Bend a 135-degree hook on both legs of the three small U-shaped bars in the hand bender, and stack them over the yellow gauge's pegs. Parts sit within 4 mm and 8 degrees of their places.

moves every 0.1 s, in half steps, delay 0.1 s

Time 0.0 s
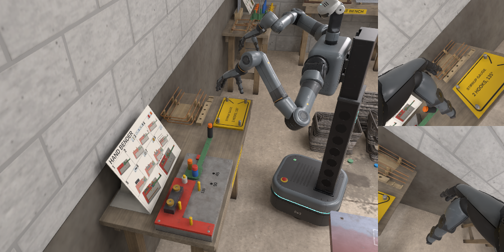C536 R580706722500600500415500553096t517487622i529606624m506607625r482607621e662678776 L543716618501600500585499447096t517513622i529394623m506393625r482393621e613726559

hold
R500494500 L500494500
R500482500e500482500 L500482500e500482500
R500468500e500466500 L500466500e502466500
R502454500e500456500 L502454500e500456500
R502446500e500454498 L502446500e494452499
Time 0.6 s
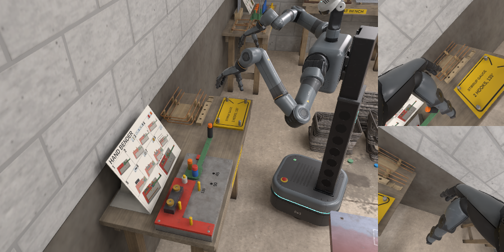C536 R580700722500600500415500553096t517487622i529606624m506607625r482607621e662672775 L543709618501600500585499447096t517513622i529394623m506393625r482393621e613719559

R500454500e500458498 L500454500e496458500
R500464500e500462500 L500464500e500464500
R500464500e500464500 L500464500e502464500
R500462500e500462500 L500462500e502462500
R500460500e500460500 L500460500e500460500
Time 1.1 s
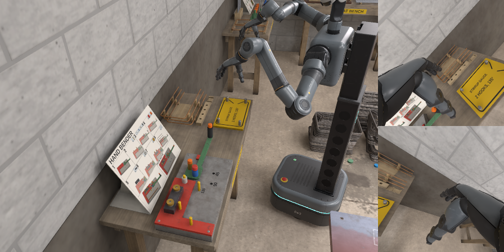C536 R580688722500600500415500553096t517487622i529606623m506607625r482607621e662661775 L543698618501600500585499447096t517513622i529394623m506393625r482393621e612708559

R502464500e500462500 L500466500e502462500
R500476500e502470502 L500478500e508472499
R500492500
hold
hold
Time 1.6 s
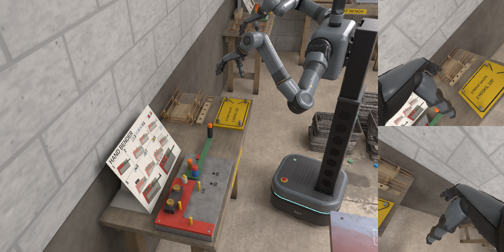C536 R581683722500600500415500553096t517487622i529606623m506607625r482607621e662655776 L543693618501600500585499447096t517513622i529394623m506393625r482393621e614703559

hold
hold
B500500498
B501500492
B501500483
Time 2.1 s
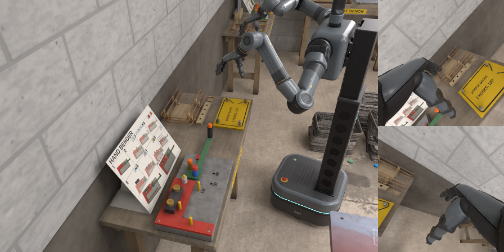C536 R581683723500600500416500554096t517487622i529606623m506607625r482607621e662655776 L542693619501600500584500446096t517513622i529394623m506393625r482393621e613703559

B502500472
R502502504 L502498504 B503500463
L501498506 B504500455
R502500504 B504500447
B505500440
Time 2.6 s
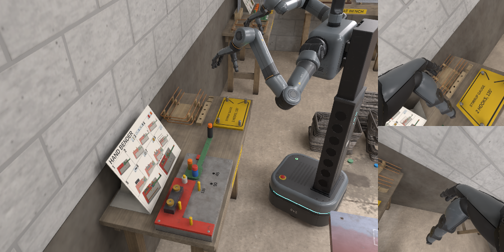C536 R590683739500600500424500566096t517487622i529606623m506607625r482607621e679655779 L537693642501600500576499435096t517513622i529394623m506393625r482393621e598702572

B506500434
B506500429
B506500424
L502498502 B506499421
L502498502 B507499418
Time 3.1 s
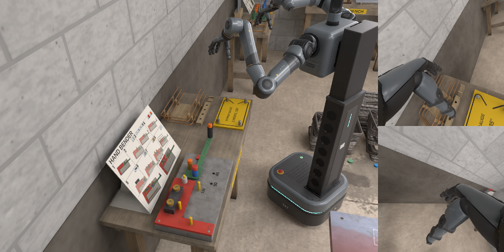C536 R613683764500600500445500583096t517487622i529606623m506607625r482607621e709655780 L536693685501600500556499417096t517513622i529394623m506393625r482393621e576702602

B507499417
R502500500 B507499418
R502500500 B507499419
B506499422
B506499425
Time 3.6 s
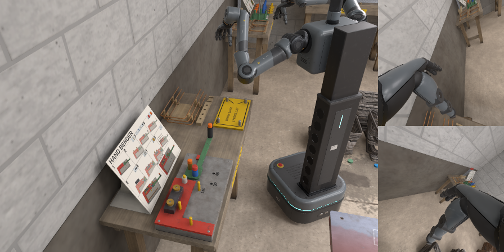C536 R647683785500600500472500596096t517487622i529606623m506607625r482607621e743655770 L549693732501600499528499404096t517513622i529394623m506393625r482393621e562702641

B506499430
L500500498 B505500436
B505500443
R498498498 B504500450
B504500457
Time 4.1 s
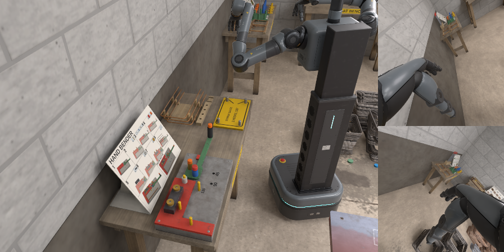C536 R673683792500600500494500600096t517487622i529606623m506607625r482607621e763655759 L567693762500600499507499400096t517513622i529394623m506393625r482393621e560702667

R498500498 L498500498 B503500467
B502500475
L498500498 B501500485
R496498498 L496498496 B500500493
B494500497
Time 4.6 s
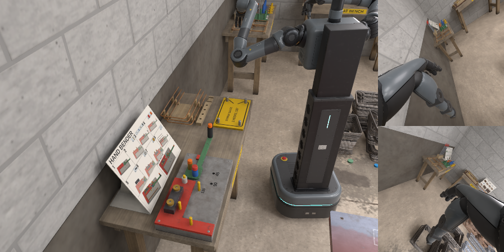C536 R686683794500600500504500600096t517487622i529606623m506607625r482607621e773655750 L577693774500600499497499400096t517513622i529394623m506393625r482393621e561702684

L498500498 B484500494
B473500488
B463500482
B454501478
L503496494 B447501474
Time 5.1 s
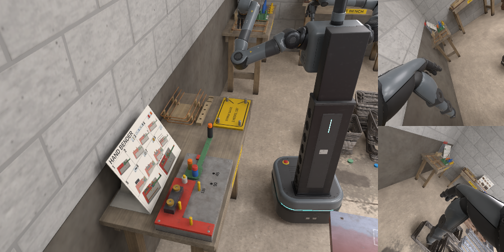C536 R691683778500600500508500600096t517487622i529606623m506607625r482607621e776655730 L581693763500600499492499400096t517513622i529394623m506393625r482393621e561703673

B441501473
R500500498 L500500500 B436502472
B433502470
B433502470
B435502473
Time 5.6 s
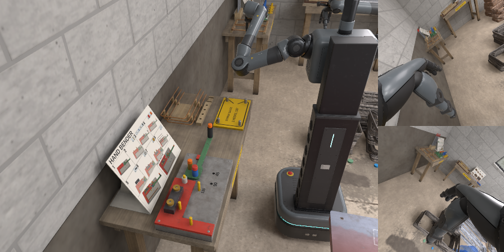C536 R700683745500600500518500598096t517487622i529606623m506607625r482607621e779655694 L589693742500600499482499402096t517513622i529394623m506393625r482393621e560702657

B438502473
B444501475
B451501479
B459501482
R500500504 L500500502 B469501486
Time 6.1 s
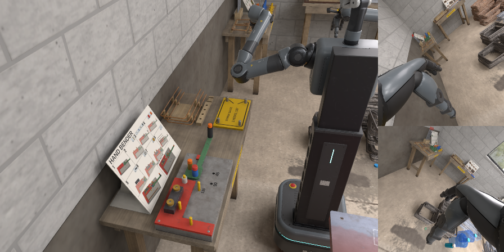C536 R705683710500600500528500596096t517487622i529606623m506607625r482607621e779655647 L594692718500600500472500404096t517513622i529394623m506393625r482393621e557702635

L500502504 B480500492
B491500498
B498500504
R501504508 B500500511
B501500521
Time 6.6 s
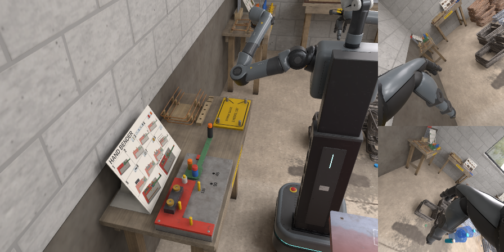C536 R704683706500600500529500596096t517487622i529606623m506607625r482607621e777655642 L593693714500600499472499404096t517513622i529394623m506393625r482393621e555703630

B501500531
R494498495 L496498496 B500500540
L496500498 B499500548
L496500498 B500500556
B500500562
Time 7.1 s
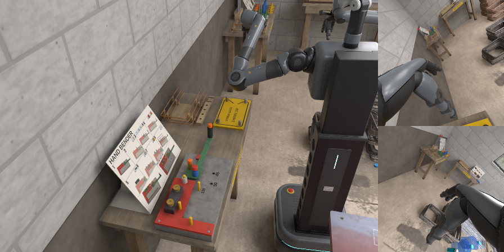C536 R684683709500600500513500599096t517487622i529606623m506607625r482607621e766655658 L573693700500600499487499401096t517513622i529394623m506393625r482393621e550703611

B500500568
R498498500 B500500572
B500500576
B500500580
L498500498 B500500582
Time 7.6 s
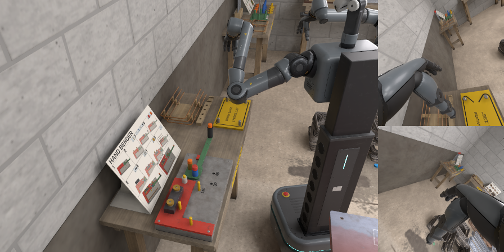C536 R649683708500600500486500599096t517487622i529606623m506607625r482607621e742655682 L545693669500600499515499401096t517513622i529394623m506393625r482393621e547703578

B500500583
B500500582
B500500580
B500500578
B500500575
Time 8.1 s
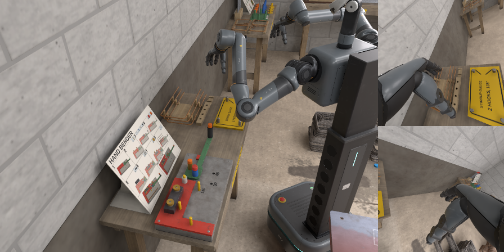C536 R612683696500600500457500590096t517487622i529606623m506607625r482607621e709655699 L525693628501600500544499410096t517513622i529394623m506393625r482393621e554703541

B500500570
R502500500 B500500564
L502500502 B500500557
B500500550
L502498502 B500500542
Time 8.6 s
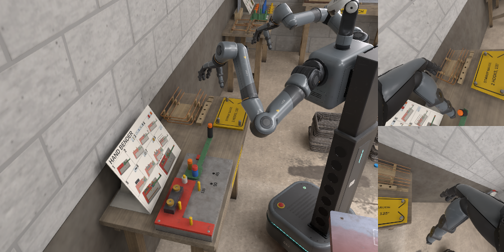C536 R588683680500600500437500578096t517487622i529606623m506607625r482607621e682655705 L519693593501600500563500423096t517513622i529394623m506393625r482393621e567703515

R502500502 B500500534
B500500524
R502500502 L502500502 B500500515
R504500502 L502500504
hold
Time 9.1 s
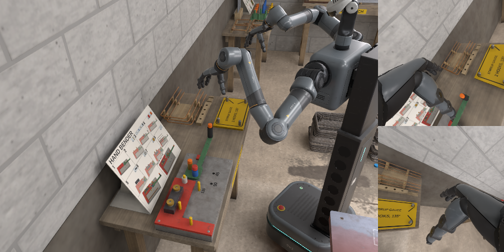C536 R580683673500600500431500572096t517487622i529606623m506607625r482607621e672655706 L519693581501600500570500428096t517513622i529394623m506393625r482393621e573703507

hold
hold
hold
hold
L498500500
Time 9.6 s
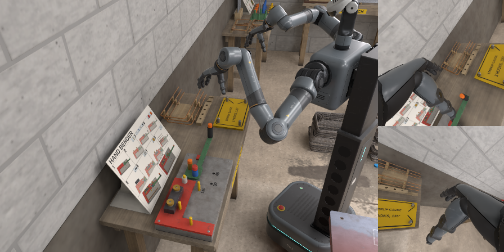C536 R581683673500600500431500572096t517487622i529606623m506607625r482607621e672655706 L519693581501600500569499428096t517513622i529394623m506393625r482393621e573703507

L492506501502494498500
L480516504504486496500e497514512
L467528509505478494500e492526523
L454542516507470493500e489534533
L445554525507464493500e488540541
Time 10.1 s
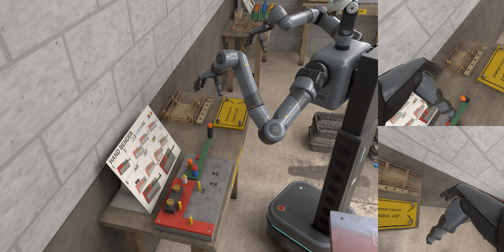C536 R581683673500600500431500572096t517487622i529606623m506607625r482607621e672655706 L513697583504600503578499437096t517513622i529394623m506393625r482393621e572705510

L442564536507460493500e487542551
L445572549505456494500e486546561
L451576566502456498500e487546571
L460576582502456502500e486544581
L470568598499460508500e487540587
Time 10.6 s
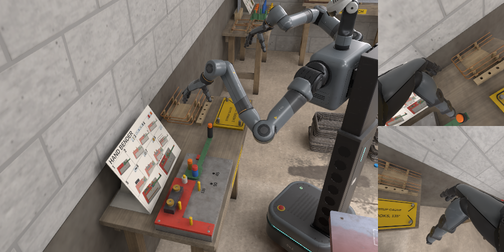C536 R581683673500600500431500572096t517487622i529606623m506607625r482607621e672655706 L499716596507599510596496472096t517513622i529394623m506393625r482393621e568717525

L485556609499466514500e489532589
L498540618498472520500e491524590
L510524622499478526500e494518586
L520508619501484528500e496512580
L528496607501490528500e499508570
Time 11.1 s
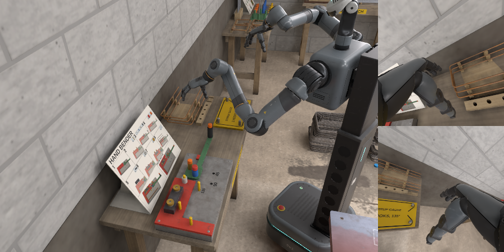C536 R581683673500600500431500572096t517487622i529606623m506607625r482607621e672655706 L497727630486599508599514500096t517513622i529394623m506393625r482393621e564725553

L531488592503494528500
L529486573504496524500
L521488550504498517500
L511492527503500508500
hold
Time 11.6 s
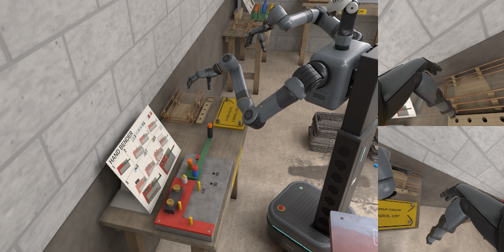C536 R581683674500600500431500572096t517487622i529606623m506607625r482607621e672655706 L502724647467594510595532504096t517513622i529394623m506393625r482393621e564725564

L502500502
L500500500500500500500
L500500500
hold
Lm500508500r500502501
Lm500530495r502525501
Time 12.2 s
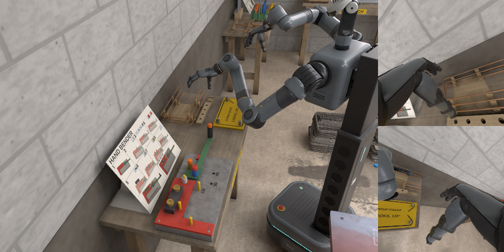C536 R581683673500600500431500572096t517487622i529606623m506607625r482607621e672655706 L502724647467594510594533504096t517513622i529394623m506393625r482393621e564725565

Li500501500m500553475r505554485
Lm500552454r505560459
Lm500531457r502540447
hold
hold
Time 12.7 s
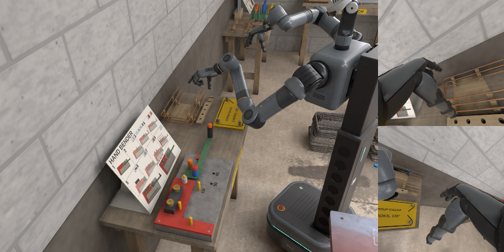C536 R581683673500600500431500572096t517487622i529606623m506607625r482607621e672655706 L502724647467594510594532504071t517513622i529395624m506455577r487460572e565725565

Lm500501498r500500495
R502500500 L500502500t500497501i499508502
R509500507 L496506504498500498500t500492502i499514502
R523500514 L489514511498500496500t500488501i499515498
R539500528 L482526518499500492500t500489501i499511495
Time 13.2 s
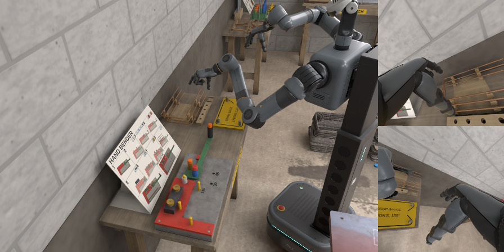C536 R583683675500600500431500572096t517487622i529606623m506607625r482607621e675655706 L501726648469595509595531504056t517505624i528409625m506456575r487460567e564725566

R554500540 L475538526497500488500t500490498i499510489
R568498549 L471542529495502487500t500489491i499512486
R575498554 L469544529495502487500t500488486i499511490
R581500554e611494497 L471542525497500488500t500489486i499510494
R581500554 L478540520499500490500t500490491i499509498
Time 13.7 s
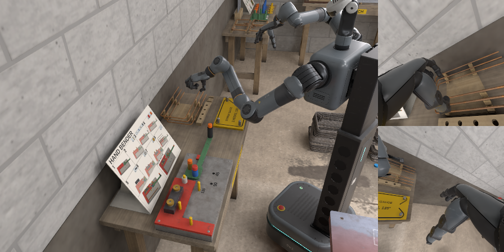C536 R601683688499600500431500572096t517487622i529606623m506607625r482607621e699656709 L494737655480598505598519503029t517487611i526426609m506456575r487460567e563722574

R581500554 L487538513t500489496i499506499
R581500556 L493536505500500498500t500490499i500505500
R579498556 L498530500t500491500i500504501
R577498554 L500524498t501498499i500505498m500500499r500500499
R568498547 L500514500t500503500i500502500m500500499
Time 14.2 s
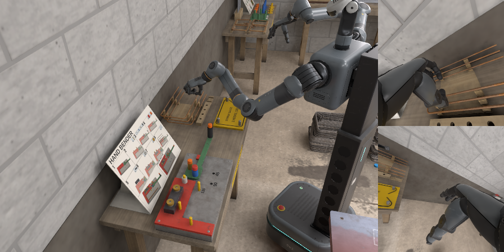C536 R623683703500600500431500572096t517487622i529606623m506607625r482607621e730651697 L492746657483598505599516503011t517473608i526435609m506456575r487460567e565723576

R557498538 L500508500t499500500m500500501
R539500528 Lt500498500m500500501
R524500518 Lt500496500r500500501
R511500509 Lt501494498i500506497m500500499r500500499
Lt501488496i499512494m500500497r500500497
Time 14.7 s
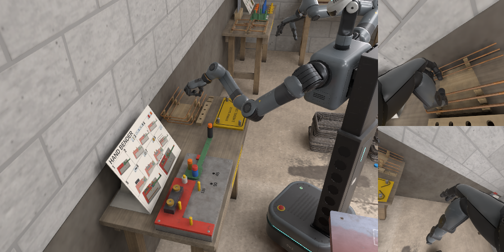C536 R632683710500600500431500572096t517487622i529606623m506607625r482607621e740645687 L492747657483598505599517503010t517473607i526436609m506456575r487460567e565723576

Lt500499500i500502500m500500499r500499500
Lt499503502i500495503m500500501r500500501
L500502500r500500502
L498510500
L496522500t500501500
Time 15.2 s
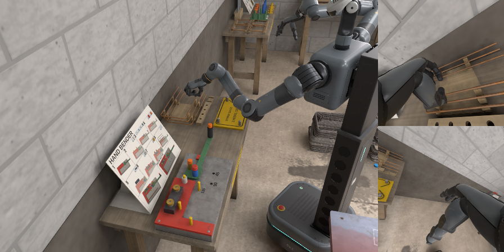C536 R633683710500600500431500572096t517487622i529606623m506607625r482607621e741645687 L492748657483598505599517503008t517471608i525437609m506456575r487460566e565723576

L496536500
L496548498
L494550497
L494546499e500504498
L498538500
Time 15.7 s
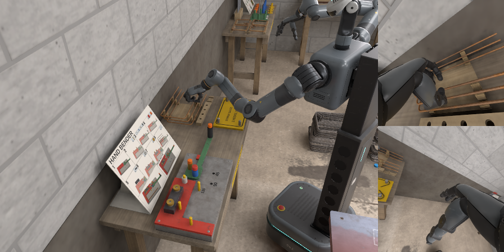C536 R632683710500600500431500572096t517487622i529606623m506607625r482607621e741645687 L491759657483598505599516503008t517471607i525436609m506456575r487460566e567725576

L498530498
L500524500
L500514500
L500506500
hold
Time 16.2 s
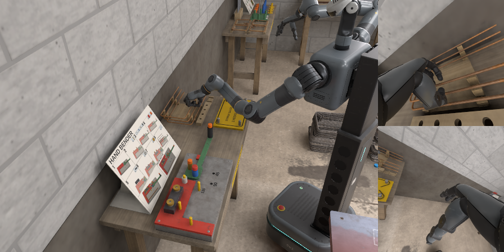C536 R633683710500600500431500572096t517487622i529606623m506607625r482607621e741646687 L490765657483598505599517503008t517471607i525436609m506456575r487460566e567725576

hold
Lt500499500i500501500
Lt500495500i499505500
hold
Li499505500
Lt500498500i499505500
Li499505500
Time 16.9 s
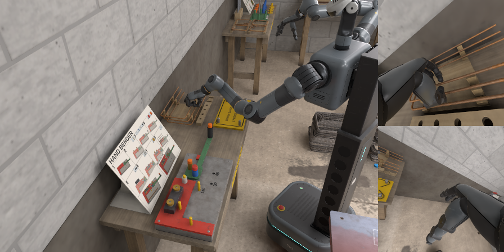C536 R632683710500600500431500572096t517487622i529606623m506607625r482607621e741646687 L490765657483598505599517503001t517467608i525442609m506456575r487460566e567725576

Lt500498500i500501500
Lt500497500
Lt500496500
Lt500496500
Lt501499499i500503499m500500499
Lt501498498i500505497m500500497r500500497
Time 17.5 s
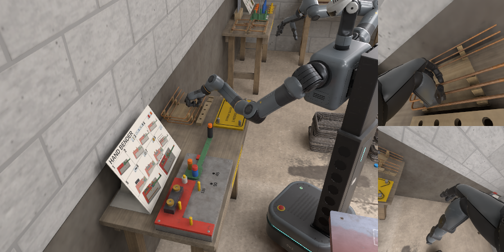C536 R633683710500600500431500572096t517487622i529606623m506607625r482607621e741646687 L490765657483598505599517503000t517463608i525443609m506456575r487460566e567725576

Lt501500498i500504498
L500496500500500502500t500498499m500500497r500500497
L502490500m500500497r500500497
L500480500501500506500m500500497r500500497
L498468500503500510500i500502499m500500497
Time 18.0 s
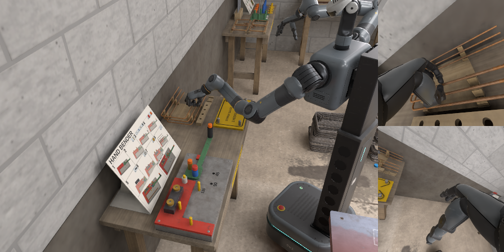C536 R632683710500600500431500572096t517487622i529606623m506607625r482607621e741646687 L490763657481598506598519503000t517463607i525446608m506456570r487460562e567726575

L496452500505500515500t501497499i500503499m500500497r500499498
L492440501504500519500m500500497
L483432504506500521500r500499498
L475426510508500525500t501496498i500504497m500499498r500499498
L463426510507500527500i500505497m500499498r500499498e480478500
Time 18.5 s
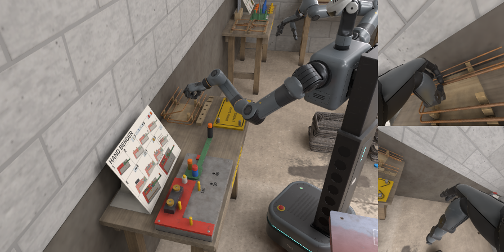C536 R633683710500600500431500572096t517487622i529606623m506607625r482607621e741646687 L487749658466594510594534504000t517463607i525446609m506456566r487459559e566725573

L454428514509500527500t501495498m500499498r500499498e477474506
L448436515509500527500i500506496m500500498e481474512
L446446517508500525500e482474516
L448452517506500523500t501495498
L456452514506500519500
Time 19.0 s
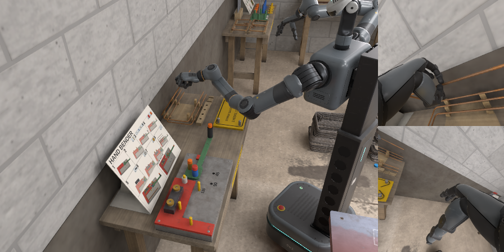C536 R632683710500600500431500572096t517487622i529606623m506607625r482607621e741645687 L473732662445582516583555507000t517462607i525446609m506455564r486457557e561718575

L471448507505500513500
L488442503503500506500
L498446500502500504500
L502460498
L502480498
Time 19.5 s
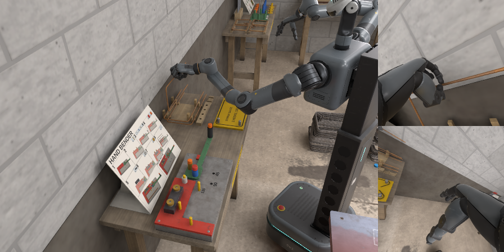C536 R633683710500600500431500572096t517487622i529606623m506607625r482607621e741645687 L467717664438576518578561509000t516462607i525447609m506455563r486457557e557713578

L502490500
hold
hold
hold
hold
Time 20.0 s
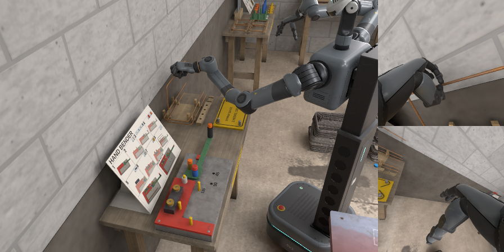C536 R632683710500600500431500572096t517487622i529606623m506607625r482607621e741645687 L467716664438576518578561509000t516462607i525446609m506455563r486457557e557713578

L505498490
L512494481500500498500
L521490466498500496500
L531484455499500494500e499514452
L542482438499500492500e500516438
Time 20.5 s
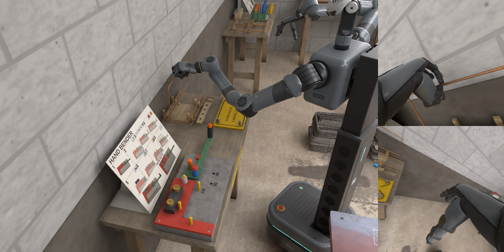C536 R632683710500600500431500572096t517487622i529606623m506607625r482607621e741646687 L472715657440578518580559508000t516462607i525446609m506455563r486457557e557715571

L550476425497500492500
L554476417495500491500
L557476415497498490500
L559474415497498490500e513512431
L557474415495500489500e515506431
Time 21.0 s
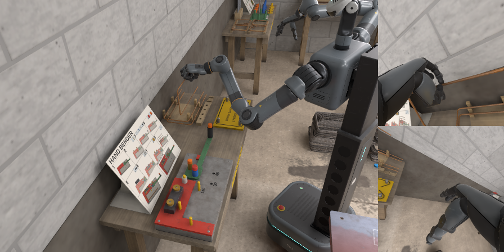C536 R632683710500600500431500572096t517487622i529606623m506607625r482607621e741646687 L486709636447583516585553507000t516462607i525446609m506455563r486457557e560720552

L555476413495500489500e518506436
L549478410497498490500e522506438
L539480407497498490500e524504438
L530484404495500489500
L516490403495500491500
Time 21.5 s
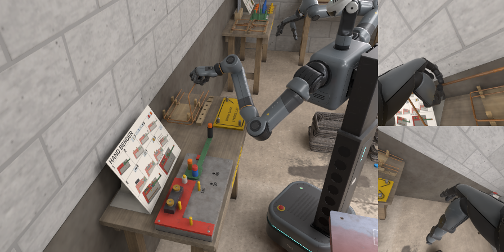C536 R632683710500600500431500572096t517487622i529606623m506607625r482607621e741645687 L499703611454588514589545505000t516462607i525446609m506455563r486457557e567722534

L504494398497498492500
L494496395497498492500
L486498394497500494500
L484498396499500494500e545502450
L484498394499498494500e545500456
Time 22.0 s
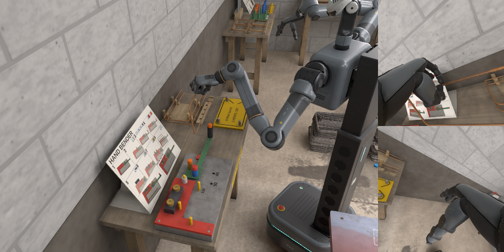C536 R632683710500600500431500572096t517487622i529606623m506607625r482607621e741646687 L497703583460591512592539505000t516462607i525446609m506455563r486457557e580724519

L486498396497498494500e542500464
L486498394497500494500e539500470
L484498396499500494500e535500473
L484498396499498494500
L484500398496498496500
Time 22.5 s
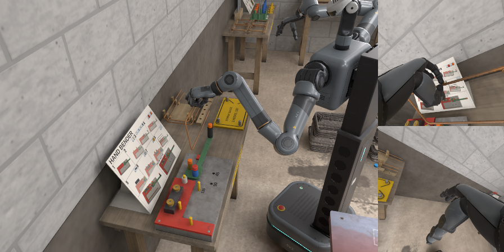C536 R632683710500600500431500572096t517487622i529606623m506607625r482607621e741645687 L493703557465593511594535504000t516462607i525447609m506455563r486457557e589724512

L486502402496500498500
L483504406
L483504412500500500500
L482506416
L482508422502502504500
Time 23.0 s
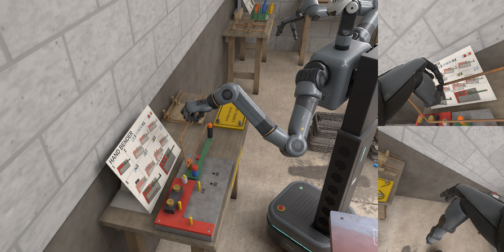C536 R632683710500600500431500572096t517487622i529606623m506607625r482607621e741645687 L488704529467594510594533504000t516462607i525447609m506455563r486457557e596723507

L482510422
L481512424502502504500
L481510424501502506500
L479510424501502506500
L481510426
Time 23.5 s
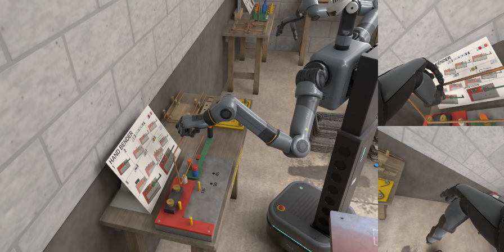C536 R632683710500600500431500572096t517487622i529606623m506607625r482607621e741645687 L483707508463592513593537502000t516462607i525447609m506455563r486457557e597722505

L483508432500500504500
L486506442499500506500
L488504455502502504500
L493502467
L496502480500500502500
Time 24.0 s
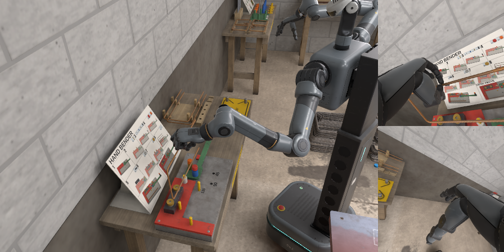C536 R632683710500600500431500572096t517487622i529606623m506607625r482607621e741645687 L479710494460591514592540501000t516462607i525447609m506455563r486457557e596719504

Lt503494497i500506497
L500498498
hold
hold
hold
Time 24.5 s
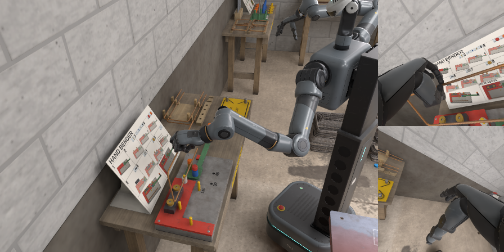C536 R632683710500600500431500572096t517487622i529606623m506607625r482607621e741645687 L479710492460590514591541501000t517462608i524447609m506455563r486457557e596719504

hold
L498504498
L495510493502500498500
L491516491504498498500
L491522491
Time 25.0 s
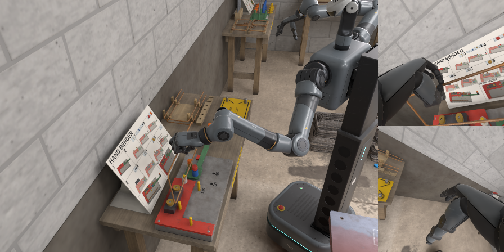C536 R632683710500600500431500572096t517487622i529606623m506607625r482607621e741645687 L477712491460591515592540502000t517462608i524447609m506455563r486457557e595719504

L494526495
L500526500
L504524500
L504522498
L506524499
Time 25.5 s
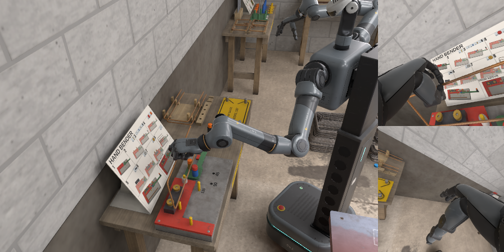C536 R632683710500600500431500572096t517487622i529606623m506607625r482607621e741645687 L477719490460590515592540503000t517462608i524447609m506455563r486457557e596721505

L506524499
L506532499500500498500
L502544498
L498550498t501497500
R492498497500500500500 L496548498
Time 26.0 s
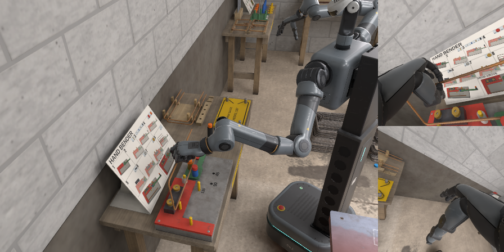C536 R633683710500600500431500572096t517487622i529606623m506607625r482607621e741645687 L478723490459590515591541502000t518459605i524448608m506455563r486457557e598723507

R494498497 L498532498t500497500r500500499
L500532498t500497499i500505497
L498532498
hold
hold
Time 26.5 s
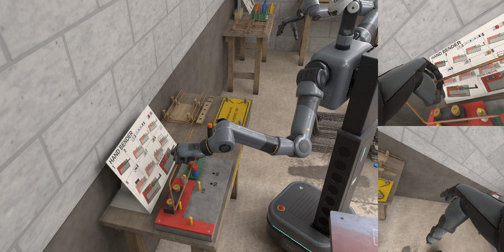C536 R633683710499600500431500572096t517487622i529606623m506607625r482607621e741645686 L478723490458590513591542502000t518459606i524449608m506455563r486457557e598723507

Lt501497499
L494506497500500500500
hold
hold
hold
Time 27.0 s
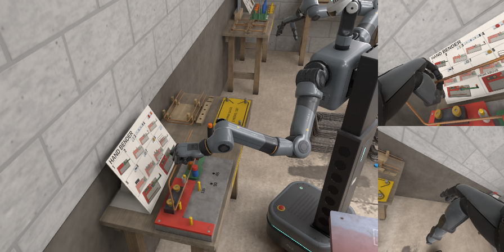C536 R632683710500600500431500572096t517487622i529606623m506607625r482607621e741645686 L477724490458590512591542501000t518459606i524449608m506455563r486457556e598724507

hold
L504498500502494498500
L504496500502488498500
L504496502502480500500
L506494503502476500500
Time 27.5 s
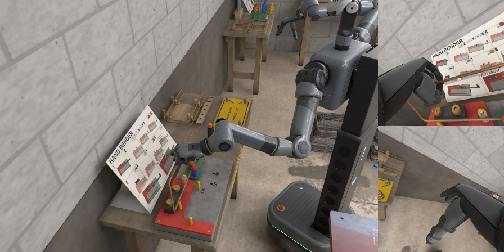C536 R632683710500600500431500572096t517487622i529606623m506607625r482607621e741645686 L478724490458590510591541507000t517459606i524449608m506455563r486457556e599724507

L508494503500482500500
L508496503500492500500
Lt501498499i500503498
L502498498500498500500t500500501i500501499m500500501r500500501
Li500502499m500500502r500501502
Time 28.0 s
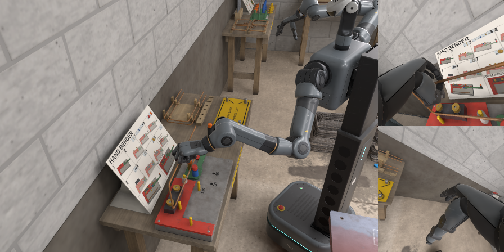C536 R632683710500600500431500572096t517487622i529606623m506607625r482607621e741645686 L479723490457590506589541518000t518459606i524449608m506455564r486457556e600728511

Lt500499500
Lt500498499i500503498r500500501
Lr500499500
Lt501497498i500504497m500500499r500499499
L502498498
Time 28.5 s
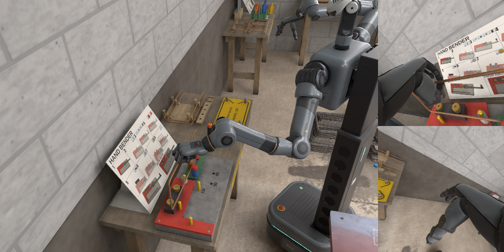C536 R632683710500600500431500572096t517487622i529606623m506607625r482607621e741645686 L479723490457590506589541518000t517459606i524450608m506455565r486457558e600728511

L504500496t501496498i500505497m500500498r500500499
L509500495
L511502495
L505506494
L498510496500502500500
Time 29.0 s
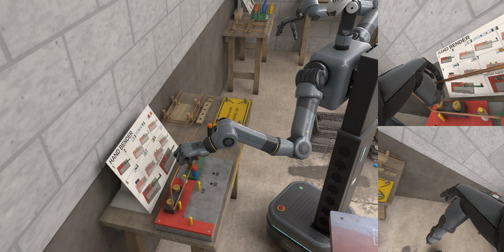C536 R633683710500600500431500572096t517487622i529606623m506607625r482607621e741645686 L481724489457590506589541518000t517459606i524450608m506455563r486457557e601728510

L496514496500504500500
L496518496500506500500
L498518500500512500500
L500516504500516500500
L501516508500516500500
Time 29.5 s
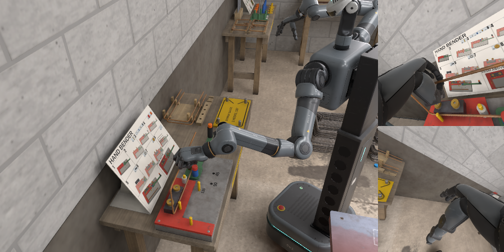C536 R632683710500600500431500572096t517487622i529606623m506607625r482607621e741645686 L480729489458590509591541510000t517459606i524450608m506455563r486457557e602727509

L503514510500516500500
L503510510
L503506506
hold
hold
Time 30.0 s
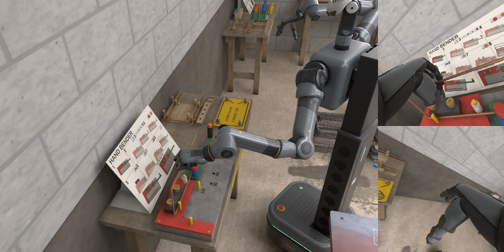C536 R632683710500600500431500572096t517487622i529606623m506607625r482607621e741645686 L480732491459590512591541504000t517459606i524450608m506455563r486457557e603727508

hold
Lt501497499i500504497m500500501
L502496500t501502500i500498499m500501505r500501504
L504490498502498498500t501508501i501491500m500502508r500501505
L504486496t501510501i501489500m500500506r500503507
L504488498502498498500t500508501m500500506r500502507
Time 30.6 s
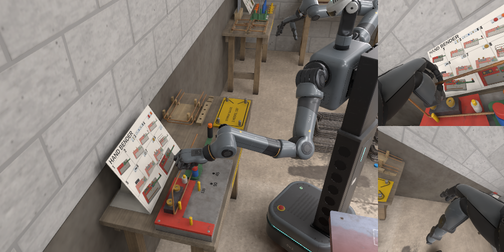C536 R632683710500600500431500572096t517487622i529606623m506607625r482607621e741645686 L481730490459590513591540505000t517464607i525445608m506457569r487458561e603727508

L502494498m500499505r500501505
Lt500501500m500500504
L500500500
hold
hold
Lt500497500i500502500
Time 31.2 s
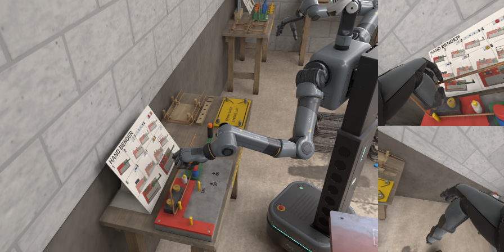C536 R633683710500600500431500572096t517487622i529606623m506607625r482607621e741645686 L481729490460591513592540506005t517469607i525438609m506456575r487460567e603726508

Lt500495500i500505500
Lt500495500
Li500505500
Lt500498500i500505500
Lt500498500i500505500
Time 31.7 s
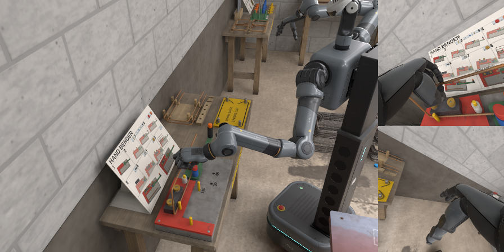C536 R632683710500600500431500572096t517487622i529606623m506607625r482607621e741645686 L481729490460591513592540506000t518464607i525444609m506456575r487460567e603726508

Lt500501499i500501499
Lt501498498i500502497m500500498r500500498
Lt501495497i500504496m500500497r500500497
Li500504498
Lm500500497r500500497
Li500504498m500500497r500500497
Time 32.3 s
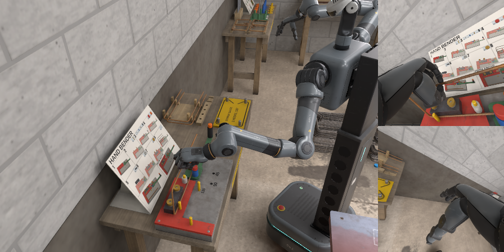C536 R632683710500600500431500572096t517487622i529606623m506607625r482607621e741645686 L481729490460591513592540506000t517463606i525446608m506456572r487460564e603726508

Lt501495498i500505498m500500497
Lm500500497r500500497
Lm500500497
hold
Lm500500497r500499498
L502500500
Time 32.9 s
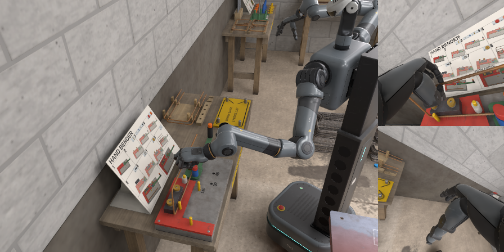C536 R633683710500600500431500572096t517487622i529606623m506607625r482607621e741645686 L481729490460591513592540506000t517463607i525446608m506456567r487460559e603726508

L508500499
L520500496m500499498r500499498
L537502492
L552504487
L560512484500500502500
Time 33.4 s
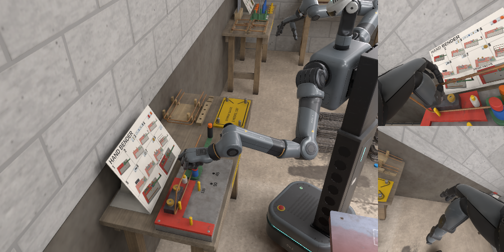C536 R632683710500600500431500572096t517487622i529606623m506607625r482607621e741645686 L489730489460591513592540506000t517463607i525446608m506455564r487458556e609728507

L564520482
L566530480502500502500
L564540480502500504500
L560550482502502504500
L556556483
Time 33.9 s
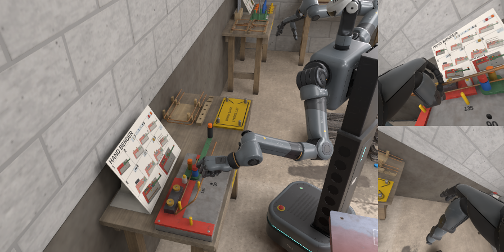C536 R633683710500600500431500572096t517487622i529606623m506607625r482607621e741645686 L506739484456589514590543506000t517463606i525447608m506455564r487458556e626731511

L548558485502500502500
L537558488
L527556487502500502500
L519550488
L513544489500500502500
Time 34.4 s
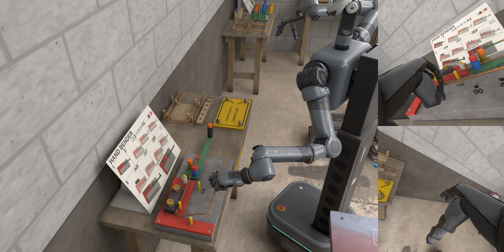C536 R633683710500600500431500572096t517487622i529606623m506607625r482607621e741645686 L515754480454588515589545507000t517463607i525447608m506455564r487458556e635733516

L509538491500500502500
L507532491
L505530490
L503526492502500502500t502494497i500505497r500499500
L503522494
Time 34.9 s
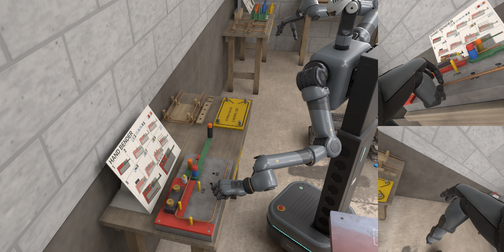C536 R632683710500600500431500572096t517487622i529606623m506607625r482607621e741645686 L516763478453587515588547507000t517463607i525447608m506455564r487458556e635734518

L502516496
L502510498
hold
hold
hold
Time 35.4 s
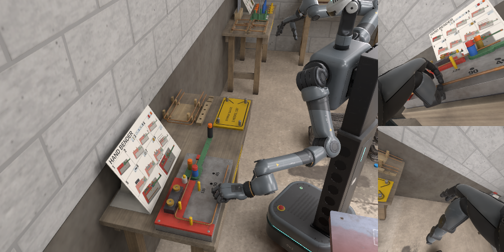C536 R632683710500600500431500572096t517487622i529606623m506607625r482607621e741645686 L516766478452587515588547507000t517462607i525446609m506455564r486457556e634734518

L502500498
L500500496
L499498492
L499498490
L499498490
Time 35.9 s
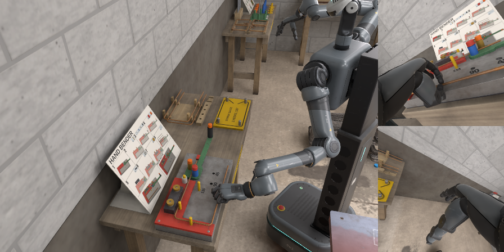C536 R633683710500600500431500572096t517487622i529606623m506607625r482607621e741645686 L516766477453587516588547507000t518462607i525446609m506455564r486457556e634734517

L499498490
hold
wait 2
Lt500498499i500503498
Lt501500500i500501500
Lt500501500i500499500
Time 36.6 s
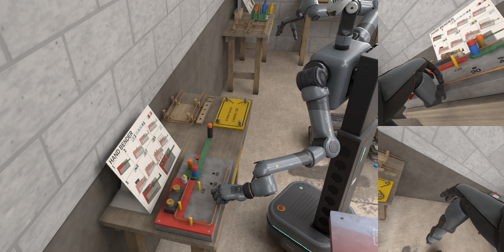C536 R633683710500600500431500572096t517487622i529606623m506607625r482607621e741645686 L516766476453587516588547507000t518462607i525446609m506455564r486457556e633734517

Lt500502500i500498500
Lt499503500i500497500
Lt500503500i500497500
Lt500507501i501492500m500501504r500501504
Lm500500506r500501505
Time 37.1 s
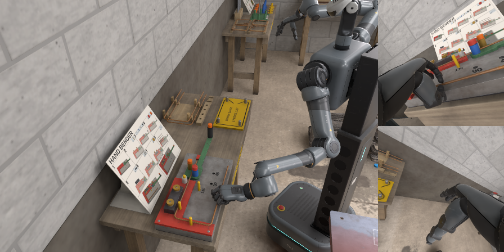C536 R632683710500600500431500572096t517487622i529606623m506607625r482607621e741645686 L516765475453587515588547507001t518466607i525442609m506455564r486457556e633734517

Lt499505500m500500506r500501505
R502500500 Lt499502500m500500506r500501505
Lm500500505r500501505
R500500500 L500500500m500501504r500501504
L502496500
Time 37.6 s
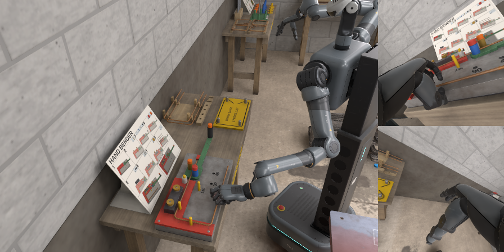C536 R633683710500600500431500572096t517487622i529606623m506607625r482607621e741645686 L516765476453587515588547507009t517471608i526436609m506456573r487459565e633734517

L506490499
L511478495m500500501r500500501
R500500500 L515464493
L515452495
L510448497
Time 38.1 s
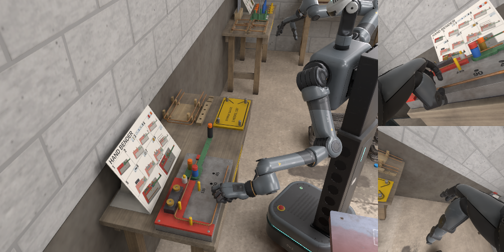C536 R633683710500600500431500572096t517487622i529606623m506607625r482607621e741645686 L518760475453587515588547507009t517472608i526436609m506456575r487460567e636732515

L506454499
L502466498
L500480500
hold
hold
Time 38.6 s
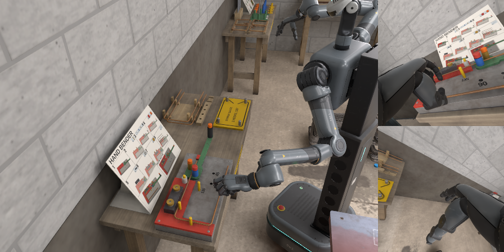C536 R633683710500600500431500572096t517487622i529606623m506607625r482607621e741645686 L519750474453587515588547507009t517472608i526436609m506456575r487460567e638730514

hold
Lt500501501i500498502
Lt499506507i501490510m500499511r500501505
Lt499521515i502475516m500485534r500499524
Lt500534514i503466512m500463546r499473549
Lt501533507i503471504m500442537r496446549
Lt501522500i501485499m500457517r495436528
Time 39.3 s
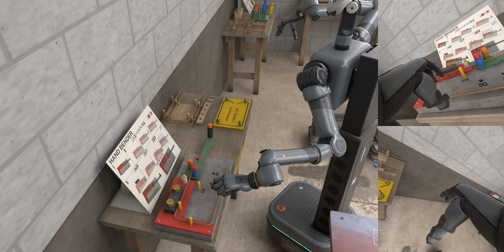C536 R633683710500600500431500572096t517487622i529606623m506607625r482607621e741645686 L519750474453587515588547507061t516498624i528405625m506434617r487450606e638730514

Li501493499m500475502
Lm500487499r498482498
Lr499494499
hold
hold
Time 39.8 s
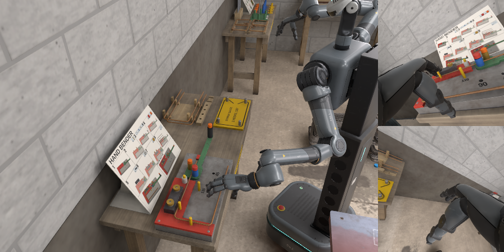C536 R633683710500600500431500572096t517487622i529606623m506607625r482607621e741645686 L519750474453587515588547507096t517512622i529395624m506393625r482393621e638730514

hold
L500490500t500490502i500505501m500505500r500504500
L500478502t500484502i499510501m500510500r501510500
L499466508496500500500t500484501i499511500m500511499r501511499e500500500
L498462518490500499500t500489500i499508499m500511500r501510499
L497464534484502500500t500490500i499508499m500511500r501511500
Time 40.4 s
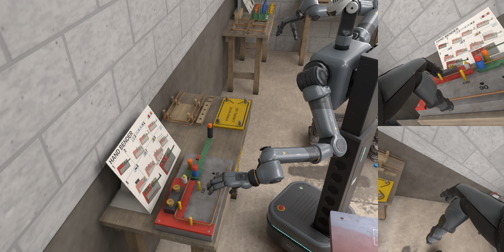C536 R633683710500600500431500572096t517487622i529606623m506607625r482607621e741645686 L519745476453587514588547506075t517497624i528407625m506403625r483404621e638730514

L497470550478504500500t500488500i499511500m500512500r501512500
L496480564470504497500t500485500i499512500m500512500r501512500
L495490576466504497500i499512500m500512500r501512500
L492496580464504498500t500491500i499512500m500512500r501512500
L492498580464504498500t500492500i499512500m500512500r501512500
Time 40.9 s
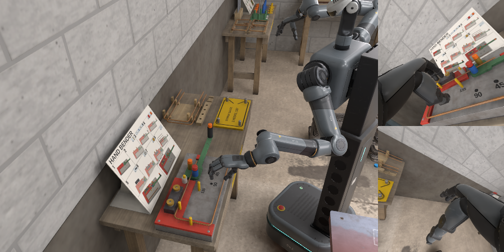C536 R633683710500600500431500572096t517487622i529606623m506607625r482607621e741645686 L518739491454589492589545491041t517480624i526423625m506421625r485422621e641734521

L494496580464506498500t500496500i499508500m500509500
L494496578464506498500t500492498i500505499m500503499r501506500e500518540
L494498578464504498500t500499500i500502500m500502500r500502500e504510524
L492498580464504498500t500496499i500503500m500502500r500503500e505502507
L494496578464504498500t501485495i499510497m500506498e500498496
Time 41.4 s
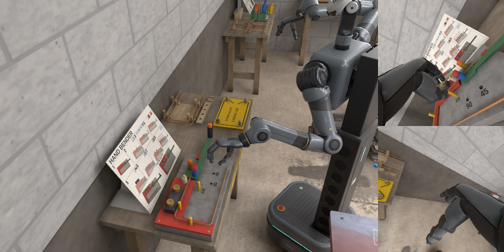C536 R633683710500600500431500572096t517487622i529606623m506607625r482607621e741645686 L517738509455583468589539475023t517471623i525433624m506431624r486432621e641738529

L495496576464504498500t500499500i500501500m500503500e495498491
L495498576462506498500t501492498i500505499m500503499e487498485
L492500578462506498500t499508503i500496502m500500501e476496476
L492500578464504498500e465494466
L495498576464504498500i500496501e451494465
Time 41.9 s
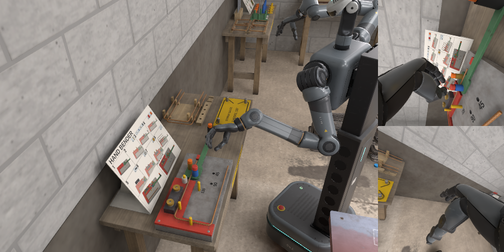C536 R633683710500600500431500572096t517487622i529606623m506607625r482607621e741645686 L515737530454568443588526460011t518465622i525439624m506436624r486434621e639738526

L495498576464506498500e447504485
L495500576464506498500e447514509
L494500578464504498500e446518521
L495498576464504498500
L495498576464504498500
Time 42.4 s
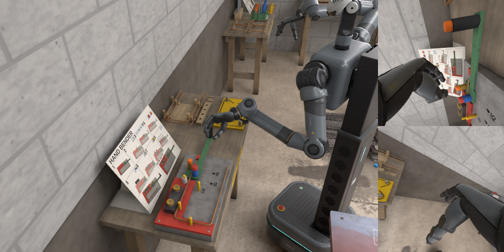C536 R633683710500600500431500572096t517487622i529606623m506607625r482607621e741645686 L513736550452545425586509450019t517471624i525435625m506435624r486434621e625739524

L495500574466504499500
L493500570470504497500
L494500562472504497500
L497500548480502500500
L499500534488502501500
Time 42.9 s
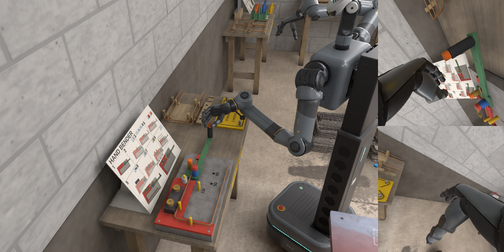C536 R633683710500600500431500572096t517487622i529606623m506607625r482607621e741645686 L512735571449520416584490447019t517471624i525435625m506435624r486434621e610743535

L498498518494502499500
L499498508
L500500502
hold
hold
L500514502
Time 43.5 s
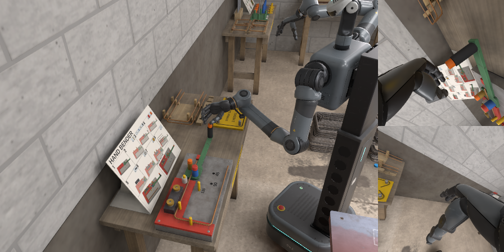C536 R633683710500600500431500572096t517487622i529606623m506607625r482607621e741645686 L511735574449516416584488447019t517471624i525435625m506435624r486434621e608744536

L500530502
L500548504
L500560504
L502566504
L502564504500500498500
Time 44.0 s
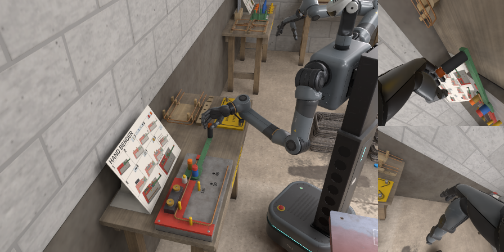C536 R633683710500600500431500572096t517487622i529606623m506607625r482607621e741645686 L511746575449516416584488447019t517471624i525435625m506435624r486434621e610744536

L506556501
L515544493
L525528486500500500500
L534510481i500501500
L536500479e523492472
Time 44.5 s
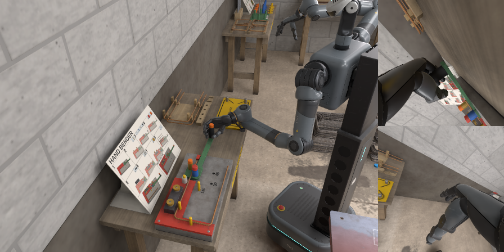C536 R632683710500600500431500572096t517487622i529606623m506607625r482607621e741645686 L514758574449517415584487447020t517471624i525434625m506435624r486434621e614744534

L536500481
L544502478i499509499
L557502469i499515498
R511496493 L575502455i498523498
L588502444i497528497
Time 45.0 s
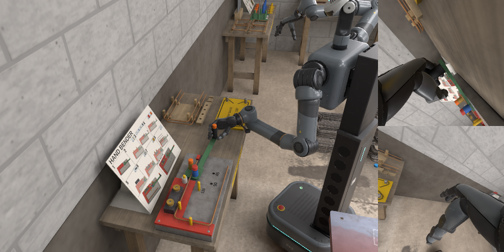C536 R631684711501600500431501573096t517487622i529606623m506607625r482607621e741646686 L522758571450517415585489448029t517471624i527416625m506435624r486434621e622741528

R515494491 L489492505500500502500t500505500i498526497m500495500r500495500 B500500500
Li498528496m500494500r499494500
Li499509498m500495500r500495500
Li501492501m500499500r500499500
R502500502 Li501488503
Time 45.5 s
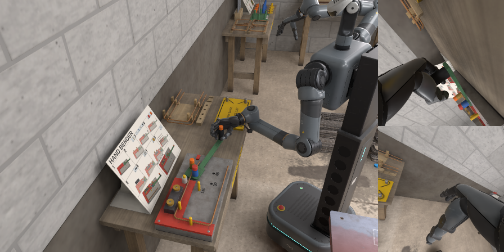C536 R632683710500600500431500572096t517487622i529606623m506607625r482607621e741645686 L523757570451517414586490449023t516476624i525442622m506429624r485429621e620742530

L504500500500504498500i501490502
L513502495498506498500
L526504482496506498500i500498500
L545504468498504498500
L559502456500506498500
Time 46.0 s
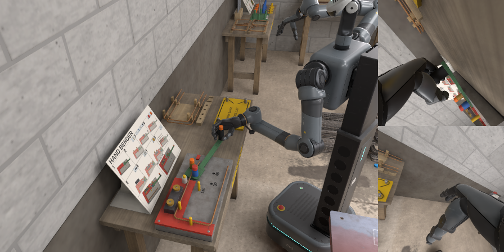C536 R633683710500600500431500573096t517487622i529606623m506607625r482607621e741645686 L527757569448517416583488446030t516476624i526429625m506430624r485429621e625739524

R500500498 L570502443498508498500
L584504426496514498500i498519500e562424404
R517492490 L498494504500498502500t500504500i498520500m500497500r500496500e487510513 B500500500
Li498523499m500497500
Li499511499
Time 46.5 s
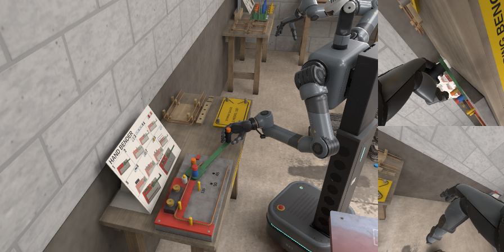C536 R633683711500600500431500573096t517487622i529606623m506607625r482607621e741645686 L534757564446517418582490444034t516477624i526423625m506429625r485429621e630735519

L496504500498504498500i500498500
L498500502i501494501r500501500
Li501494501r500501500
R504498500 L511502491498500498500
R502500500 L520506480
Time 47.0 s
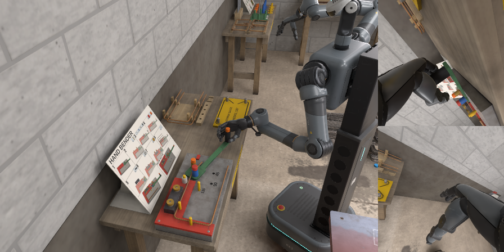C536 R634683710500600500431500573096t517487622i529606623m506607625r482607621e742645686 L532757565446517418582490444037t516480624i526427625m506426625r485426621e629736520

L536508463498506498500
R498500498 L549504451498510498500
L549504447498510498500
R505496492 L548506446498510498500i498516500
R507492489 L539506454i498522500m500501500
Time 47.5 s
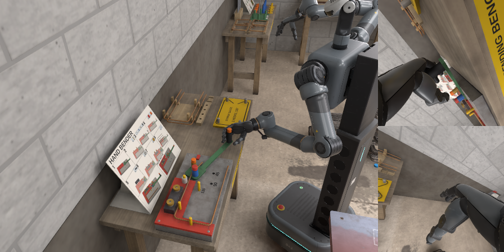C536 R633684712500600499432501573096t517487622i529606623m506607625r482607621e742645686 L539757560441517421578489439046t516480624i528410624m506425625r485426621e637727510

L526504464i498525500
R503494490 Li497527499
Li497529499
Li497529498
R511494489 Li497529497
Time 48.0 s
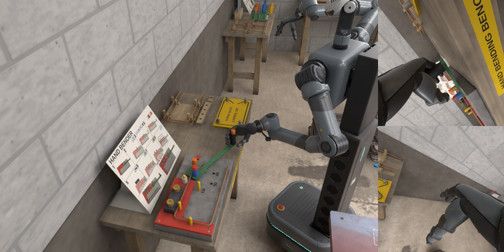C536 R632684712500600500432500573096t517487622i529606623m506607625r482607621e741646687 L541757558440518422578489438041t516480624i527418624m506426625r485426621e638725509

Li497528497
L515504473i498527496
L517504474i498525496
R509496493 L524502464496506500500
L535502447496512500500
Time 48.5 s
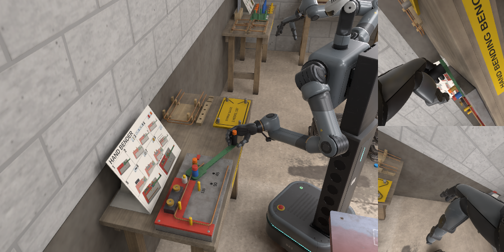C536 R632684711500600500432500573096t517487622i529606623m506607625r482607621e741646686 L541757557440518422578489438036t516480624i526428624m506427625r485426621e638725509

L548502424496516498500i498519497
L553504411496518498500
L546504416496514500500i499516497
L533502429i499515497e489412447
L524504436498506498500i499513497e442412440
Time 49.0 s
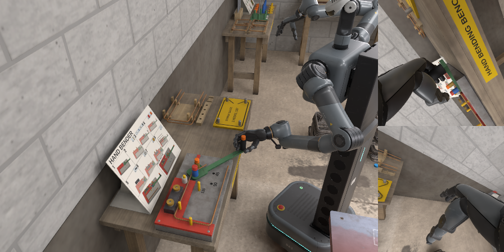C536 R633684711500600500432500573096t517487622i529606623m506607625r482607621e742645686 L551757544433517428572489431034t516480624i525432624m506427625r485426621e643704494

L523504434i499512498e378400436
L522506418498500500500i499510498e332388447
L520506399496494500500i499509499e324386475
R503494490 L517508391496490500500i499508499e349400501
L519508387496488500500i499507499e380418518
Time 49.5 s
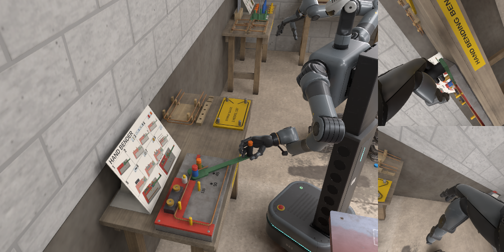C536 R633684712500600500432500573096t517487622i529606623m506607625r482607621e742645686 L555758532434518427572490432034t516480624i525432624m506427625r485426621e613685484

L519506385494484499500i499507499e409434523
L520506381494482499500i500505499e429446525
L514508375496480500500i500503500e435444526
R500492482 L505510372498480498500i500501500e443448529
L495510371498480498500i500499500e445452533
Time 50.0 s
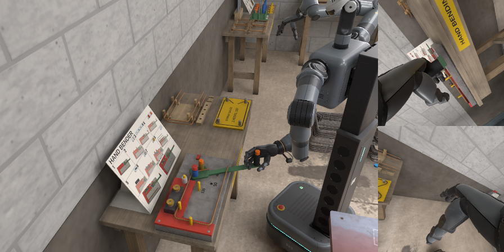C536 R634684713500600499432500573096t517487622i529606623m506607625r482607621e742645686 L560757509449516416584489447033t516480624i525434624m506427625r485426621e588670491

L487510372500480498500i500497500e446452535
L480512375500478498500i500495500e444456539
L480510377500478498500i501494501e448464541
L474510379500484500500e454468538
L463508388502490500500i500497500e462474534
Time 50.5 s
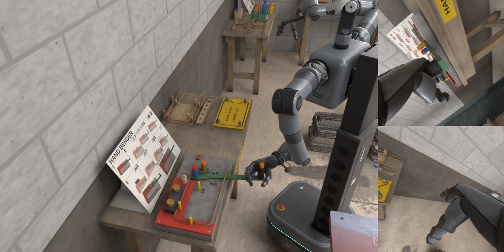C536 R634684712500600499432500573096t517487622i529606623m506607625r482607621e741646686 L558758485467515407593488465036t516480624i526429625m506427625r485426621e576662499

R497496490 L455506389e473478527
L447506390e482484520
R495496489 L438506395502498502500t501498500e484492517
L432504399500498504500e487498511
L425504404500500504500
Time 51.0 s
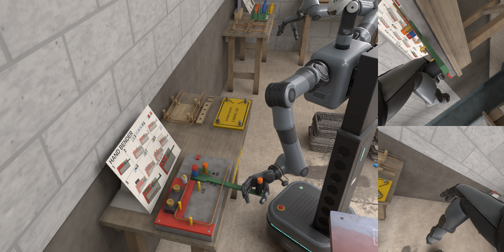C536 R635683712499600500431500573096t517487622i529606623m506607625r482607621e741645686 L551758464469514406594489467039t516482624i526427624m506427625r485426621e572660502

R491496489 L413504407500502504500t501496500
R489496487 L402504410500504504500
L398504418500508504500t500495499
L395504427500510504500t500494499
L394504437500508504500t500493500
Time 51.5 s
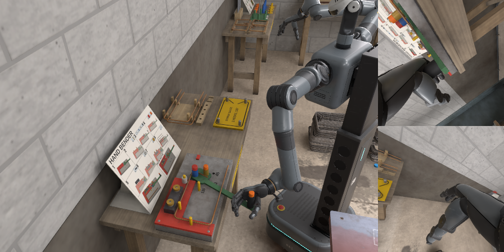C536 R635683711499600500431500573096t517487622i529606623m506607625r482607621e742645686 L538758449459512410590490458040t517483624i526427624m506427625r485426621e574662501

L405502448500504504500
R487498493 L419502464500500504500
L438502476502496504500t501493500
hold
Lt501492500
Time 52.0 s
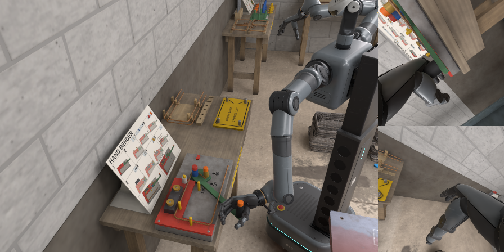C536 R635683711499600500431500573096t517487622i529606623m506607625r482607621e742645685 L525758440449512415585491447038t516482623i526427624m506427625r485426621e575666499

L461502492500490504500
R486498495 L461502492t501492500
L461502490t501496500i500502500m500502500r500502500
L451502487500492504500t500499500i500504500m500505500r500505500
R484500496 L440502480t500499500i500504500m500505500
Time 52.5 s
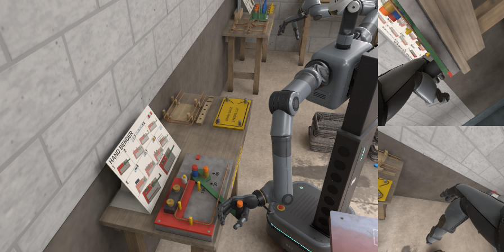C536 R635683711499600500432500573096t517487622i529606623m506607625r482607621e742645685 L525758440448511415585490447037t517481623i526428624m506428625r485427621e576667498

R484500494 L428502475499492506500t500499500i500504500m500505500r500505500
L418502472t500499500i500504500m500505500r500505500
L418502474502492504500i500504500m500505500r500505500
L428502481t500498500i500504500m500505500r500505500
L431500483500490504500i500504500m500505500r500505500
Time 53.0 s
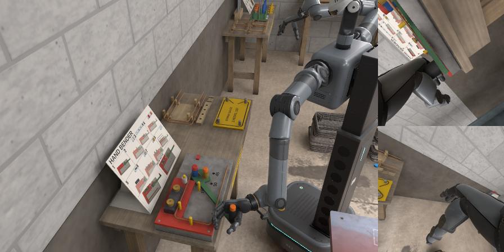C536 R635683711499600500431500573096t517487622i529606623m506607625r482607621e742645686 L516758435447512416584491446034t516486623i525434624m506436625r486435621e577670497

R488500497 L433500487i500504500m500505500r500505500
L437500490i500504500m500505500r500505500
L440500492i500505500m500504500r500504500
L448500495i500505500
Lt501493500i500501499r500504500
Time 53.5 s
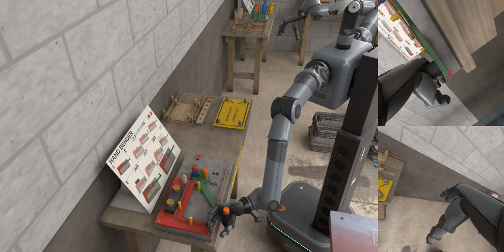C536 R635683711499600500431499573096t517487622i529606623m506607625r482607621e742645686 L510758433447512416584491446028t516487623i525440625m506443625r486442621e577672497

R488500499 L458500500t502481498i500505498m500503498
Lt503468493i499511495m500507496
Lt504460487i499517492m500509495
Lt503469489i499513494
Lt502480493i500506497
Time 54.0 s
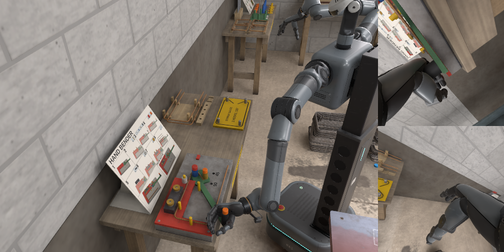C536 R635683711499600500431499573096t517487622i529606623m506607625r482607621e741645686 L510758433447512416583490446000t518463618i524453619m506451620r487446621e577673497

L456500502499490506500t502489498i500502499m500499501
L459500504t501497501i500499501m500496502
L467500507t500504503i500494503m500495503
R488502499 L481500512t500510504i501491504m500494503
L500498522t501499501i500497501m500498501
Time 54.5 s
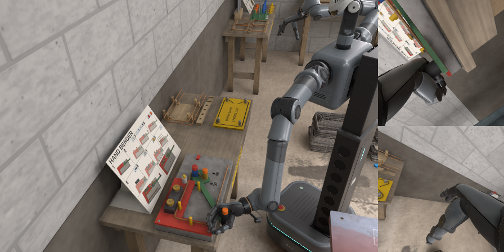C536 R635683710499600500431499573096t517487622i529606623m506607625r482607621e742645685 L510758433447511416583491446004t517469621i524449622m506448622r487446621e577672497

L517498530t502481494i499508496m500503498
L533496531t503471488i499514492m500507496
R498500504 L549496531t502477490i499511494
R498500500 L567498535500494500500t502485494i499511496m500508499r500505500
R496500498 L578500544t501493498i499507499m500504501r501506500
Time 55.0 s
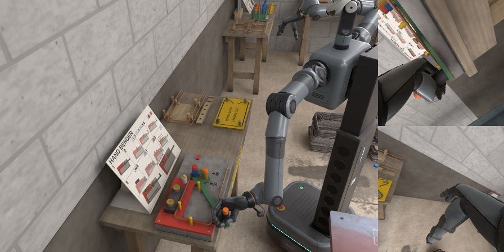C536 R634683711500600500432500573096t517487622i529606623m506607625r482607621e742645685 L519757441449510415585492448000t517459618i524450620m506451620r487446621e574665500

R496500498 L583502554500498498500t502487494i499512496m500506499
L586502565500498496500t503482492i499514494
L581502572502500496500t503482493i499515495m500507498
L575502580502500496500t502486496i499512496m500505499r500501500
L568502585502500496500t502488497i499511496
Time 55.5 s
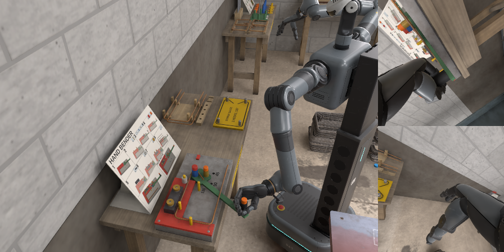C536 R633683710500600500432500573096t517487622i529606623m506607625r482607621e741645686 L539757454451513414586490449000t517461619i524451623m506455622r487452621e573661501

R500500502 L560502588500500496500t502491498i499509497m500502500
L553502594t501495499i500506498m500501500
L546502599500500498500t500499500i500504499m500499500e500516498
R502500500 L538502604t500500501i500503500m500499501
L528502605t500502501i500502500m500498501
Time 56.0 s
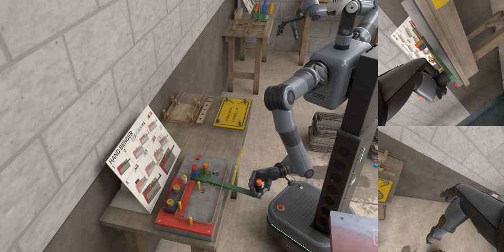C536 R634683710500600500432500573096t517487622i529606623m506607625r482607621e741645686 L556758481451516414586488450000t517465622i524450624m506456623r487453621e573662501

R500500500 L522502607i500502499
L513500608t499500500i500502499
L505500609
L495500608t499500500i500499500m500499500
L487500607
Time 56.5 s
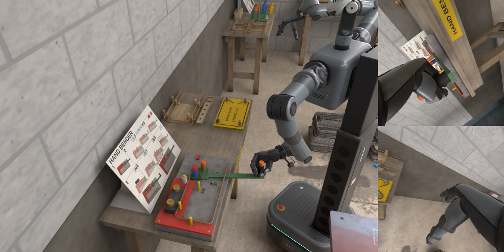C536 R634683710500600500432500573096t517487622i529606623m506607625r482607621e742645686 L560758510451516414585488449001t517470623i524451624m506454624r487453621e576674498

L479500606t500497501i500496501m500494501r500496500e521572490
L472500604t500491501i501493501m500490501r499491500e527578491
L464500599t501489500r499492500e526584501
L456500596t501490499r499494500e527588509
L449500593502502498500t501493499m500498500e533588515
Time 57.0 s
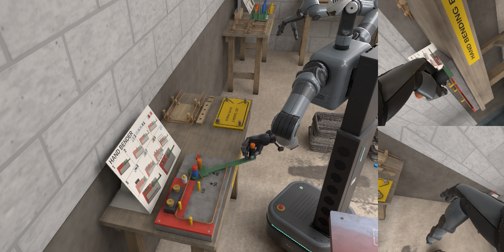C536 R634683710500600500432500573096t517487622i529606623m506607625r482607621e742645686 L554758535451516414585488449003t517465624i524445625m506446625r487446621e581691497

L441500587500504498500t500496499e530586523
L434500580e527582531
R498500500 L428500575500506500500t499500500e522576538
L423500571e500558544
L419500564502506500500t500502500
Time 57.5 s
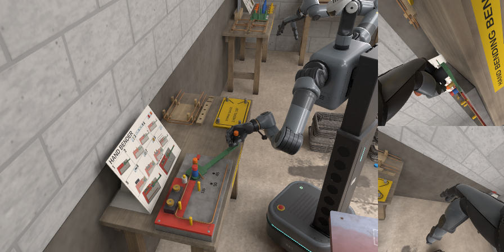C536 R634683710500600500432500573096t517487622i529606623m506607625r482607621e741645686 L535758561449516415584487447000t517459623i524444625m506444625r487443621e588718507

R500500500 L420500556502508498500t500502500
L431500543t500502500
L445500533500504500500t500502500
R502500500 L455500524500504500500
L462500516
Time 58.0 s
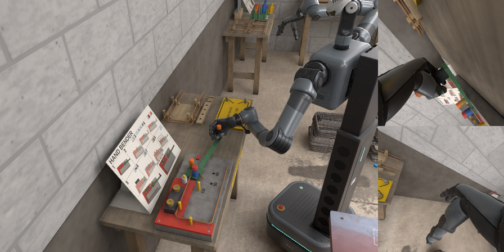C536 R634683710500600500432500573096t517487622i529606623m506607625r482607621e742645686 L517758573446516418582487444003t517463624i524444625m506444625r487443621e580722517

L462498514502504500500
L463500512
L465500513
L473500509
L485498505
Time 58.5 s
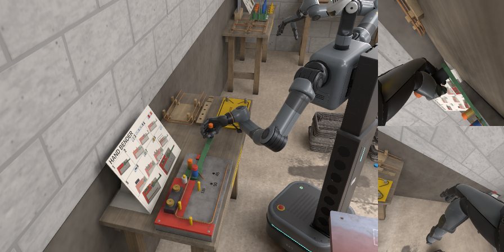C536 R634683710500600500432500573096t517487622i529606623m506607625r482607621e742645686 L507758576444517419581487442005t517465624i524444625m506444625r487443621e577722520

L496494504t500496499
L506486501t500495499
L510472499t500494499e495488489
L508448501t500495499
L506430501t500496499
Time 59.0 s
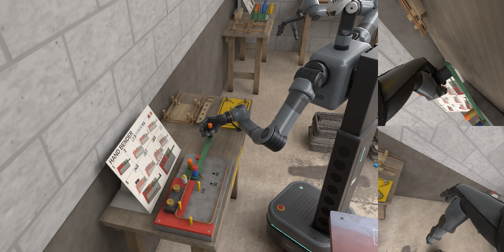C536 R633683710500600500432500573096t517487622i529606623m506607625r482607621e742645686 L507755576444517419580488442003t517464624i524444625m506444625r487443621e577721519

L504422500
L502430500t500499500
L500448500t500502501
R498500500 L500468498
L502484496
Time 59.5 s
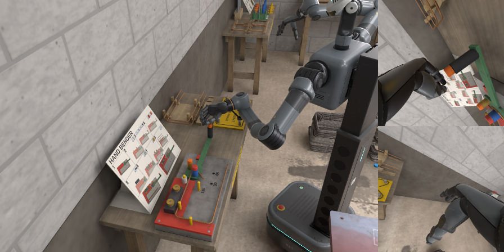C536 R634683711500600500432500573096t517487622i529606623m506607625r482607621e742645686 L508737577444517419580487442001t517462623i524444625m506444625r487443621e574716516

Lt500501500
L500500500
hold
Lt500501500i500498500
Lt499509502i501489503m500505495r500502498
Lt499526503i502472503m500514480r501513487
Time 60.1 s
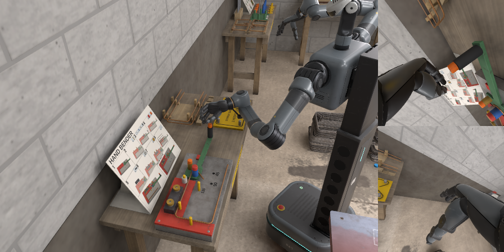C536 R633683711500600500432500573096t517487622i529606623m506607625r482607621e742646686 L508736576444517419580487442003t517463624i524443625m506444625r487443621e574716516

Lt500540500i504460500m500515462r501521467
L500500502t501540496i504463496m500506459r500513457
Lt501527495m500500473r500503465
Lr499498481
Lm500499496r500500493
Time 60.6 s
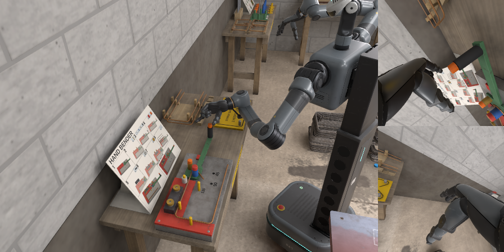C536 R633683711500600500432500573096t517487622i529606623m506607625r482607621e742645686 L508736577444517419580487442066t517510623i529396624m506457578r487461574e574716516

Lr500500495
Lt500501500r500499496
hold
hold
L501500490504498498500t500490502i500503501
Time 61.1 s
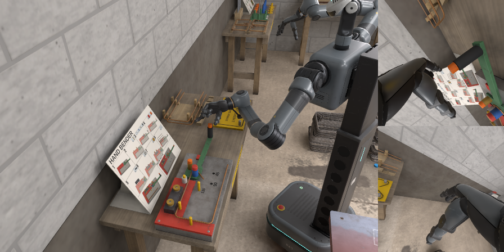C536 R634683711500600500432500573096t517487622i529606623m506607625r482607621e742645686 L508736577444517419580487442071t517513622i529395624m506456575r487460567e574716516

L502500478508496497500t500488502i499508501
L504500462514494497500t500488501i499511501e517482468
L503498446522492496500t500490497i499512500
L505500430529488493500t500489491i499511494
L506502420531486493500t500487485i499512489
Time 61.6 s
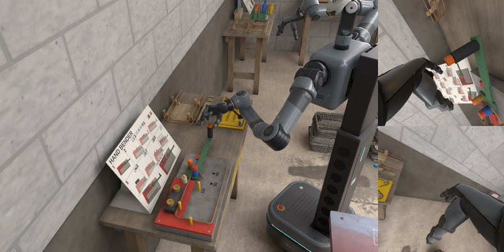C536 R633683711500600500432500573096t517487622i529606623m506607625r482607621e742645686 L509736567449530419583492445048t517497622i528409625m506456575r487460567e581712507

L506500418533484493500t500489487i499512485
L506500418533484491500t500490492i499510489
L504500416533484491500t500490497i499510495
L504500416533486493500t500490499i499510499
L504502414533486493500i499506500
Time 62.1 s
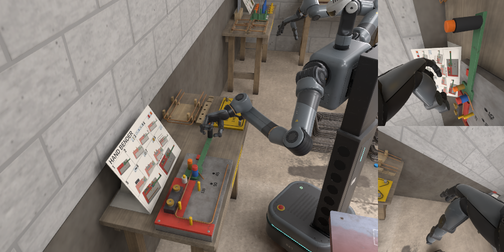C536 R634683711500600500432500573096t517487622i529606623m506607625r482607621e742645686 L510737547463556426590500456023t517481608i526426609m506456575r487460567e598710497

L506502414531484493500t501496499i500504498m500500499r500500499
L506500416531484493500t500504500i500502500m500499500r500500501e570494487
L504500414533484493500t500501500i500504500r500500501e565492490
L504500414533486493500t500499500r500500501e560504502
L506502414533486493500e555524515
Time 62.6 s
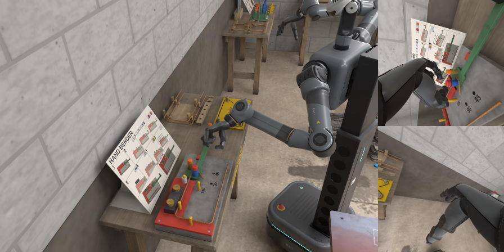C536 R634683711500600500432500573096t517487622i529606623m506607625r482607621e742645686 L513738522479581445596506472014t518476608i526434609m506456575r487460567e622709492

L506504414531484493500t500497499i500502499m500501500e543520514
L504504414531484493500t500491497i499509496m500501498r500500498e527518515
R500500500 L504504414533484491500t499499500i500500501m500501500r500500499e517522516
L506504414533484491500t500498500i500502500m500500499e509512509
L506504414533486493500t500502502i501495502m500500501r500500501
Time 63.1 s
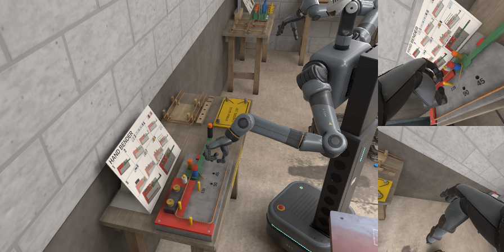C536 R634683711500600500432500573096t517487622i529606623m506607625r482607621e742645686 L515740499491595471599505488005t517470606i525440608m506457574r487460566e629714496

L506504414533486493500t500501501
L505510424529486493500
L504518436525488494500
L503530454519492496500
L501536470510494497500
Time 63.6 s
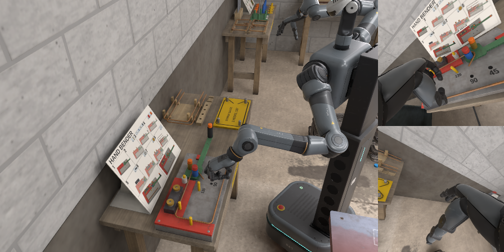C536 R634683710500600500432500573096t517487622i529606623m506607625r482607621e742645686 L517743481499600495600501500008t517471608i526436609m506457575r487460567e628712495

L501534486
L500528496
L500520500
L500510500
hold
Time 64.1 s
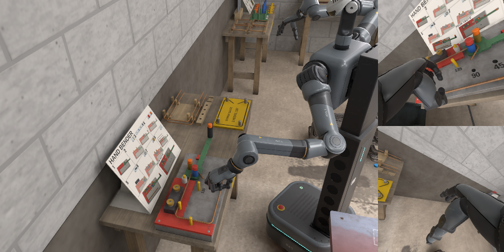C536 R634683711500600500432500573096t517487622i529606623m506607625r482607621e742645686 L517751477500600500600500503008t517471608i526436609m506457575r487460567e627714496

hold
hold
L500512500
L500528500
L500544500
L502554500500498500500
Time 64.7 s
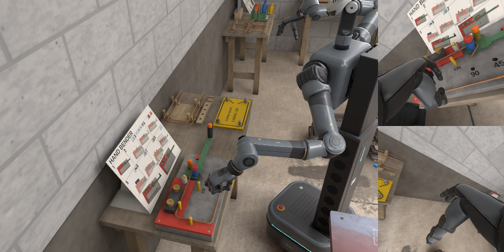C536 R634683711500600500432500573096t517487622i529606623m506607625r482607621e742645686 L517755477500600500600500502008t517471608i526436609m506457575r487460567e627716497

L502552500
L500542500
L500530502
L500520500
L500510500
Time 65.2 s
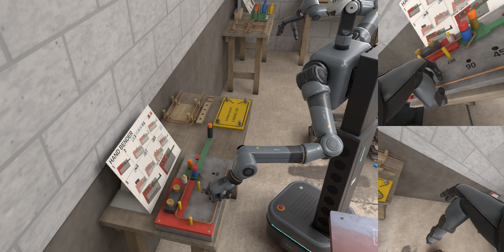C536 R634683710500600500432500573096t517487622i529606623m506607625r482607621e742645686 L517766478500600500600500503008t517471608i526436609m506457575r487460567e627719500

L502504500
hold
L500500500
Lt500497500i500503500
Lt500495500i500505500
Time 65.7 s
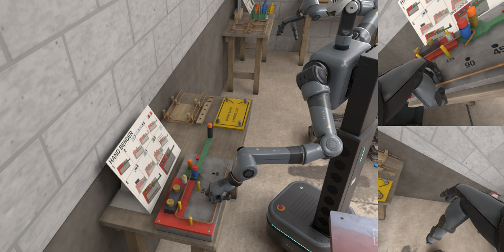C536 R634683711500600500432500573096t517487622i529606623m506607625r482607621e742645686 L517767477500600500600500503008t517471608i525436609m506457575r487460567e627719500

hold
Li500505500
Lt500498500i500505500
Li500505500
Lt500497500i500505500
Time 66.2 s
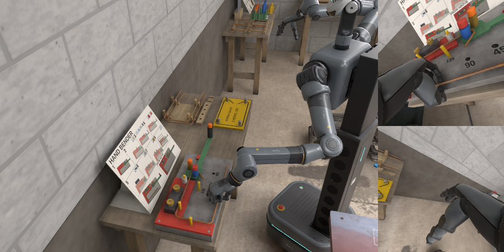C536 R634683711500600500432500573096t517487622i529606623m506607625r482607621e742645686 L517767477500600500600500503000t517466608i525444609m506457575r487460567e627719500

Lt500497500i500501500
Lt500496500i500499500
Lt500499499i500502499r500500499
Lt501498498i500506497m500500498r500500498
Lt501496497i499508496m500500497r500500497
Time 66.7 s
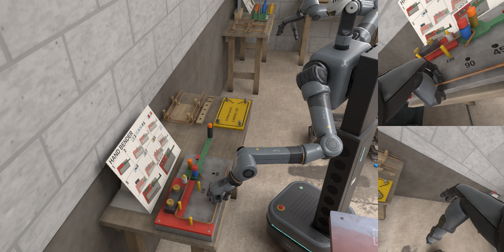C536 R634683711500600500432500573096t517487622i529606623m506607625r482607621e742645686 L517767477500600500600500503000t517464608i525445609m506457575r487460566e627719500

Lr500500497
L500494500t501494498m500500497r500500497
L500486500502500502500m500500497r500500497
L500476502502500504500m500500497r500500497
L497468506501500506500m500500497r500500497
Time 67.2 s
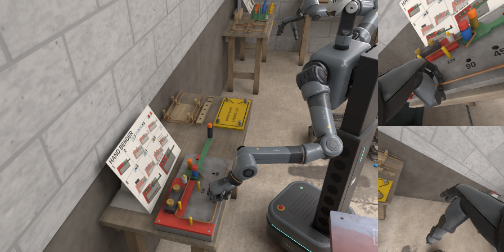C536 R634683710500600500432500573096t517487622i529606623m506607625r482607621e742645686 L517765478499600500600501503000t517464607i524447609m506456570r487460561e627719500

L497460512501500506500
L496452516503500508500m500500497r500499497
L494448521503500508500
L491446525503500510500m500500497
L485444529503502510500r500499499
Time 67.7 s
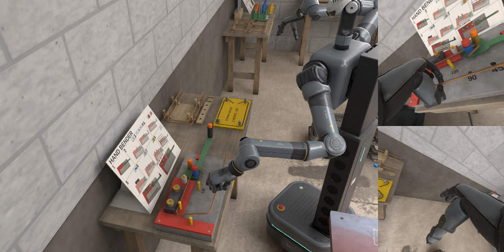C536 R634683710500600500432500573096t517487622i529606623m506607625r482607621e742645686 L515752482491600502600509504000t517463607i524447609m506456566r487459558e630718499

L477444528503502510500
L467442525505500513500t501496498m500499499r500499499
L458440520505500515500
L450444517505500515500
L444448517505500515500
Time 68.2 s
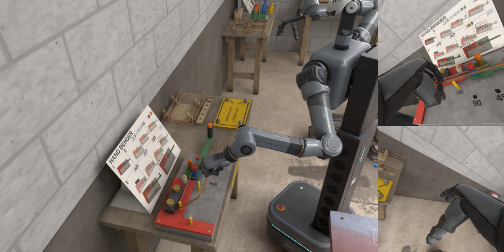C536 R634683710500600500432500573096t517487622i529606623m506607625r482607621e742645686 L504737489479598506598520504000t517462607i524447609m506455564r486458556e623718499

L442452518505500515500
L440456518503500512500
L440460518503500512500
L442460518503500510500t501496499i500504498r500499500
L454454516501500506500t501496499
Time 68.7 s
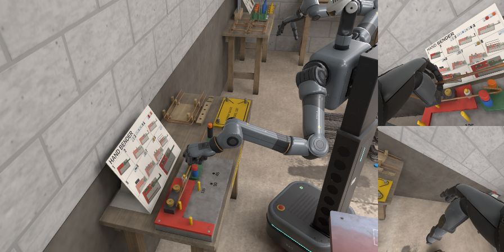C536 R633683710500600500432500573096t517487622i529606623m506607625r482607621e742645686 L487726494469595509595531504000t517461606i524450607m506455564r486458556e609717499

L467446511502500504500i500503499
L483442506t501496499i500504499
L496442504t501496498i500504498
L500454500i500505497
L500470500t501495498
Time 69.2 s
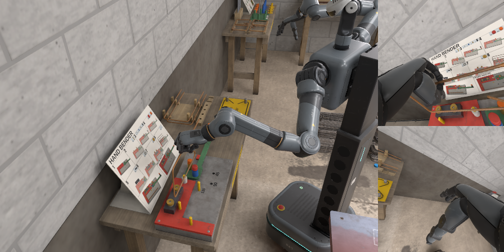C536 R634683710500600500432500573096t517487622i529606623m506607625r482607621e742645686 L483713495467594510595532505000t518460607i524451608m506455564r486457556e603713497

L500484500
hold
hold
Li500505497
Lt501495498
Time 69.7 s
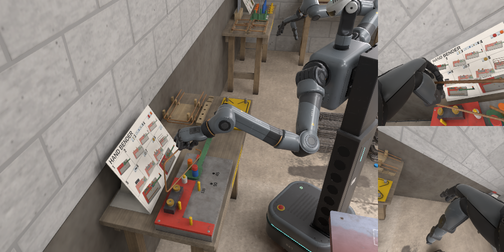C536 R633683710500600500432500573096t517487622i529606623m506607625r482607621e742645686 L482710495467594510595532505000t517459607i524451608m506455564r486457556e602712497

hold
L502498498i500505497
hold
Li500506496
Lt501494497
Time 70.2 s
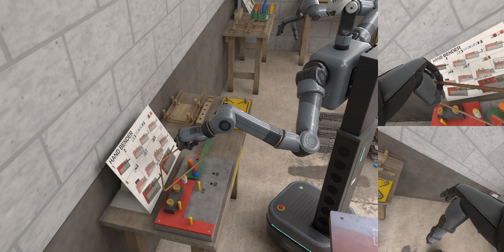C536 R633683710500600500432500573096t517487622i529606623m506607625r482607621e742645686 L483710495467594510595532505000t517459607i524452608m506455564r486457556e602712497

hold
hold
L508500497
L519500494
L533500489500500502500
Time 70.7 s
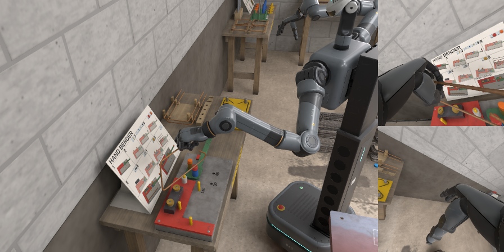C536 R633683710500600500432500573096t517487622i529606623m506607625r482607621e742645686 L484710494467594510595532505000t516458607i524452608m506455564r486457556e603712496

L546500484
L554500481500500502500
L556502479
L556504479502502502500
L554504479t503495498
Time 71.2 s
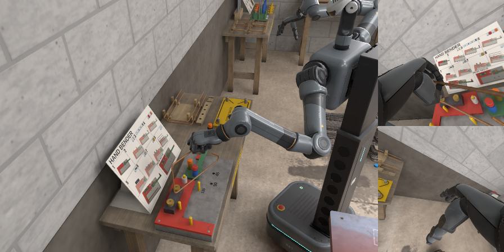C536 R634683710500600500432500573096t517487622i529606623m506607625r482607621e742645686 L498711489465593510594535504000t515457606i524453608m506455564r486457556e616716497

L548512479500506500500
L540526480500512498500i500505496
L528540481500518498500
L518550484498522496500
L509550489498518496500
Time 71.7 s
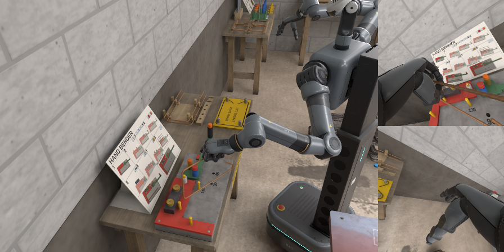C536 R634683710500600500432500573096t517487622i529606623m506607625r482607621e742645686 L508718485467593513594534495000t514458606i524453608m506455564r486457556e624717498

L505548492500510498500
L504542496500504498500
L502536500t503495498
L500528502
L500524500500500500500
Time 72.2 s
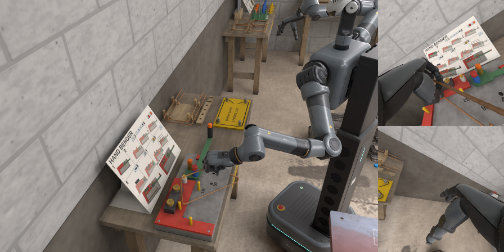C536 R634683710500600500432500573096t517487622i529606623m506607625r482607621e742645686 L509730484470594515594532488000t515456606i524454607m506455564r486457556e625719500

L502518500
L502514500
L500510500t502502502i500496502m500500502r500501502
L500508500m500501505r500502505
Lt503502501m500501507r500502507
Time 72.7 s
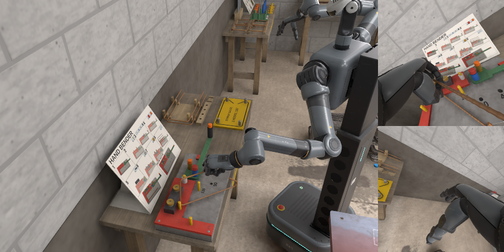C536 R634683711500600500432500573096t517487622i529606623m506607625r482607621e742645686 L509734484469594515594533488000t516457607i524451609m506456566r487458558e626721501

Lm500500507r500502506
Lt502499499i500501499m500500505r500501504
L498508498t502497498i500503498
Lt502496498m500500499r500500499
Lm500500498r500499498
Lt502495498i500504497m500500497r500500497
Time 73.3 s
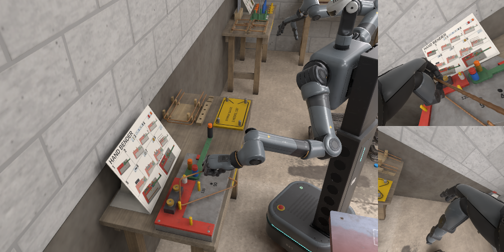C536 R634683711500600500432500573096t517487622i529606623m506607625r482607621e742645686 L509734483469594515593533488000t516458607i524450609m506456571r487459563e626721501

Lm500500497r500500497
Lt502497498i500503498m500500498r500500499
Lt501503499i500496499m500500501r500500501
Lt501511500i501489500m500500502r500500504
Lt501513501i501487500m500500502r500500505
Lt501510501i501489501m500500503r500500504
Lm500500503
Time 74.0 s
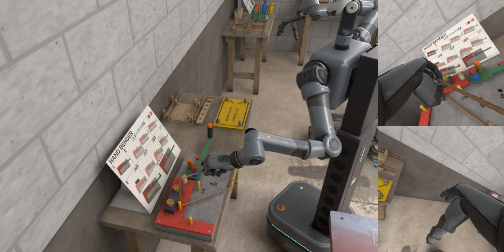C536 R634683711500600500432500573096t517487622i529606623m506607625r482607621e742645686 L509734484469594515594533488004t517468608i525439609m506456572r487460566e626721501

Li500499500m500500503
Lm500500503
L502496500i500502500
L502492500
L502490498
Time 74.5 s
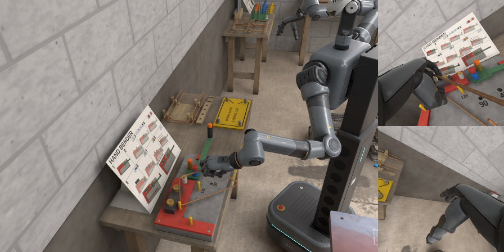C536 R634683711500600500432500573096t517487622i529606623m506607625r482607621e742645686 L509735483470594515594532488008t517471608i525436609m506456576r487460567e626721501

L504488496i500501499m500501500
L504488496m500500499
L504488498
L502492498t500499500m500500499
hold
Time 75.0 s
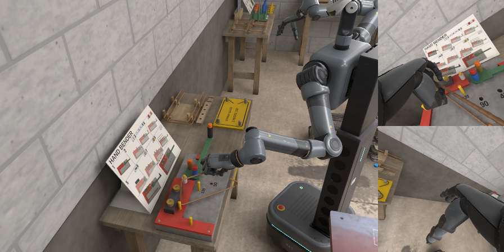C536 R634683710500600500432500573096t517487622i529606623m506607625r482607621e742645686 L510731483470594515594532488008t517471608i525437609m506456576r487460567e626720500

hold
L500500500
hold
Lt500496500i499504501
hold
Lt500496500i499505500
Lt500497500i499506500
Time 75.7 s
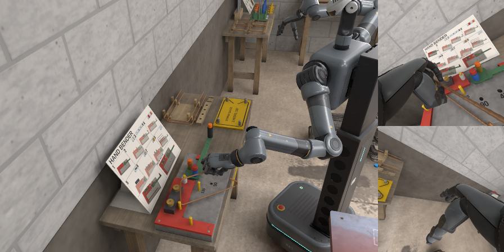C536 R634683711500600500432500573096t517487622i529606623m506607625r482607621e742645686 L510731483470594515594532488002t517468608i525441610m506456575r487460567e626720500

Lt500501499i500502499
Lt501499498i500502498m500500498r500500499
Lt502496497i500503497m500500497r500500497
Li500504497
L500496500t501494498i500505498m500500497r500500497
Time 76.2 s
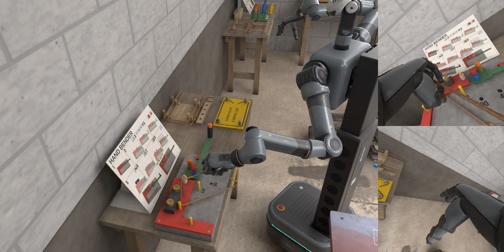C536 R634683710500600500432500573096t517487622i529606623m506607625r482607621e742645686 L510732483470594515594532488000t517467607i525444608m506456573r487459565e626720500

L502490500m500500497r500500497
L502482500m500500497r500500497
L500474500t501495499i500504499m500500497r500500497
L500464500500496500500i500505498m500500497r500500497
L502454502500490500500t501495498m500500497
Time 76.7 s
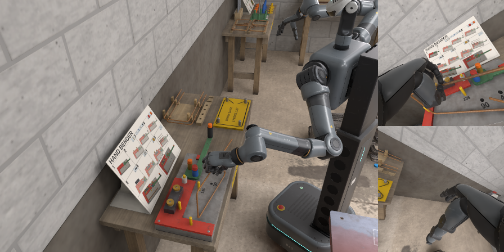C536 R634683710500600500432500573096t517487622i529606623m506607625r482607621e742645686 L510728482469594515594532488000t517464607i525447608m506456569r487459561e626719499

L502448502500486500500t501494497i500506497m500500497r500499497
L502446500500482500500t501493497m500500497
L502454500500482500500
L500470500500486500500i500503499m500499498r500499499
L500484500500492500500r500499499
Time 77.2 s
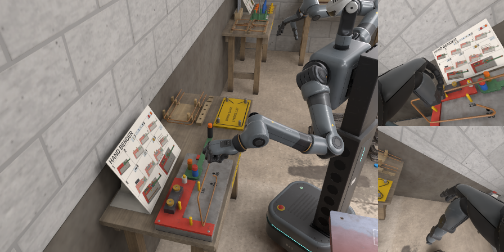C536 R634683711500600500432500573096t517487622i529606623m506607625r482607621e742645686 L510715483468594511595532500000t518461606i524450607m506456565r487458557e626716497

L500494500
Lt501496499i500504499r500499500
hold
Lt500499500i500501500m500500499r500499499
Lm500500502r500501501
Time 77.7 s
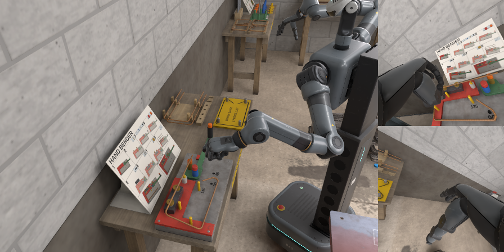C536 R634683710500600500432500573096t517487622i529606623m506607625r482607621e742645686 L510713483467594510595532504000t517461607i524451608m506455563r486457556e626716497

L500504498t500500499i500499500r500501502
L499514494498500496500t500504500i500494501m500501505r500501505
L497528488497500490500t500509501i501488501m500500506r500501505
L496546481496502483500t500509501i501487501m500500506r500501505
L494560477494502481500m500500506r500501505
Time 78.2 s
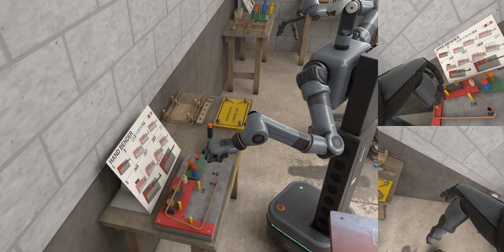C536 R634683711500600500432500573096t517487622i529606623m506607625r482607621e742645686 L510718481472596509596527503001t517467607i525442609m506456569r487458561e625714496

L493568473492502479500m500501505r500501505
L493568471490502477500i500499500
L493570471492502477500
L494568475494502479500
L494566481494502483500
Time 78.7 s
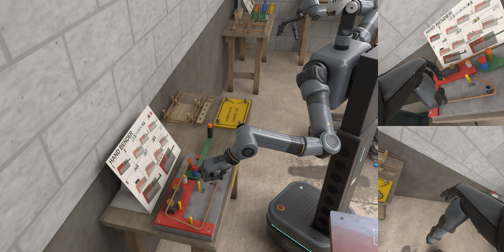C536 R634683710500600500432500573096t517487622i529606623m506607625r482607621e742645686 L509735474491600503600509500008t517471608i526436609m506457575r487460567e620712494

L497556488495502489500
L499542494
L500528498498500498500
L500516500
L500506500
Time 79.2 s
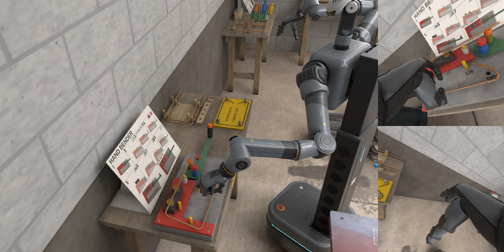C536 R634683710500600500432500573096t517487622i529606623m506607625r482607621e742645686 L509748470500600500600500498008t517471608i526436609m506457575r487460567e617712495

hold
hold
hold
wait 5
L500512500
L500528500
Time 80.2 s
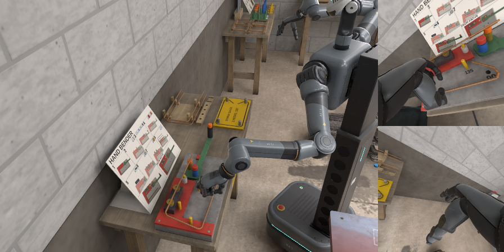C536 R634683710500600500432500573096t517487622i529606623m506607625r482607621e742645686 L508749470500600500600500499008t517471608i526436609m506457575r487460567e617713495

L498544500
L498554500
L500552502
L500544500
L500530500
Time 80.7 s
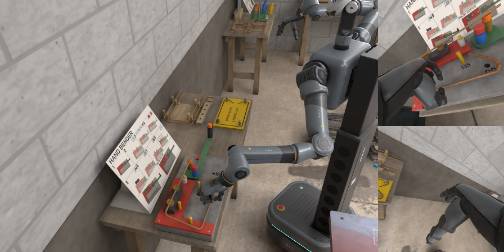C536 R633683710500600500432500573096t517487622i529606623m506607625r482607621e742645686 L508762470500600500600500498008t517471608i526436609m506457575r487460567e616717498

L500520500
L500510500
hold
hold
hold
Lt500495500i499505500
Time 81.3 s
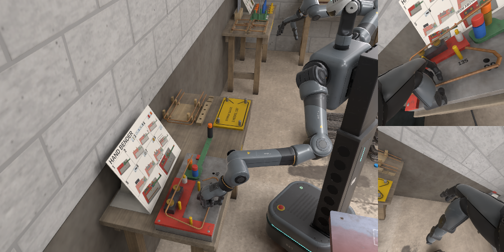C536 R634683711500600500432500573096t517487622i529606623m506607625r482607621e742645686 L508766470500600500600500499008t517471608i526436609m506457575r487460567e616718498

hold
Li499505500
Li499505500
Lt500499500i499505500
Lt500498500i499505500
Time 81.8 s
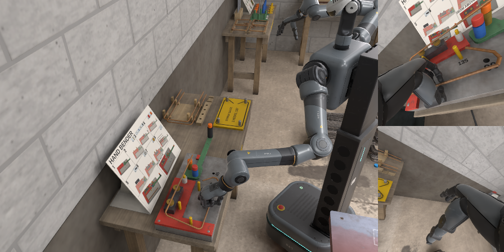C536 R634683710500600500432500573096t517487622i529606623m506607625r482607621e742645686 L508766470500600500600500499000t517466608i525443609m506457575r487460567e616718498

Lt500497500i500501500
Lt500496500
Lt501500499i500502499
Lt501499498i500505497m500500499r500500499
Lt501497497i499507496m500500497r500500497
Lt501495497
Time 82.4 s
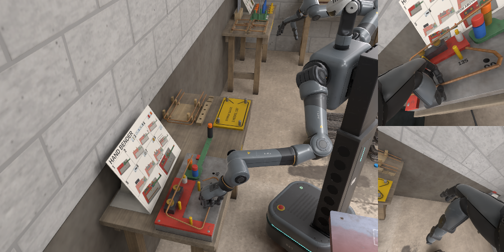C536 R634683710500600500432500573096t517487622i529606623m506607625r482607621e742645686 L508766470500600500600500499000t517465607i524447608m506457574r487460566e616718498

L502496500m500500497r500500497
L502492500500500502500t501495498m500500497r500500497
L504484498502500504500i500505498m500500497r500500497
L506472497502500504500m500500497r500500497
L506458497503500506500m500500497r500500497
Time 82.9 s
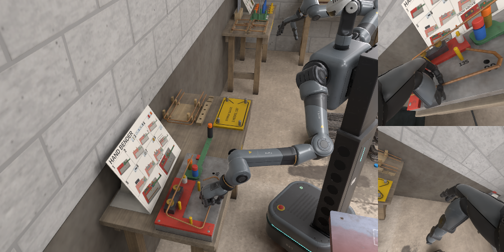C536 R633683710500600500432500573096t517487622i529606623m506607625r482607621e742645686 L509762470498600500600502499000t517463606i524448609m506456569r487460561e617717498

L506444497503500508500t501495499i500506497m500500497
L502430498505500511500m500500497r500499497
L496422502505500513500
L487418505505500515500m500499498e505484488
L479418508505500515500m500499498r500499499
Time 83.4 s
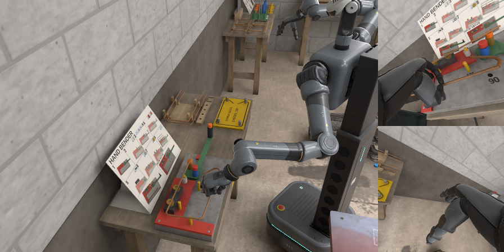C536 R634683710500600500432500573096t517487622i529606623m506607625r482607621e742645686 L508744470487599504599513499000t517463607i524448610m506456565r487459557e621714495

L469422511507502515500
L460426514507502515500
L452432517505500515500
L448440519505500515500
L444448521505500515500
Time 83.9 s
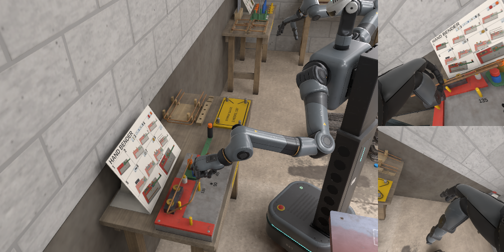C536 R634683710500600500432500573096t517487622i529606623m506607625r482607621e742645686 L498726474476597508597525499000t517463607i524448610m506455564r486458557e615711494

L442456520505500513500
L445464523505500513500t501494498i499507496r500499500
L455470524503500512500
L473476526503500510500
L493478529503500510500
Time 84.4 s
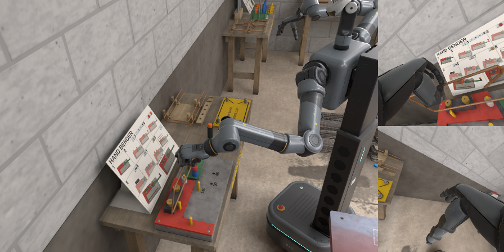C536 R633683710500600500432500573096t517487622i529606623m506607625r482607621e742645686 L483716480465593512594535500000t517463607i524448610m506455564r486457557e604710495

L505480529501502508500
L510482523501502506500
L508486517
L505494511
L502496504
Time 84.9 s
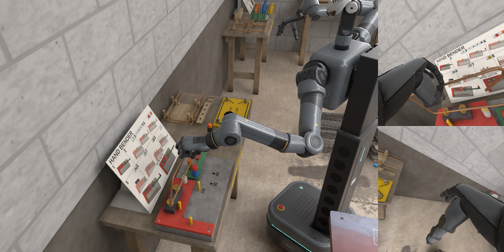C536 R634683710500600500432500573096t517487622i529606623m506607625r482607621e742645686 L484712486460591514592540500000t516463608i524448610m506455564r486457557e605712496

hold
L502498500
hold
hold
hold
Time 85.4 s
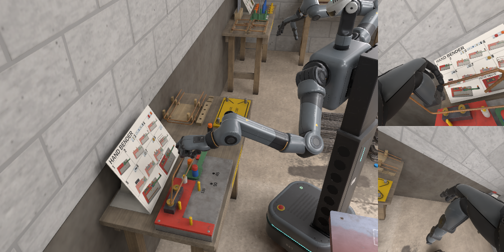C536 R634683710500600500432500573096t517487622i529606623m506607625r482607621e742645686 L484712486460591514592540500000t516463608i524448610m506455564r486457557e605712496

L500504500502498500500
L502510498504498498500
L502516498504498498500
L502520500504498500500
L500524500i499507494
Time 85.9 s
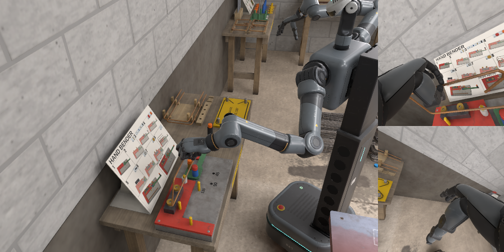C536 R634683710500600500432500573096t517487622i529606623m506607625r482607621e742645686 L484715486461591516592539503000t516463608i524448610m506455564r486457557e606714497

L500524500500500500500
L502522500
L502522500
L504520500
L506520499
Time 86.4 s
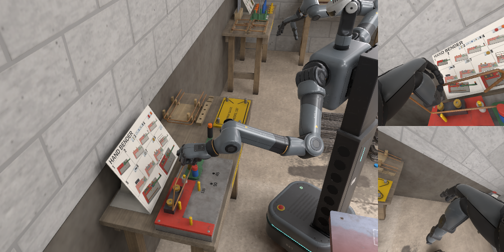C536 R634683710500600500432500573096t517487622i529606623m506607625r482607621e742645686 L484721486461591516592539503000t516463608i524448610m506455564r486457557e607716498

L508522499
L506524499
L502518500
L502514500
hold
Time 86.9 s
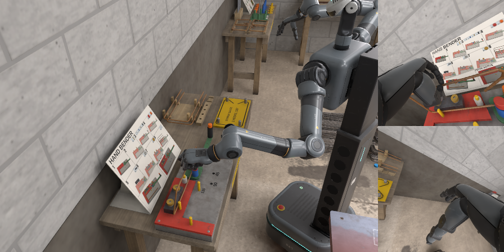C536 R633683710500600500432500573096t517487622i529606623m506607625r482607621e742645686 L486727486461590516592540503000t516463608i524448610m506455564r486457557e609719500

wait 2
L500498500
hold
L508502497
L521506494498500502500
L539514490496498504500
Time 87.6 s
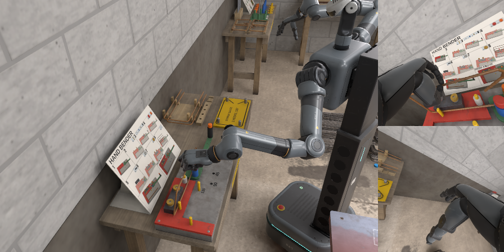C536 R633683710500600500432500573096t517487622i529606623m506607625r482607621e742645686 L487728485461590516592540503000t516463608i524448610m506455564r486457557e611719500

L552520485496498504500
L562530480
L564542478502500502500
L562550480502498504500
L558556482502498504500
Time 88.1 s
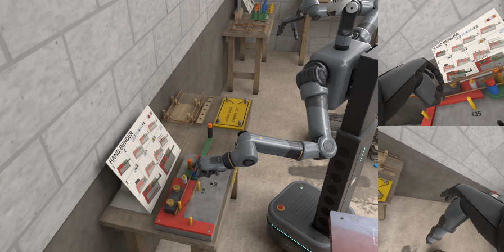C536 R634683711500600500432500573096t517487622i529606623m506607625r482607621e742645686 L502736481457589514590543503000t516463608i524448609m506455564r486457557e627724504

L552562485
L542562486502500502500
L531558489502500504500
L521552488
L513546489
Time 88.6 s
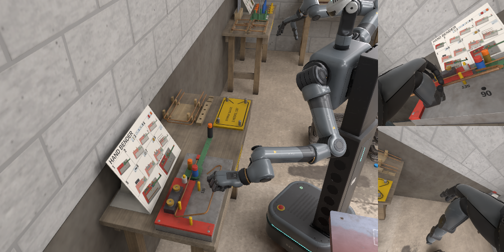C536 R634683711500600500432500573096t517487622i529606623m506607625r482607621e742645686 L513752477454588514589546505000t516464608i524448609m506455564r486457557e636727510

L509540489502498500500
L507534491
L505530492
L503526490500498502500
L503524490
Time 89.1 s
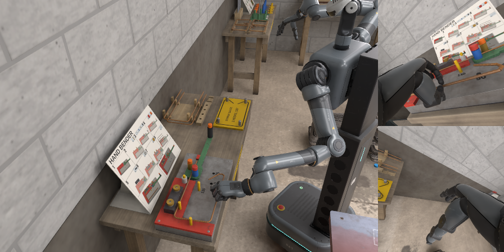C536 R634683711500600500432500573096t517487622i529606623m506607625r482607621e742645686 L515762475453587515588547506000t516464609i524449608m506455564r486457557e635729512

R498498498 L503518490t503493496i500506497
L501512492
hold
L503500494
hold
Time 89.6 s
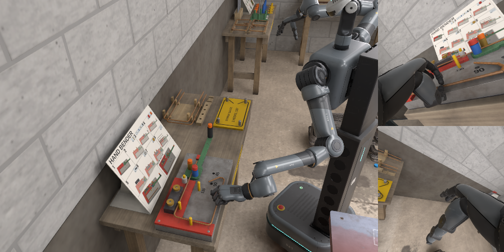C536 R633683711500600500432500573096t517487622i529606623m506607625r482607621e741646686 L515765475452587515588547506000t518465609i524449608m506455564r486457557e635730512

hold
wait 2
Lt501491495i500505498
Lt501496498i500503499
L503500494t500501500i500501500
Li500499500
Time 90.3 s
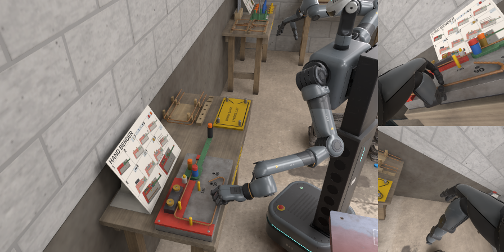C536 R633683711500600500432500573096t517487622i529606623m506607625r482607621e741646686 L515765475452587514588547506000t518465609i524448609m506455564r486457557e635730512

R502500498 L500500498500500500500t500502500i500498499
Lt500503500i500497499
Lt500504500i500495500m500500501
Lt500508499i501489501m500501505r500502504
Lt500505499i501489501m500501507r500503506
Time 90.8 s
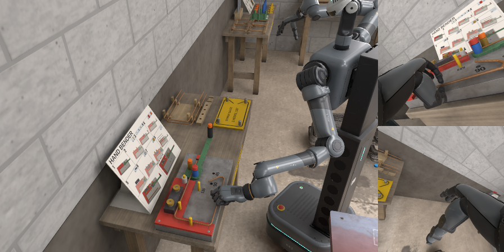C536 R633683710500600500431500573096t517487622i529606623m506607625r482607621e741645686 L515765474452587514588547506002t518469609i525444608m506455564r486457557e635730512

Lt500502499i501493501m500501507r500502507
Li500498500m500500506r500501506
L502496498r500500504
L506488499m500499503
L510478497r500500501
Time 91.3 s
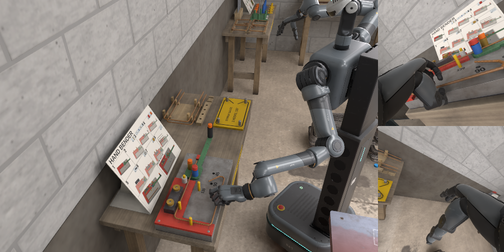C536 R634683710500600500432500573096t517487622i529606623m506607625r482607621e742645686 L516764474452587514588547506009t518472608i526436609m506456574r487460566e635729512

L515464495m500500501r500500501
L517454496
L512448497
L506452499
L500466498
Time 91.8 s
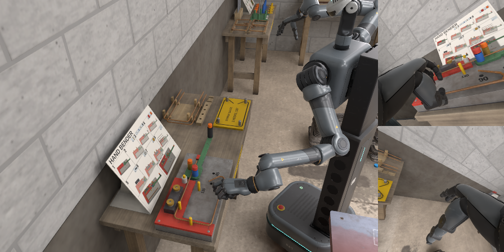C536 R634683711500600500432500573096t517487622i529606623m506607625r482607621e742645686 L519752473452587514588548506009t518472608i526436609m506456575r487460567e640726510

L500482498
L500492498
hold
L500500502
L500500502
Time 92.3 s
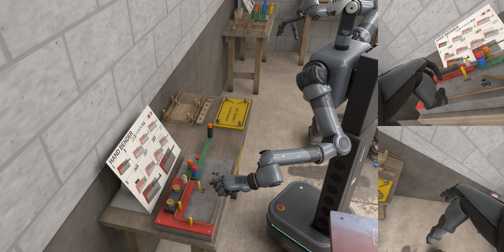C536 R634683710500600500432500573096t517487622i529606623m506607625r482607621e742645686 L519750473452587514588547506009t518472608i526436609m506456575r487460567e640726509

Lt499500501i500499502m500500501
Lt499506507i501491511m500499512r500501505
Lt499520515i502475516m500488532r500499524
Lt500532514i503466512m500458546r499473549
Lt500532507i503470503m500445537r496446549
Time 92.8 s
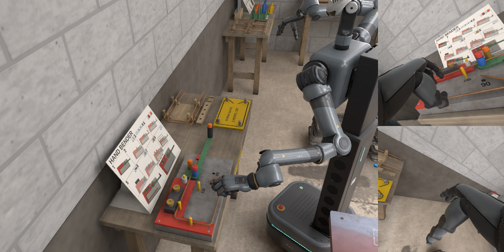C536 R634683710500600500432500573096t517487622i529606623m506607625r482607621e742645686 L519750473452587514588547506032t517484620i527418624m506452598r487461582e640726509

Lt501522500i501485499m500455517r495436528
Lt500511497i501493498m500475501r497463508
Lt500505499m500487499r498482498
Lr499492498
hold
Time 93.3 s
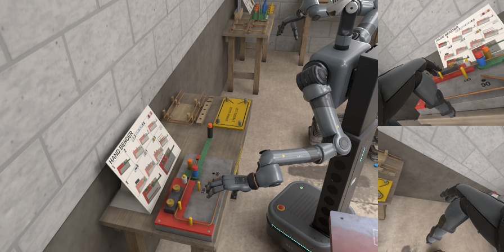C536 R634683710500600500432500573096t517487622i529606623m506607625r482607621e742645686 L519750473452587514588547506096t517513622i529394623m506394625r482396622e640726509

hold
hold
L500490500t500488502i499510502m500505500r500505500
L500478502t500483502i498516502m500510500r501511500
L499468508496500500500t500483501i499515501m500512500r501512500
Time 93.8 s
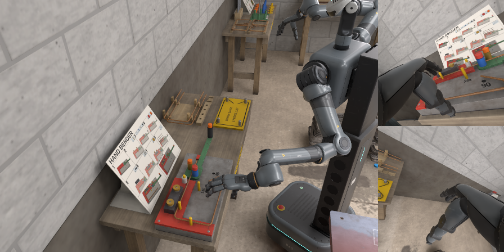C536 R634683710500600500432500573096t517487622i529606623m506607625r482607621e742645686 L519748473452587514588547506093t517507623i529399624m506396625r482396621e640725509

L498462518492502499500t500487500i499511500m500512500r501512500
L498464536484502500500t500488500i499510500m500512500r501512500
L497470550478502500500t500486500i499511500m500512500r501512500
L496480564472504499500t500485500i499511500m500512500r501512500
L495490576466506499500t500488500i499511500m500512500r501512500
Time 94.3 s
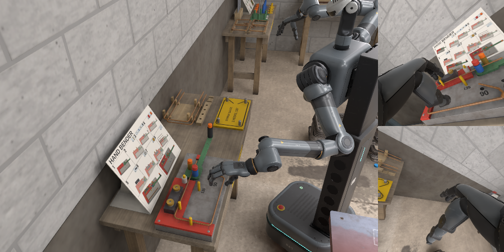C536 R634683710500600500432500573096t517487622i529606623m506607625r482607621e742645686 L518739483453588500588547496046t517482624i526421625m506417625r484417621e643725511

L494496582464504498500t500491500i499512500m500512500r501512500
L494498582464504498500t500493500i499508500m500512500r501512500
L494498582464504498500t500498500i499507500m500507500r501507500
L494496580464504498500t500498500m500506500r500505500e496524538
L494496580464504498500t500498499i500503499m500501499r500503500e498510518
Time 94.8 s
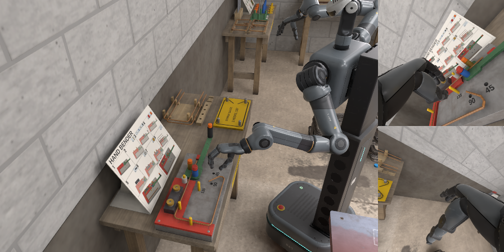C536 R634683711500600500432500573096t517487622i529606623m506607625r482607621e742645686 L516738505454584473588541478023t517473624i525434625m506432625r486432621e643733522

L496498580462506498500t501488497i499508498m500504499e498502504
L496498578462506498500t500499500i500502500m500501500e494502497
L494498578464504498500t501493498i500504499m500503499e485500490
L494498580464504498500t499505502i500496501m500500501e476498484
L494498580464504498500e466496475
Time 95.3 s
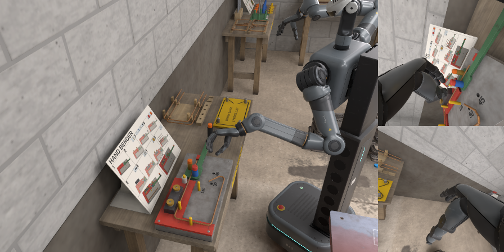C536 R634683711500600500432500573096t517487622i529606623m506607625r482607621e742645686 L515737525454571447588529462012t517466622i525439624m506435624r486434621e641734522

L494500578464504498500e456498476
L494500578464506498500t500502500e450508493
L494500578464506498500e449518511
L494500578464504498500
L496498578464504498500
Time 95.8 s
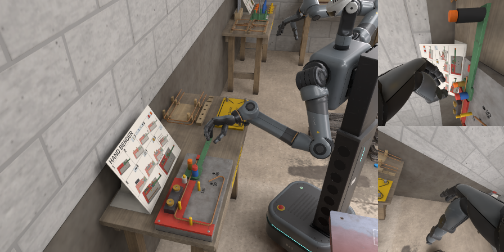C536 R634683710500600500432500573096t517487622i529606623m506607625r482607621e742645686 L514737544452552430586514452019t517471624i525435625m506435625r486434621e631736520

L496498578464504496500
L494498578464504498500
L495500576466504499500
L495500572470504497500
L498500562474504497500
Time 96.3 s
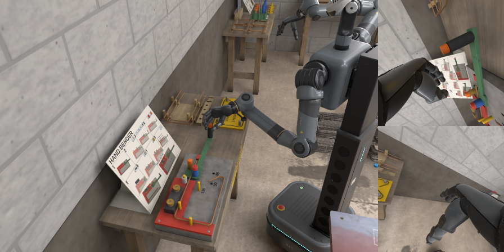C536 R634683710500600500432500573096t517487622i529606623m506607625r482607621e742645686 L512736565450527418585496447020t517471623i525435625m506435625r486434621e615741528

L497500548480502498500
L499500534486502499500
L498500520
L499500508
L500500502
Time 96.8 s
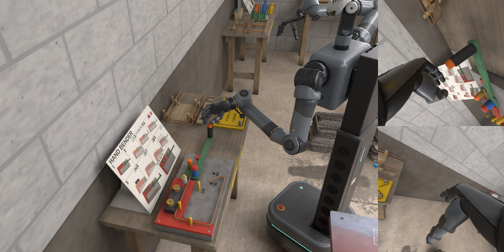C536 R634683711500600500432500573096t517487622i529606623m506607625r482607621e742645686 L512735575448517416583487446020t517471623i525435625m506435625r486434621e607743536

hold
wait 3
L500514500
L500530500
L500546502
L500560504
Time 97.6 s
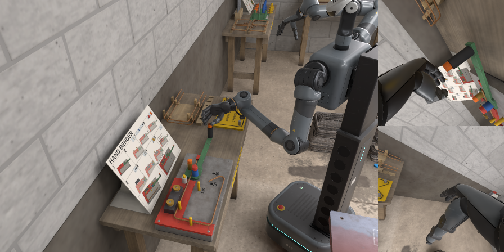C536 R634683711500600500432500573096t517487622i529606623m506607625r482607621e742645686 L512739575449517416584487446020t517471623i525435625m506435625r486434621e609743535

L500566504500500502500e503498494
L500566502e501498494
L507558495
L515544491500500500500
L526524484
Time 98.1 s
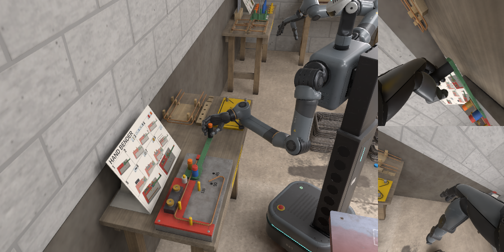C536 R633683711500600500432500573096t517487622i529606623m506607625r482607621e742645686 L512755575449516416584488447020t517471623i525435625m506435625r486434621e610743534

L532508479
L536502479
L536500479i500502499
R502498498 L547502474i499509498
L559502468498500498500i499515498
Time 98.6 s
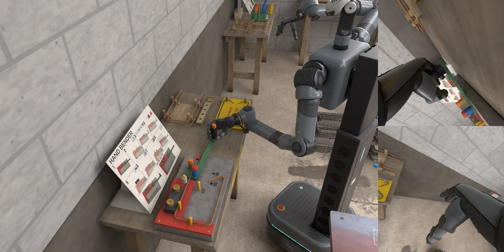C536 R633683711500600500432500573096t517487622i529606623m506607625r482607621e742645686 L518758572449516416584489447026t517471623i526423626m506435625r486434621e616742530

R511494493 L575502455i498522498m500501499
L586502442496506498500i498525498r500501500
R511494489 L591502429496512498500i497528497m500502499
L588502418496516498500i497531496e567422396
L581502408494520497500i497533495m500502500r500501500
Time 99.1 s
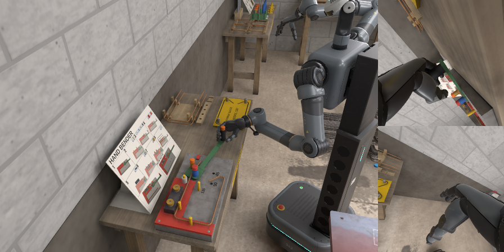C536 R632684712500600499432501573096t517487622i529606623m506607625r482607621e741646686 L534758564447517417583490445027t517471623i526421625m506435624r486434621e631733516

L576502401494522497500i497534494m500501500
L569502396496520498500i497532493
L564502402496520498500m500499500
R509494493 L552500419496516498500
L539500435496512500500i499517495
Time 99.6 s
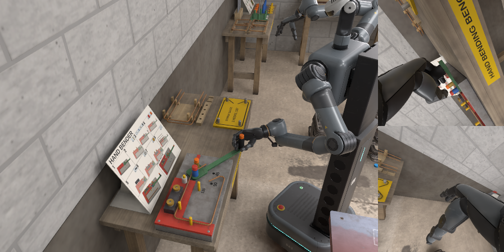C536 R632683711500600500432500573096t517487622i529606623m506607625r482607621e741646686 L549758545436516425574489434016t517471623i524443623m506435624r486435621e642708496

L531502447498510500500i499512496e478422456
R509496495 L530502445i499511496e408406439
L531502429498504498500i499510497e341388440
L529504408498498498500i499509497e325384465
L526504396496492500500i499508498e344394491
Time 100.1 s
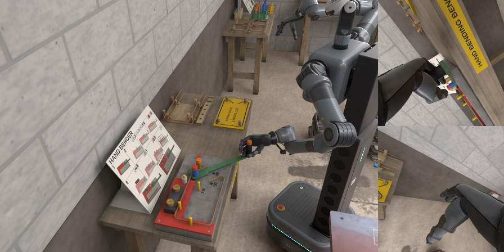C536 R633683712500600500432500573096t517487622i529606623m506607625r482607621e742645686 L555758534434517427572490432017t517471623i525441624m506435624r486435621e616687485

L525506390496490500500i499508498e374410510
L525506386496488500500i499507498e406424517
L528506384494486497500i499506498e428438521
R507492487 L524504380494484497500i500504499e437444524
L514506377496482498500i500502500e439448528
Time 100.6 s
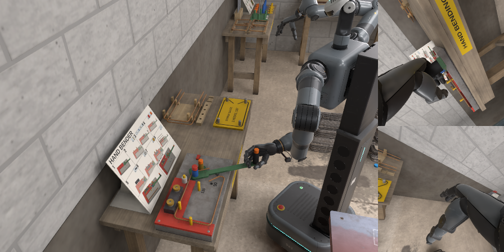C536 R633684713500600499432500573096t517487622i529606623m506607625r482607621e742646686 L558758516444516419581490442016t517471623i525442623m506435624r486435621e595675488

R500494484 L504508376498482498500i500501500e445454531
L498508375500482498500i500499500e447454533
L490508376500482500500i500497500e448462535
L482510376500482500500i500495501e448464537
R499494486 L478510377500484498500i501494501e454470538
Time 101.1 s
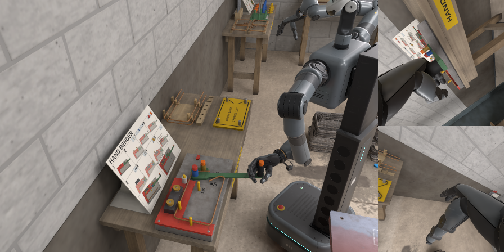C536 R633684712500600499432500573096t517487622i529606623m506607625r482607621e741646686 L559758491464515408592489462017t517471623i525441623m506435624r486435621e580664496

L470508378500488498500e460470534
L463506386e469478529
R499494490 L453504387500498500500e478486522
L445504388500500502500e480490518
L438504391e487496513
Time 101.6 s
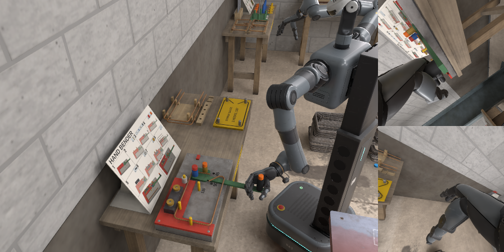C536 R634683712499600500432500573096t517487622i529606623m506607625r482607621e741645686 L553758468471513405595489469021t517472624i525436624m506435624r486435621e573661502

R495496487 L431504401500500502500e493496507
L423502402500502504500
L413502405500506504500t500497500
L405504408500510502500
R489496489 L401504422502512502500t500496500
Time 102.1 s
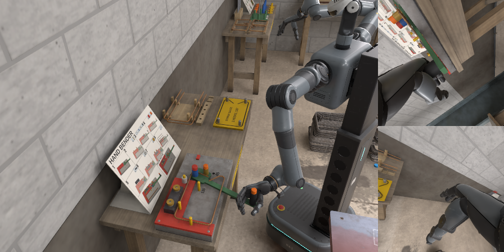C536 R635683712499600500431500573096t517487622i529606623m506607625r482607621e741646686 L540758450463511408592491462022t516474624i525436624m506435624r486435621e574663500

L406502434500512504500t501495500
L417502450500510504500
R491498493 L428502459500504504500t501494499
L441502468500500502500t501494499
Lt501493499
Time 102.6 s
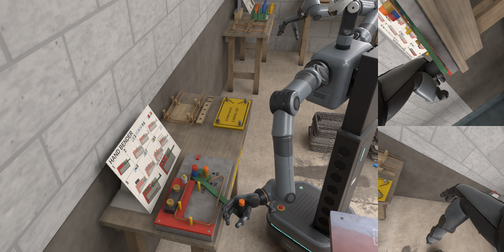C536 R635683712499600500431500573096t517487622i529606623m506607625r482607621e742645686 L527758440451510413586492450021t517473624i525436624m506435624r486435621e576667498

hold
R489498493
L466502483t500497500m500501500r500502500
L458502480t500499500i500504500m500504500r500505500
R487498493 L446502473500494504500t500501500r500505500
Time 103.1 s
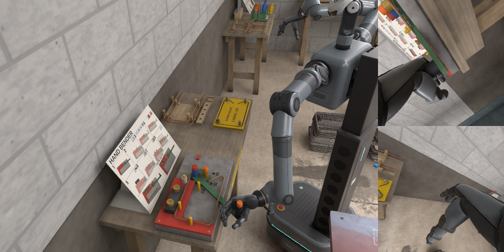C536 R635683711499600500432500573096t517487622i529606623m506607625r482607621e742645686 L525758440450510414586491449020t517473624i525436624m506436624r486437621e576667498

L431502467500496504500m500505500r500505500
L423502464i500504500m500505500r500504500
R487498493 L423502468t500498500i500504500m500505500
L428502473t500496500i500501500m500499500r500503500
L434500477t501485497i500504498m500501499
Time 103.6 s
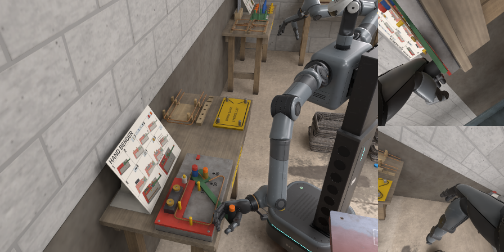C536 R635683711499600500432500573096t517487622i529606623m506607625r482607621e742646686 L516758434448510415585491448017t516476624i524442624m506442624r487443621e577671497

L438500480t503472491i499510495m500505497
L439500482t505461484i499517492m500509495
L445500485t504469486
L453500489t503479491i499508496m500503498
Lt502489496i500504498m500499501
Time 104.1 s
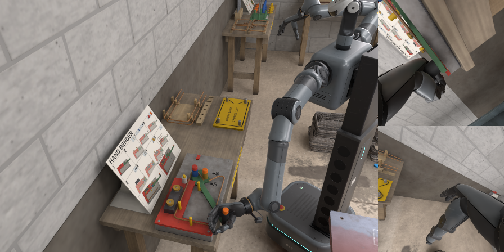C536 R635683711499600500431500573096t517487622i529606623m506607625r482607621e741646686 L511758432448510415584491447000t517458618i524449621m506449620r487444621e578673496

Lt502496499i500500501m500497502
L461500492t501503502i500496502m500495503
Lt500510504i501492503m500494503
Lt500506502i501494501
Lt501487496i500504498m500502499
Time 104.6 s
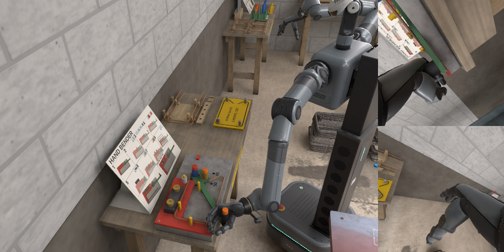C536 R635683711499600500432500573096t517487622i529606623m506607625r482607621e741646686 L511758432448510415584491447008t517468622i524443623m506443624r487444621e578673496

Lt504469487i499515493m500508496
L470500495t504469486i499515493m500508496
L478500500t503478490i499510496
L493500507t503486495i499506498m500501500
L512498517t502494498i500502499m500498501
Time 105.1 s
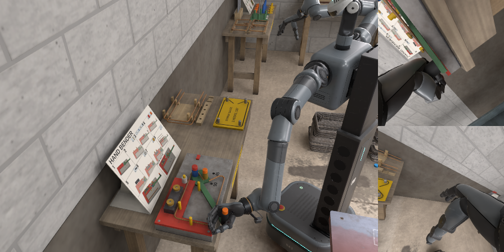C536 R634683711499600500432500573096t517487622i529606623m506607625r482607621e742646686 L511758432448510415585491448000t517457617i524449621m506449621r487444621e578673497

L529498527t501501501i500498501m500496502
L543496530t500505503i500499502m500499502r500504500
R502500502 L561496532t499511504i500496503m500498502r500499500
R500500500 L573498537500498500500t500506502i500499501m500500501
R496500498 L582502546502498498500t500504503i500497501m500498501
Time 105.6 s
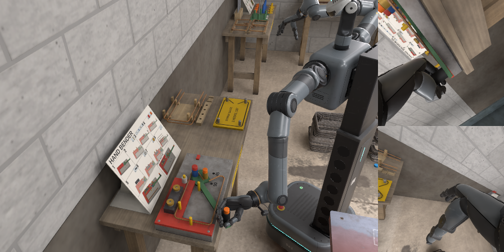C536 R634683711500600500432500573096t517487622i529606623m506607625r482607621e742646686 L524758442451510414586492450004t516464621i524443625m506445624r487445621e575666499

L583502556t501494499i500505498m500501500r500503500
R500500500 L582502566500500496500t502481494i499512496m500505498r500505500
L579500574501500494500t504474488i499517493m500508497
L573500580t502482492i499512495m500505497
R504500500 L566502583500502496500t502489496i499510496m500503499r500502500
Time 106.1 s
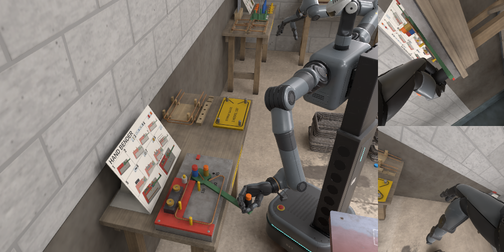C536 R633683710500600500432500573096t517487622i529606623m506607625r482607621e741646687 L546758460452513413587490451000t517455619i524447623m506449623r487448621e574661501

L557502590502502496500t501497500i499506498m500501500
L551502593t502498500i500505498r500502500
R502500502 L543502599t501499500i500504499
L534500602t501500500i500503499m500500501
L526500605t500501501i500502500m500499501r500501500
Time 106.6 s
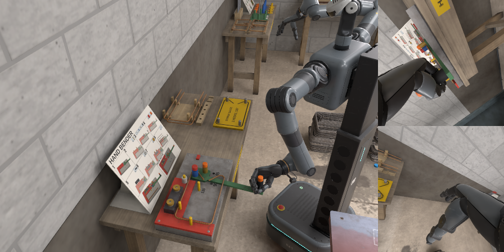C536 R634683711500600500432500573096t517487622i529606623m506607625r482607621e742646686 L558758482452515413586489450000t517458621i524447624m506449623r487451621e574663500

L520500606500500498500t500502501i500501500e509536489
L510500605t500502501m500499500e509544491
L502500607t500502500i500499500e511554489
L491500608t500502500i500499500m500499500
L483502607t500501501i500496501m500496501r500496500e525570486
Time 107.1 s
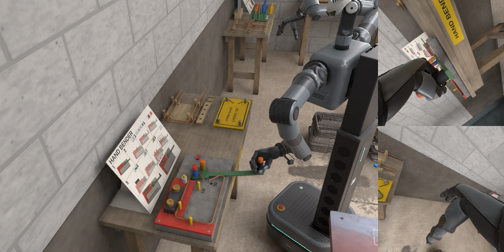C536 R634683711500600500432500573096t517487622i529606623m506607625r482607621e742645686 L561758514452515414586488450000t517463623i524447624m506447624r487451621e578676496

L476500602r499492500e535578487
L468500599e528582497
L460500597m500499500e525586509
L452500596t500498500e531592515
L445500591500502500500e532590521
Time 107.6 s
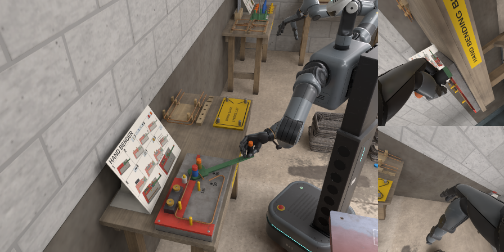C536 R634683711500600500432500573096t517487622i529606623m506607625r482607621e742645686 L553758539452516414586488450004t517464624i524443625m506444625r487444621e584694496

L437500584500504500500t500498500e527584529
L432500578500506500500e525578537
R498500500 L426500573500506498500e522572542
R498500500 L421500565500506498500e500554544
L418500558502506500500
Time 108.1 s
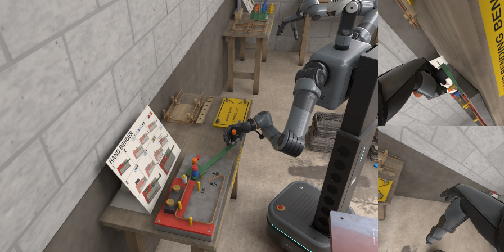C536 R634683710500600500432500573096t517487622i529606623m506607625r482607621e742645686 L535758561450516415584487448003t517463624i524443625m506444625r487443621e592718505

R500500500 L425500551502506500500
L436500538500506500500t500499499
L449500527
L460498518502504498500
L464498515
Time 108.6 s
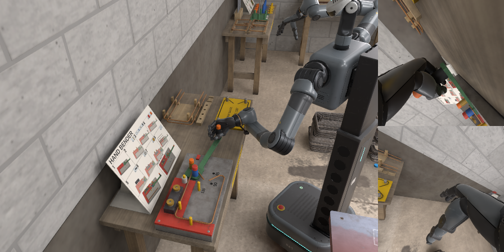C536 R634683710500600500432500573096t517487622i529606623m506607625r482607621e742645686 L516758572446516417582488444002t517462623i524443625m506444625r487443621e584724516

L462500514
L465500513500502500500
L467500511
L477500506
L492498503t500500501
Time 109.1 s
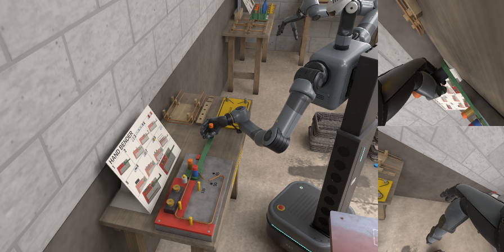C536 R634683711500600500432500573096t517487622i529606623m506607625r482607621e742645686 L507758575445516418581487443002t517462623i524443625m506444625r487443621e580724520

L506492499
L514480497
L512460497e495484485
L508440499
L504428498
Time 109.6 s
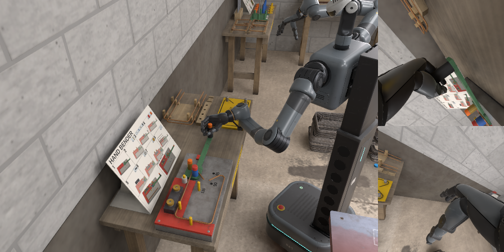C536 R634683711500600500432500573096t517487622i529606623m506607625r482607621e742645686 L509750575445516418581488443002t517462624i524443625m506444625r487443621e579722518

L502424498
L500438500
L500458500
L500476500
hold
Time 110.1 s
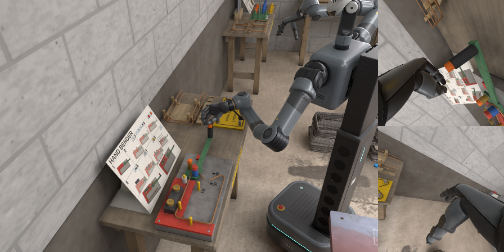C536 R634683711500600500432500573096t517487622i529606623m506607625r482607621e742645686 L509736575445516418581487443002t517462624i524443625m506444625r487443621e578719516

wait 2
Lt500501499i500499500
Lt499509501i501489502m500503497r500502498
Lt499526502i502472503m500514480r501513487
Lt500541500i504459500m500515462r501519467
Lt501541497i504463497m500507457r500514454
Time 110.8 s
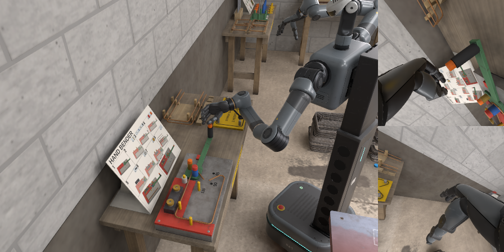C536 R634683711500600500432500573096t517487622i529606623m506607625r482607621e742645686 L509736575445516418581487443022t516478626i526424628m506454612r487452613e578719516

Lt501528496m500500473r499503465
Lr499498481
Lm500499496r500500494
Lr500499495
L500500498502500500500t500497501i500504500
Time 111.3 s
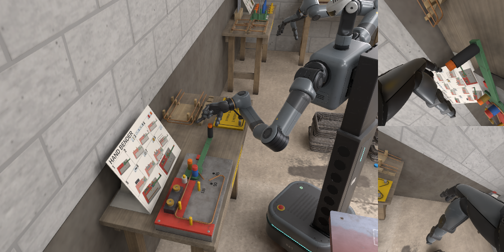C536 R634683711500600500432500573096t517487622i529606623m506607625r482607621e742645686 L509736575445516418581487443069t517512622i529397624m506457576r487461570e578719516

L501500488506498499500t500491502i499509501
L501500474510496497500t500489501i499510500
L502498458516492498500t500489501i500507499e521486468
L504498442522490496500t500490497
L503500428529488493500t500489491i500505493
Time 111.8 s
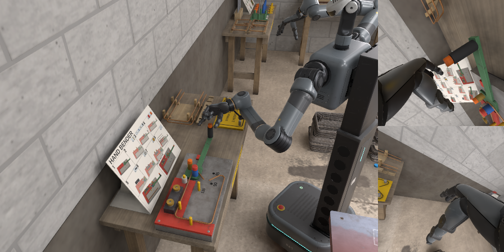C536 R634683711500600500432500573096t517487622i529606623m506607625r482607621e742645686 L510736568449526418583492445050t517500624i527410626m506456575r487460567e583716509

L504502420533486491500t500488485i500509486
L506500418533484493500t500489487i500511485
L506500418533484493500t500490492i500510490
L504500418533486493500t500490497i499510496
L504500416533486493500t500490499i499510499
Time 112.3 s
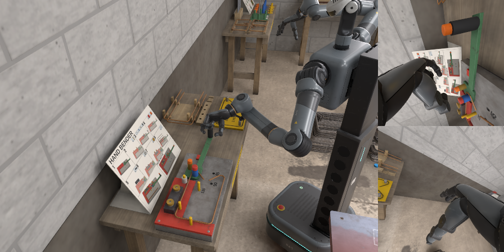C536 R634683710500600500432500573096t517487622i529606623m506607625r482607621e742645686 L511737549461551423589500455027t517484609i527423610m506456575r487460567e598714499

L504502414533484493500i500503499
L504502416533484493500t500495498i499506497m500500498r500500499e568492485
L504500416533486493500t500503500i500504500m500499500r500501500
L504500416533486493500t500501500m500500501r500500501
L504502414533486493500t500500501i500502501m500500501r500500501
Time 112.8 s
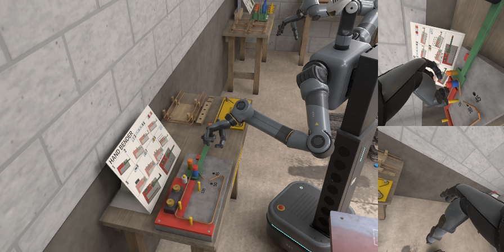C536 R634683710500600500432500573096t517487622i529606623m506607625r482607621e742645686 L513738524477578441595506470013t517475607i526434608m506456574r487460566e621711494

L504502414533484493500t500497500
L504502414533484491500t500497499i500504499r500500499e531506507
L504504414533486491500t501489496i499511495m500500497r500500497e521518514
L504504416533486493500t500499500i500500501m500500499r500500499e513510507
L504504416531484493500i500496502m500500501r500500501e506496499
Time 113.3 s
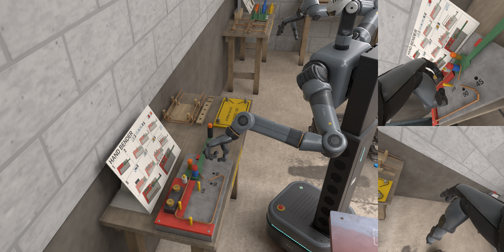C536 R634683710500600500432500573096t517487622i529606623m506607625r482607621e742645686 L515740502490594467599506486003t518468606i525442606m506456574r487460565e629713496

L504502414531484493500t499504502e498492496
L506504416533486493500m500500501r500500501e487510505
L505514428529488493500e483520510
L504524442523490494500e483512506
L502530460515492495500
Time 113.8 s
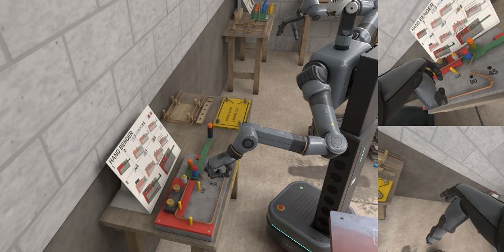C536 R634683710500600500432500573096t517487622i529606623m506607625r482607621e742645686 L517742481499600494600501500009t517471608i526436609m506456575r487460567e627715496

L502534476508496499500
L501534490504498500500
L500528498
L500516500
L500508500
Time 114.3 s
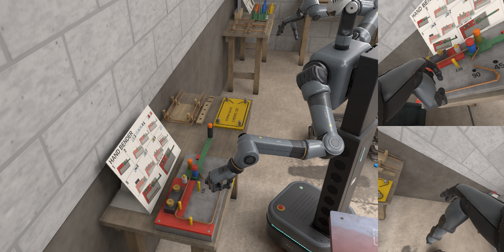C536 R634683710500600500432500573096t517487622i529606623m506607625r482607621e742645686 L517751477500600500600500503009t517472608i526436609m506456575r487460567e626716498

L500502500
hold
hold
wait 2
L500512500
L500526498
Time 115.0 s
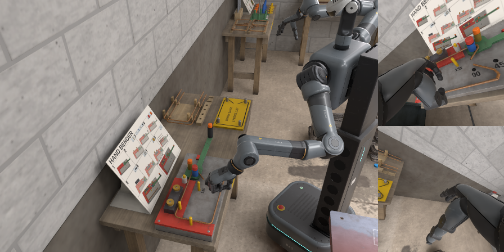C536 R634683710500600500432500573096t517487622i529606623m506607625r482607621e742645686 L517751477500600500600500503009t517472608i526436609m506456575r487460567e626717498

L500542496
L498550496
L498548498
L500540498
L500530500
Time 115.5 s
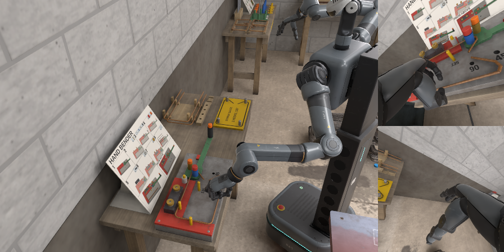C536 R634683710500600500432500573096t517487622i529606623m506607625r482607621e742645686 L517763476500600500600500503009t517472608i526436609m506456575r487460567e626720500

L500520500
L500510500
hold
hold
hold
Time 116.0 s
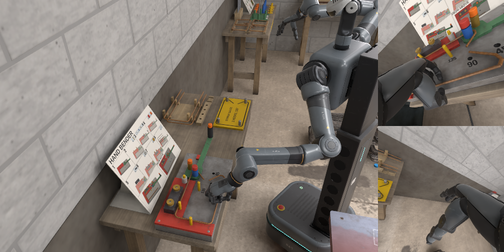C536 R634683710500600500432500573096t517487622i529606623m506607625r482607621e742645686 L517767476500600500600500503009t517472608i526436609m506456575r487460567e626721501

Lt500495500i499505500
hold
Li499506500
Lt500498500i499506500
Li499506500
Lt500498500i499506499
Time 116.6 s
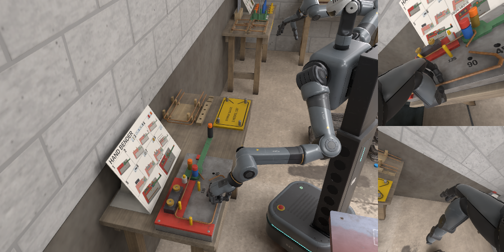C536 R634683710500600500432500573096t517487622i529606623m506607625r482607621e742645686 L517767476500600500600500503000t517466608i525444610m506456575r487460567e626721501

Lt500497500i500500499
Lt500496500
Lt500496500
Lt500500499i500503499
Lt501498498i500506498m500500498r500500498
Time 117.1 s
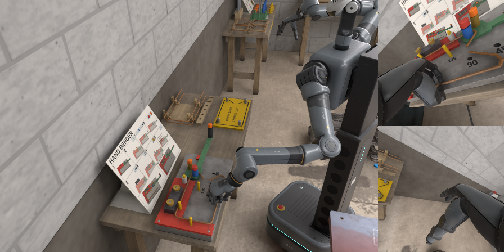C536 R634683710500600500432500573096t517487622i529606623m506607625r482607621e742645686 L517766476500600500600500503000t517463608i525444609m506456575r487460567e626721501

Lt501496497i499508496m500500497r500500497
L500496500m500500497
L500490500t501495498m500500497r500500497
L500482502500500502500m500500497r500500497
L500472504502500504500m500500497r500500497
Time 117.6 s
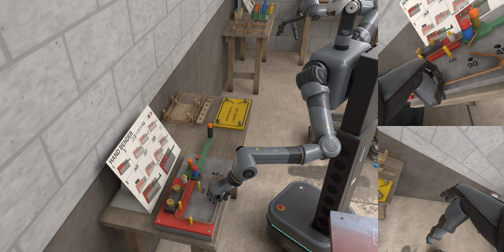C536 R634683710500600500432500573096t517487622i529606623m506607625r482607621e742645686 L516765476500600500600500503000t517463607i525447609m506456571r487460563e626721501

L499464508501500506500m500500497r500500497
L499456512501500508500m500500497r500500497
L496450520503500508500m500500497
L494446523503500510500t501497499i500505497m500500497r500499498
L487444527503500510500t501499500i500504498m500500497
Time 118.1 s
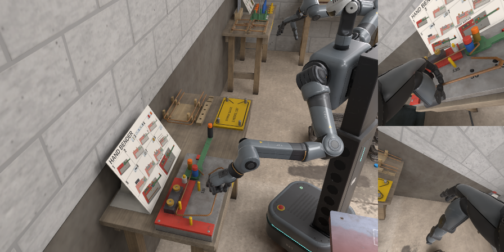C536 R634683710500600500432500573096t517487622i529606623m506607625r482607621e742645686 L515754480493600502600507503000t517462607i525447609m506456566r487460559e628720501

L481444528505500511500m500499498r500499499
L471442527505500513500t501498499i500505497r500499499
L464442523505500513500t501496498r500499499
L454442520505500513500r500499499
L446446519505500515500t501495498i500506496
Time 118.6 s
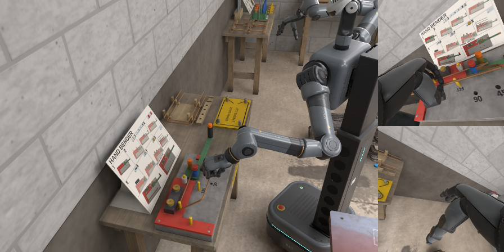C536 R634683710500600500432500573096t517487622i529606623m506607625r482607621e742645686 L508739486482598505598517504000t517463607i524447609m506455564r487458557e625720500

L442450518503500514500i499507496
L440454518503500514500
L440458520503500512500
L440462520503500512500
L448458517503500510500
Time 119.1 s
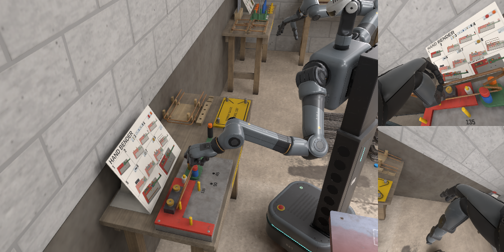C536 R634683710500600500432500573096t517487622i529606623m506607625r482607621e742645686 L489726492470595509595530504000t517463607i524448609m506455564r486457557e609719500

L461450512
L475444508
L490440503500500502500
L498448502
L500462500
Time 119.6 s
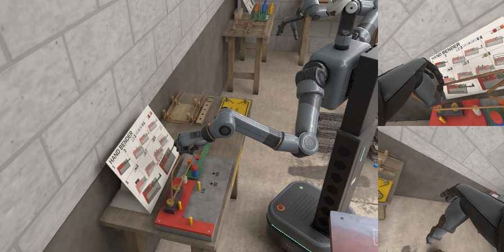C536 R633683710500600500432500573096t517487622i529606623m506607625r482607621e742645686 L483713494467594509595532504000t516463607i524448609m506455564r486457557e602715499

L500478500
hold
hold
hold
L505496511
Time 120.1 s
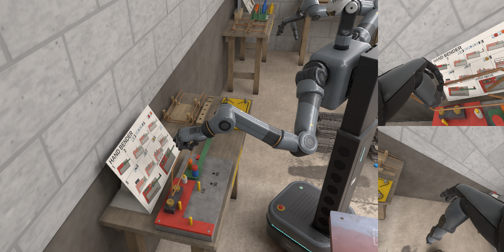C536 R633683710500600500432500573096t517487622i529606623m506607625r482607621e742645686 L482709494467594509595532504000t517463607i524448609m506455564r486457557e600713498

L508494523
L510492541
L512488559
L516484578
L521482593
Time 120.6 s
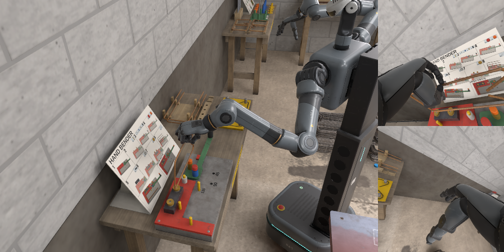C536 R633683710500600500432500573096t517487622i529606623m506607625r482607621e742645686 L485707507467594509594533504000t517463607i524448609m506455564r486457557e601715499

L522482603
L524482607
L526486607
L528490605e485500505
L530494605
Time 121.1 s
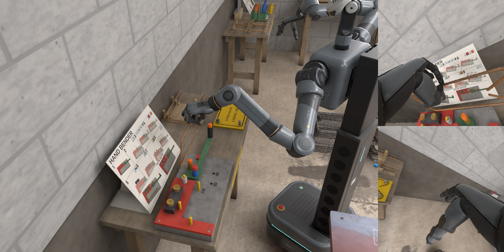C536 R634683711500600500432500573096t517487622i529606623m506607625r482607621e742645686 L492703535467594509594533505000t517463607i524448609m506455564r486457557e599717501

L532496604
L532496606
L532498606
L532498606e455486512
L532498606500502498500
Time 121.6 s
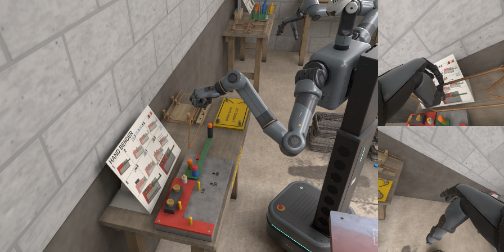C536 R634683711500600500432500573096t517487622i529606623m506607625r482607621e742645686 L500703564467594509594533505000t517463607i524448609m506455564r486457557e590716504

L532498606
L532498606500500498500
L532498606
L532498606
L532498604e426466553
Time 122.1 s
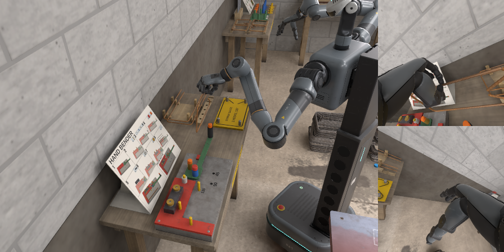C536 R634683710500600500432500573096t517487622i529606623m506607625r482607621e742646686 L508703590468594509595532504000t517463607i524448609m506455564r486457557e575711511

L532498604e427464563
L532500602
L532504600
L533510596500502496500i499507495m500500499
L531514590
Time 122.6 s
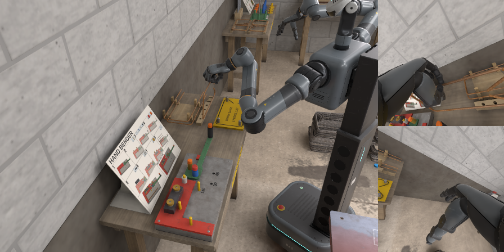C536 R634683710500600500432500573096t517487622i529606623m506607625r482607621e742645686 L516704618468594508595532504000t516463607i524448609m506455564r486457557e557704529

L532520582
L531526573500500496500
L531532569
L530534567500502496500
L530532567e502510560
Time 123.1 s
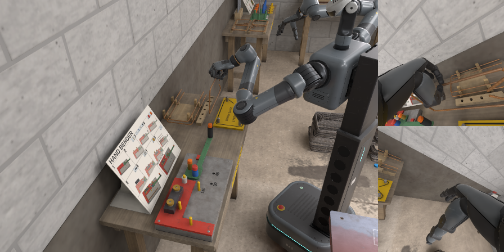C536 R634683711500600500432500573096t517487622i529606623m506607625r482607621e742645686 L525712641472596508596528504000t516463607i524448609m506455563r486457557e552709555

L528530565500500498500e502508560
L526528559500500498500e507510555
L523524549500500496500e508510545
L517518536
L512512525
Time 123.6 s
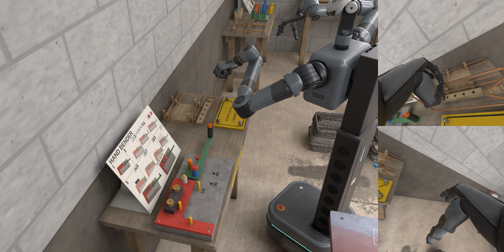C536 R634683711500600500432500573096t517487622i529606623m506607625r482607621e742645686 L532719654474596507596526504000t516463607i524448609m506455563r486457557e553711567

L507506515
L503502506
hold
hold
Lt503495499i500507494
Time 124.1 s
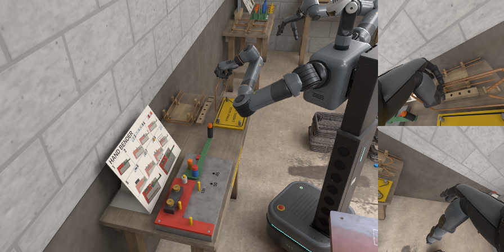C536 R634683711500600500432500573096t517487622i529606623m506607625r482607621e742645686 L533721658474596507596526504000t516463607i524448609m506455563r486457557e554711571

hold
hold
hold
L498504496
L495512491
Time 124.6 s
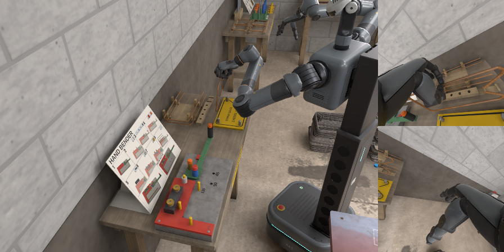C536 R634683711500600500432500573096t517487622i529606623m506607625r482607621e742645686 L533721657474596507596526504000t517463607i524447610m506455563r486457557e554712570

L493522487502498500500
L491530487
L495536489
L499536494
L509532495
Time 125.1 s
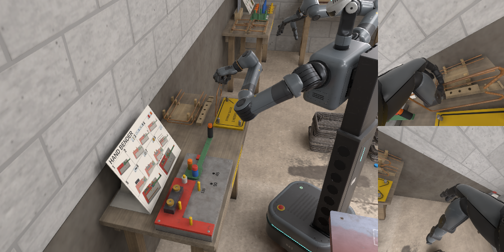C536 R634683710500600500432500573096t517487622i529606623m506607625r482607621e742645686 L531730655474596508596526505000t517463607i524447610m506455563r486457557e555715565

L519526494
L531516491502500500500e507508491
L541510488e507508493
L546512484e509512495
L548518485e511516495
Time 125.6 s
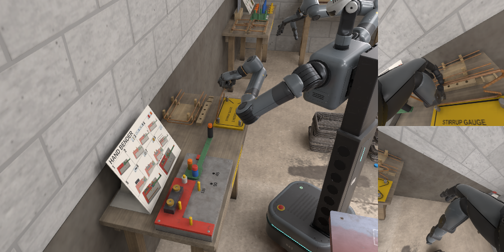C536 R634683711500600500432500573096t517487622i529606623m506607625r482607621e742645686 L538734652473596509596526505000t517463608i524447610m506455563r486457557e557717564

L546524486e520524496
L545526488498500500500e552558499
L548530487498500502500e567570497
L550532485499500508500e559554490
L552538483503500514500e546538482
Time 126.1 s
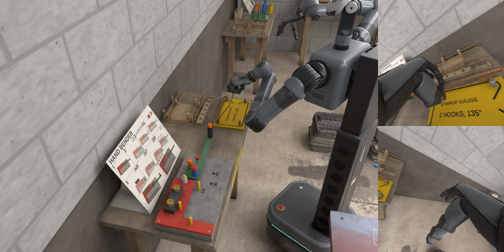C536 R634683711500600500432500573096t517487622i529606623m506607625r482607621e742645686 L551741649472596508596527505000t517464608i524448609m506455563r486457557e567728562

L552544483504500517500e549538477
L548548485504502517500e559540474
L544550486504502517500e563536472
L535550489505500515500e557528475
L529548493503500512500e548522479
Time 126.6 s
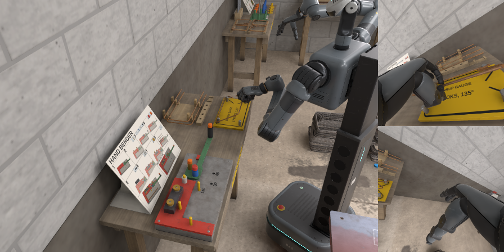C536 R634683711500600500432500573096t517487622i529606623m506607625r482607621e742645686 L564755645457590513590542506000t517464609i524448609m506455563r486457557e585740555

L521544494503500512500e544518480
L517538496503500510500e542516482
L513532495503500508500e540512484
L510530497e538510486
L508526497502500502500t502493496i500507496e531508489
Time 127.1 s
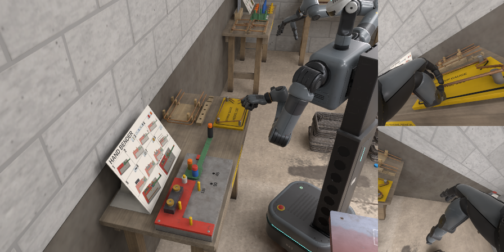C536 R633683711500600500432500573096t517487622i529606623m506607625r482607621e742645686 L567764644450585514587550507000t517464609i524448609m506455563r486457557e594743551

L506522499e523506492
L504522498e513504495
L502522498
L502518498
L502512498
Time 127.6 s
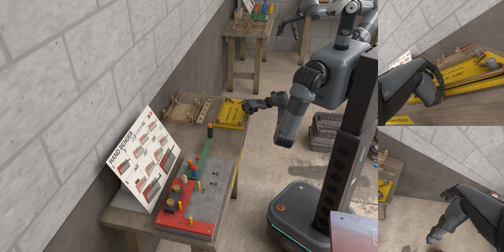C536 R634683711500600500432500573096t517487622i529606623m506607625r482607621e742645686 L568771644449585515586550507000t517464609i524448608m506455563r486457557e599745550

L502506498
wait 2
L502500500t501494497i500504498
Lt500498499i500501499
Lt500501500i500499500
Lt500502500i500499500
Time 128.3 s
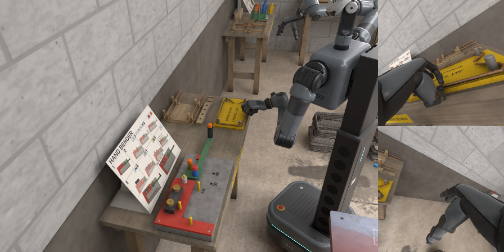C536 R634683710500600500432500573096t517487622i529606623m506607625r482607621e742645686 L568772644449585515586550507000t517464609i524448608m506455563r486457557e599745550

Lt500503500i500498500
R500500500 Lt500505499i500493500m500501504r500501503
Lt500507499i501489500m500500506r500501505
Lt500505499m500500506r500501505
Lm500500506r500501506
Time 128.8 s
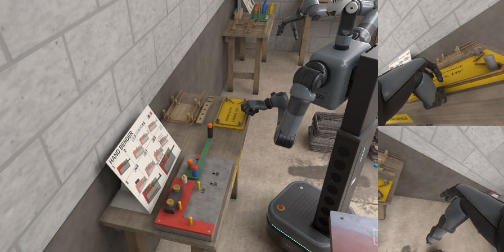C536 R634683711500600500432500573096t517487622i529606623m506607625r482607621e742645686 L568772644449585515586550507008t517471608i525438608m506455568r487459561e599745550

Li500498501m500500505r500501505
Lm500501505r500501504
L504494498
L506486497
L511476495
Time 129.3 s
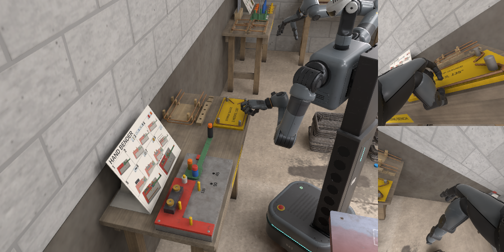C536 R634683711500600500432500573096t517487622i529606623m506607625r482607621e742645686 L569771643450585515586550507009t517472608i526435609m506457575r487460566e600745549

L515464495
L512450497e522504500
L504440498498500500500e526506503
L486444503498500498500
L463450508498500496500
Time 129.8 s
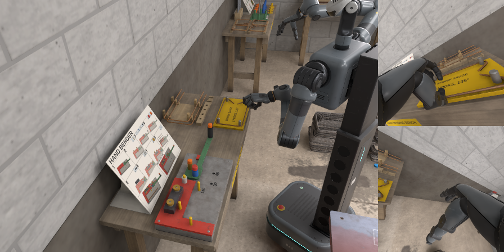C536 R634683711500600500432500573096t517487622i529606623m506607625r482607621e742645686 L570758643450586514587549507009t517472608i526436609m506457575r487460566e603746550

L436462514497500492500
L418474518497500488500
L406482519497500488500
L402486520495500487500e457488530
L397488522495500487500e452486535
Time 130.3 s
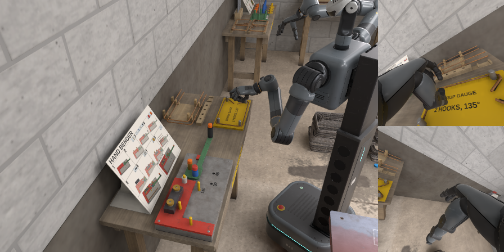C536 R634683711500600500432500573096t517487622i529606623m506607625r482607621e742645686 L548751647460591511592540505009t517472608i526436609m506457575r487460566e595744557

L395488522497500486500e454484538
L395488522497500486500
L397488522495500487500
L395488524495500487500
L397488522497500486500
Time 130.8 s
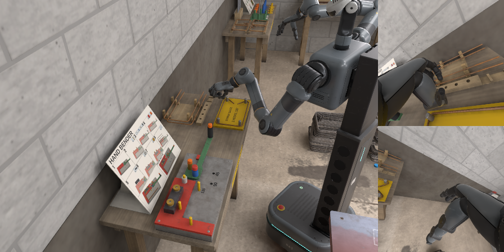C536 R634683711500600500432500573096t517487622i529606623m506607625r482607621e742645686 L520748653472596507596528504009t517472608i526436609m506457575r487460566e583738569

L399490522497500486500
L405494521497500488500e452458539
L422502514499500492500
L441508510499500494500
L465514507498500496500
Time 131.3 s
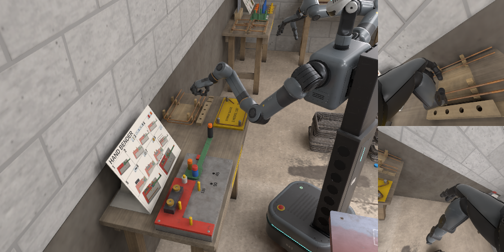C536 R633683711500600500432500573096t517487622i529606623m506607625r482607621e742645686 L498748658483598505598517503009t517472608i526436609m506457575r487460566e572729579

L482516502
L492514501
L498508500
hold
hold
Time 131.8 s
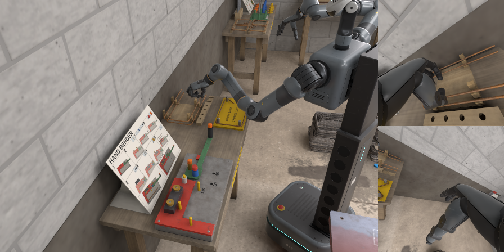C536 R634683711500600500432500573096t517487622i529606623m506607625r482607621e742645686 L496750659483598504599517503009t517472608i526436609m506457575r487460566e571728580

hold
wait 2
L500510496
L499524494
L497538492
L497548490
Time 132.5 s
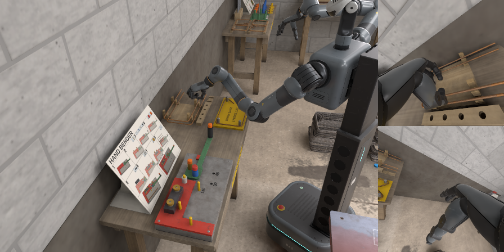C536 R634683711500600500432500573096t517487622i529606623m506607625r482607621e742645686 L495755658483598504599517503009t517472608i526436609m506457575r487460566e572729579

L497552490
L497548490
L499542494
L500536498
L500526500
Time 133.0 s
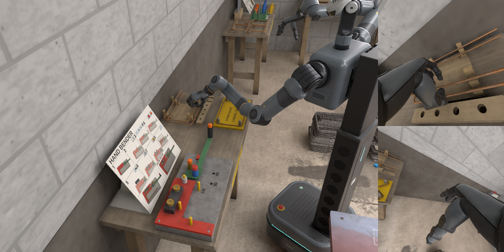C536 R634683711500600500432500573096t517487622i529606623m506607625r482607621e742645686 L495767656483598504599517503009t517472608i526436609m506457575r487460566e574731577

L500516498
L500508498
L500502500
hold
hold
hold
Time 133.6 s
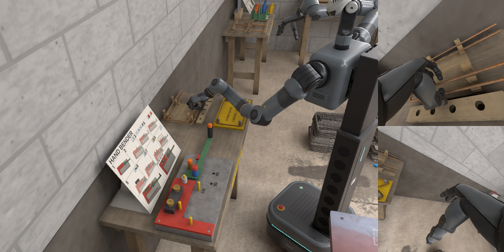C536 R634683711500600500432500573096t517487622i529606623m506607625r482607621e742645686 L495770656483598504599517503009t517472608i526436609m506457575r487460566e575732577

hold
L498498500
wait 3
Lt500495500i499505500
hold
Li499505500
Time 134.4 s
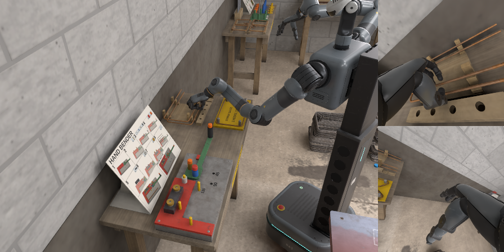C536 R634683711500600500432500573096t517487622i529606623m506607625r482607621e742645686 L495770656483598505599517503006t517470608i525438609m506457575r487460566e575732577

Li499506500
hold
Lt500498500i499506500
Lt500497499i500500499
Lt500496499
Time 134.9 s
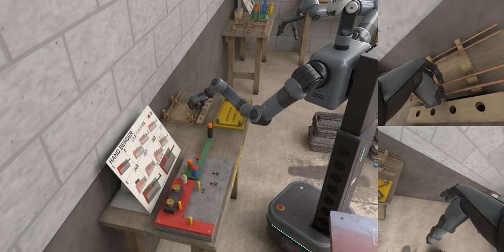C536 R634683711500600500432500573096t517487622i529606623m506607625r482607621e742645686 L494770656483598505599517503000t517465608i525445609m506457575r487460566e575732577

Lt500496500
Lt501500499i500503499
Lt501498498i500506498m500500498r500500498
Lt501500499i500504499m500500497r500500497
L500498500t500498499
L500492500m500500497r500500497
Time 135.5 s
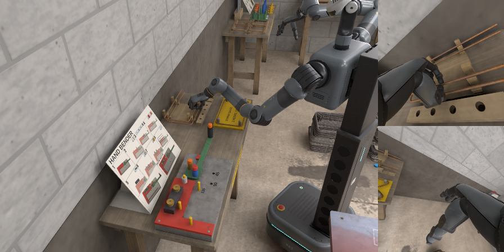C536 R634683711500600500432500573096t517487622i529606623m506607625r482607621e742645686 L494770656483598505599517503000t517464607i525446608m506457573r487460564e575732577

L500482500502500504500i500502499m500500497r500500497
L500472500503500508500m500500497
L496460500505500513500t501498499i500503499m500500497r500499498
L494448501504500517500t501497499e489498485
L488438503506500521500i500504498m500500498r500499498
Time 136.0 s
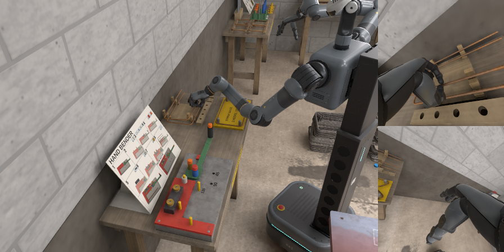C536 R634683711500600500432500573096t517487622i529606623m506607625r482607621e742645686 L494762656476597507597524503000t517464607i524447609m506456568r487459560e574732575

L479432506506500523500t501496498m500500498r500499498
L471430509508500523500t501495498i500505497m500500497r500499498
L463430512508500525500r500499498
L454434514507500527500i500506496m500499498r500499498
L450444515508500525500t501495499
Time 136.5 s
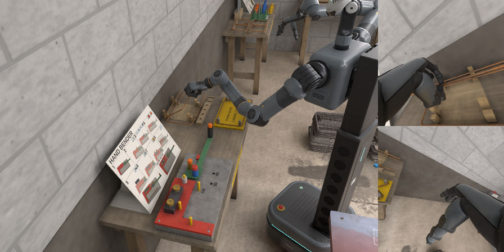C536 R634683711500600500432500573096t517487622i529606623m506607625r482607621e742645686 L487746658458590512591542505000t517463607i524447609m506456565r487458558e570729574

L448450515508500523500i500506496m500499499
L450456515508500521500
L461456512506502517500
L475448508503502512500
L488442503501500508500
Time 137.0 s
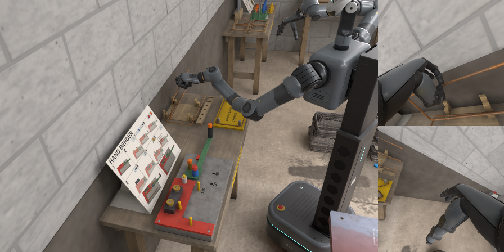C536 R633683711500600500432500573096t517487622i529606623m506607625r482607621e742645686 L472731662441578518580559508000t517463607i524447609m506455564r486457557e564722578

L498438500e486482503
L502446498
L502462498
L502480498
hold
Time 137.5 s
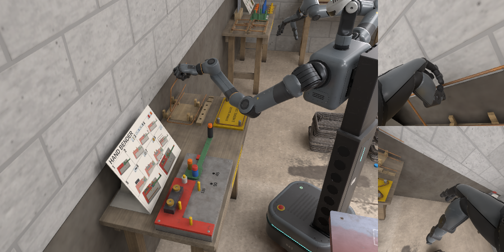C536 R634683711500600500432500573096t517487622i529606623m506607625r482607621e742645686 L471718663439577518579561508000t517463608i524448609m506455564r486457557e562719579

L500496500
hold
hold
L507496491i499507496
L512494479500500498500
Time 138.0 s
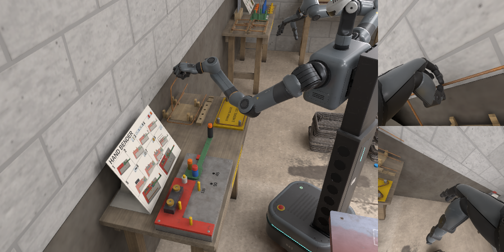C536 R634683711500600500432500573096t517487622i529606623m506607625r482607621e742645686 L471717663439577518579561508000t517463608i524447609m506455564r486457557e562719579

L520490464500500496500
L527484448499500494500
L537480431497500492500
L544478418497500492500e510522437
L549476410497498490500e511520431
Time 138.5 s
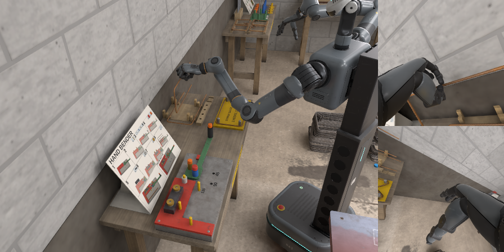C536 R634683711500600500432500573096t517487622i529606623m506607625r482607621e742645686 L479714649443580518582557508000t517463608i524448609m506455564r486457557e564725566

L549474406497498490500
L549474406495500489500
L549474406495500489500
L548476404495498489500
L542478404495498489500e522506442
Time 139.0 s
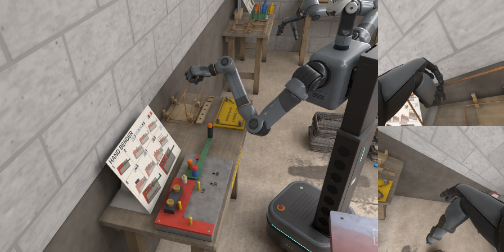C536 R634683711500600500432500573096t517487622i529606623m506607625r482607621e742645686 L492707624450585515586550506000t516464608i524448609m506455564r486457557e570730549

L532480401497500490500e522502438
L520486399497500490500e528502442
L506490394497498490500e532502445
L496494393497498492500e533502447
L489496392497500494500
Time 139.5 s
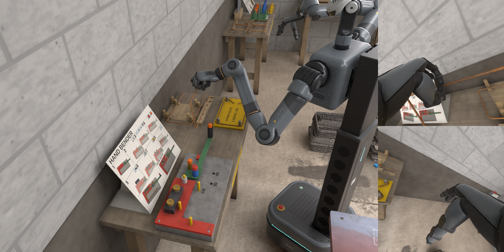C536 R634683711500600500432500573096t517487622i529606623m506607625r482607621e742645686 L498704599457589513590543506000t516464608i524448609m506455564r486457557e577731536

L486498394497500494500
L485498392497498494500
L485500392497498494500
L485498392499500494500
L485498392499500494500
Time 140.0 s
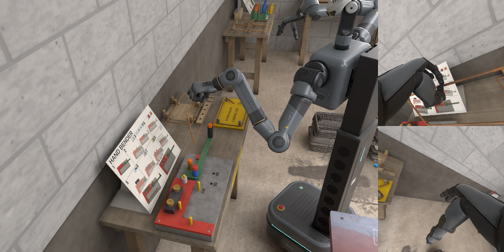C536 R634683711500600500432500573096t517487622i529606623m506607625r482607621e742645686 L494704567463592511593537505000t517464608i524448609m506455564r486457557e588731523

L485500392497498494500e519488468
L484500394497500494500e515486467
L484500398
L484502402
L483504408500500500500
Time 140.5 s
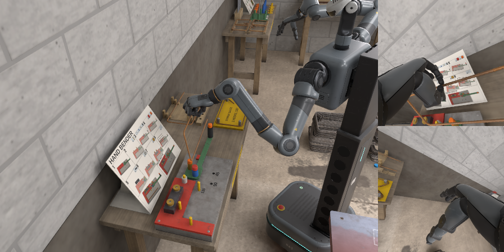C536 R634683710500600500432500573096t517487622i529606623m506607625r482607621e742645686 L490704538467594510594533504000t516464608i524448609m506455564r486457557e592728516

L482506414
L480508418500502504500
L480510420501502506500
L482512422501502506500
L481510424501502506500
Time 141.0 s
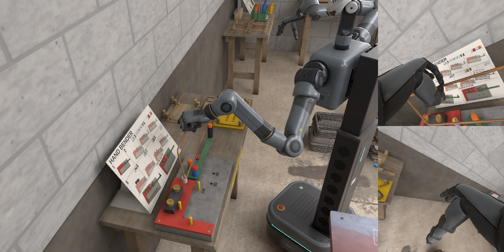C536 R634683711500600500432500573096t517487622i529606623m506607625r482607621e742645686 L485707515465593512594535502000t516464608i524448609m506455564r486457557e594726513

L479510424
L481510426502502504500
L484508434501502506500
L487506444
L490506457500500502500
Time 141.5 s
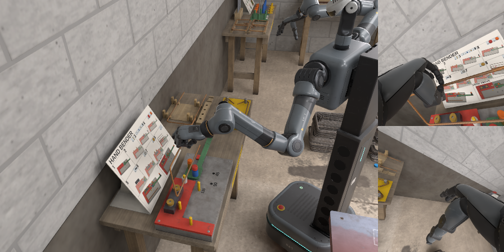C536 R633683710500600500432500573096t517487622i529606623m506607625r482607621e742645686 L480710497462591514592539501000t516464608i524448609m506455564r486457557e592723510

L493502471500500502500
L496500483
L499500492
hold
hold
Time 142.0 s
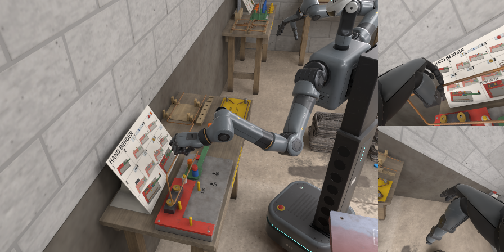C536 R634683710500600500432500573096t517487622i529606623m506607625r482607621e742645686 L478711490460591514592540501000t516464608i524448609m506455564r486457557e591721509

hold
hold
hold
hold
hold
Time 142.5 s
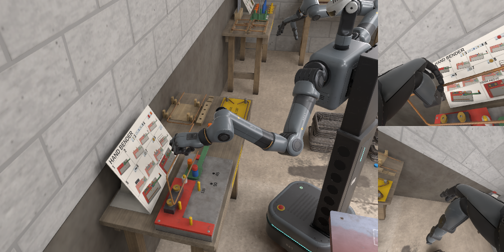C536 R634683710500600500432500573096t517487622i529606623m506607625r482607621e742645686 L478711490460591514592540501000t516464608i524448609m506455564r486457557e591721509

L502498500
hold
L502498500
hold
hold
L496502502502500500500
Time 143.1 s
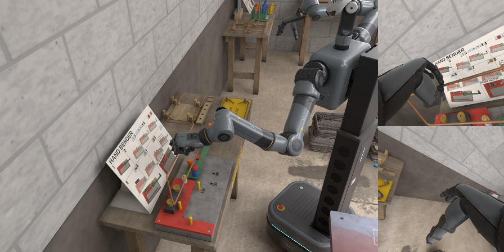C536 R634683710500600500432500573096t517487622i529606623m506607625r482607621e742645686 L478711490460591514592540501000t516464608i524448609m506455564r486457557e591721509

L492508503504502498500
L490514503504502498500
L492520503
L496522504502500500500
L500522502
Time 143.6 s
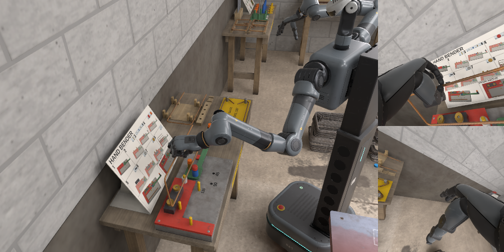C536 R633683710500600500432500573096t517487622i529606623m506607625r482607621e742645686 L476715491461591516592539501000t516464608i524448609m506455564r486457557e590722509

L502524500
L502524498
L504522498
L506522499
L508524499
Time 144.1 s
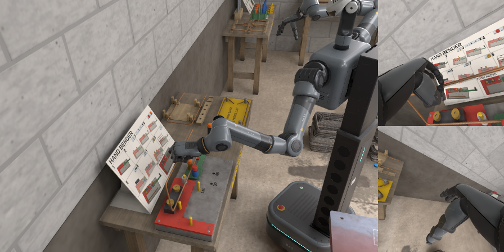C536 R634683710500600500432500573096t517487622i529606623m506607625r482607621e742645686 L477722490461591517592539501000t516464608i524448609m506455564r486457557e592725511

L506524499
L504520500
L502514500
L500506500
hold
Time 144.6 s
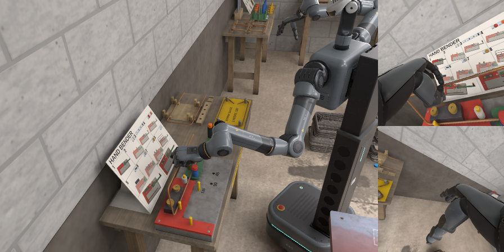C536 R634683710500600500432500573096t517487622i529606623m506607625r482607621e742645686 L477727490461591517592539501000t516464608i524448609m506455564r486457557e594726512

hold
hold
L510500497498500500500
L523502492496500500500
L539504488496500502500
L554506483496498502500
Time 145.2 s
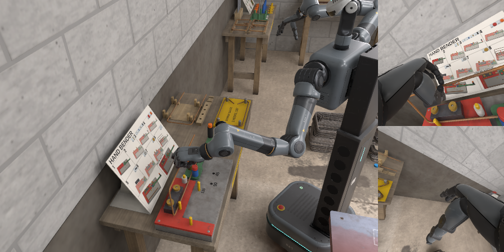C536 R633683711500600500432500573096t517487622i529606623m506607625r482607621e742645686 L480728489461591515592539501000t516464608i524448609m506455564r486457557e598728512

L564512480498498502500
L566520478
L566530478502498502500
L566540478502498502500
L564550480502498502500
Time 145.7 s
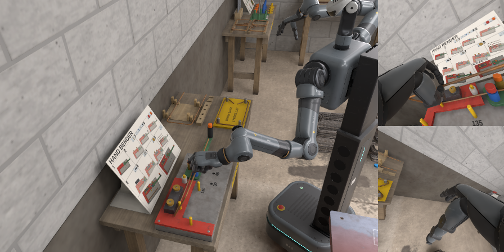C536 R634683711500600500432500573096t517487622i529606623m506607625r482607621e742645686 L498732484458590513591542502000t516464609i524449609m506455564r486457557e614733515

L560556482502498504500
L552560483
L542562486502498502500
L531560487502498502500
L523556488502498502500
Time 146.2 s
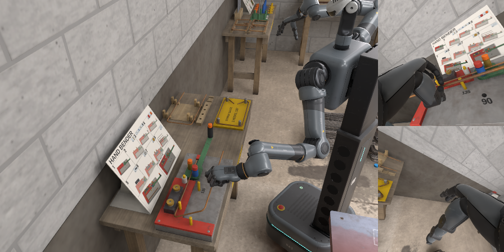C536 R634683710500600500432500573096t517487622i529606623m506607625r482607621e742645686 L511746480455588513589545504000t516465609i524450608m506455564r486457557e625737520

L515548489502500502500
L509540491502500502500t502491496
L505536490
L503532492
L501528492500498500500
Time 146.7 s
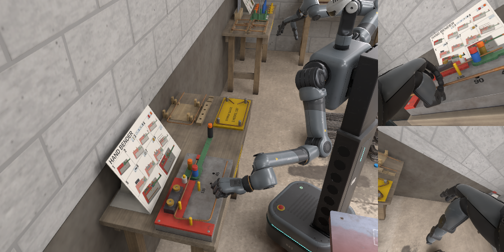C536 R634683711500600500432500573096t517487622i529606623m506607625r482607621e742645686 L515759477453587514588547505000t517463609i524452606m506455564r486457557e628738523

L498526496t502492496i500503499
L496518498i500504499
L496510500500500502500
Lt502491496
Li500504498
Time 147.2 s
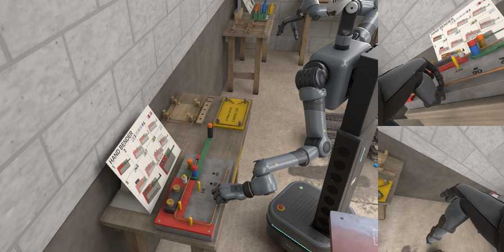C536 R634683711500600500432500573096t517487622i529606623m506607625r482607621e742645686 L516764476452587514588547506000t516463609i524453607m506455564r486457557e628738524

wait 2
L498502500t502492496i500502498m500500501r500500501
Lt501499497i500495500m500501505r500502504
Lt501506499i501486502m500501509r500503507
Lt501509500i502484502m500499508r500501506
Lt501509500i501486502m500500506r500500506
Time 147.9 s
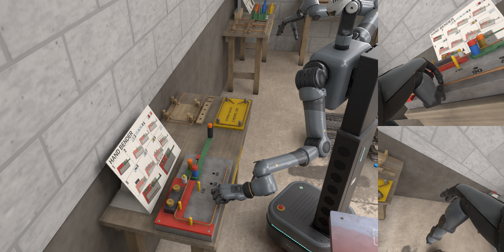C536 R634683710500600500432500573096t517487622i529606623m506607625r482607621e742645686 L515765476452587514588547506000t517465607i525444608m506456570r487460562e628738524

Lt500505500i500494501m500500504r500500504
Lt500501500
Li500501500m500500501
L502496498
R498500500 L506490497
L510478497e506500503
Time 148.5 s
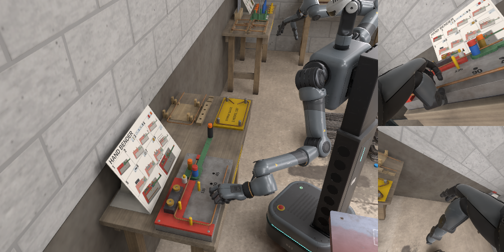C536 R634683711500600500432500573096t517487622i529606623m506607625r482607621e742645686 L515764476452587514588547506009t517471608i526436609m506456575r487460566e628738524

L515462495
L515452495
L512448497
L506454499
R502500500 L502466500
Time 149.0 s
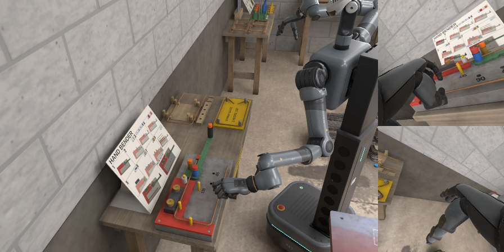C536 R633683711500600500432500573096t517487622i529606623m506607625r482607621e741645686 L519754475452587514588547506009t517471608i526436609m506456575r487460567e630737523

L500480500
hold
hold
hold
hold
hold
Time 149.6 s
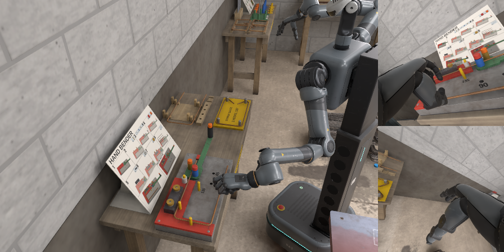C536 R634683711500600500432500573096t517487622i529606623m506607625r482607621e742645686 L519749475452587514588547506009t517471608i526436609m506456575r487460567e631737521

Lt500503504i500495506m500500504r500500501
Lt499514512i501483514m500498520r500501513
Lt499529515i503468515m500478541r500487540
Lt500534510i503468508m500445543r497456552
Lt501528502i502476500m500446528r495440540
Lm500462508r496450516
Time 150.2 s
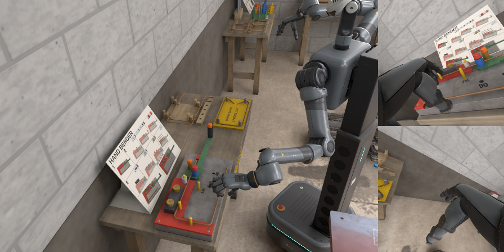C536 R634683711500600500432500573096t517487622i529606623m506607625r482607621e742645686 L519750475452587514588547506084t517506623i529399624m506412625r485423621e631737521

Lm500481500r497472500
Lr499487498
hold
hold
hold
L500490500t500491502i499506502m500502500r500502500
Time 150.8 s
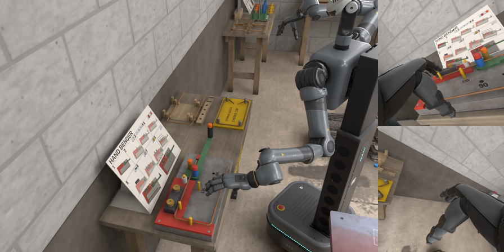C536 R634683711500600500432500573096t517487622i529606623m506607625r482607621e742645686 L519749475452587514588547506096t517513622i529394623m506393625r482394621e631737521

L500478502t500485502i499513502m500508500r501507500
L499468508496500500500t499482502i498516501m500512500r501511500
L498462518492500499500t500486501m500512500r501511500
L497462534484502498500t500488500i499509499m500512500r501511500
L497470550478504500500t500487500i499511500m500512500r501511500
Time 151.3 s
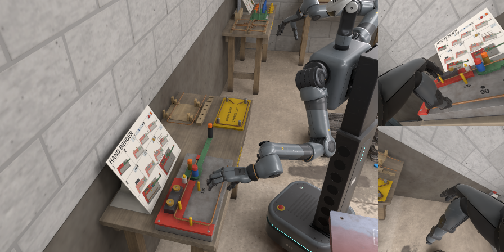C536 R634683710500600500432500573096t517487622i529606623m506607625r482607621e742645686 L519741479453588508588547502065t517492624i527412625m506408625r483407621e632736521

L495482566472504499500t500485500i499512500m500512500r501511500
L495492576466504499500t500488500i499512500m500512500r501511500e510520545
L494496580464504498500t500491500i499512500m500512500r501512500e507522551
L494496580464504498500t500492500i499511500m500512500r501512500e509518549
L494496580464504498500t500498500i500505500m500512500r501512500e517508534
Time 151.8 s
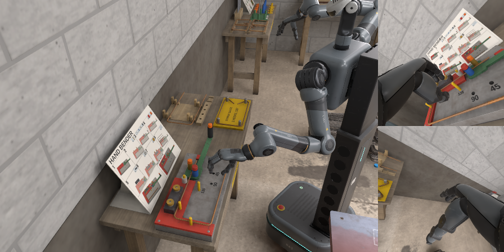C536 R634683711500600500432500573096t517487622i529606623m506607625r482607621e742645686 L517739496454588486589545487033t517476624i526429625m506425625r485423621e634740530

L494498578464504498500t500497500i500504500m500505500r501506500e525498514
L496498578464506498500t500500499i500501500m500502500r501506500e523496506
L496498578464506498500t500493498i500505499m500501499e516496504
L494500578464504498500t500499500i500501500m500503500e510496501
L494500580464504498500t500495499i500504499m500502499e502498496
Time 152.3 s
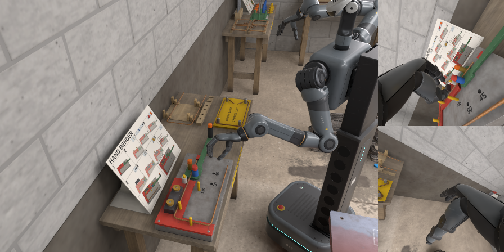C536 R634683711500600500432500573096t517487622i529606623m506607625r482607621e742645686 L516737518454577456588534468018t517470623i525436624m506433624r486435621e640740536

L494498578464504498500t501488497i499507498m500504499e495498491
L495498576464504498500t500501500i500499500m500501500e488498483
L494500578464506498500m500500501e476496474
L494500578464506498500e465496464
L495498576464504498500e452494461
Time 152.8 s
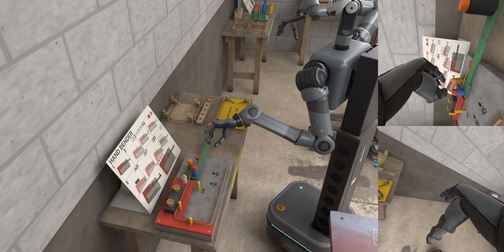C536 R634683711500600500432500573096t517487622i529606623m506607625r482607621e742645686 L514737537453561437587521456017t517469623i525436624m506435624r486435621e637740532

L495500576464504498500e437496464
L495500576464504498500e437504488
L495500576464504498500e444514519
L496500578464504496500e456520542
L497500576466506497500e457518544
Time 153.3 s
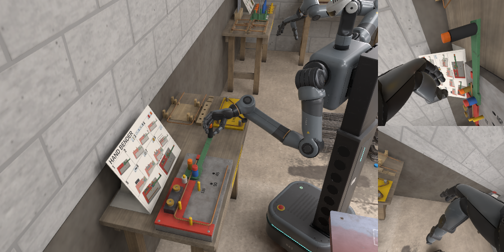C536 R634683710500600500432500573096t517487622i529606623m506607625r482607621e742645686 L513736557451537421586503448019t517471623i525435624m506435625r486435621e623741528

L495500570470504499500
L494500562474504499500
L495500548480504498500
L499500532486502499500
L500498518
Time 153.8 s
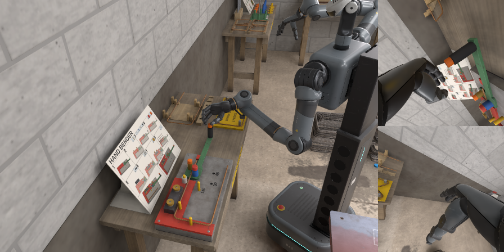C536 R634683711500600500432500573096t517487622i529606623m506607625r482607621e742645686 L512735574449517416584488447019t517471623i525435624m506435625r486435621e611745539

L499500510
hold
hold
hold
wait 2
L500514500
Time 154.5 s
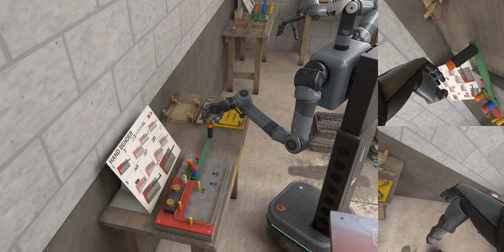C536 R634683711500600500432500573096t517487622i529606623m506607625r482607621e742645686 L512735575449516416584488447019t517471623i525435624m506435625r486435621e611745540

L500530500
L500548500
L500558500
L498566500
L500566500
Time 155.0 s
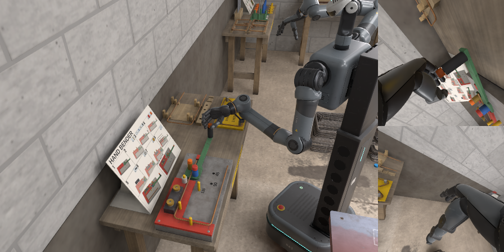C536 R634683711500600500432500573096t517487622i529606623m506607625r482607621e742645686 L511746575449516416584488447019t517471623i525435624m506435625r486435621e613745538

L506556497
L513544489500498500500
L524526482
L532510479
L536502481
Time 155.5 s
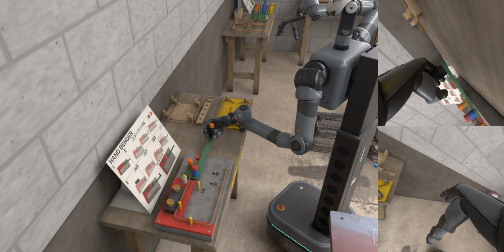C536 R634683711500600500432500573096t517487622i529606623m506607625r482607621e742645686 L515758573450516415584488448019t517471623i525435624m506435625r486435621e618744535

L536500481
R500498498 L545502474i499507500
L557502467i499513500
R511496493 L573500453i498521499
R513494491 L586500440496506498500i498526498r500500499e561460430
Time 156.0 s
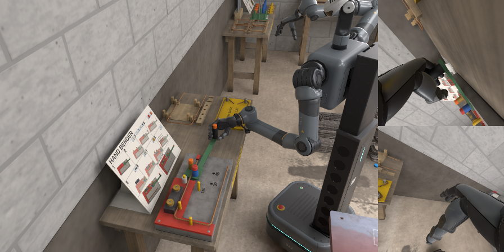C536 R632684712501600500432501573096t517487622i529606623m506607625r482607621e742646686 L522758571451517415585490449029t517471623i527417626m506435625r486434621e625742531

R515492489 L490492503500500502500t500506501i498523498m500494500r499494499e481506512 B500500500
Li498525497m500492500r499492499
Lt500505500i499510497m500494499r500494500
Li501494501m500499500r500499500
R502502502 L498498504i501489502
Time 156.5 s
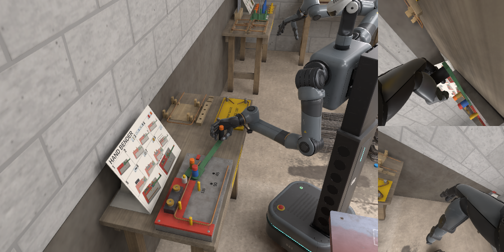C536 R634683710500600500432500573096t517487622i529606623m506607625r482607621e742645686 L523757569452517414586491450025t517477624i525441623m506428625r485428620e623743532

L504500502500504498500i501490501
R504500500 L510504497498506496500
L524506484496506496500i500498500
L543504468498506498500
R498500498 L561502454500506500500
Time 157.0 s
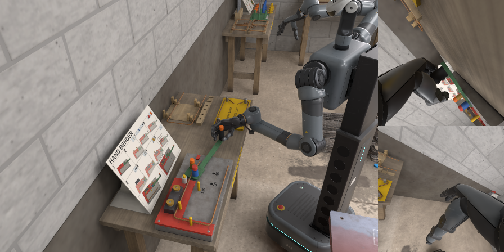C536 R634683711500600500432500573096t517487622i529606623m506607625r482607621e742645685 L525758569449517416584488446031t517477623i526430624m506429625r485429620e626741529

L568500442498508500500
R505496494 L580502423496514498500i498516500
R515492489 L489496511502498500500t500504500i498518500m500497499r500496501 B500500501
R516490485 L463496529i498522500m500497499
R500498496 Li499510499m500497500
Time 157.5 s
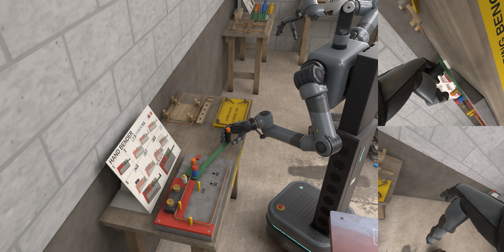C536 R635683711500600500432500574096t517487622i529606623m506607625r482607621e742645685 L531756567446518418583491444036t517479623i526426625m506427624r485427621e631738526

L496506502i500499500
L497500506498502500500i500495500
R506500501 L504500498498500500500
L513502487498498500500i500497500r500501499
L527504473496502500500
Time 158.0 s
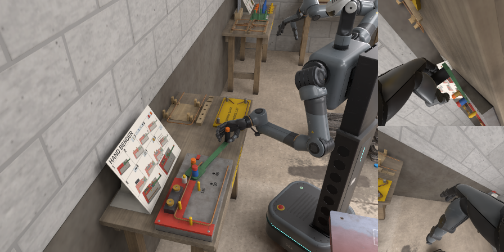C536 R634683711500600500432500573096t517487622i529606623m506607625r482607621e742645685 L531757566446517417582489444038t517481623i526427624m506425625r485425621e631738525

L545504456498508500500
L549502451498510500500
R500498498 L547504448498508498500i499508501
L543504452498508498500i498517501m500501500
R507492487 L534504457i498521501r500500501
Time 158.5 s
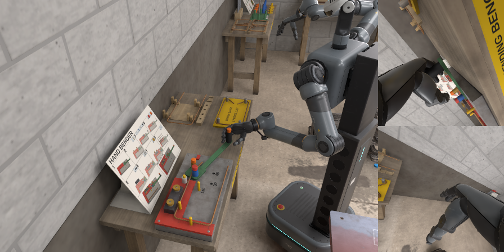C536 R634684713500600499433501574096t517487622i529606623m506607625r482607621e743645685 L538758560441517421579489439047t517481623i528410624m506424625r485425621e640728514

Li498525501
L515504471496502498500i497528500
Li497530499
L513502473i497531498
Li497530497
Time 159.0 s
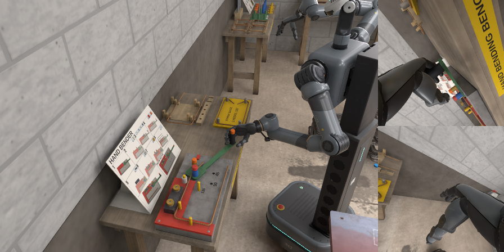C536 R633684712500600500433500574096t517487622i529606623m506607625r482607621e742646686 L540758558441516421579489439043t517481623i527417625m506426625r485425621e641727513

Li497528497
L517502470496506498500i498525496
R509496493 L526502458496510498500
L540502442498512500500e518428436
L550502419498516500500i498519497
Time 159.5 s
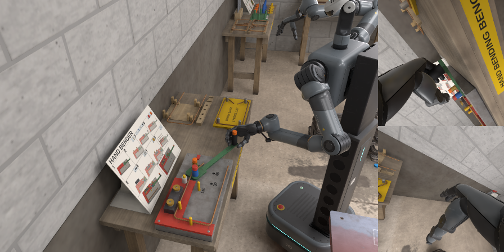C536 R633684712500600500433500574096t517487622i529606623m506607625r482607621e742646686 L542758556439516422577489437037t517481623i526429624m506426625r485425621e643721508

L553502409496518498500i498518497
L542502420496514498500i499515498
L529502433i499513498e472414441
R505496492 L524504438498506500500i499512498e407410428
L523504432498504500500i499512498e350396427
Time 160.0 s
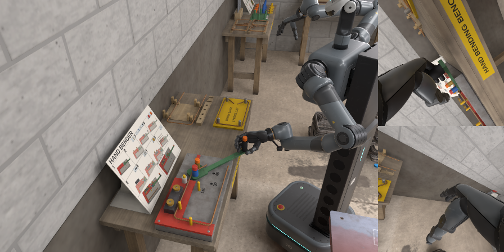C536 R634684712500600500433500574096t517487622i529606623m506607625r482607621e742646686 L551758543433516428571489431036t517481623i526430625m506426625r485425621e638700492

L523504412498498500500i499511498e324384446
L520506395498494500500i499510498e329388479
L519506389496490500500i499509499e355402504
L519506387494488497500i499507499e388420519
L520506383494486499500i499506499e413432522
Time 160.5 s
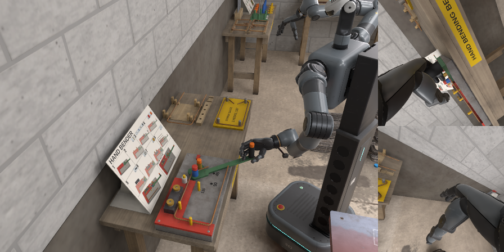C536 R634684713500600500433500574096t517487622i529606623m506607625r482607621e742645686 L555758525437517424576490435036t517481623i525432624m506426625r485425621e599678487

L520506381496482500500i500503500e431444523
L510508374498480500500i500501500e435444526
L500510373498480498500i500499500e443450529
L492510377500482498500i500498500e447452531
L486510378500480500500i500496500e444458535
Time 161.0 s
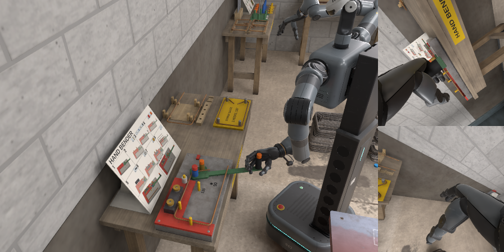C536 R635684713500600499433500574096t517487622i529606623m506607625r482607621e742645686 L560758503453515413586488451035t517481623i525433624m506426625r485425621e585668493

L480510377500478500500i501494500e446460537
L478508377500480498500i501494500e454466538
L472508379502486498500e458472538
R497492486 L461508382502490500500e460476536
L453506391e469482529
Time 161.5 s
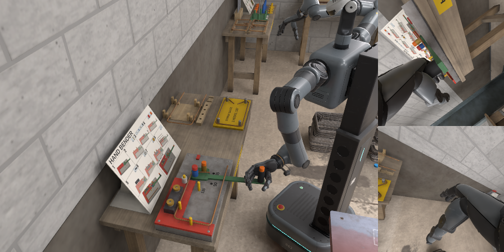C536 R635683712499600500432500574096t517487622i529606623m506607625r482607621e742646686 L557758480469514406594488467039t517482623i526426624m506426625r485425621e574662501

R495496491 L444506394e480488520
R497498490 L436504395500498502500t500498500e487494513
L430504399500498504500e489496511
L421504406500500504500t500496500
R489496491 L413504409500502504500
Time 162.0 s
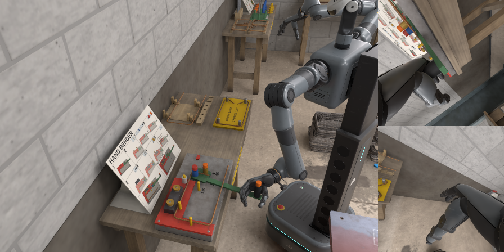C536 R636684712499600500432500573096t517487622i529606623m506607625r482607621e742645685 L548758460467513406593489466041t516484623i526426624m506426625r485425621e572661503

L402502412500506504500t501495501
L394504417500508504500
R487496489 L391504427500510504500t501494501
L393502439499508506500t501493500
L406502455499504506500t501492500
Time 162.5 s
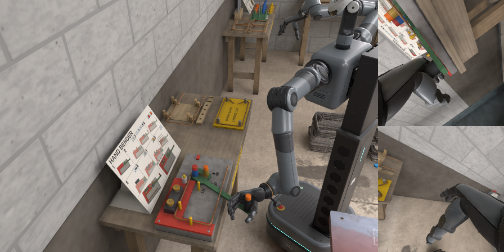C536 R636683712499600500432500573096t517487622i529606623m506607625r482607621e742645685 L532758444454511412588490453042t517484624i526426624m506426625r485425621e575665499

L423502468502500504500t501492500
Lt501492500
L457502490500492504500
hold
L461502492t500493499
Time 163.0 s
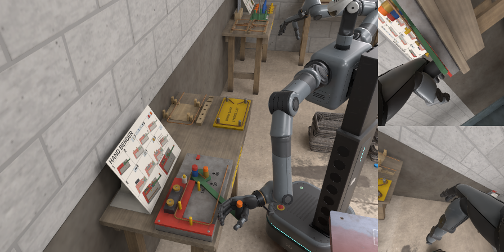C536 R636683712499600500432500573096t517487622i529606623m506607625r482607621e743645685 L525758440449511415585490448039t517481624i526426624m506426625r485425621e576667499

R486498495
L461502492t500496500i500502501m500503500r500504499
R486500497 L449502487500492504500t500499500i500504500m500505500r501506499
R486500497 L437502482499494506500t500501500m500505500
L424502476i499506500m500505500r500505500
L422502476t500499500m500505500r500504500
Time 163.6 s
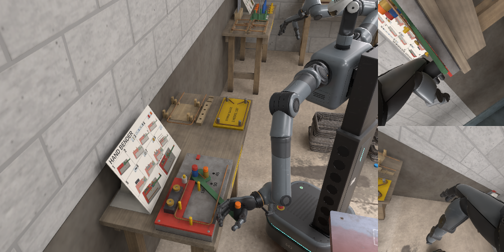C536 R636683712499600500432500573096t517487622i529606623m506607625r482607621e742645685 L522758439448510415584491447036t517482623i526429624m506430625r485430621e576668498

R486500495 L420502476500492504500t500499500i500504500m500505500r500504500
L424500480i499505500m500505500r500504500
L425500483i499505500m500505500r500504500
L429500485i500505500m500505500r500504500
L437500490i499506500m500505500r500504500
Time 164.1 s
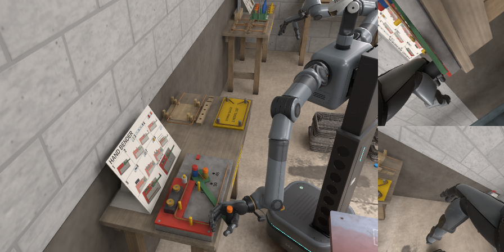C536 R636683711499600500432499573096t517487622i529606623m506607625r482607621e742645685 L513758434447511416584491446032t516486623i525437625m506438625r486437621e577673497

L442500492i499506500m500504500r500504500
L448500495t501492500i500502499m500501499r501506500
R486500497 Lt502479498i500507497m500503498
Lt503466492i499512493m500506496
R488500499 Lt504461488i499516492m500508496
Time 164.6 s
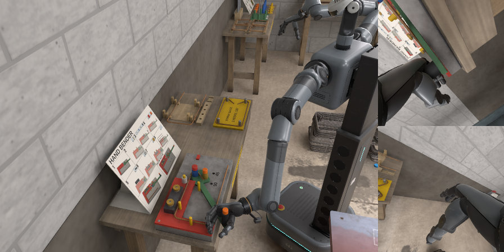C536 R636683711499600500432499573096t517487622i529606623m506607625r482607621e742645685 L510758433447511416584490446018t517479623i524445623m506443623r487444621e577673497

L456500500t503470489
Lt502482494i500505498
Lt502491498i500501500m500498501
Lt501499501i500497502m500496502
L463500504t500506503i501493503m500494503
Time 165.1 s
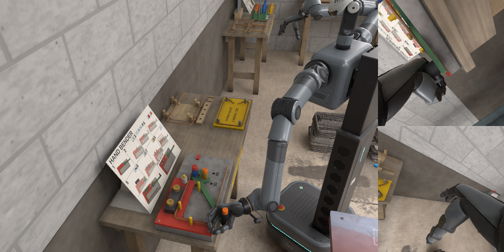C536 R636683711499600500432499573096t517487622i529606623m506607625r482607621e742645685 L510758432447511416584490446000t518464619i524452620m506449620r487445621e577673497

L473500509t499512504i501490504m500494503
L490498517t500498501i500498501m500498501
L510498525t502479494i499509496m500504498
L527498533t504468489i499515493m500507497
L541496532t503476490m500506497
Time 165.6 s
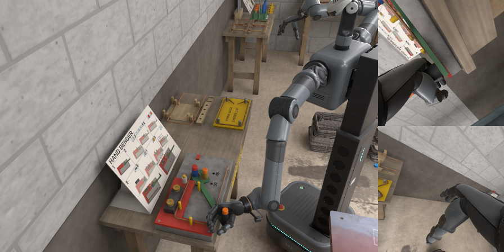C536 R635683711500600500432500574096t517487622i529606623m506607625r482607621e743645685 L512759436448510415584491447000t518463620i524450621m506446622r487445621e576669499

R498500500 L559496534t502482492i499513495m500509498r500505500
R496500498 L572500539500496500500t502490497i499510498m500506500r501507500
R496500498 L581502550502498498500t502491497r501507500
L584500561502498496500t503482492i499515493m500505498
L583500571t503484493i499512494m500503498
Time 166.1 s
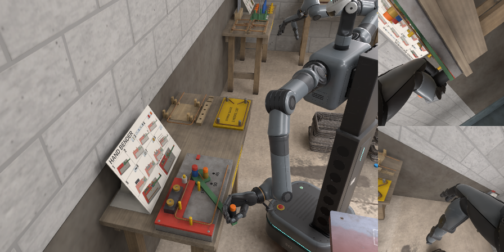C536 R635683711500600500432500574096t517487622i529606623m506607625r482607621e742646686 L530758447450511414586491449000t517461620i524451623m506453622r487451621e573663501

R500500502 L577502576500500498500t502486495i499512496m500504499e489490511
L568502581500500496500t502489497i499510498m500503500
L562502586500500496500t502492498i499509497
L555502592500500496500t501495499i499509497m500501500
R504500500 L549502597500502496500t500498500i499507497m500499501
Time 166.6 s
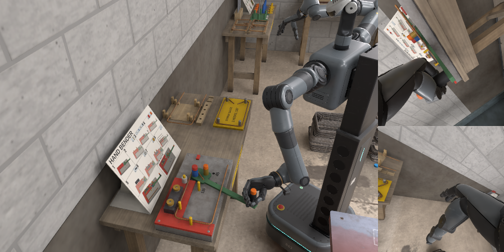C536 R634683711500600500432500574096t517487622i529606623m506607625r482607621e742646686 L548758466452514414586489450000t517463621i524449625m506455622r487452621e572661503

R504500500 L540502602t500500501i500504499
L534502604t500501501i500503499m500498501
L524500605t500501501i500501500
L516500606500500500500
L507500607t499500500i500501500m500499501
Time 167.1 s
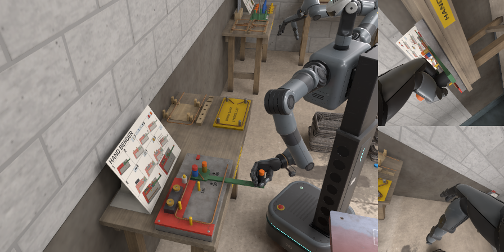C536 R635683711500600500432500574096t517487622i529606623m506607625r482607621e742646685 L559758496451515414585488449001t517469623i524450625m506453623r487452621e574668500

L502500607
L491500608t500499500
L483502607i500501500e523570488
L474500604t500499500e529574489
L466500599e528580497
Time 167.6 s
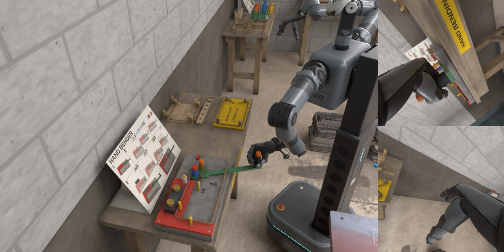C536 R635683711500600500432500574096t517487622i529606623m506607625r482607621e742645685 L558758522451515414585488449004t517472624i524451625m506452624r487452621e578681497

L458500596e525584507
L452500596e529590513
L445500589502502498500t500490500i501489502m500491500r499492500e532588521
L437500584502504498500t500488500e529584529
L430500577500506500500t500488499i501492500r499492500e525578537
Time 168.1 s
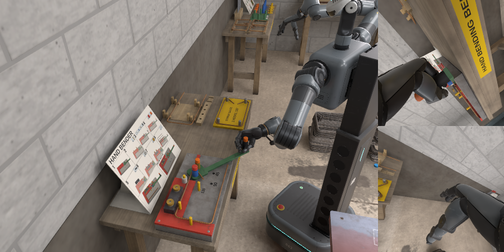C536 R635683711500600500432500574096t517487622i529606623m506607625r482607621e742645685 L545758551451516414585488449004t517468624i524446625m506448624r487449621e587709502

L424500573500506500500t500492499i500500499e510566543
L419500566500506500500
L418500560500506498500
L427500547502506498500t500499500
L438500536502506500500t500501500
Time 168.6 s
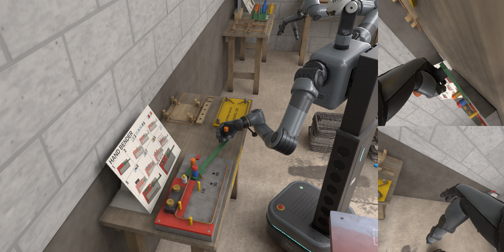C536 R635683711500600500432500574096t517487622i529606623m506607625r482607621e742645685 L523758569447516417583487445000t517459623i524444625m506443624r487443621e583721514

L451500525
L460498518t501502500
L462498514t501502500
L462500514500502500500t500502500
L465500513
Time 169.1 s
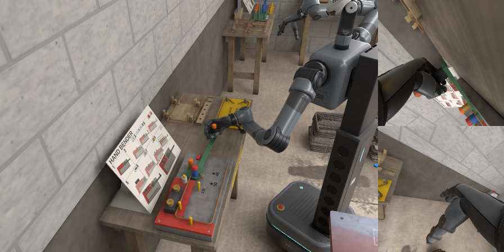C536 R635683711500600500432500574096t517487622i529606623m506607625r482607621e742645685 L512758574446516418582487444001t517461623i524444625m506443624r487443621e579722518

L469500511500502498500t500501500
L481500506
L492498503502502500500
L500490502
L508478501t499496499
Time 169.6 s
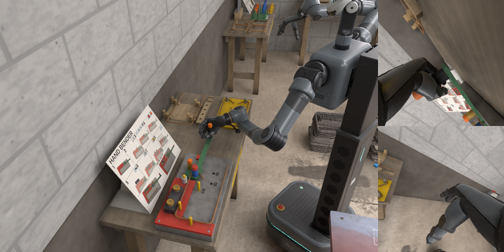C536 R635683711500600500432500574096t517487622i529606623m506607625r482607621e742645685 L506758576444516419580487442006t518466624i524444625m506443624r487443621e577722520

L510456499t499495499e493484489
L508436499e487480489
L504424500t499496500e487480489
L502424500t500499500e489482491
L502440500t500501500e490484495
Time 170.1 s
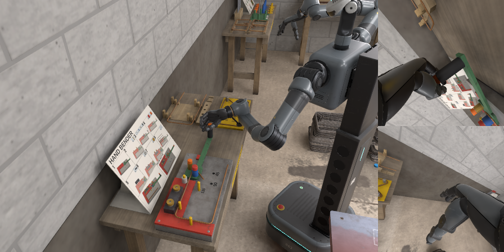C536 R635683711500600500432500574096t517487622i529606623m506607625r482607621e742645685 L507743576444517419580487442001t516461623i524444625m506443624r487443621e575717517

L502460498
L500478500t500502500
L500492498
hold
L500500500
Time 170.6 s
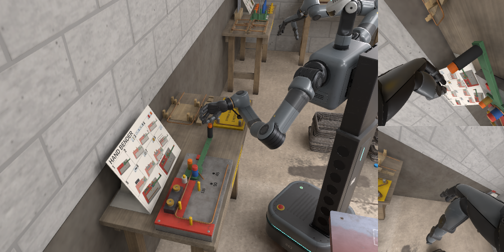C536 R635683711500600500432500574096t517487622i529606623m506607625r482607621e742645685 L508736576444517419580487442003t516463623i524444625m506443624r487443621e574715516

Li500499500
Lt500504501i500494501m500502498
Lt500518503i502478503m500511487r501507494
Lt500536502i504463502m500516469r501519476
Lt501542498i504460498m500510459r501517459
Lt501533496i503472496m500503467r500509458
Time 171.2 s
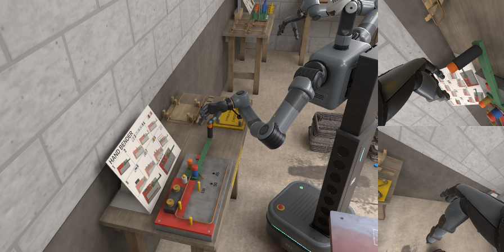C536 R635683711500600500432500574096t517487622i529606623m506607625r482607621e742645685 L508736576444517419581487442044t517494626i528408627m506459594r488461597e574715516

Lr499499471
Lt500508498
Lm500498497r500498495
hold
Lt500498501i500502501
L501500492502498500500t499493502i499507501
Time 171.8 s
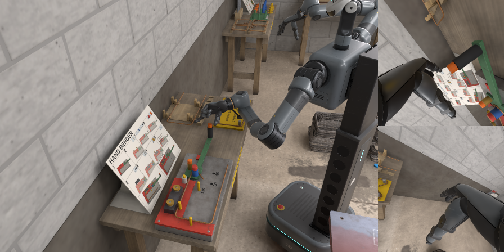C536 R635683711500600500432500574096t517487622i529606623m506607625r482607621e742645685 L508736576444517419581487442069t517513622i529397624m506456575r487460567e574715516

L502500480508496499500t500489501i499511500
L504500462515494495500t500488501i499511499
L503500448521490494500t500489498i499509495
L505500432527488495500t500490492i499511488
L506500422531486493500t500487485i499512485
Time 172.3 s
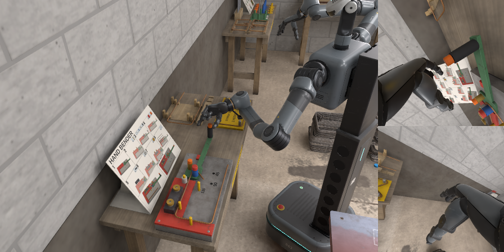C536 R635683711500600500432500574096t517487622i529606623m506607625r482607621e742645685 L508736567450529418584492446046t517497623i527413622m506456575r487459567e581713508

L506500418533486493500t500489486i499510489
L506500416533484493500t500490491i499510495
L504500416533484493500t500490497i499510499
L504502416533486493500t500490499e580488466
L506502416533486493500t500490500i499505500e581488472
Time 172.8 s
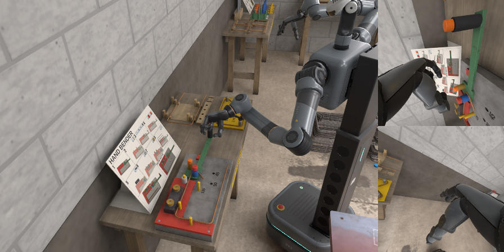C536 R635683711500600500432500574096t517487622i529606623m506607625r482607621e742645685 L510738545464557426590501457020t517480608i526431609m506456575r487459567e602709496

L506500414533484493500t500499500i500502499
L504500414533484493500t501497498i500508496m500500498r500500498
L504502414533486493500t500503500i500502500m500501500r500500499
L506500414533486493500t500498500e563514508
L506500414531484491500t500496499i500502500m500501500e551524515
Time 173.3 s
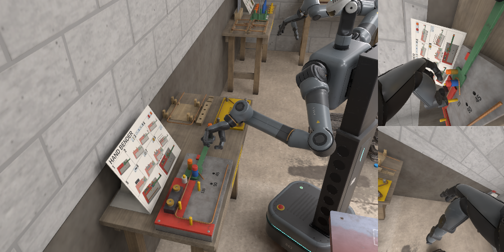C536 R635683711500600500432500574096t517487622i529606623m506607625r482607621e742645685 L512739522478580444596506471011t518474607i525438608m506456574r487459566e622709494

L505502412533484491500t501487496i499511495m500500497r500500498e538532524
L504504414533484493500t500499500i500499500m500499500r500500501e528526519
L506506414533484493500e519508508
L507504412533486491500m500500502
L507502412533486491500
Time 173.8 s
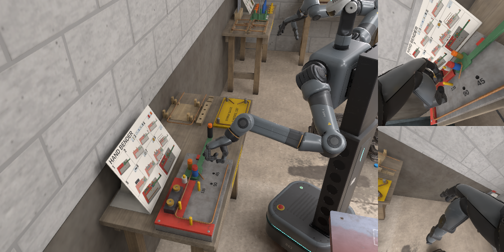C536 R635683711500600500432500574096t517487622i529606623m506607625r482607621e742645685 L515740499491595469599505488007t518470607i525437608m506456574r487460567e629713496

L506504414533484493500i500499501
L506510422529486495500
L505518434525488494500
L503526452519492496500
L501534470512494497500
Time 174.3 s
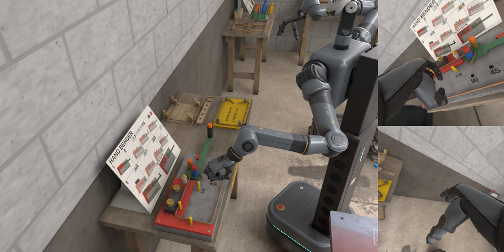C536 R635683711500600500432500574096t517487622i529606623m506607625r482607621e742645685 L516743479499600496600501501009t517472607i526436609m506456575r487459567e627711495

L502536484
L500532496
L500520500
L500510500
hold
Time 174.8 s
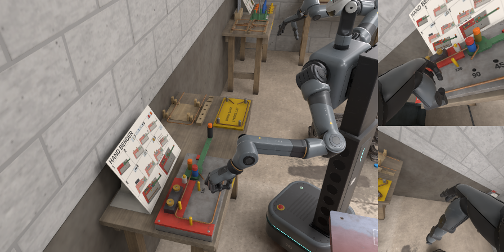C536 R635683711500600500432500574096t517487622i529606623m506607625r482607621e742645685 L517751477500600500600500503009t517472607i526436609m506456575r487459567e627713496

hold
hold
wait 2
L502512502
L502526502
L502542502
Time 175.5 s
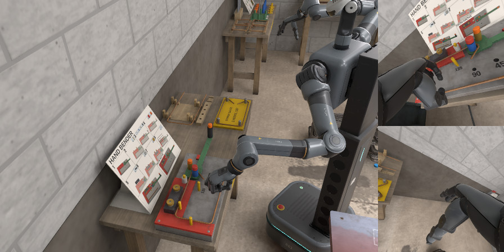C536 R635683711500600500432500574096t517487622i529606623m506607625r482607621e742645685 L517753477500600499600500503009t517472607i526436609m506456575r487459567e627714497

L500550502
L500548502
L500540500
L500528500
L500520500
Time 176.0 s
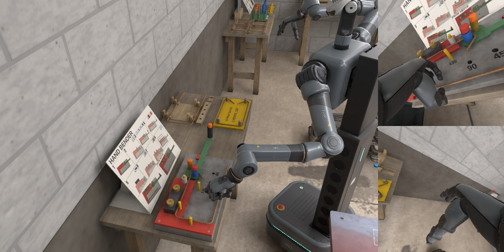C536 R635683711500600500432500574096t517487622i529606623m506607625r482607621e742645685 L517764477500600500600500503009t517472607i526436609m506456575r487459567e627717499

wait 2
L500500500
hold
Lt500497500i500503500
Lt500495500i500505500
Li500505500
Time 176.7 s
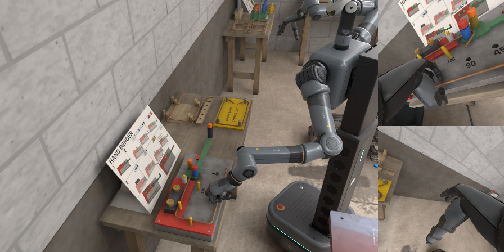C536 R635683711500600500432500574096t517487622i529606623m506607625r482607621e742645685 L517767477500600500600500503007t517471607i525437609m506456575r487459567e627718500

Li500505500
Li500505500
Lt500498500i500505500
Lt500497500i500505500
Lt500496500i500506500
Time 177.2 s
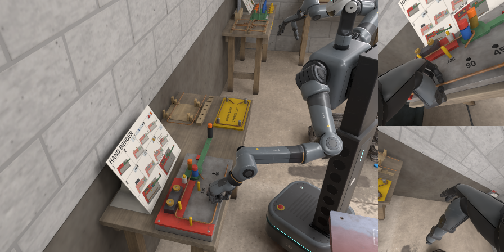C536 R635683711500600500432500574096t517487622i529606623m506607625r482607621e742645685 L517767477500600500600500503000t517466608i525445610m506456575r487459567e627718500

L502500500t500496500i500500499
Lt500500499i500502498
Lt501498498i500504497m500500499r500500499
Lt501497497i500507496m500500497r500500497
Lt501495498i500507496
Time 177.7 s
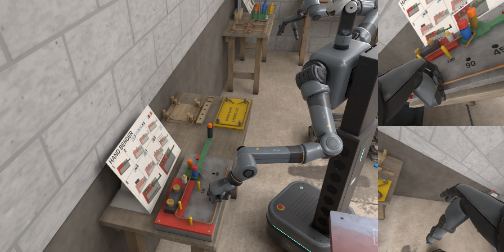C536 R635683711500600500432500574096t517487622i529606623m506607625r482607621e742645685 L517767477500600500600500503000t518464607i525446609m506456574r487459566e627718500

L500494500m500500497r500500497
L500486500500500502500m500500497r500500497
L500476502502500504500m500500497r500500497
L499468506502500504500t501497499i500504498m500500497r500500497
L497458510501500506500t501498499m500500497r500500497
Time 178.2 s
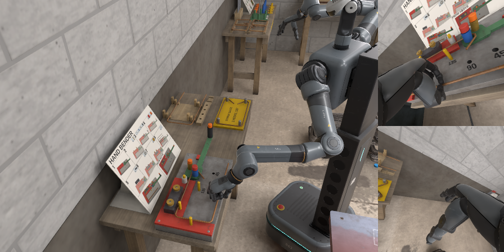C536 R635683711500600500432500574096t517487622i529606623m506607625r482607621e742645685 L517762478498600500600502503000t517463607i524447609m506456569r487459561e628717499

L496452516503500508500m500500497
L494448521503500510500t501497499i500505497m500500497r500499498
L491446527503500510500t501496498i500506496m500500497r500499498
L485444529503500510500m500499498
L477444526505500511500m500499498r500499498
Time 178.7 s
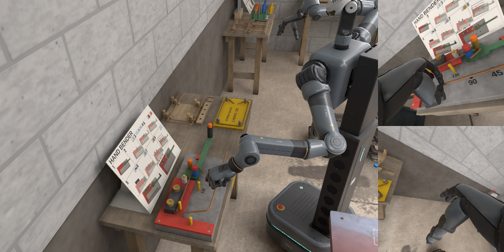C536 R635683711500600500432500574096t517487622i529606623m506607625r482607621e742645685 L514748484489599503599511503000t517463607i524448609m506456565r487458558e629717499

L467442525505500513500t501495498i500506496
L458442522505500515500r500499499
L450444519505500515500
L444448517503500512500
L440452518503500512500
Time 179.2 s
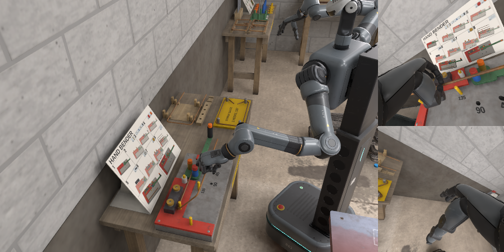C536 R635683711500600500432500574096t517487622i529606623m506607625r482607621e742645685 L501734489478597506597522504000t517463607i524448609m506455563r486457556e621717498

L438456518505500515500
L438460518505500513500
L442460518503500510500
L454454516501500508500
L469446511
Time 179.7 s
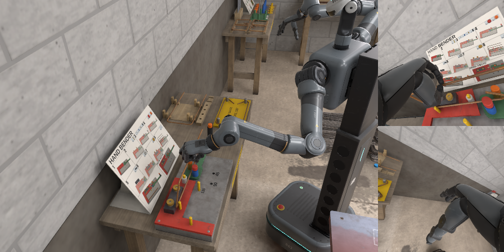C536 R634683711500600500432500574096t517487622i529606623m506607625r482607621e742645685 L485722494469594510595531504000t517463607i524448609m506455563r486457556e607715498

L483442506
L494442501
L500456500500498502500
L500470500
L500486500
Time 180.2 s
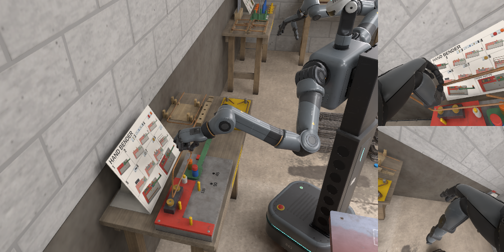C536 R635683711500600500432500574096t517487622i529606623m506607625r482607621e742645685 L483710495467594509594532505000t517463607i524448609m506455563r486457556e602711497

L500494500
hold
hold
L512500497500502500500
L527500493
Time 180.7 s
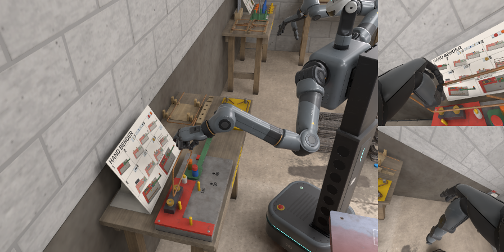C536 R634683711500600500432500574096t517487622i529606623m506607625r482607621e742645685 L483709495467594509594532505000t517463607i524448609m506455563r486457556e602710497

L546504484500502502500
L562506478502502504500
L573508473
L573512473502502502500
L567518474500504500500
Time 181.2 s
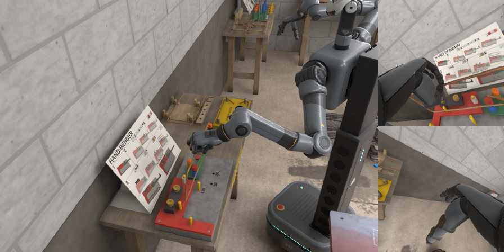C536 R635683711500600500432500574096t517487622i529606623m506607625r482607621e742645685 L498711490465593510594535504000t517463607i524448609m506455563r486457556e614714497

L561526476
L553534475500502496500
L545540476500500496500
L534542481500500496500
L523540486
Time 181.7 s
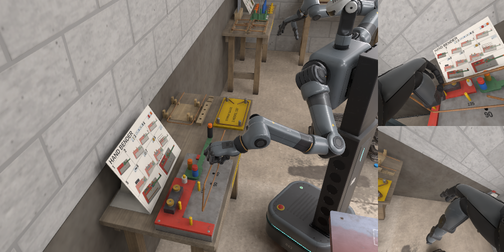C536 R635683711500600500432500574096t517487622i529606623m506607625r482607621e742645685 L512720483467594510594533502000t517463607i524448609m506455563r486457556e629718500

L509536493498500498500
L496534500
L479524508500500498500
L463514512500500496500
L450508517499500494500
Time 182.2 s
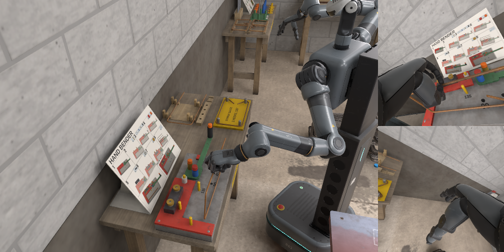C536 R635683711500600500432500574096t517487622i529606623m506607625r482607621e742645685 L510729483469595510595531502000t517463607i524448609m506455563r486457556e628720502

L444508517497500492500
L440510520495500491500
L438516520495500489500
L438526520495500487500
L440540518495498487500t502497499i499505497
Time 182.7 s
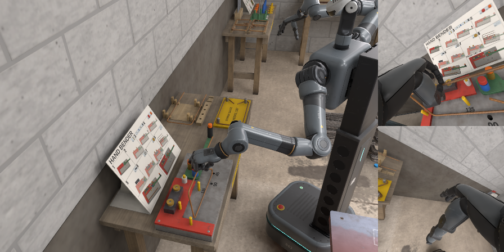C536 R635683711500600500432500574096t517487622i529606623m506607625r482607621e742645685 L495732487477597507597523501000t517463606i524448608m506455563r486457556e615718500

L442552516495498487500
L448562513497500486500
L457554510497500490500t502496499i500508496m500500501r500500501
L469544509497500492500
L477538510497500494500
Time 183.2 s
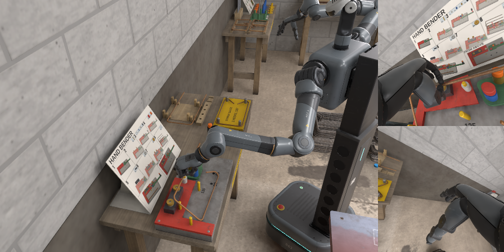C536 R634683711500600500432500574096t517487622i529606623m506607625r482607621e742645685 L481746491489599504599511501000t517463607i524448609m506455564r486457557e597716502

L481532510497500494500
L485528507
L490524503498500496500
L494518501t502496499i500505497m500500499r500500499
L496510502t501497499m500501500r500501500
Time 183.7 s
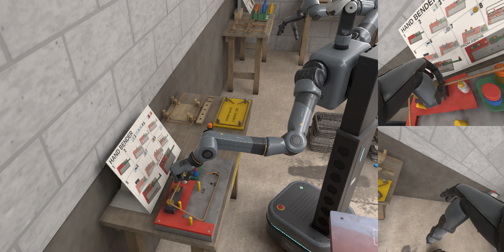C536 R634683711500600500432500574096t517487622i529606623m506607625r482607621e742645685 L477753493494600502600506500000t517463607i524448609m506455564r486457557e593716504

Lt501498500i500503498m500500501r500500501
Lm500500502r500501502
Lm500500502r500500502
Lm500500502r500501502
hold
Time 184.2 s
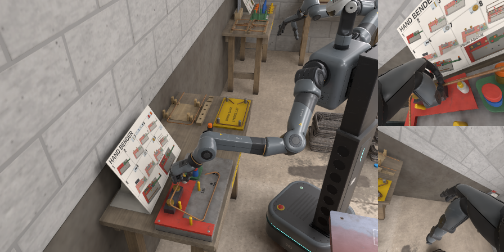C536 R635683711500600500432500574096t517487622i529606623m506607625r482607621e742645685 L477753493493600502600507500000t517464607i524448609m506456566r487458559e592716504

hold
Lt501499500i500502499
Lt500501500i500501500m500500499r500499499
Li500499500
Lt500502500i500498500
Lt500502500i500497500
Lt500503500i500497500
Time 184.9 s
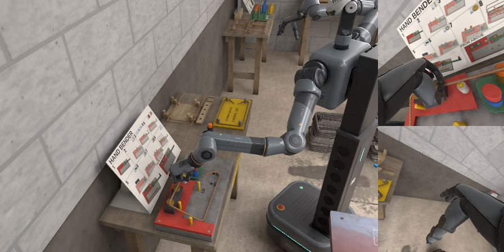C536 R635683711500600500432500574096t517487622i529606623m506607625r482607621e742645685 L477753493493600502600507500000t517465607i525446610m506455566r487458559e592716504

Lt500508500i501490499m500501504r500501503
Lt500506500m500500505r500501505
Lt500503500m500501507r500501505
Lm500500505r500501505
L500496500
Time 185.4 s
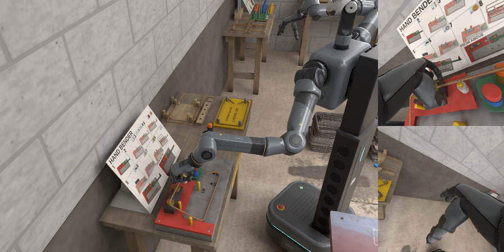C536 R635683711500600500432500574096t517487622i529606623m506607625r482607621e742645685 L477753493493600502600507500008t517471607i525436609m506457573r487459564e592716504

L500488500m500500502
L502474500m500500501
L504462498
L517460496498500498500
L535468489498498496500
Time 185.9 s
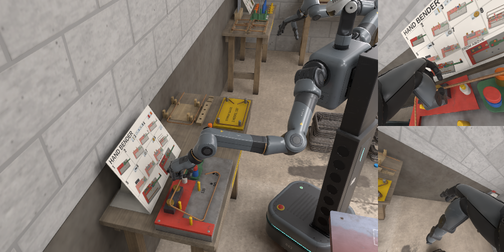C536 R635683711500600500432500574096t517487622i529606623m506607625r482607621e742645685 L478746493494600501600506500008t517471607i525436609m506456575r487460566e593714502

L554482481498498496500
L569494475499498494500
L577504473499498492500
L577510475499500494500
L571516477498500496500
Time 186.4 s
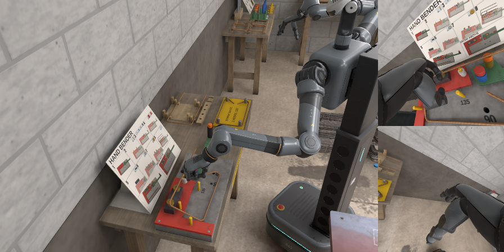C536 R635683711500600500432500574096t517487622i529606623m506607625r482607621e742645685 L495745487498600500600502502008t517471607i525436609m506456575r487460566e604715499

L564524480500500496500e559504494
L552526485
L537522488
L525516490
L513510495
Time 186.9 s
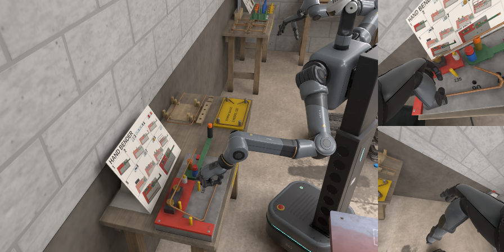C536 R635683711500600500432500574096t517487622i529606623m506607625r482607621e742645685 L510750483500600500600500502008t517471607i525436609m506456575r487460566e620717498

L504504498
hold
hold
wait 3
L500510500
L502520500500502500500
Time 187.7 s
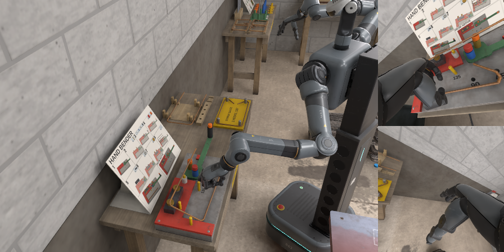C536 R635683711500600500432500574096t517487622i529606623m506607625r482607621e742645685 L510752482500600500600500502008t517471607i525436609m506456575r487460566e620717499

L502534498500504500500
L500544498500506500500
L500548498
L500544498500504500500
L502538498
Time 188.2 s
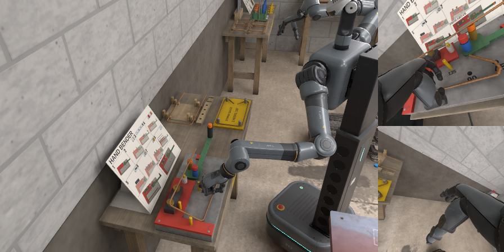C536 R635683711500600500432500574096t517487622i529606623m506607625r482607621e742645685 L510763482501600500600499498008t517471607i525436609m506456575r487460566e620720500

L502530500
L500520500
L500514500
L500508500
hold
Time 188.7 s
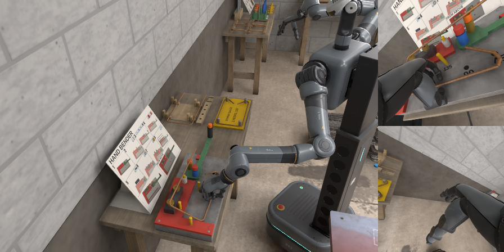C536 R635683711500600500432500574096t517487622i529606623m506607625r482607621e742645685 L511768482501600500600499497008t517471607i525436609m506456575r487460566e620721502

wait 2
Lt500496500i500505500
hold
Lt500496500
Li500505500
Lt500498500i500505500
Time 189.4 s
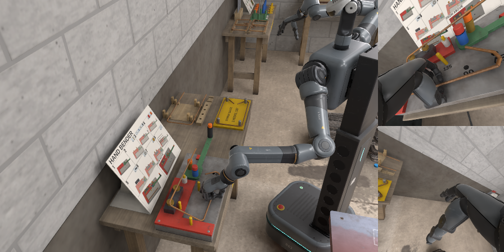C536 R635683711500600500432500574096t517487622i529606623m506607625r482607621e742645685 L510768482500600500600499497001t517467607i525442609m506456575r487460566e620721502

Lt500498500i500505500
Lt500497500i500505500
Lt500496500i500499500
Lt500496500
Lt500499499i500503498
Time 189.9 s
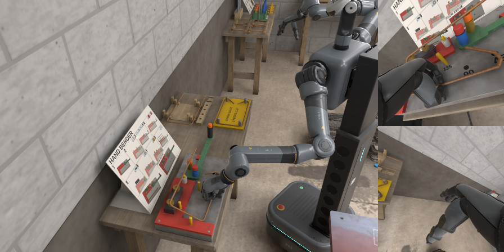C536 R635683711500600500432500574096t517487622i529606623m506607625r482607621e742645685 L510768482501600500600499497000t517464608i525445609m506456575r487460566e620721502

Lt501498498i500506498m500500498r500500498
Lm500500497r500500497
L502498500
L502494498500500502500m500500497r500500497
L504484496m500500497r500500497
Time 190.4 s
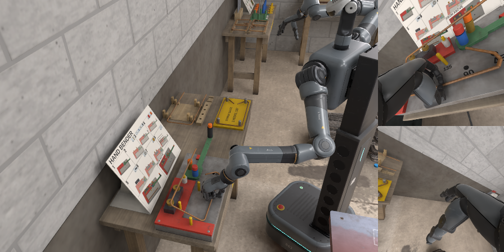C536 R635683711500600500432500574096t517487622i529606623m506607625r482607621e742645685 L511767482500600500600500497000t517464607i524447609m506456571r487460563e621721502

L509474495502500504500t501497499m500500497
L511460495503500506500t501496499i500504498m500500497r500500497
L511448495503500508500m500500497r500499498
L508436497503500510500i500505497m500500497r500499498
L504428498505500511500t501495498m500500497r500499498
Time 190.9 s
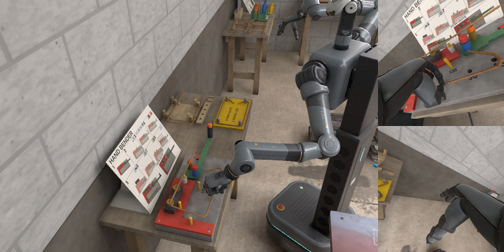C536 R635683711500600500432500574096t517487622i529606623m506607625r482607621e742645685 L513756480493600502600507498000t517463607i524447610m506456567r487459559e625719500

L496422502505500513500i500506496r500499498
L487420505505500513500m500499498
L479420508505500513500t501495498r500499499
L469422511505500513500t501495498i500507496
L460428514505500515500
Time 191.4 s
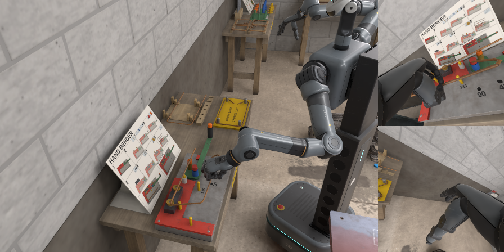C536 R635683711500600500432500574096t517487622i529606623m506607625r482607621e742645685 L508735482482598506598518498000t517463607i524447610m506455564r486457557e624716498

L454434518505500515500
L450440519505500513500
L446446519505500513500
L444456521505500513500
L444464519505500513500
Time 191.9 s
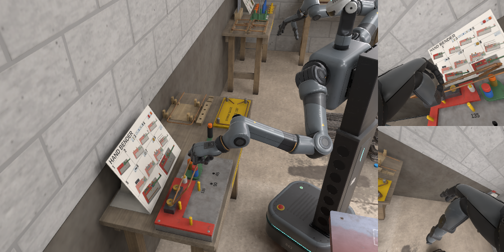C536 R635683711500600500432500574096t517487622i529606623m506607625r482607621e742645685 L494719487471595510595530499000t517463607i524448610m506455564r486457557e612714497

L450470513505500513500
L461472504503500512500
L477476494503500512500
L489478487503500508500
L497484488502500504500
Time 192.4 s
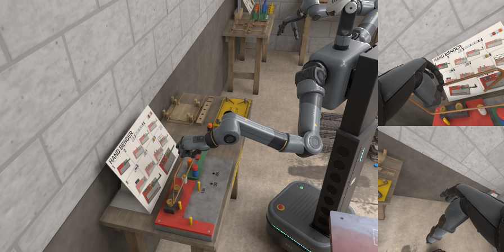C536 R634683711500600500432500574096t517487622i529606623m506607625r482607621e742645685 L484713488462591514592538500000t517463607i524448610m506455564r486457557e605713497

L499488492
L500494496500500502500i500507494
hold
hold
hold
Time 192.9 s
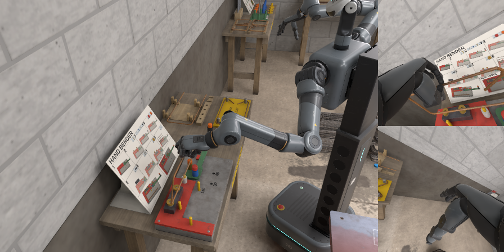C536 R634683711500600500432500574096t517487622i529606623m506607625r482607621e742645685 L484711486460591514592540500000t517463607i524448610m506455564r486457557e605713497

hold
hold
L502504498502502498500
L504510496504504498500
L504516496
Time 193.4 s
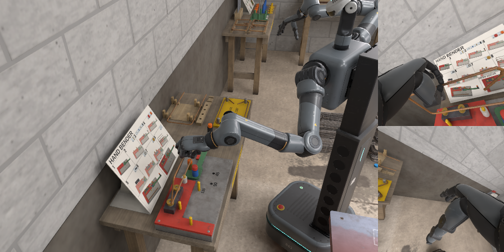C536 R635683711500600500432500574096t517487622i529606623m506607625r482607621e742645685 L484713486461591516592539499000t517463607i524448610m506455564r486457557e605713497

L504522498504502500500
L502524500
L500524500
L500522500
L502522500
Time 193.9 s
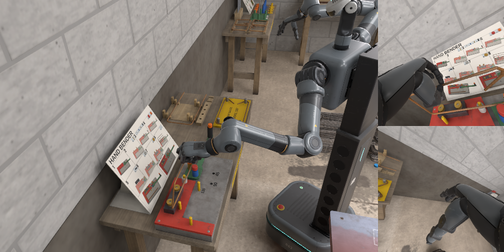C536 R634683711500600500432500574096t517487622i529606623m506607625r482607621e742645685 L484719486461591518592539499000t517463607i524448610m506455564r486457557e606715499

L506522499
L508522499
L506522499t502496499
L504522498
L502520498
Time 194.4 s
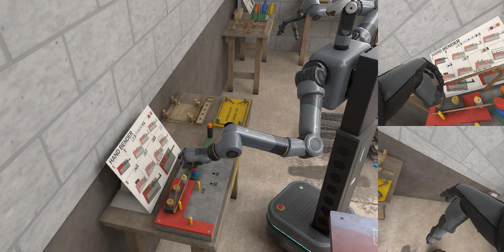C536 R635683711500600500432500574096t517487622i529606623m506607625r482607621e742645685 L486725486461591518592539499000t517463607i524448609m506455564r486457557e607717500

L502514500
hold
hold
hold
L508502497498498500500
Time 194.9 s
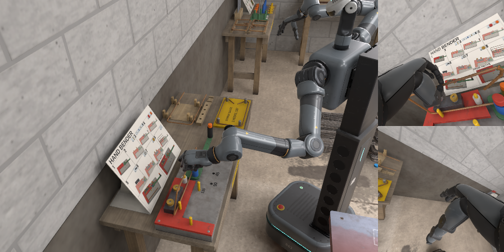C536 R635683711500600500432500574096t517487622i529606623m506607625r482607621e742645685 L486728486461590518592539499000t517463607i524448609m506455564r486457557e608719501

L521508494496498502500
L537516490
L550522485498498504500
L560532482500496504500
L564542480
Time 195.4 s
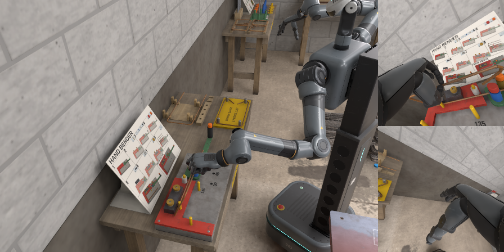C536 R635683711500600500432500574096t517487622i529606623m506607625r482607621e742645685 L497732482458590514591542500000t517464608i524448609m506455564r486457557e619722503

L562552480502498502500
L558558482502496504500
L550562485
L542562486502498502500t502493497
L529558487502498502500
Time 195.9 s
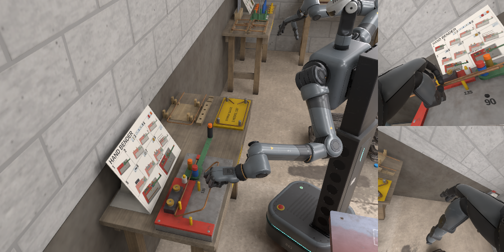C536 R635683711500600500432500574096t517487622i529606623m506607625r482607621e742645685 L510746478456589514590544503000t517464608i524448608m506455564r486457557e631726508

L519552488502498502500
L513546489t502494498
L509540491500498502500
L505534492
L503530492
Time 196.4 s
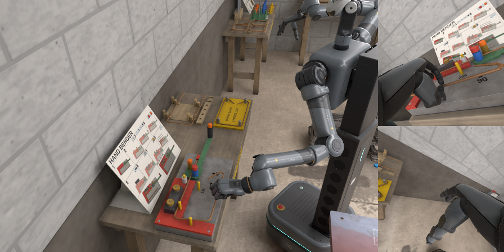C536 R635683711500600500432500574096t517487622i529606623m506607625r482607621e742645685 L514759475453587514588546505000t517465609i524449608m506455564r486457557e634729512

L501528492500498500500
L501526492
L501520494
L501512494
L498504500502500502500t500494496i500502500
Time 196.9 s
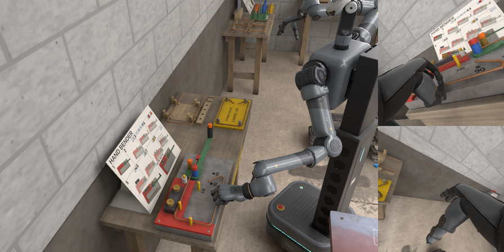C536 R635683711500600500432500574096t517487622i529606623m506607625r482607621e742645685 L515765474453587514588547506000t518464608i524452606m506455564r486457557e633731514

Lt500494496
Li500503500
Lt501494497
L498502500
Lt501497498i500498501m500500502r500501502
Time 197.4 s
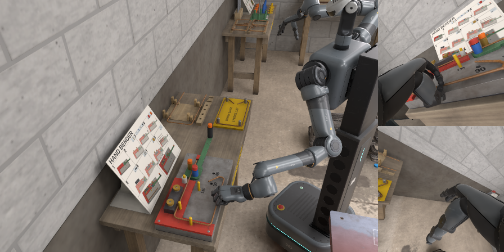C536 R635683711500600500432500574096t517487622i529606623m506607625r482607621e742645685 L515765474452587514588548506000t517463608i524452607m506455564r486457557e633731514

Lt501503499i501490502m500501507r500501505
Lt500508500i501485502m500500508r500502509
Lt500509500i501485502r500502507
Lt500506501m500500505r500501505
hold
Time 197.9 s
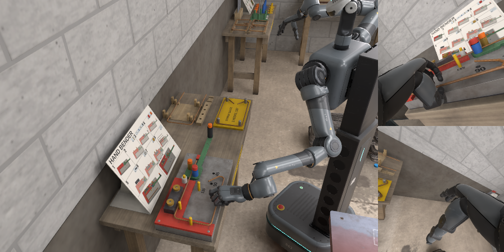C536 R635683711500600500432500574096t517487622i529606623m506607625r482607621e742645685 L515765474452587514588547506009t517471607i525436609m506456572r487460566e633731514

hold
L502498500m500500501
L504492498i500501500
L508484497
L513470495
L517458496
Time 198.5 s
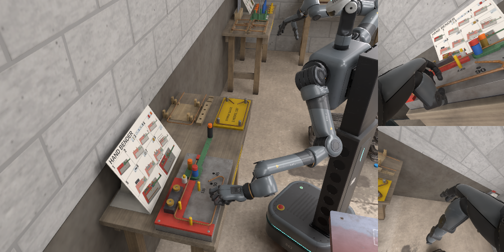C536 R635683711500600500432500574096t517487622i529606623m506607625r482607621e742645685 L516763474452587514588547506009t517472608i526436609m506456575r487460567e635730513

L514450497
L508450499
L502460498
L500474500
L500486498
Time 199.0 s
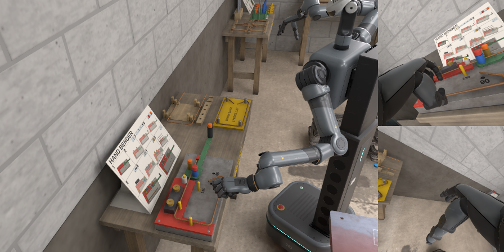C536 R635683711500600500432500574096t517487622i529606623m506607625r482607621e742645685 L518752473452587514588547506009t517472608i526436609m506456575r487460567e638727511

hold
hold
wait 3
L498502502
hold
L500500500
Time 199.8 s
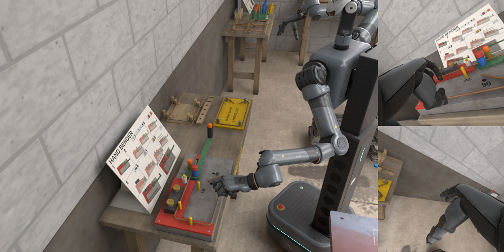C536 R635683711500600500432500574096t517487622i529606623m506607625r482607621e742645685 L518750473452587514588547506009t517472608i526436609m506456575r487460567e638727511

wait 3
Lt500503503i500495506m500500504r500500501
Lt499513512i501483515m500499520r500501513
Lt499529515i503468515m500471543r500487540
Lt500534511i503468508m500445544r497456552
Lt501528503i502476500m500447528r495439540
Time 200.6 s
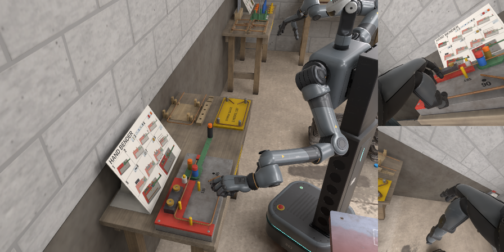C536 R635683711500600500432500574096t517487622i529606623m506607625r482607621e742645685 L518750473452587514588547506047t516491622i527411625m506445609r487457594e638727511

Lm500462507r496450516
Lm500482500r497472500
Lr499487498
hold
Lt500501500
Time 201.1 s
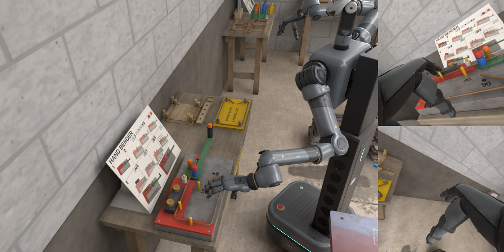C536 R635683711500600500432500574096t517487622i529606623m506607625r482607621e742645685 L518750473452587514588547506096t517512622i529394623m506393625r482395622e638727511

hold
Lt500499500i500504501m500501499r500501500
L500492500t500494502i499510502m500507500r501507500
L500484500t500488502i499515501m500512500r501512500
L499472506496500500500t500486501i499512500m500512500r501511499
L498464516492500499500t500489500i499510500m500511500r501510499
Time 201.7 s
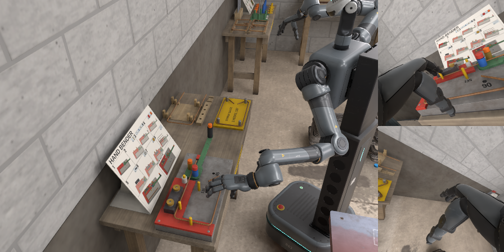C536 R635683711500600500432500574096t517487622i529606623m506607625r482607621e742645685 L518748473452587514588547506083t517504624i528407625m506402625r483402621e639726510

L499462530488502499500t500491500i499510500m500512500r501511500
L497466546480502498500t500489500i499511500m500512500r501512500
L496476562472504499500t500488500i499510500m500512500r501512500
L495488574468504499500t500490500i499511500m500512500r501512500
L494496580466504499500t500490500i499513500m500512500r501512500
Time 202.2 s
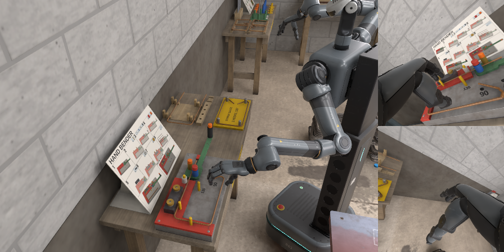C536 R635683711500600500432500574096t517487622i529606623m506607625r482607621e742645685 L518740484453589499588546495050t517487624i526422625m506420625r484420621e642728514

L494496582464504498500t500491500i499507500m500512500r501512500
L494496582464504498500t500491500i499507500m500506500r500505500
L496498582464506498500t500491500m500506500r500505500
L496498580464506498500t500495499i499506499m500503499r500503500e499514528
L494496580462504498500t500499500i500501500m500501500r500501500e501502508
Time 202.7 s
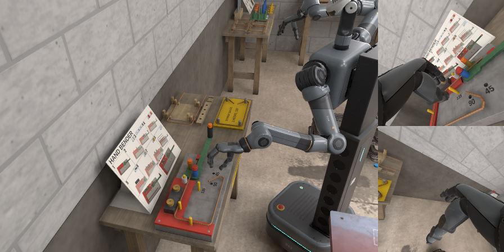C536 R635683711500600500432500574096t517487622i529606623m506607625r482607621e742645685 L516739504454585474588541479026t517476624i525434625m506432625r485431621e642735524

L494498580462504498500t500499499i500501499m500501499r500502500e496500500
L494498580464504498500t501489497i500505498m500503499r500501500e491500493
L494498578464504496500t500498500i500499500m500501500e483500486
L494498580464504498500t500495499i500502500m500501500e472496477
L494498580464504498500t499504502i500496501m500499501e463494470
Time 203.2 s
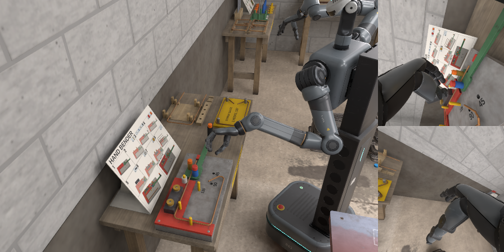C536 R635683711500600500432500574096t517487622i529606623m506607625r482607621e742645685 L514737527454571446588528462015t518468622i525438624m506436624r486435621e639735523

L496498578464506498500e452498473
L496498578464506498500e450512499
L494500578464504498500e451526529
L494498580464504498500
L494500580466504497500
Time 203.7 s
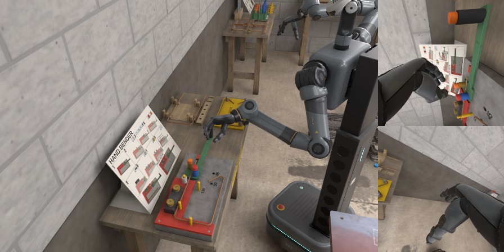C536 R635683711500600500432500574096t517487622i529606623m506607625r482607621e742645685 L513736547452549427587512451019t517471624i525435625m506435625r486435621e625739525

L496500578466504499500
L497498576464504498500
L495498572466504499500
L495500566472504497500
L497500554478502498500
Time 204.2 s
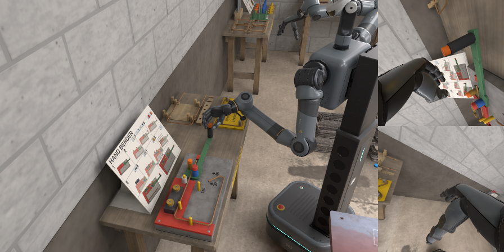C536 R635683711500600500432500574096t517487622i529606623m506607625r482607621e742645685 L512735568450524417585494447019t517471624i525435625m506435625r486435621e612743534

L498500540486502499500
L498500524492502499500
L499500510
L500498504
hold
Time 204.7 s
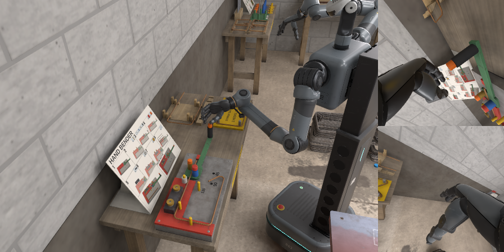C536 R635683711500600500432500574096t517487622i529606623m506607625r482607621e742645685 L511735575449516415584487447019t517471624i525435625m506435625r486435621e608744538

hold
hold
hold
L500514498
L500530500
L500548502
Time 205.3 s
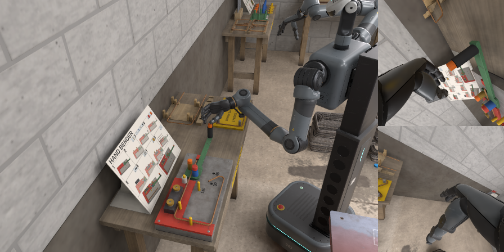C536 R635683711500600500432500574096t517487622i529606623m506607625r482607621e742645685 L511737575449516415584487447019t517471624i525435625m506435625r486435621e609744538

L500560502
L500568500
L500566500
L506558497
L513544491500500500500
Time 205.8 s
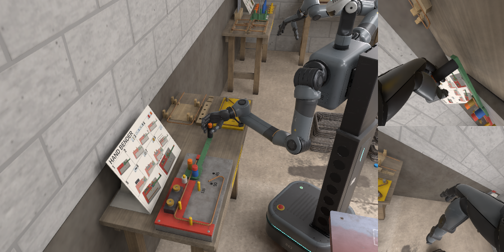C536 R635683711500600500432500574096t517487622i529606623m506607625r482607621e742645685 L511752576449516415584488447019t517471624i525435625m506435625r486435621e611744537

L524526484
L532510479
L536502479e525490472
L536500481
L542502478i499506500
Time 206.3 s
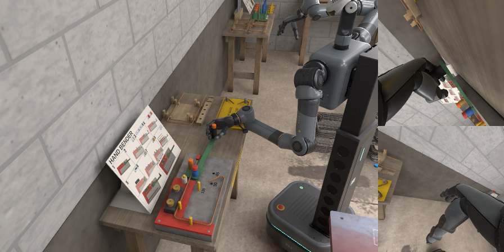C536 R635683711500600500432500574096t517487622i529606623m506607625r482607621e742645685 L517758573449516416584488447022t517471624i526430625m506435625r486435621e616742532

R504498496 L555502471i499512499
L571502457i498519499
R513494491 L586500442496504498500i498526498
L593500429496510498500i497529497
R511494489 L590502419496516498500i497533495r500501500
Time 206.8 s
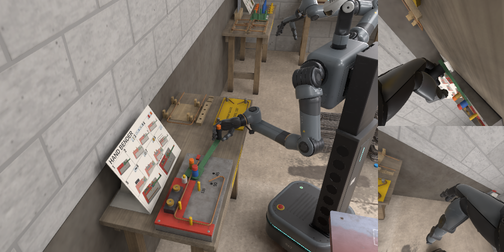C536 R633684713500600500433501574096t517487622i529606623m506607625r482607621e742645686 L529758568450517415585489448029t517471624i527417626m506434625r486434621e629737523

L583502410496520498500i497535494
R507492489 L576502401494520499500i497535493e553388389
L571502394494520499500i497533493
L562502400496520498500i497529493
L550500421496516498500
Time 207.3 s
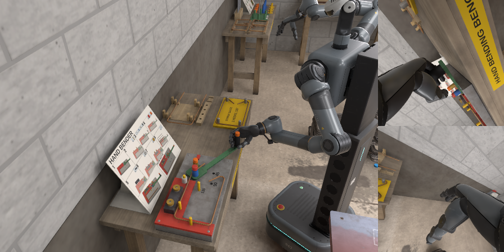C536 R633683712500600500433500574096t517487622i529606623m506607625r482607621e742646686 L546758550438516423576489436018t517471624i525439624m506435625r486435621e642713500

L536500437496512498500
R509498495 L529500447i499515495e488426457
L529502449498508500500i499513496e422416440
L531502435500506500500i499512496e352392431
R507494489 L531504415498500498500i499511497e322382450
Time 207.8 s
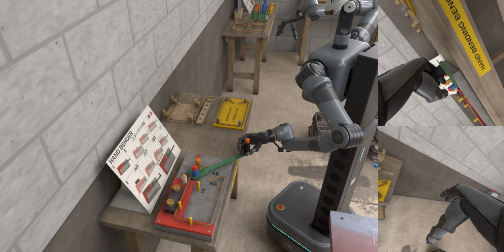C536 R634684712500600500432500574096t517487622i529606623m506607625r482607621e742645686 L552758540434516427573489432016t517471624i525442623m506435625r486435621e637700491

L528504402496496498500i499509497e335388482
L525504392496492500500i499508498e363402505
L525504388496490500500i499507498e396418516
L527504388496486498500i500505499e415436522
L528506384496484498500i500504499e431442523
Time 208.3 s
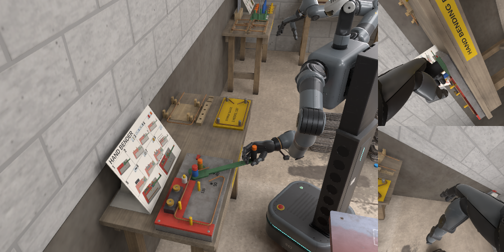C536 R634684713500600500433500574096t517487622i529606623m506607625r482607621e742646686 L557758520441516421579490440016t517471624i524442623m506435625r486435621e595676488

R505492486 L518506377496484500500i500502499e439448526
L510508374496484498500i500501499e445452529
L500508373498482498500i500499500e445454533
L492508375500482500500i500497501e448458533
L482510376500482500500i500496501e452462533
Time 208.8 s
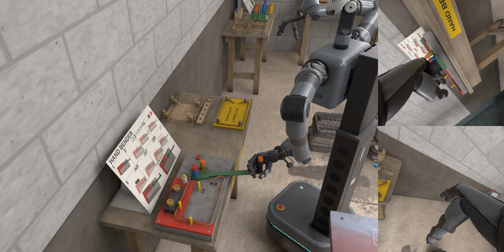C536 R635684713500600499433500574096t517487622i529606623m506607625r482607621e742646686 L561758500457515411589488455015t517471624i524443623m506435625r486435621e585668493

L478510381500482498500i501494502e454468536
L473508385500486498500i500495501e458474536
L465506386500490500500i500496501e463476532
L455506385t500500499i500498500e471482527
R495494485 L445506386e480488520
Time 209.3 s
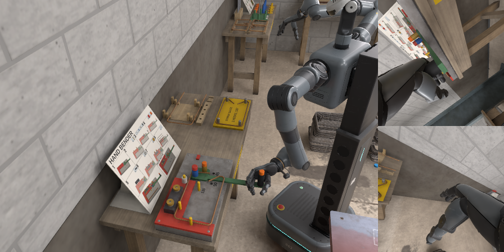C536 R635684713499600499432500574096t517487622i529606623m506607625r482607621e742646686 L557758477471514405594489469019t517472624i525436625m506435625r486435621e574662501

L438504391500500502500e484492515
R495496489 L432504399e491502507
L425504402500500504500
R491496489 L417502405500504504500t501497500
L406502410498508504500t501496500
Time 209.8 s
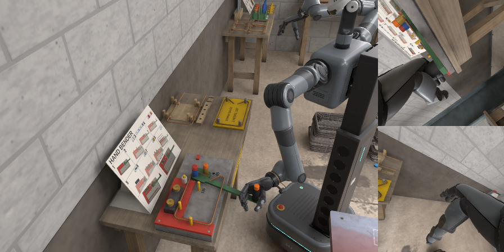C536 R636684713499600499432500573096t517487622i529606623m506607625r482607621e742645685 L547758457468513406594490467022t516474623i525435625m506435625r486435621e572662502

R489494487 L400502418500512504500t501495500
L397502425500512504500
L404502438500508504500t501494500
L420504454500504502500t501494500
L437502468500502502500t500494500
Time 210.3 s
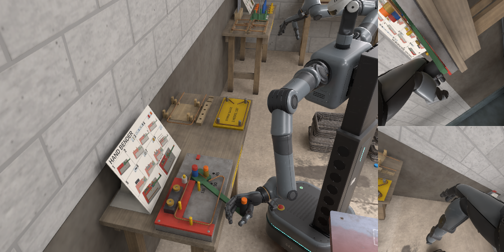C536 R636683712499600500432500573096t517487622i529606623m506607625r482607621e742645685 L529758441453510412588491453022t517474624i525435625m506435625r486435621e575666499

Lt500493500
Lt500493499
hold
L463502484500492504500t501493499
L458502482t500497500i500505500m500505500r500505500
L448502479500494504500t500499500
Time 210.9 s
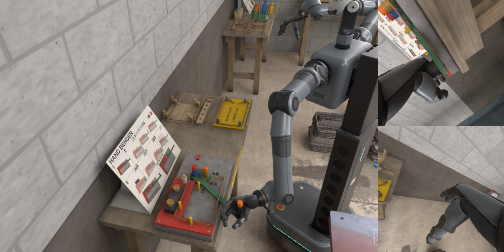C536 R636683712499600500432500574096t517487622i529606623m506607625r482607621e743645685 L526758440450510414586491450020t517472624i525435625m506435625r486435621e575667499

R485498492 L436502472i499505500m500506500r500505500
L425502466500494504500i500501500m500501500r501506500
L421502466t501487498i500504499m500501499
R486500495 L426502473t503475492i499510495m500504497
L436500480t505464485i499517492m500508495
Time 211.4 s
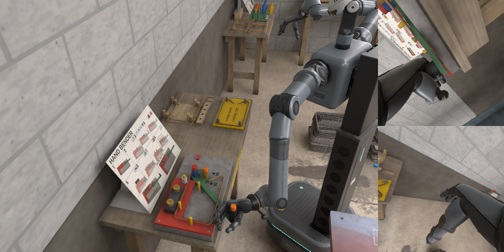C536 R636683712499600500432500574096t517487622i529606623m506607625r482607621e742645685 L517758435449510415585491448013t516471623i525442624m506441624r487444621e576671498

L434500481t505466484i499516492m500508496
L434500481t503477490i499509496
L439500484t502487496i500504499m500499501
L447500489t502495499i500501500m500497502
L455500491t501502501i500497501m500495502
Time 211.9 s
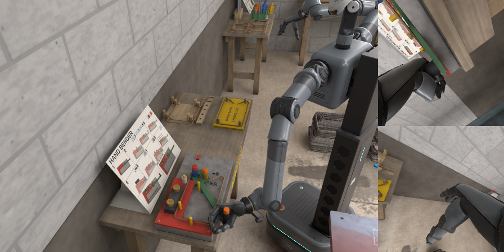C536 R636683712499600500432500573096t517487622i529606623m506607625r482607621e742645685 L512758432449510415585491448000t517457619i524448621m506448621r487444621e577673497

L456500494t500509503i501493503m500494503
R488498495 Lt500508503i501492503m500495502
Lt501493498i500501499m500500501
R488500497 Lt503475490i499512494m500506497
Lt505465485i499518492m500509496
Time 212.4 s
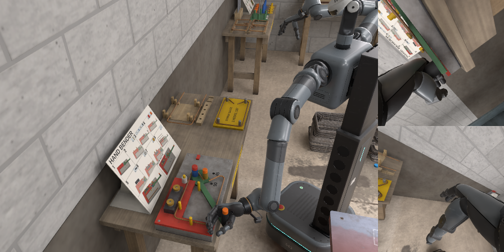C536 R636683711499600500432500573096t517487622i529606623m506607625r482607621e742645685 L511758432448510415585491448011t517469622i525442624m506441624r487444621e577674497

Lt504472488
Lt503481492i499508497m500502499
L464500496t502490496i500504498m500498500
L472500501t501497499i500499500m500496502
L483500506t500504502i500496502m500495503
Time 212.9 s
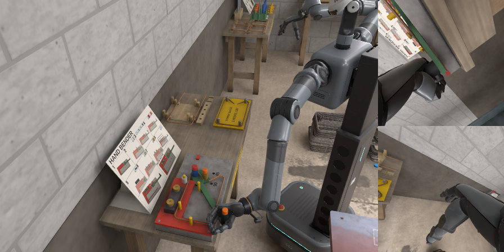C536 R636683711499600500432500573096t517487622i529606623m506607625r482607621e742645685 L511758432449510415585491448000t517457618i524448621m506447621r487444621e577673498

L503498514500492504500t500511504i501492503m500494503
L522498524t500507503i500494502m500496501
L537496530t502490497i500505498m500502499
R500500502 L553496531t504472487i499517493m500509496r500499500
R500500500 L569498535500496500500t504470485i499518492m500510496
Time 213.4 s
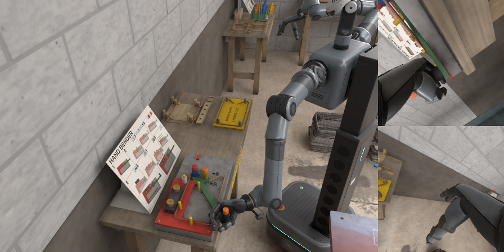C536 R635683711500600500433500574096t517487622i529606623m506607625r482607621e743645685 L516758438450510414586492449000t517460620i524445623m506443623r487444621e575668500

R496500498 L576500540t499513505i501493503m500497502
R496500498 L583502550500498498500t500512505i500495502m500495503r500502500
L584500563500500496500t501498500i500504499m500500501
L581500572502500496500t503478490i499515494m500506497
L575500578502500496500t504474488i499517493m500508496
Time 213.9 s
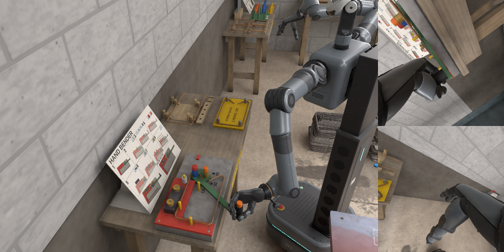C536 R634683711500600500432500574096t517487622i529606623m506607625r482607621e742645686 L538758451452512413587491451000t517459620i524444624m506445624r487445621e573662502

R504500500 L568502583500500496500t503480491i499514494m500506497r500502500
L558502586500502496500t503484493
R502500502 L551502595t503485494m500504499r500502500
L542502601500500498500t503487495i499512495r500502500
L536502602500500498500t503489495i499510496m500503499
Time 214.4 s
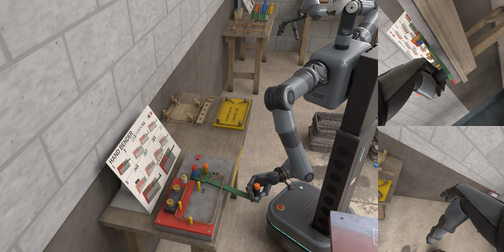C536 R635683711500600500432500574096t517487622i529606623m506607625r482607621e742645685 L556758475453515413586489451000t517455620i524446623m506448622r487447621e573662501

L526500603t502491496i499509497m500502499
L518500606t502494498i499507498m500502500r500501500
L511502610t501495499i500506498m500501500e509544489
L504502607t500509504i500497501m500495502r499494500
L496500606t500510504
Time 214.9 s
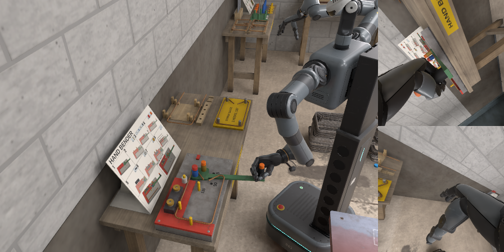C536 R635683711500600500432500574096t517487622i529606623m506607625r482607621e742646685 L561758503452515413586488451000t517456621i524446624m506448623r487449621e576672498

L487500607t500511504m500496501e526566484
L479500606e536574481
L472500602e533580491
L464500597e528582501
L456500596t500498499e529588511
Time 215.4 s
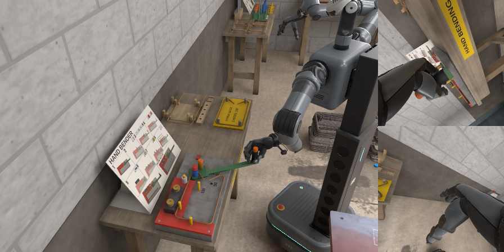C536 R635683711500600500432500574096t517487622i529606623m506607625r482607621e742645685 L556758532452515413586488451008t517469625i524443624m506443625r487443621e584692496

L447500593t500496499e530590519
L441500587500502498500t500495499e530586525
L436500582500506498500e527582533
L428500575t500496499e524576539
L423500569502506500500e512564545
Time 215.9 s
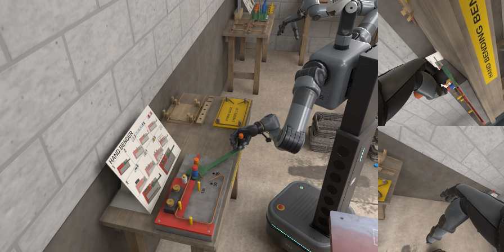C536 R635683711500600500432500574096t517487622i529606623m506607625r482607621e742645685 L541758556451515414585487449005t517465624i524443625m506443625r487443621e591716504

L417500564502508500500t500497499e485544547
L420500554e466524543
L429498543500506500500
L445500531
L456500522502504498500
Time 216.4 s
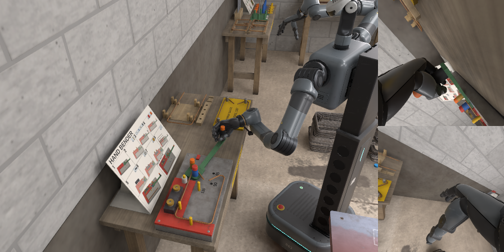C536 R634683711500600500432500574096t517487622i529606623m506607625r482607621e742645685 L520758571447515416583487445002t517462623i524443625m506443625r487443621e585724516

L462500516
L462498514
L463500512500502500500
L465500511t499500500
L473500509
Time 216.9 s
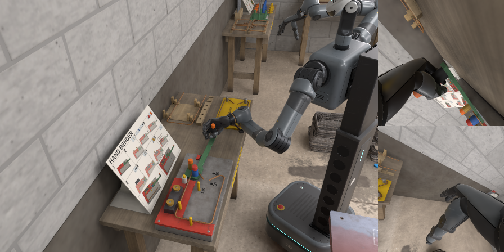C536 R635683711500600500432500574096t517487622i529606623m506607625r482607621e742645685 L509758575446516418582487444002t517462623i524443625m506443625r487443621e580724520

L485500505
L500496502
L508486499t501499500
L512470497
L510450497
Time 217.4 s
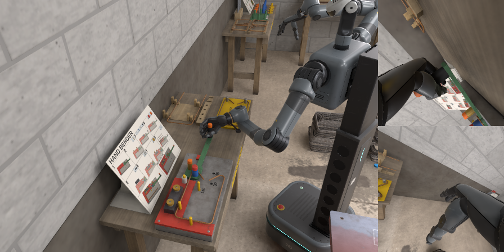C536 R635683711500600500432500574096t517487622i529606623m506607625r482607621e742645685 L507757576445516418582488443003t516463624i524443625m506443625r487443621e580724520

L506432499500500500500e489480485
L502424500t500501500e485478488
L500430500e487482493
L500448500
L500468500
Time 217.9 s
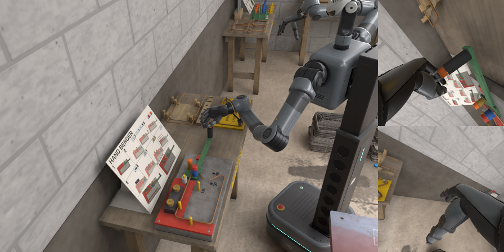C536 R635683711500600500432500574096t517487622i529606623m506607625r482607621e742645685 L509739575445517418581488443003t517463624i524443625m506443625r487443621e577719517

L500486500
hold
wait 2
Li500499500
Lt500508502i501489503m500505495r500503498
Lt499525503i502472504m500514480r501514487
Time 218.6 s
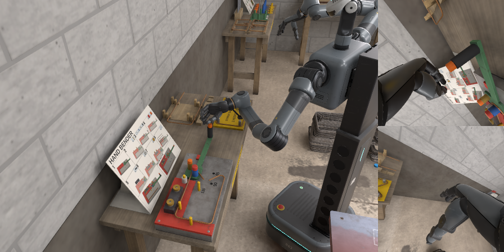C536 R635683711500600500432500574096t517487622i529606623m506607625r482607621e742645685 L509736575445516418581487443004t517464624i524443625m506443624r487443621e577719517

Lt500540500i504460500m500515462r501521467
Lt500541496i503464496m500506459r500513456
Li502478495m500500473r499502464
Lr499498481
Lm500499496r500500493
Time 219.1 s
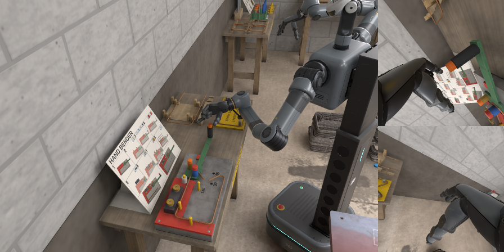C536 R635683711500600500432500574096t517487622i529606623m506607625r482607621e742645685 L509736575445516418581487443066t517510623i529398625m506457578r487461573e577719517

Lr500500495
hold
Lr500499498
hold
L500498496t500489502i499504501
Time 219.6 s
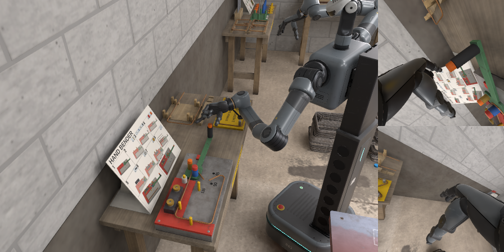C536 R635683711500600500432500574096t517487622i529606623m506607625r482607621e742645685 L509736575445516418581487443070t516513622i529396624m506456575r487460567e577719517

L501498488504498498500t500484502i499509501
L502500476510496497500t500483496i499510500
R500500498 L502500460516492498500t500487492i499507499
L504500444522490496500t501488486
L505500430529488493500t501489488i500505493
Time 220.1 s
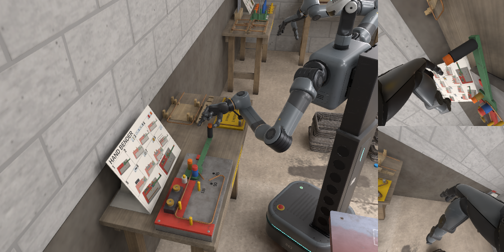C536 R635683711500600500432500574096t517487622i529606623m506607625r482607621e742645685 L509736567450527418584492446040t517490616i527410625m506456575r487460567e583717510

L506502420533486491500t500490492i499510487
L504500418533486493500t500490497i500511485
L504500418533486493500t500490499i500510490
L504500418533484493500t500495499i499510495e576488463
L504500416533484493500i499510499e575488471
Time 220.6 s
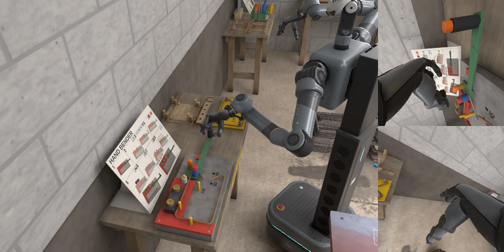C536 R635683711500600500432500574096t517487622i529606623m506607625r482607621e742645685 L511737547463553424590500456019t517476608i527424610m506456575r487460567e598714500

L504502416533484493500t500501500i500506500e574494479
L506502416533486493500i500505500e574496485
L506500416533486493500t500500501i500504499e569496491
L504500414533484493500t500498500i500503500e561494496
L504502416533484493500t500496500i500502500
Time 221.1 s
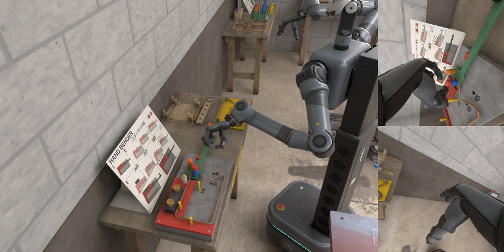C536 R635683711500600500432500574096t517487622i529606623m506607625r482607621e742645685 L513739523479579443596506472013t517475608i526435609m506456575r487460567e621711495

L504502414533486493500t500498499i500503499
L505502412533486493500t500501500i500501500e535518513
L504504414533484493500t500500499i500501499e523522516
L504504416533484491500t501495498i500504498m500500498r500499498e514506505
L504502414531486491500t500498500i500499500m500501500r500499500e506498499
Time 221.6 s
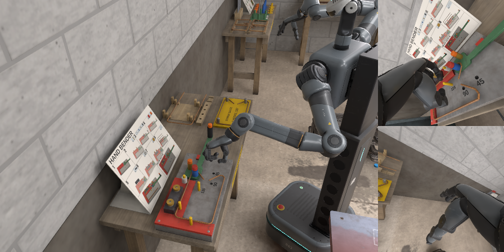C536 R635683711500600500432500574096t517487622i529606623m506607625r482607621e742645685 L515740500491594468599505488009t518472607i525438608m506456575r487460566e629713497

L507504412533486493500t499500501i500498501m500500501e495514508
L506506416533486493500t499501501m500500501r500500501e489516509
L505512428529486493500
L504520440523488494500
L502530458516492498500
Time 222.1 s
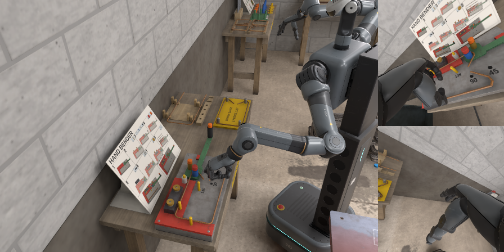C536 R635683711500600500432500574096t517487622i529606623m506607625r482607621e742645685 L517743480500600495600500501009t517471607i526436609m506456575r487459567e626715497

L501536474508496499500
L501534488504498498500
L500528498
L500518502
hold
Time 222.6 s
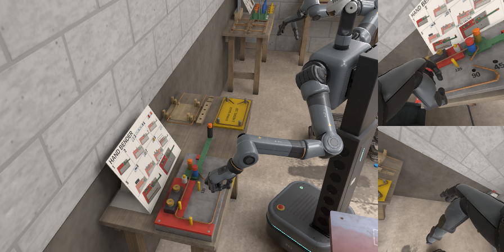C536 R635683711500600500432500574096t517487622i529606623m506607625r482607621e742645685 L517751477501600500600499503009t517471607i526436609m506456575r487459567e626716498

hold
L500500500
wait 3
L500512498
L500526498
L500542496
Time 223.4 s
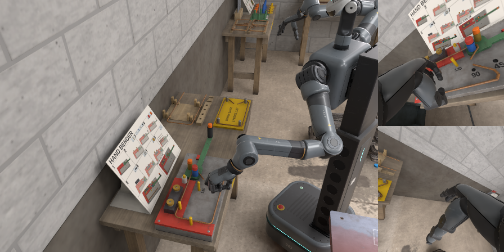C536 R635683711500600500432500574096t517487622i529606623m506607625r482607621e742645685 L517752477501600500600499503009t517471607i526436609m506456575r487459567e626717499

L498552496
L498550498
L500540498
L502528498
L502520500
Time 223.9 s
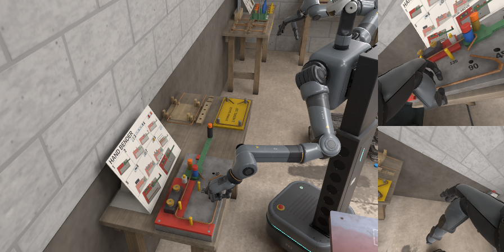C536 R634683711500600500432500574096t517487622i529606623m506607625r482607621e742645685 L517765476501600500600499503009t517471607i526436609m506456575r487459567e625721502

L500510500
hold
hold
Lt500497500i500503500
Lt500495500i499505500
hold
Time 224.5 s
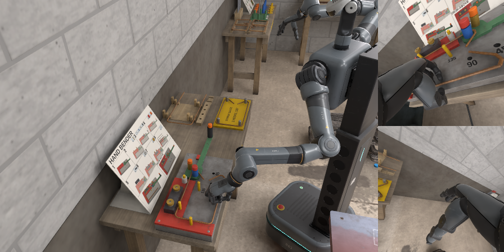C536 R635683711500600500432500574096t517487622i529606623m506607625r482607621e742645685 L517767476500600500600500503007t517470607i525437609m506456575r487459567e625721502

Li499505500
Li499505500
Lt500498500i499505500
Lt500497500i499505500
Lt500496500i500500499
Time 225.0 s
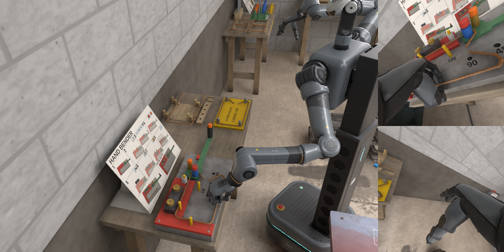C536 R635683711500600500432500574096t517487622i529606623m506607625r482607621e742645685 L517767476500600500600500503000t517466608i525445609m506456575r487459567e625721502

Lt500496500i500499500
Lt500500499i500502499
Lt501499498i500506498m500500498r500500498
Lm500500497r500500497
Lt501498499m500500497
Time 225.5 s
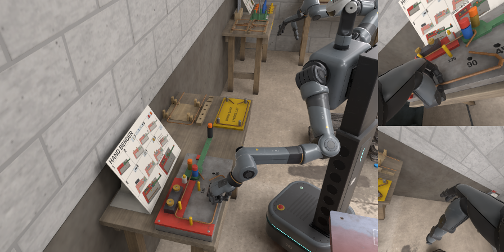C536 R634683711500600500432500574096t517487622i529606623m506607625r482607621e742645685 L516767476500600500600500503000t517464607i525446609m506456573r487459565e625721502

L500494500m500500497r500500497
L500488502500500502500m500500497r500500497
L500478504500500504500m500500497
L499468506501500506500t501496499m500500497r500500497
L497458510503500506500m500500497
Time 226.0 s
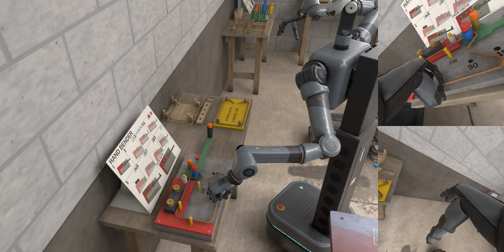C536 R634683711500600500432500574096t517487622i529606623m506607625r482607621e742645685 L516762477498600500600502503000t517464607i524447609m506456569r487459561e626721502

L496454516503500508500i500504498m500500497r500499498
L494448521503500510500i500505497m500500497r500499498
L491446527503500508500t501495498i500506497r500499498
L485444529503500510500t501494498i500507496m500499498r500499498
L477444528503500512500
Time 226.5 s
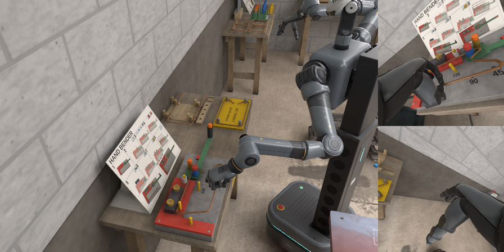C536 R634683711500600500432500574096t517487622i529606623m506607625r482607621e742645685 L513749483489599503599511503000t517463607i524448609m506456565r487458558e628720501

L467442525505500513500r500499499
L458442520505500513500m500500499
L448446519505500513500
L444450519505500515500
L440454518503500514500
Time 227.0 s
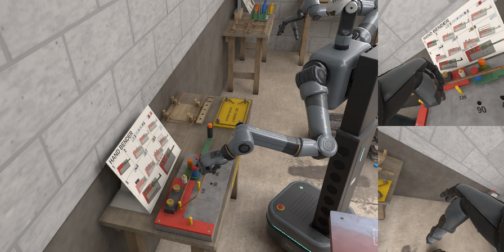C536 R635683711500600500432500574096t517487622i529606623m506607625r482607621e742645685 L501734489478597507597522504000t517463607i524448609m506455563r486457557e619720500

L438458518503500514500
L438458520503500512500
L442458518503500510500
L454454516
L469448511502500504500
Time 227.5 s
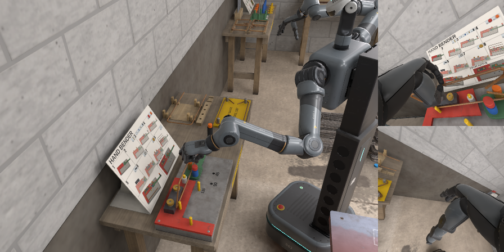C536 R634683711500600500432500574096t517487622i529606623m506607625r482607621e742645685 L485723493469595509595531504000t517463607i524448610m506455563r486457557e605717500

L483442506
L494442501500500502500
L500454500
L502470500t502494497i499507495
L500484500
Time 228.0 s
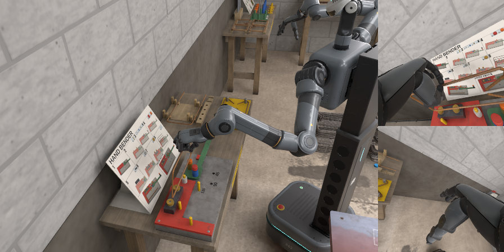C536 R635683711500600500432500574096t517487622i529606623m506607625r482607621e742645685 L482711494468594510595532504000t517463607i524448610m506455563r486457557e601713499

hold
hold
L503498510
L506494523
L510490539
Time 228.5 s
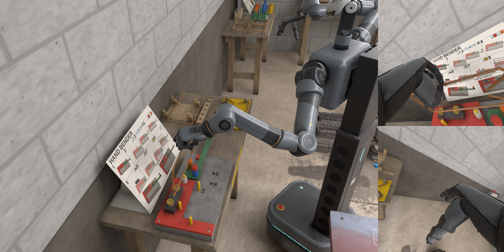C536 R634683711500600500432500574096t517487622i529606623m506607625r482607621e742645685 L483710495467594510595532504000t517463607i524448610m506455563r486457557e600713498

L512486557
L516484578
L521482591
L522480599
L524482603
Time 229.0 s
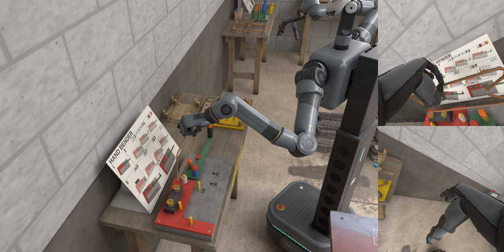C536 R634683711500600500432500574096t517487622i529606623m506607625r482607621e742645685 L487705517467594509594532504000t517463607i524448610m506455563r486457557e601716501

L526486605
L526488605e485500505
L528492605
L530496603
L532496604500502498500
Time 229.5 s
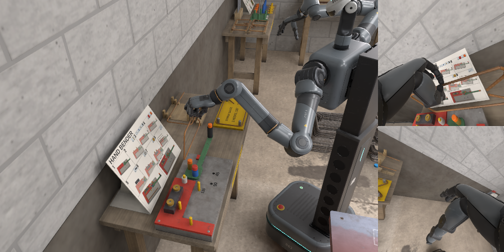C536 R635683711500600500432500574096t517487622i529606623m506607625r482607621e742645685 L494703546467594509594532505000t517463607i524448610m506455563r486457557e597717503

L532498604
L532498604
L532498604e452484513
L532498604e444476517
L532498604
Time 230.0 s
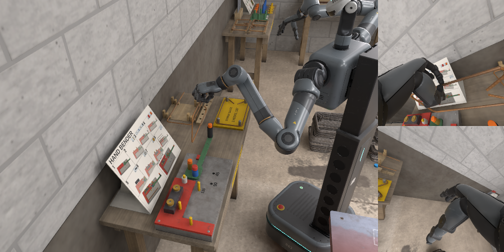C536 R634683711500600500432500574096t517487622i529606623m506607625r482607621e742645685 L502703571468594509595532504000t517463607i524448610m506455563r486457557e588715506

L532498604
L532498606
L532498604500500498500
L532498602e426466559
L530500601
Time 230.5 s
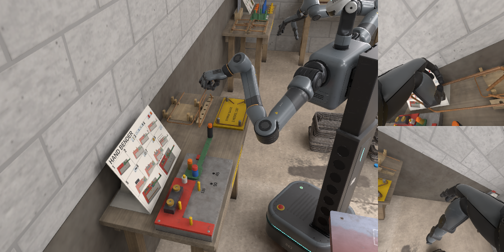C536 R634683711500600500432500574096t517487622i529606623m506607625r482607621e742645685 L512703603468595509595531504000t517463607i524448610m506455563r486457557e565706519

L532502600
L533508594
L532514588500502496500t503494498i499508495
L530522581
L531526575
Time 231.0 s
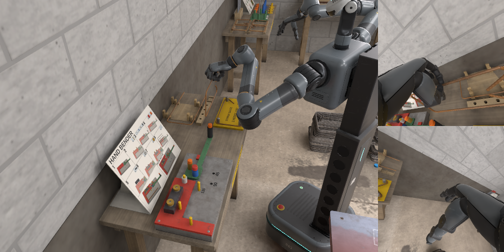C536 R635683711500600500432500574096t517487622i529606623m506607625r482607621e742645685 L520707628470595508595530504000t517463608i524448610m506455563r486457557e552705542

L531532569500500496500
L532534565e496514562
L530536563500502496500e498512558
L528534561500502496500e502514557
L525530555e507514551
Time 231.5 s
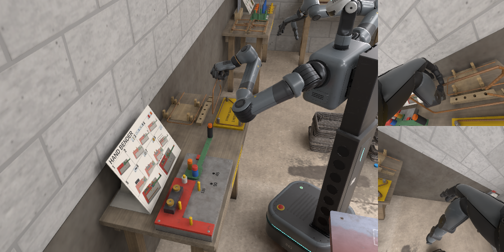C536 R635683711500600500432500574096t517487622i529606623m506607625r482607621e742646685 L528716646473596508596527503000t517463608i524448610m506455563r486457557e551709559

L522524546500500498500e508510543
L517520534
L512514523
L507506513
L503502506
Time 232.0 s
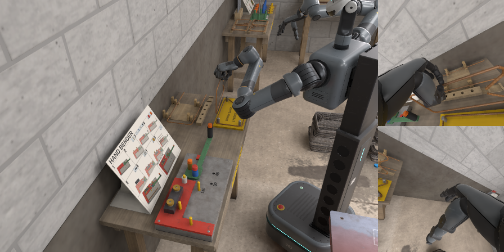C536 R635683711500600500432500574096t517487622i529606623m506607625r482607621e742645685 L532721654474596507596526503000t517463608i524448610m506455563r486457557e553711567

hold
hold
hold
hold
hold
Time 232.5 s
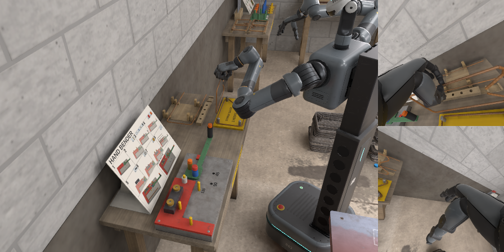C536 R635683711500600500432500574096t517487622i529606623m506607625r482607621e742645685 L532721655474596508596526503000t517463608i524448610m506455563r486457557e553711568

L498506500500502498500
L496514500500504498500
L496526500502506500500
L496534500
L502538498500502500500
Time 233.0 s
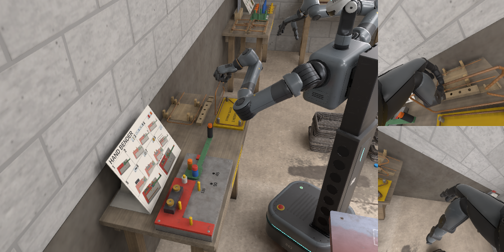C536 R634683711500600500432500574096t517487622i529606623m506607625r482607621e742645685 L531727655474596509597526500000t517463608i524448610m506455563r486457557e554713565

L510532497500502500500
L525522492
L539512488e505508492
L546512484e507510495
L548516485e509514495
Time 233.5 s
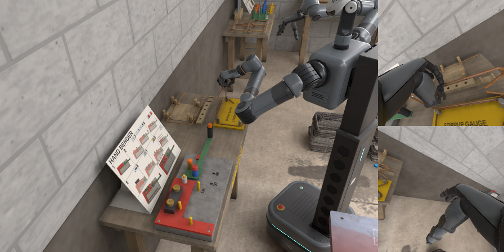C536 R635683711500600500432500574096t517487622i529606623m506607625r482607621e742645685 L539733653474596509597526500000t517463608i524448610m506455563r486457557e556716562

L546522486
L546528486
L548532487500498504500
L554532485501498508500e547552495
L556538483503498514500e557560490
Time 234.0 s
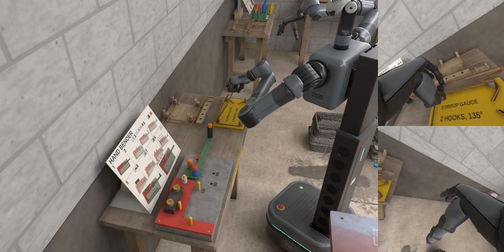C536 R634683711500600500432500574096t517487622i529606623m506607625r482607621e742645685 L551741649471595510596529500000t517464608i524449610m506455563r486457557e562724561

L556544483504498519500e550546485
L550550485506498521500e548540481
L544554486506498519500e555542477
L535552487506500517500e553538477
L529550491506500517500e548530479
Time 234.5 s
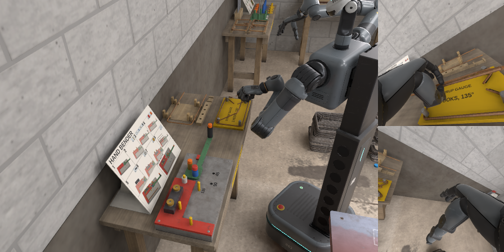C536 R634683711500600500432500574096t517487622i529606623m506607625r482607621e742645685 L563754645455588514589545504000t517464609i524448610m506455563r486457557e576736556

L523544494505500515500e544524484
L517538496503500512500e542520486
L512536497503500510500e540518486
L510534497503500508500e537516488
L506530499e529512489
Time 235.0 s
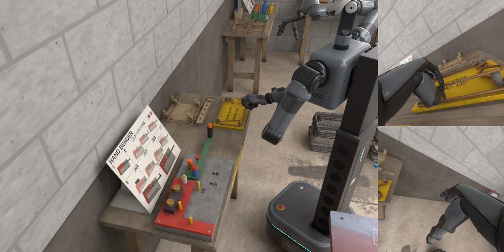C536 R634683711500600500432500574096t517487622i529606623m506607625r482607621e742645685 L567764644445582517583555506000t517464609i524448610m506455563r486457557e588741552

L504526498502500502500e523508492
L502524500e521506494
L500522500e519506494
L500518500e519506494
L500512498e517506496
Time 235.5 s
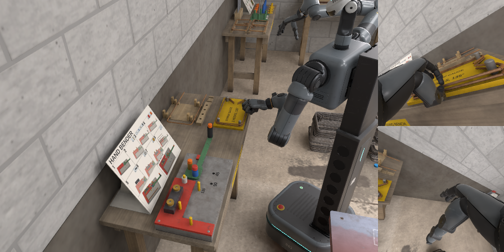C536 R635683711500600500432500574096t517487622i529606623m506607625r482607621e742645685 L567771644444581517583556506000t517465609i524449609m506455563r486457557e593743550

L500506500e510504497
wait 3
L500502500t502496498i500503498
Lt500500501i500501500
Lt500501500i500499500
Lt500502500i500498500
Lt500503500i500497500
Lt500504500i500497500
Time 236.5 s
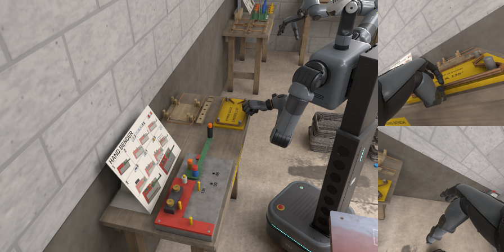C536 R635683711500600500432500574096t517487622i529606623m506607625r482607621e742645685 L568772644444581517583556506000t517466609i524447609m506455563r486457557e595743550

Lt500508500i501492500m500501504r500501504
Lt500504499m500500506r500501505
Lt500501499m500500506r500501505
Lt500498499m500500506r500501505
L502496498t500497499m500500505r500501505
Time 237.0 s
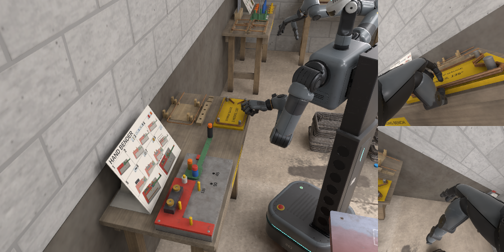C536 R635683711500600500432500574096t517487622i529606623m506607625r482607621e742645685 L568772644444581517583556506007t517471608i525439609m506456569r487458562e595743550

L506490499m500500504r500501504
L510480497m500500503
L517468496e523506492
L515454495e531506493
L509442495500500498500e533508495
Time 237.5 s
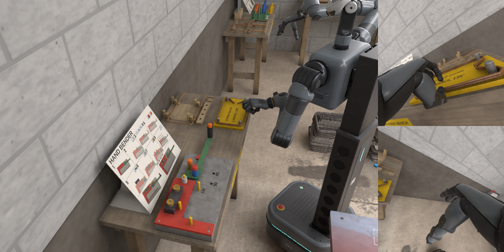C536 R634683711500600500432500574096t517487622i529606623m506607625r482607621e742645685 L570767643444581518583555506004t517468608i525439609m506456575r487459566e597744549

L490440499499500494500e526506501
L463450504495500489500
L437462512494500481500
L414476516493498473500
L400484516491498469500
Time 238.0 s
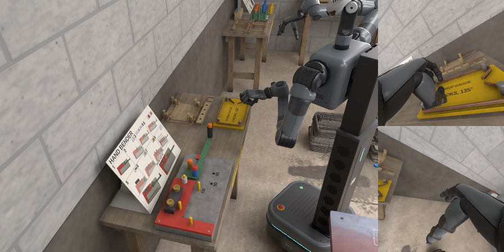C536 R635683711500600500432500574096t517487622i529606623m506607625r482607621e742645685 L561753644454588515589546504004t517468608i525439609m506456575r487459566e599745553

L392488517489500467500
L388492519489500467500e452486558
L387492521489500467500e444480563
L386492519489500467500e443472567
L386494519489498465500e439462570
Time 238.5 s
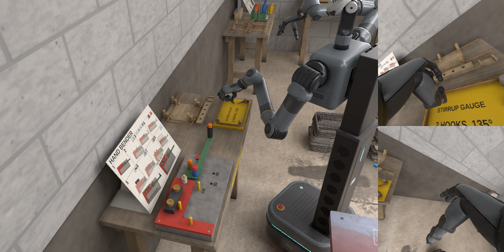C536 R635683711500600500432500574096t517487622i529606623m506607625r482607621e742645685 L533751649484599505599516501004t517468608i525439609m506456575r487459566e587741569

L388496519491498467500
L390496517491498469500
L402500516491500471500
L420508512492500475500
L443514508496498483500
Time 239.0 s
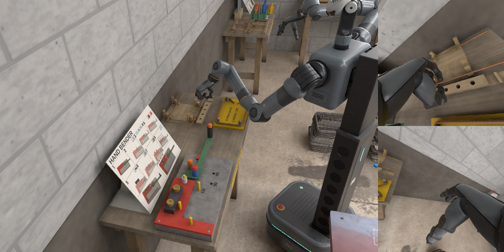C536 R634683711500600500432500574096t517487622i529606623m506607625r482607621e742645685 L505751654514599495599486502004t517468608i525439609m506456575r487459566e571726586

L466516503499498492500
L484516500
L496512500
hold
L500502500498500500500
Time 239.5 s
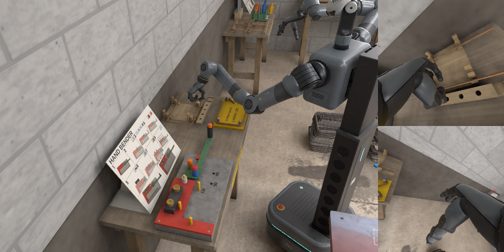C536 R635683711500600500432500574096t517487622i529606623m506607625r482607621e742645685 L499755654520598494598480503004t517468608i525439609m506456575r487459566e569723589

hold
hold
hold
hold
L500510500500500498500
L498524500499500494500
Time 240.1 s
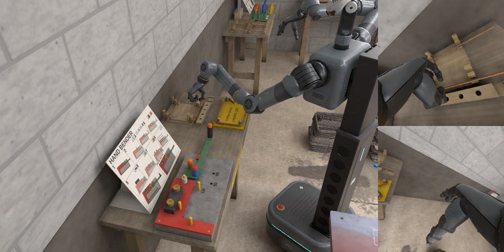C536 R635683711500600500432500574096t517487622i529606623m506607625r482607621e742645685 L499755654521598493598479503004t517468608i525439609m506456575r487459566e569722589

L498540500497500492500
L498550500497500488500
L498552500497500488500
L498548500497500492500
L498544500498500496500
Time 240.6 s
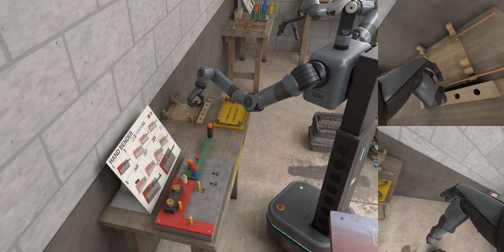C536 R634683711500600500432500574096t517487622i529606623m506607625r482607621e742645685 L499767654530595491595470504004t517468608i525439609m506456575r487459566e568720593

L500536500500500498500
L500524500
L500516500
hold
L502504500
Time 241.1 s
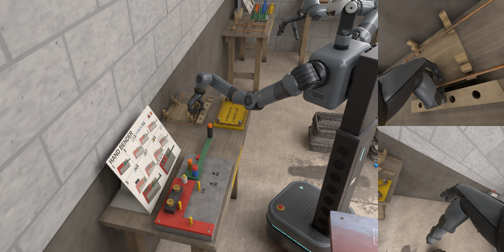C536 R635683711500600500432500574096t517487622i529606623m506607625r482607621e742645685 L499774654532594490595469504004t517468607i525439609m506456575r487459566e569720593

hold
Lt500501501
Lt500499501i500503500
Lt500497501i499505500
Lt500496501i499505500
Li499506499
Lt500502500i499506499
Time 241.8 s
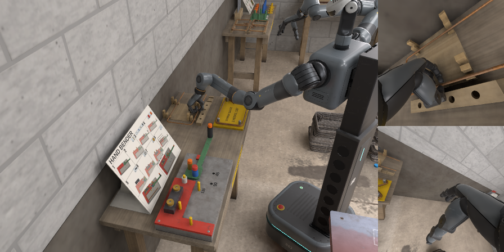C536 R635683711500600500432500574096t517487622i529606623m506607625r482607621e742645685 L499774655531594490595469504000t517465608i525444609m506456575r487459566e569720593

Li499505500
Lt501499499i500501499m500500499
Lt501496498i500502497m500500497r500500498
Lt501493498i500503497r500500497
L500496500m500500497
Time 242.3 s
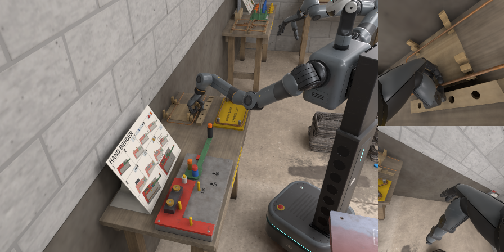C536 R635683711500600500432500574096t517487622i529606623m506607625r482607621e742645685 L499774654532594490595469504000t517464606i524447608m506456573r487459565e569720593

L500490500500500504500i500504498m500500497r500500497
L500476500503500508500i500505498m500500497r500500497
L500464500505500513500t501496499m500500497
L496450500506500519500t501496499i500506497m500500497r500500497
L494440501508500525500t501495499m500500497
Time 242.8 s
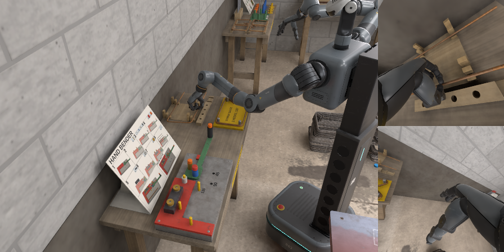C536 R634683711500600500432500574096t517487622i529606623m506607625r482607621e742645685 L498767655522597493597478503000t517463607i524447609m506456568r487459561e570723590

L488436503509500531500t501495498m500500497r500499497
L480438504509500533500m500500497e497510472
L473438507511500535500e492504475
L469440511511500535500m500499498r500499498e492502481
L463446512511500535500
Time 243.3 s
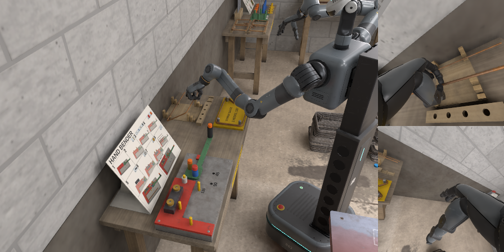C536 R634683711500600500432500574096t517487622i529606623m506607625r482607621e742645685 L491750657491600502600509502000t517462607i524447609m506456564r487458557e569726583

L459450512511500535500
L454454514511500535500
L452458515511500533500i500507495
L457458512509500529500
L467452509508500523500
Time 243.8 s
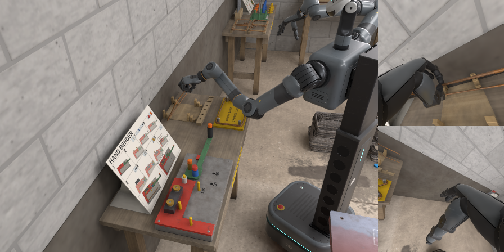C536 R634683711500600500432500574096t517487622i529606623m506607625r482607621e742645685 L478738661462592511592538505000t516463607i524448609m506455563r486458556e566724582

L483442506505500515500
L494434501501500508500t502496499i500506496
L500432500
L502436498
L502452498
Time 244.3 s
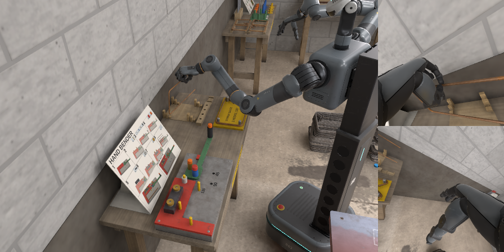C536 R635683711500600500432500574096t517487622i529606623m506607625r482607621e742645685 L475722661455588513589545505000t516463607i524448609m506455563r486458556e563720583

L502468498t502497499i500504497m500501502r500500502
L502486498
Lm500501503r500501503e494496495
hold
hold
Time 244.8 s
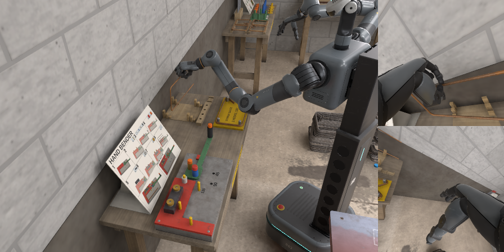C536 R634683711500600500432500574096t517487622i529606623m506607625r482607621e742645685 L476718661455589513589545505000t517463607i524448609m506456566r487458559e562719583

L505496490
L510492481
L518488464
L525484448
L533482431
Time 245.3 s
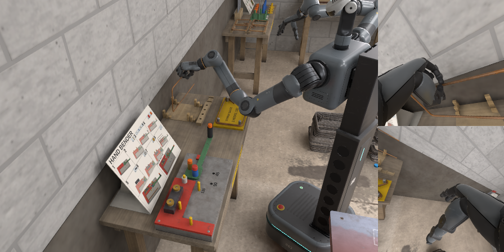C536 R634683711500600500432500574096t517487622i529606623m506607625r482607621e742645685 L478716656455588513589545505000t517463607i524448609m506456567r487459559e562721580

L538478417
L543476410e517526431
L545474406e519524430
L546474404e521522430
L545474406500500498500e525520434
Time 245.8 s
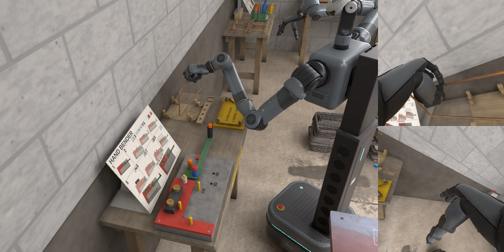C536 R634683711500600500432500574096t517487622i529606623m506607625r482607621e742645685 L491709630455588513589545505000t517463607i524448609m506456567r487459559e568729559

L542476404e526516436
L534480403e528514436
L524484400498498498500e528510440
L514486399498498496500e530506443
L502490398497500494500
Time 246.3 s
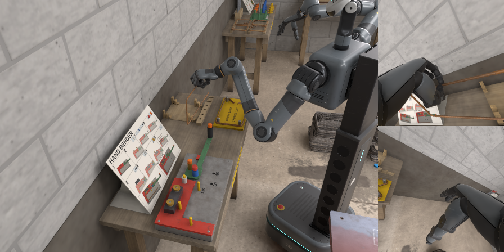C536 R635683711500600500432500574096t517487622i529606623m506607625r482607621e742645685 L498704607456589513590544506000t517463607i524448609m506456567r487459559e575733545

L492494395497500494500
L488498394499500494500
L486498394499500494500
L484498394497498494500
L484498394497498494500
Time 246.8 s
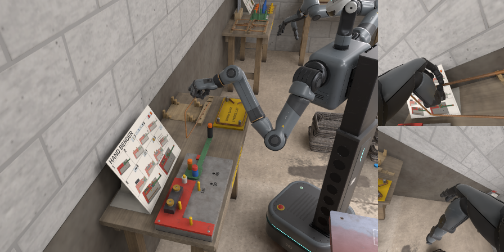C536 R634683711500600500432500574096t517487622i529606623m506607625r482607621e742645685 L496704578461591512592539504000t517463607i524448609m506456567r487459559e584734533

L484498394497500494500e522492464
L484498394497500494500e518490464
L484498394498498496500e515490469
L484500396498498496500
L486502400498498496500
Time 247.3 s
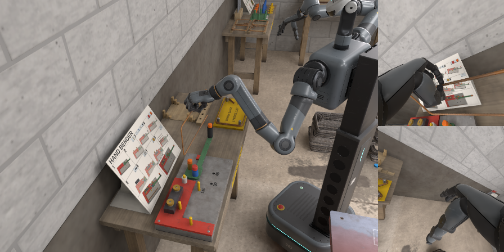C536 R635683711500600500432500574096t517487622i529606623m506607625r482607621e742645685 L491704546467594510594533504000t517463607i524448609m506456567r487459559e589731522

L485502406498498498500
L483504412
L482506414500496502500
L484510418502494504500
L484510422501494506500
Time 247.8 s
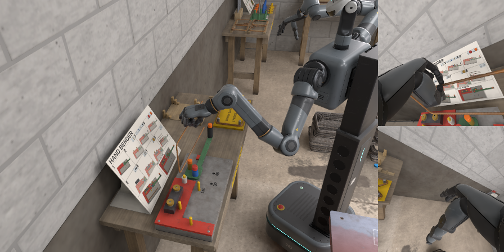C536 R634683711500600500432500574096t517487622i529606623m506607625r482607621e742645685 L487705524467594509594533506000t517463607i524448609m506456567r487459559e591729518

L484510422499496506500
L483510424499496506500
L483510426501494506500
L483510428501494506500
L486510436
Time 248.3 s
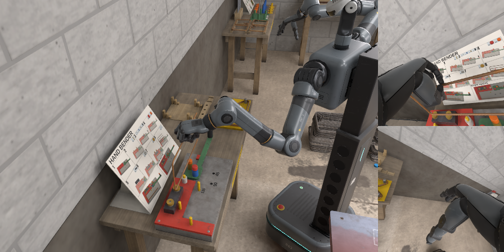C536 R634683711500600500432500574096t517487622i529606623m506607625r482607621e742645685 L482709501461592509592538511000t517463607i524448609m506456567r487459559e592727515

L489508447500498504500
L492504459500498504500
L495502471
L497500486500498502500
L499500494
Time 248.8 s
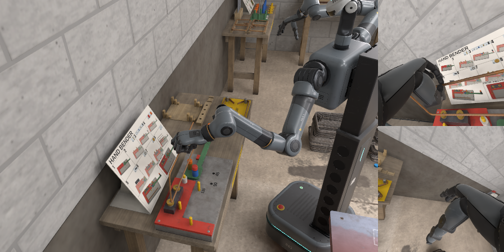C536 R634683711500600500432500574096t517487622i529606623m506607625r482607621e742645685 L479711491459591508591540512000t517463607i524448609m506456567r487459559e591726514

hold
L500498500
hold
hold
hold
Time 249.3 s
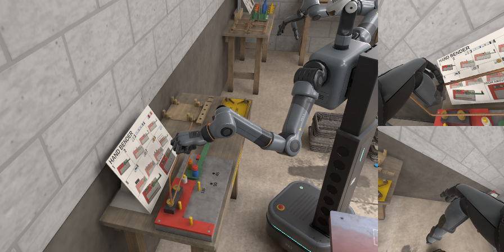C536 R634683711500600500432500574096t517487622i529606623m506607625r482607621e742645685 L479711491459591508591540512000t517463607i524448609m506456567r487459559e591726514

L506502501502504498500
L512506499502508498500
L512512497502508500500
L510520497502506500500
L506524499
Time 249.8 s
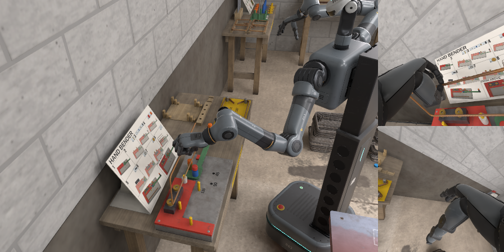C536 R635683711500600500432500574096t517487622i529606623m506607625r482607621e742645685 L481713491460591512591540509000t517463607i524448609m506456567r487459559e592726513

L502524500
L500524502
L502524500
L506522499
L508522497
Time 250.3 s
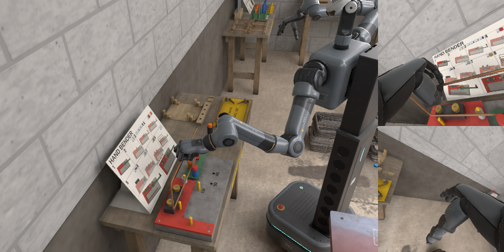C536 R634683711500600500432500574096t517487622i529606623m506607625r482607621e742645685 L482721490460591512592539508000t517463607i524448609m506456567r487459559e596729515

L506524499
L504524498
L502520500
L502514500
hold
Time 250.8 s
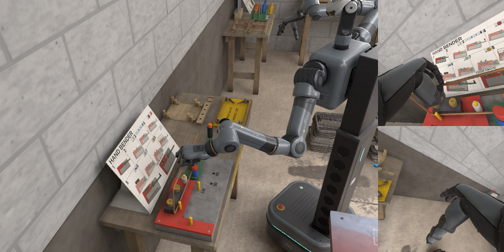C536 R634683711500600500432500574096t517487622i529606623m506607625r482607621e742645685 L483727490460591512592539508000t517463607i524448609m506456567r487459559e598731517

hold
L500498502
hold
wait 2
L502498498
hold
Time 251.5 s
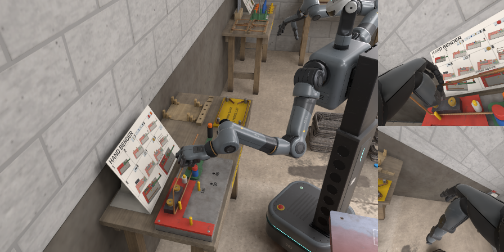C536 R634683711500600500432500574096t517487622i529606623m506607625r482607621e742645685 L483727490460591512592539508000t517463607i524448609m506456567r487459559e598731517

L502498500
hold
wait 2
L510500497
L523504492498500500500
L542510486498502502500
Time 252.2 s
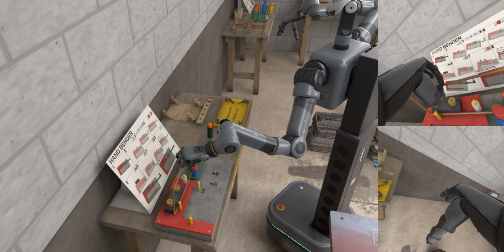C536 R634683711500600500432500574096t517487622i529606623m506607625r482607621e742645685 L484727490460591512592539508000t517463607i524448609m506456567r487459559e600732517

L556516483
L564524478500500502500
L568532479502500504500i500506496m500500501r500500501
L568544479502502504500
L566554480t501495498i499507495m500499499r500499499
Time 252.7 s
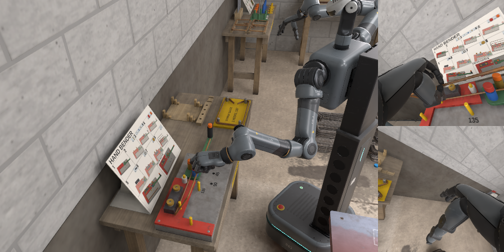C536 R635683711500600500432500574096t517487622i529606623m506607625r482607621e742645685 L500734485457590512590542507000t517464608i524448609m506456567r487459560e616736519

L558560484502502502500
L548564485502502504500t501493498m500500497r500499497
L536562485
L527560487502500502500
L517552490
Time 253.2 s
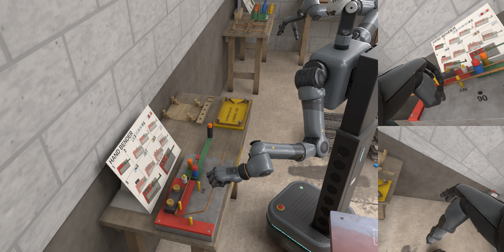C536 R635683711500600500432500574096t517487622i529606623m506607625r482607621e742645685 L513750480455588513589545506000t516464608i524448609m506456564r486457557e627738525

L511544489
L505536490500502502500
L503534490e495506508
L503528494
L502524496
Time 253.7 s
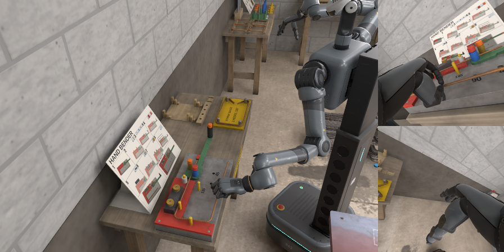C536 R635683711500600500432500574096t517487622i529606623m506607625r482607621e742645685 L516760478453587514588547506000t516464609i524448608m506456564r486457557e627739526

L500518498500500500500
L500512498500500502500
hold
hold
Lt503493496i500505497m500499499
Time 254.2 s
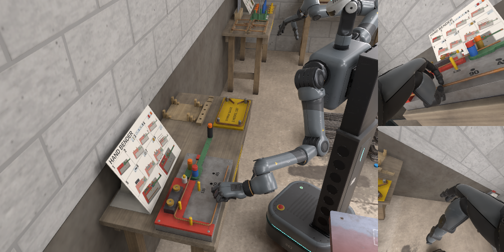C536 R635683711500600500432500574096t517487622i529606623m506607625r482607621e742645685 L516765478452587514588547506000t516464609i524449608m506456564r486457557e627740527

hold
L500500498t502494497i500504498
Lt501498499i500501499m500501500
Lt500501500i500499500m500501501
hold
Lt499502500i500498500
Lt499503500i500497500
Lt500506499i501493500m500500502r500501501
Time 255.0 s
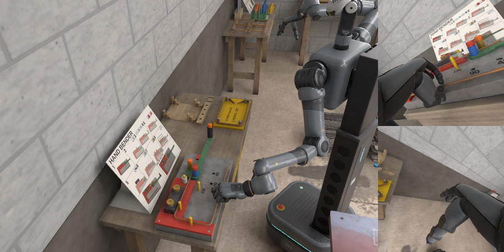C536 R635683711500600500432500574096t517487622i529606623m506607625r482607621e742645685 L516765477452587514588547506000t516466609i524447608m506456564r486457557e627740527

Lt501507499i501490500m500500506r500501505
Lt501504499i501492501m500501507r500502506
Lm500500506r500502506
L500498500i500498501m500500505r500501505
L504492498t501500500i500499500
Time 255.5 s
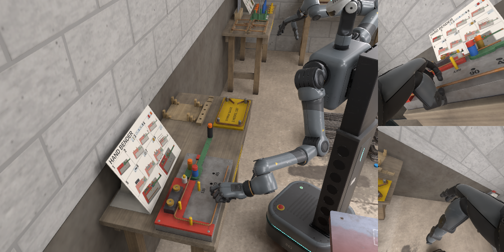C536 R635683711500600500432500574096t517487622i529606623m506607625r482607621e742645685 L516765477452587514588547506008t517472608i525437609m506457572r487460564e627740527

L508484497
L514472497r500500501
L517458496m500500501
L513450495
L506448497
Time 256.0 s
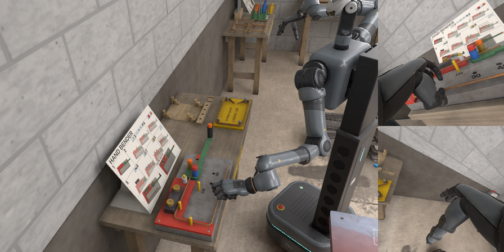C536 R635683711500600500432500574096t517487622i529606623m506607625r482607621e742645685 L518759477452587514588547506009t517472608i526436609m506456574r487460566e629739526

L502460498
L500474500
L500488500
hold
hold
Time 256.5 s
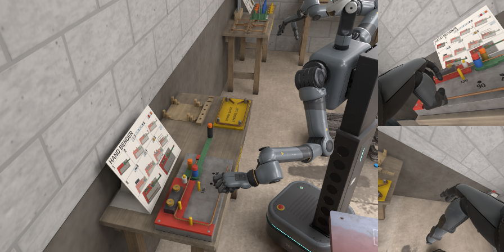C536 R635683711500600500432500574096t517487622i529606623m506607625r482607621e742645685 L519749476452587514588547506009t517472608i526436609m506457575r487460566e630737523

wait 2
Lt500500501i500498503
Lt499506507i501490510m500499511r500501505
Lt499521515i502475516m500487532r500497526
Lt499535513i503467512m500458546r498471550
L500498500t501531507i503471504m500445538r496444548
Lt501521500i501485499m500455517r495443528
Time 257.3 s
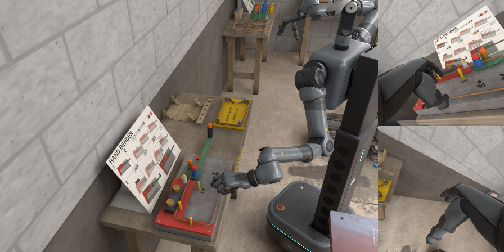C536 R635683711500600500432500574096t517487622i529606623m506607625r482607621e742645685 L519750476452587514588547506062t516498623i528405626m506433617r487449607e630737523

Lt501510498i501493498m500475501r497460506
Lm500487499r498481498
Lr499490498
hold
Lr500498500
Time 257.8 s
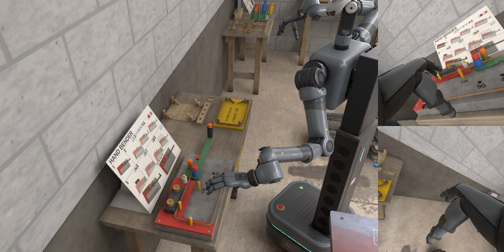C536 R635683711500600500432500574096t517487622i529606623m506607625r482607621e742645685 L519749476452587514588547506096t517513622i529394623m506394625r482394621e630737523

hold
L500498500t500489502i499508502m500504500r500505500
L500488500t500483502i499514502m500509500r501510500
L500478502t500482502i499515501m500511500r501512500
L501468510496500500500t500487501i499511500m500511500r501512500
L500462520490500499500t500488500i499509500m500511500r501512500
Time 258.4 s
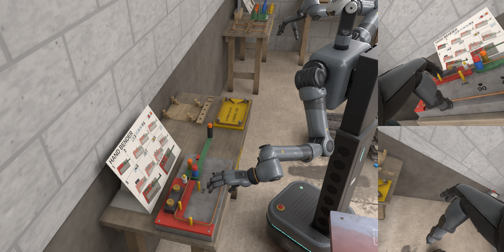C536 R635683711500600500432500574096t517487622i529606623m506607625r482607621e742645685 L519746477452587513588547506074t517496624i528409625m506403625r483404621e630737523

L498464538484502498500t500488500i499510500m500512500r501512500
L495472554476504500500t500487500i499510500m500512500r501512500
L494484566470504499500t500489500i499510500m500512500r501512500e508516537
L495492576466504499500t500491500i499512500m500512500r501512500
L494496580464504498500t500492500i499513500m500512500r501512500
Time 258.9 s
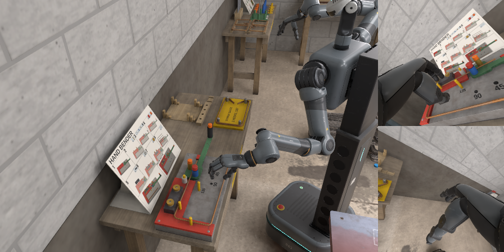C536 R635683711500600500432500574096t517487622i529606623m506607625r482607621e742645685 L518739489454588496589546494040t517479624i526424625m506421625r485423621e633739527

L494496578464506498500t500497500i499507500m500512500r501507500e519508534
L492498578464506498500t500496500i500505500m500506500r500505500e527498515
L494498578464504498500t500500499i500503499m500501499r500504500e527494507
L494498578464504498500t500492498i500506498m500501499e521496506
L494498578464504498500t500498500i500501500m500502500e514496503
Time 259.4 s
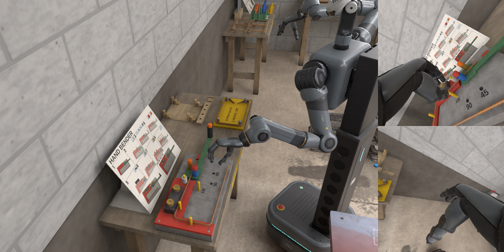C536 R635683711500600500432500574096t517487622i529606623m506607625r482607621e742645685 L516738512454582465589538474021t517472623i525436624m506432624r486434621e639740536

L494498578464506498500e508496501
L494500578464506496500e500498496
L495500576464504498500i500499500e493498487
L495500576464504498500e484498478
L493498576464504498500e473498471
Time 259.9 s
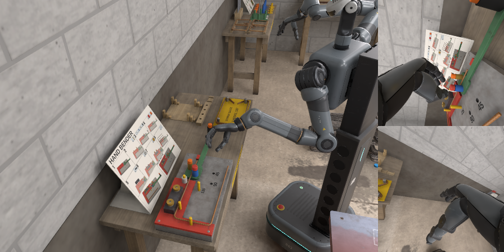C536 R635683711500600500432500574096t517487622i529606623m506607625r482607621e742645685 L515737532454567442588525459019t517471624i525435625m506435625r486435621e639740534

L493498576464506498500e461496464
L495500576464506498500e448494459
L495502576464504498500e437498468
L495500576464504498500e436506494
L495500576464504498500
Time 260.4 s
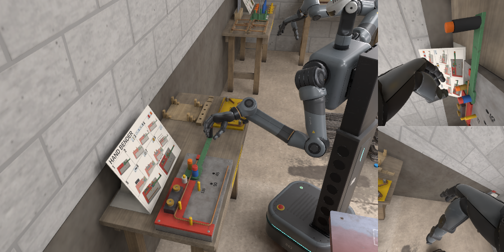C536 R635683711500600500432500574096t517487622i529606623m506607625r482607621e742645685 L513736553452544424586508450020t517471624i525435625m506435625r486435621e625740527

L495500576466504499500
L495500574466504499500
L495500566468504497500
L494500556474504497500
L496500544482502498500
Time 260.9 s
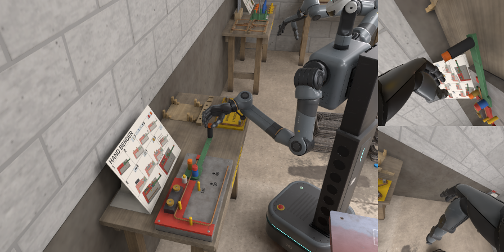C536 R635683711500600500432500574096t517487622i529606623m506607625r482607621e742645685 L512735571449520416584491447020t517471624i525435625m506435625r486435621e612743536

L499500530490502499500
L500500518496502500500
L499500508498500500500
hold
hold
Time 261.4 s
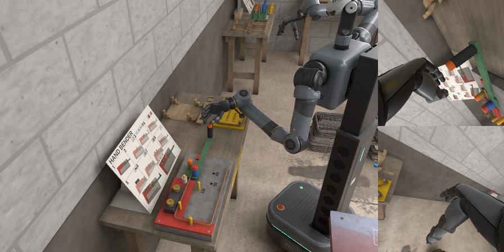C536 R635683711500600500432500574096t517487622i529606623m506607625r482607621e742645685 L511735576449516416584487447020t517471624i525435625m506435625r486435621e609744539

hold
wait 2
L500514500
L500530500
L500546500
L500558500
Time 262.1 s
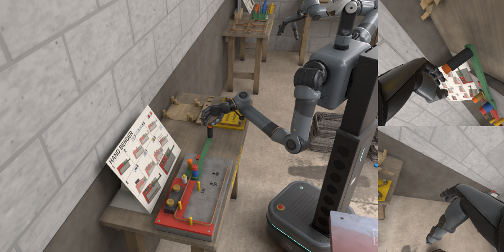C536 R635683711500600500432500574096t517487622i529606623m506607625r482607621e742645685 L511740576449516415584487447020t517471624i525435625m506435625r486435621e610744538

L498566500
L500566500
L506556497
L513542489500498500500
L524524484e516494479
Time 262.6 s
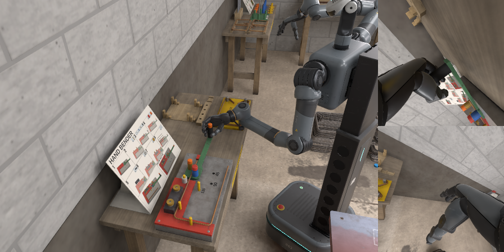C536 R634683711500600500432500574096t517487622i529606623m506607625r482607621e742645685 L513757575450516415584488448020t517471624i525435625m506435625r486435621e613744536

L534510481
L536502479
L536500481
L545500476i499507499
L555502467i499513499
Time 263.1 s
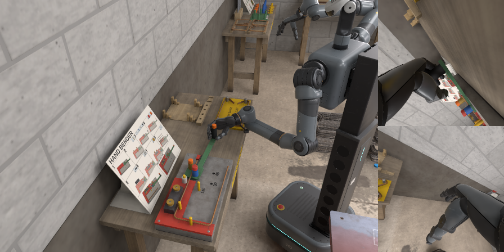C536 R634683712500600500432500574096t517487622i529606623m506607625r482607621e743645685 L519758572450516415585489448026t517471624i526422626m506435625r486435621e618742532

R511496493 L573502455i498521498
R515494491 L498492500500502500500t500504500i498521498m500497500r500496500 B500500500
Li498524498m500496500
Li499514498m500497500
Li500498501r500499500
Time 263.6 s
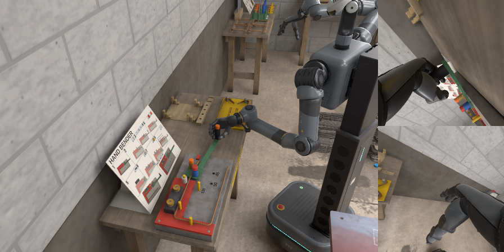C536 R635683711500600500432500574096t517487622i529606623m506607625r482607621e743645685 L521757571451517414586490449023t517475624i525439624m506431625r485431621e620742532

L498502502i501494501
Li501493501
R506498501 L502498502i500495500
hold
L502500498
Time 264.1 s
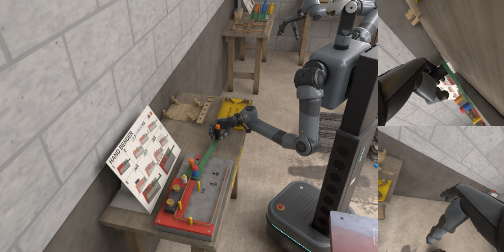C536 R635683711500600500432500574096t517487622i529606623m506607625r482607621e743645685 L521757571450516415585489448027t517475624i525432625m506431625r485431621e620742532

L511504493498502498500
R498500500 L526506480498504498500
R500500498 L548504467
L565504454498504500500i500504500
R505498494 L583506438496508498500i499515500
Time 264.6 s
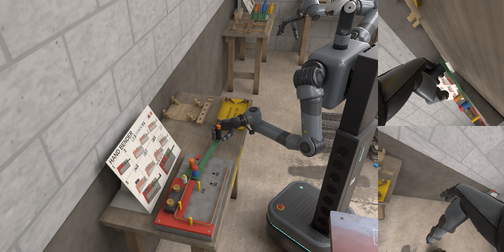C536 R634684713500600500433500574096t517487622i529606623m506607625r482607621e743645685 L527757569448517416583490446036t517475624i527414625m506430625r485430621e626739526

R513494491 L498494502500500500500t500504500i498519500m500497500r500497500 B500500501
L468494517500496500500i498522499
L479496510
Lt500501500i500499500
Li501494501
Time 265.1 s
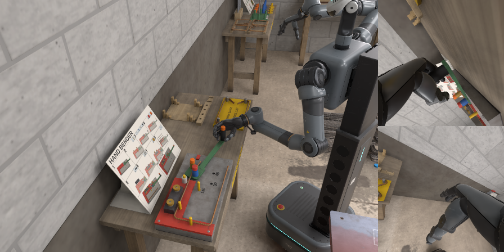C536 R635683711500600500433500574096t517487622i529606623m506607625r482607621e743645685 L526757568449517416584490447031t517479624i525434624m506427625r485427621e625740527

R504500502 L504500502m500501500
R508500501 L515504493498502498500
L524508482
L542506466498504498500
L553504455498506498500
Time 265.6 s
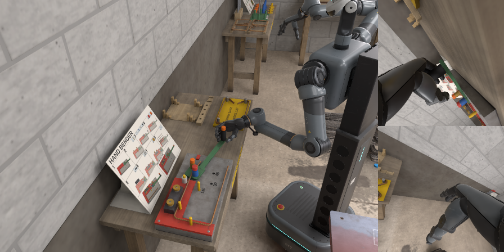C536 R636683712500600500433500574096t517487622i529606623m506607625r482607621e743645684 L530757566447517417582489445038t517478624i527420625m506428625r485427621e629737524

R500498498 L557506449498508498500
R511496493 L502496500500500500500t500503500m500497500r500498500 B500500500
L487496511i498519500
Li499515499
Li500503500
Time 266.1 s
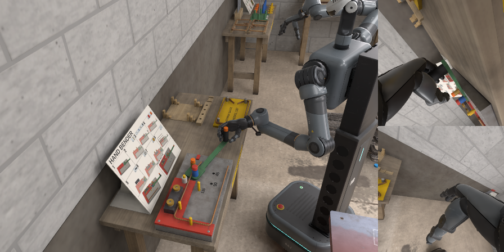C536 R637683712500600500433500574096t517487622i529606623m506607625r482607621e744645684 L532757565447517417583490445038t517481624i526427625m506426625r485426621e630737523

L498502500i500502500
L502500498
R504498498 Li500500499
L509502489498500500500i500499500
L516506477496498498500
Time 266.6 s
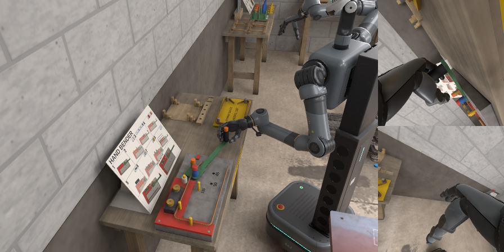C536 R636683712500600500433500574096t517487622i529606623m506607625r482607621e744645684 L533757565446517417582489444039t517481624i526425624m506425625r485425621e631736522

L534508461496504498500
L552508443496510498500
R505496492 L559508433496512498500i499513500
R507492487 L555508435496512498500i498519500
R505492486 L537508447i498523500
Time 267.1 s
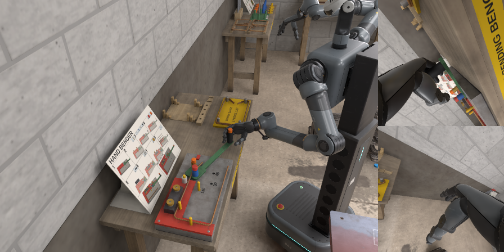C536 R636684713500600500434500575096t517487622i529606623m506607625r482607621e744645684 L540757558441517421578490439046t517481624i527412624m506425625r485425621e639725512

L522508462i498525500
L513508469i497527499m500501499
Li497528498
Li497529498
Li497528497
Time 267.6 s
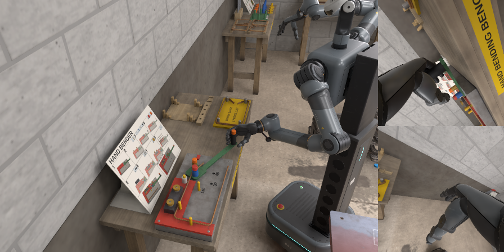C536 R635684713500600500433500575096t517487622i529606623m506607625r482607621e744645685 L542757557440517422578490438042t517481624i527420624m506426624r485425621e640724510

L513508469i497527497m500500501
Li498525496
L522506460494506497500i498523496
L532506445494510497500
L544506424494514497500i498521497
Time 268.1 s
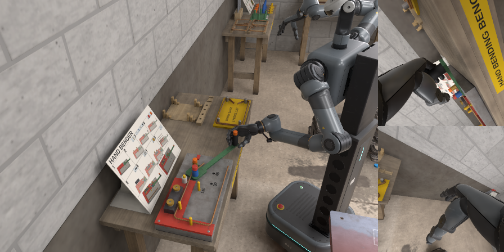C536 R635684713500600500433500575096t517487622i529606623m506607625r482607621e744645685 L544757555438517423577490437038t517481624i526428624m506426625r485425621e642720507

L551508407494518497500e518382421
L545506408494514497500i498519498e490382423
L532506425496508498500i499516497e435398427
L522508436i499513498e372402429
L520508438i499511498e351404445
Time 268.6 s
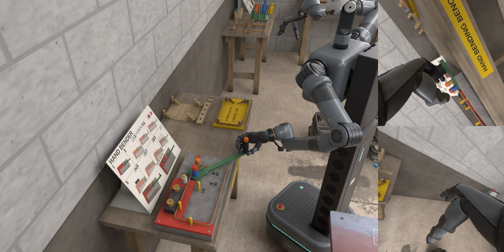C536 R636683713500600500433500575096t517487622i529606623m506607625r482607621e743645685 L552757541432517428571490430035t517481624i525433624m506426625r485425621e631697490

L522508424i499509498e354404472
L522508404496494500500i499508498e360406492
L519508389494490499500i499507499e372414510
L517508385494488499500i499507499e396426520
L519508385494486499500i500506499e421440522
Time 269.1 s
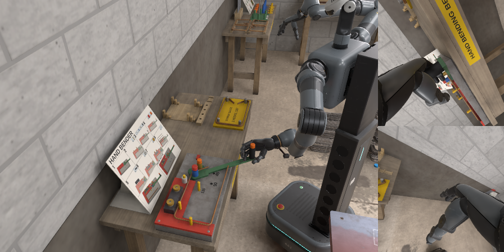C536 R636684713500600500433500575096t517487622i529606623m506607625r482607621e744645685 L556758524438517424576490436036t517481624i526431625m506426625r485425621e597677488

L520506383494484499500i500505499e437450524
L516506375496482500500i500503500e447454525
L498502504502504500500t500498500i500503500m500502500r500502500e511506495 B500500500
Li500502500
L492500515i500498500
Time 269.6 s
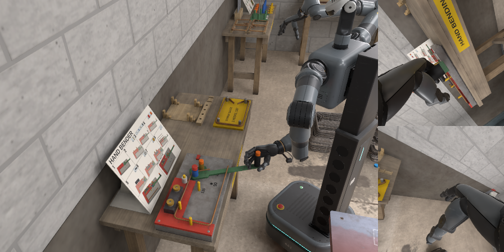C536 R636683712500600500433500575096t517487622i529606623m506607625r482607621e743646685 L558758518444517419581490442033t517481624i525434624m506427625r485426621e591674490

R502502504 L498500502i501494501
R503506510 L499498512
R503504506 L499498506500502500500i500496500
L501502486500502500500
L503504466498500500500e489482505
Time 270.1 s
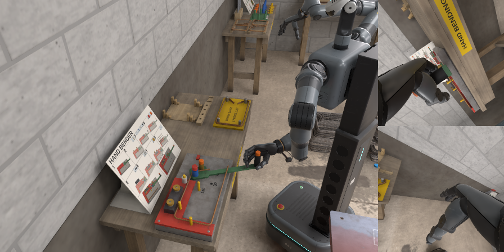C536 R636683712500600500433500575096t517487622i529606623m506607625r482607621e744645684 L558758517441517421579490439035t517480624i526428625m506428625r485427621e592674490

R498498498 L505502446498494500500i500499500e475476512
L506502434498486500500e460472518
L504502420498478500500e458472522
R499496492 L498504393500476500500e455462526
R492490477 L492508373504476498500e459456528
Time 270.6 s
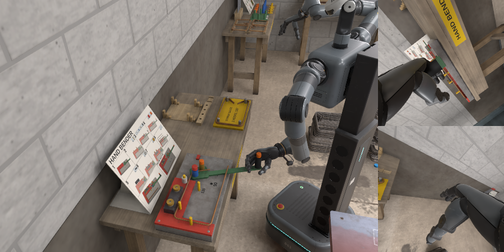C536 R638684715500600499434501575096t517487622i529606623m506607625r482607621e744645684 L560757508450514415585488448035t517480624i526427625m506428625r485427621e585671493

R489488473 L485512366506476499500e452454533
L484512378504478496500e454462536
L479508389502482498500e456468536
R501498494 L471508389500486498500e460474534
R499494488 L459508387502492498500e467480533
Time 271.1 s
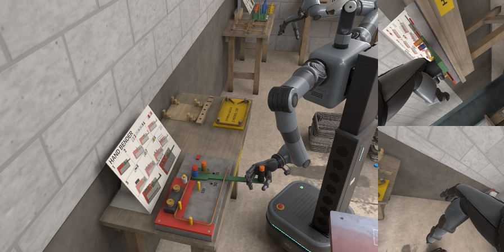C536 R637684714499600499434500575096t517487622i529606623m506607625r482607621e743646685 L557758482469514406594489467035t517480624i526427625m506428625r485427621e574663501

L453510387e473482527
L444508392502498500500t500498500e480488520
R495496489 L438506399e487494513
L433506405500498502500t500497499e491500507
L423504408500500504500t500496499
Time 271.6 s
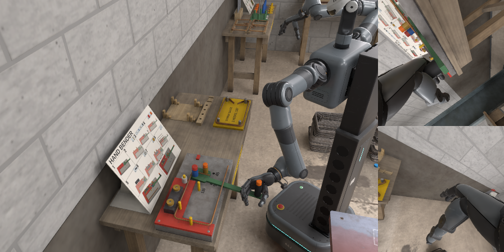C536 R638683713499600500433500575096t517487622i529606623m506607625r482607621e743645685 L549758461467513406593490466037t517481624i526427625m506428625r485427621e571661504

R489496487 L414506411502502502500
L406506416500506502500t500495500
L401504424500508504500
R487498493 L400504434500510504500t500495500
L403504444500508504500t501494500
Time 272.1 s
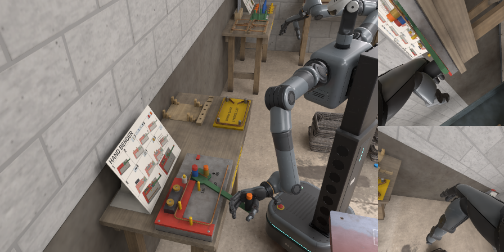C536 R638683713499600500433500574096t517487622i529606623m506607625r482607621e744645684 L535758447456511411589491455037t516481623i526427625m506428625r485427621e572664502

L414504457500504504500t501493500
L427504469
L444504478502494502500t501493500
L455504488
Lt501493501
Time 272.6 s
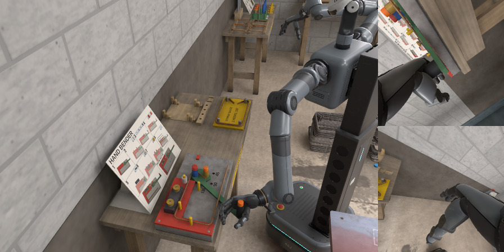C536 R638683712499600500433500575096t517487622i529606623m506607625r482607621e744645684 L526758441448511415585491447036t517480623i526427625m506428625r485427621e574667500

hold
L459504490t500497500i500503500m500504499r500504500
L449504485500492504500t500499500i500505500m500506500r501506500
L438504480
L426504477502492504500t500498500i500505500m500505500r501506500
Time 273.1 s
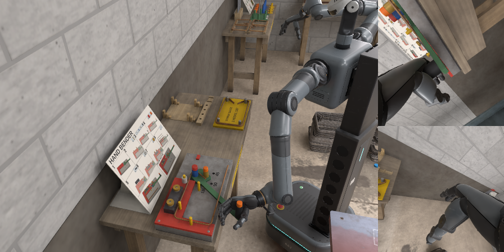C536 R638683713499600500433500575096t517487622i529606623m506607625r482607621e744645684 L523758439447510416584491447034t516483624i525432625m506433625r486432621e575668500

L422504474i500505500m500506500r501506500
L422504478t501497500i500505500m500506500r501506500
R486500497 L429502483t501497500i500505500m500505500r501506500
L431502485i500505500m500506500r500505500
L435502488i500505500
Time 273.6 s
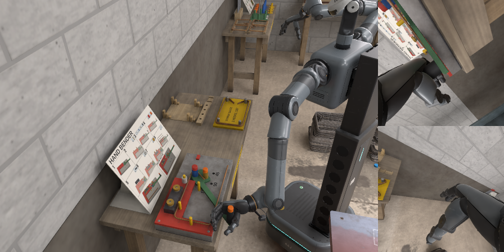C536 R638683712499600500433500574096t517487622i529606623m506607625r482607621e744645684 L514758434447511416584492446029t517485624i525439625m506441625r486441621e576672499

L438502492t500495500i500501500m500501500r500504499
L444502494500490504500t501485498i500504498m500501498
L450502497t502472494i499511495m500505497
R486500499 Lt504460488i499517492m500509495r500501500
R488500499 Lt504466488i499514493
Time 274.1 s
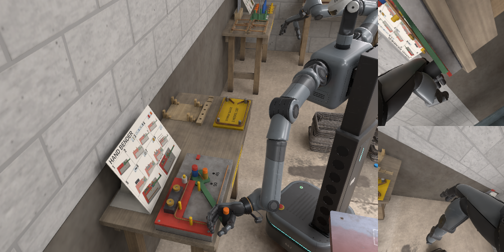C536 R638683712499600500433499574096t517487622i529606623m506607625r482607621e743645685 L511758433446511417583492445009t517472621i524448621m506446623r487445621e576673499

L458502502t503477492i499507497
Lt502485495i500504498m500500501
Lt501494499i500500501m500497502
L458502502t500501501i500496501m500495502
Lt500508503i501492503m500494502
L460502502t500505502i501494502
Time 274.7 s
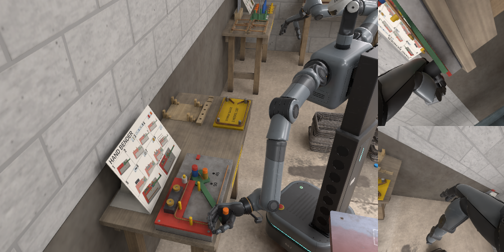C536 R638683712499600500433499574096t517487622i529606623m506607625r482607621e744645684 L511758433446511417583491445001t517467620i524450621m506448622r487445621e576673499

L467502507t502487496i500504498m500502499
L479502510t503470489i499513494m500507497
L494500520t503471490i499513494
L513500529t502481493i499507497m500503498
L529498535t502487496i499509498m500505500r500504500
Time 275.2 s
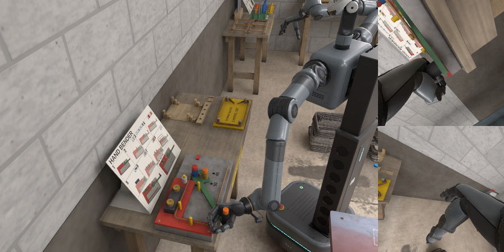C536 R637683711500600500433500574096t517487622i529606623m506607625r482607621e744645684 L512758434447511416584492446000t517459618i524450620m506451620r487445621e575671500

L543498534t502494499i499506499m500503501r501507500
R498502502 L563500534t501501501i500504500m500502502
R498500498 L576502544500496498500t500506503i500498502m500499502
R496500500 L583502552500496496500t499510503i500496502m500497502
L588502561500496496500t500504502i500500501m500500501
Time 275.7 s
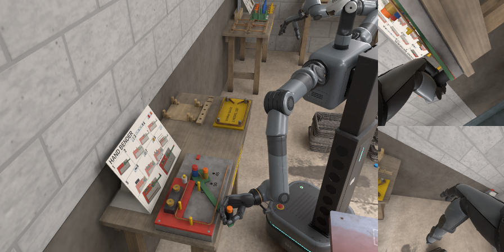C536 R637683712500600500434500575096t517487622i529606623m506607625r482607621e744645684 L524758444449511415585493448000t517463620i524450623m506452623r487452621e573666502

L586502569502498496500t501494499i500505499m500502500
R500500500 L581502574t501489497i499508497m500504499
L573502578502500496500t501491497
L566502585t500495499i499506498
L557502592500500496500t500497500
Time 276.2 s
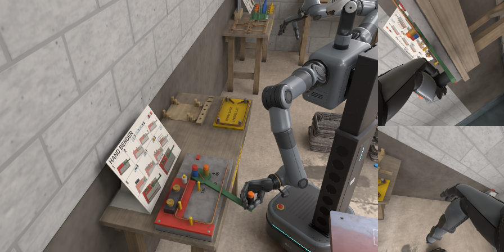C536 R636683712500600500434500575096t517487622i529606623m506607625r482607621e743645685 L548758465451515414586490449000t517464621i524450623m506454623r487452621e571661504

R502500500 L551502595t500498500
R504500500 L540502600t500498500i500504499m500500501
R502500500 L532502604t500498500i500503499m500499501
L524502605t500499500i500502500
L516502606t500499500i500501500m500499500e505538490
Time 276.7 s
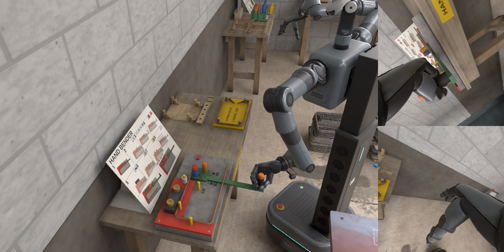C536 R636683712500600500433500575096t517487622i529606623m506607625r482607621e744645685 L559758491451516414586489449000t517468623i524450624m506454624r487452621e574666501

L505500607500500498500t500499500e505542494
L497500608t500499500m500499500
L492502606t500499500i500501500e522560484
L484502605e534570479
L474500602e534574485
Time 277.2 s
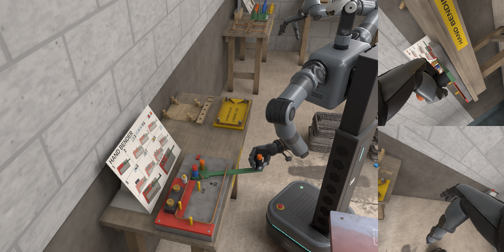C536 R636683712500600500433500575096t517487622i529606623m506607625r482607621e743646685 L560758520451516414585488449003t516470623i524449625m506453624r487452621e578681498

L466498599t501499500e526578499
L458500598e525584507
L450500596t500499500m500499501e531590513
L443500589500504500500e532586519
L436500582e529582527
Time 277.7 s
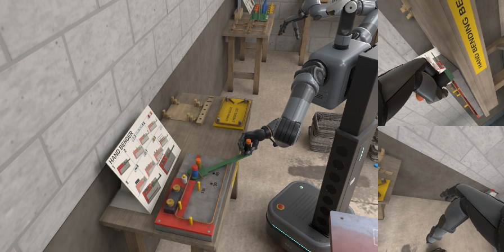C536 R636683712500600500434500575096t517487622i529606623m506607625r482607621e744645685 L548758547451516414585488449004t517471624i524449625m506452624r487452621e586705500

L430500577500506498500e525576535
L424500573500506498500e518570540
L419500564500506500500e494550544
L418500558502506500500
L427500547502506500500
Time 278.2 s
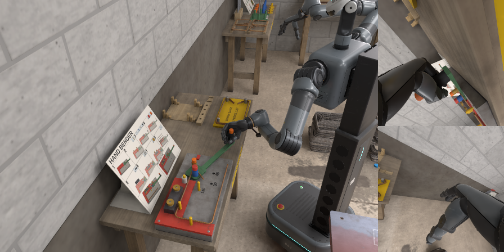C536 R636683712500600500434500575096t517487622i529606623m506607625r482607621e744645685 L528758567448516416583488446003t517471624i524450625m506451625r487452621e587721512

L438500534500506498500
L451498523
L460498516502504500500
L464500515
L464500515t500492500i501494500m500492500r499492500
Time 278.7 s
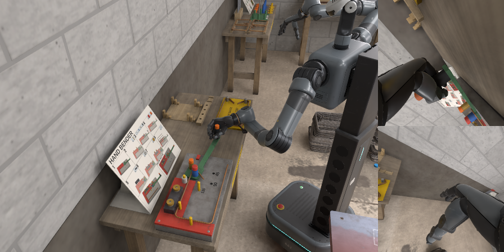C536 R636683712500600500434500575096t517487622i529606623m506607625r482607621e744645685 L514758574445517418581488443003t517471624i524450625m506451625r487452621e582723518

L465500513t500490500i501493500
L469500509500502500500t500490500r499492500
L481500506t500493499
Lt501493499i500499500
L502488502t501491498
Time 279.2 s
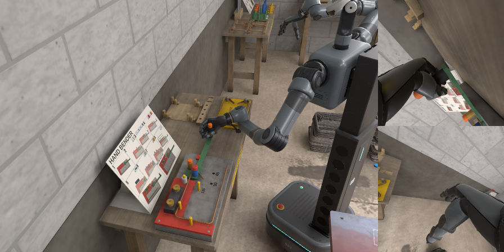C536 R637683712500600500433500575096t517487622i529606623m506607625r482607621e743645685 L507758576444517419580488442006t516466624i524443625m506444625r487443621e579723520

L508476501
L508454503t500493498e493486491
L506434503e487480491
L504424502t499496499
L502424502t499498499
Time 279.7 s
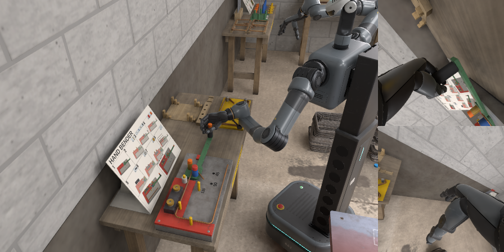C536 R636683712500600500433500575096t517487622i529606623m506607625r482607621e744645685 L508749576443517419580488441000t517460623i524443625m506444625r487443621e578720518

L500442500t500502500
L500460498t500505501
L500480498
L500492498
hold
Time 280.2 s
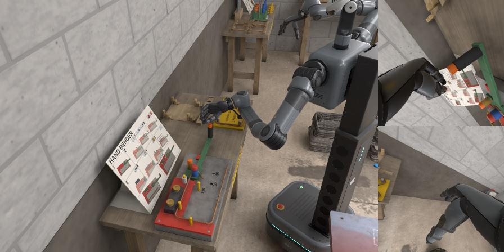C536 R636683712500600500434500575096t517487622i529606623m506607625r482607621e744645685 L508736577444517419580488442001t517461623i524443625m506444625r487443621e576717517

Lt500501500
L500500502
hold
Lt500502501i500498501m500500499
Lt499512502i501486503m500506494r500504497
Lt500529503i503469503m500515476r501516484
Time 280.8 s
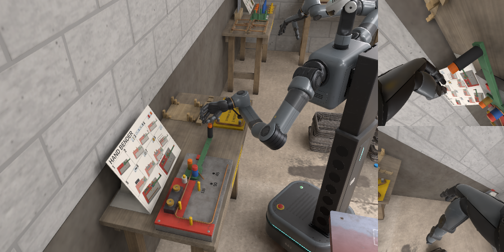C536 R636683712500600500434500575096t517487622i529606623m506607625r482607621e744645685 L508736577444517419580488442004t517464624i524442625m506444624r487443621e576717517

Lt500542499i504459499m500514460r501518465
Lt501539496i503466496m500505460r500514457
Lm500499477r499501466
Lr499497482
Lm500499497r500498492
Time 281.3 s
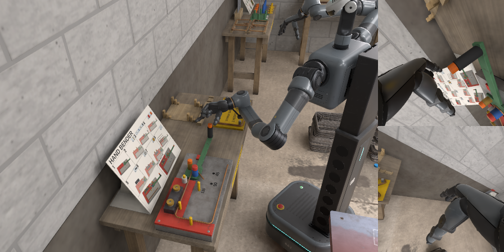C536 R636683712500600500433500575096t517487622i529606623m506607625r482607621e744645685 L508736577444517419580488442068t517511622i529396624m506457578r487461572e576717517

hold
L501500494502500498500t500495501i500505501m500499498r500500498
L501500486506498499500t500489502i499511501
L503500472512494497500t500488502i499512501
L505500454519492496500t500488499i499511497
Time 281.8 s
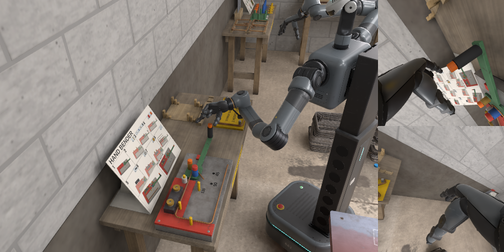C536 R636683712500600500434500575096t517487622i529606623m506607625r482607621e744645685 L508736575445520419581489442059t517505623i528404625m506456575r487460567e577717516

L504500436525490494500t500489493i499511491
L505502424529486493500t500489489i499512486
L506502418533484491500t500488485i499511487e561480448
L504500416533484491500t500489489i499510492
L504500416533486493500t500490494i499510497
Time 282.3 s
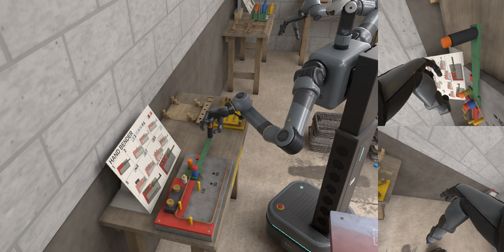C536 R636683712500600500434500575096t517487622i529606623m506607625r482607621e744645685 L510737556457545422587498451030t517486611i527423610m506456575r487460567e589713504

L506500416533486493500t500490498i499510499
L506500414533484493500t500490500i500505500
L504500414533484493500i500505500
L504502414531486493500t500500499i499504498m500500499r500500499
L506502414531486493500t500505500i500502500m500500499r500501500e565488490
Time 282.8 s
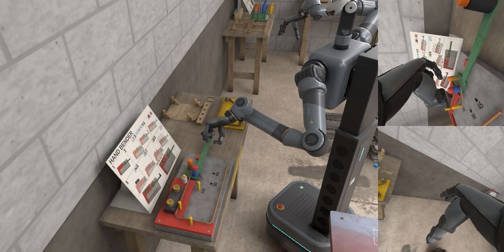C536 R636683712500600500433500575096t517487622i529606623m506607625r482607621e744645685 L512738533471570435593505464011t517473608i526434609m506456575r487460567e612710496

L506500414533484493500t500501500m500501500r500500501e560500502
L504500414533484491500t500498500i500500501m500500501r500500501e553520515
L504504414533486491500t500496500e540528522
L504504414533486493500t500494498i499506497m500500499r500500499e528528521
L505504412533484493500t501488495i499512494m500500497r500500497e519514512
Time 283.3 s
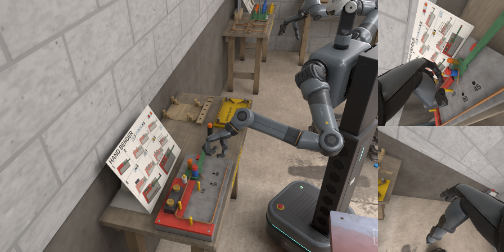C536 R636683712500600500434500575096t517487622i529606623m506607625r482607621e744645685 L514739508486590460598507481009t517472607i525437608m506456575r487460567e628714498

L507504412533484491500t500499500i500501500m500500499r500500499e508502503
L507502412533484491500t500503502i501494503m500500501r500500501e495512508
L507504412533484491500i501492504e487512507
L506508420531486493500r500500501
L505514428527488495500
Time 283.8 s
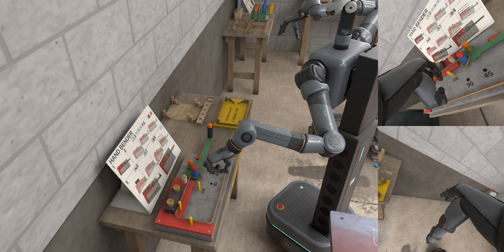C536 R636683712500600500433500575096t517487622i529606623m506607625r482607621e744645685 L516741486497599488600502497008t518471608i525436609m506456575r487460567e627715499

L504524444520490496500
L502532462514494497500
L500534480506496499500
L501532492502498498500
L502526498
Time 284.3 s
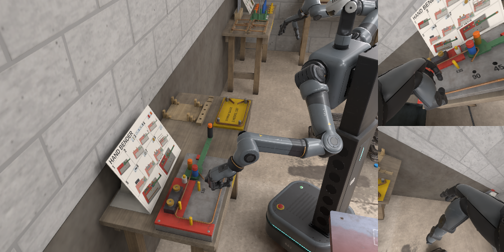C536 R636683712500600500434500575096t517487622i529606623m506607625r482607621e744645685 L517749477500600500600500502008t518471608i525436609m506456575r487460567e625716499

L500514500
L500506500
hold
hold
hold
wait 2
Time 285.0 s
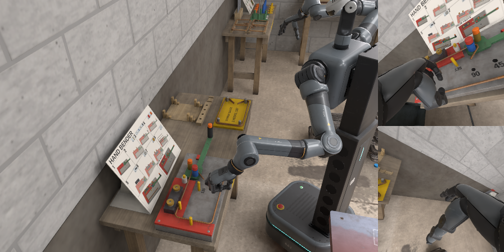C536 R636683712500600500434500575096t517487622i529606623m506607625r482607621e744645685 L517751477500600500600500502008t518471608i525436609m506456575r487460567e625717500

L500512500
L500528502
L500542502
L500550502
L500548502
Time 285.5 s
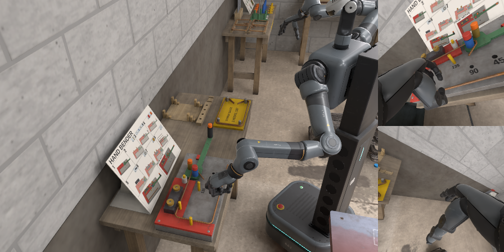C536 R636683712500600500433500575096t517487622i529606623m506607625r482607621e744645685 L517759477500600500600500502008t518471608i525436609m506456575r487460567e626719502

L500540500
L500530500
L502520500
L500508500
L500502500500498500500
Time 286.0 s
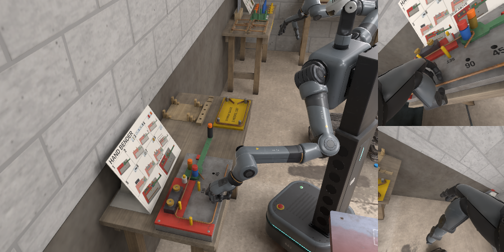C536 R636683712500600500434500575096t517487622i529606623m506607625r482607621e744645685 L517767477500600500600500502008t518471608i525436609m506456575r487460567e625721504

hold
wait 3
Lt500495500i500505500
hold
Lt500495500i500505500
Li500505500
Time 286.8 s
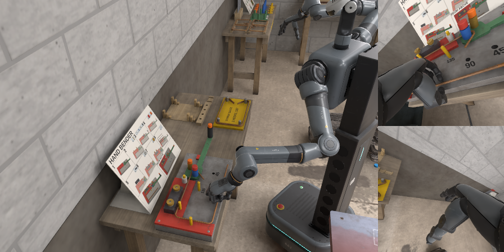C536 R636683712500600500434500575096t517487622i529606623m506607625r482607621e744645685 L517767477500600500600500503002t518467608i525440609m506456575r487460567e625722504

Li500505500
Lt500498500i500505500
Lt500497500i500501500
Lt500496500
Lt500499500
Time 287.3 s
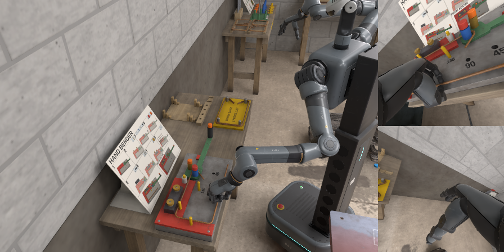C536 R636683712500600500434500575096t517487622i529606623m506607625r482607621e744645685 L517767477500600500600500503000t518464608i525444610m506456575r487460567e625721504

Lt500499498i500504498r500500499
Lt500497498i499507497m500500497r500500497
Lt500495497i499508496
L500496500t501495498m500500497r500500497
L500492500500500502500t501494498m500500497r500500497
L500482502m500500497r500500497
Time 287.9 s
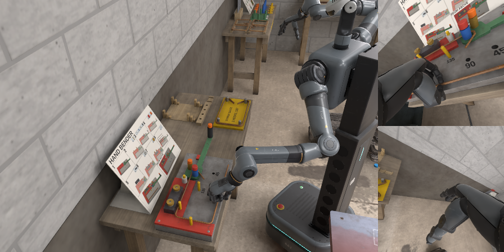C536 R636683712500600500434500575096t517487622i529606623m506607625r482607621e744645685 L517766477500600500600500503000t517463607i524447609m506456572r487460563e625721504

L500472504502500504500m500500497r500500497
L497462508501500506500m500500497r500500497
L497458512501500508500
L496450520503500508500i500506496m500500497r500499497
L493446525503500508500
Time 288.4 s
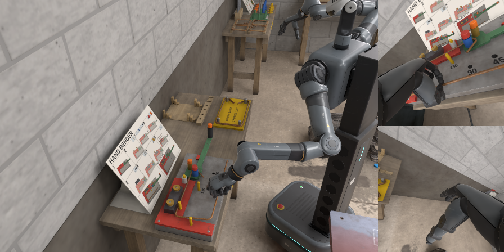C536 R636683712500600500433500575096t517487622i529606623m506607625r482607621e744645685 L516757479495600501600505503000t517462607i524447609m506456567r487460559e628721503

L487446527503500510500m500500497
L481444528503502512500t502495498i500507496m500499498r500499499
L471442525505502513500
L462442522505500513500
L454444520505500513500
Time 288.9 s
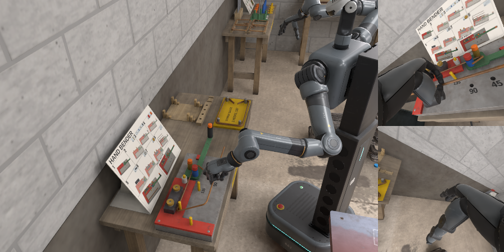C536 R636683712500600500433500575096t517487622i529606623m506607625r482607621e744645685 L510742486485599505599515503000t517462607i524447609m506455564r487458557e625720503

L446448519505500515500
L442452518505500515500
L438456518503500514500
L438458518503500512500
L440460518503500512500
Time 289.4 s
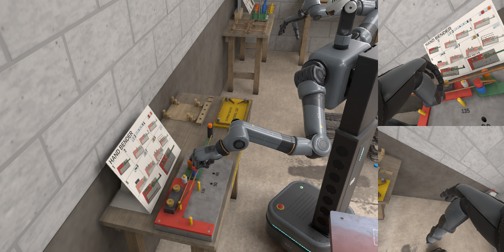C536 R636683712500600500434500575096t517487622i529606623m506607625r482607621e744645685 L494729492473596508596527504000t517462607i524447610m506455564r487458557e612720502

L448458517503500508500
L461450512501500506500
L475444508
L489442505
L498448502
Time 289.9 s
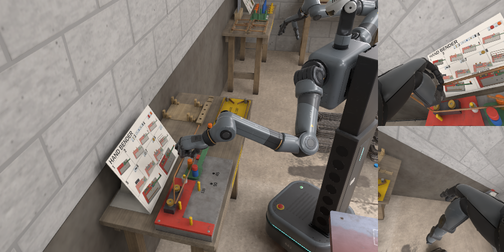C536 R636683712500600500434500575096t517487622i529606623m506607625r482607621e744645685 L483717495468594510595532504000t517462607i524447610m506455564r487458557e602715501

L502460500
L502478500
L500490500
hold
hold
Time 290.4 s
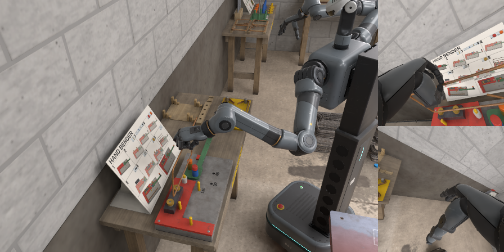C536 R636683712500600500434500575096t517487622i529606623m506607625r482607621e744645685 L483709495467594510595532504000t517462607i524447610m506455564r487458557e600713500

hold
L513500495
L527502491
L546504484502500502500
L562506480502502504500
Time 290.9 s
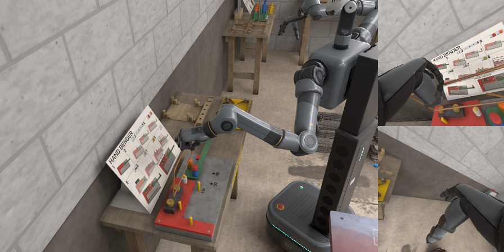C536 R636683712500600500434500575096t517487622i529606623m506607625r482607621e744645685 L485710494467594510594533504000t517462607i524447610m506455564r487458557e602714500

L571508477
L573510475500504502500i499507495r500499500
L569518475
L561526476
L553534475500500496500
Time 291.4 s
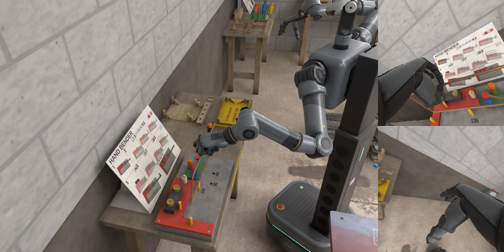C536 R636683712500600500433500575096t517487622i529606623m506607625r482607621e744645685 L505714487465593511594535503000t517462607i524447610m506455564r486457557e622720502

L545540476
L534542481500502496500
L523540486
L509538493498500498500
L496534502
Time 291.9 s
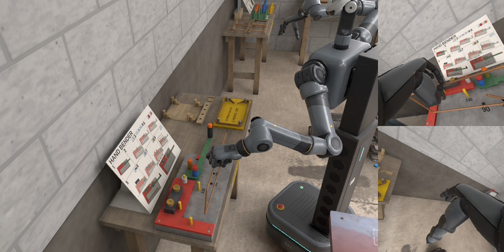C536 R636683712500600500433500575096t517487622i529606623m506607625r482607621e744645685 L514725482467594511594533502000t517462607i524447610m506455564r486457557e629723506

L479522508500500498500
L465514511500500496500
L450508515499500494500
L442508518497500492500
L440510518495500489500
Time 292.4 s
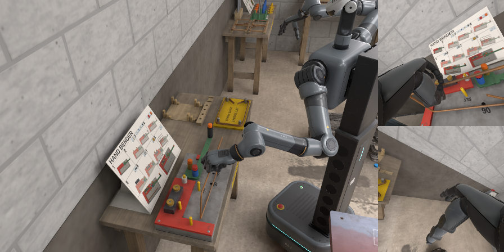C536 R636683712500600500433500575096t517487622i529606623m506607625r482607621e744645685 L507730484470595510595530502000t517462607i524447610m506455564r486457557e623723505

L440516520495500489500
L438528520495498487500
L438542520495498487500t502497500i500505497
L442554518495500485500t502498501m500500502r500501502
L450564513497500486500
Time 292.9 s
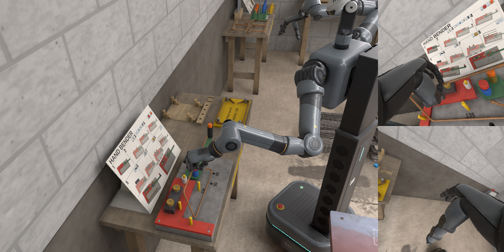C536 R637683712500600500434500575096t517487622i529606623m506607625r482607621e744645685 L489735490481598506598519501000t517461606i525446609m506455564r486457557e603719503

L457554510497500490500t501496499i499508496
L467544511497500494500
L477536510497500494500t501494497i499509494m500500499r500499499
L483532508497500494500
L485526505496500496500
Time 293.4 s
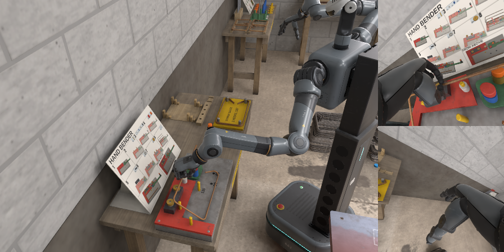C536 R636683712500600500433500575096t517487622i529606623m506607625r482607621e744645685 L480748493491600504600509500000t517462608i524447610m506455565r487458558e594718506

L488524503498500496500
L492516501
L496510502
Lt502495498m500500499r500500499
hold
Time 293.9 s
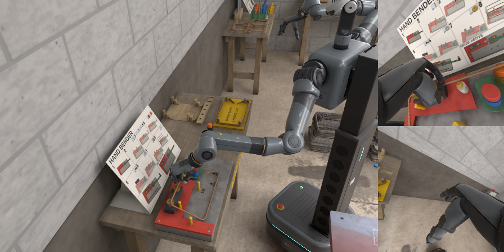C536 R636683712500600500433500575096t517487622i529606623m506607625r482607621e744645685 L477753493493600502600507500000t517462607i524448609m506455565r486457558e591718507

hold
hold
hold
hold
L500502502
hold
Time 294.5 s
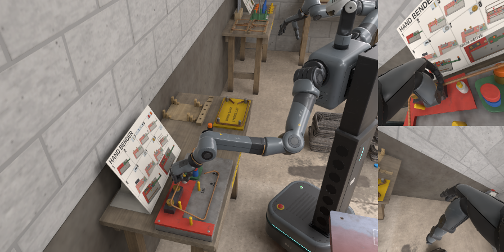C536 R636683712500600500434500575096t517487622i529606623m506607625r482607621e744645685 L477754493493600502600507500000t517462607i524448609m506455564r486457557e591718507

hold
L500500500
hold
Lt501497499i500504497
Lt499500500i500501500
Lt500501500i500499500
Lt500502500i500498500
Lt500503500i500497500
Lt500503500i500497500
Lt500509500i501490500m500501504r500501504
Lt501507500i501491499m500501507r500501505
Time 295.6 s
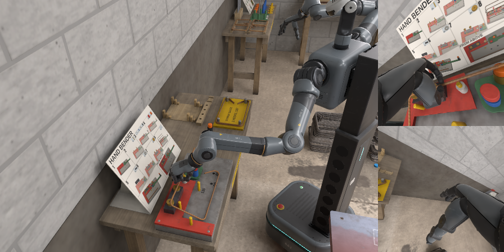C536 R636683712500600500434500575096t517487622i529606623m506607625r482607621e744645685 L477754494493600503600507500000t517466607i525444610m506455564r486457557e591718507

Lt501504500m500501507r500501505
Lt500501500m500500506r500501505
L500494500m500500504r500501505
L500486500m500500503r500501504
L502474500
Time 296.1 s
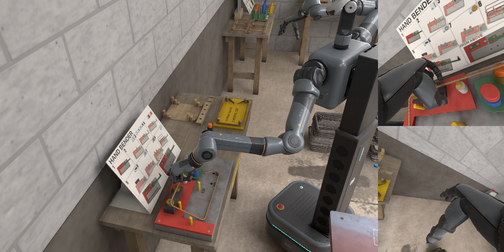C536 R636683712500600500434500575096t517487622i529606623m506607625r482607621e744645685 L477753494493600503600507500009t517472607i526436609m506457573r487459565e591718507

L506462499
L517462494498500498500
L535470487498498496500
L554482481498498496500
L569496477499498494500
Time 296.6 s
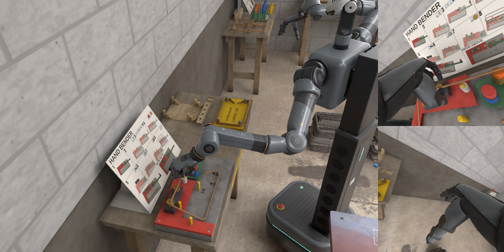C536 R636683712500600500434500575096t517487622i529606623m506607625r482607621e744645685 L482745492495600501600505501009t517472607i526436609m506457574r487460566e597717504

L577504473499500492500
L577510473499500494500
L571516477
L562524478500500496500
L552524483
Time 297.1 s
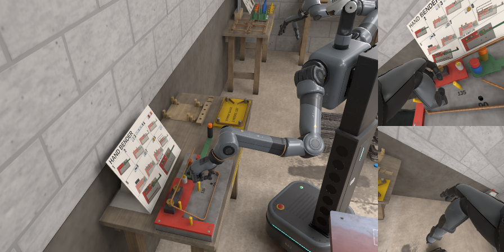C536 R636683712500600500434500575096t517487622i529606623m506607625r482607621e744645685 L502747485499600500600501502009t517472607i526436609m506457574r487460566e613719502

L539522488
L525516492
L513510495
L504504498
hold
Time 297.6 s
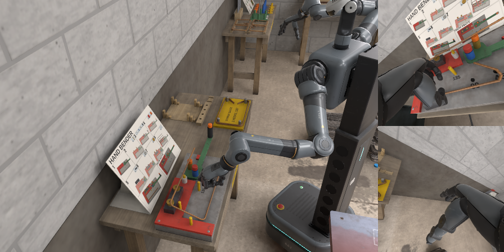C536 R636683712500600500433500575096t517487622i529606623m506607625r482607621e744645685 L510751483500600500600500502009t517472607i526436609m506457574r487460566e619720502

hold
hold
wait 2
L500510502
L502520502
L502534502
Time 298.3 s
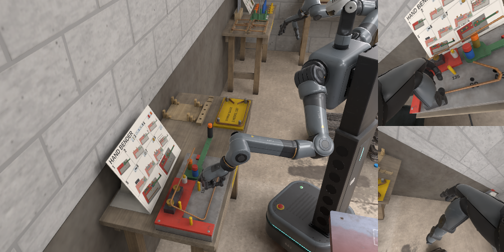C536 R636683712500600500434500575096t517487622i529606623m506607625r482607621e744645685 L510753483500600500600500502009t517472607i526436609m506457574r487460566e619721503

L502544502
L502546502500502500500
L502544502
L502538500
L502530500
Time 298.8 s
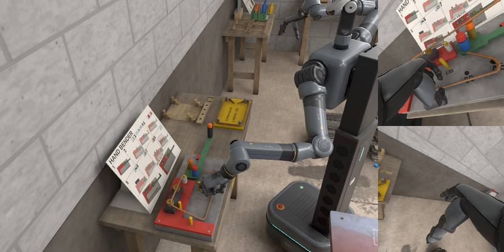C536 R636683712500600500434500575096t517487622i529606623m506607625r482607621e744645685 L511764483500600500600500501009t517472607i526436609m506457574r487460566e620723505

L500522502
L500516500
hold
hold
hold
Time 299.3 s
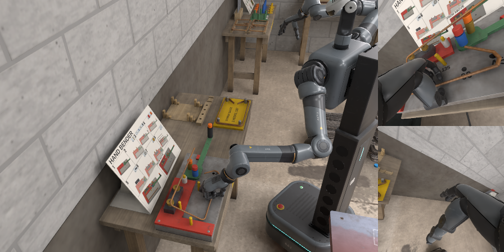C536 R636683712500600500434500575096t517487622i529606623m506607625r482607621e744645685 L511768483500600500600500501009t517472607i526436609m506457574r487460566e620725507

Lt500495500i499505500
hold
hold
Li499505500
Li500505500
Lt500498500i500505500
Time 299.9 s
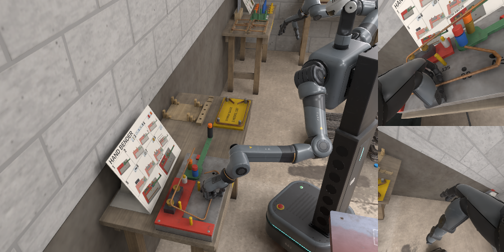C536 R636683712500600500434500575096t517487622i529606623m506607625r482607621e744645685 L511768483500600500600500501001t517467607i525442609m506457574r487460566e620725507

Lt500497500i500505500
Lt500496500i500499500
Lt500496500
Lt500499499i500502499
Lt501498498i500506497m500500498r500500498
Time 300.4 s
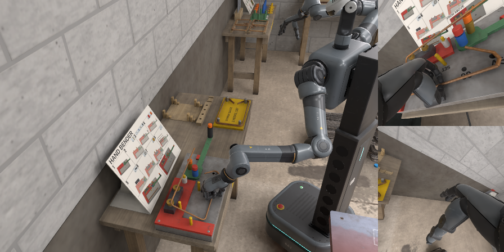C536 R636683712500600500434500575096t517487622i529606623m506607625r482607621e744645685 L511768483500600500600500501000t517463607i525444609m506457574r487460566e620725507

Lm500500497r500500497
L500498500t501497499i500505498
L502494498m500500497r500500497
L506484497500500502500m500500497r500500497
L509472495502500504500m500500497
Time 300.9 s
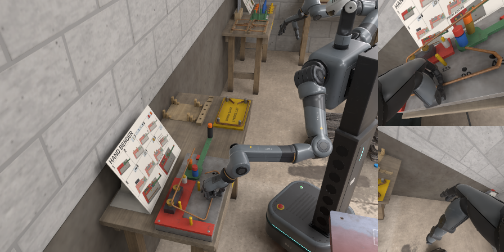C536 R636683712500600500434500575096t517487622i529606623m506607625r482607621e744645685 L511767483500600500600500501000t517463607i524447609m506456570r487459562e621725506

L511460495501500506500t501496499i500505498m500500497r500500497
L510448497503500508500m500500497
L508436497503500510500t501495498i500505497m500500497r500499497
L504426498505500513500i500506496m500500497
L496422502505500513500t501494497r500499498
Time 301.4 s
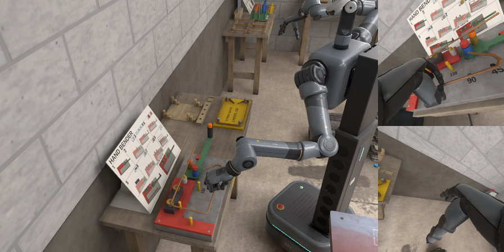C536 R636683712500600500434500575096t517487622i529606623m506607625r482607621e744645685 L513752482491600503600509501000t517463607i524447610m506456565r487459558e625722505

L487420505505500513500m500499498r500499499
L477420508505500515500r500499499
L469422511505500515500
L460428514505500513500
L452432515505500513500
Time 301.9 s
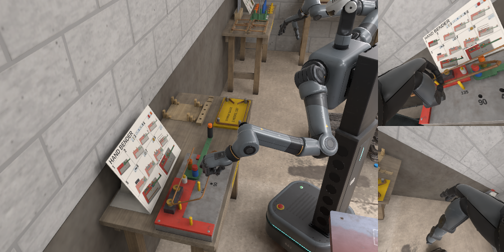C536 R636683712500600500433500575096t517487622i529606623m506607625r482607621e744645685 L507733484480598506598520502000t517463607i524447610m506455564r486458557e623720502

L446440517505500515500
L442448518505500515500
L442456518503500512500
L444464517503500512500
L453470509503502512500
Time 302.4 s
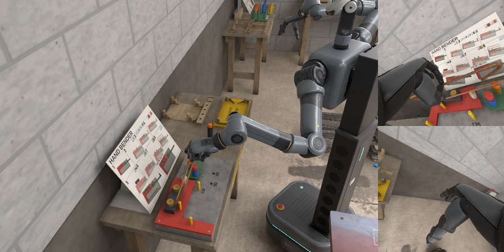C536 R636683712500600500434500575096t517487622i529606623m506607625r482607621e744645685 L492718489469594510595531502000t517463607i524447610m506455564r486458557e610718501

L464474498503504512500
L477478490503504510500
L489480485503504508500
L497484486501504506500
L501488492
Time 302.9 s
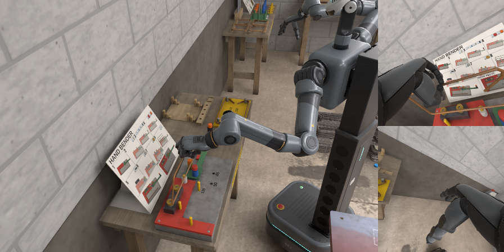C536 R636683712500600500434500575096t517487622i529606623m506607625r482607621e744645685 L484712487460591514592540500000t517463607i524447610m506455564r486458557e603716501

L500494496
Lt502496498i500507495
hold
hold
hold
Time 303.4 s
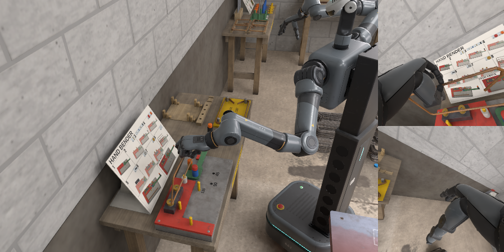C536 R636683712500600500434500575096t517487622i529606623m506607625r482607621e744645685 L484712487460591514592540500000t517463607i524448609m506455564r486458557e603715500

hold
L502504500502500498500
L500510498504500498500
L500516498504500498500
L500522500
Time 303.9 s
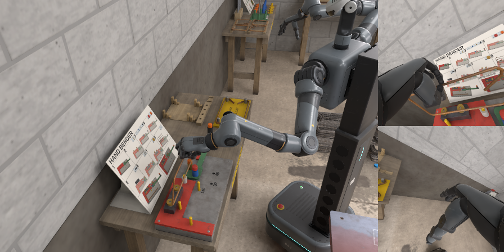C536 R636683712500600500433500575096t517487622i529606623m506607625r482607621e744645685 L484713486461591516592540500000t517463607i524448609m506455564r486458557e603715501

L500524500
L500522500
L502522500
L504522498
L506522499
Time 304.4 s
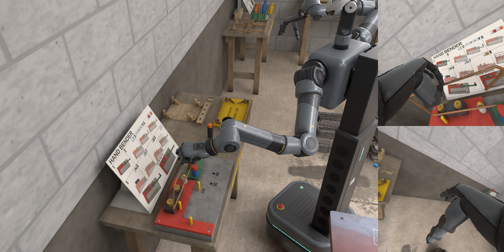C536 R636683712500600500434500575096t517487622i529606623m506607625r482607621e744645685 L484721486461591516592539501000t517463607i524448609m506455564r486458557e604718502

L506522499
L506522499
L504522498
L502518500
L502512500
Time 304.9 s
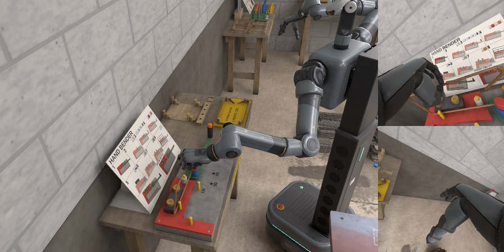C536 R636683712500600500434500575096t517487622i529606623m506607625r482607621e744645685 L485727486461591516592539501000t517463607i524448609m506455564r486458557e606720504

L502506500
hold
hold
hold
hold
hold
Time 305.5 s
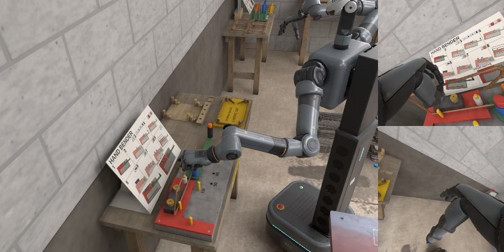C536 R636683712500600500434500575096t517487622i529606623m506607625r482607621e744645685 L485728486461591516592539501000t517463607i524448609m506455564r486458557e606721504

L500496500
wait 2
Lt502496499i500507494
hold
L502498500
L510502497
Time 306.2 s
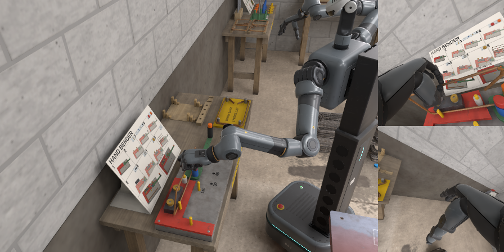C536 R636683712500600500434500575096t517487622i529606623m506607625r482607621e744645685 L485728486461591516592539501000t517463607i524448609m506455564r486458557e606721504

L521506494498498502500
L537514490498498504500
L554522485498498504500
L562530482500498504500
L566538480
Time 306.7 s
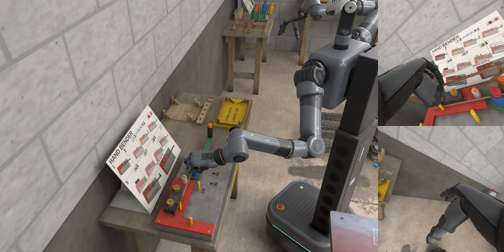C536 R636683712500600500434500575096t517487622i529606623m506607625r482607621e744645685 L494731483459590514591542501000t517464607i524448609m506455564r486458557e617725506

L564548480502498502500
L558556482502498504500
L552560485
L542562486502498502500
L529560487502498502500
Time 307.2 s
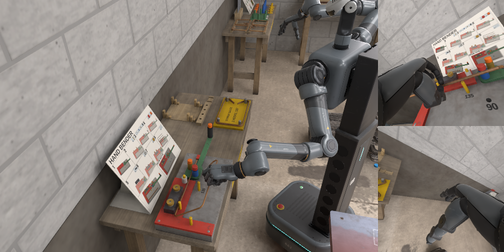C536 R636683712500600500433500575096t517487622i529606623m506607625r482607621e744645685 L510745479455588514589545503000t517465608i524448608m506455564r486458557e630729513

L521554490
L513546489500500502500
L509540491502498502500i500506497
L505534490
L505530492
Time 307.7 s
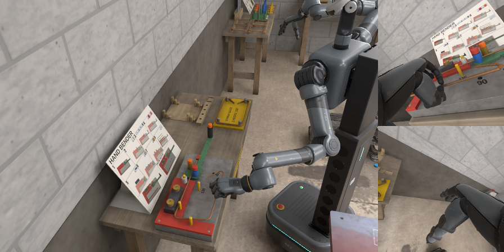C536 R636683712500600500433500575096t517487622i529606623m506607625r482607621e744645685 L514757476453587515588546505000t517465608i524449608m506455564r486458557e632731516

L503528494
L501524494500498502500
L501518494t502493496i500504497
L501512494
hold
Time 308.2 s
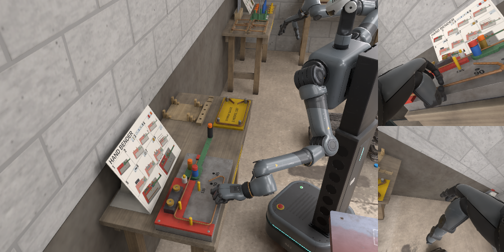C536 R636683712500600500434500575096t517487622i529606623m506607625r482607621e744645685 L515765475452587515588548506000t518466609i524449608m506455564r486458557e631732517

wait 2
Lt500496498i500502499
Lt499500500i500501500
Lt500501500i500499500
Lt500502500i500498500
Lt500503500i500497500
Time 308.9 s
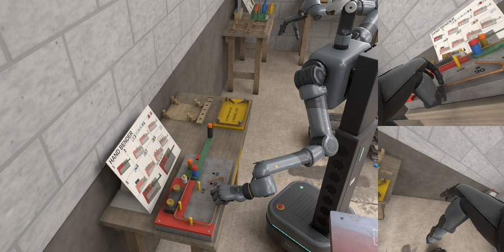C536 R636683712500600500433500575096t517487622i529606623m506607625r482607621e744645685 L515765474452587514588548506000t518466609i524448608m506455564r486458557e631732517

Lt500504500i500497500
Lt500507500i501489500m500501504r500501504
Lt500504499i501490501m500501507r500501505
Lt500502499m500501509r500501505
Lt500499499m500500506r500501505
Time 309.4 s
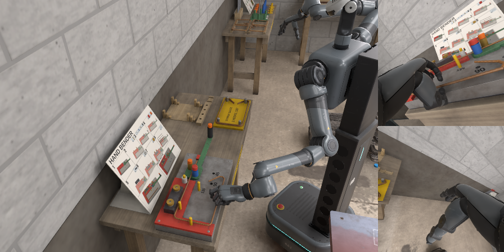C536 R636683712500600500433500575096t517487622i529606623m506607625r482607621e744645685 L515765474452587514588547506009t518473608i525437608m506457569r487459561e631732517

L502496500m500500504r500501505
L506490499
L510478497m500500502
L515464495r500500501
L515452495
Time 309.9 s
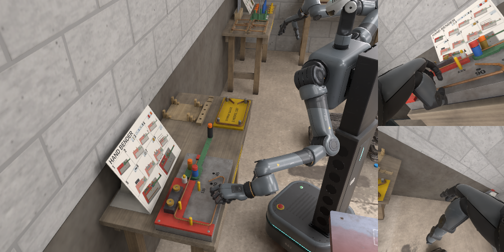C536 R636683712500600500434500575096t517487622i529606623m506607625r482607621e744645685 L517760474452587514588547506008t518472607i526436609m506457575r487460566e633731517

L512448497
L506454499
L502466498
L498480500
hold
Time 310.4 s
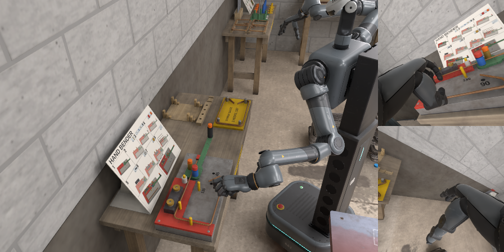C536 R636683712500600500434500575096t517487622i529606623m506607625r482607621e744645685 L518750473452587514588547506008t518472607i526436609m506457575r487460567e636729514

L500498500
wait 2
Lt500501501i500498502
Lt499506507i501490510m500498511r500501505
Lt499521515i502475516m500488532r500499524
Lt499532514i503466513m500460546r499473549
Lt501531508i503470504m500441537r496446549
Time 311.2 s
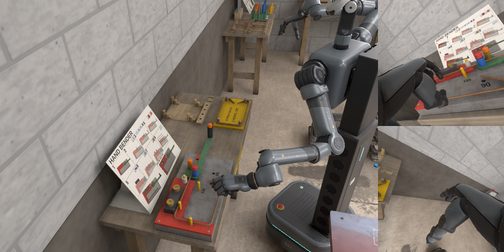C536 R636683712500600500434500575096t517487622i529606623m506607625r482607621e744645685 L518750473452587514588547506032t517484619i527418623m506452597r487461582e636729514

Lt501522500i501485499m500456518r495436528
Li501494498m500475502r497463508
Lm500488499r498483498
Lr499492498
Lt500501500
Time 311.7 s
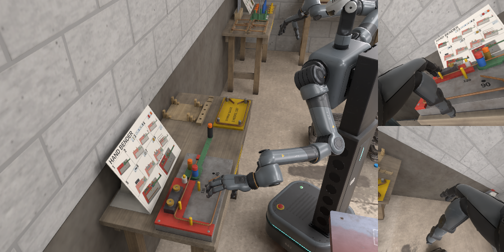C536 R636683712500600500434500575096t517487622i529606623m506607625r482607621e744645685 L518750473452587514588547506096t517512622i529396624m506395625r483398622e636729514

Lm500499500
Lr500499500
L500496500t500489502i500504501m500505500r501506500
L500486500i499510501m500511500r501512500
L500474504498500500500t500490501i499510500m500512500r501512500
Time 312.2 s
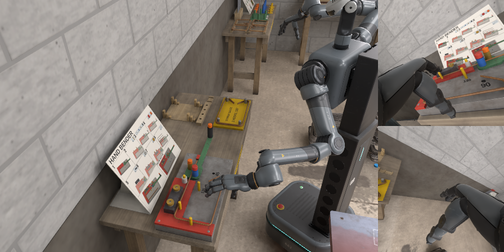C536 R636683712500600500434500575096t517487622i529606623m506607625r482607621e744645685 L518749473452587514588547506093t517507623i528399625m506396625r482396621e636729514

L501466512494502499500t500490500i499508499m500512500r501512500
L500464524488502499500t499490500i499507499m500512500r501512500
L498466540482502500500t499489500i499511500m500512500r501512500
L496474556476502500500t500488500i499511500m500512500r501512500
L495486570470504499500t500490500i499511500m500512500r501512500e511520533
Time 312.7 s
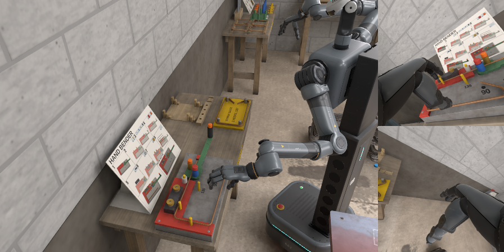C536 R636683712500600500434500575096t517487622i529606623m506607625r482607621e744645685 L518740480453588505588547500059t517491624i527415625m506415625r484416621e639729515

L494494578466504499500t500491500i499511500m500512500r501512500
L494496582464504498500t500491500i499512500m500512500r501512500
L494498580464504498500t500491500i499511500m500510500r500505500
L494498580464504498500t500490500i499506500m500505500r500505500
L494498580464506498500t500497499i500504499r500503500
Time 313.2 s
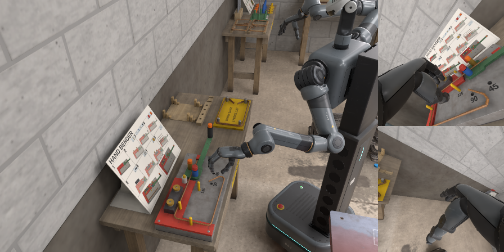C536 R636683712500600500434500575096t517487622i529606623m506607625r482607621e744645685 L517739500454586479588543482028t517477624i525433625m506433625r486432621e641736528

L494498580462506496500t501487496i499510497m500506498e503512526
L496498580462504496500t500498500i500501500m500501500e507502507
L496498578464504498500t501492498i500504499m500502499e504500500
L494500578464504498500t500505502i500496502m500498501e498500498
L494500578464504498500t500503501i500497501e491498491
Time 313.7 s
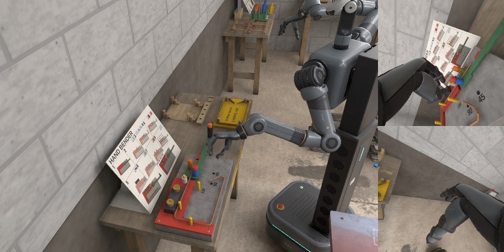C536 R636683712500600500434500575096t517487622i529606623m506607625r482607621e744645685 L515738521454575452588532465014t517468622i525438624m506436624r486435621e641738532

L494500580464504498500e482498482
L494500578464506498500e471498473
L494500578464506498500e457496466
L494498578464504498500e445498466
L495500576464504498500e441506488
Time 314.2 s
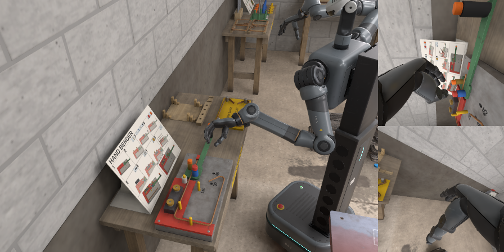C536 R636683712500600500433500575096t517487622i529606623m506607625r482607621e744645685 L514737542453556432587516453020t517471624i525435625m506435625r486435621e631737525

L495502576464504498500e445516511
L496500578464504498500e452522533
L496498578464504498500e457524546
L497500574466504499500
L495502568470504497500
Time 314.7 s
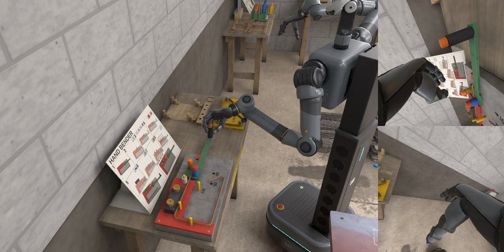C536 R636683712500600500434500575096t517487622i529606623m506607625r482607621e744645685 L513736560451533419585500448020t517472624i525435625m506435625r486435621e620741531

L496500556476504498500
L498500542484502498500
L499500528490502499500
L498500516
hold
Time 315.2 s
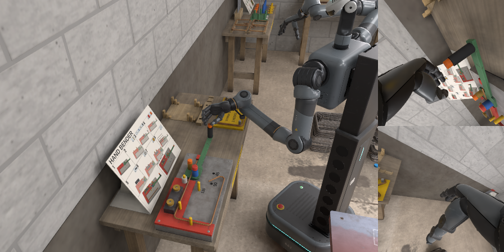C536 R636683712500600500434500575096t517487622i529606623m506607625r482607621e744645685 L512736574449516416584487447020t517472624i525435625m506435625r486435621e612744539

hold
L500500500
hold
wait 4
L500502498
hold
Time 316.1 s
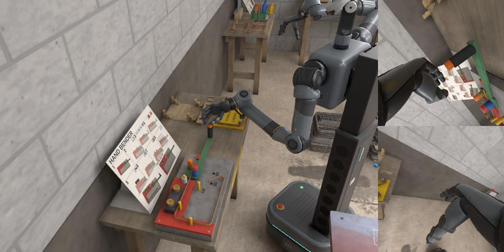C536 R636683712500600500433500575096t517487622i529606623m506607625r482607621e744645685 L512736575449517416584487447020t517472624i525435625m506435625r486435621e612744539

hold
hold
L500514500
L500530502
L500546502
L498558504
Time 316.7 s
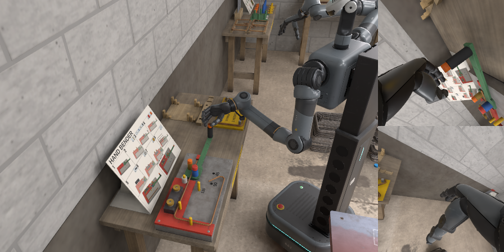C536 R636683712500600500434500575096t517487622i529606623m506607625r482607621e744645685 L512740575449517416584487447020t517472624i525435625m506435625r486435621e613744539

L500566504500498500500
L502564502
L508554497
L517540490
L526522482
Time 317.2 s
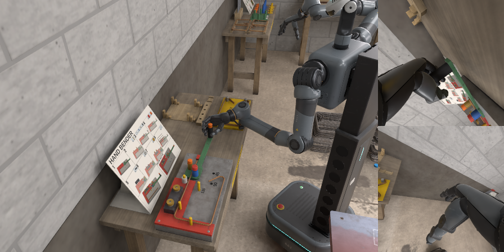C536 R636683712500600500434500575096t517487622i529606623m506607625r482607621e744645685 L513756575450516415584487448020t517472624i525434625m506435625r486435621e616744538

L534506479i500501499
L536500481
L536500481500500500500
L547500474i499509499
L560502464i499514499
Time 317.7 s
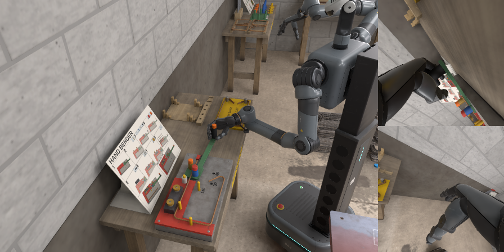C536 R635683713500600500434500575096t517487622i529606623m506607625r482607621e744645685 L519758572450517415584489447026t517472624i526422625m506435625r486435621e622742533

R511494493 L573502449i498522499e550470443
R515494491 L502492496500500502500t500504500i498522498m500496500r500496500e494502503 B500500500
Li498526498m500495500r500496500
Lt500504500i498518497m500496500
Li500500499m500499500r500499500
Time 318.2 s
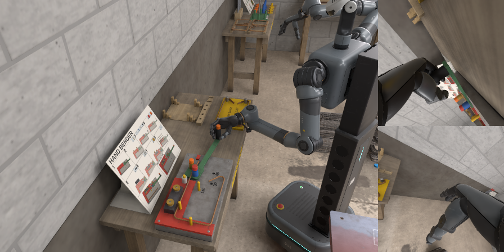C536 R637683712500600500434500575096t517487622i529606623m506607625r482607621e744645684 L523757571451517414586491449024t517475624i525437624m506430625r485430621e623742534

Li500497500
L502500500i501494501
R504498498 Li500494501
R502498498 L500500502500502500500i500495501
L500502500500502498500
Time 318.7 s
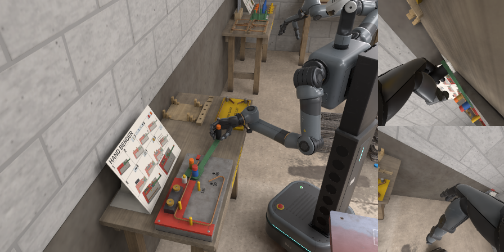C536 R637683712500600500434500575096t517487622i529606623m506607625r482607621e744645685 L522757571450517415585490448028t517476624i525433624m506430625r485430621e623742533

L507504493498502498500
L518506484496504496500
R500500498 L539506470
L559504456498504498500
L574506439498506498500i499512499
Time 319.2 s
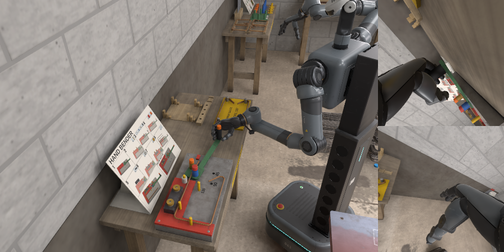C536 R636683713500600500434500575096t517487622i529606623m506607625r482607621e744645684 L526758569448517417583489445037t517476624i527415625m506430625r485430621e629738528

R507494491 L588506422496512498500i498522500
R509492487 L590506406494516497500i497527499
L582506400494518497500i497530498
L571506394494520497500i497534497m500502499r500502500
R501494488502498500500 L559506393494520497500i497535496e527366406
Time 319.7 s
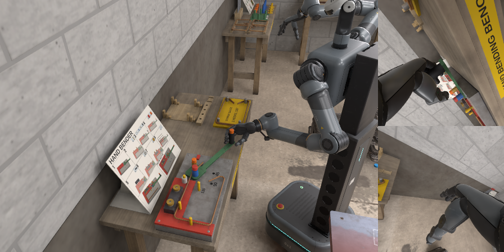C536 R636684714500600499434500575096t517487622i529606623m506607625r482607621e744646685 L544758556438517423576489436037t517477624i527415624m506429625r485430621e644717507

L543506408496514498500i497534495m500501500e507390430
L529506431i497529494r500499500e473420443
R505494490 L522506442496504498500i498525494r500499500e404420432
L520504444i498520495e358408430
R505494490 L522504444496504500500e362410450
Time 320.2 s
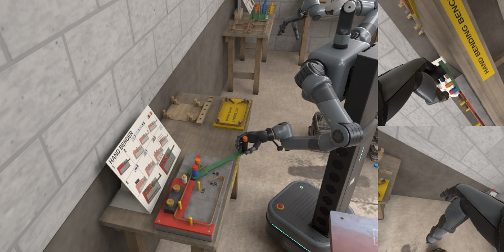C536 R636684713500600500433500575096t517487622i529606623m506607625r482607621e744646685 L551758543432517428571489430026t517476624i525437623m506431625r485430621e629696490

R509496491 L527504434i499514497e370410473
R511496493 L531504415496498500500i499510498e360406492
L528506396496494498500i499508499e366406509
R505494490500502500500 L521508390496490498500i499507499e392420519
R503494488 L521508386496488498500i499506499e419436524
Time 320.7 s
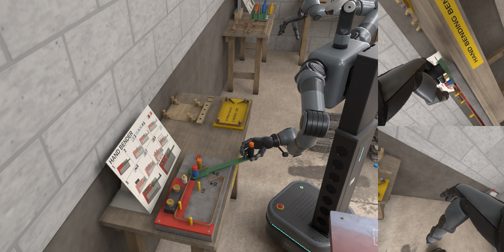C536 R636684714500600500434500575096t517487622i529606623m506607625r482607621e744645685 L555758528435517426574489433025t517476624i525438624m506431625r485430621e596677489

L523506386494486499500i500505499e437452524
L501500506502504500500t500498500i500505499m500501500r500502500e513506495 B500500500
R508492485 Li500504499e533522489
Li500497500m500501500
Li501491501
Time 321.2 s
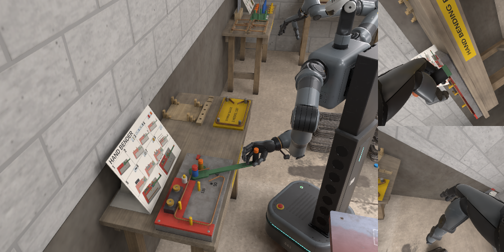C536 R637683712500600500434500575096t517487622i529606623m506607625r482607621e744646685 L557758523440519422577490437021t517475624i524443623m506431625r485431621e595677489

R497506510 L495498508i501491501
R501504508 L497498506498502502500
L505500490496502502500i500497501
L511502471e496488502
L513502447498494500500e473476511
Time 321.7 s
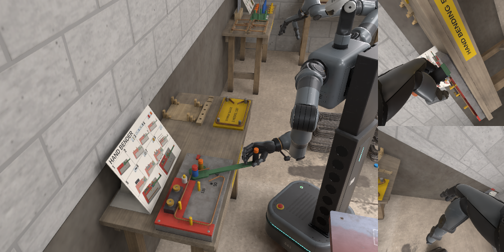C536 R637683713500600500434500575096t517487622i529606623m506607625r482607621e744645684 L557758521437517424575489435026t517475624i525432625m506432625r486432621e594675490

R498500500 L513502429498486500500e458472518
R496502502 L513502413496478500500e460470518
R497496492 L509504384496476500500i500504499e458462522
R496490478502498500500 L503508364500476498500e453454528
R493488473 L496512357502476498500i500504499e449452531
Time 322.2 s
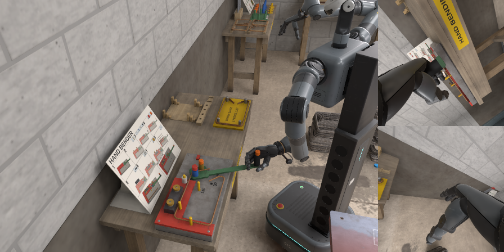C536 R638684715500600499435501576096t517487622i529606623m506607625r482607621e744646685 L560757508449514415584489448026t517474624i526431625m506432625r486432621e584669495

L485512364502476498500e444460539
R493496489 L474512381502478498500e444468543
R498498496 L473508389502480498500i500499500e450470541
R505494492 L471506385500486498500e462476534
R504492484 L459506381e471480529
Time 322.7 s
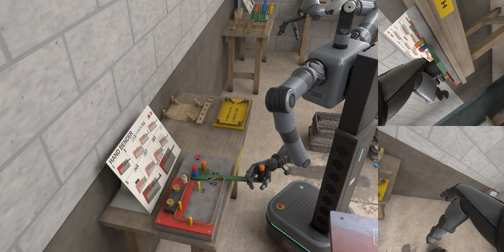C536 R637684714500600499434501575096t517487622i529606623m506607625r482607621e744646685 L558758483468514406593489466025t517475624i525433624m506432625r486432621e572663503

R498492484502502500500 L451508387e478486524
L440506394502498500500e489488513
R495498493 L434504399500498502500t500498500e495496506
L427502402500500504500t500497500
L417504405500502504500t500496500
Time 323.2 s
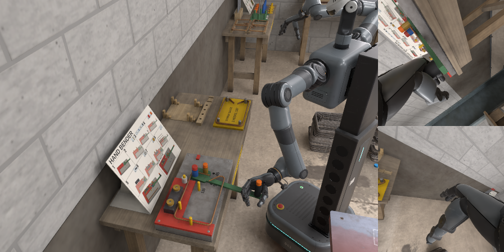C536 R638684714499600499434500575096t517487622i529606623m506607625r482607621e744646685 L549758461467512406593490466028t517477624i525433624m506432625r486432621e571662504

R489494487 L407504408500506504500t500495500
L400504418502510502500
L395504427500510502500t500494499
L398502438500508504500t500493499
L408502451502504504500
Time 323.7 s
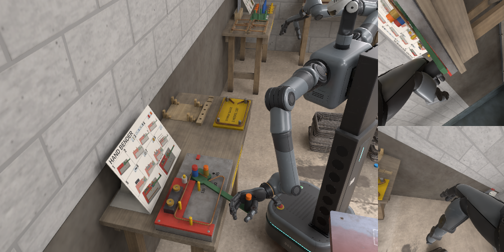C536 R639683713499600499434500575096t517487622i529606623m506607625r482607621e744646684 L534758446455510411588490454028t516477624i525433624m506432625r486432621e573665502

L423502464500500504500t500494500
L444504480t501494500
L457502488
Lt501493499
hold
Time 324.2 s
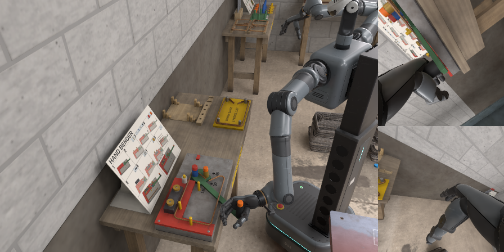C536 R639683713499600500434500575096t517487622i529606623m506607625r482607621e744646684 L526758440449510415585491448026t517475624i525433624m506432625r486432621e574668500

L463504490
L461504490t500498500i500502500m500503500r500504500
L449502485502492504500t500500501i500503500m500505500r500505500
R486498495 L438502480502494504500t500501500i500503500m500505500r500506500
L424502472500494504500t500499500i500504500m500505500r500506500
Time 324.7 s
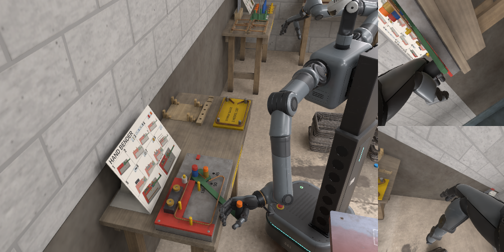C536 R639683713499600500434500575096t517487622i529606623m506607625r482607621e744646684 L523758439447510416584492446025t516478624i525435624m506436625r486436621e575669500

L418502472m500505500r500506500
R486500497 L426504477t500498500i500504500m500505500r500505500
L431502483i500504500m500504500
L431502485i500504500
L433502487i500504500
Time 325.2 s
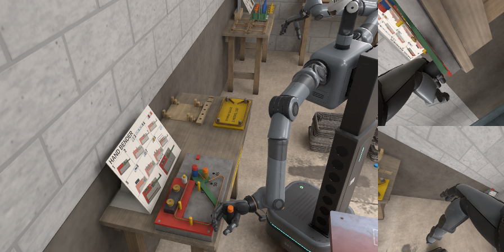C536 R638683713499600500434500575096t517487622i529606623m506607625r482607621e744646685 L514758434446510416584492446022t516481624i525441624m506443625r487443621e576673499

L439502490t501486498i500503499m500502499r500503500
L446502493t503473493i499509496m500506497
L452500495t504461486i499515492m500509495
L456500498t504465486i499514493m500508496
R488500497 Lt503476490i499508496
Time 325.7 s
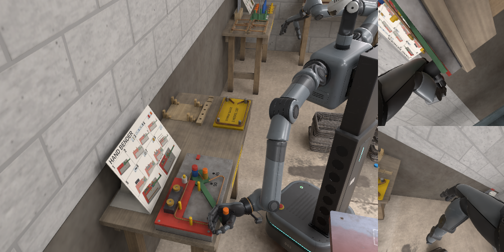C536 R638683712499600500434500575096t517487622i529606623m506607625r482607621e744646685 L511758433446510416583491445000t517462618i524451620m506450621r487446621e576674499

L458500500t502487497i500503499m500500501
Lt502494500i500500501m500497502
L458500500t501502502i500495502m500495502
Lt500508503i501492503m500494502
Lt500500501i500495501m500497501
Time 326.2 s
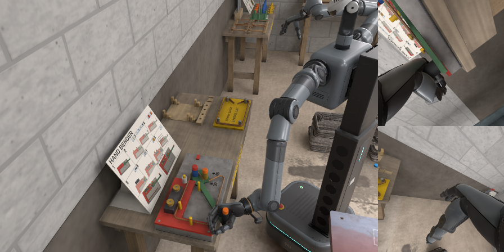C536 R638683712499600500434500575096t517487622i529606623m506607625r482607621e744646684 L511758433446510416583491445005t517468621i524447622m506447623r487446621e576674499

Lt502482494i500506497m500503498
L467500505t504467487i499515493m500508496
L477500510t504470488m500507497
L492500517t503481493i499507497m500503499
L512500525t502491497i500503499m500499501
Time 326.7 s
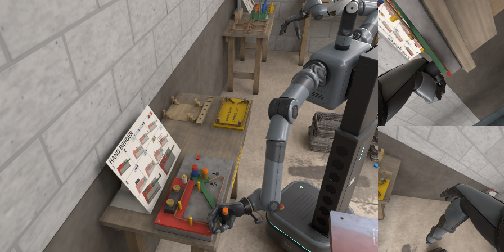C536 R638683712500600500434500575096t517487622i529606623m506607625r482607621e744646684 L511758433447510416584492446000t517458618i524449621m506451621r487446621e576673499

L527500533t501499500i500499500m500497501
L543498532t500502501i500500501m500501502r500503500
R498502502 L563498534500494500500t499510504i500497503m500499503r500505500
R496500500 L576500540t499509503
R496500500 L584502548502496498500t501496499i500504499m500502499
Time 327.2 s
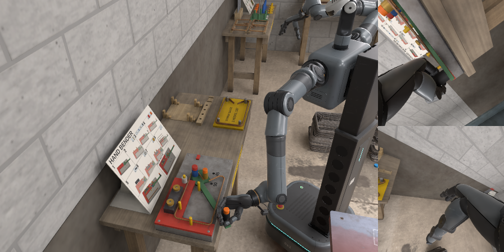C536 R637683712500600500434500575096t517487622i529606623m506607625r482607621e744646684 L521757442449510415585493448000t517464621i524445624m506450624r487449621e573668502

R498500500 L587502557502498496500t502485495i499511496m500505498r500502500
L586502567500498496500m500505498e487486513
L581502572500500496500t501489496i499508496e489490511
L573502580500500496500t501490497i499509496r500501500e493494507
L564504585500500496500t501491498i499508497
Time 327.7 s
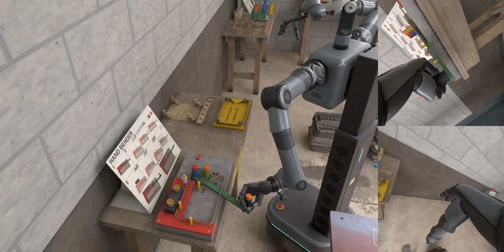C536 R637683712500600500434500575096t517487622i529606623m506607625r482607621e744646685 L544758459450513414586491449000t517460620i524448623m506453623r487452621e571663504

R502498500 L555504592502500496500t501492498
L549502597t501493498i499507498
R502500500 L540502602500502498500t501494499i500505499m500501500
L532502606t500496499i500504499
L523502609t500497500i500503499m500500501
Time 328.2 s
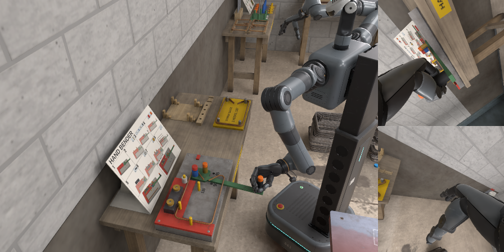C536 R637683712500600500434500575096t517487622i529606623m506607625r482607621e744646685 L559758487451515414585489449000t518463622i524448624m506453623r487452621e571664504

L515502610t499498500i500502500m500499501
L505502611500500500500t499500500i500501500
L499502608
L491502608t500501501e526558480
L483502607t500499502i501494501m500492501r499494500e541566474
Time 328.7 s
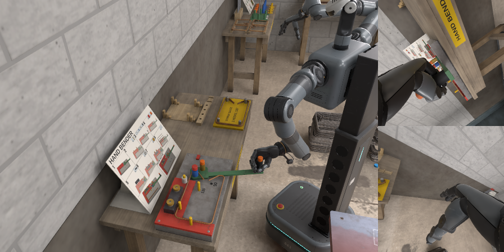C536 R637683712500600500434500575096t517487622i529606623m506607625r482607621e744646685 L560758517451515414585488449000t517465622i524450624m506452624r487452621e575676500

L474500602m500491501r499492500e538572484
L466500599t500497501r499492500e526578499
L458500598t501497500e524580504
L451500594t501497500e531586511
R498500502 L443500589500502498500e532584517
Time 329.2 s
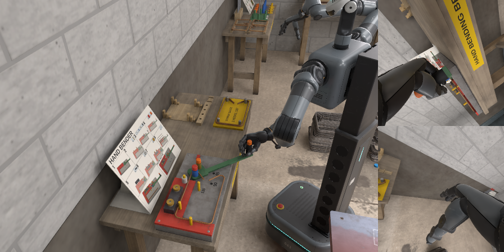C536 R637683712500600500434500575096t517487622i529606623m506607625r482607621e744645684 L550758544451515414585488449003t517463624i524444625m506443625r487444621e584699499

L438500582500504498500t500498499e530582525
L432498578500506500500t500498499e527578533
L426498573502506500500e512566539
L421500567502506500500
L417500562500506498500
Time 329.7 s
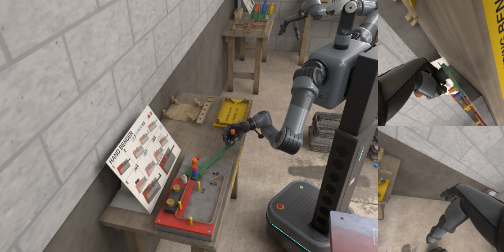C536 R637683712500600500434500575096t517487622i529606623m506607625r482607621e744646685 L531758564448516416583488446001t517462624i524444625m506443625r487443621e588718509

R500500500 L425500551500506498500t499500500
L438500536502506500500
L451500523
L460500516t500500499
L464498515500504500500t500501499
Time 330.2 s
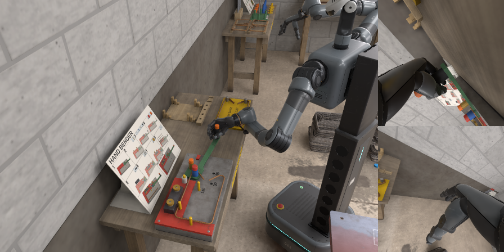C536 R637683712500600500434500575096t517487622i529606623m506607625r482607621e744645685 L515758574445516418581488443002t517462624i524444625m506443625r487443621e581721518

L464498515
L463500512
L467500511
L481500506t500499500
L494498503
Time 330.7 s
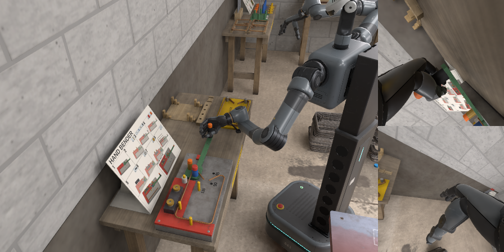C536 R637683712500600500434500575096t517487622i529606623m506607625r482607621e744645685 L507758577444516419581488442005t516465623i524444625m506443625r487443621e577722521

L504490500t500497500
L510480499
L512458499t500496500e493484485
L508436499
L504426498t500499500
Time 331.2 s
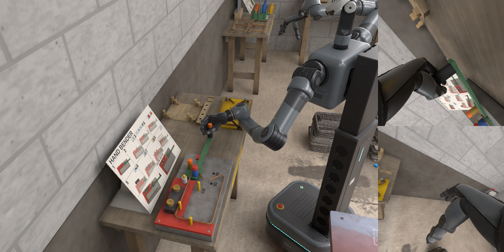C536 R637683712500600500434500575096t517487622i529606623m506607625r482607621e744646685 L508749576444516419580488442002t517462623i524444625m506443625r487443621e576719518

L502426500t500501500
L500440500500500500500
L500460500
L500480498
L500494498
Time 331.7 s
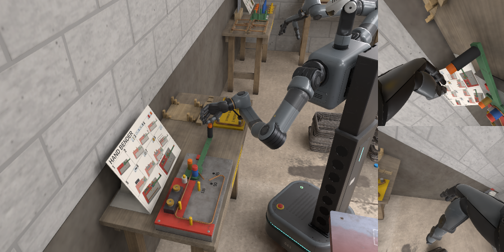C536 R637683712500600500434500575096t517487622i529606623m506607625r482607621e744646685 L508736576443516419580488441003t517463623i524444625m506443625r487443621e575715516

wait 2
L500500500
L500500502t500504501i501494502m500502498r500500499
Lt500519503i502479504m500511487r501508493
Lt500536502i504463502m500516468r501519475
Lt500542498i504460497m500511458r501518457
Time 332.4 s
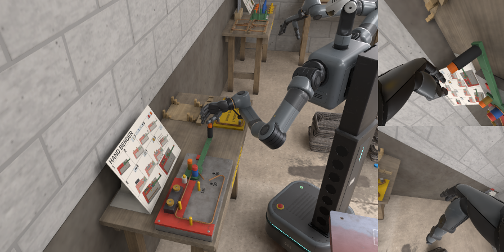C536 R637683712500600500434500575096t517487622i529606623m506607625r482607621e744646685 L508736576444516419580488442024t517480627i526423629m506455610r487453612e575715516

Lt501533495i503472495m500502467r500507456
Lr499499474
Lt500508498m500499495r500498490
Lm500499497r500499496
Li500499500r500499497
hold
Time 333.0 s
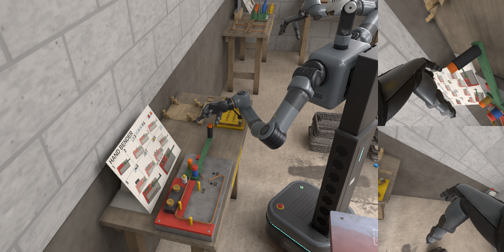C536 R637683712500600500434500575096t517487622i529606623m506607625r482607621e744646685 L508736576444516419580488442071t517513622i529394624m506456575r487460567e575715516

hold
L501500490504498498500t500498501i499507502
L502500478508496497500t500493502i499512502
L504500462517494496500t500489502i499511501
L503498446522490496500t500487501i499511498e532480459
L505500430527488495500t500490500i499509493
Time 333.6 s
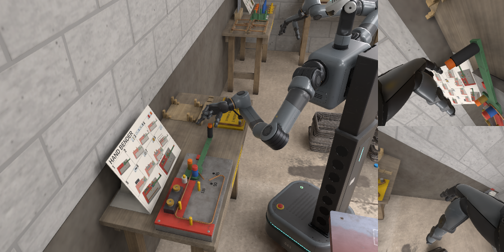C536 R637683712500600500434500575096t517487622i529606623m506607625r482607621e744646685 L509736570447525419582491444057t517505624i528407625m506456575r487460567e580713510

L504500422531486493500i499511488
L504502416533484491500t500497496i500511486
L506500416533484491500t500493490i499510490
L506500416533486493500t500488484i499510495
L504500416533486493500t500490487i499510499
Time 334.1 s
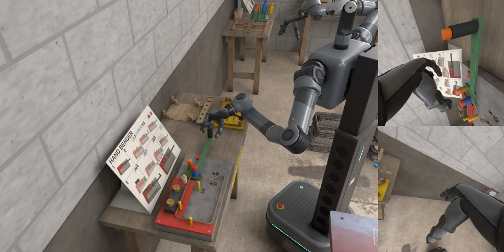C536 R637683712500600500434500575096t517487622i529606623m506607625r482607621e744646685 L511737549461552424589500454034t517492618i527425609m506456575r487460567e600709498

L504500414533484493500t500490492i500505500e581488476
L504502414533484493500t500490498i500505500
L504502414533486491500t500488499i500504500e577502496
L506500414533486493500t500497499i499505498m500500499r500500499e573526515
L506500414533484493500t500503500i500502500m500500499r500499500e564542526
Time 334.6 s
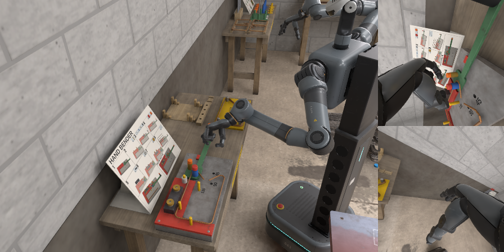C536 R637683712500600500434500575096t517487622i529606623m506607625r482607621e744645685 L512738528474574438594505467015t517477608i526434609m506456575r487460567e617708494

L506504414531484491500t499500500m500499500e546534525
R500500500 L504504414531486491500t500498500m500500501r500500501e530530525
L505504412533484493500t500496500e520520518
L504504414535484493500t501497499i500503499m500501500e512502503
L504502414533486493500t501491497i499510495m500500497r500500497e503488492
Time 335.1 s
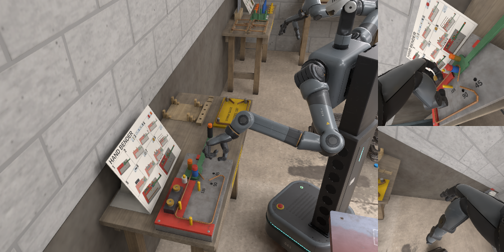C536 R637683712500600500434500575096t517487622i529606623m506607625r482607621e744645685 L515740503489593465599506485011t517474607i526436609m506456575r487460567e629715500

L507502412533486491500t500499500i500501500m500500499r500500499
L506504414533484491500t499500501i500497501
L505510424529486493500r500500501
L504520436525488494500t500501501m500500501r500500501
L503528452519492496500
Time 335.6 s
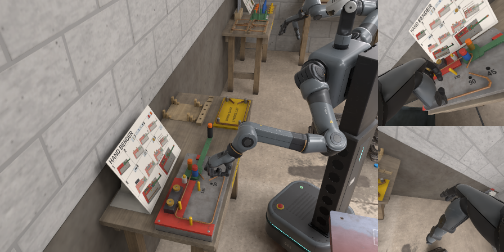C536 R637683712500600500434500575096t517487622i529606623m506607625r482607621e744645685 L517742482499600493600501499008t517471607i525437608m506456574r487460566e627712498

L501534470510494497500
L501534486
L500532496502498500500
L500520500
L500510500
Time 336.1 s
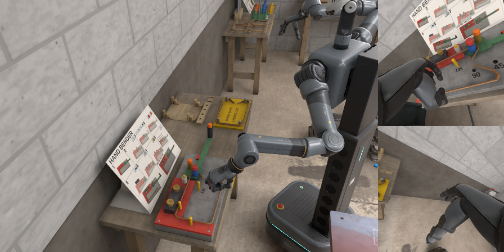C536 R637683712500600500434500575096t517487622i529606623m506607625r482607621e744645685 L517751477500600501600500503008t517472608i525436609m506456575r487460567e626714499

hold
hold
hold
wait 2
L500512500
L500526498
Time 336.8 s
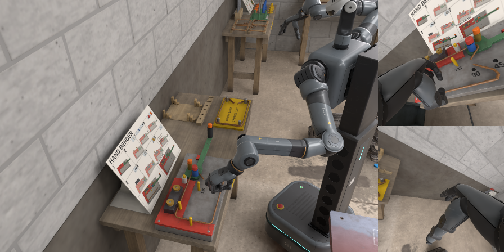C536 R637683712500600500434500575096t517487622i529606623m506607625r482607621e744645685 L517751477500600501600500503008t517472608i525436609m506456575r487460567e626714499

L500542498
L498550498
L498548500
L500540500
L500530500
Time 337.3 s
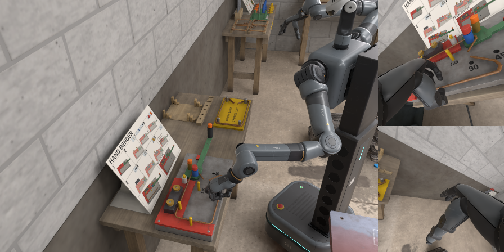C536 R637683712500600500434500575096t517487622i529606623m506607625r482607621e744645685 L517764476500600501600500503009t517472608i525436609m506456575r487460567e626718502

L500518500
L500508500
hold
L500500500
hold
Lt500497500i500502501
Lt500495500i500504501
Lt500495500i500505500
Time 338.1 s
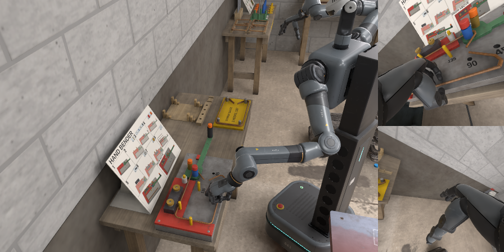C536 R637683712500600500434500575096t517487622i529606623m506607625r482607621e744645685 L517766476500600501600500503007t517470608i525437609m506456575r487460567e625719502

Li500506500
Lt500498500i500506500
Lt500498500i500505500
Lt500497500i500506500
Lt500496500i500501500
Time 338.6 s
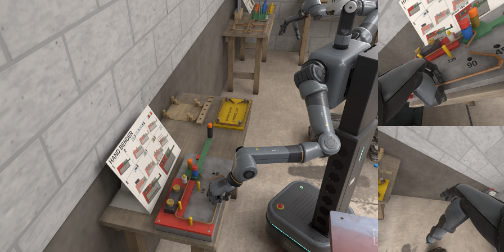C536 R637683712500600500434500575096t517487622i529606623m506607625r482607621e744645685 L517766476500600501600500503000t518466608i525445610m506456575r487460567e625719502

Lt500496500i500500499
Lt500499499i500503498
Lt501497497i500506496m500500497r500500498
Lt501499498i500506497r500500497
Li500504498m500500497
L502494500t500499499m500500497r500500497
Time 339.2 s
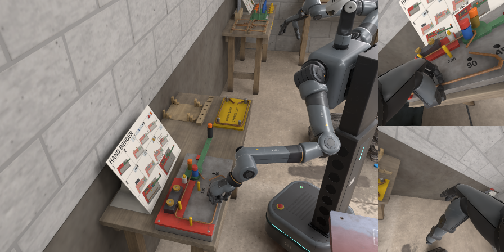C536 R637683712500600500434500575096t517487622i529606623m506607625r482607621e744645685 L516767476500600501600500503000t517464607i524447609m506456572r487460564e625719502

L502488500500500502500m500500497r500500497
L500478502500500504500m500500497
L500468504501500506500r500499498
L499458510503500506500m500500498
L496452516503500508500
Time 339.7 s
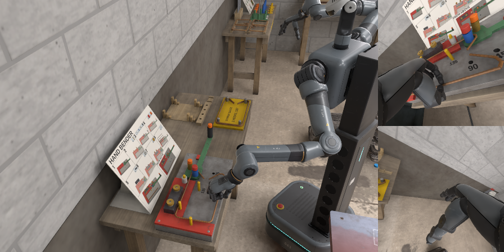C536 R637683712500600500434500575096t517487622i529606623m506607625r482607621e744645685 L516762477498600501600502503000t517464607i524447609m506456569r487459561e626718502

L494448523503500508500t501498500
L491446525503500508500t501497499i500504497m500500499r500499499
L485444529503500510500m500499498r500499498
L477442528503500512500t501496499i500505497r500499497
L467442525503500512500t501496498m500499498
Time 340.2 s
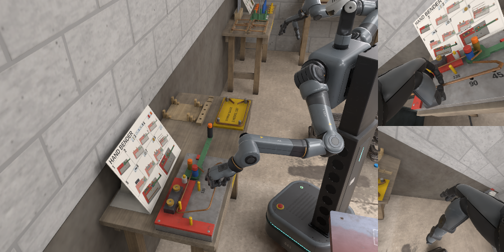C536 R637683712500600500434500575096t517487622i529606623m506607625r482607621e744645685 L513747484488599504599512503000t517464607i524447609m506456566r487458559e628718502

L458442522505500513500i500506497m500500498
L450444519505500515500t501496498r500500499
L444448517505500515500
L440454518505500515500t501495498i499507495
L438456518505500515500
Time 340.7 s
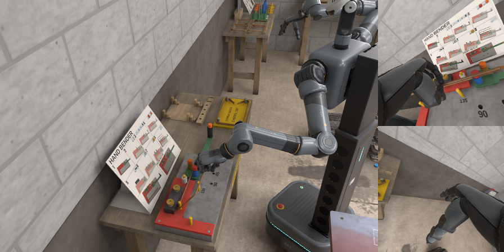C536 R637683712500600500434500575096t517487622i529606623m506607625r482607621e744645685 L499732489476597508597523504000t517463607i524448609m506455564r486458557e617717501

L440460518503500512500
L444460519501500510500
L454454516501500506500
L467448511502500504500
L481442506
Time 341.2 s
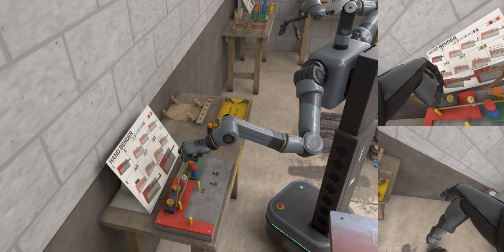C536 R637683712500600500434500575096t517487622i529606623m506607625r482607621e744645684 L484721494468594510595531504000t516463607i524448609m506455564r486458557e604714500

L494442501
L500454500
L502470502
L502484500
hold
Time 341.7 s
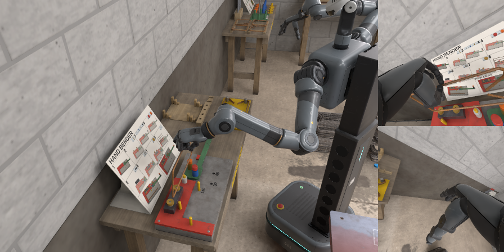C536 R637683712500600500434500575096t517487622i529606623m506607625r482607621e744645685 L483709494468594510595532505000t516463607i524448609m506455564r486458557e601711498

hold
hold
L503498510
L506494523
L508490541
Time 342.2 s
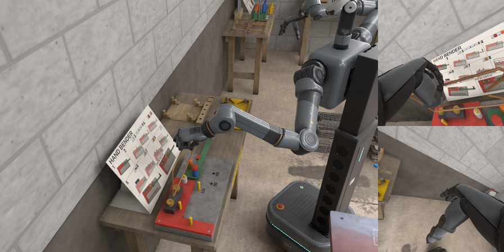C536 R637683712500600500434500575096t517487622i529606623m506607625r482607621e744645685 L483709496468594510595532504000t516463607i524448609m506455564r486458557e602711499

L512486557
L517484576
L521482591
L522480601500502500500
L524482603
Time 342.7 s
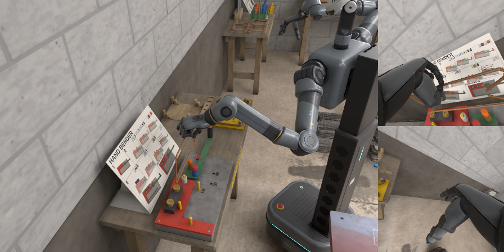C536 R637683712500600500434500575096t517487622i529606623m506607625r482607621e744645685 L486706512467594510595532505000t516463607i524448609m506455564r486458557e602714500

L526486605
L528490605
L528492603e483500504
L530494603e478496504
L532496606e471496507
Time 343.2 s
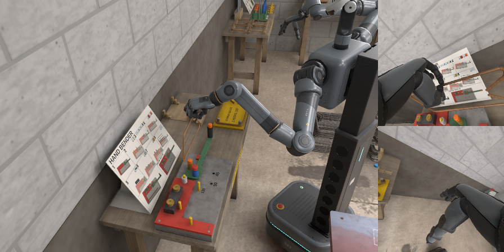C536 R637683712500600500434500575096t517487622i529606623m506607625r482607621e744646685 L494703543467594510595532504000t516463607i524448609m506455564r486458557e598715502

L532498606e465494511
L532498604t503495499
L532500604
L532500604500500498500
L532498604e432474521
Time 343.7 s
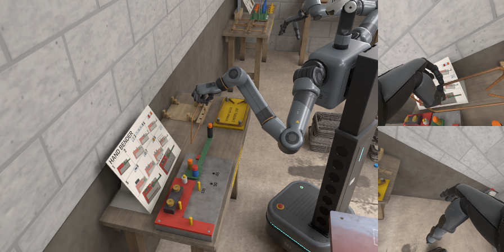C536 R637683712500600500434500575096t517487622i529606623m506607625r482607621e744645685 L502703569467594510595532504000t517463607i524448609m506455564r486458557e589714505

L532498604e427468527
L532498606e424466537
L532498604e421462546
L532498604500502498500
L532500602
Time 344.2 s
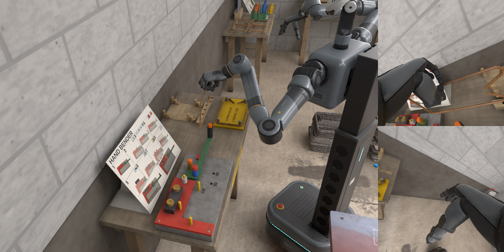C536 R637683712500600500434500575096t517487622i529606623m506607625r482607621e744646685 L511703600468594509595532504000t517463607i524448610m506455564r486458557e564703517

L532500600
L531506593
L532514588500500498500
L532522580500500496500
L531528575500502496500t501497499i499505496
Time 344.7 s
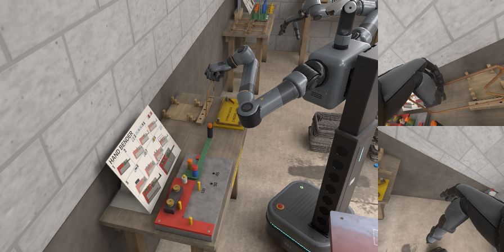C536 R637683712500600500434500575096t517487622i529606623m506607625r482607621e744646685 L519705626469595509595531504000t517463607i524448610m506455564r486458557e550700540

L531532569500502496500m500500502r500500502
L532536565500502496500
L530536565500502496500
L528534563
L525530555500500498500e503512553
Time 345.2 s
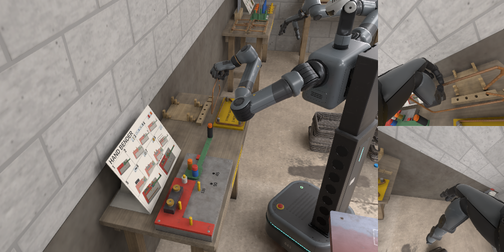C536 R637683712500600500434500575096t517487622i529606623m506607625r482607621e744646685 L527714642472596508596528503000t517463607i524448610m506455566r487458559e549705555

L522526544500500498500m500500501r500501501e504508543
L517520534e505508533
L512514523500500498500t502496499i500506496e504506522
L507506513i500507495m500500499r500500499
L503502506
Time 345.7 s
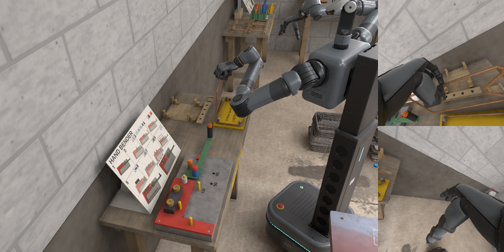C536 R637683712500600500434500575096t517487622i529606623m506607625r482607621e744645685 L532721654474596508596526503000t517463607i524448610m506455566r487458559e550708567

L502500502
hold
Lt502495498m500500499r500499499
hold
hold
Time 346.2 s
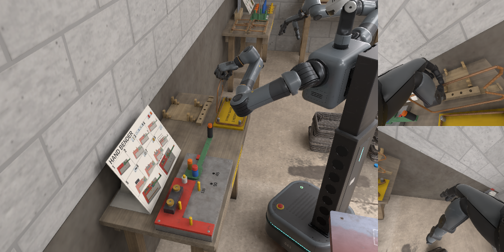C536 R637683712500600500434500575096t517487622i529606623m506607625r482607621e744645685 L532721655474596508596526503000t517463607i524448610m506455565r487458558e550708567

L500506500502504500500
L498514500502508498500
L498524500502510498500
L500532498504510500500
L506532497
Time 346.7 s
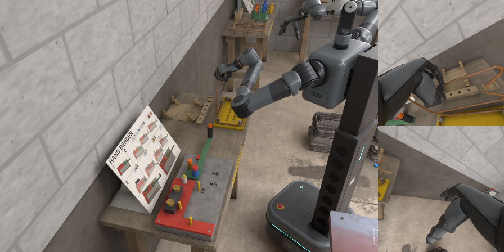C536 R637683712500600500434500575096t517487622i529606623m506607625r482607621e744645685 L532725655475596510597525499000t517463607i524448610m506455565r486457558e550709564

L517526494
L533518491500502498500
L543512488
L546514486500500500500
L544520484i499508494m500500499r500500499e506510499
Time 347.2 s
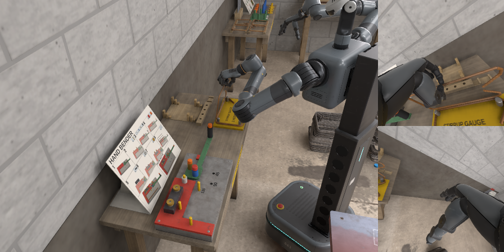C536 R637683712500600500434500575096t517487622i529606623m506607625r482607621e744645685 L539731653476596513597525496000t517464608i524448610m506455565r486457558e553713560

L544524486498498500500
L544526486498498502500
L550530487499498506500
L552534485501498510500e550560499
L554540485503498514500e573582491
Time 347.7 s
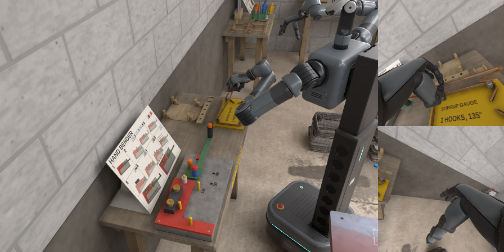C536 R637683712500600500434500575096t517487622i529606623m506607625r482607621e744645685 L552739649472595512596529497000t518464608i524448609m506455564r486457557e559721560

L552546483504496519500e567568489
L548548485506496521500e560550484
L539550488506496519500e558542482
L533550489507498515500e554536481
L527546491505498515500e548528481
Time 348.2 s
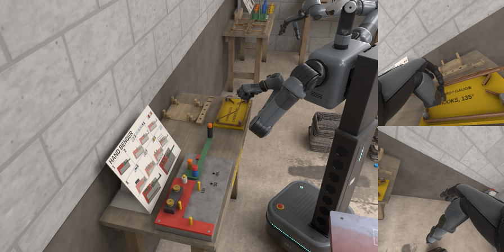C536 R637683712500600500434500575096t517487622i529606623m506607625r482607621e744645685 L563750646457589515590543502000t517465608i524448609m506455564r486457557e573734557

L521540494505498513500e544522484
L517536496503500510500i500506496e540520484
L512534497503502508500e538518484
L510532497503500508500e538516486
L508530499503500506500e531512489
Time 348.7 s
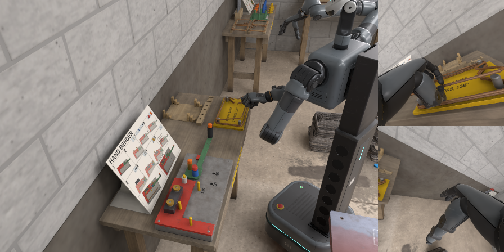C536 R637683712500600500434500575096t517487622i529606623m506607625r482607621e744645685 L567762644447583518585553504000t517465609i524448609m506455564r486457557e587741552

L506528501502500504500e523508492
L504524500502500502500e521506494
L502522500e519506494
L502516500
L502510500t502492496
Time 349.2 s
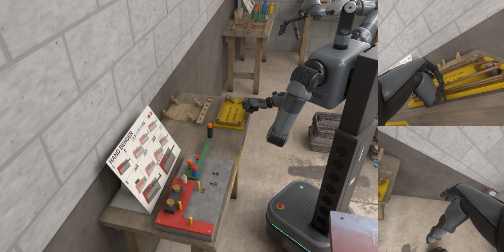C536 R637683712500600500434500575096t517487622i529606623m506607625r482607621e744645685 L568769644444581519583556505000t517465609i524448609m506455564r486457557e592743550

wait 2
L500500500
hold
Lt501494497i499505497
Lt501498499i500502499
Lt500501500i500499500
Lt500502500
Lt500503500i500498500
Lt500504500i500495500m500500501r500500501
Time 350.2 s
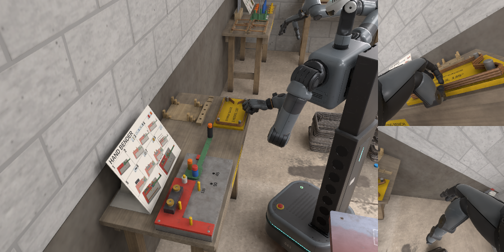C536 R637683712500600500434500575096t517487622i529606623m506607625r482607621e744645685 L568770644445581519583556505000t517465609i524447609m506455564r486457557e592743550

Lt500508500i501490500m500501505r500501505
Lt500505499i501490500m500502507r500503506
Lm500501507r500502507
Lt500500499m500500506r500501505
Lm500499504
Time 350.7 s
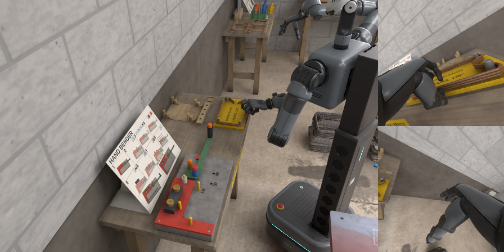C536 R637683712500600500434500575096t517487622i529606623m506607625r482607621e744645685 L568770644445581519583556505009t517472608i525436609m506457570r487460563e592743550

L504494498r500500502
L508486497e517504494
L515474495m500500501e531508491
L517460494e537510490
L513444493e535508491
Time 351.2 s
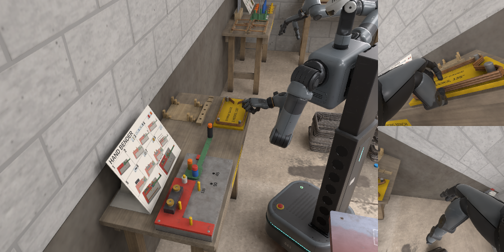C536 R637683712500600500434500575096t517487622i529606623m506607625r482607621e744645685 L570767644445581519583555505009t517472607i526436609m506456574r487460566e595743549

L505436490500500500500e535506491
L489432485498500498500e529504487
L472434475498500496500e512498483
L455438463499498494500e492492477
L442442452497498492500e481490472
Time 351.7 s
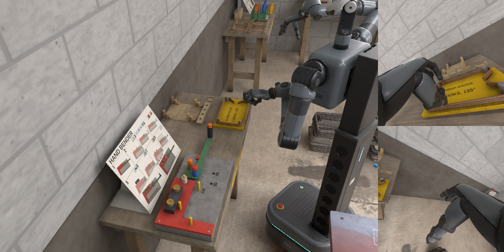C536 R637683712500600500434500575096t517487622i529606623m506607625r482607621e744645685 L567748639447583518585553505009t517472607i526436609m506456575r487460566e602744544

L437442448497498492500e479488470
L435444447497498492500e481488472
L435444447495498489500e488488477
L437446448495498489500e511498491
L444452452497498492500e514504499
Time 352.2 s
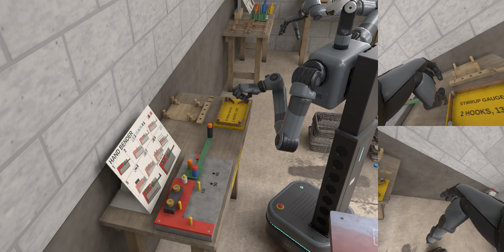C536 R637683712500600500434500575096t517487622i529606623m506607625r482607621e744645685 L550733625455588515589545504009t517472607i526436609m506456575r487460566e600741538

L454460459499498494500
L465470472498498496500
L478482482498498498500e505504511
L489490491e509504509
hold
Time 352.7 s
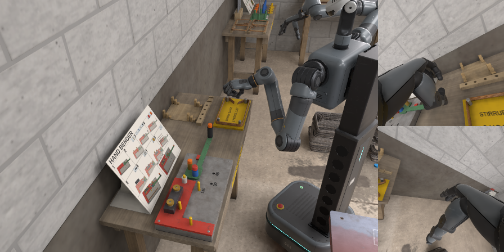C536 R637683712500600500434500575096t517487622i529606623m506607625r482607621e744646685 L541725616460591513592540504009t517472607i526436609m506456575r487460566e600742539

hold
L500502500500500500500
hold
L500500500
hold
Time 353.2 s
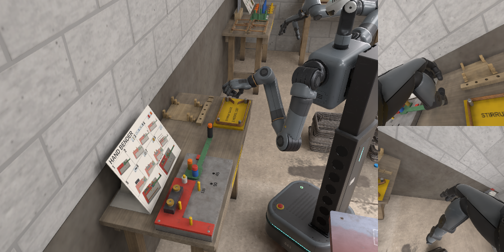C536 R637683712500600500434500575096t517487622i529606623m506607625r482607621e744645685 L540725616460591513592540504009t517472607i526436609m506456575r487460566e601742539

hold
hold
hold
hold
hold
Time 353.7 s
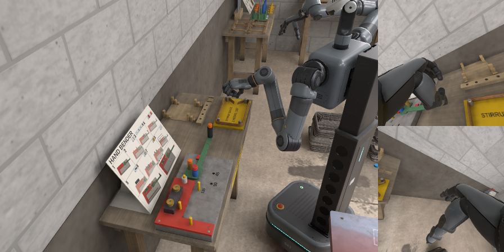C536 R637683712500600500434500575096t517487622i529606623m506607625r482607621e744645685 L541725616460591513592540504009t517472607i526436609m506456575r487460566e601742539

hold
hold
hold
hold
hold
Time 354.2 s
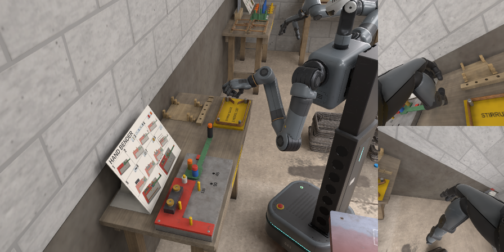C536 R637683712500600500434500575096t517487622i529606623m506607625r482607621e744645685 L540725616460591513592540504009t517472607i526436609m506456575r487460566e601742539

done
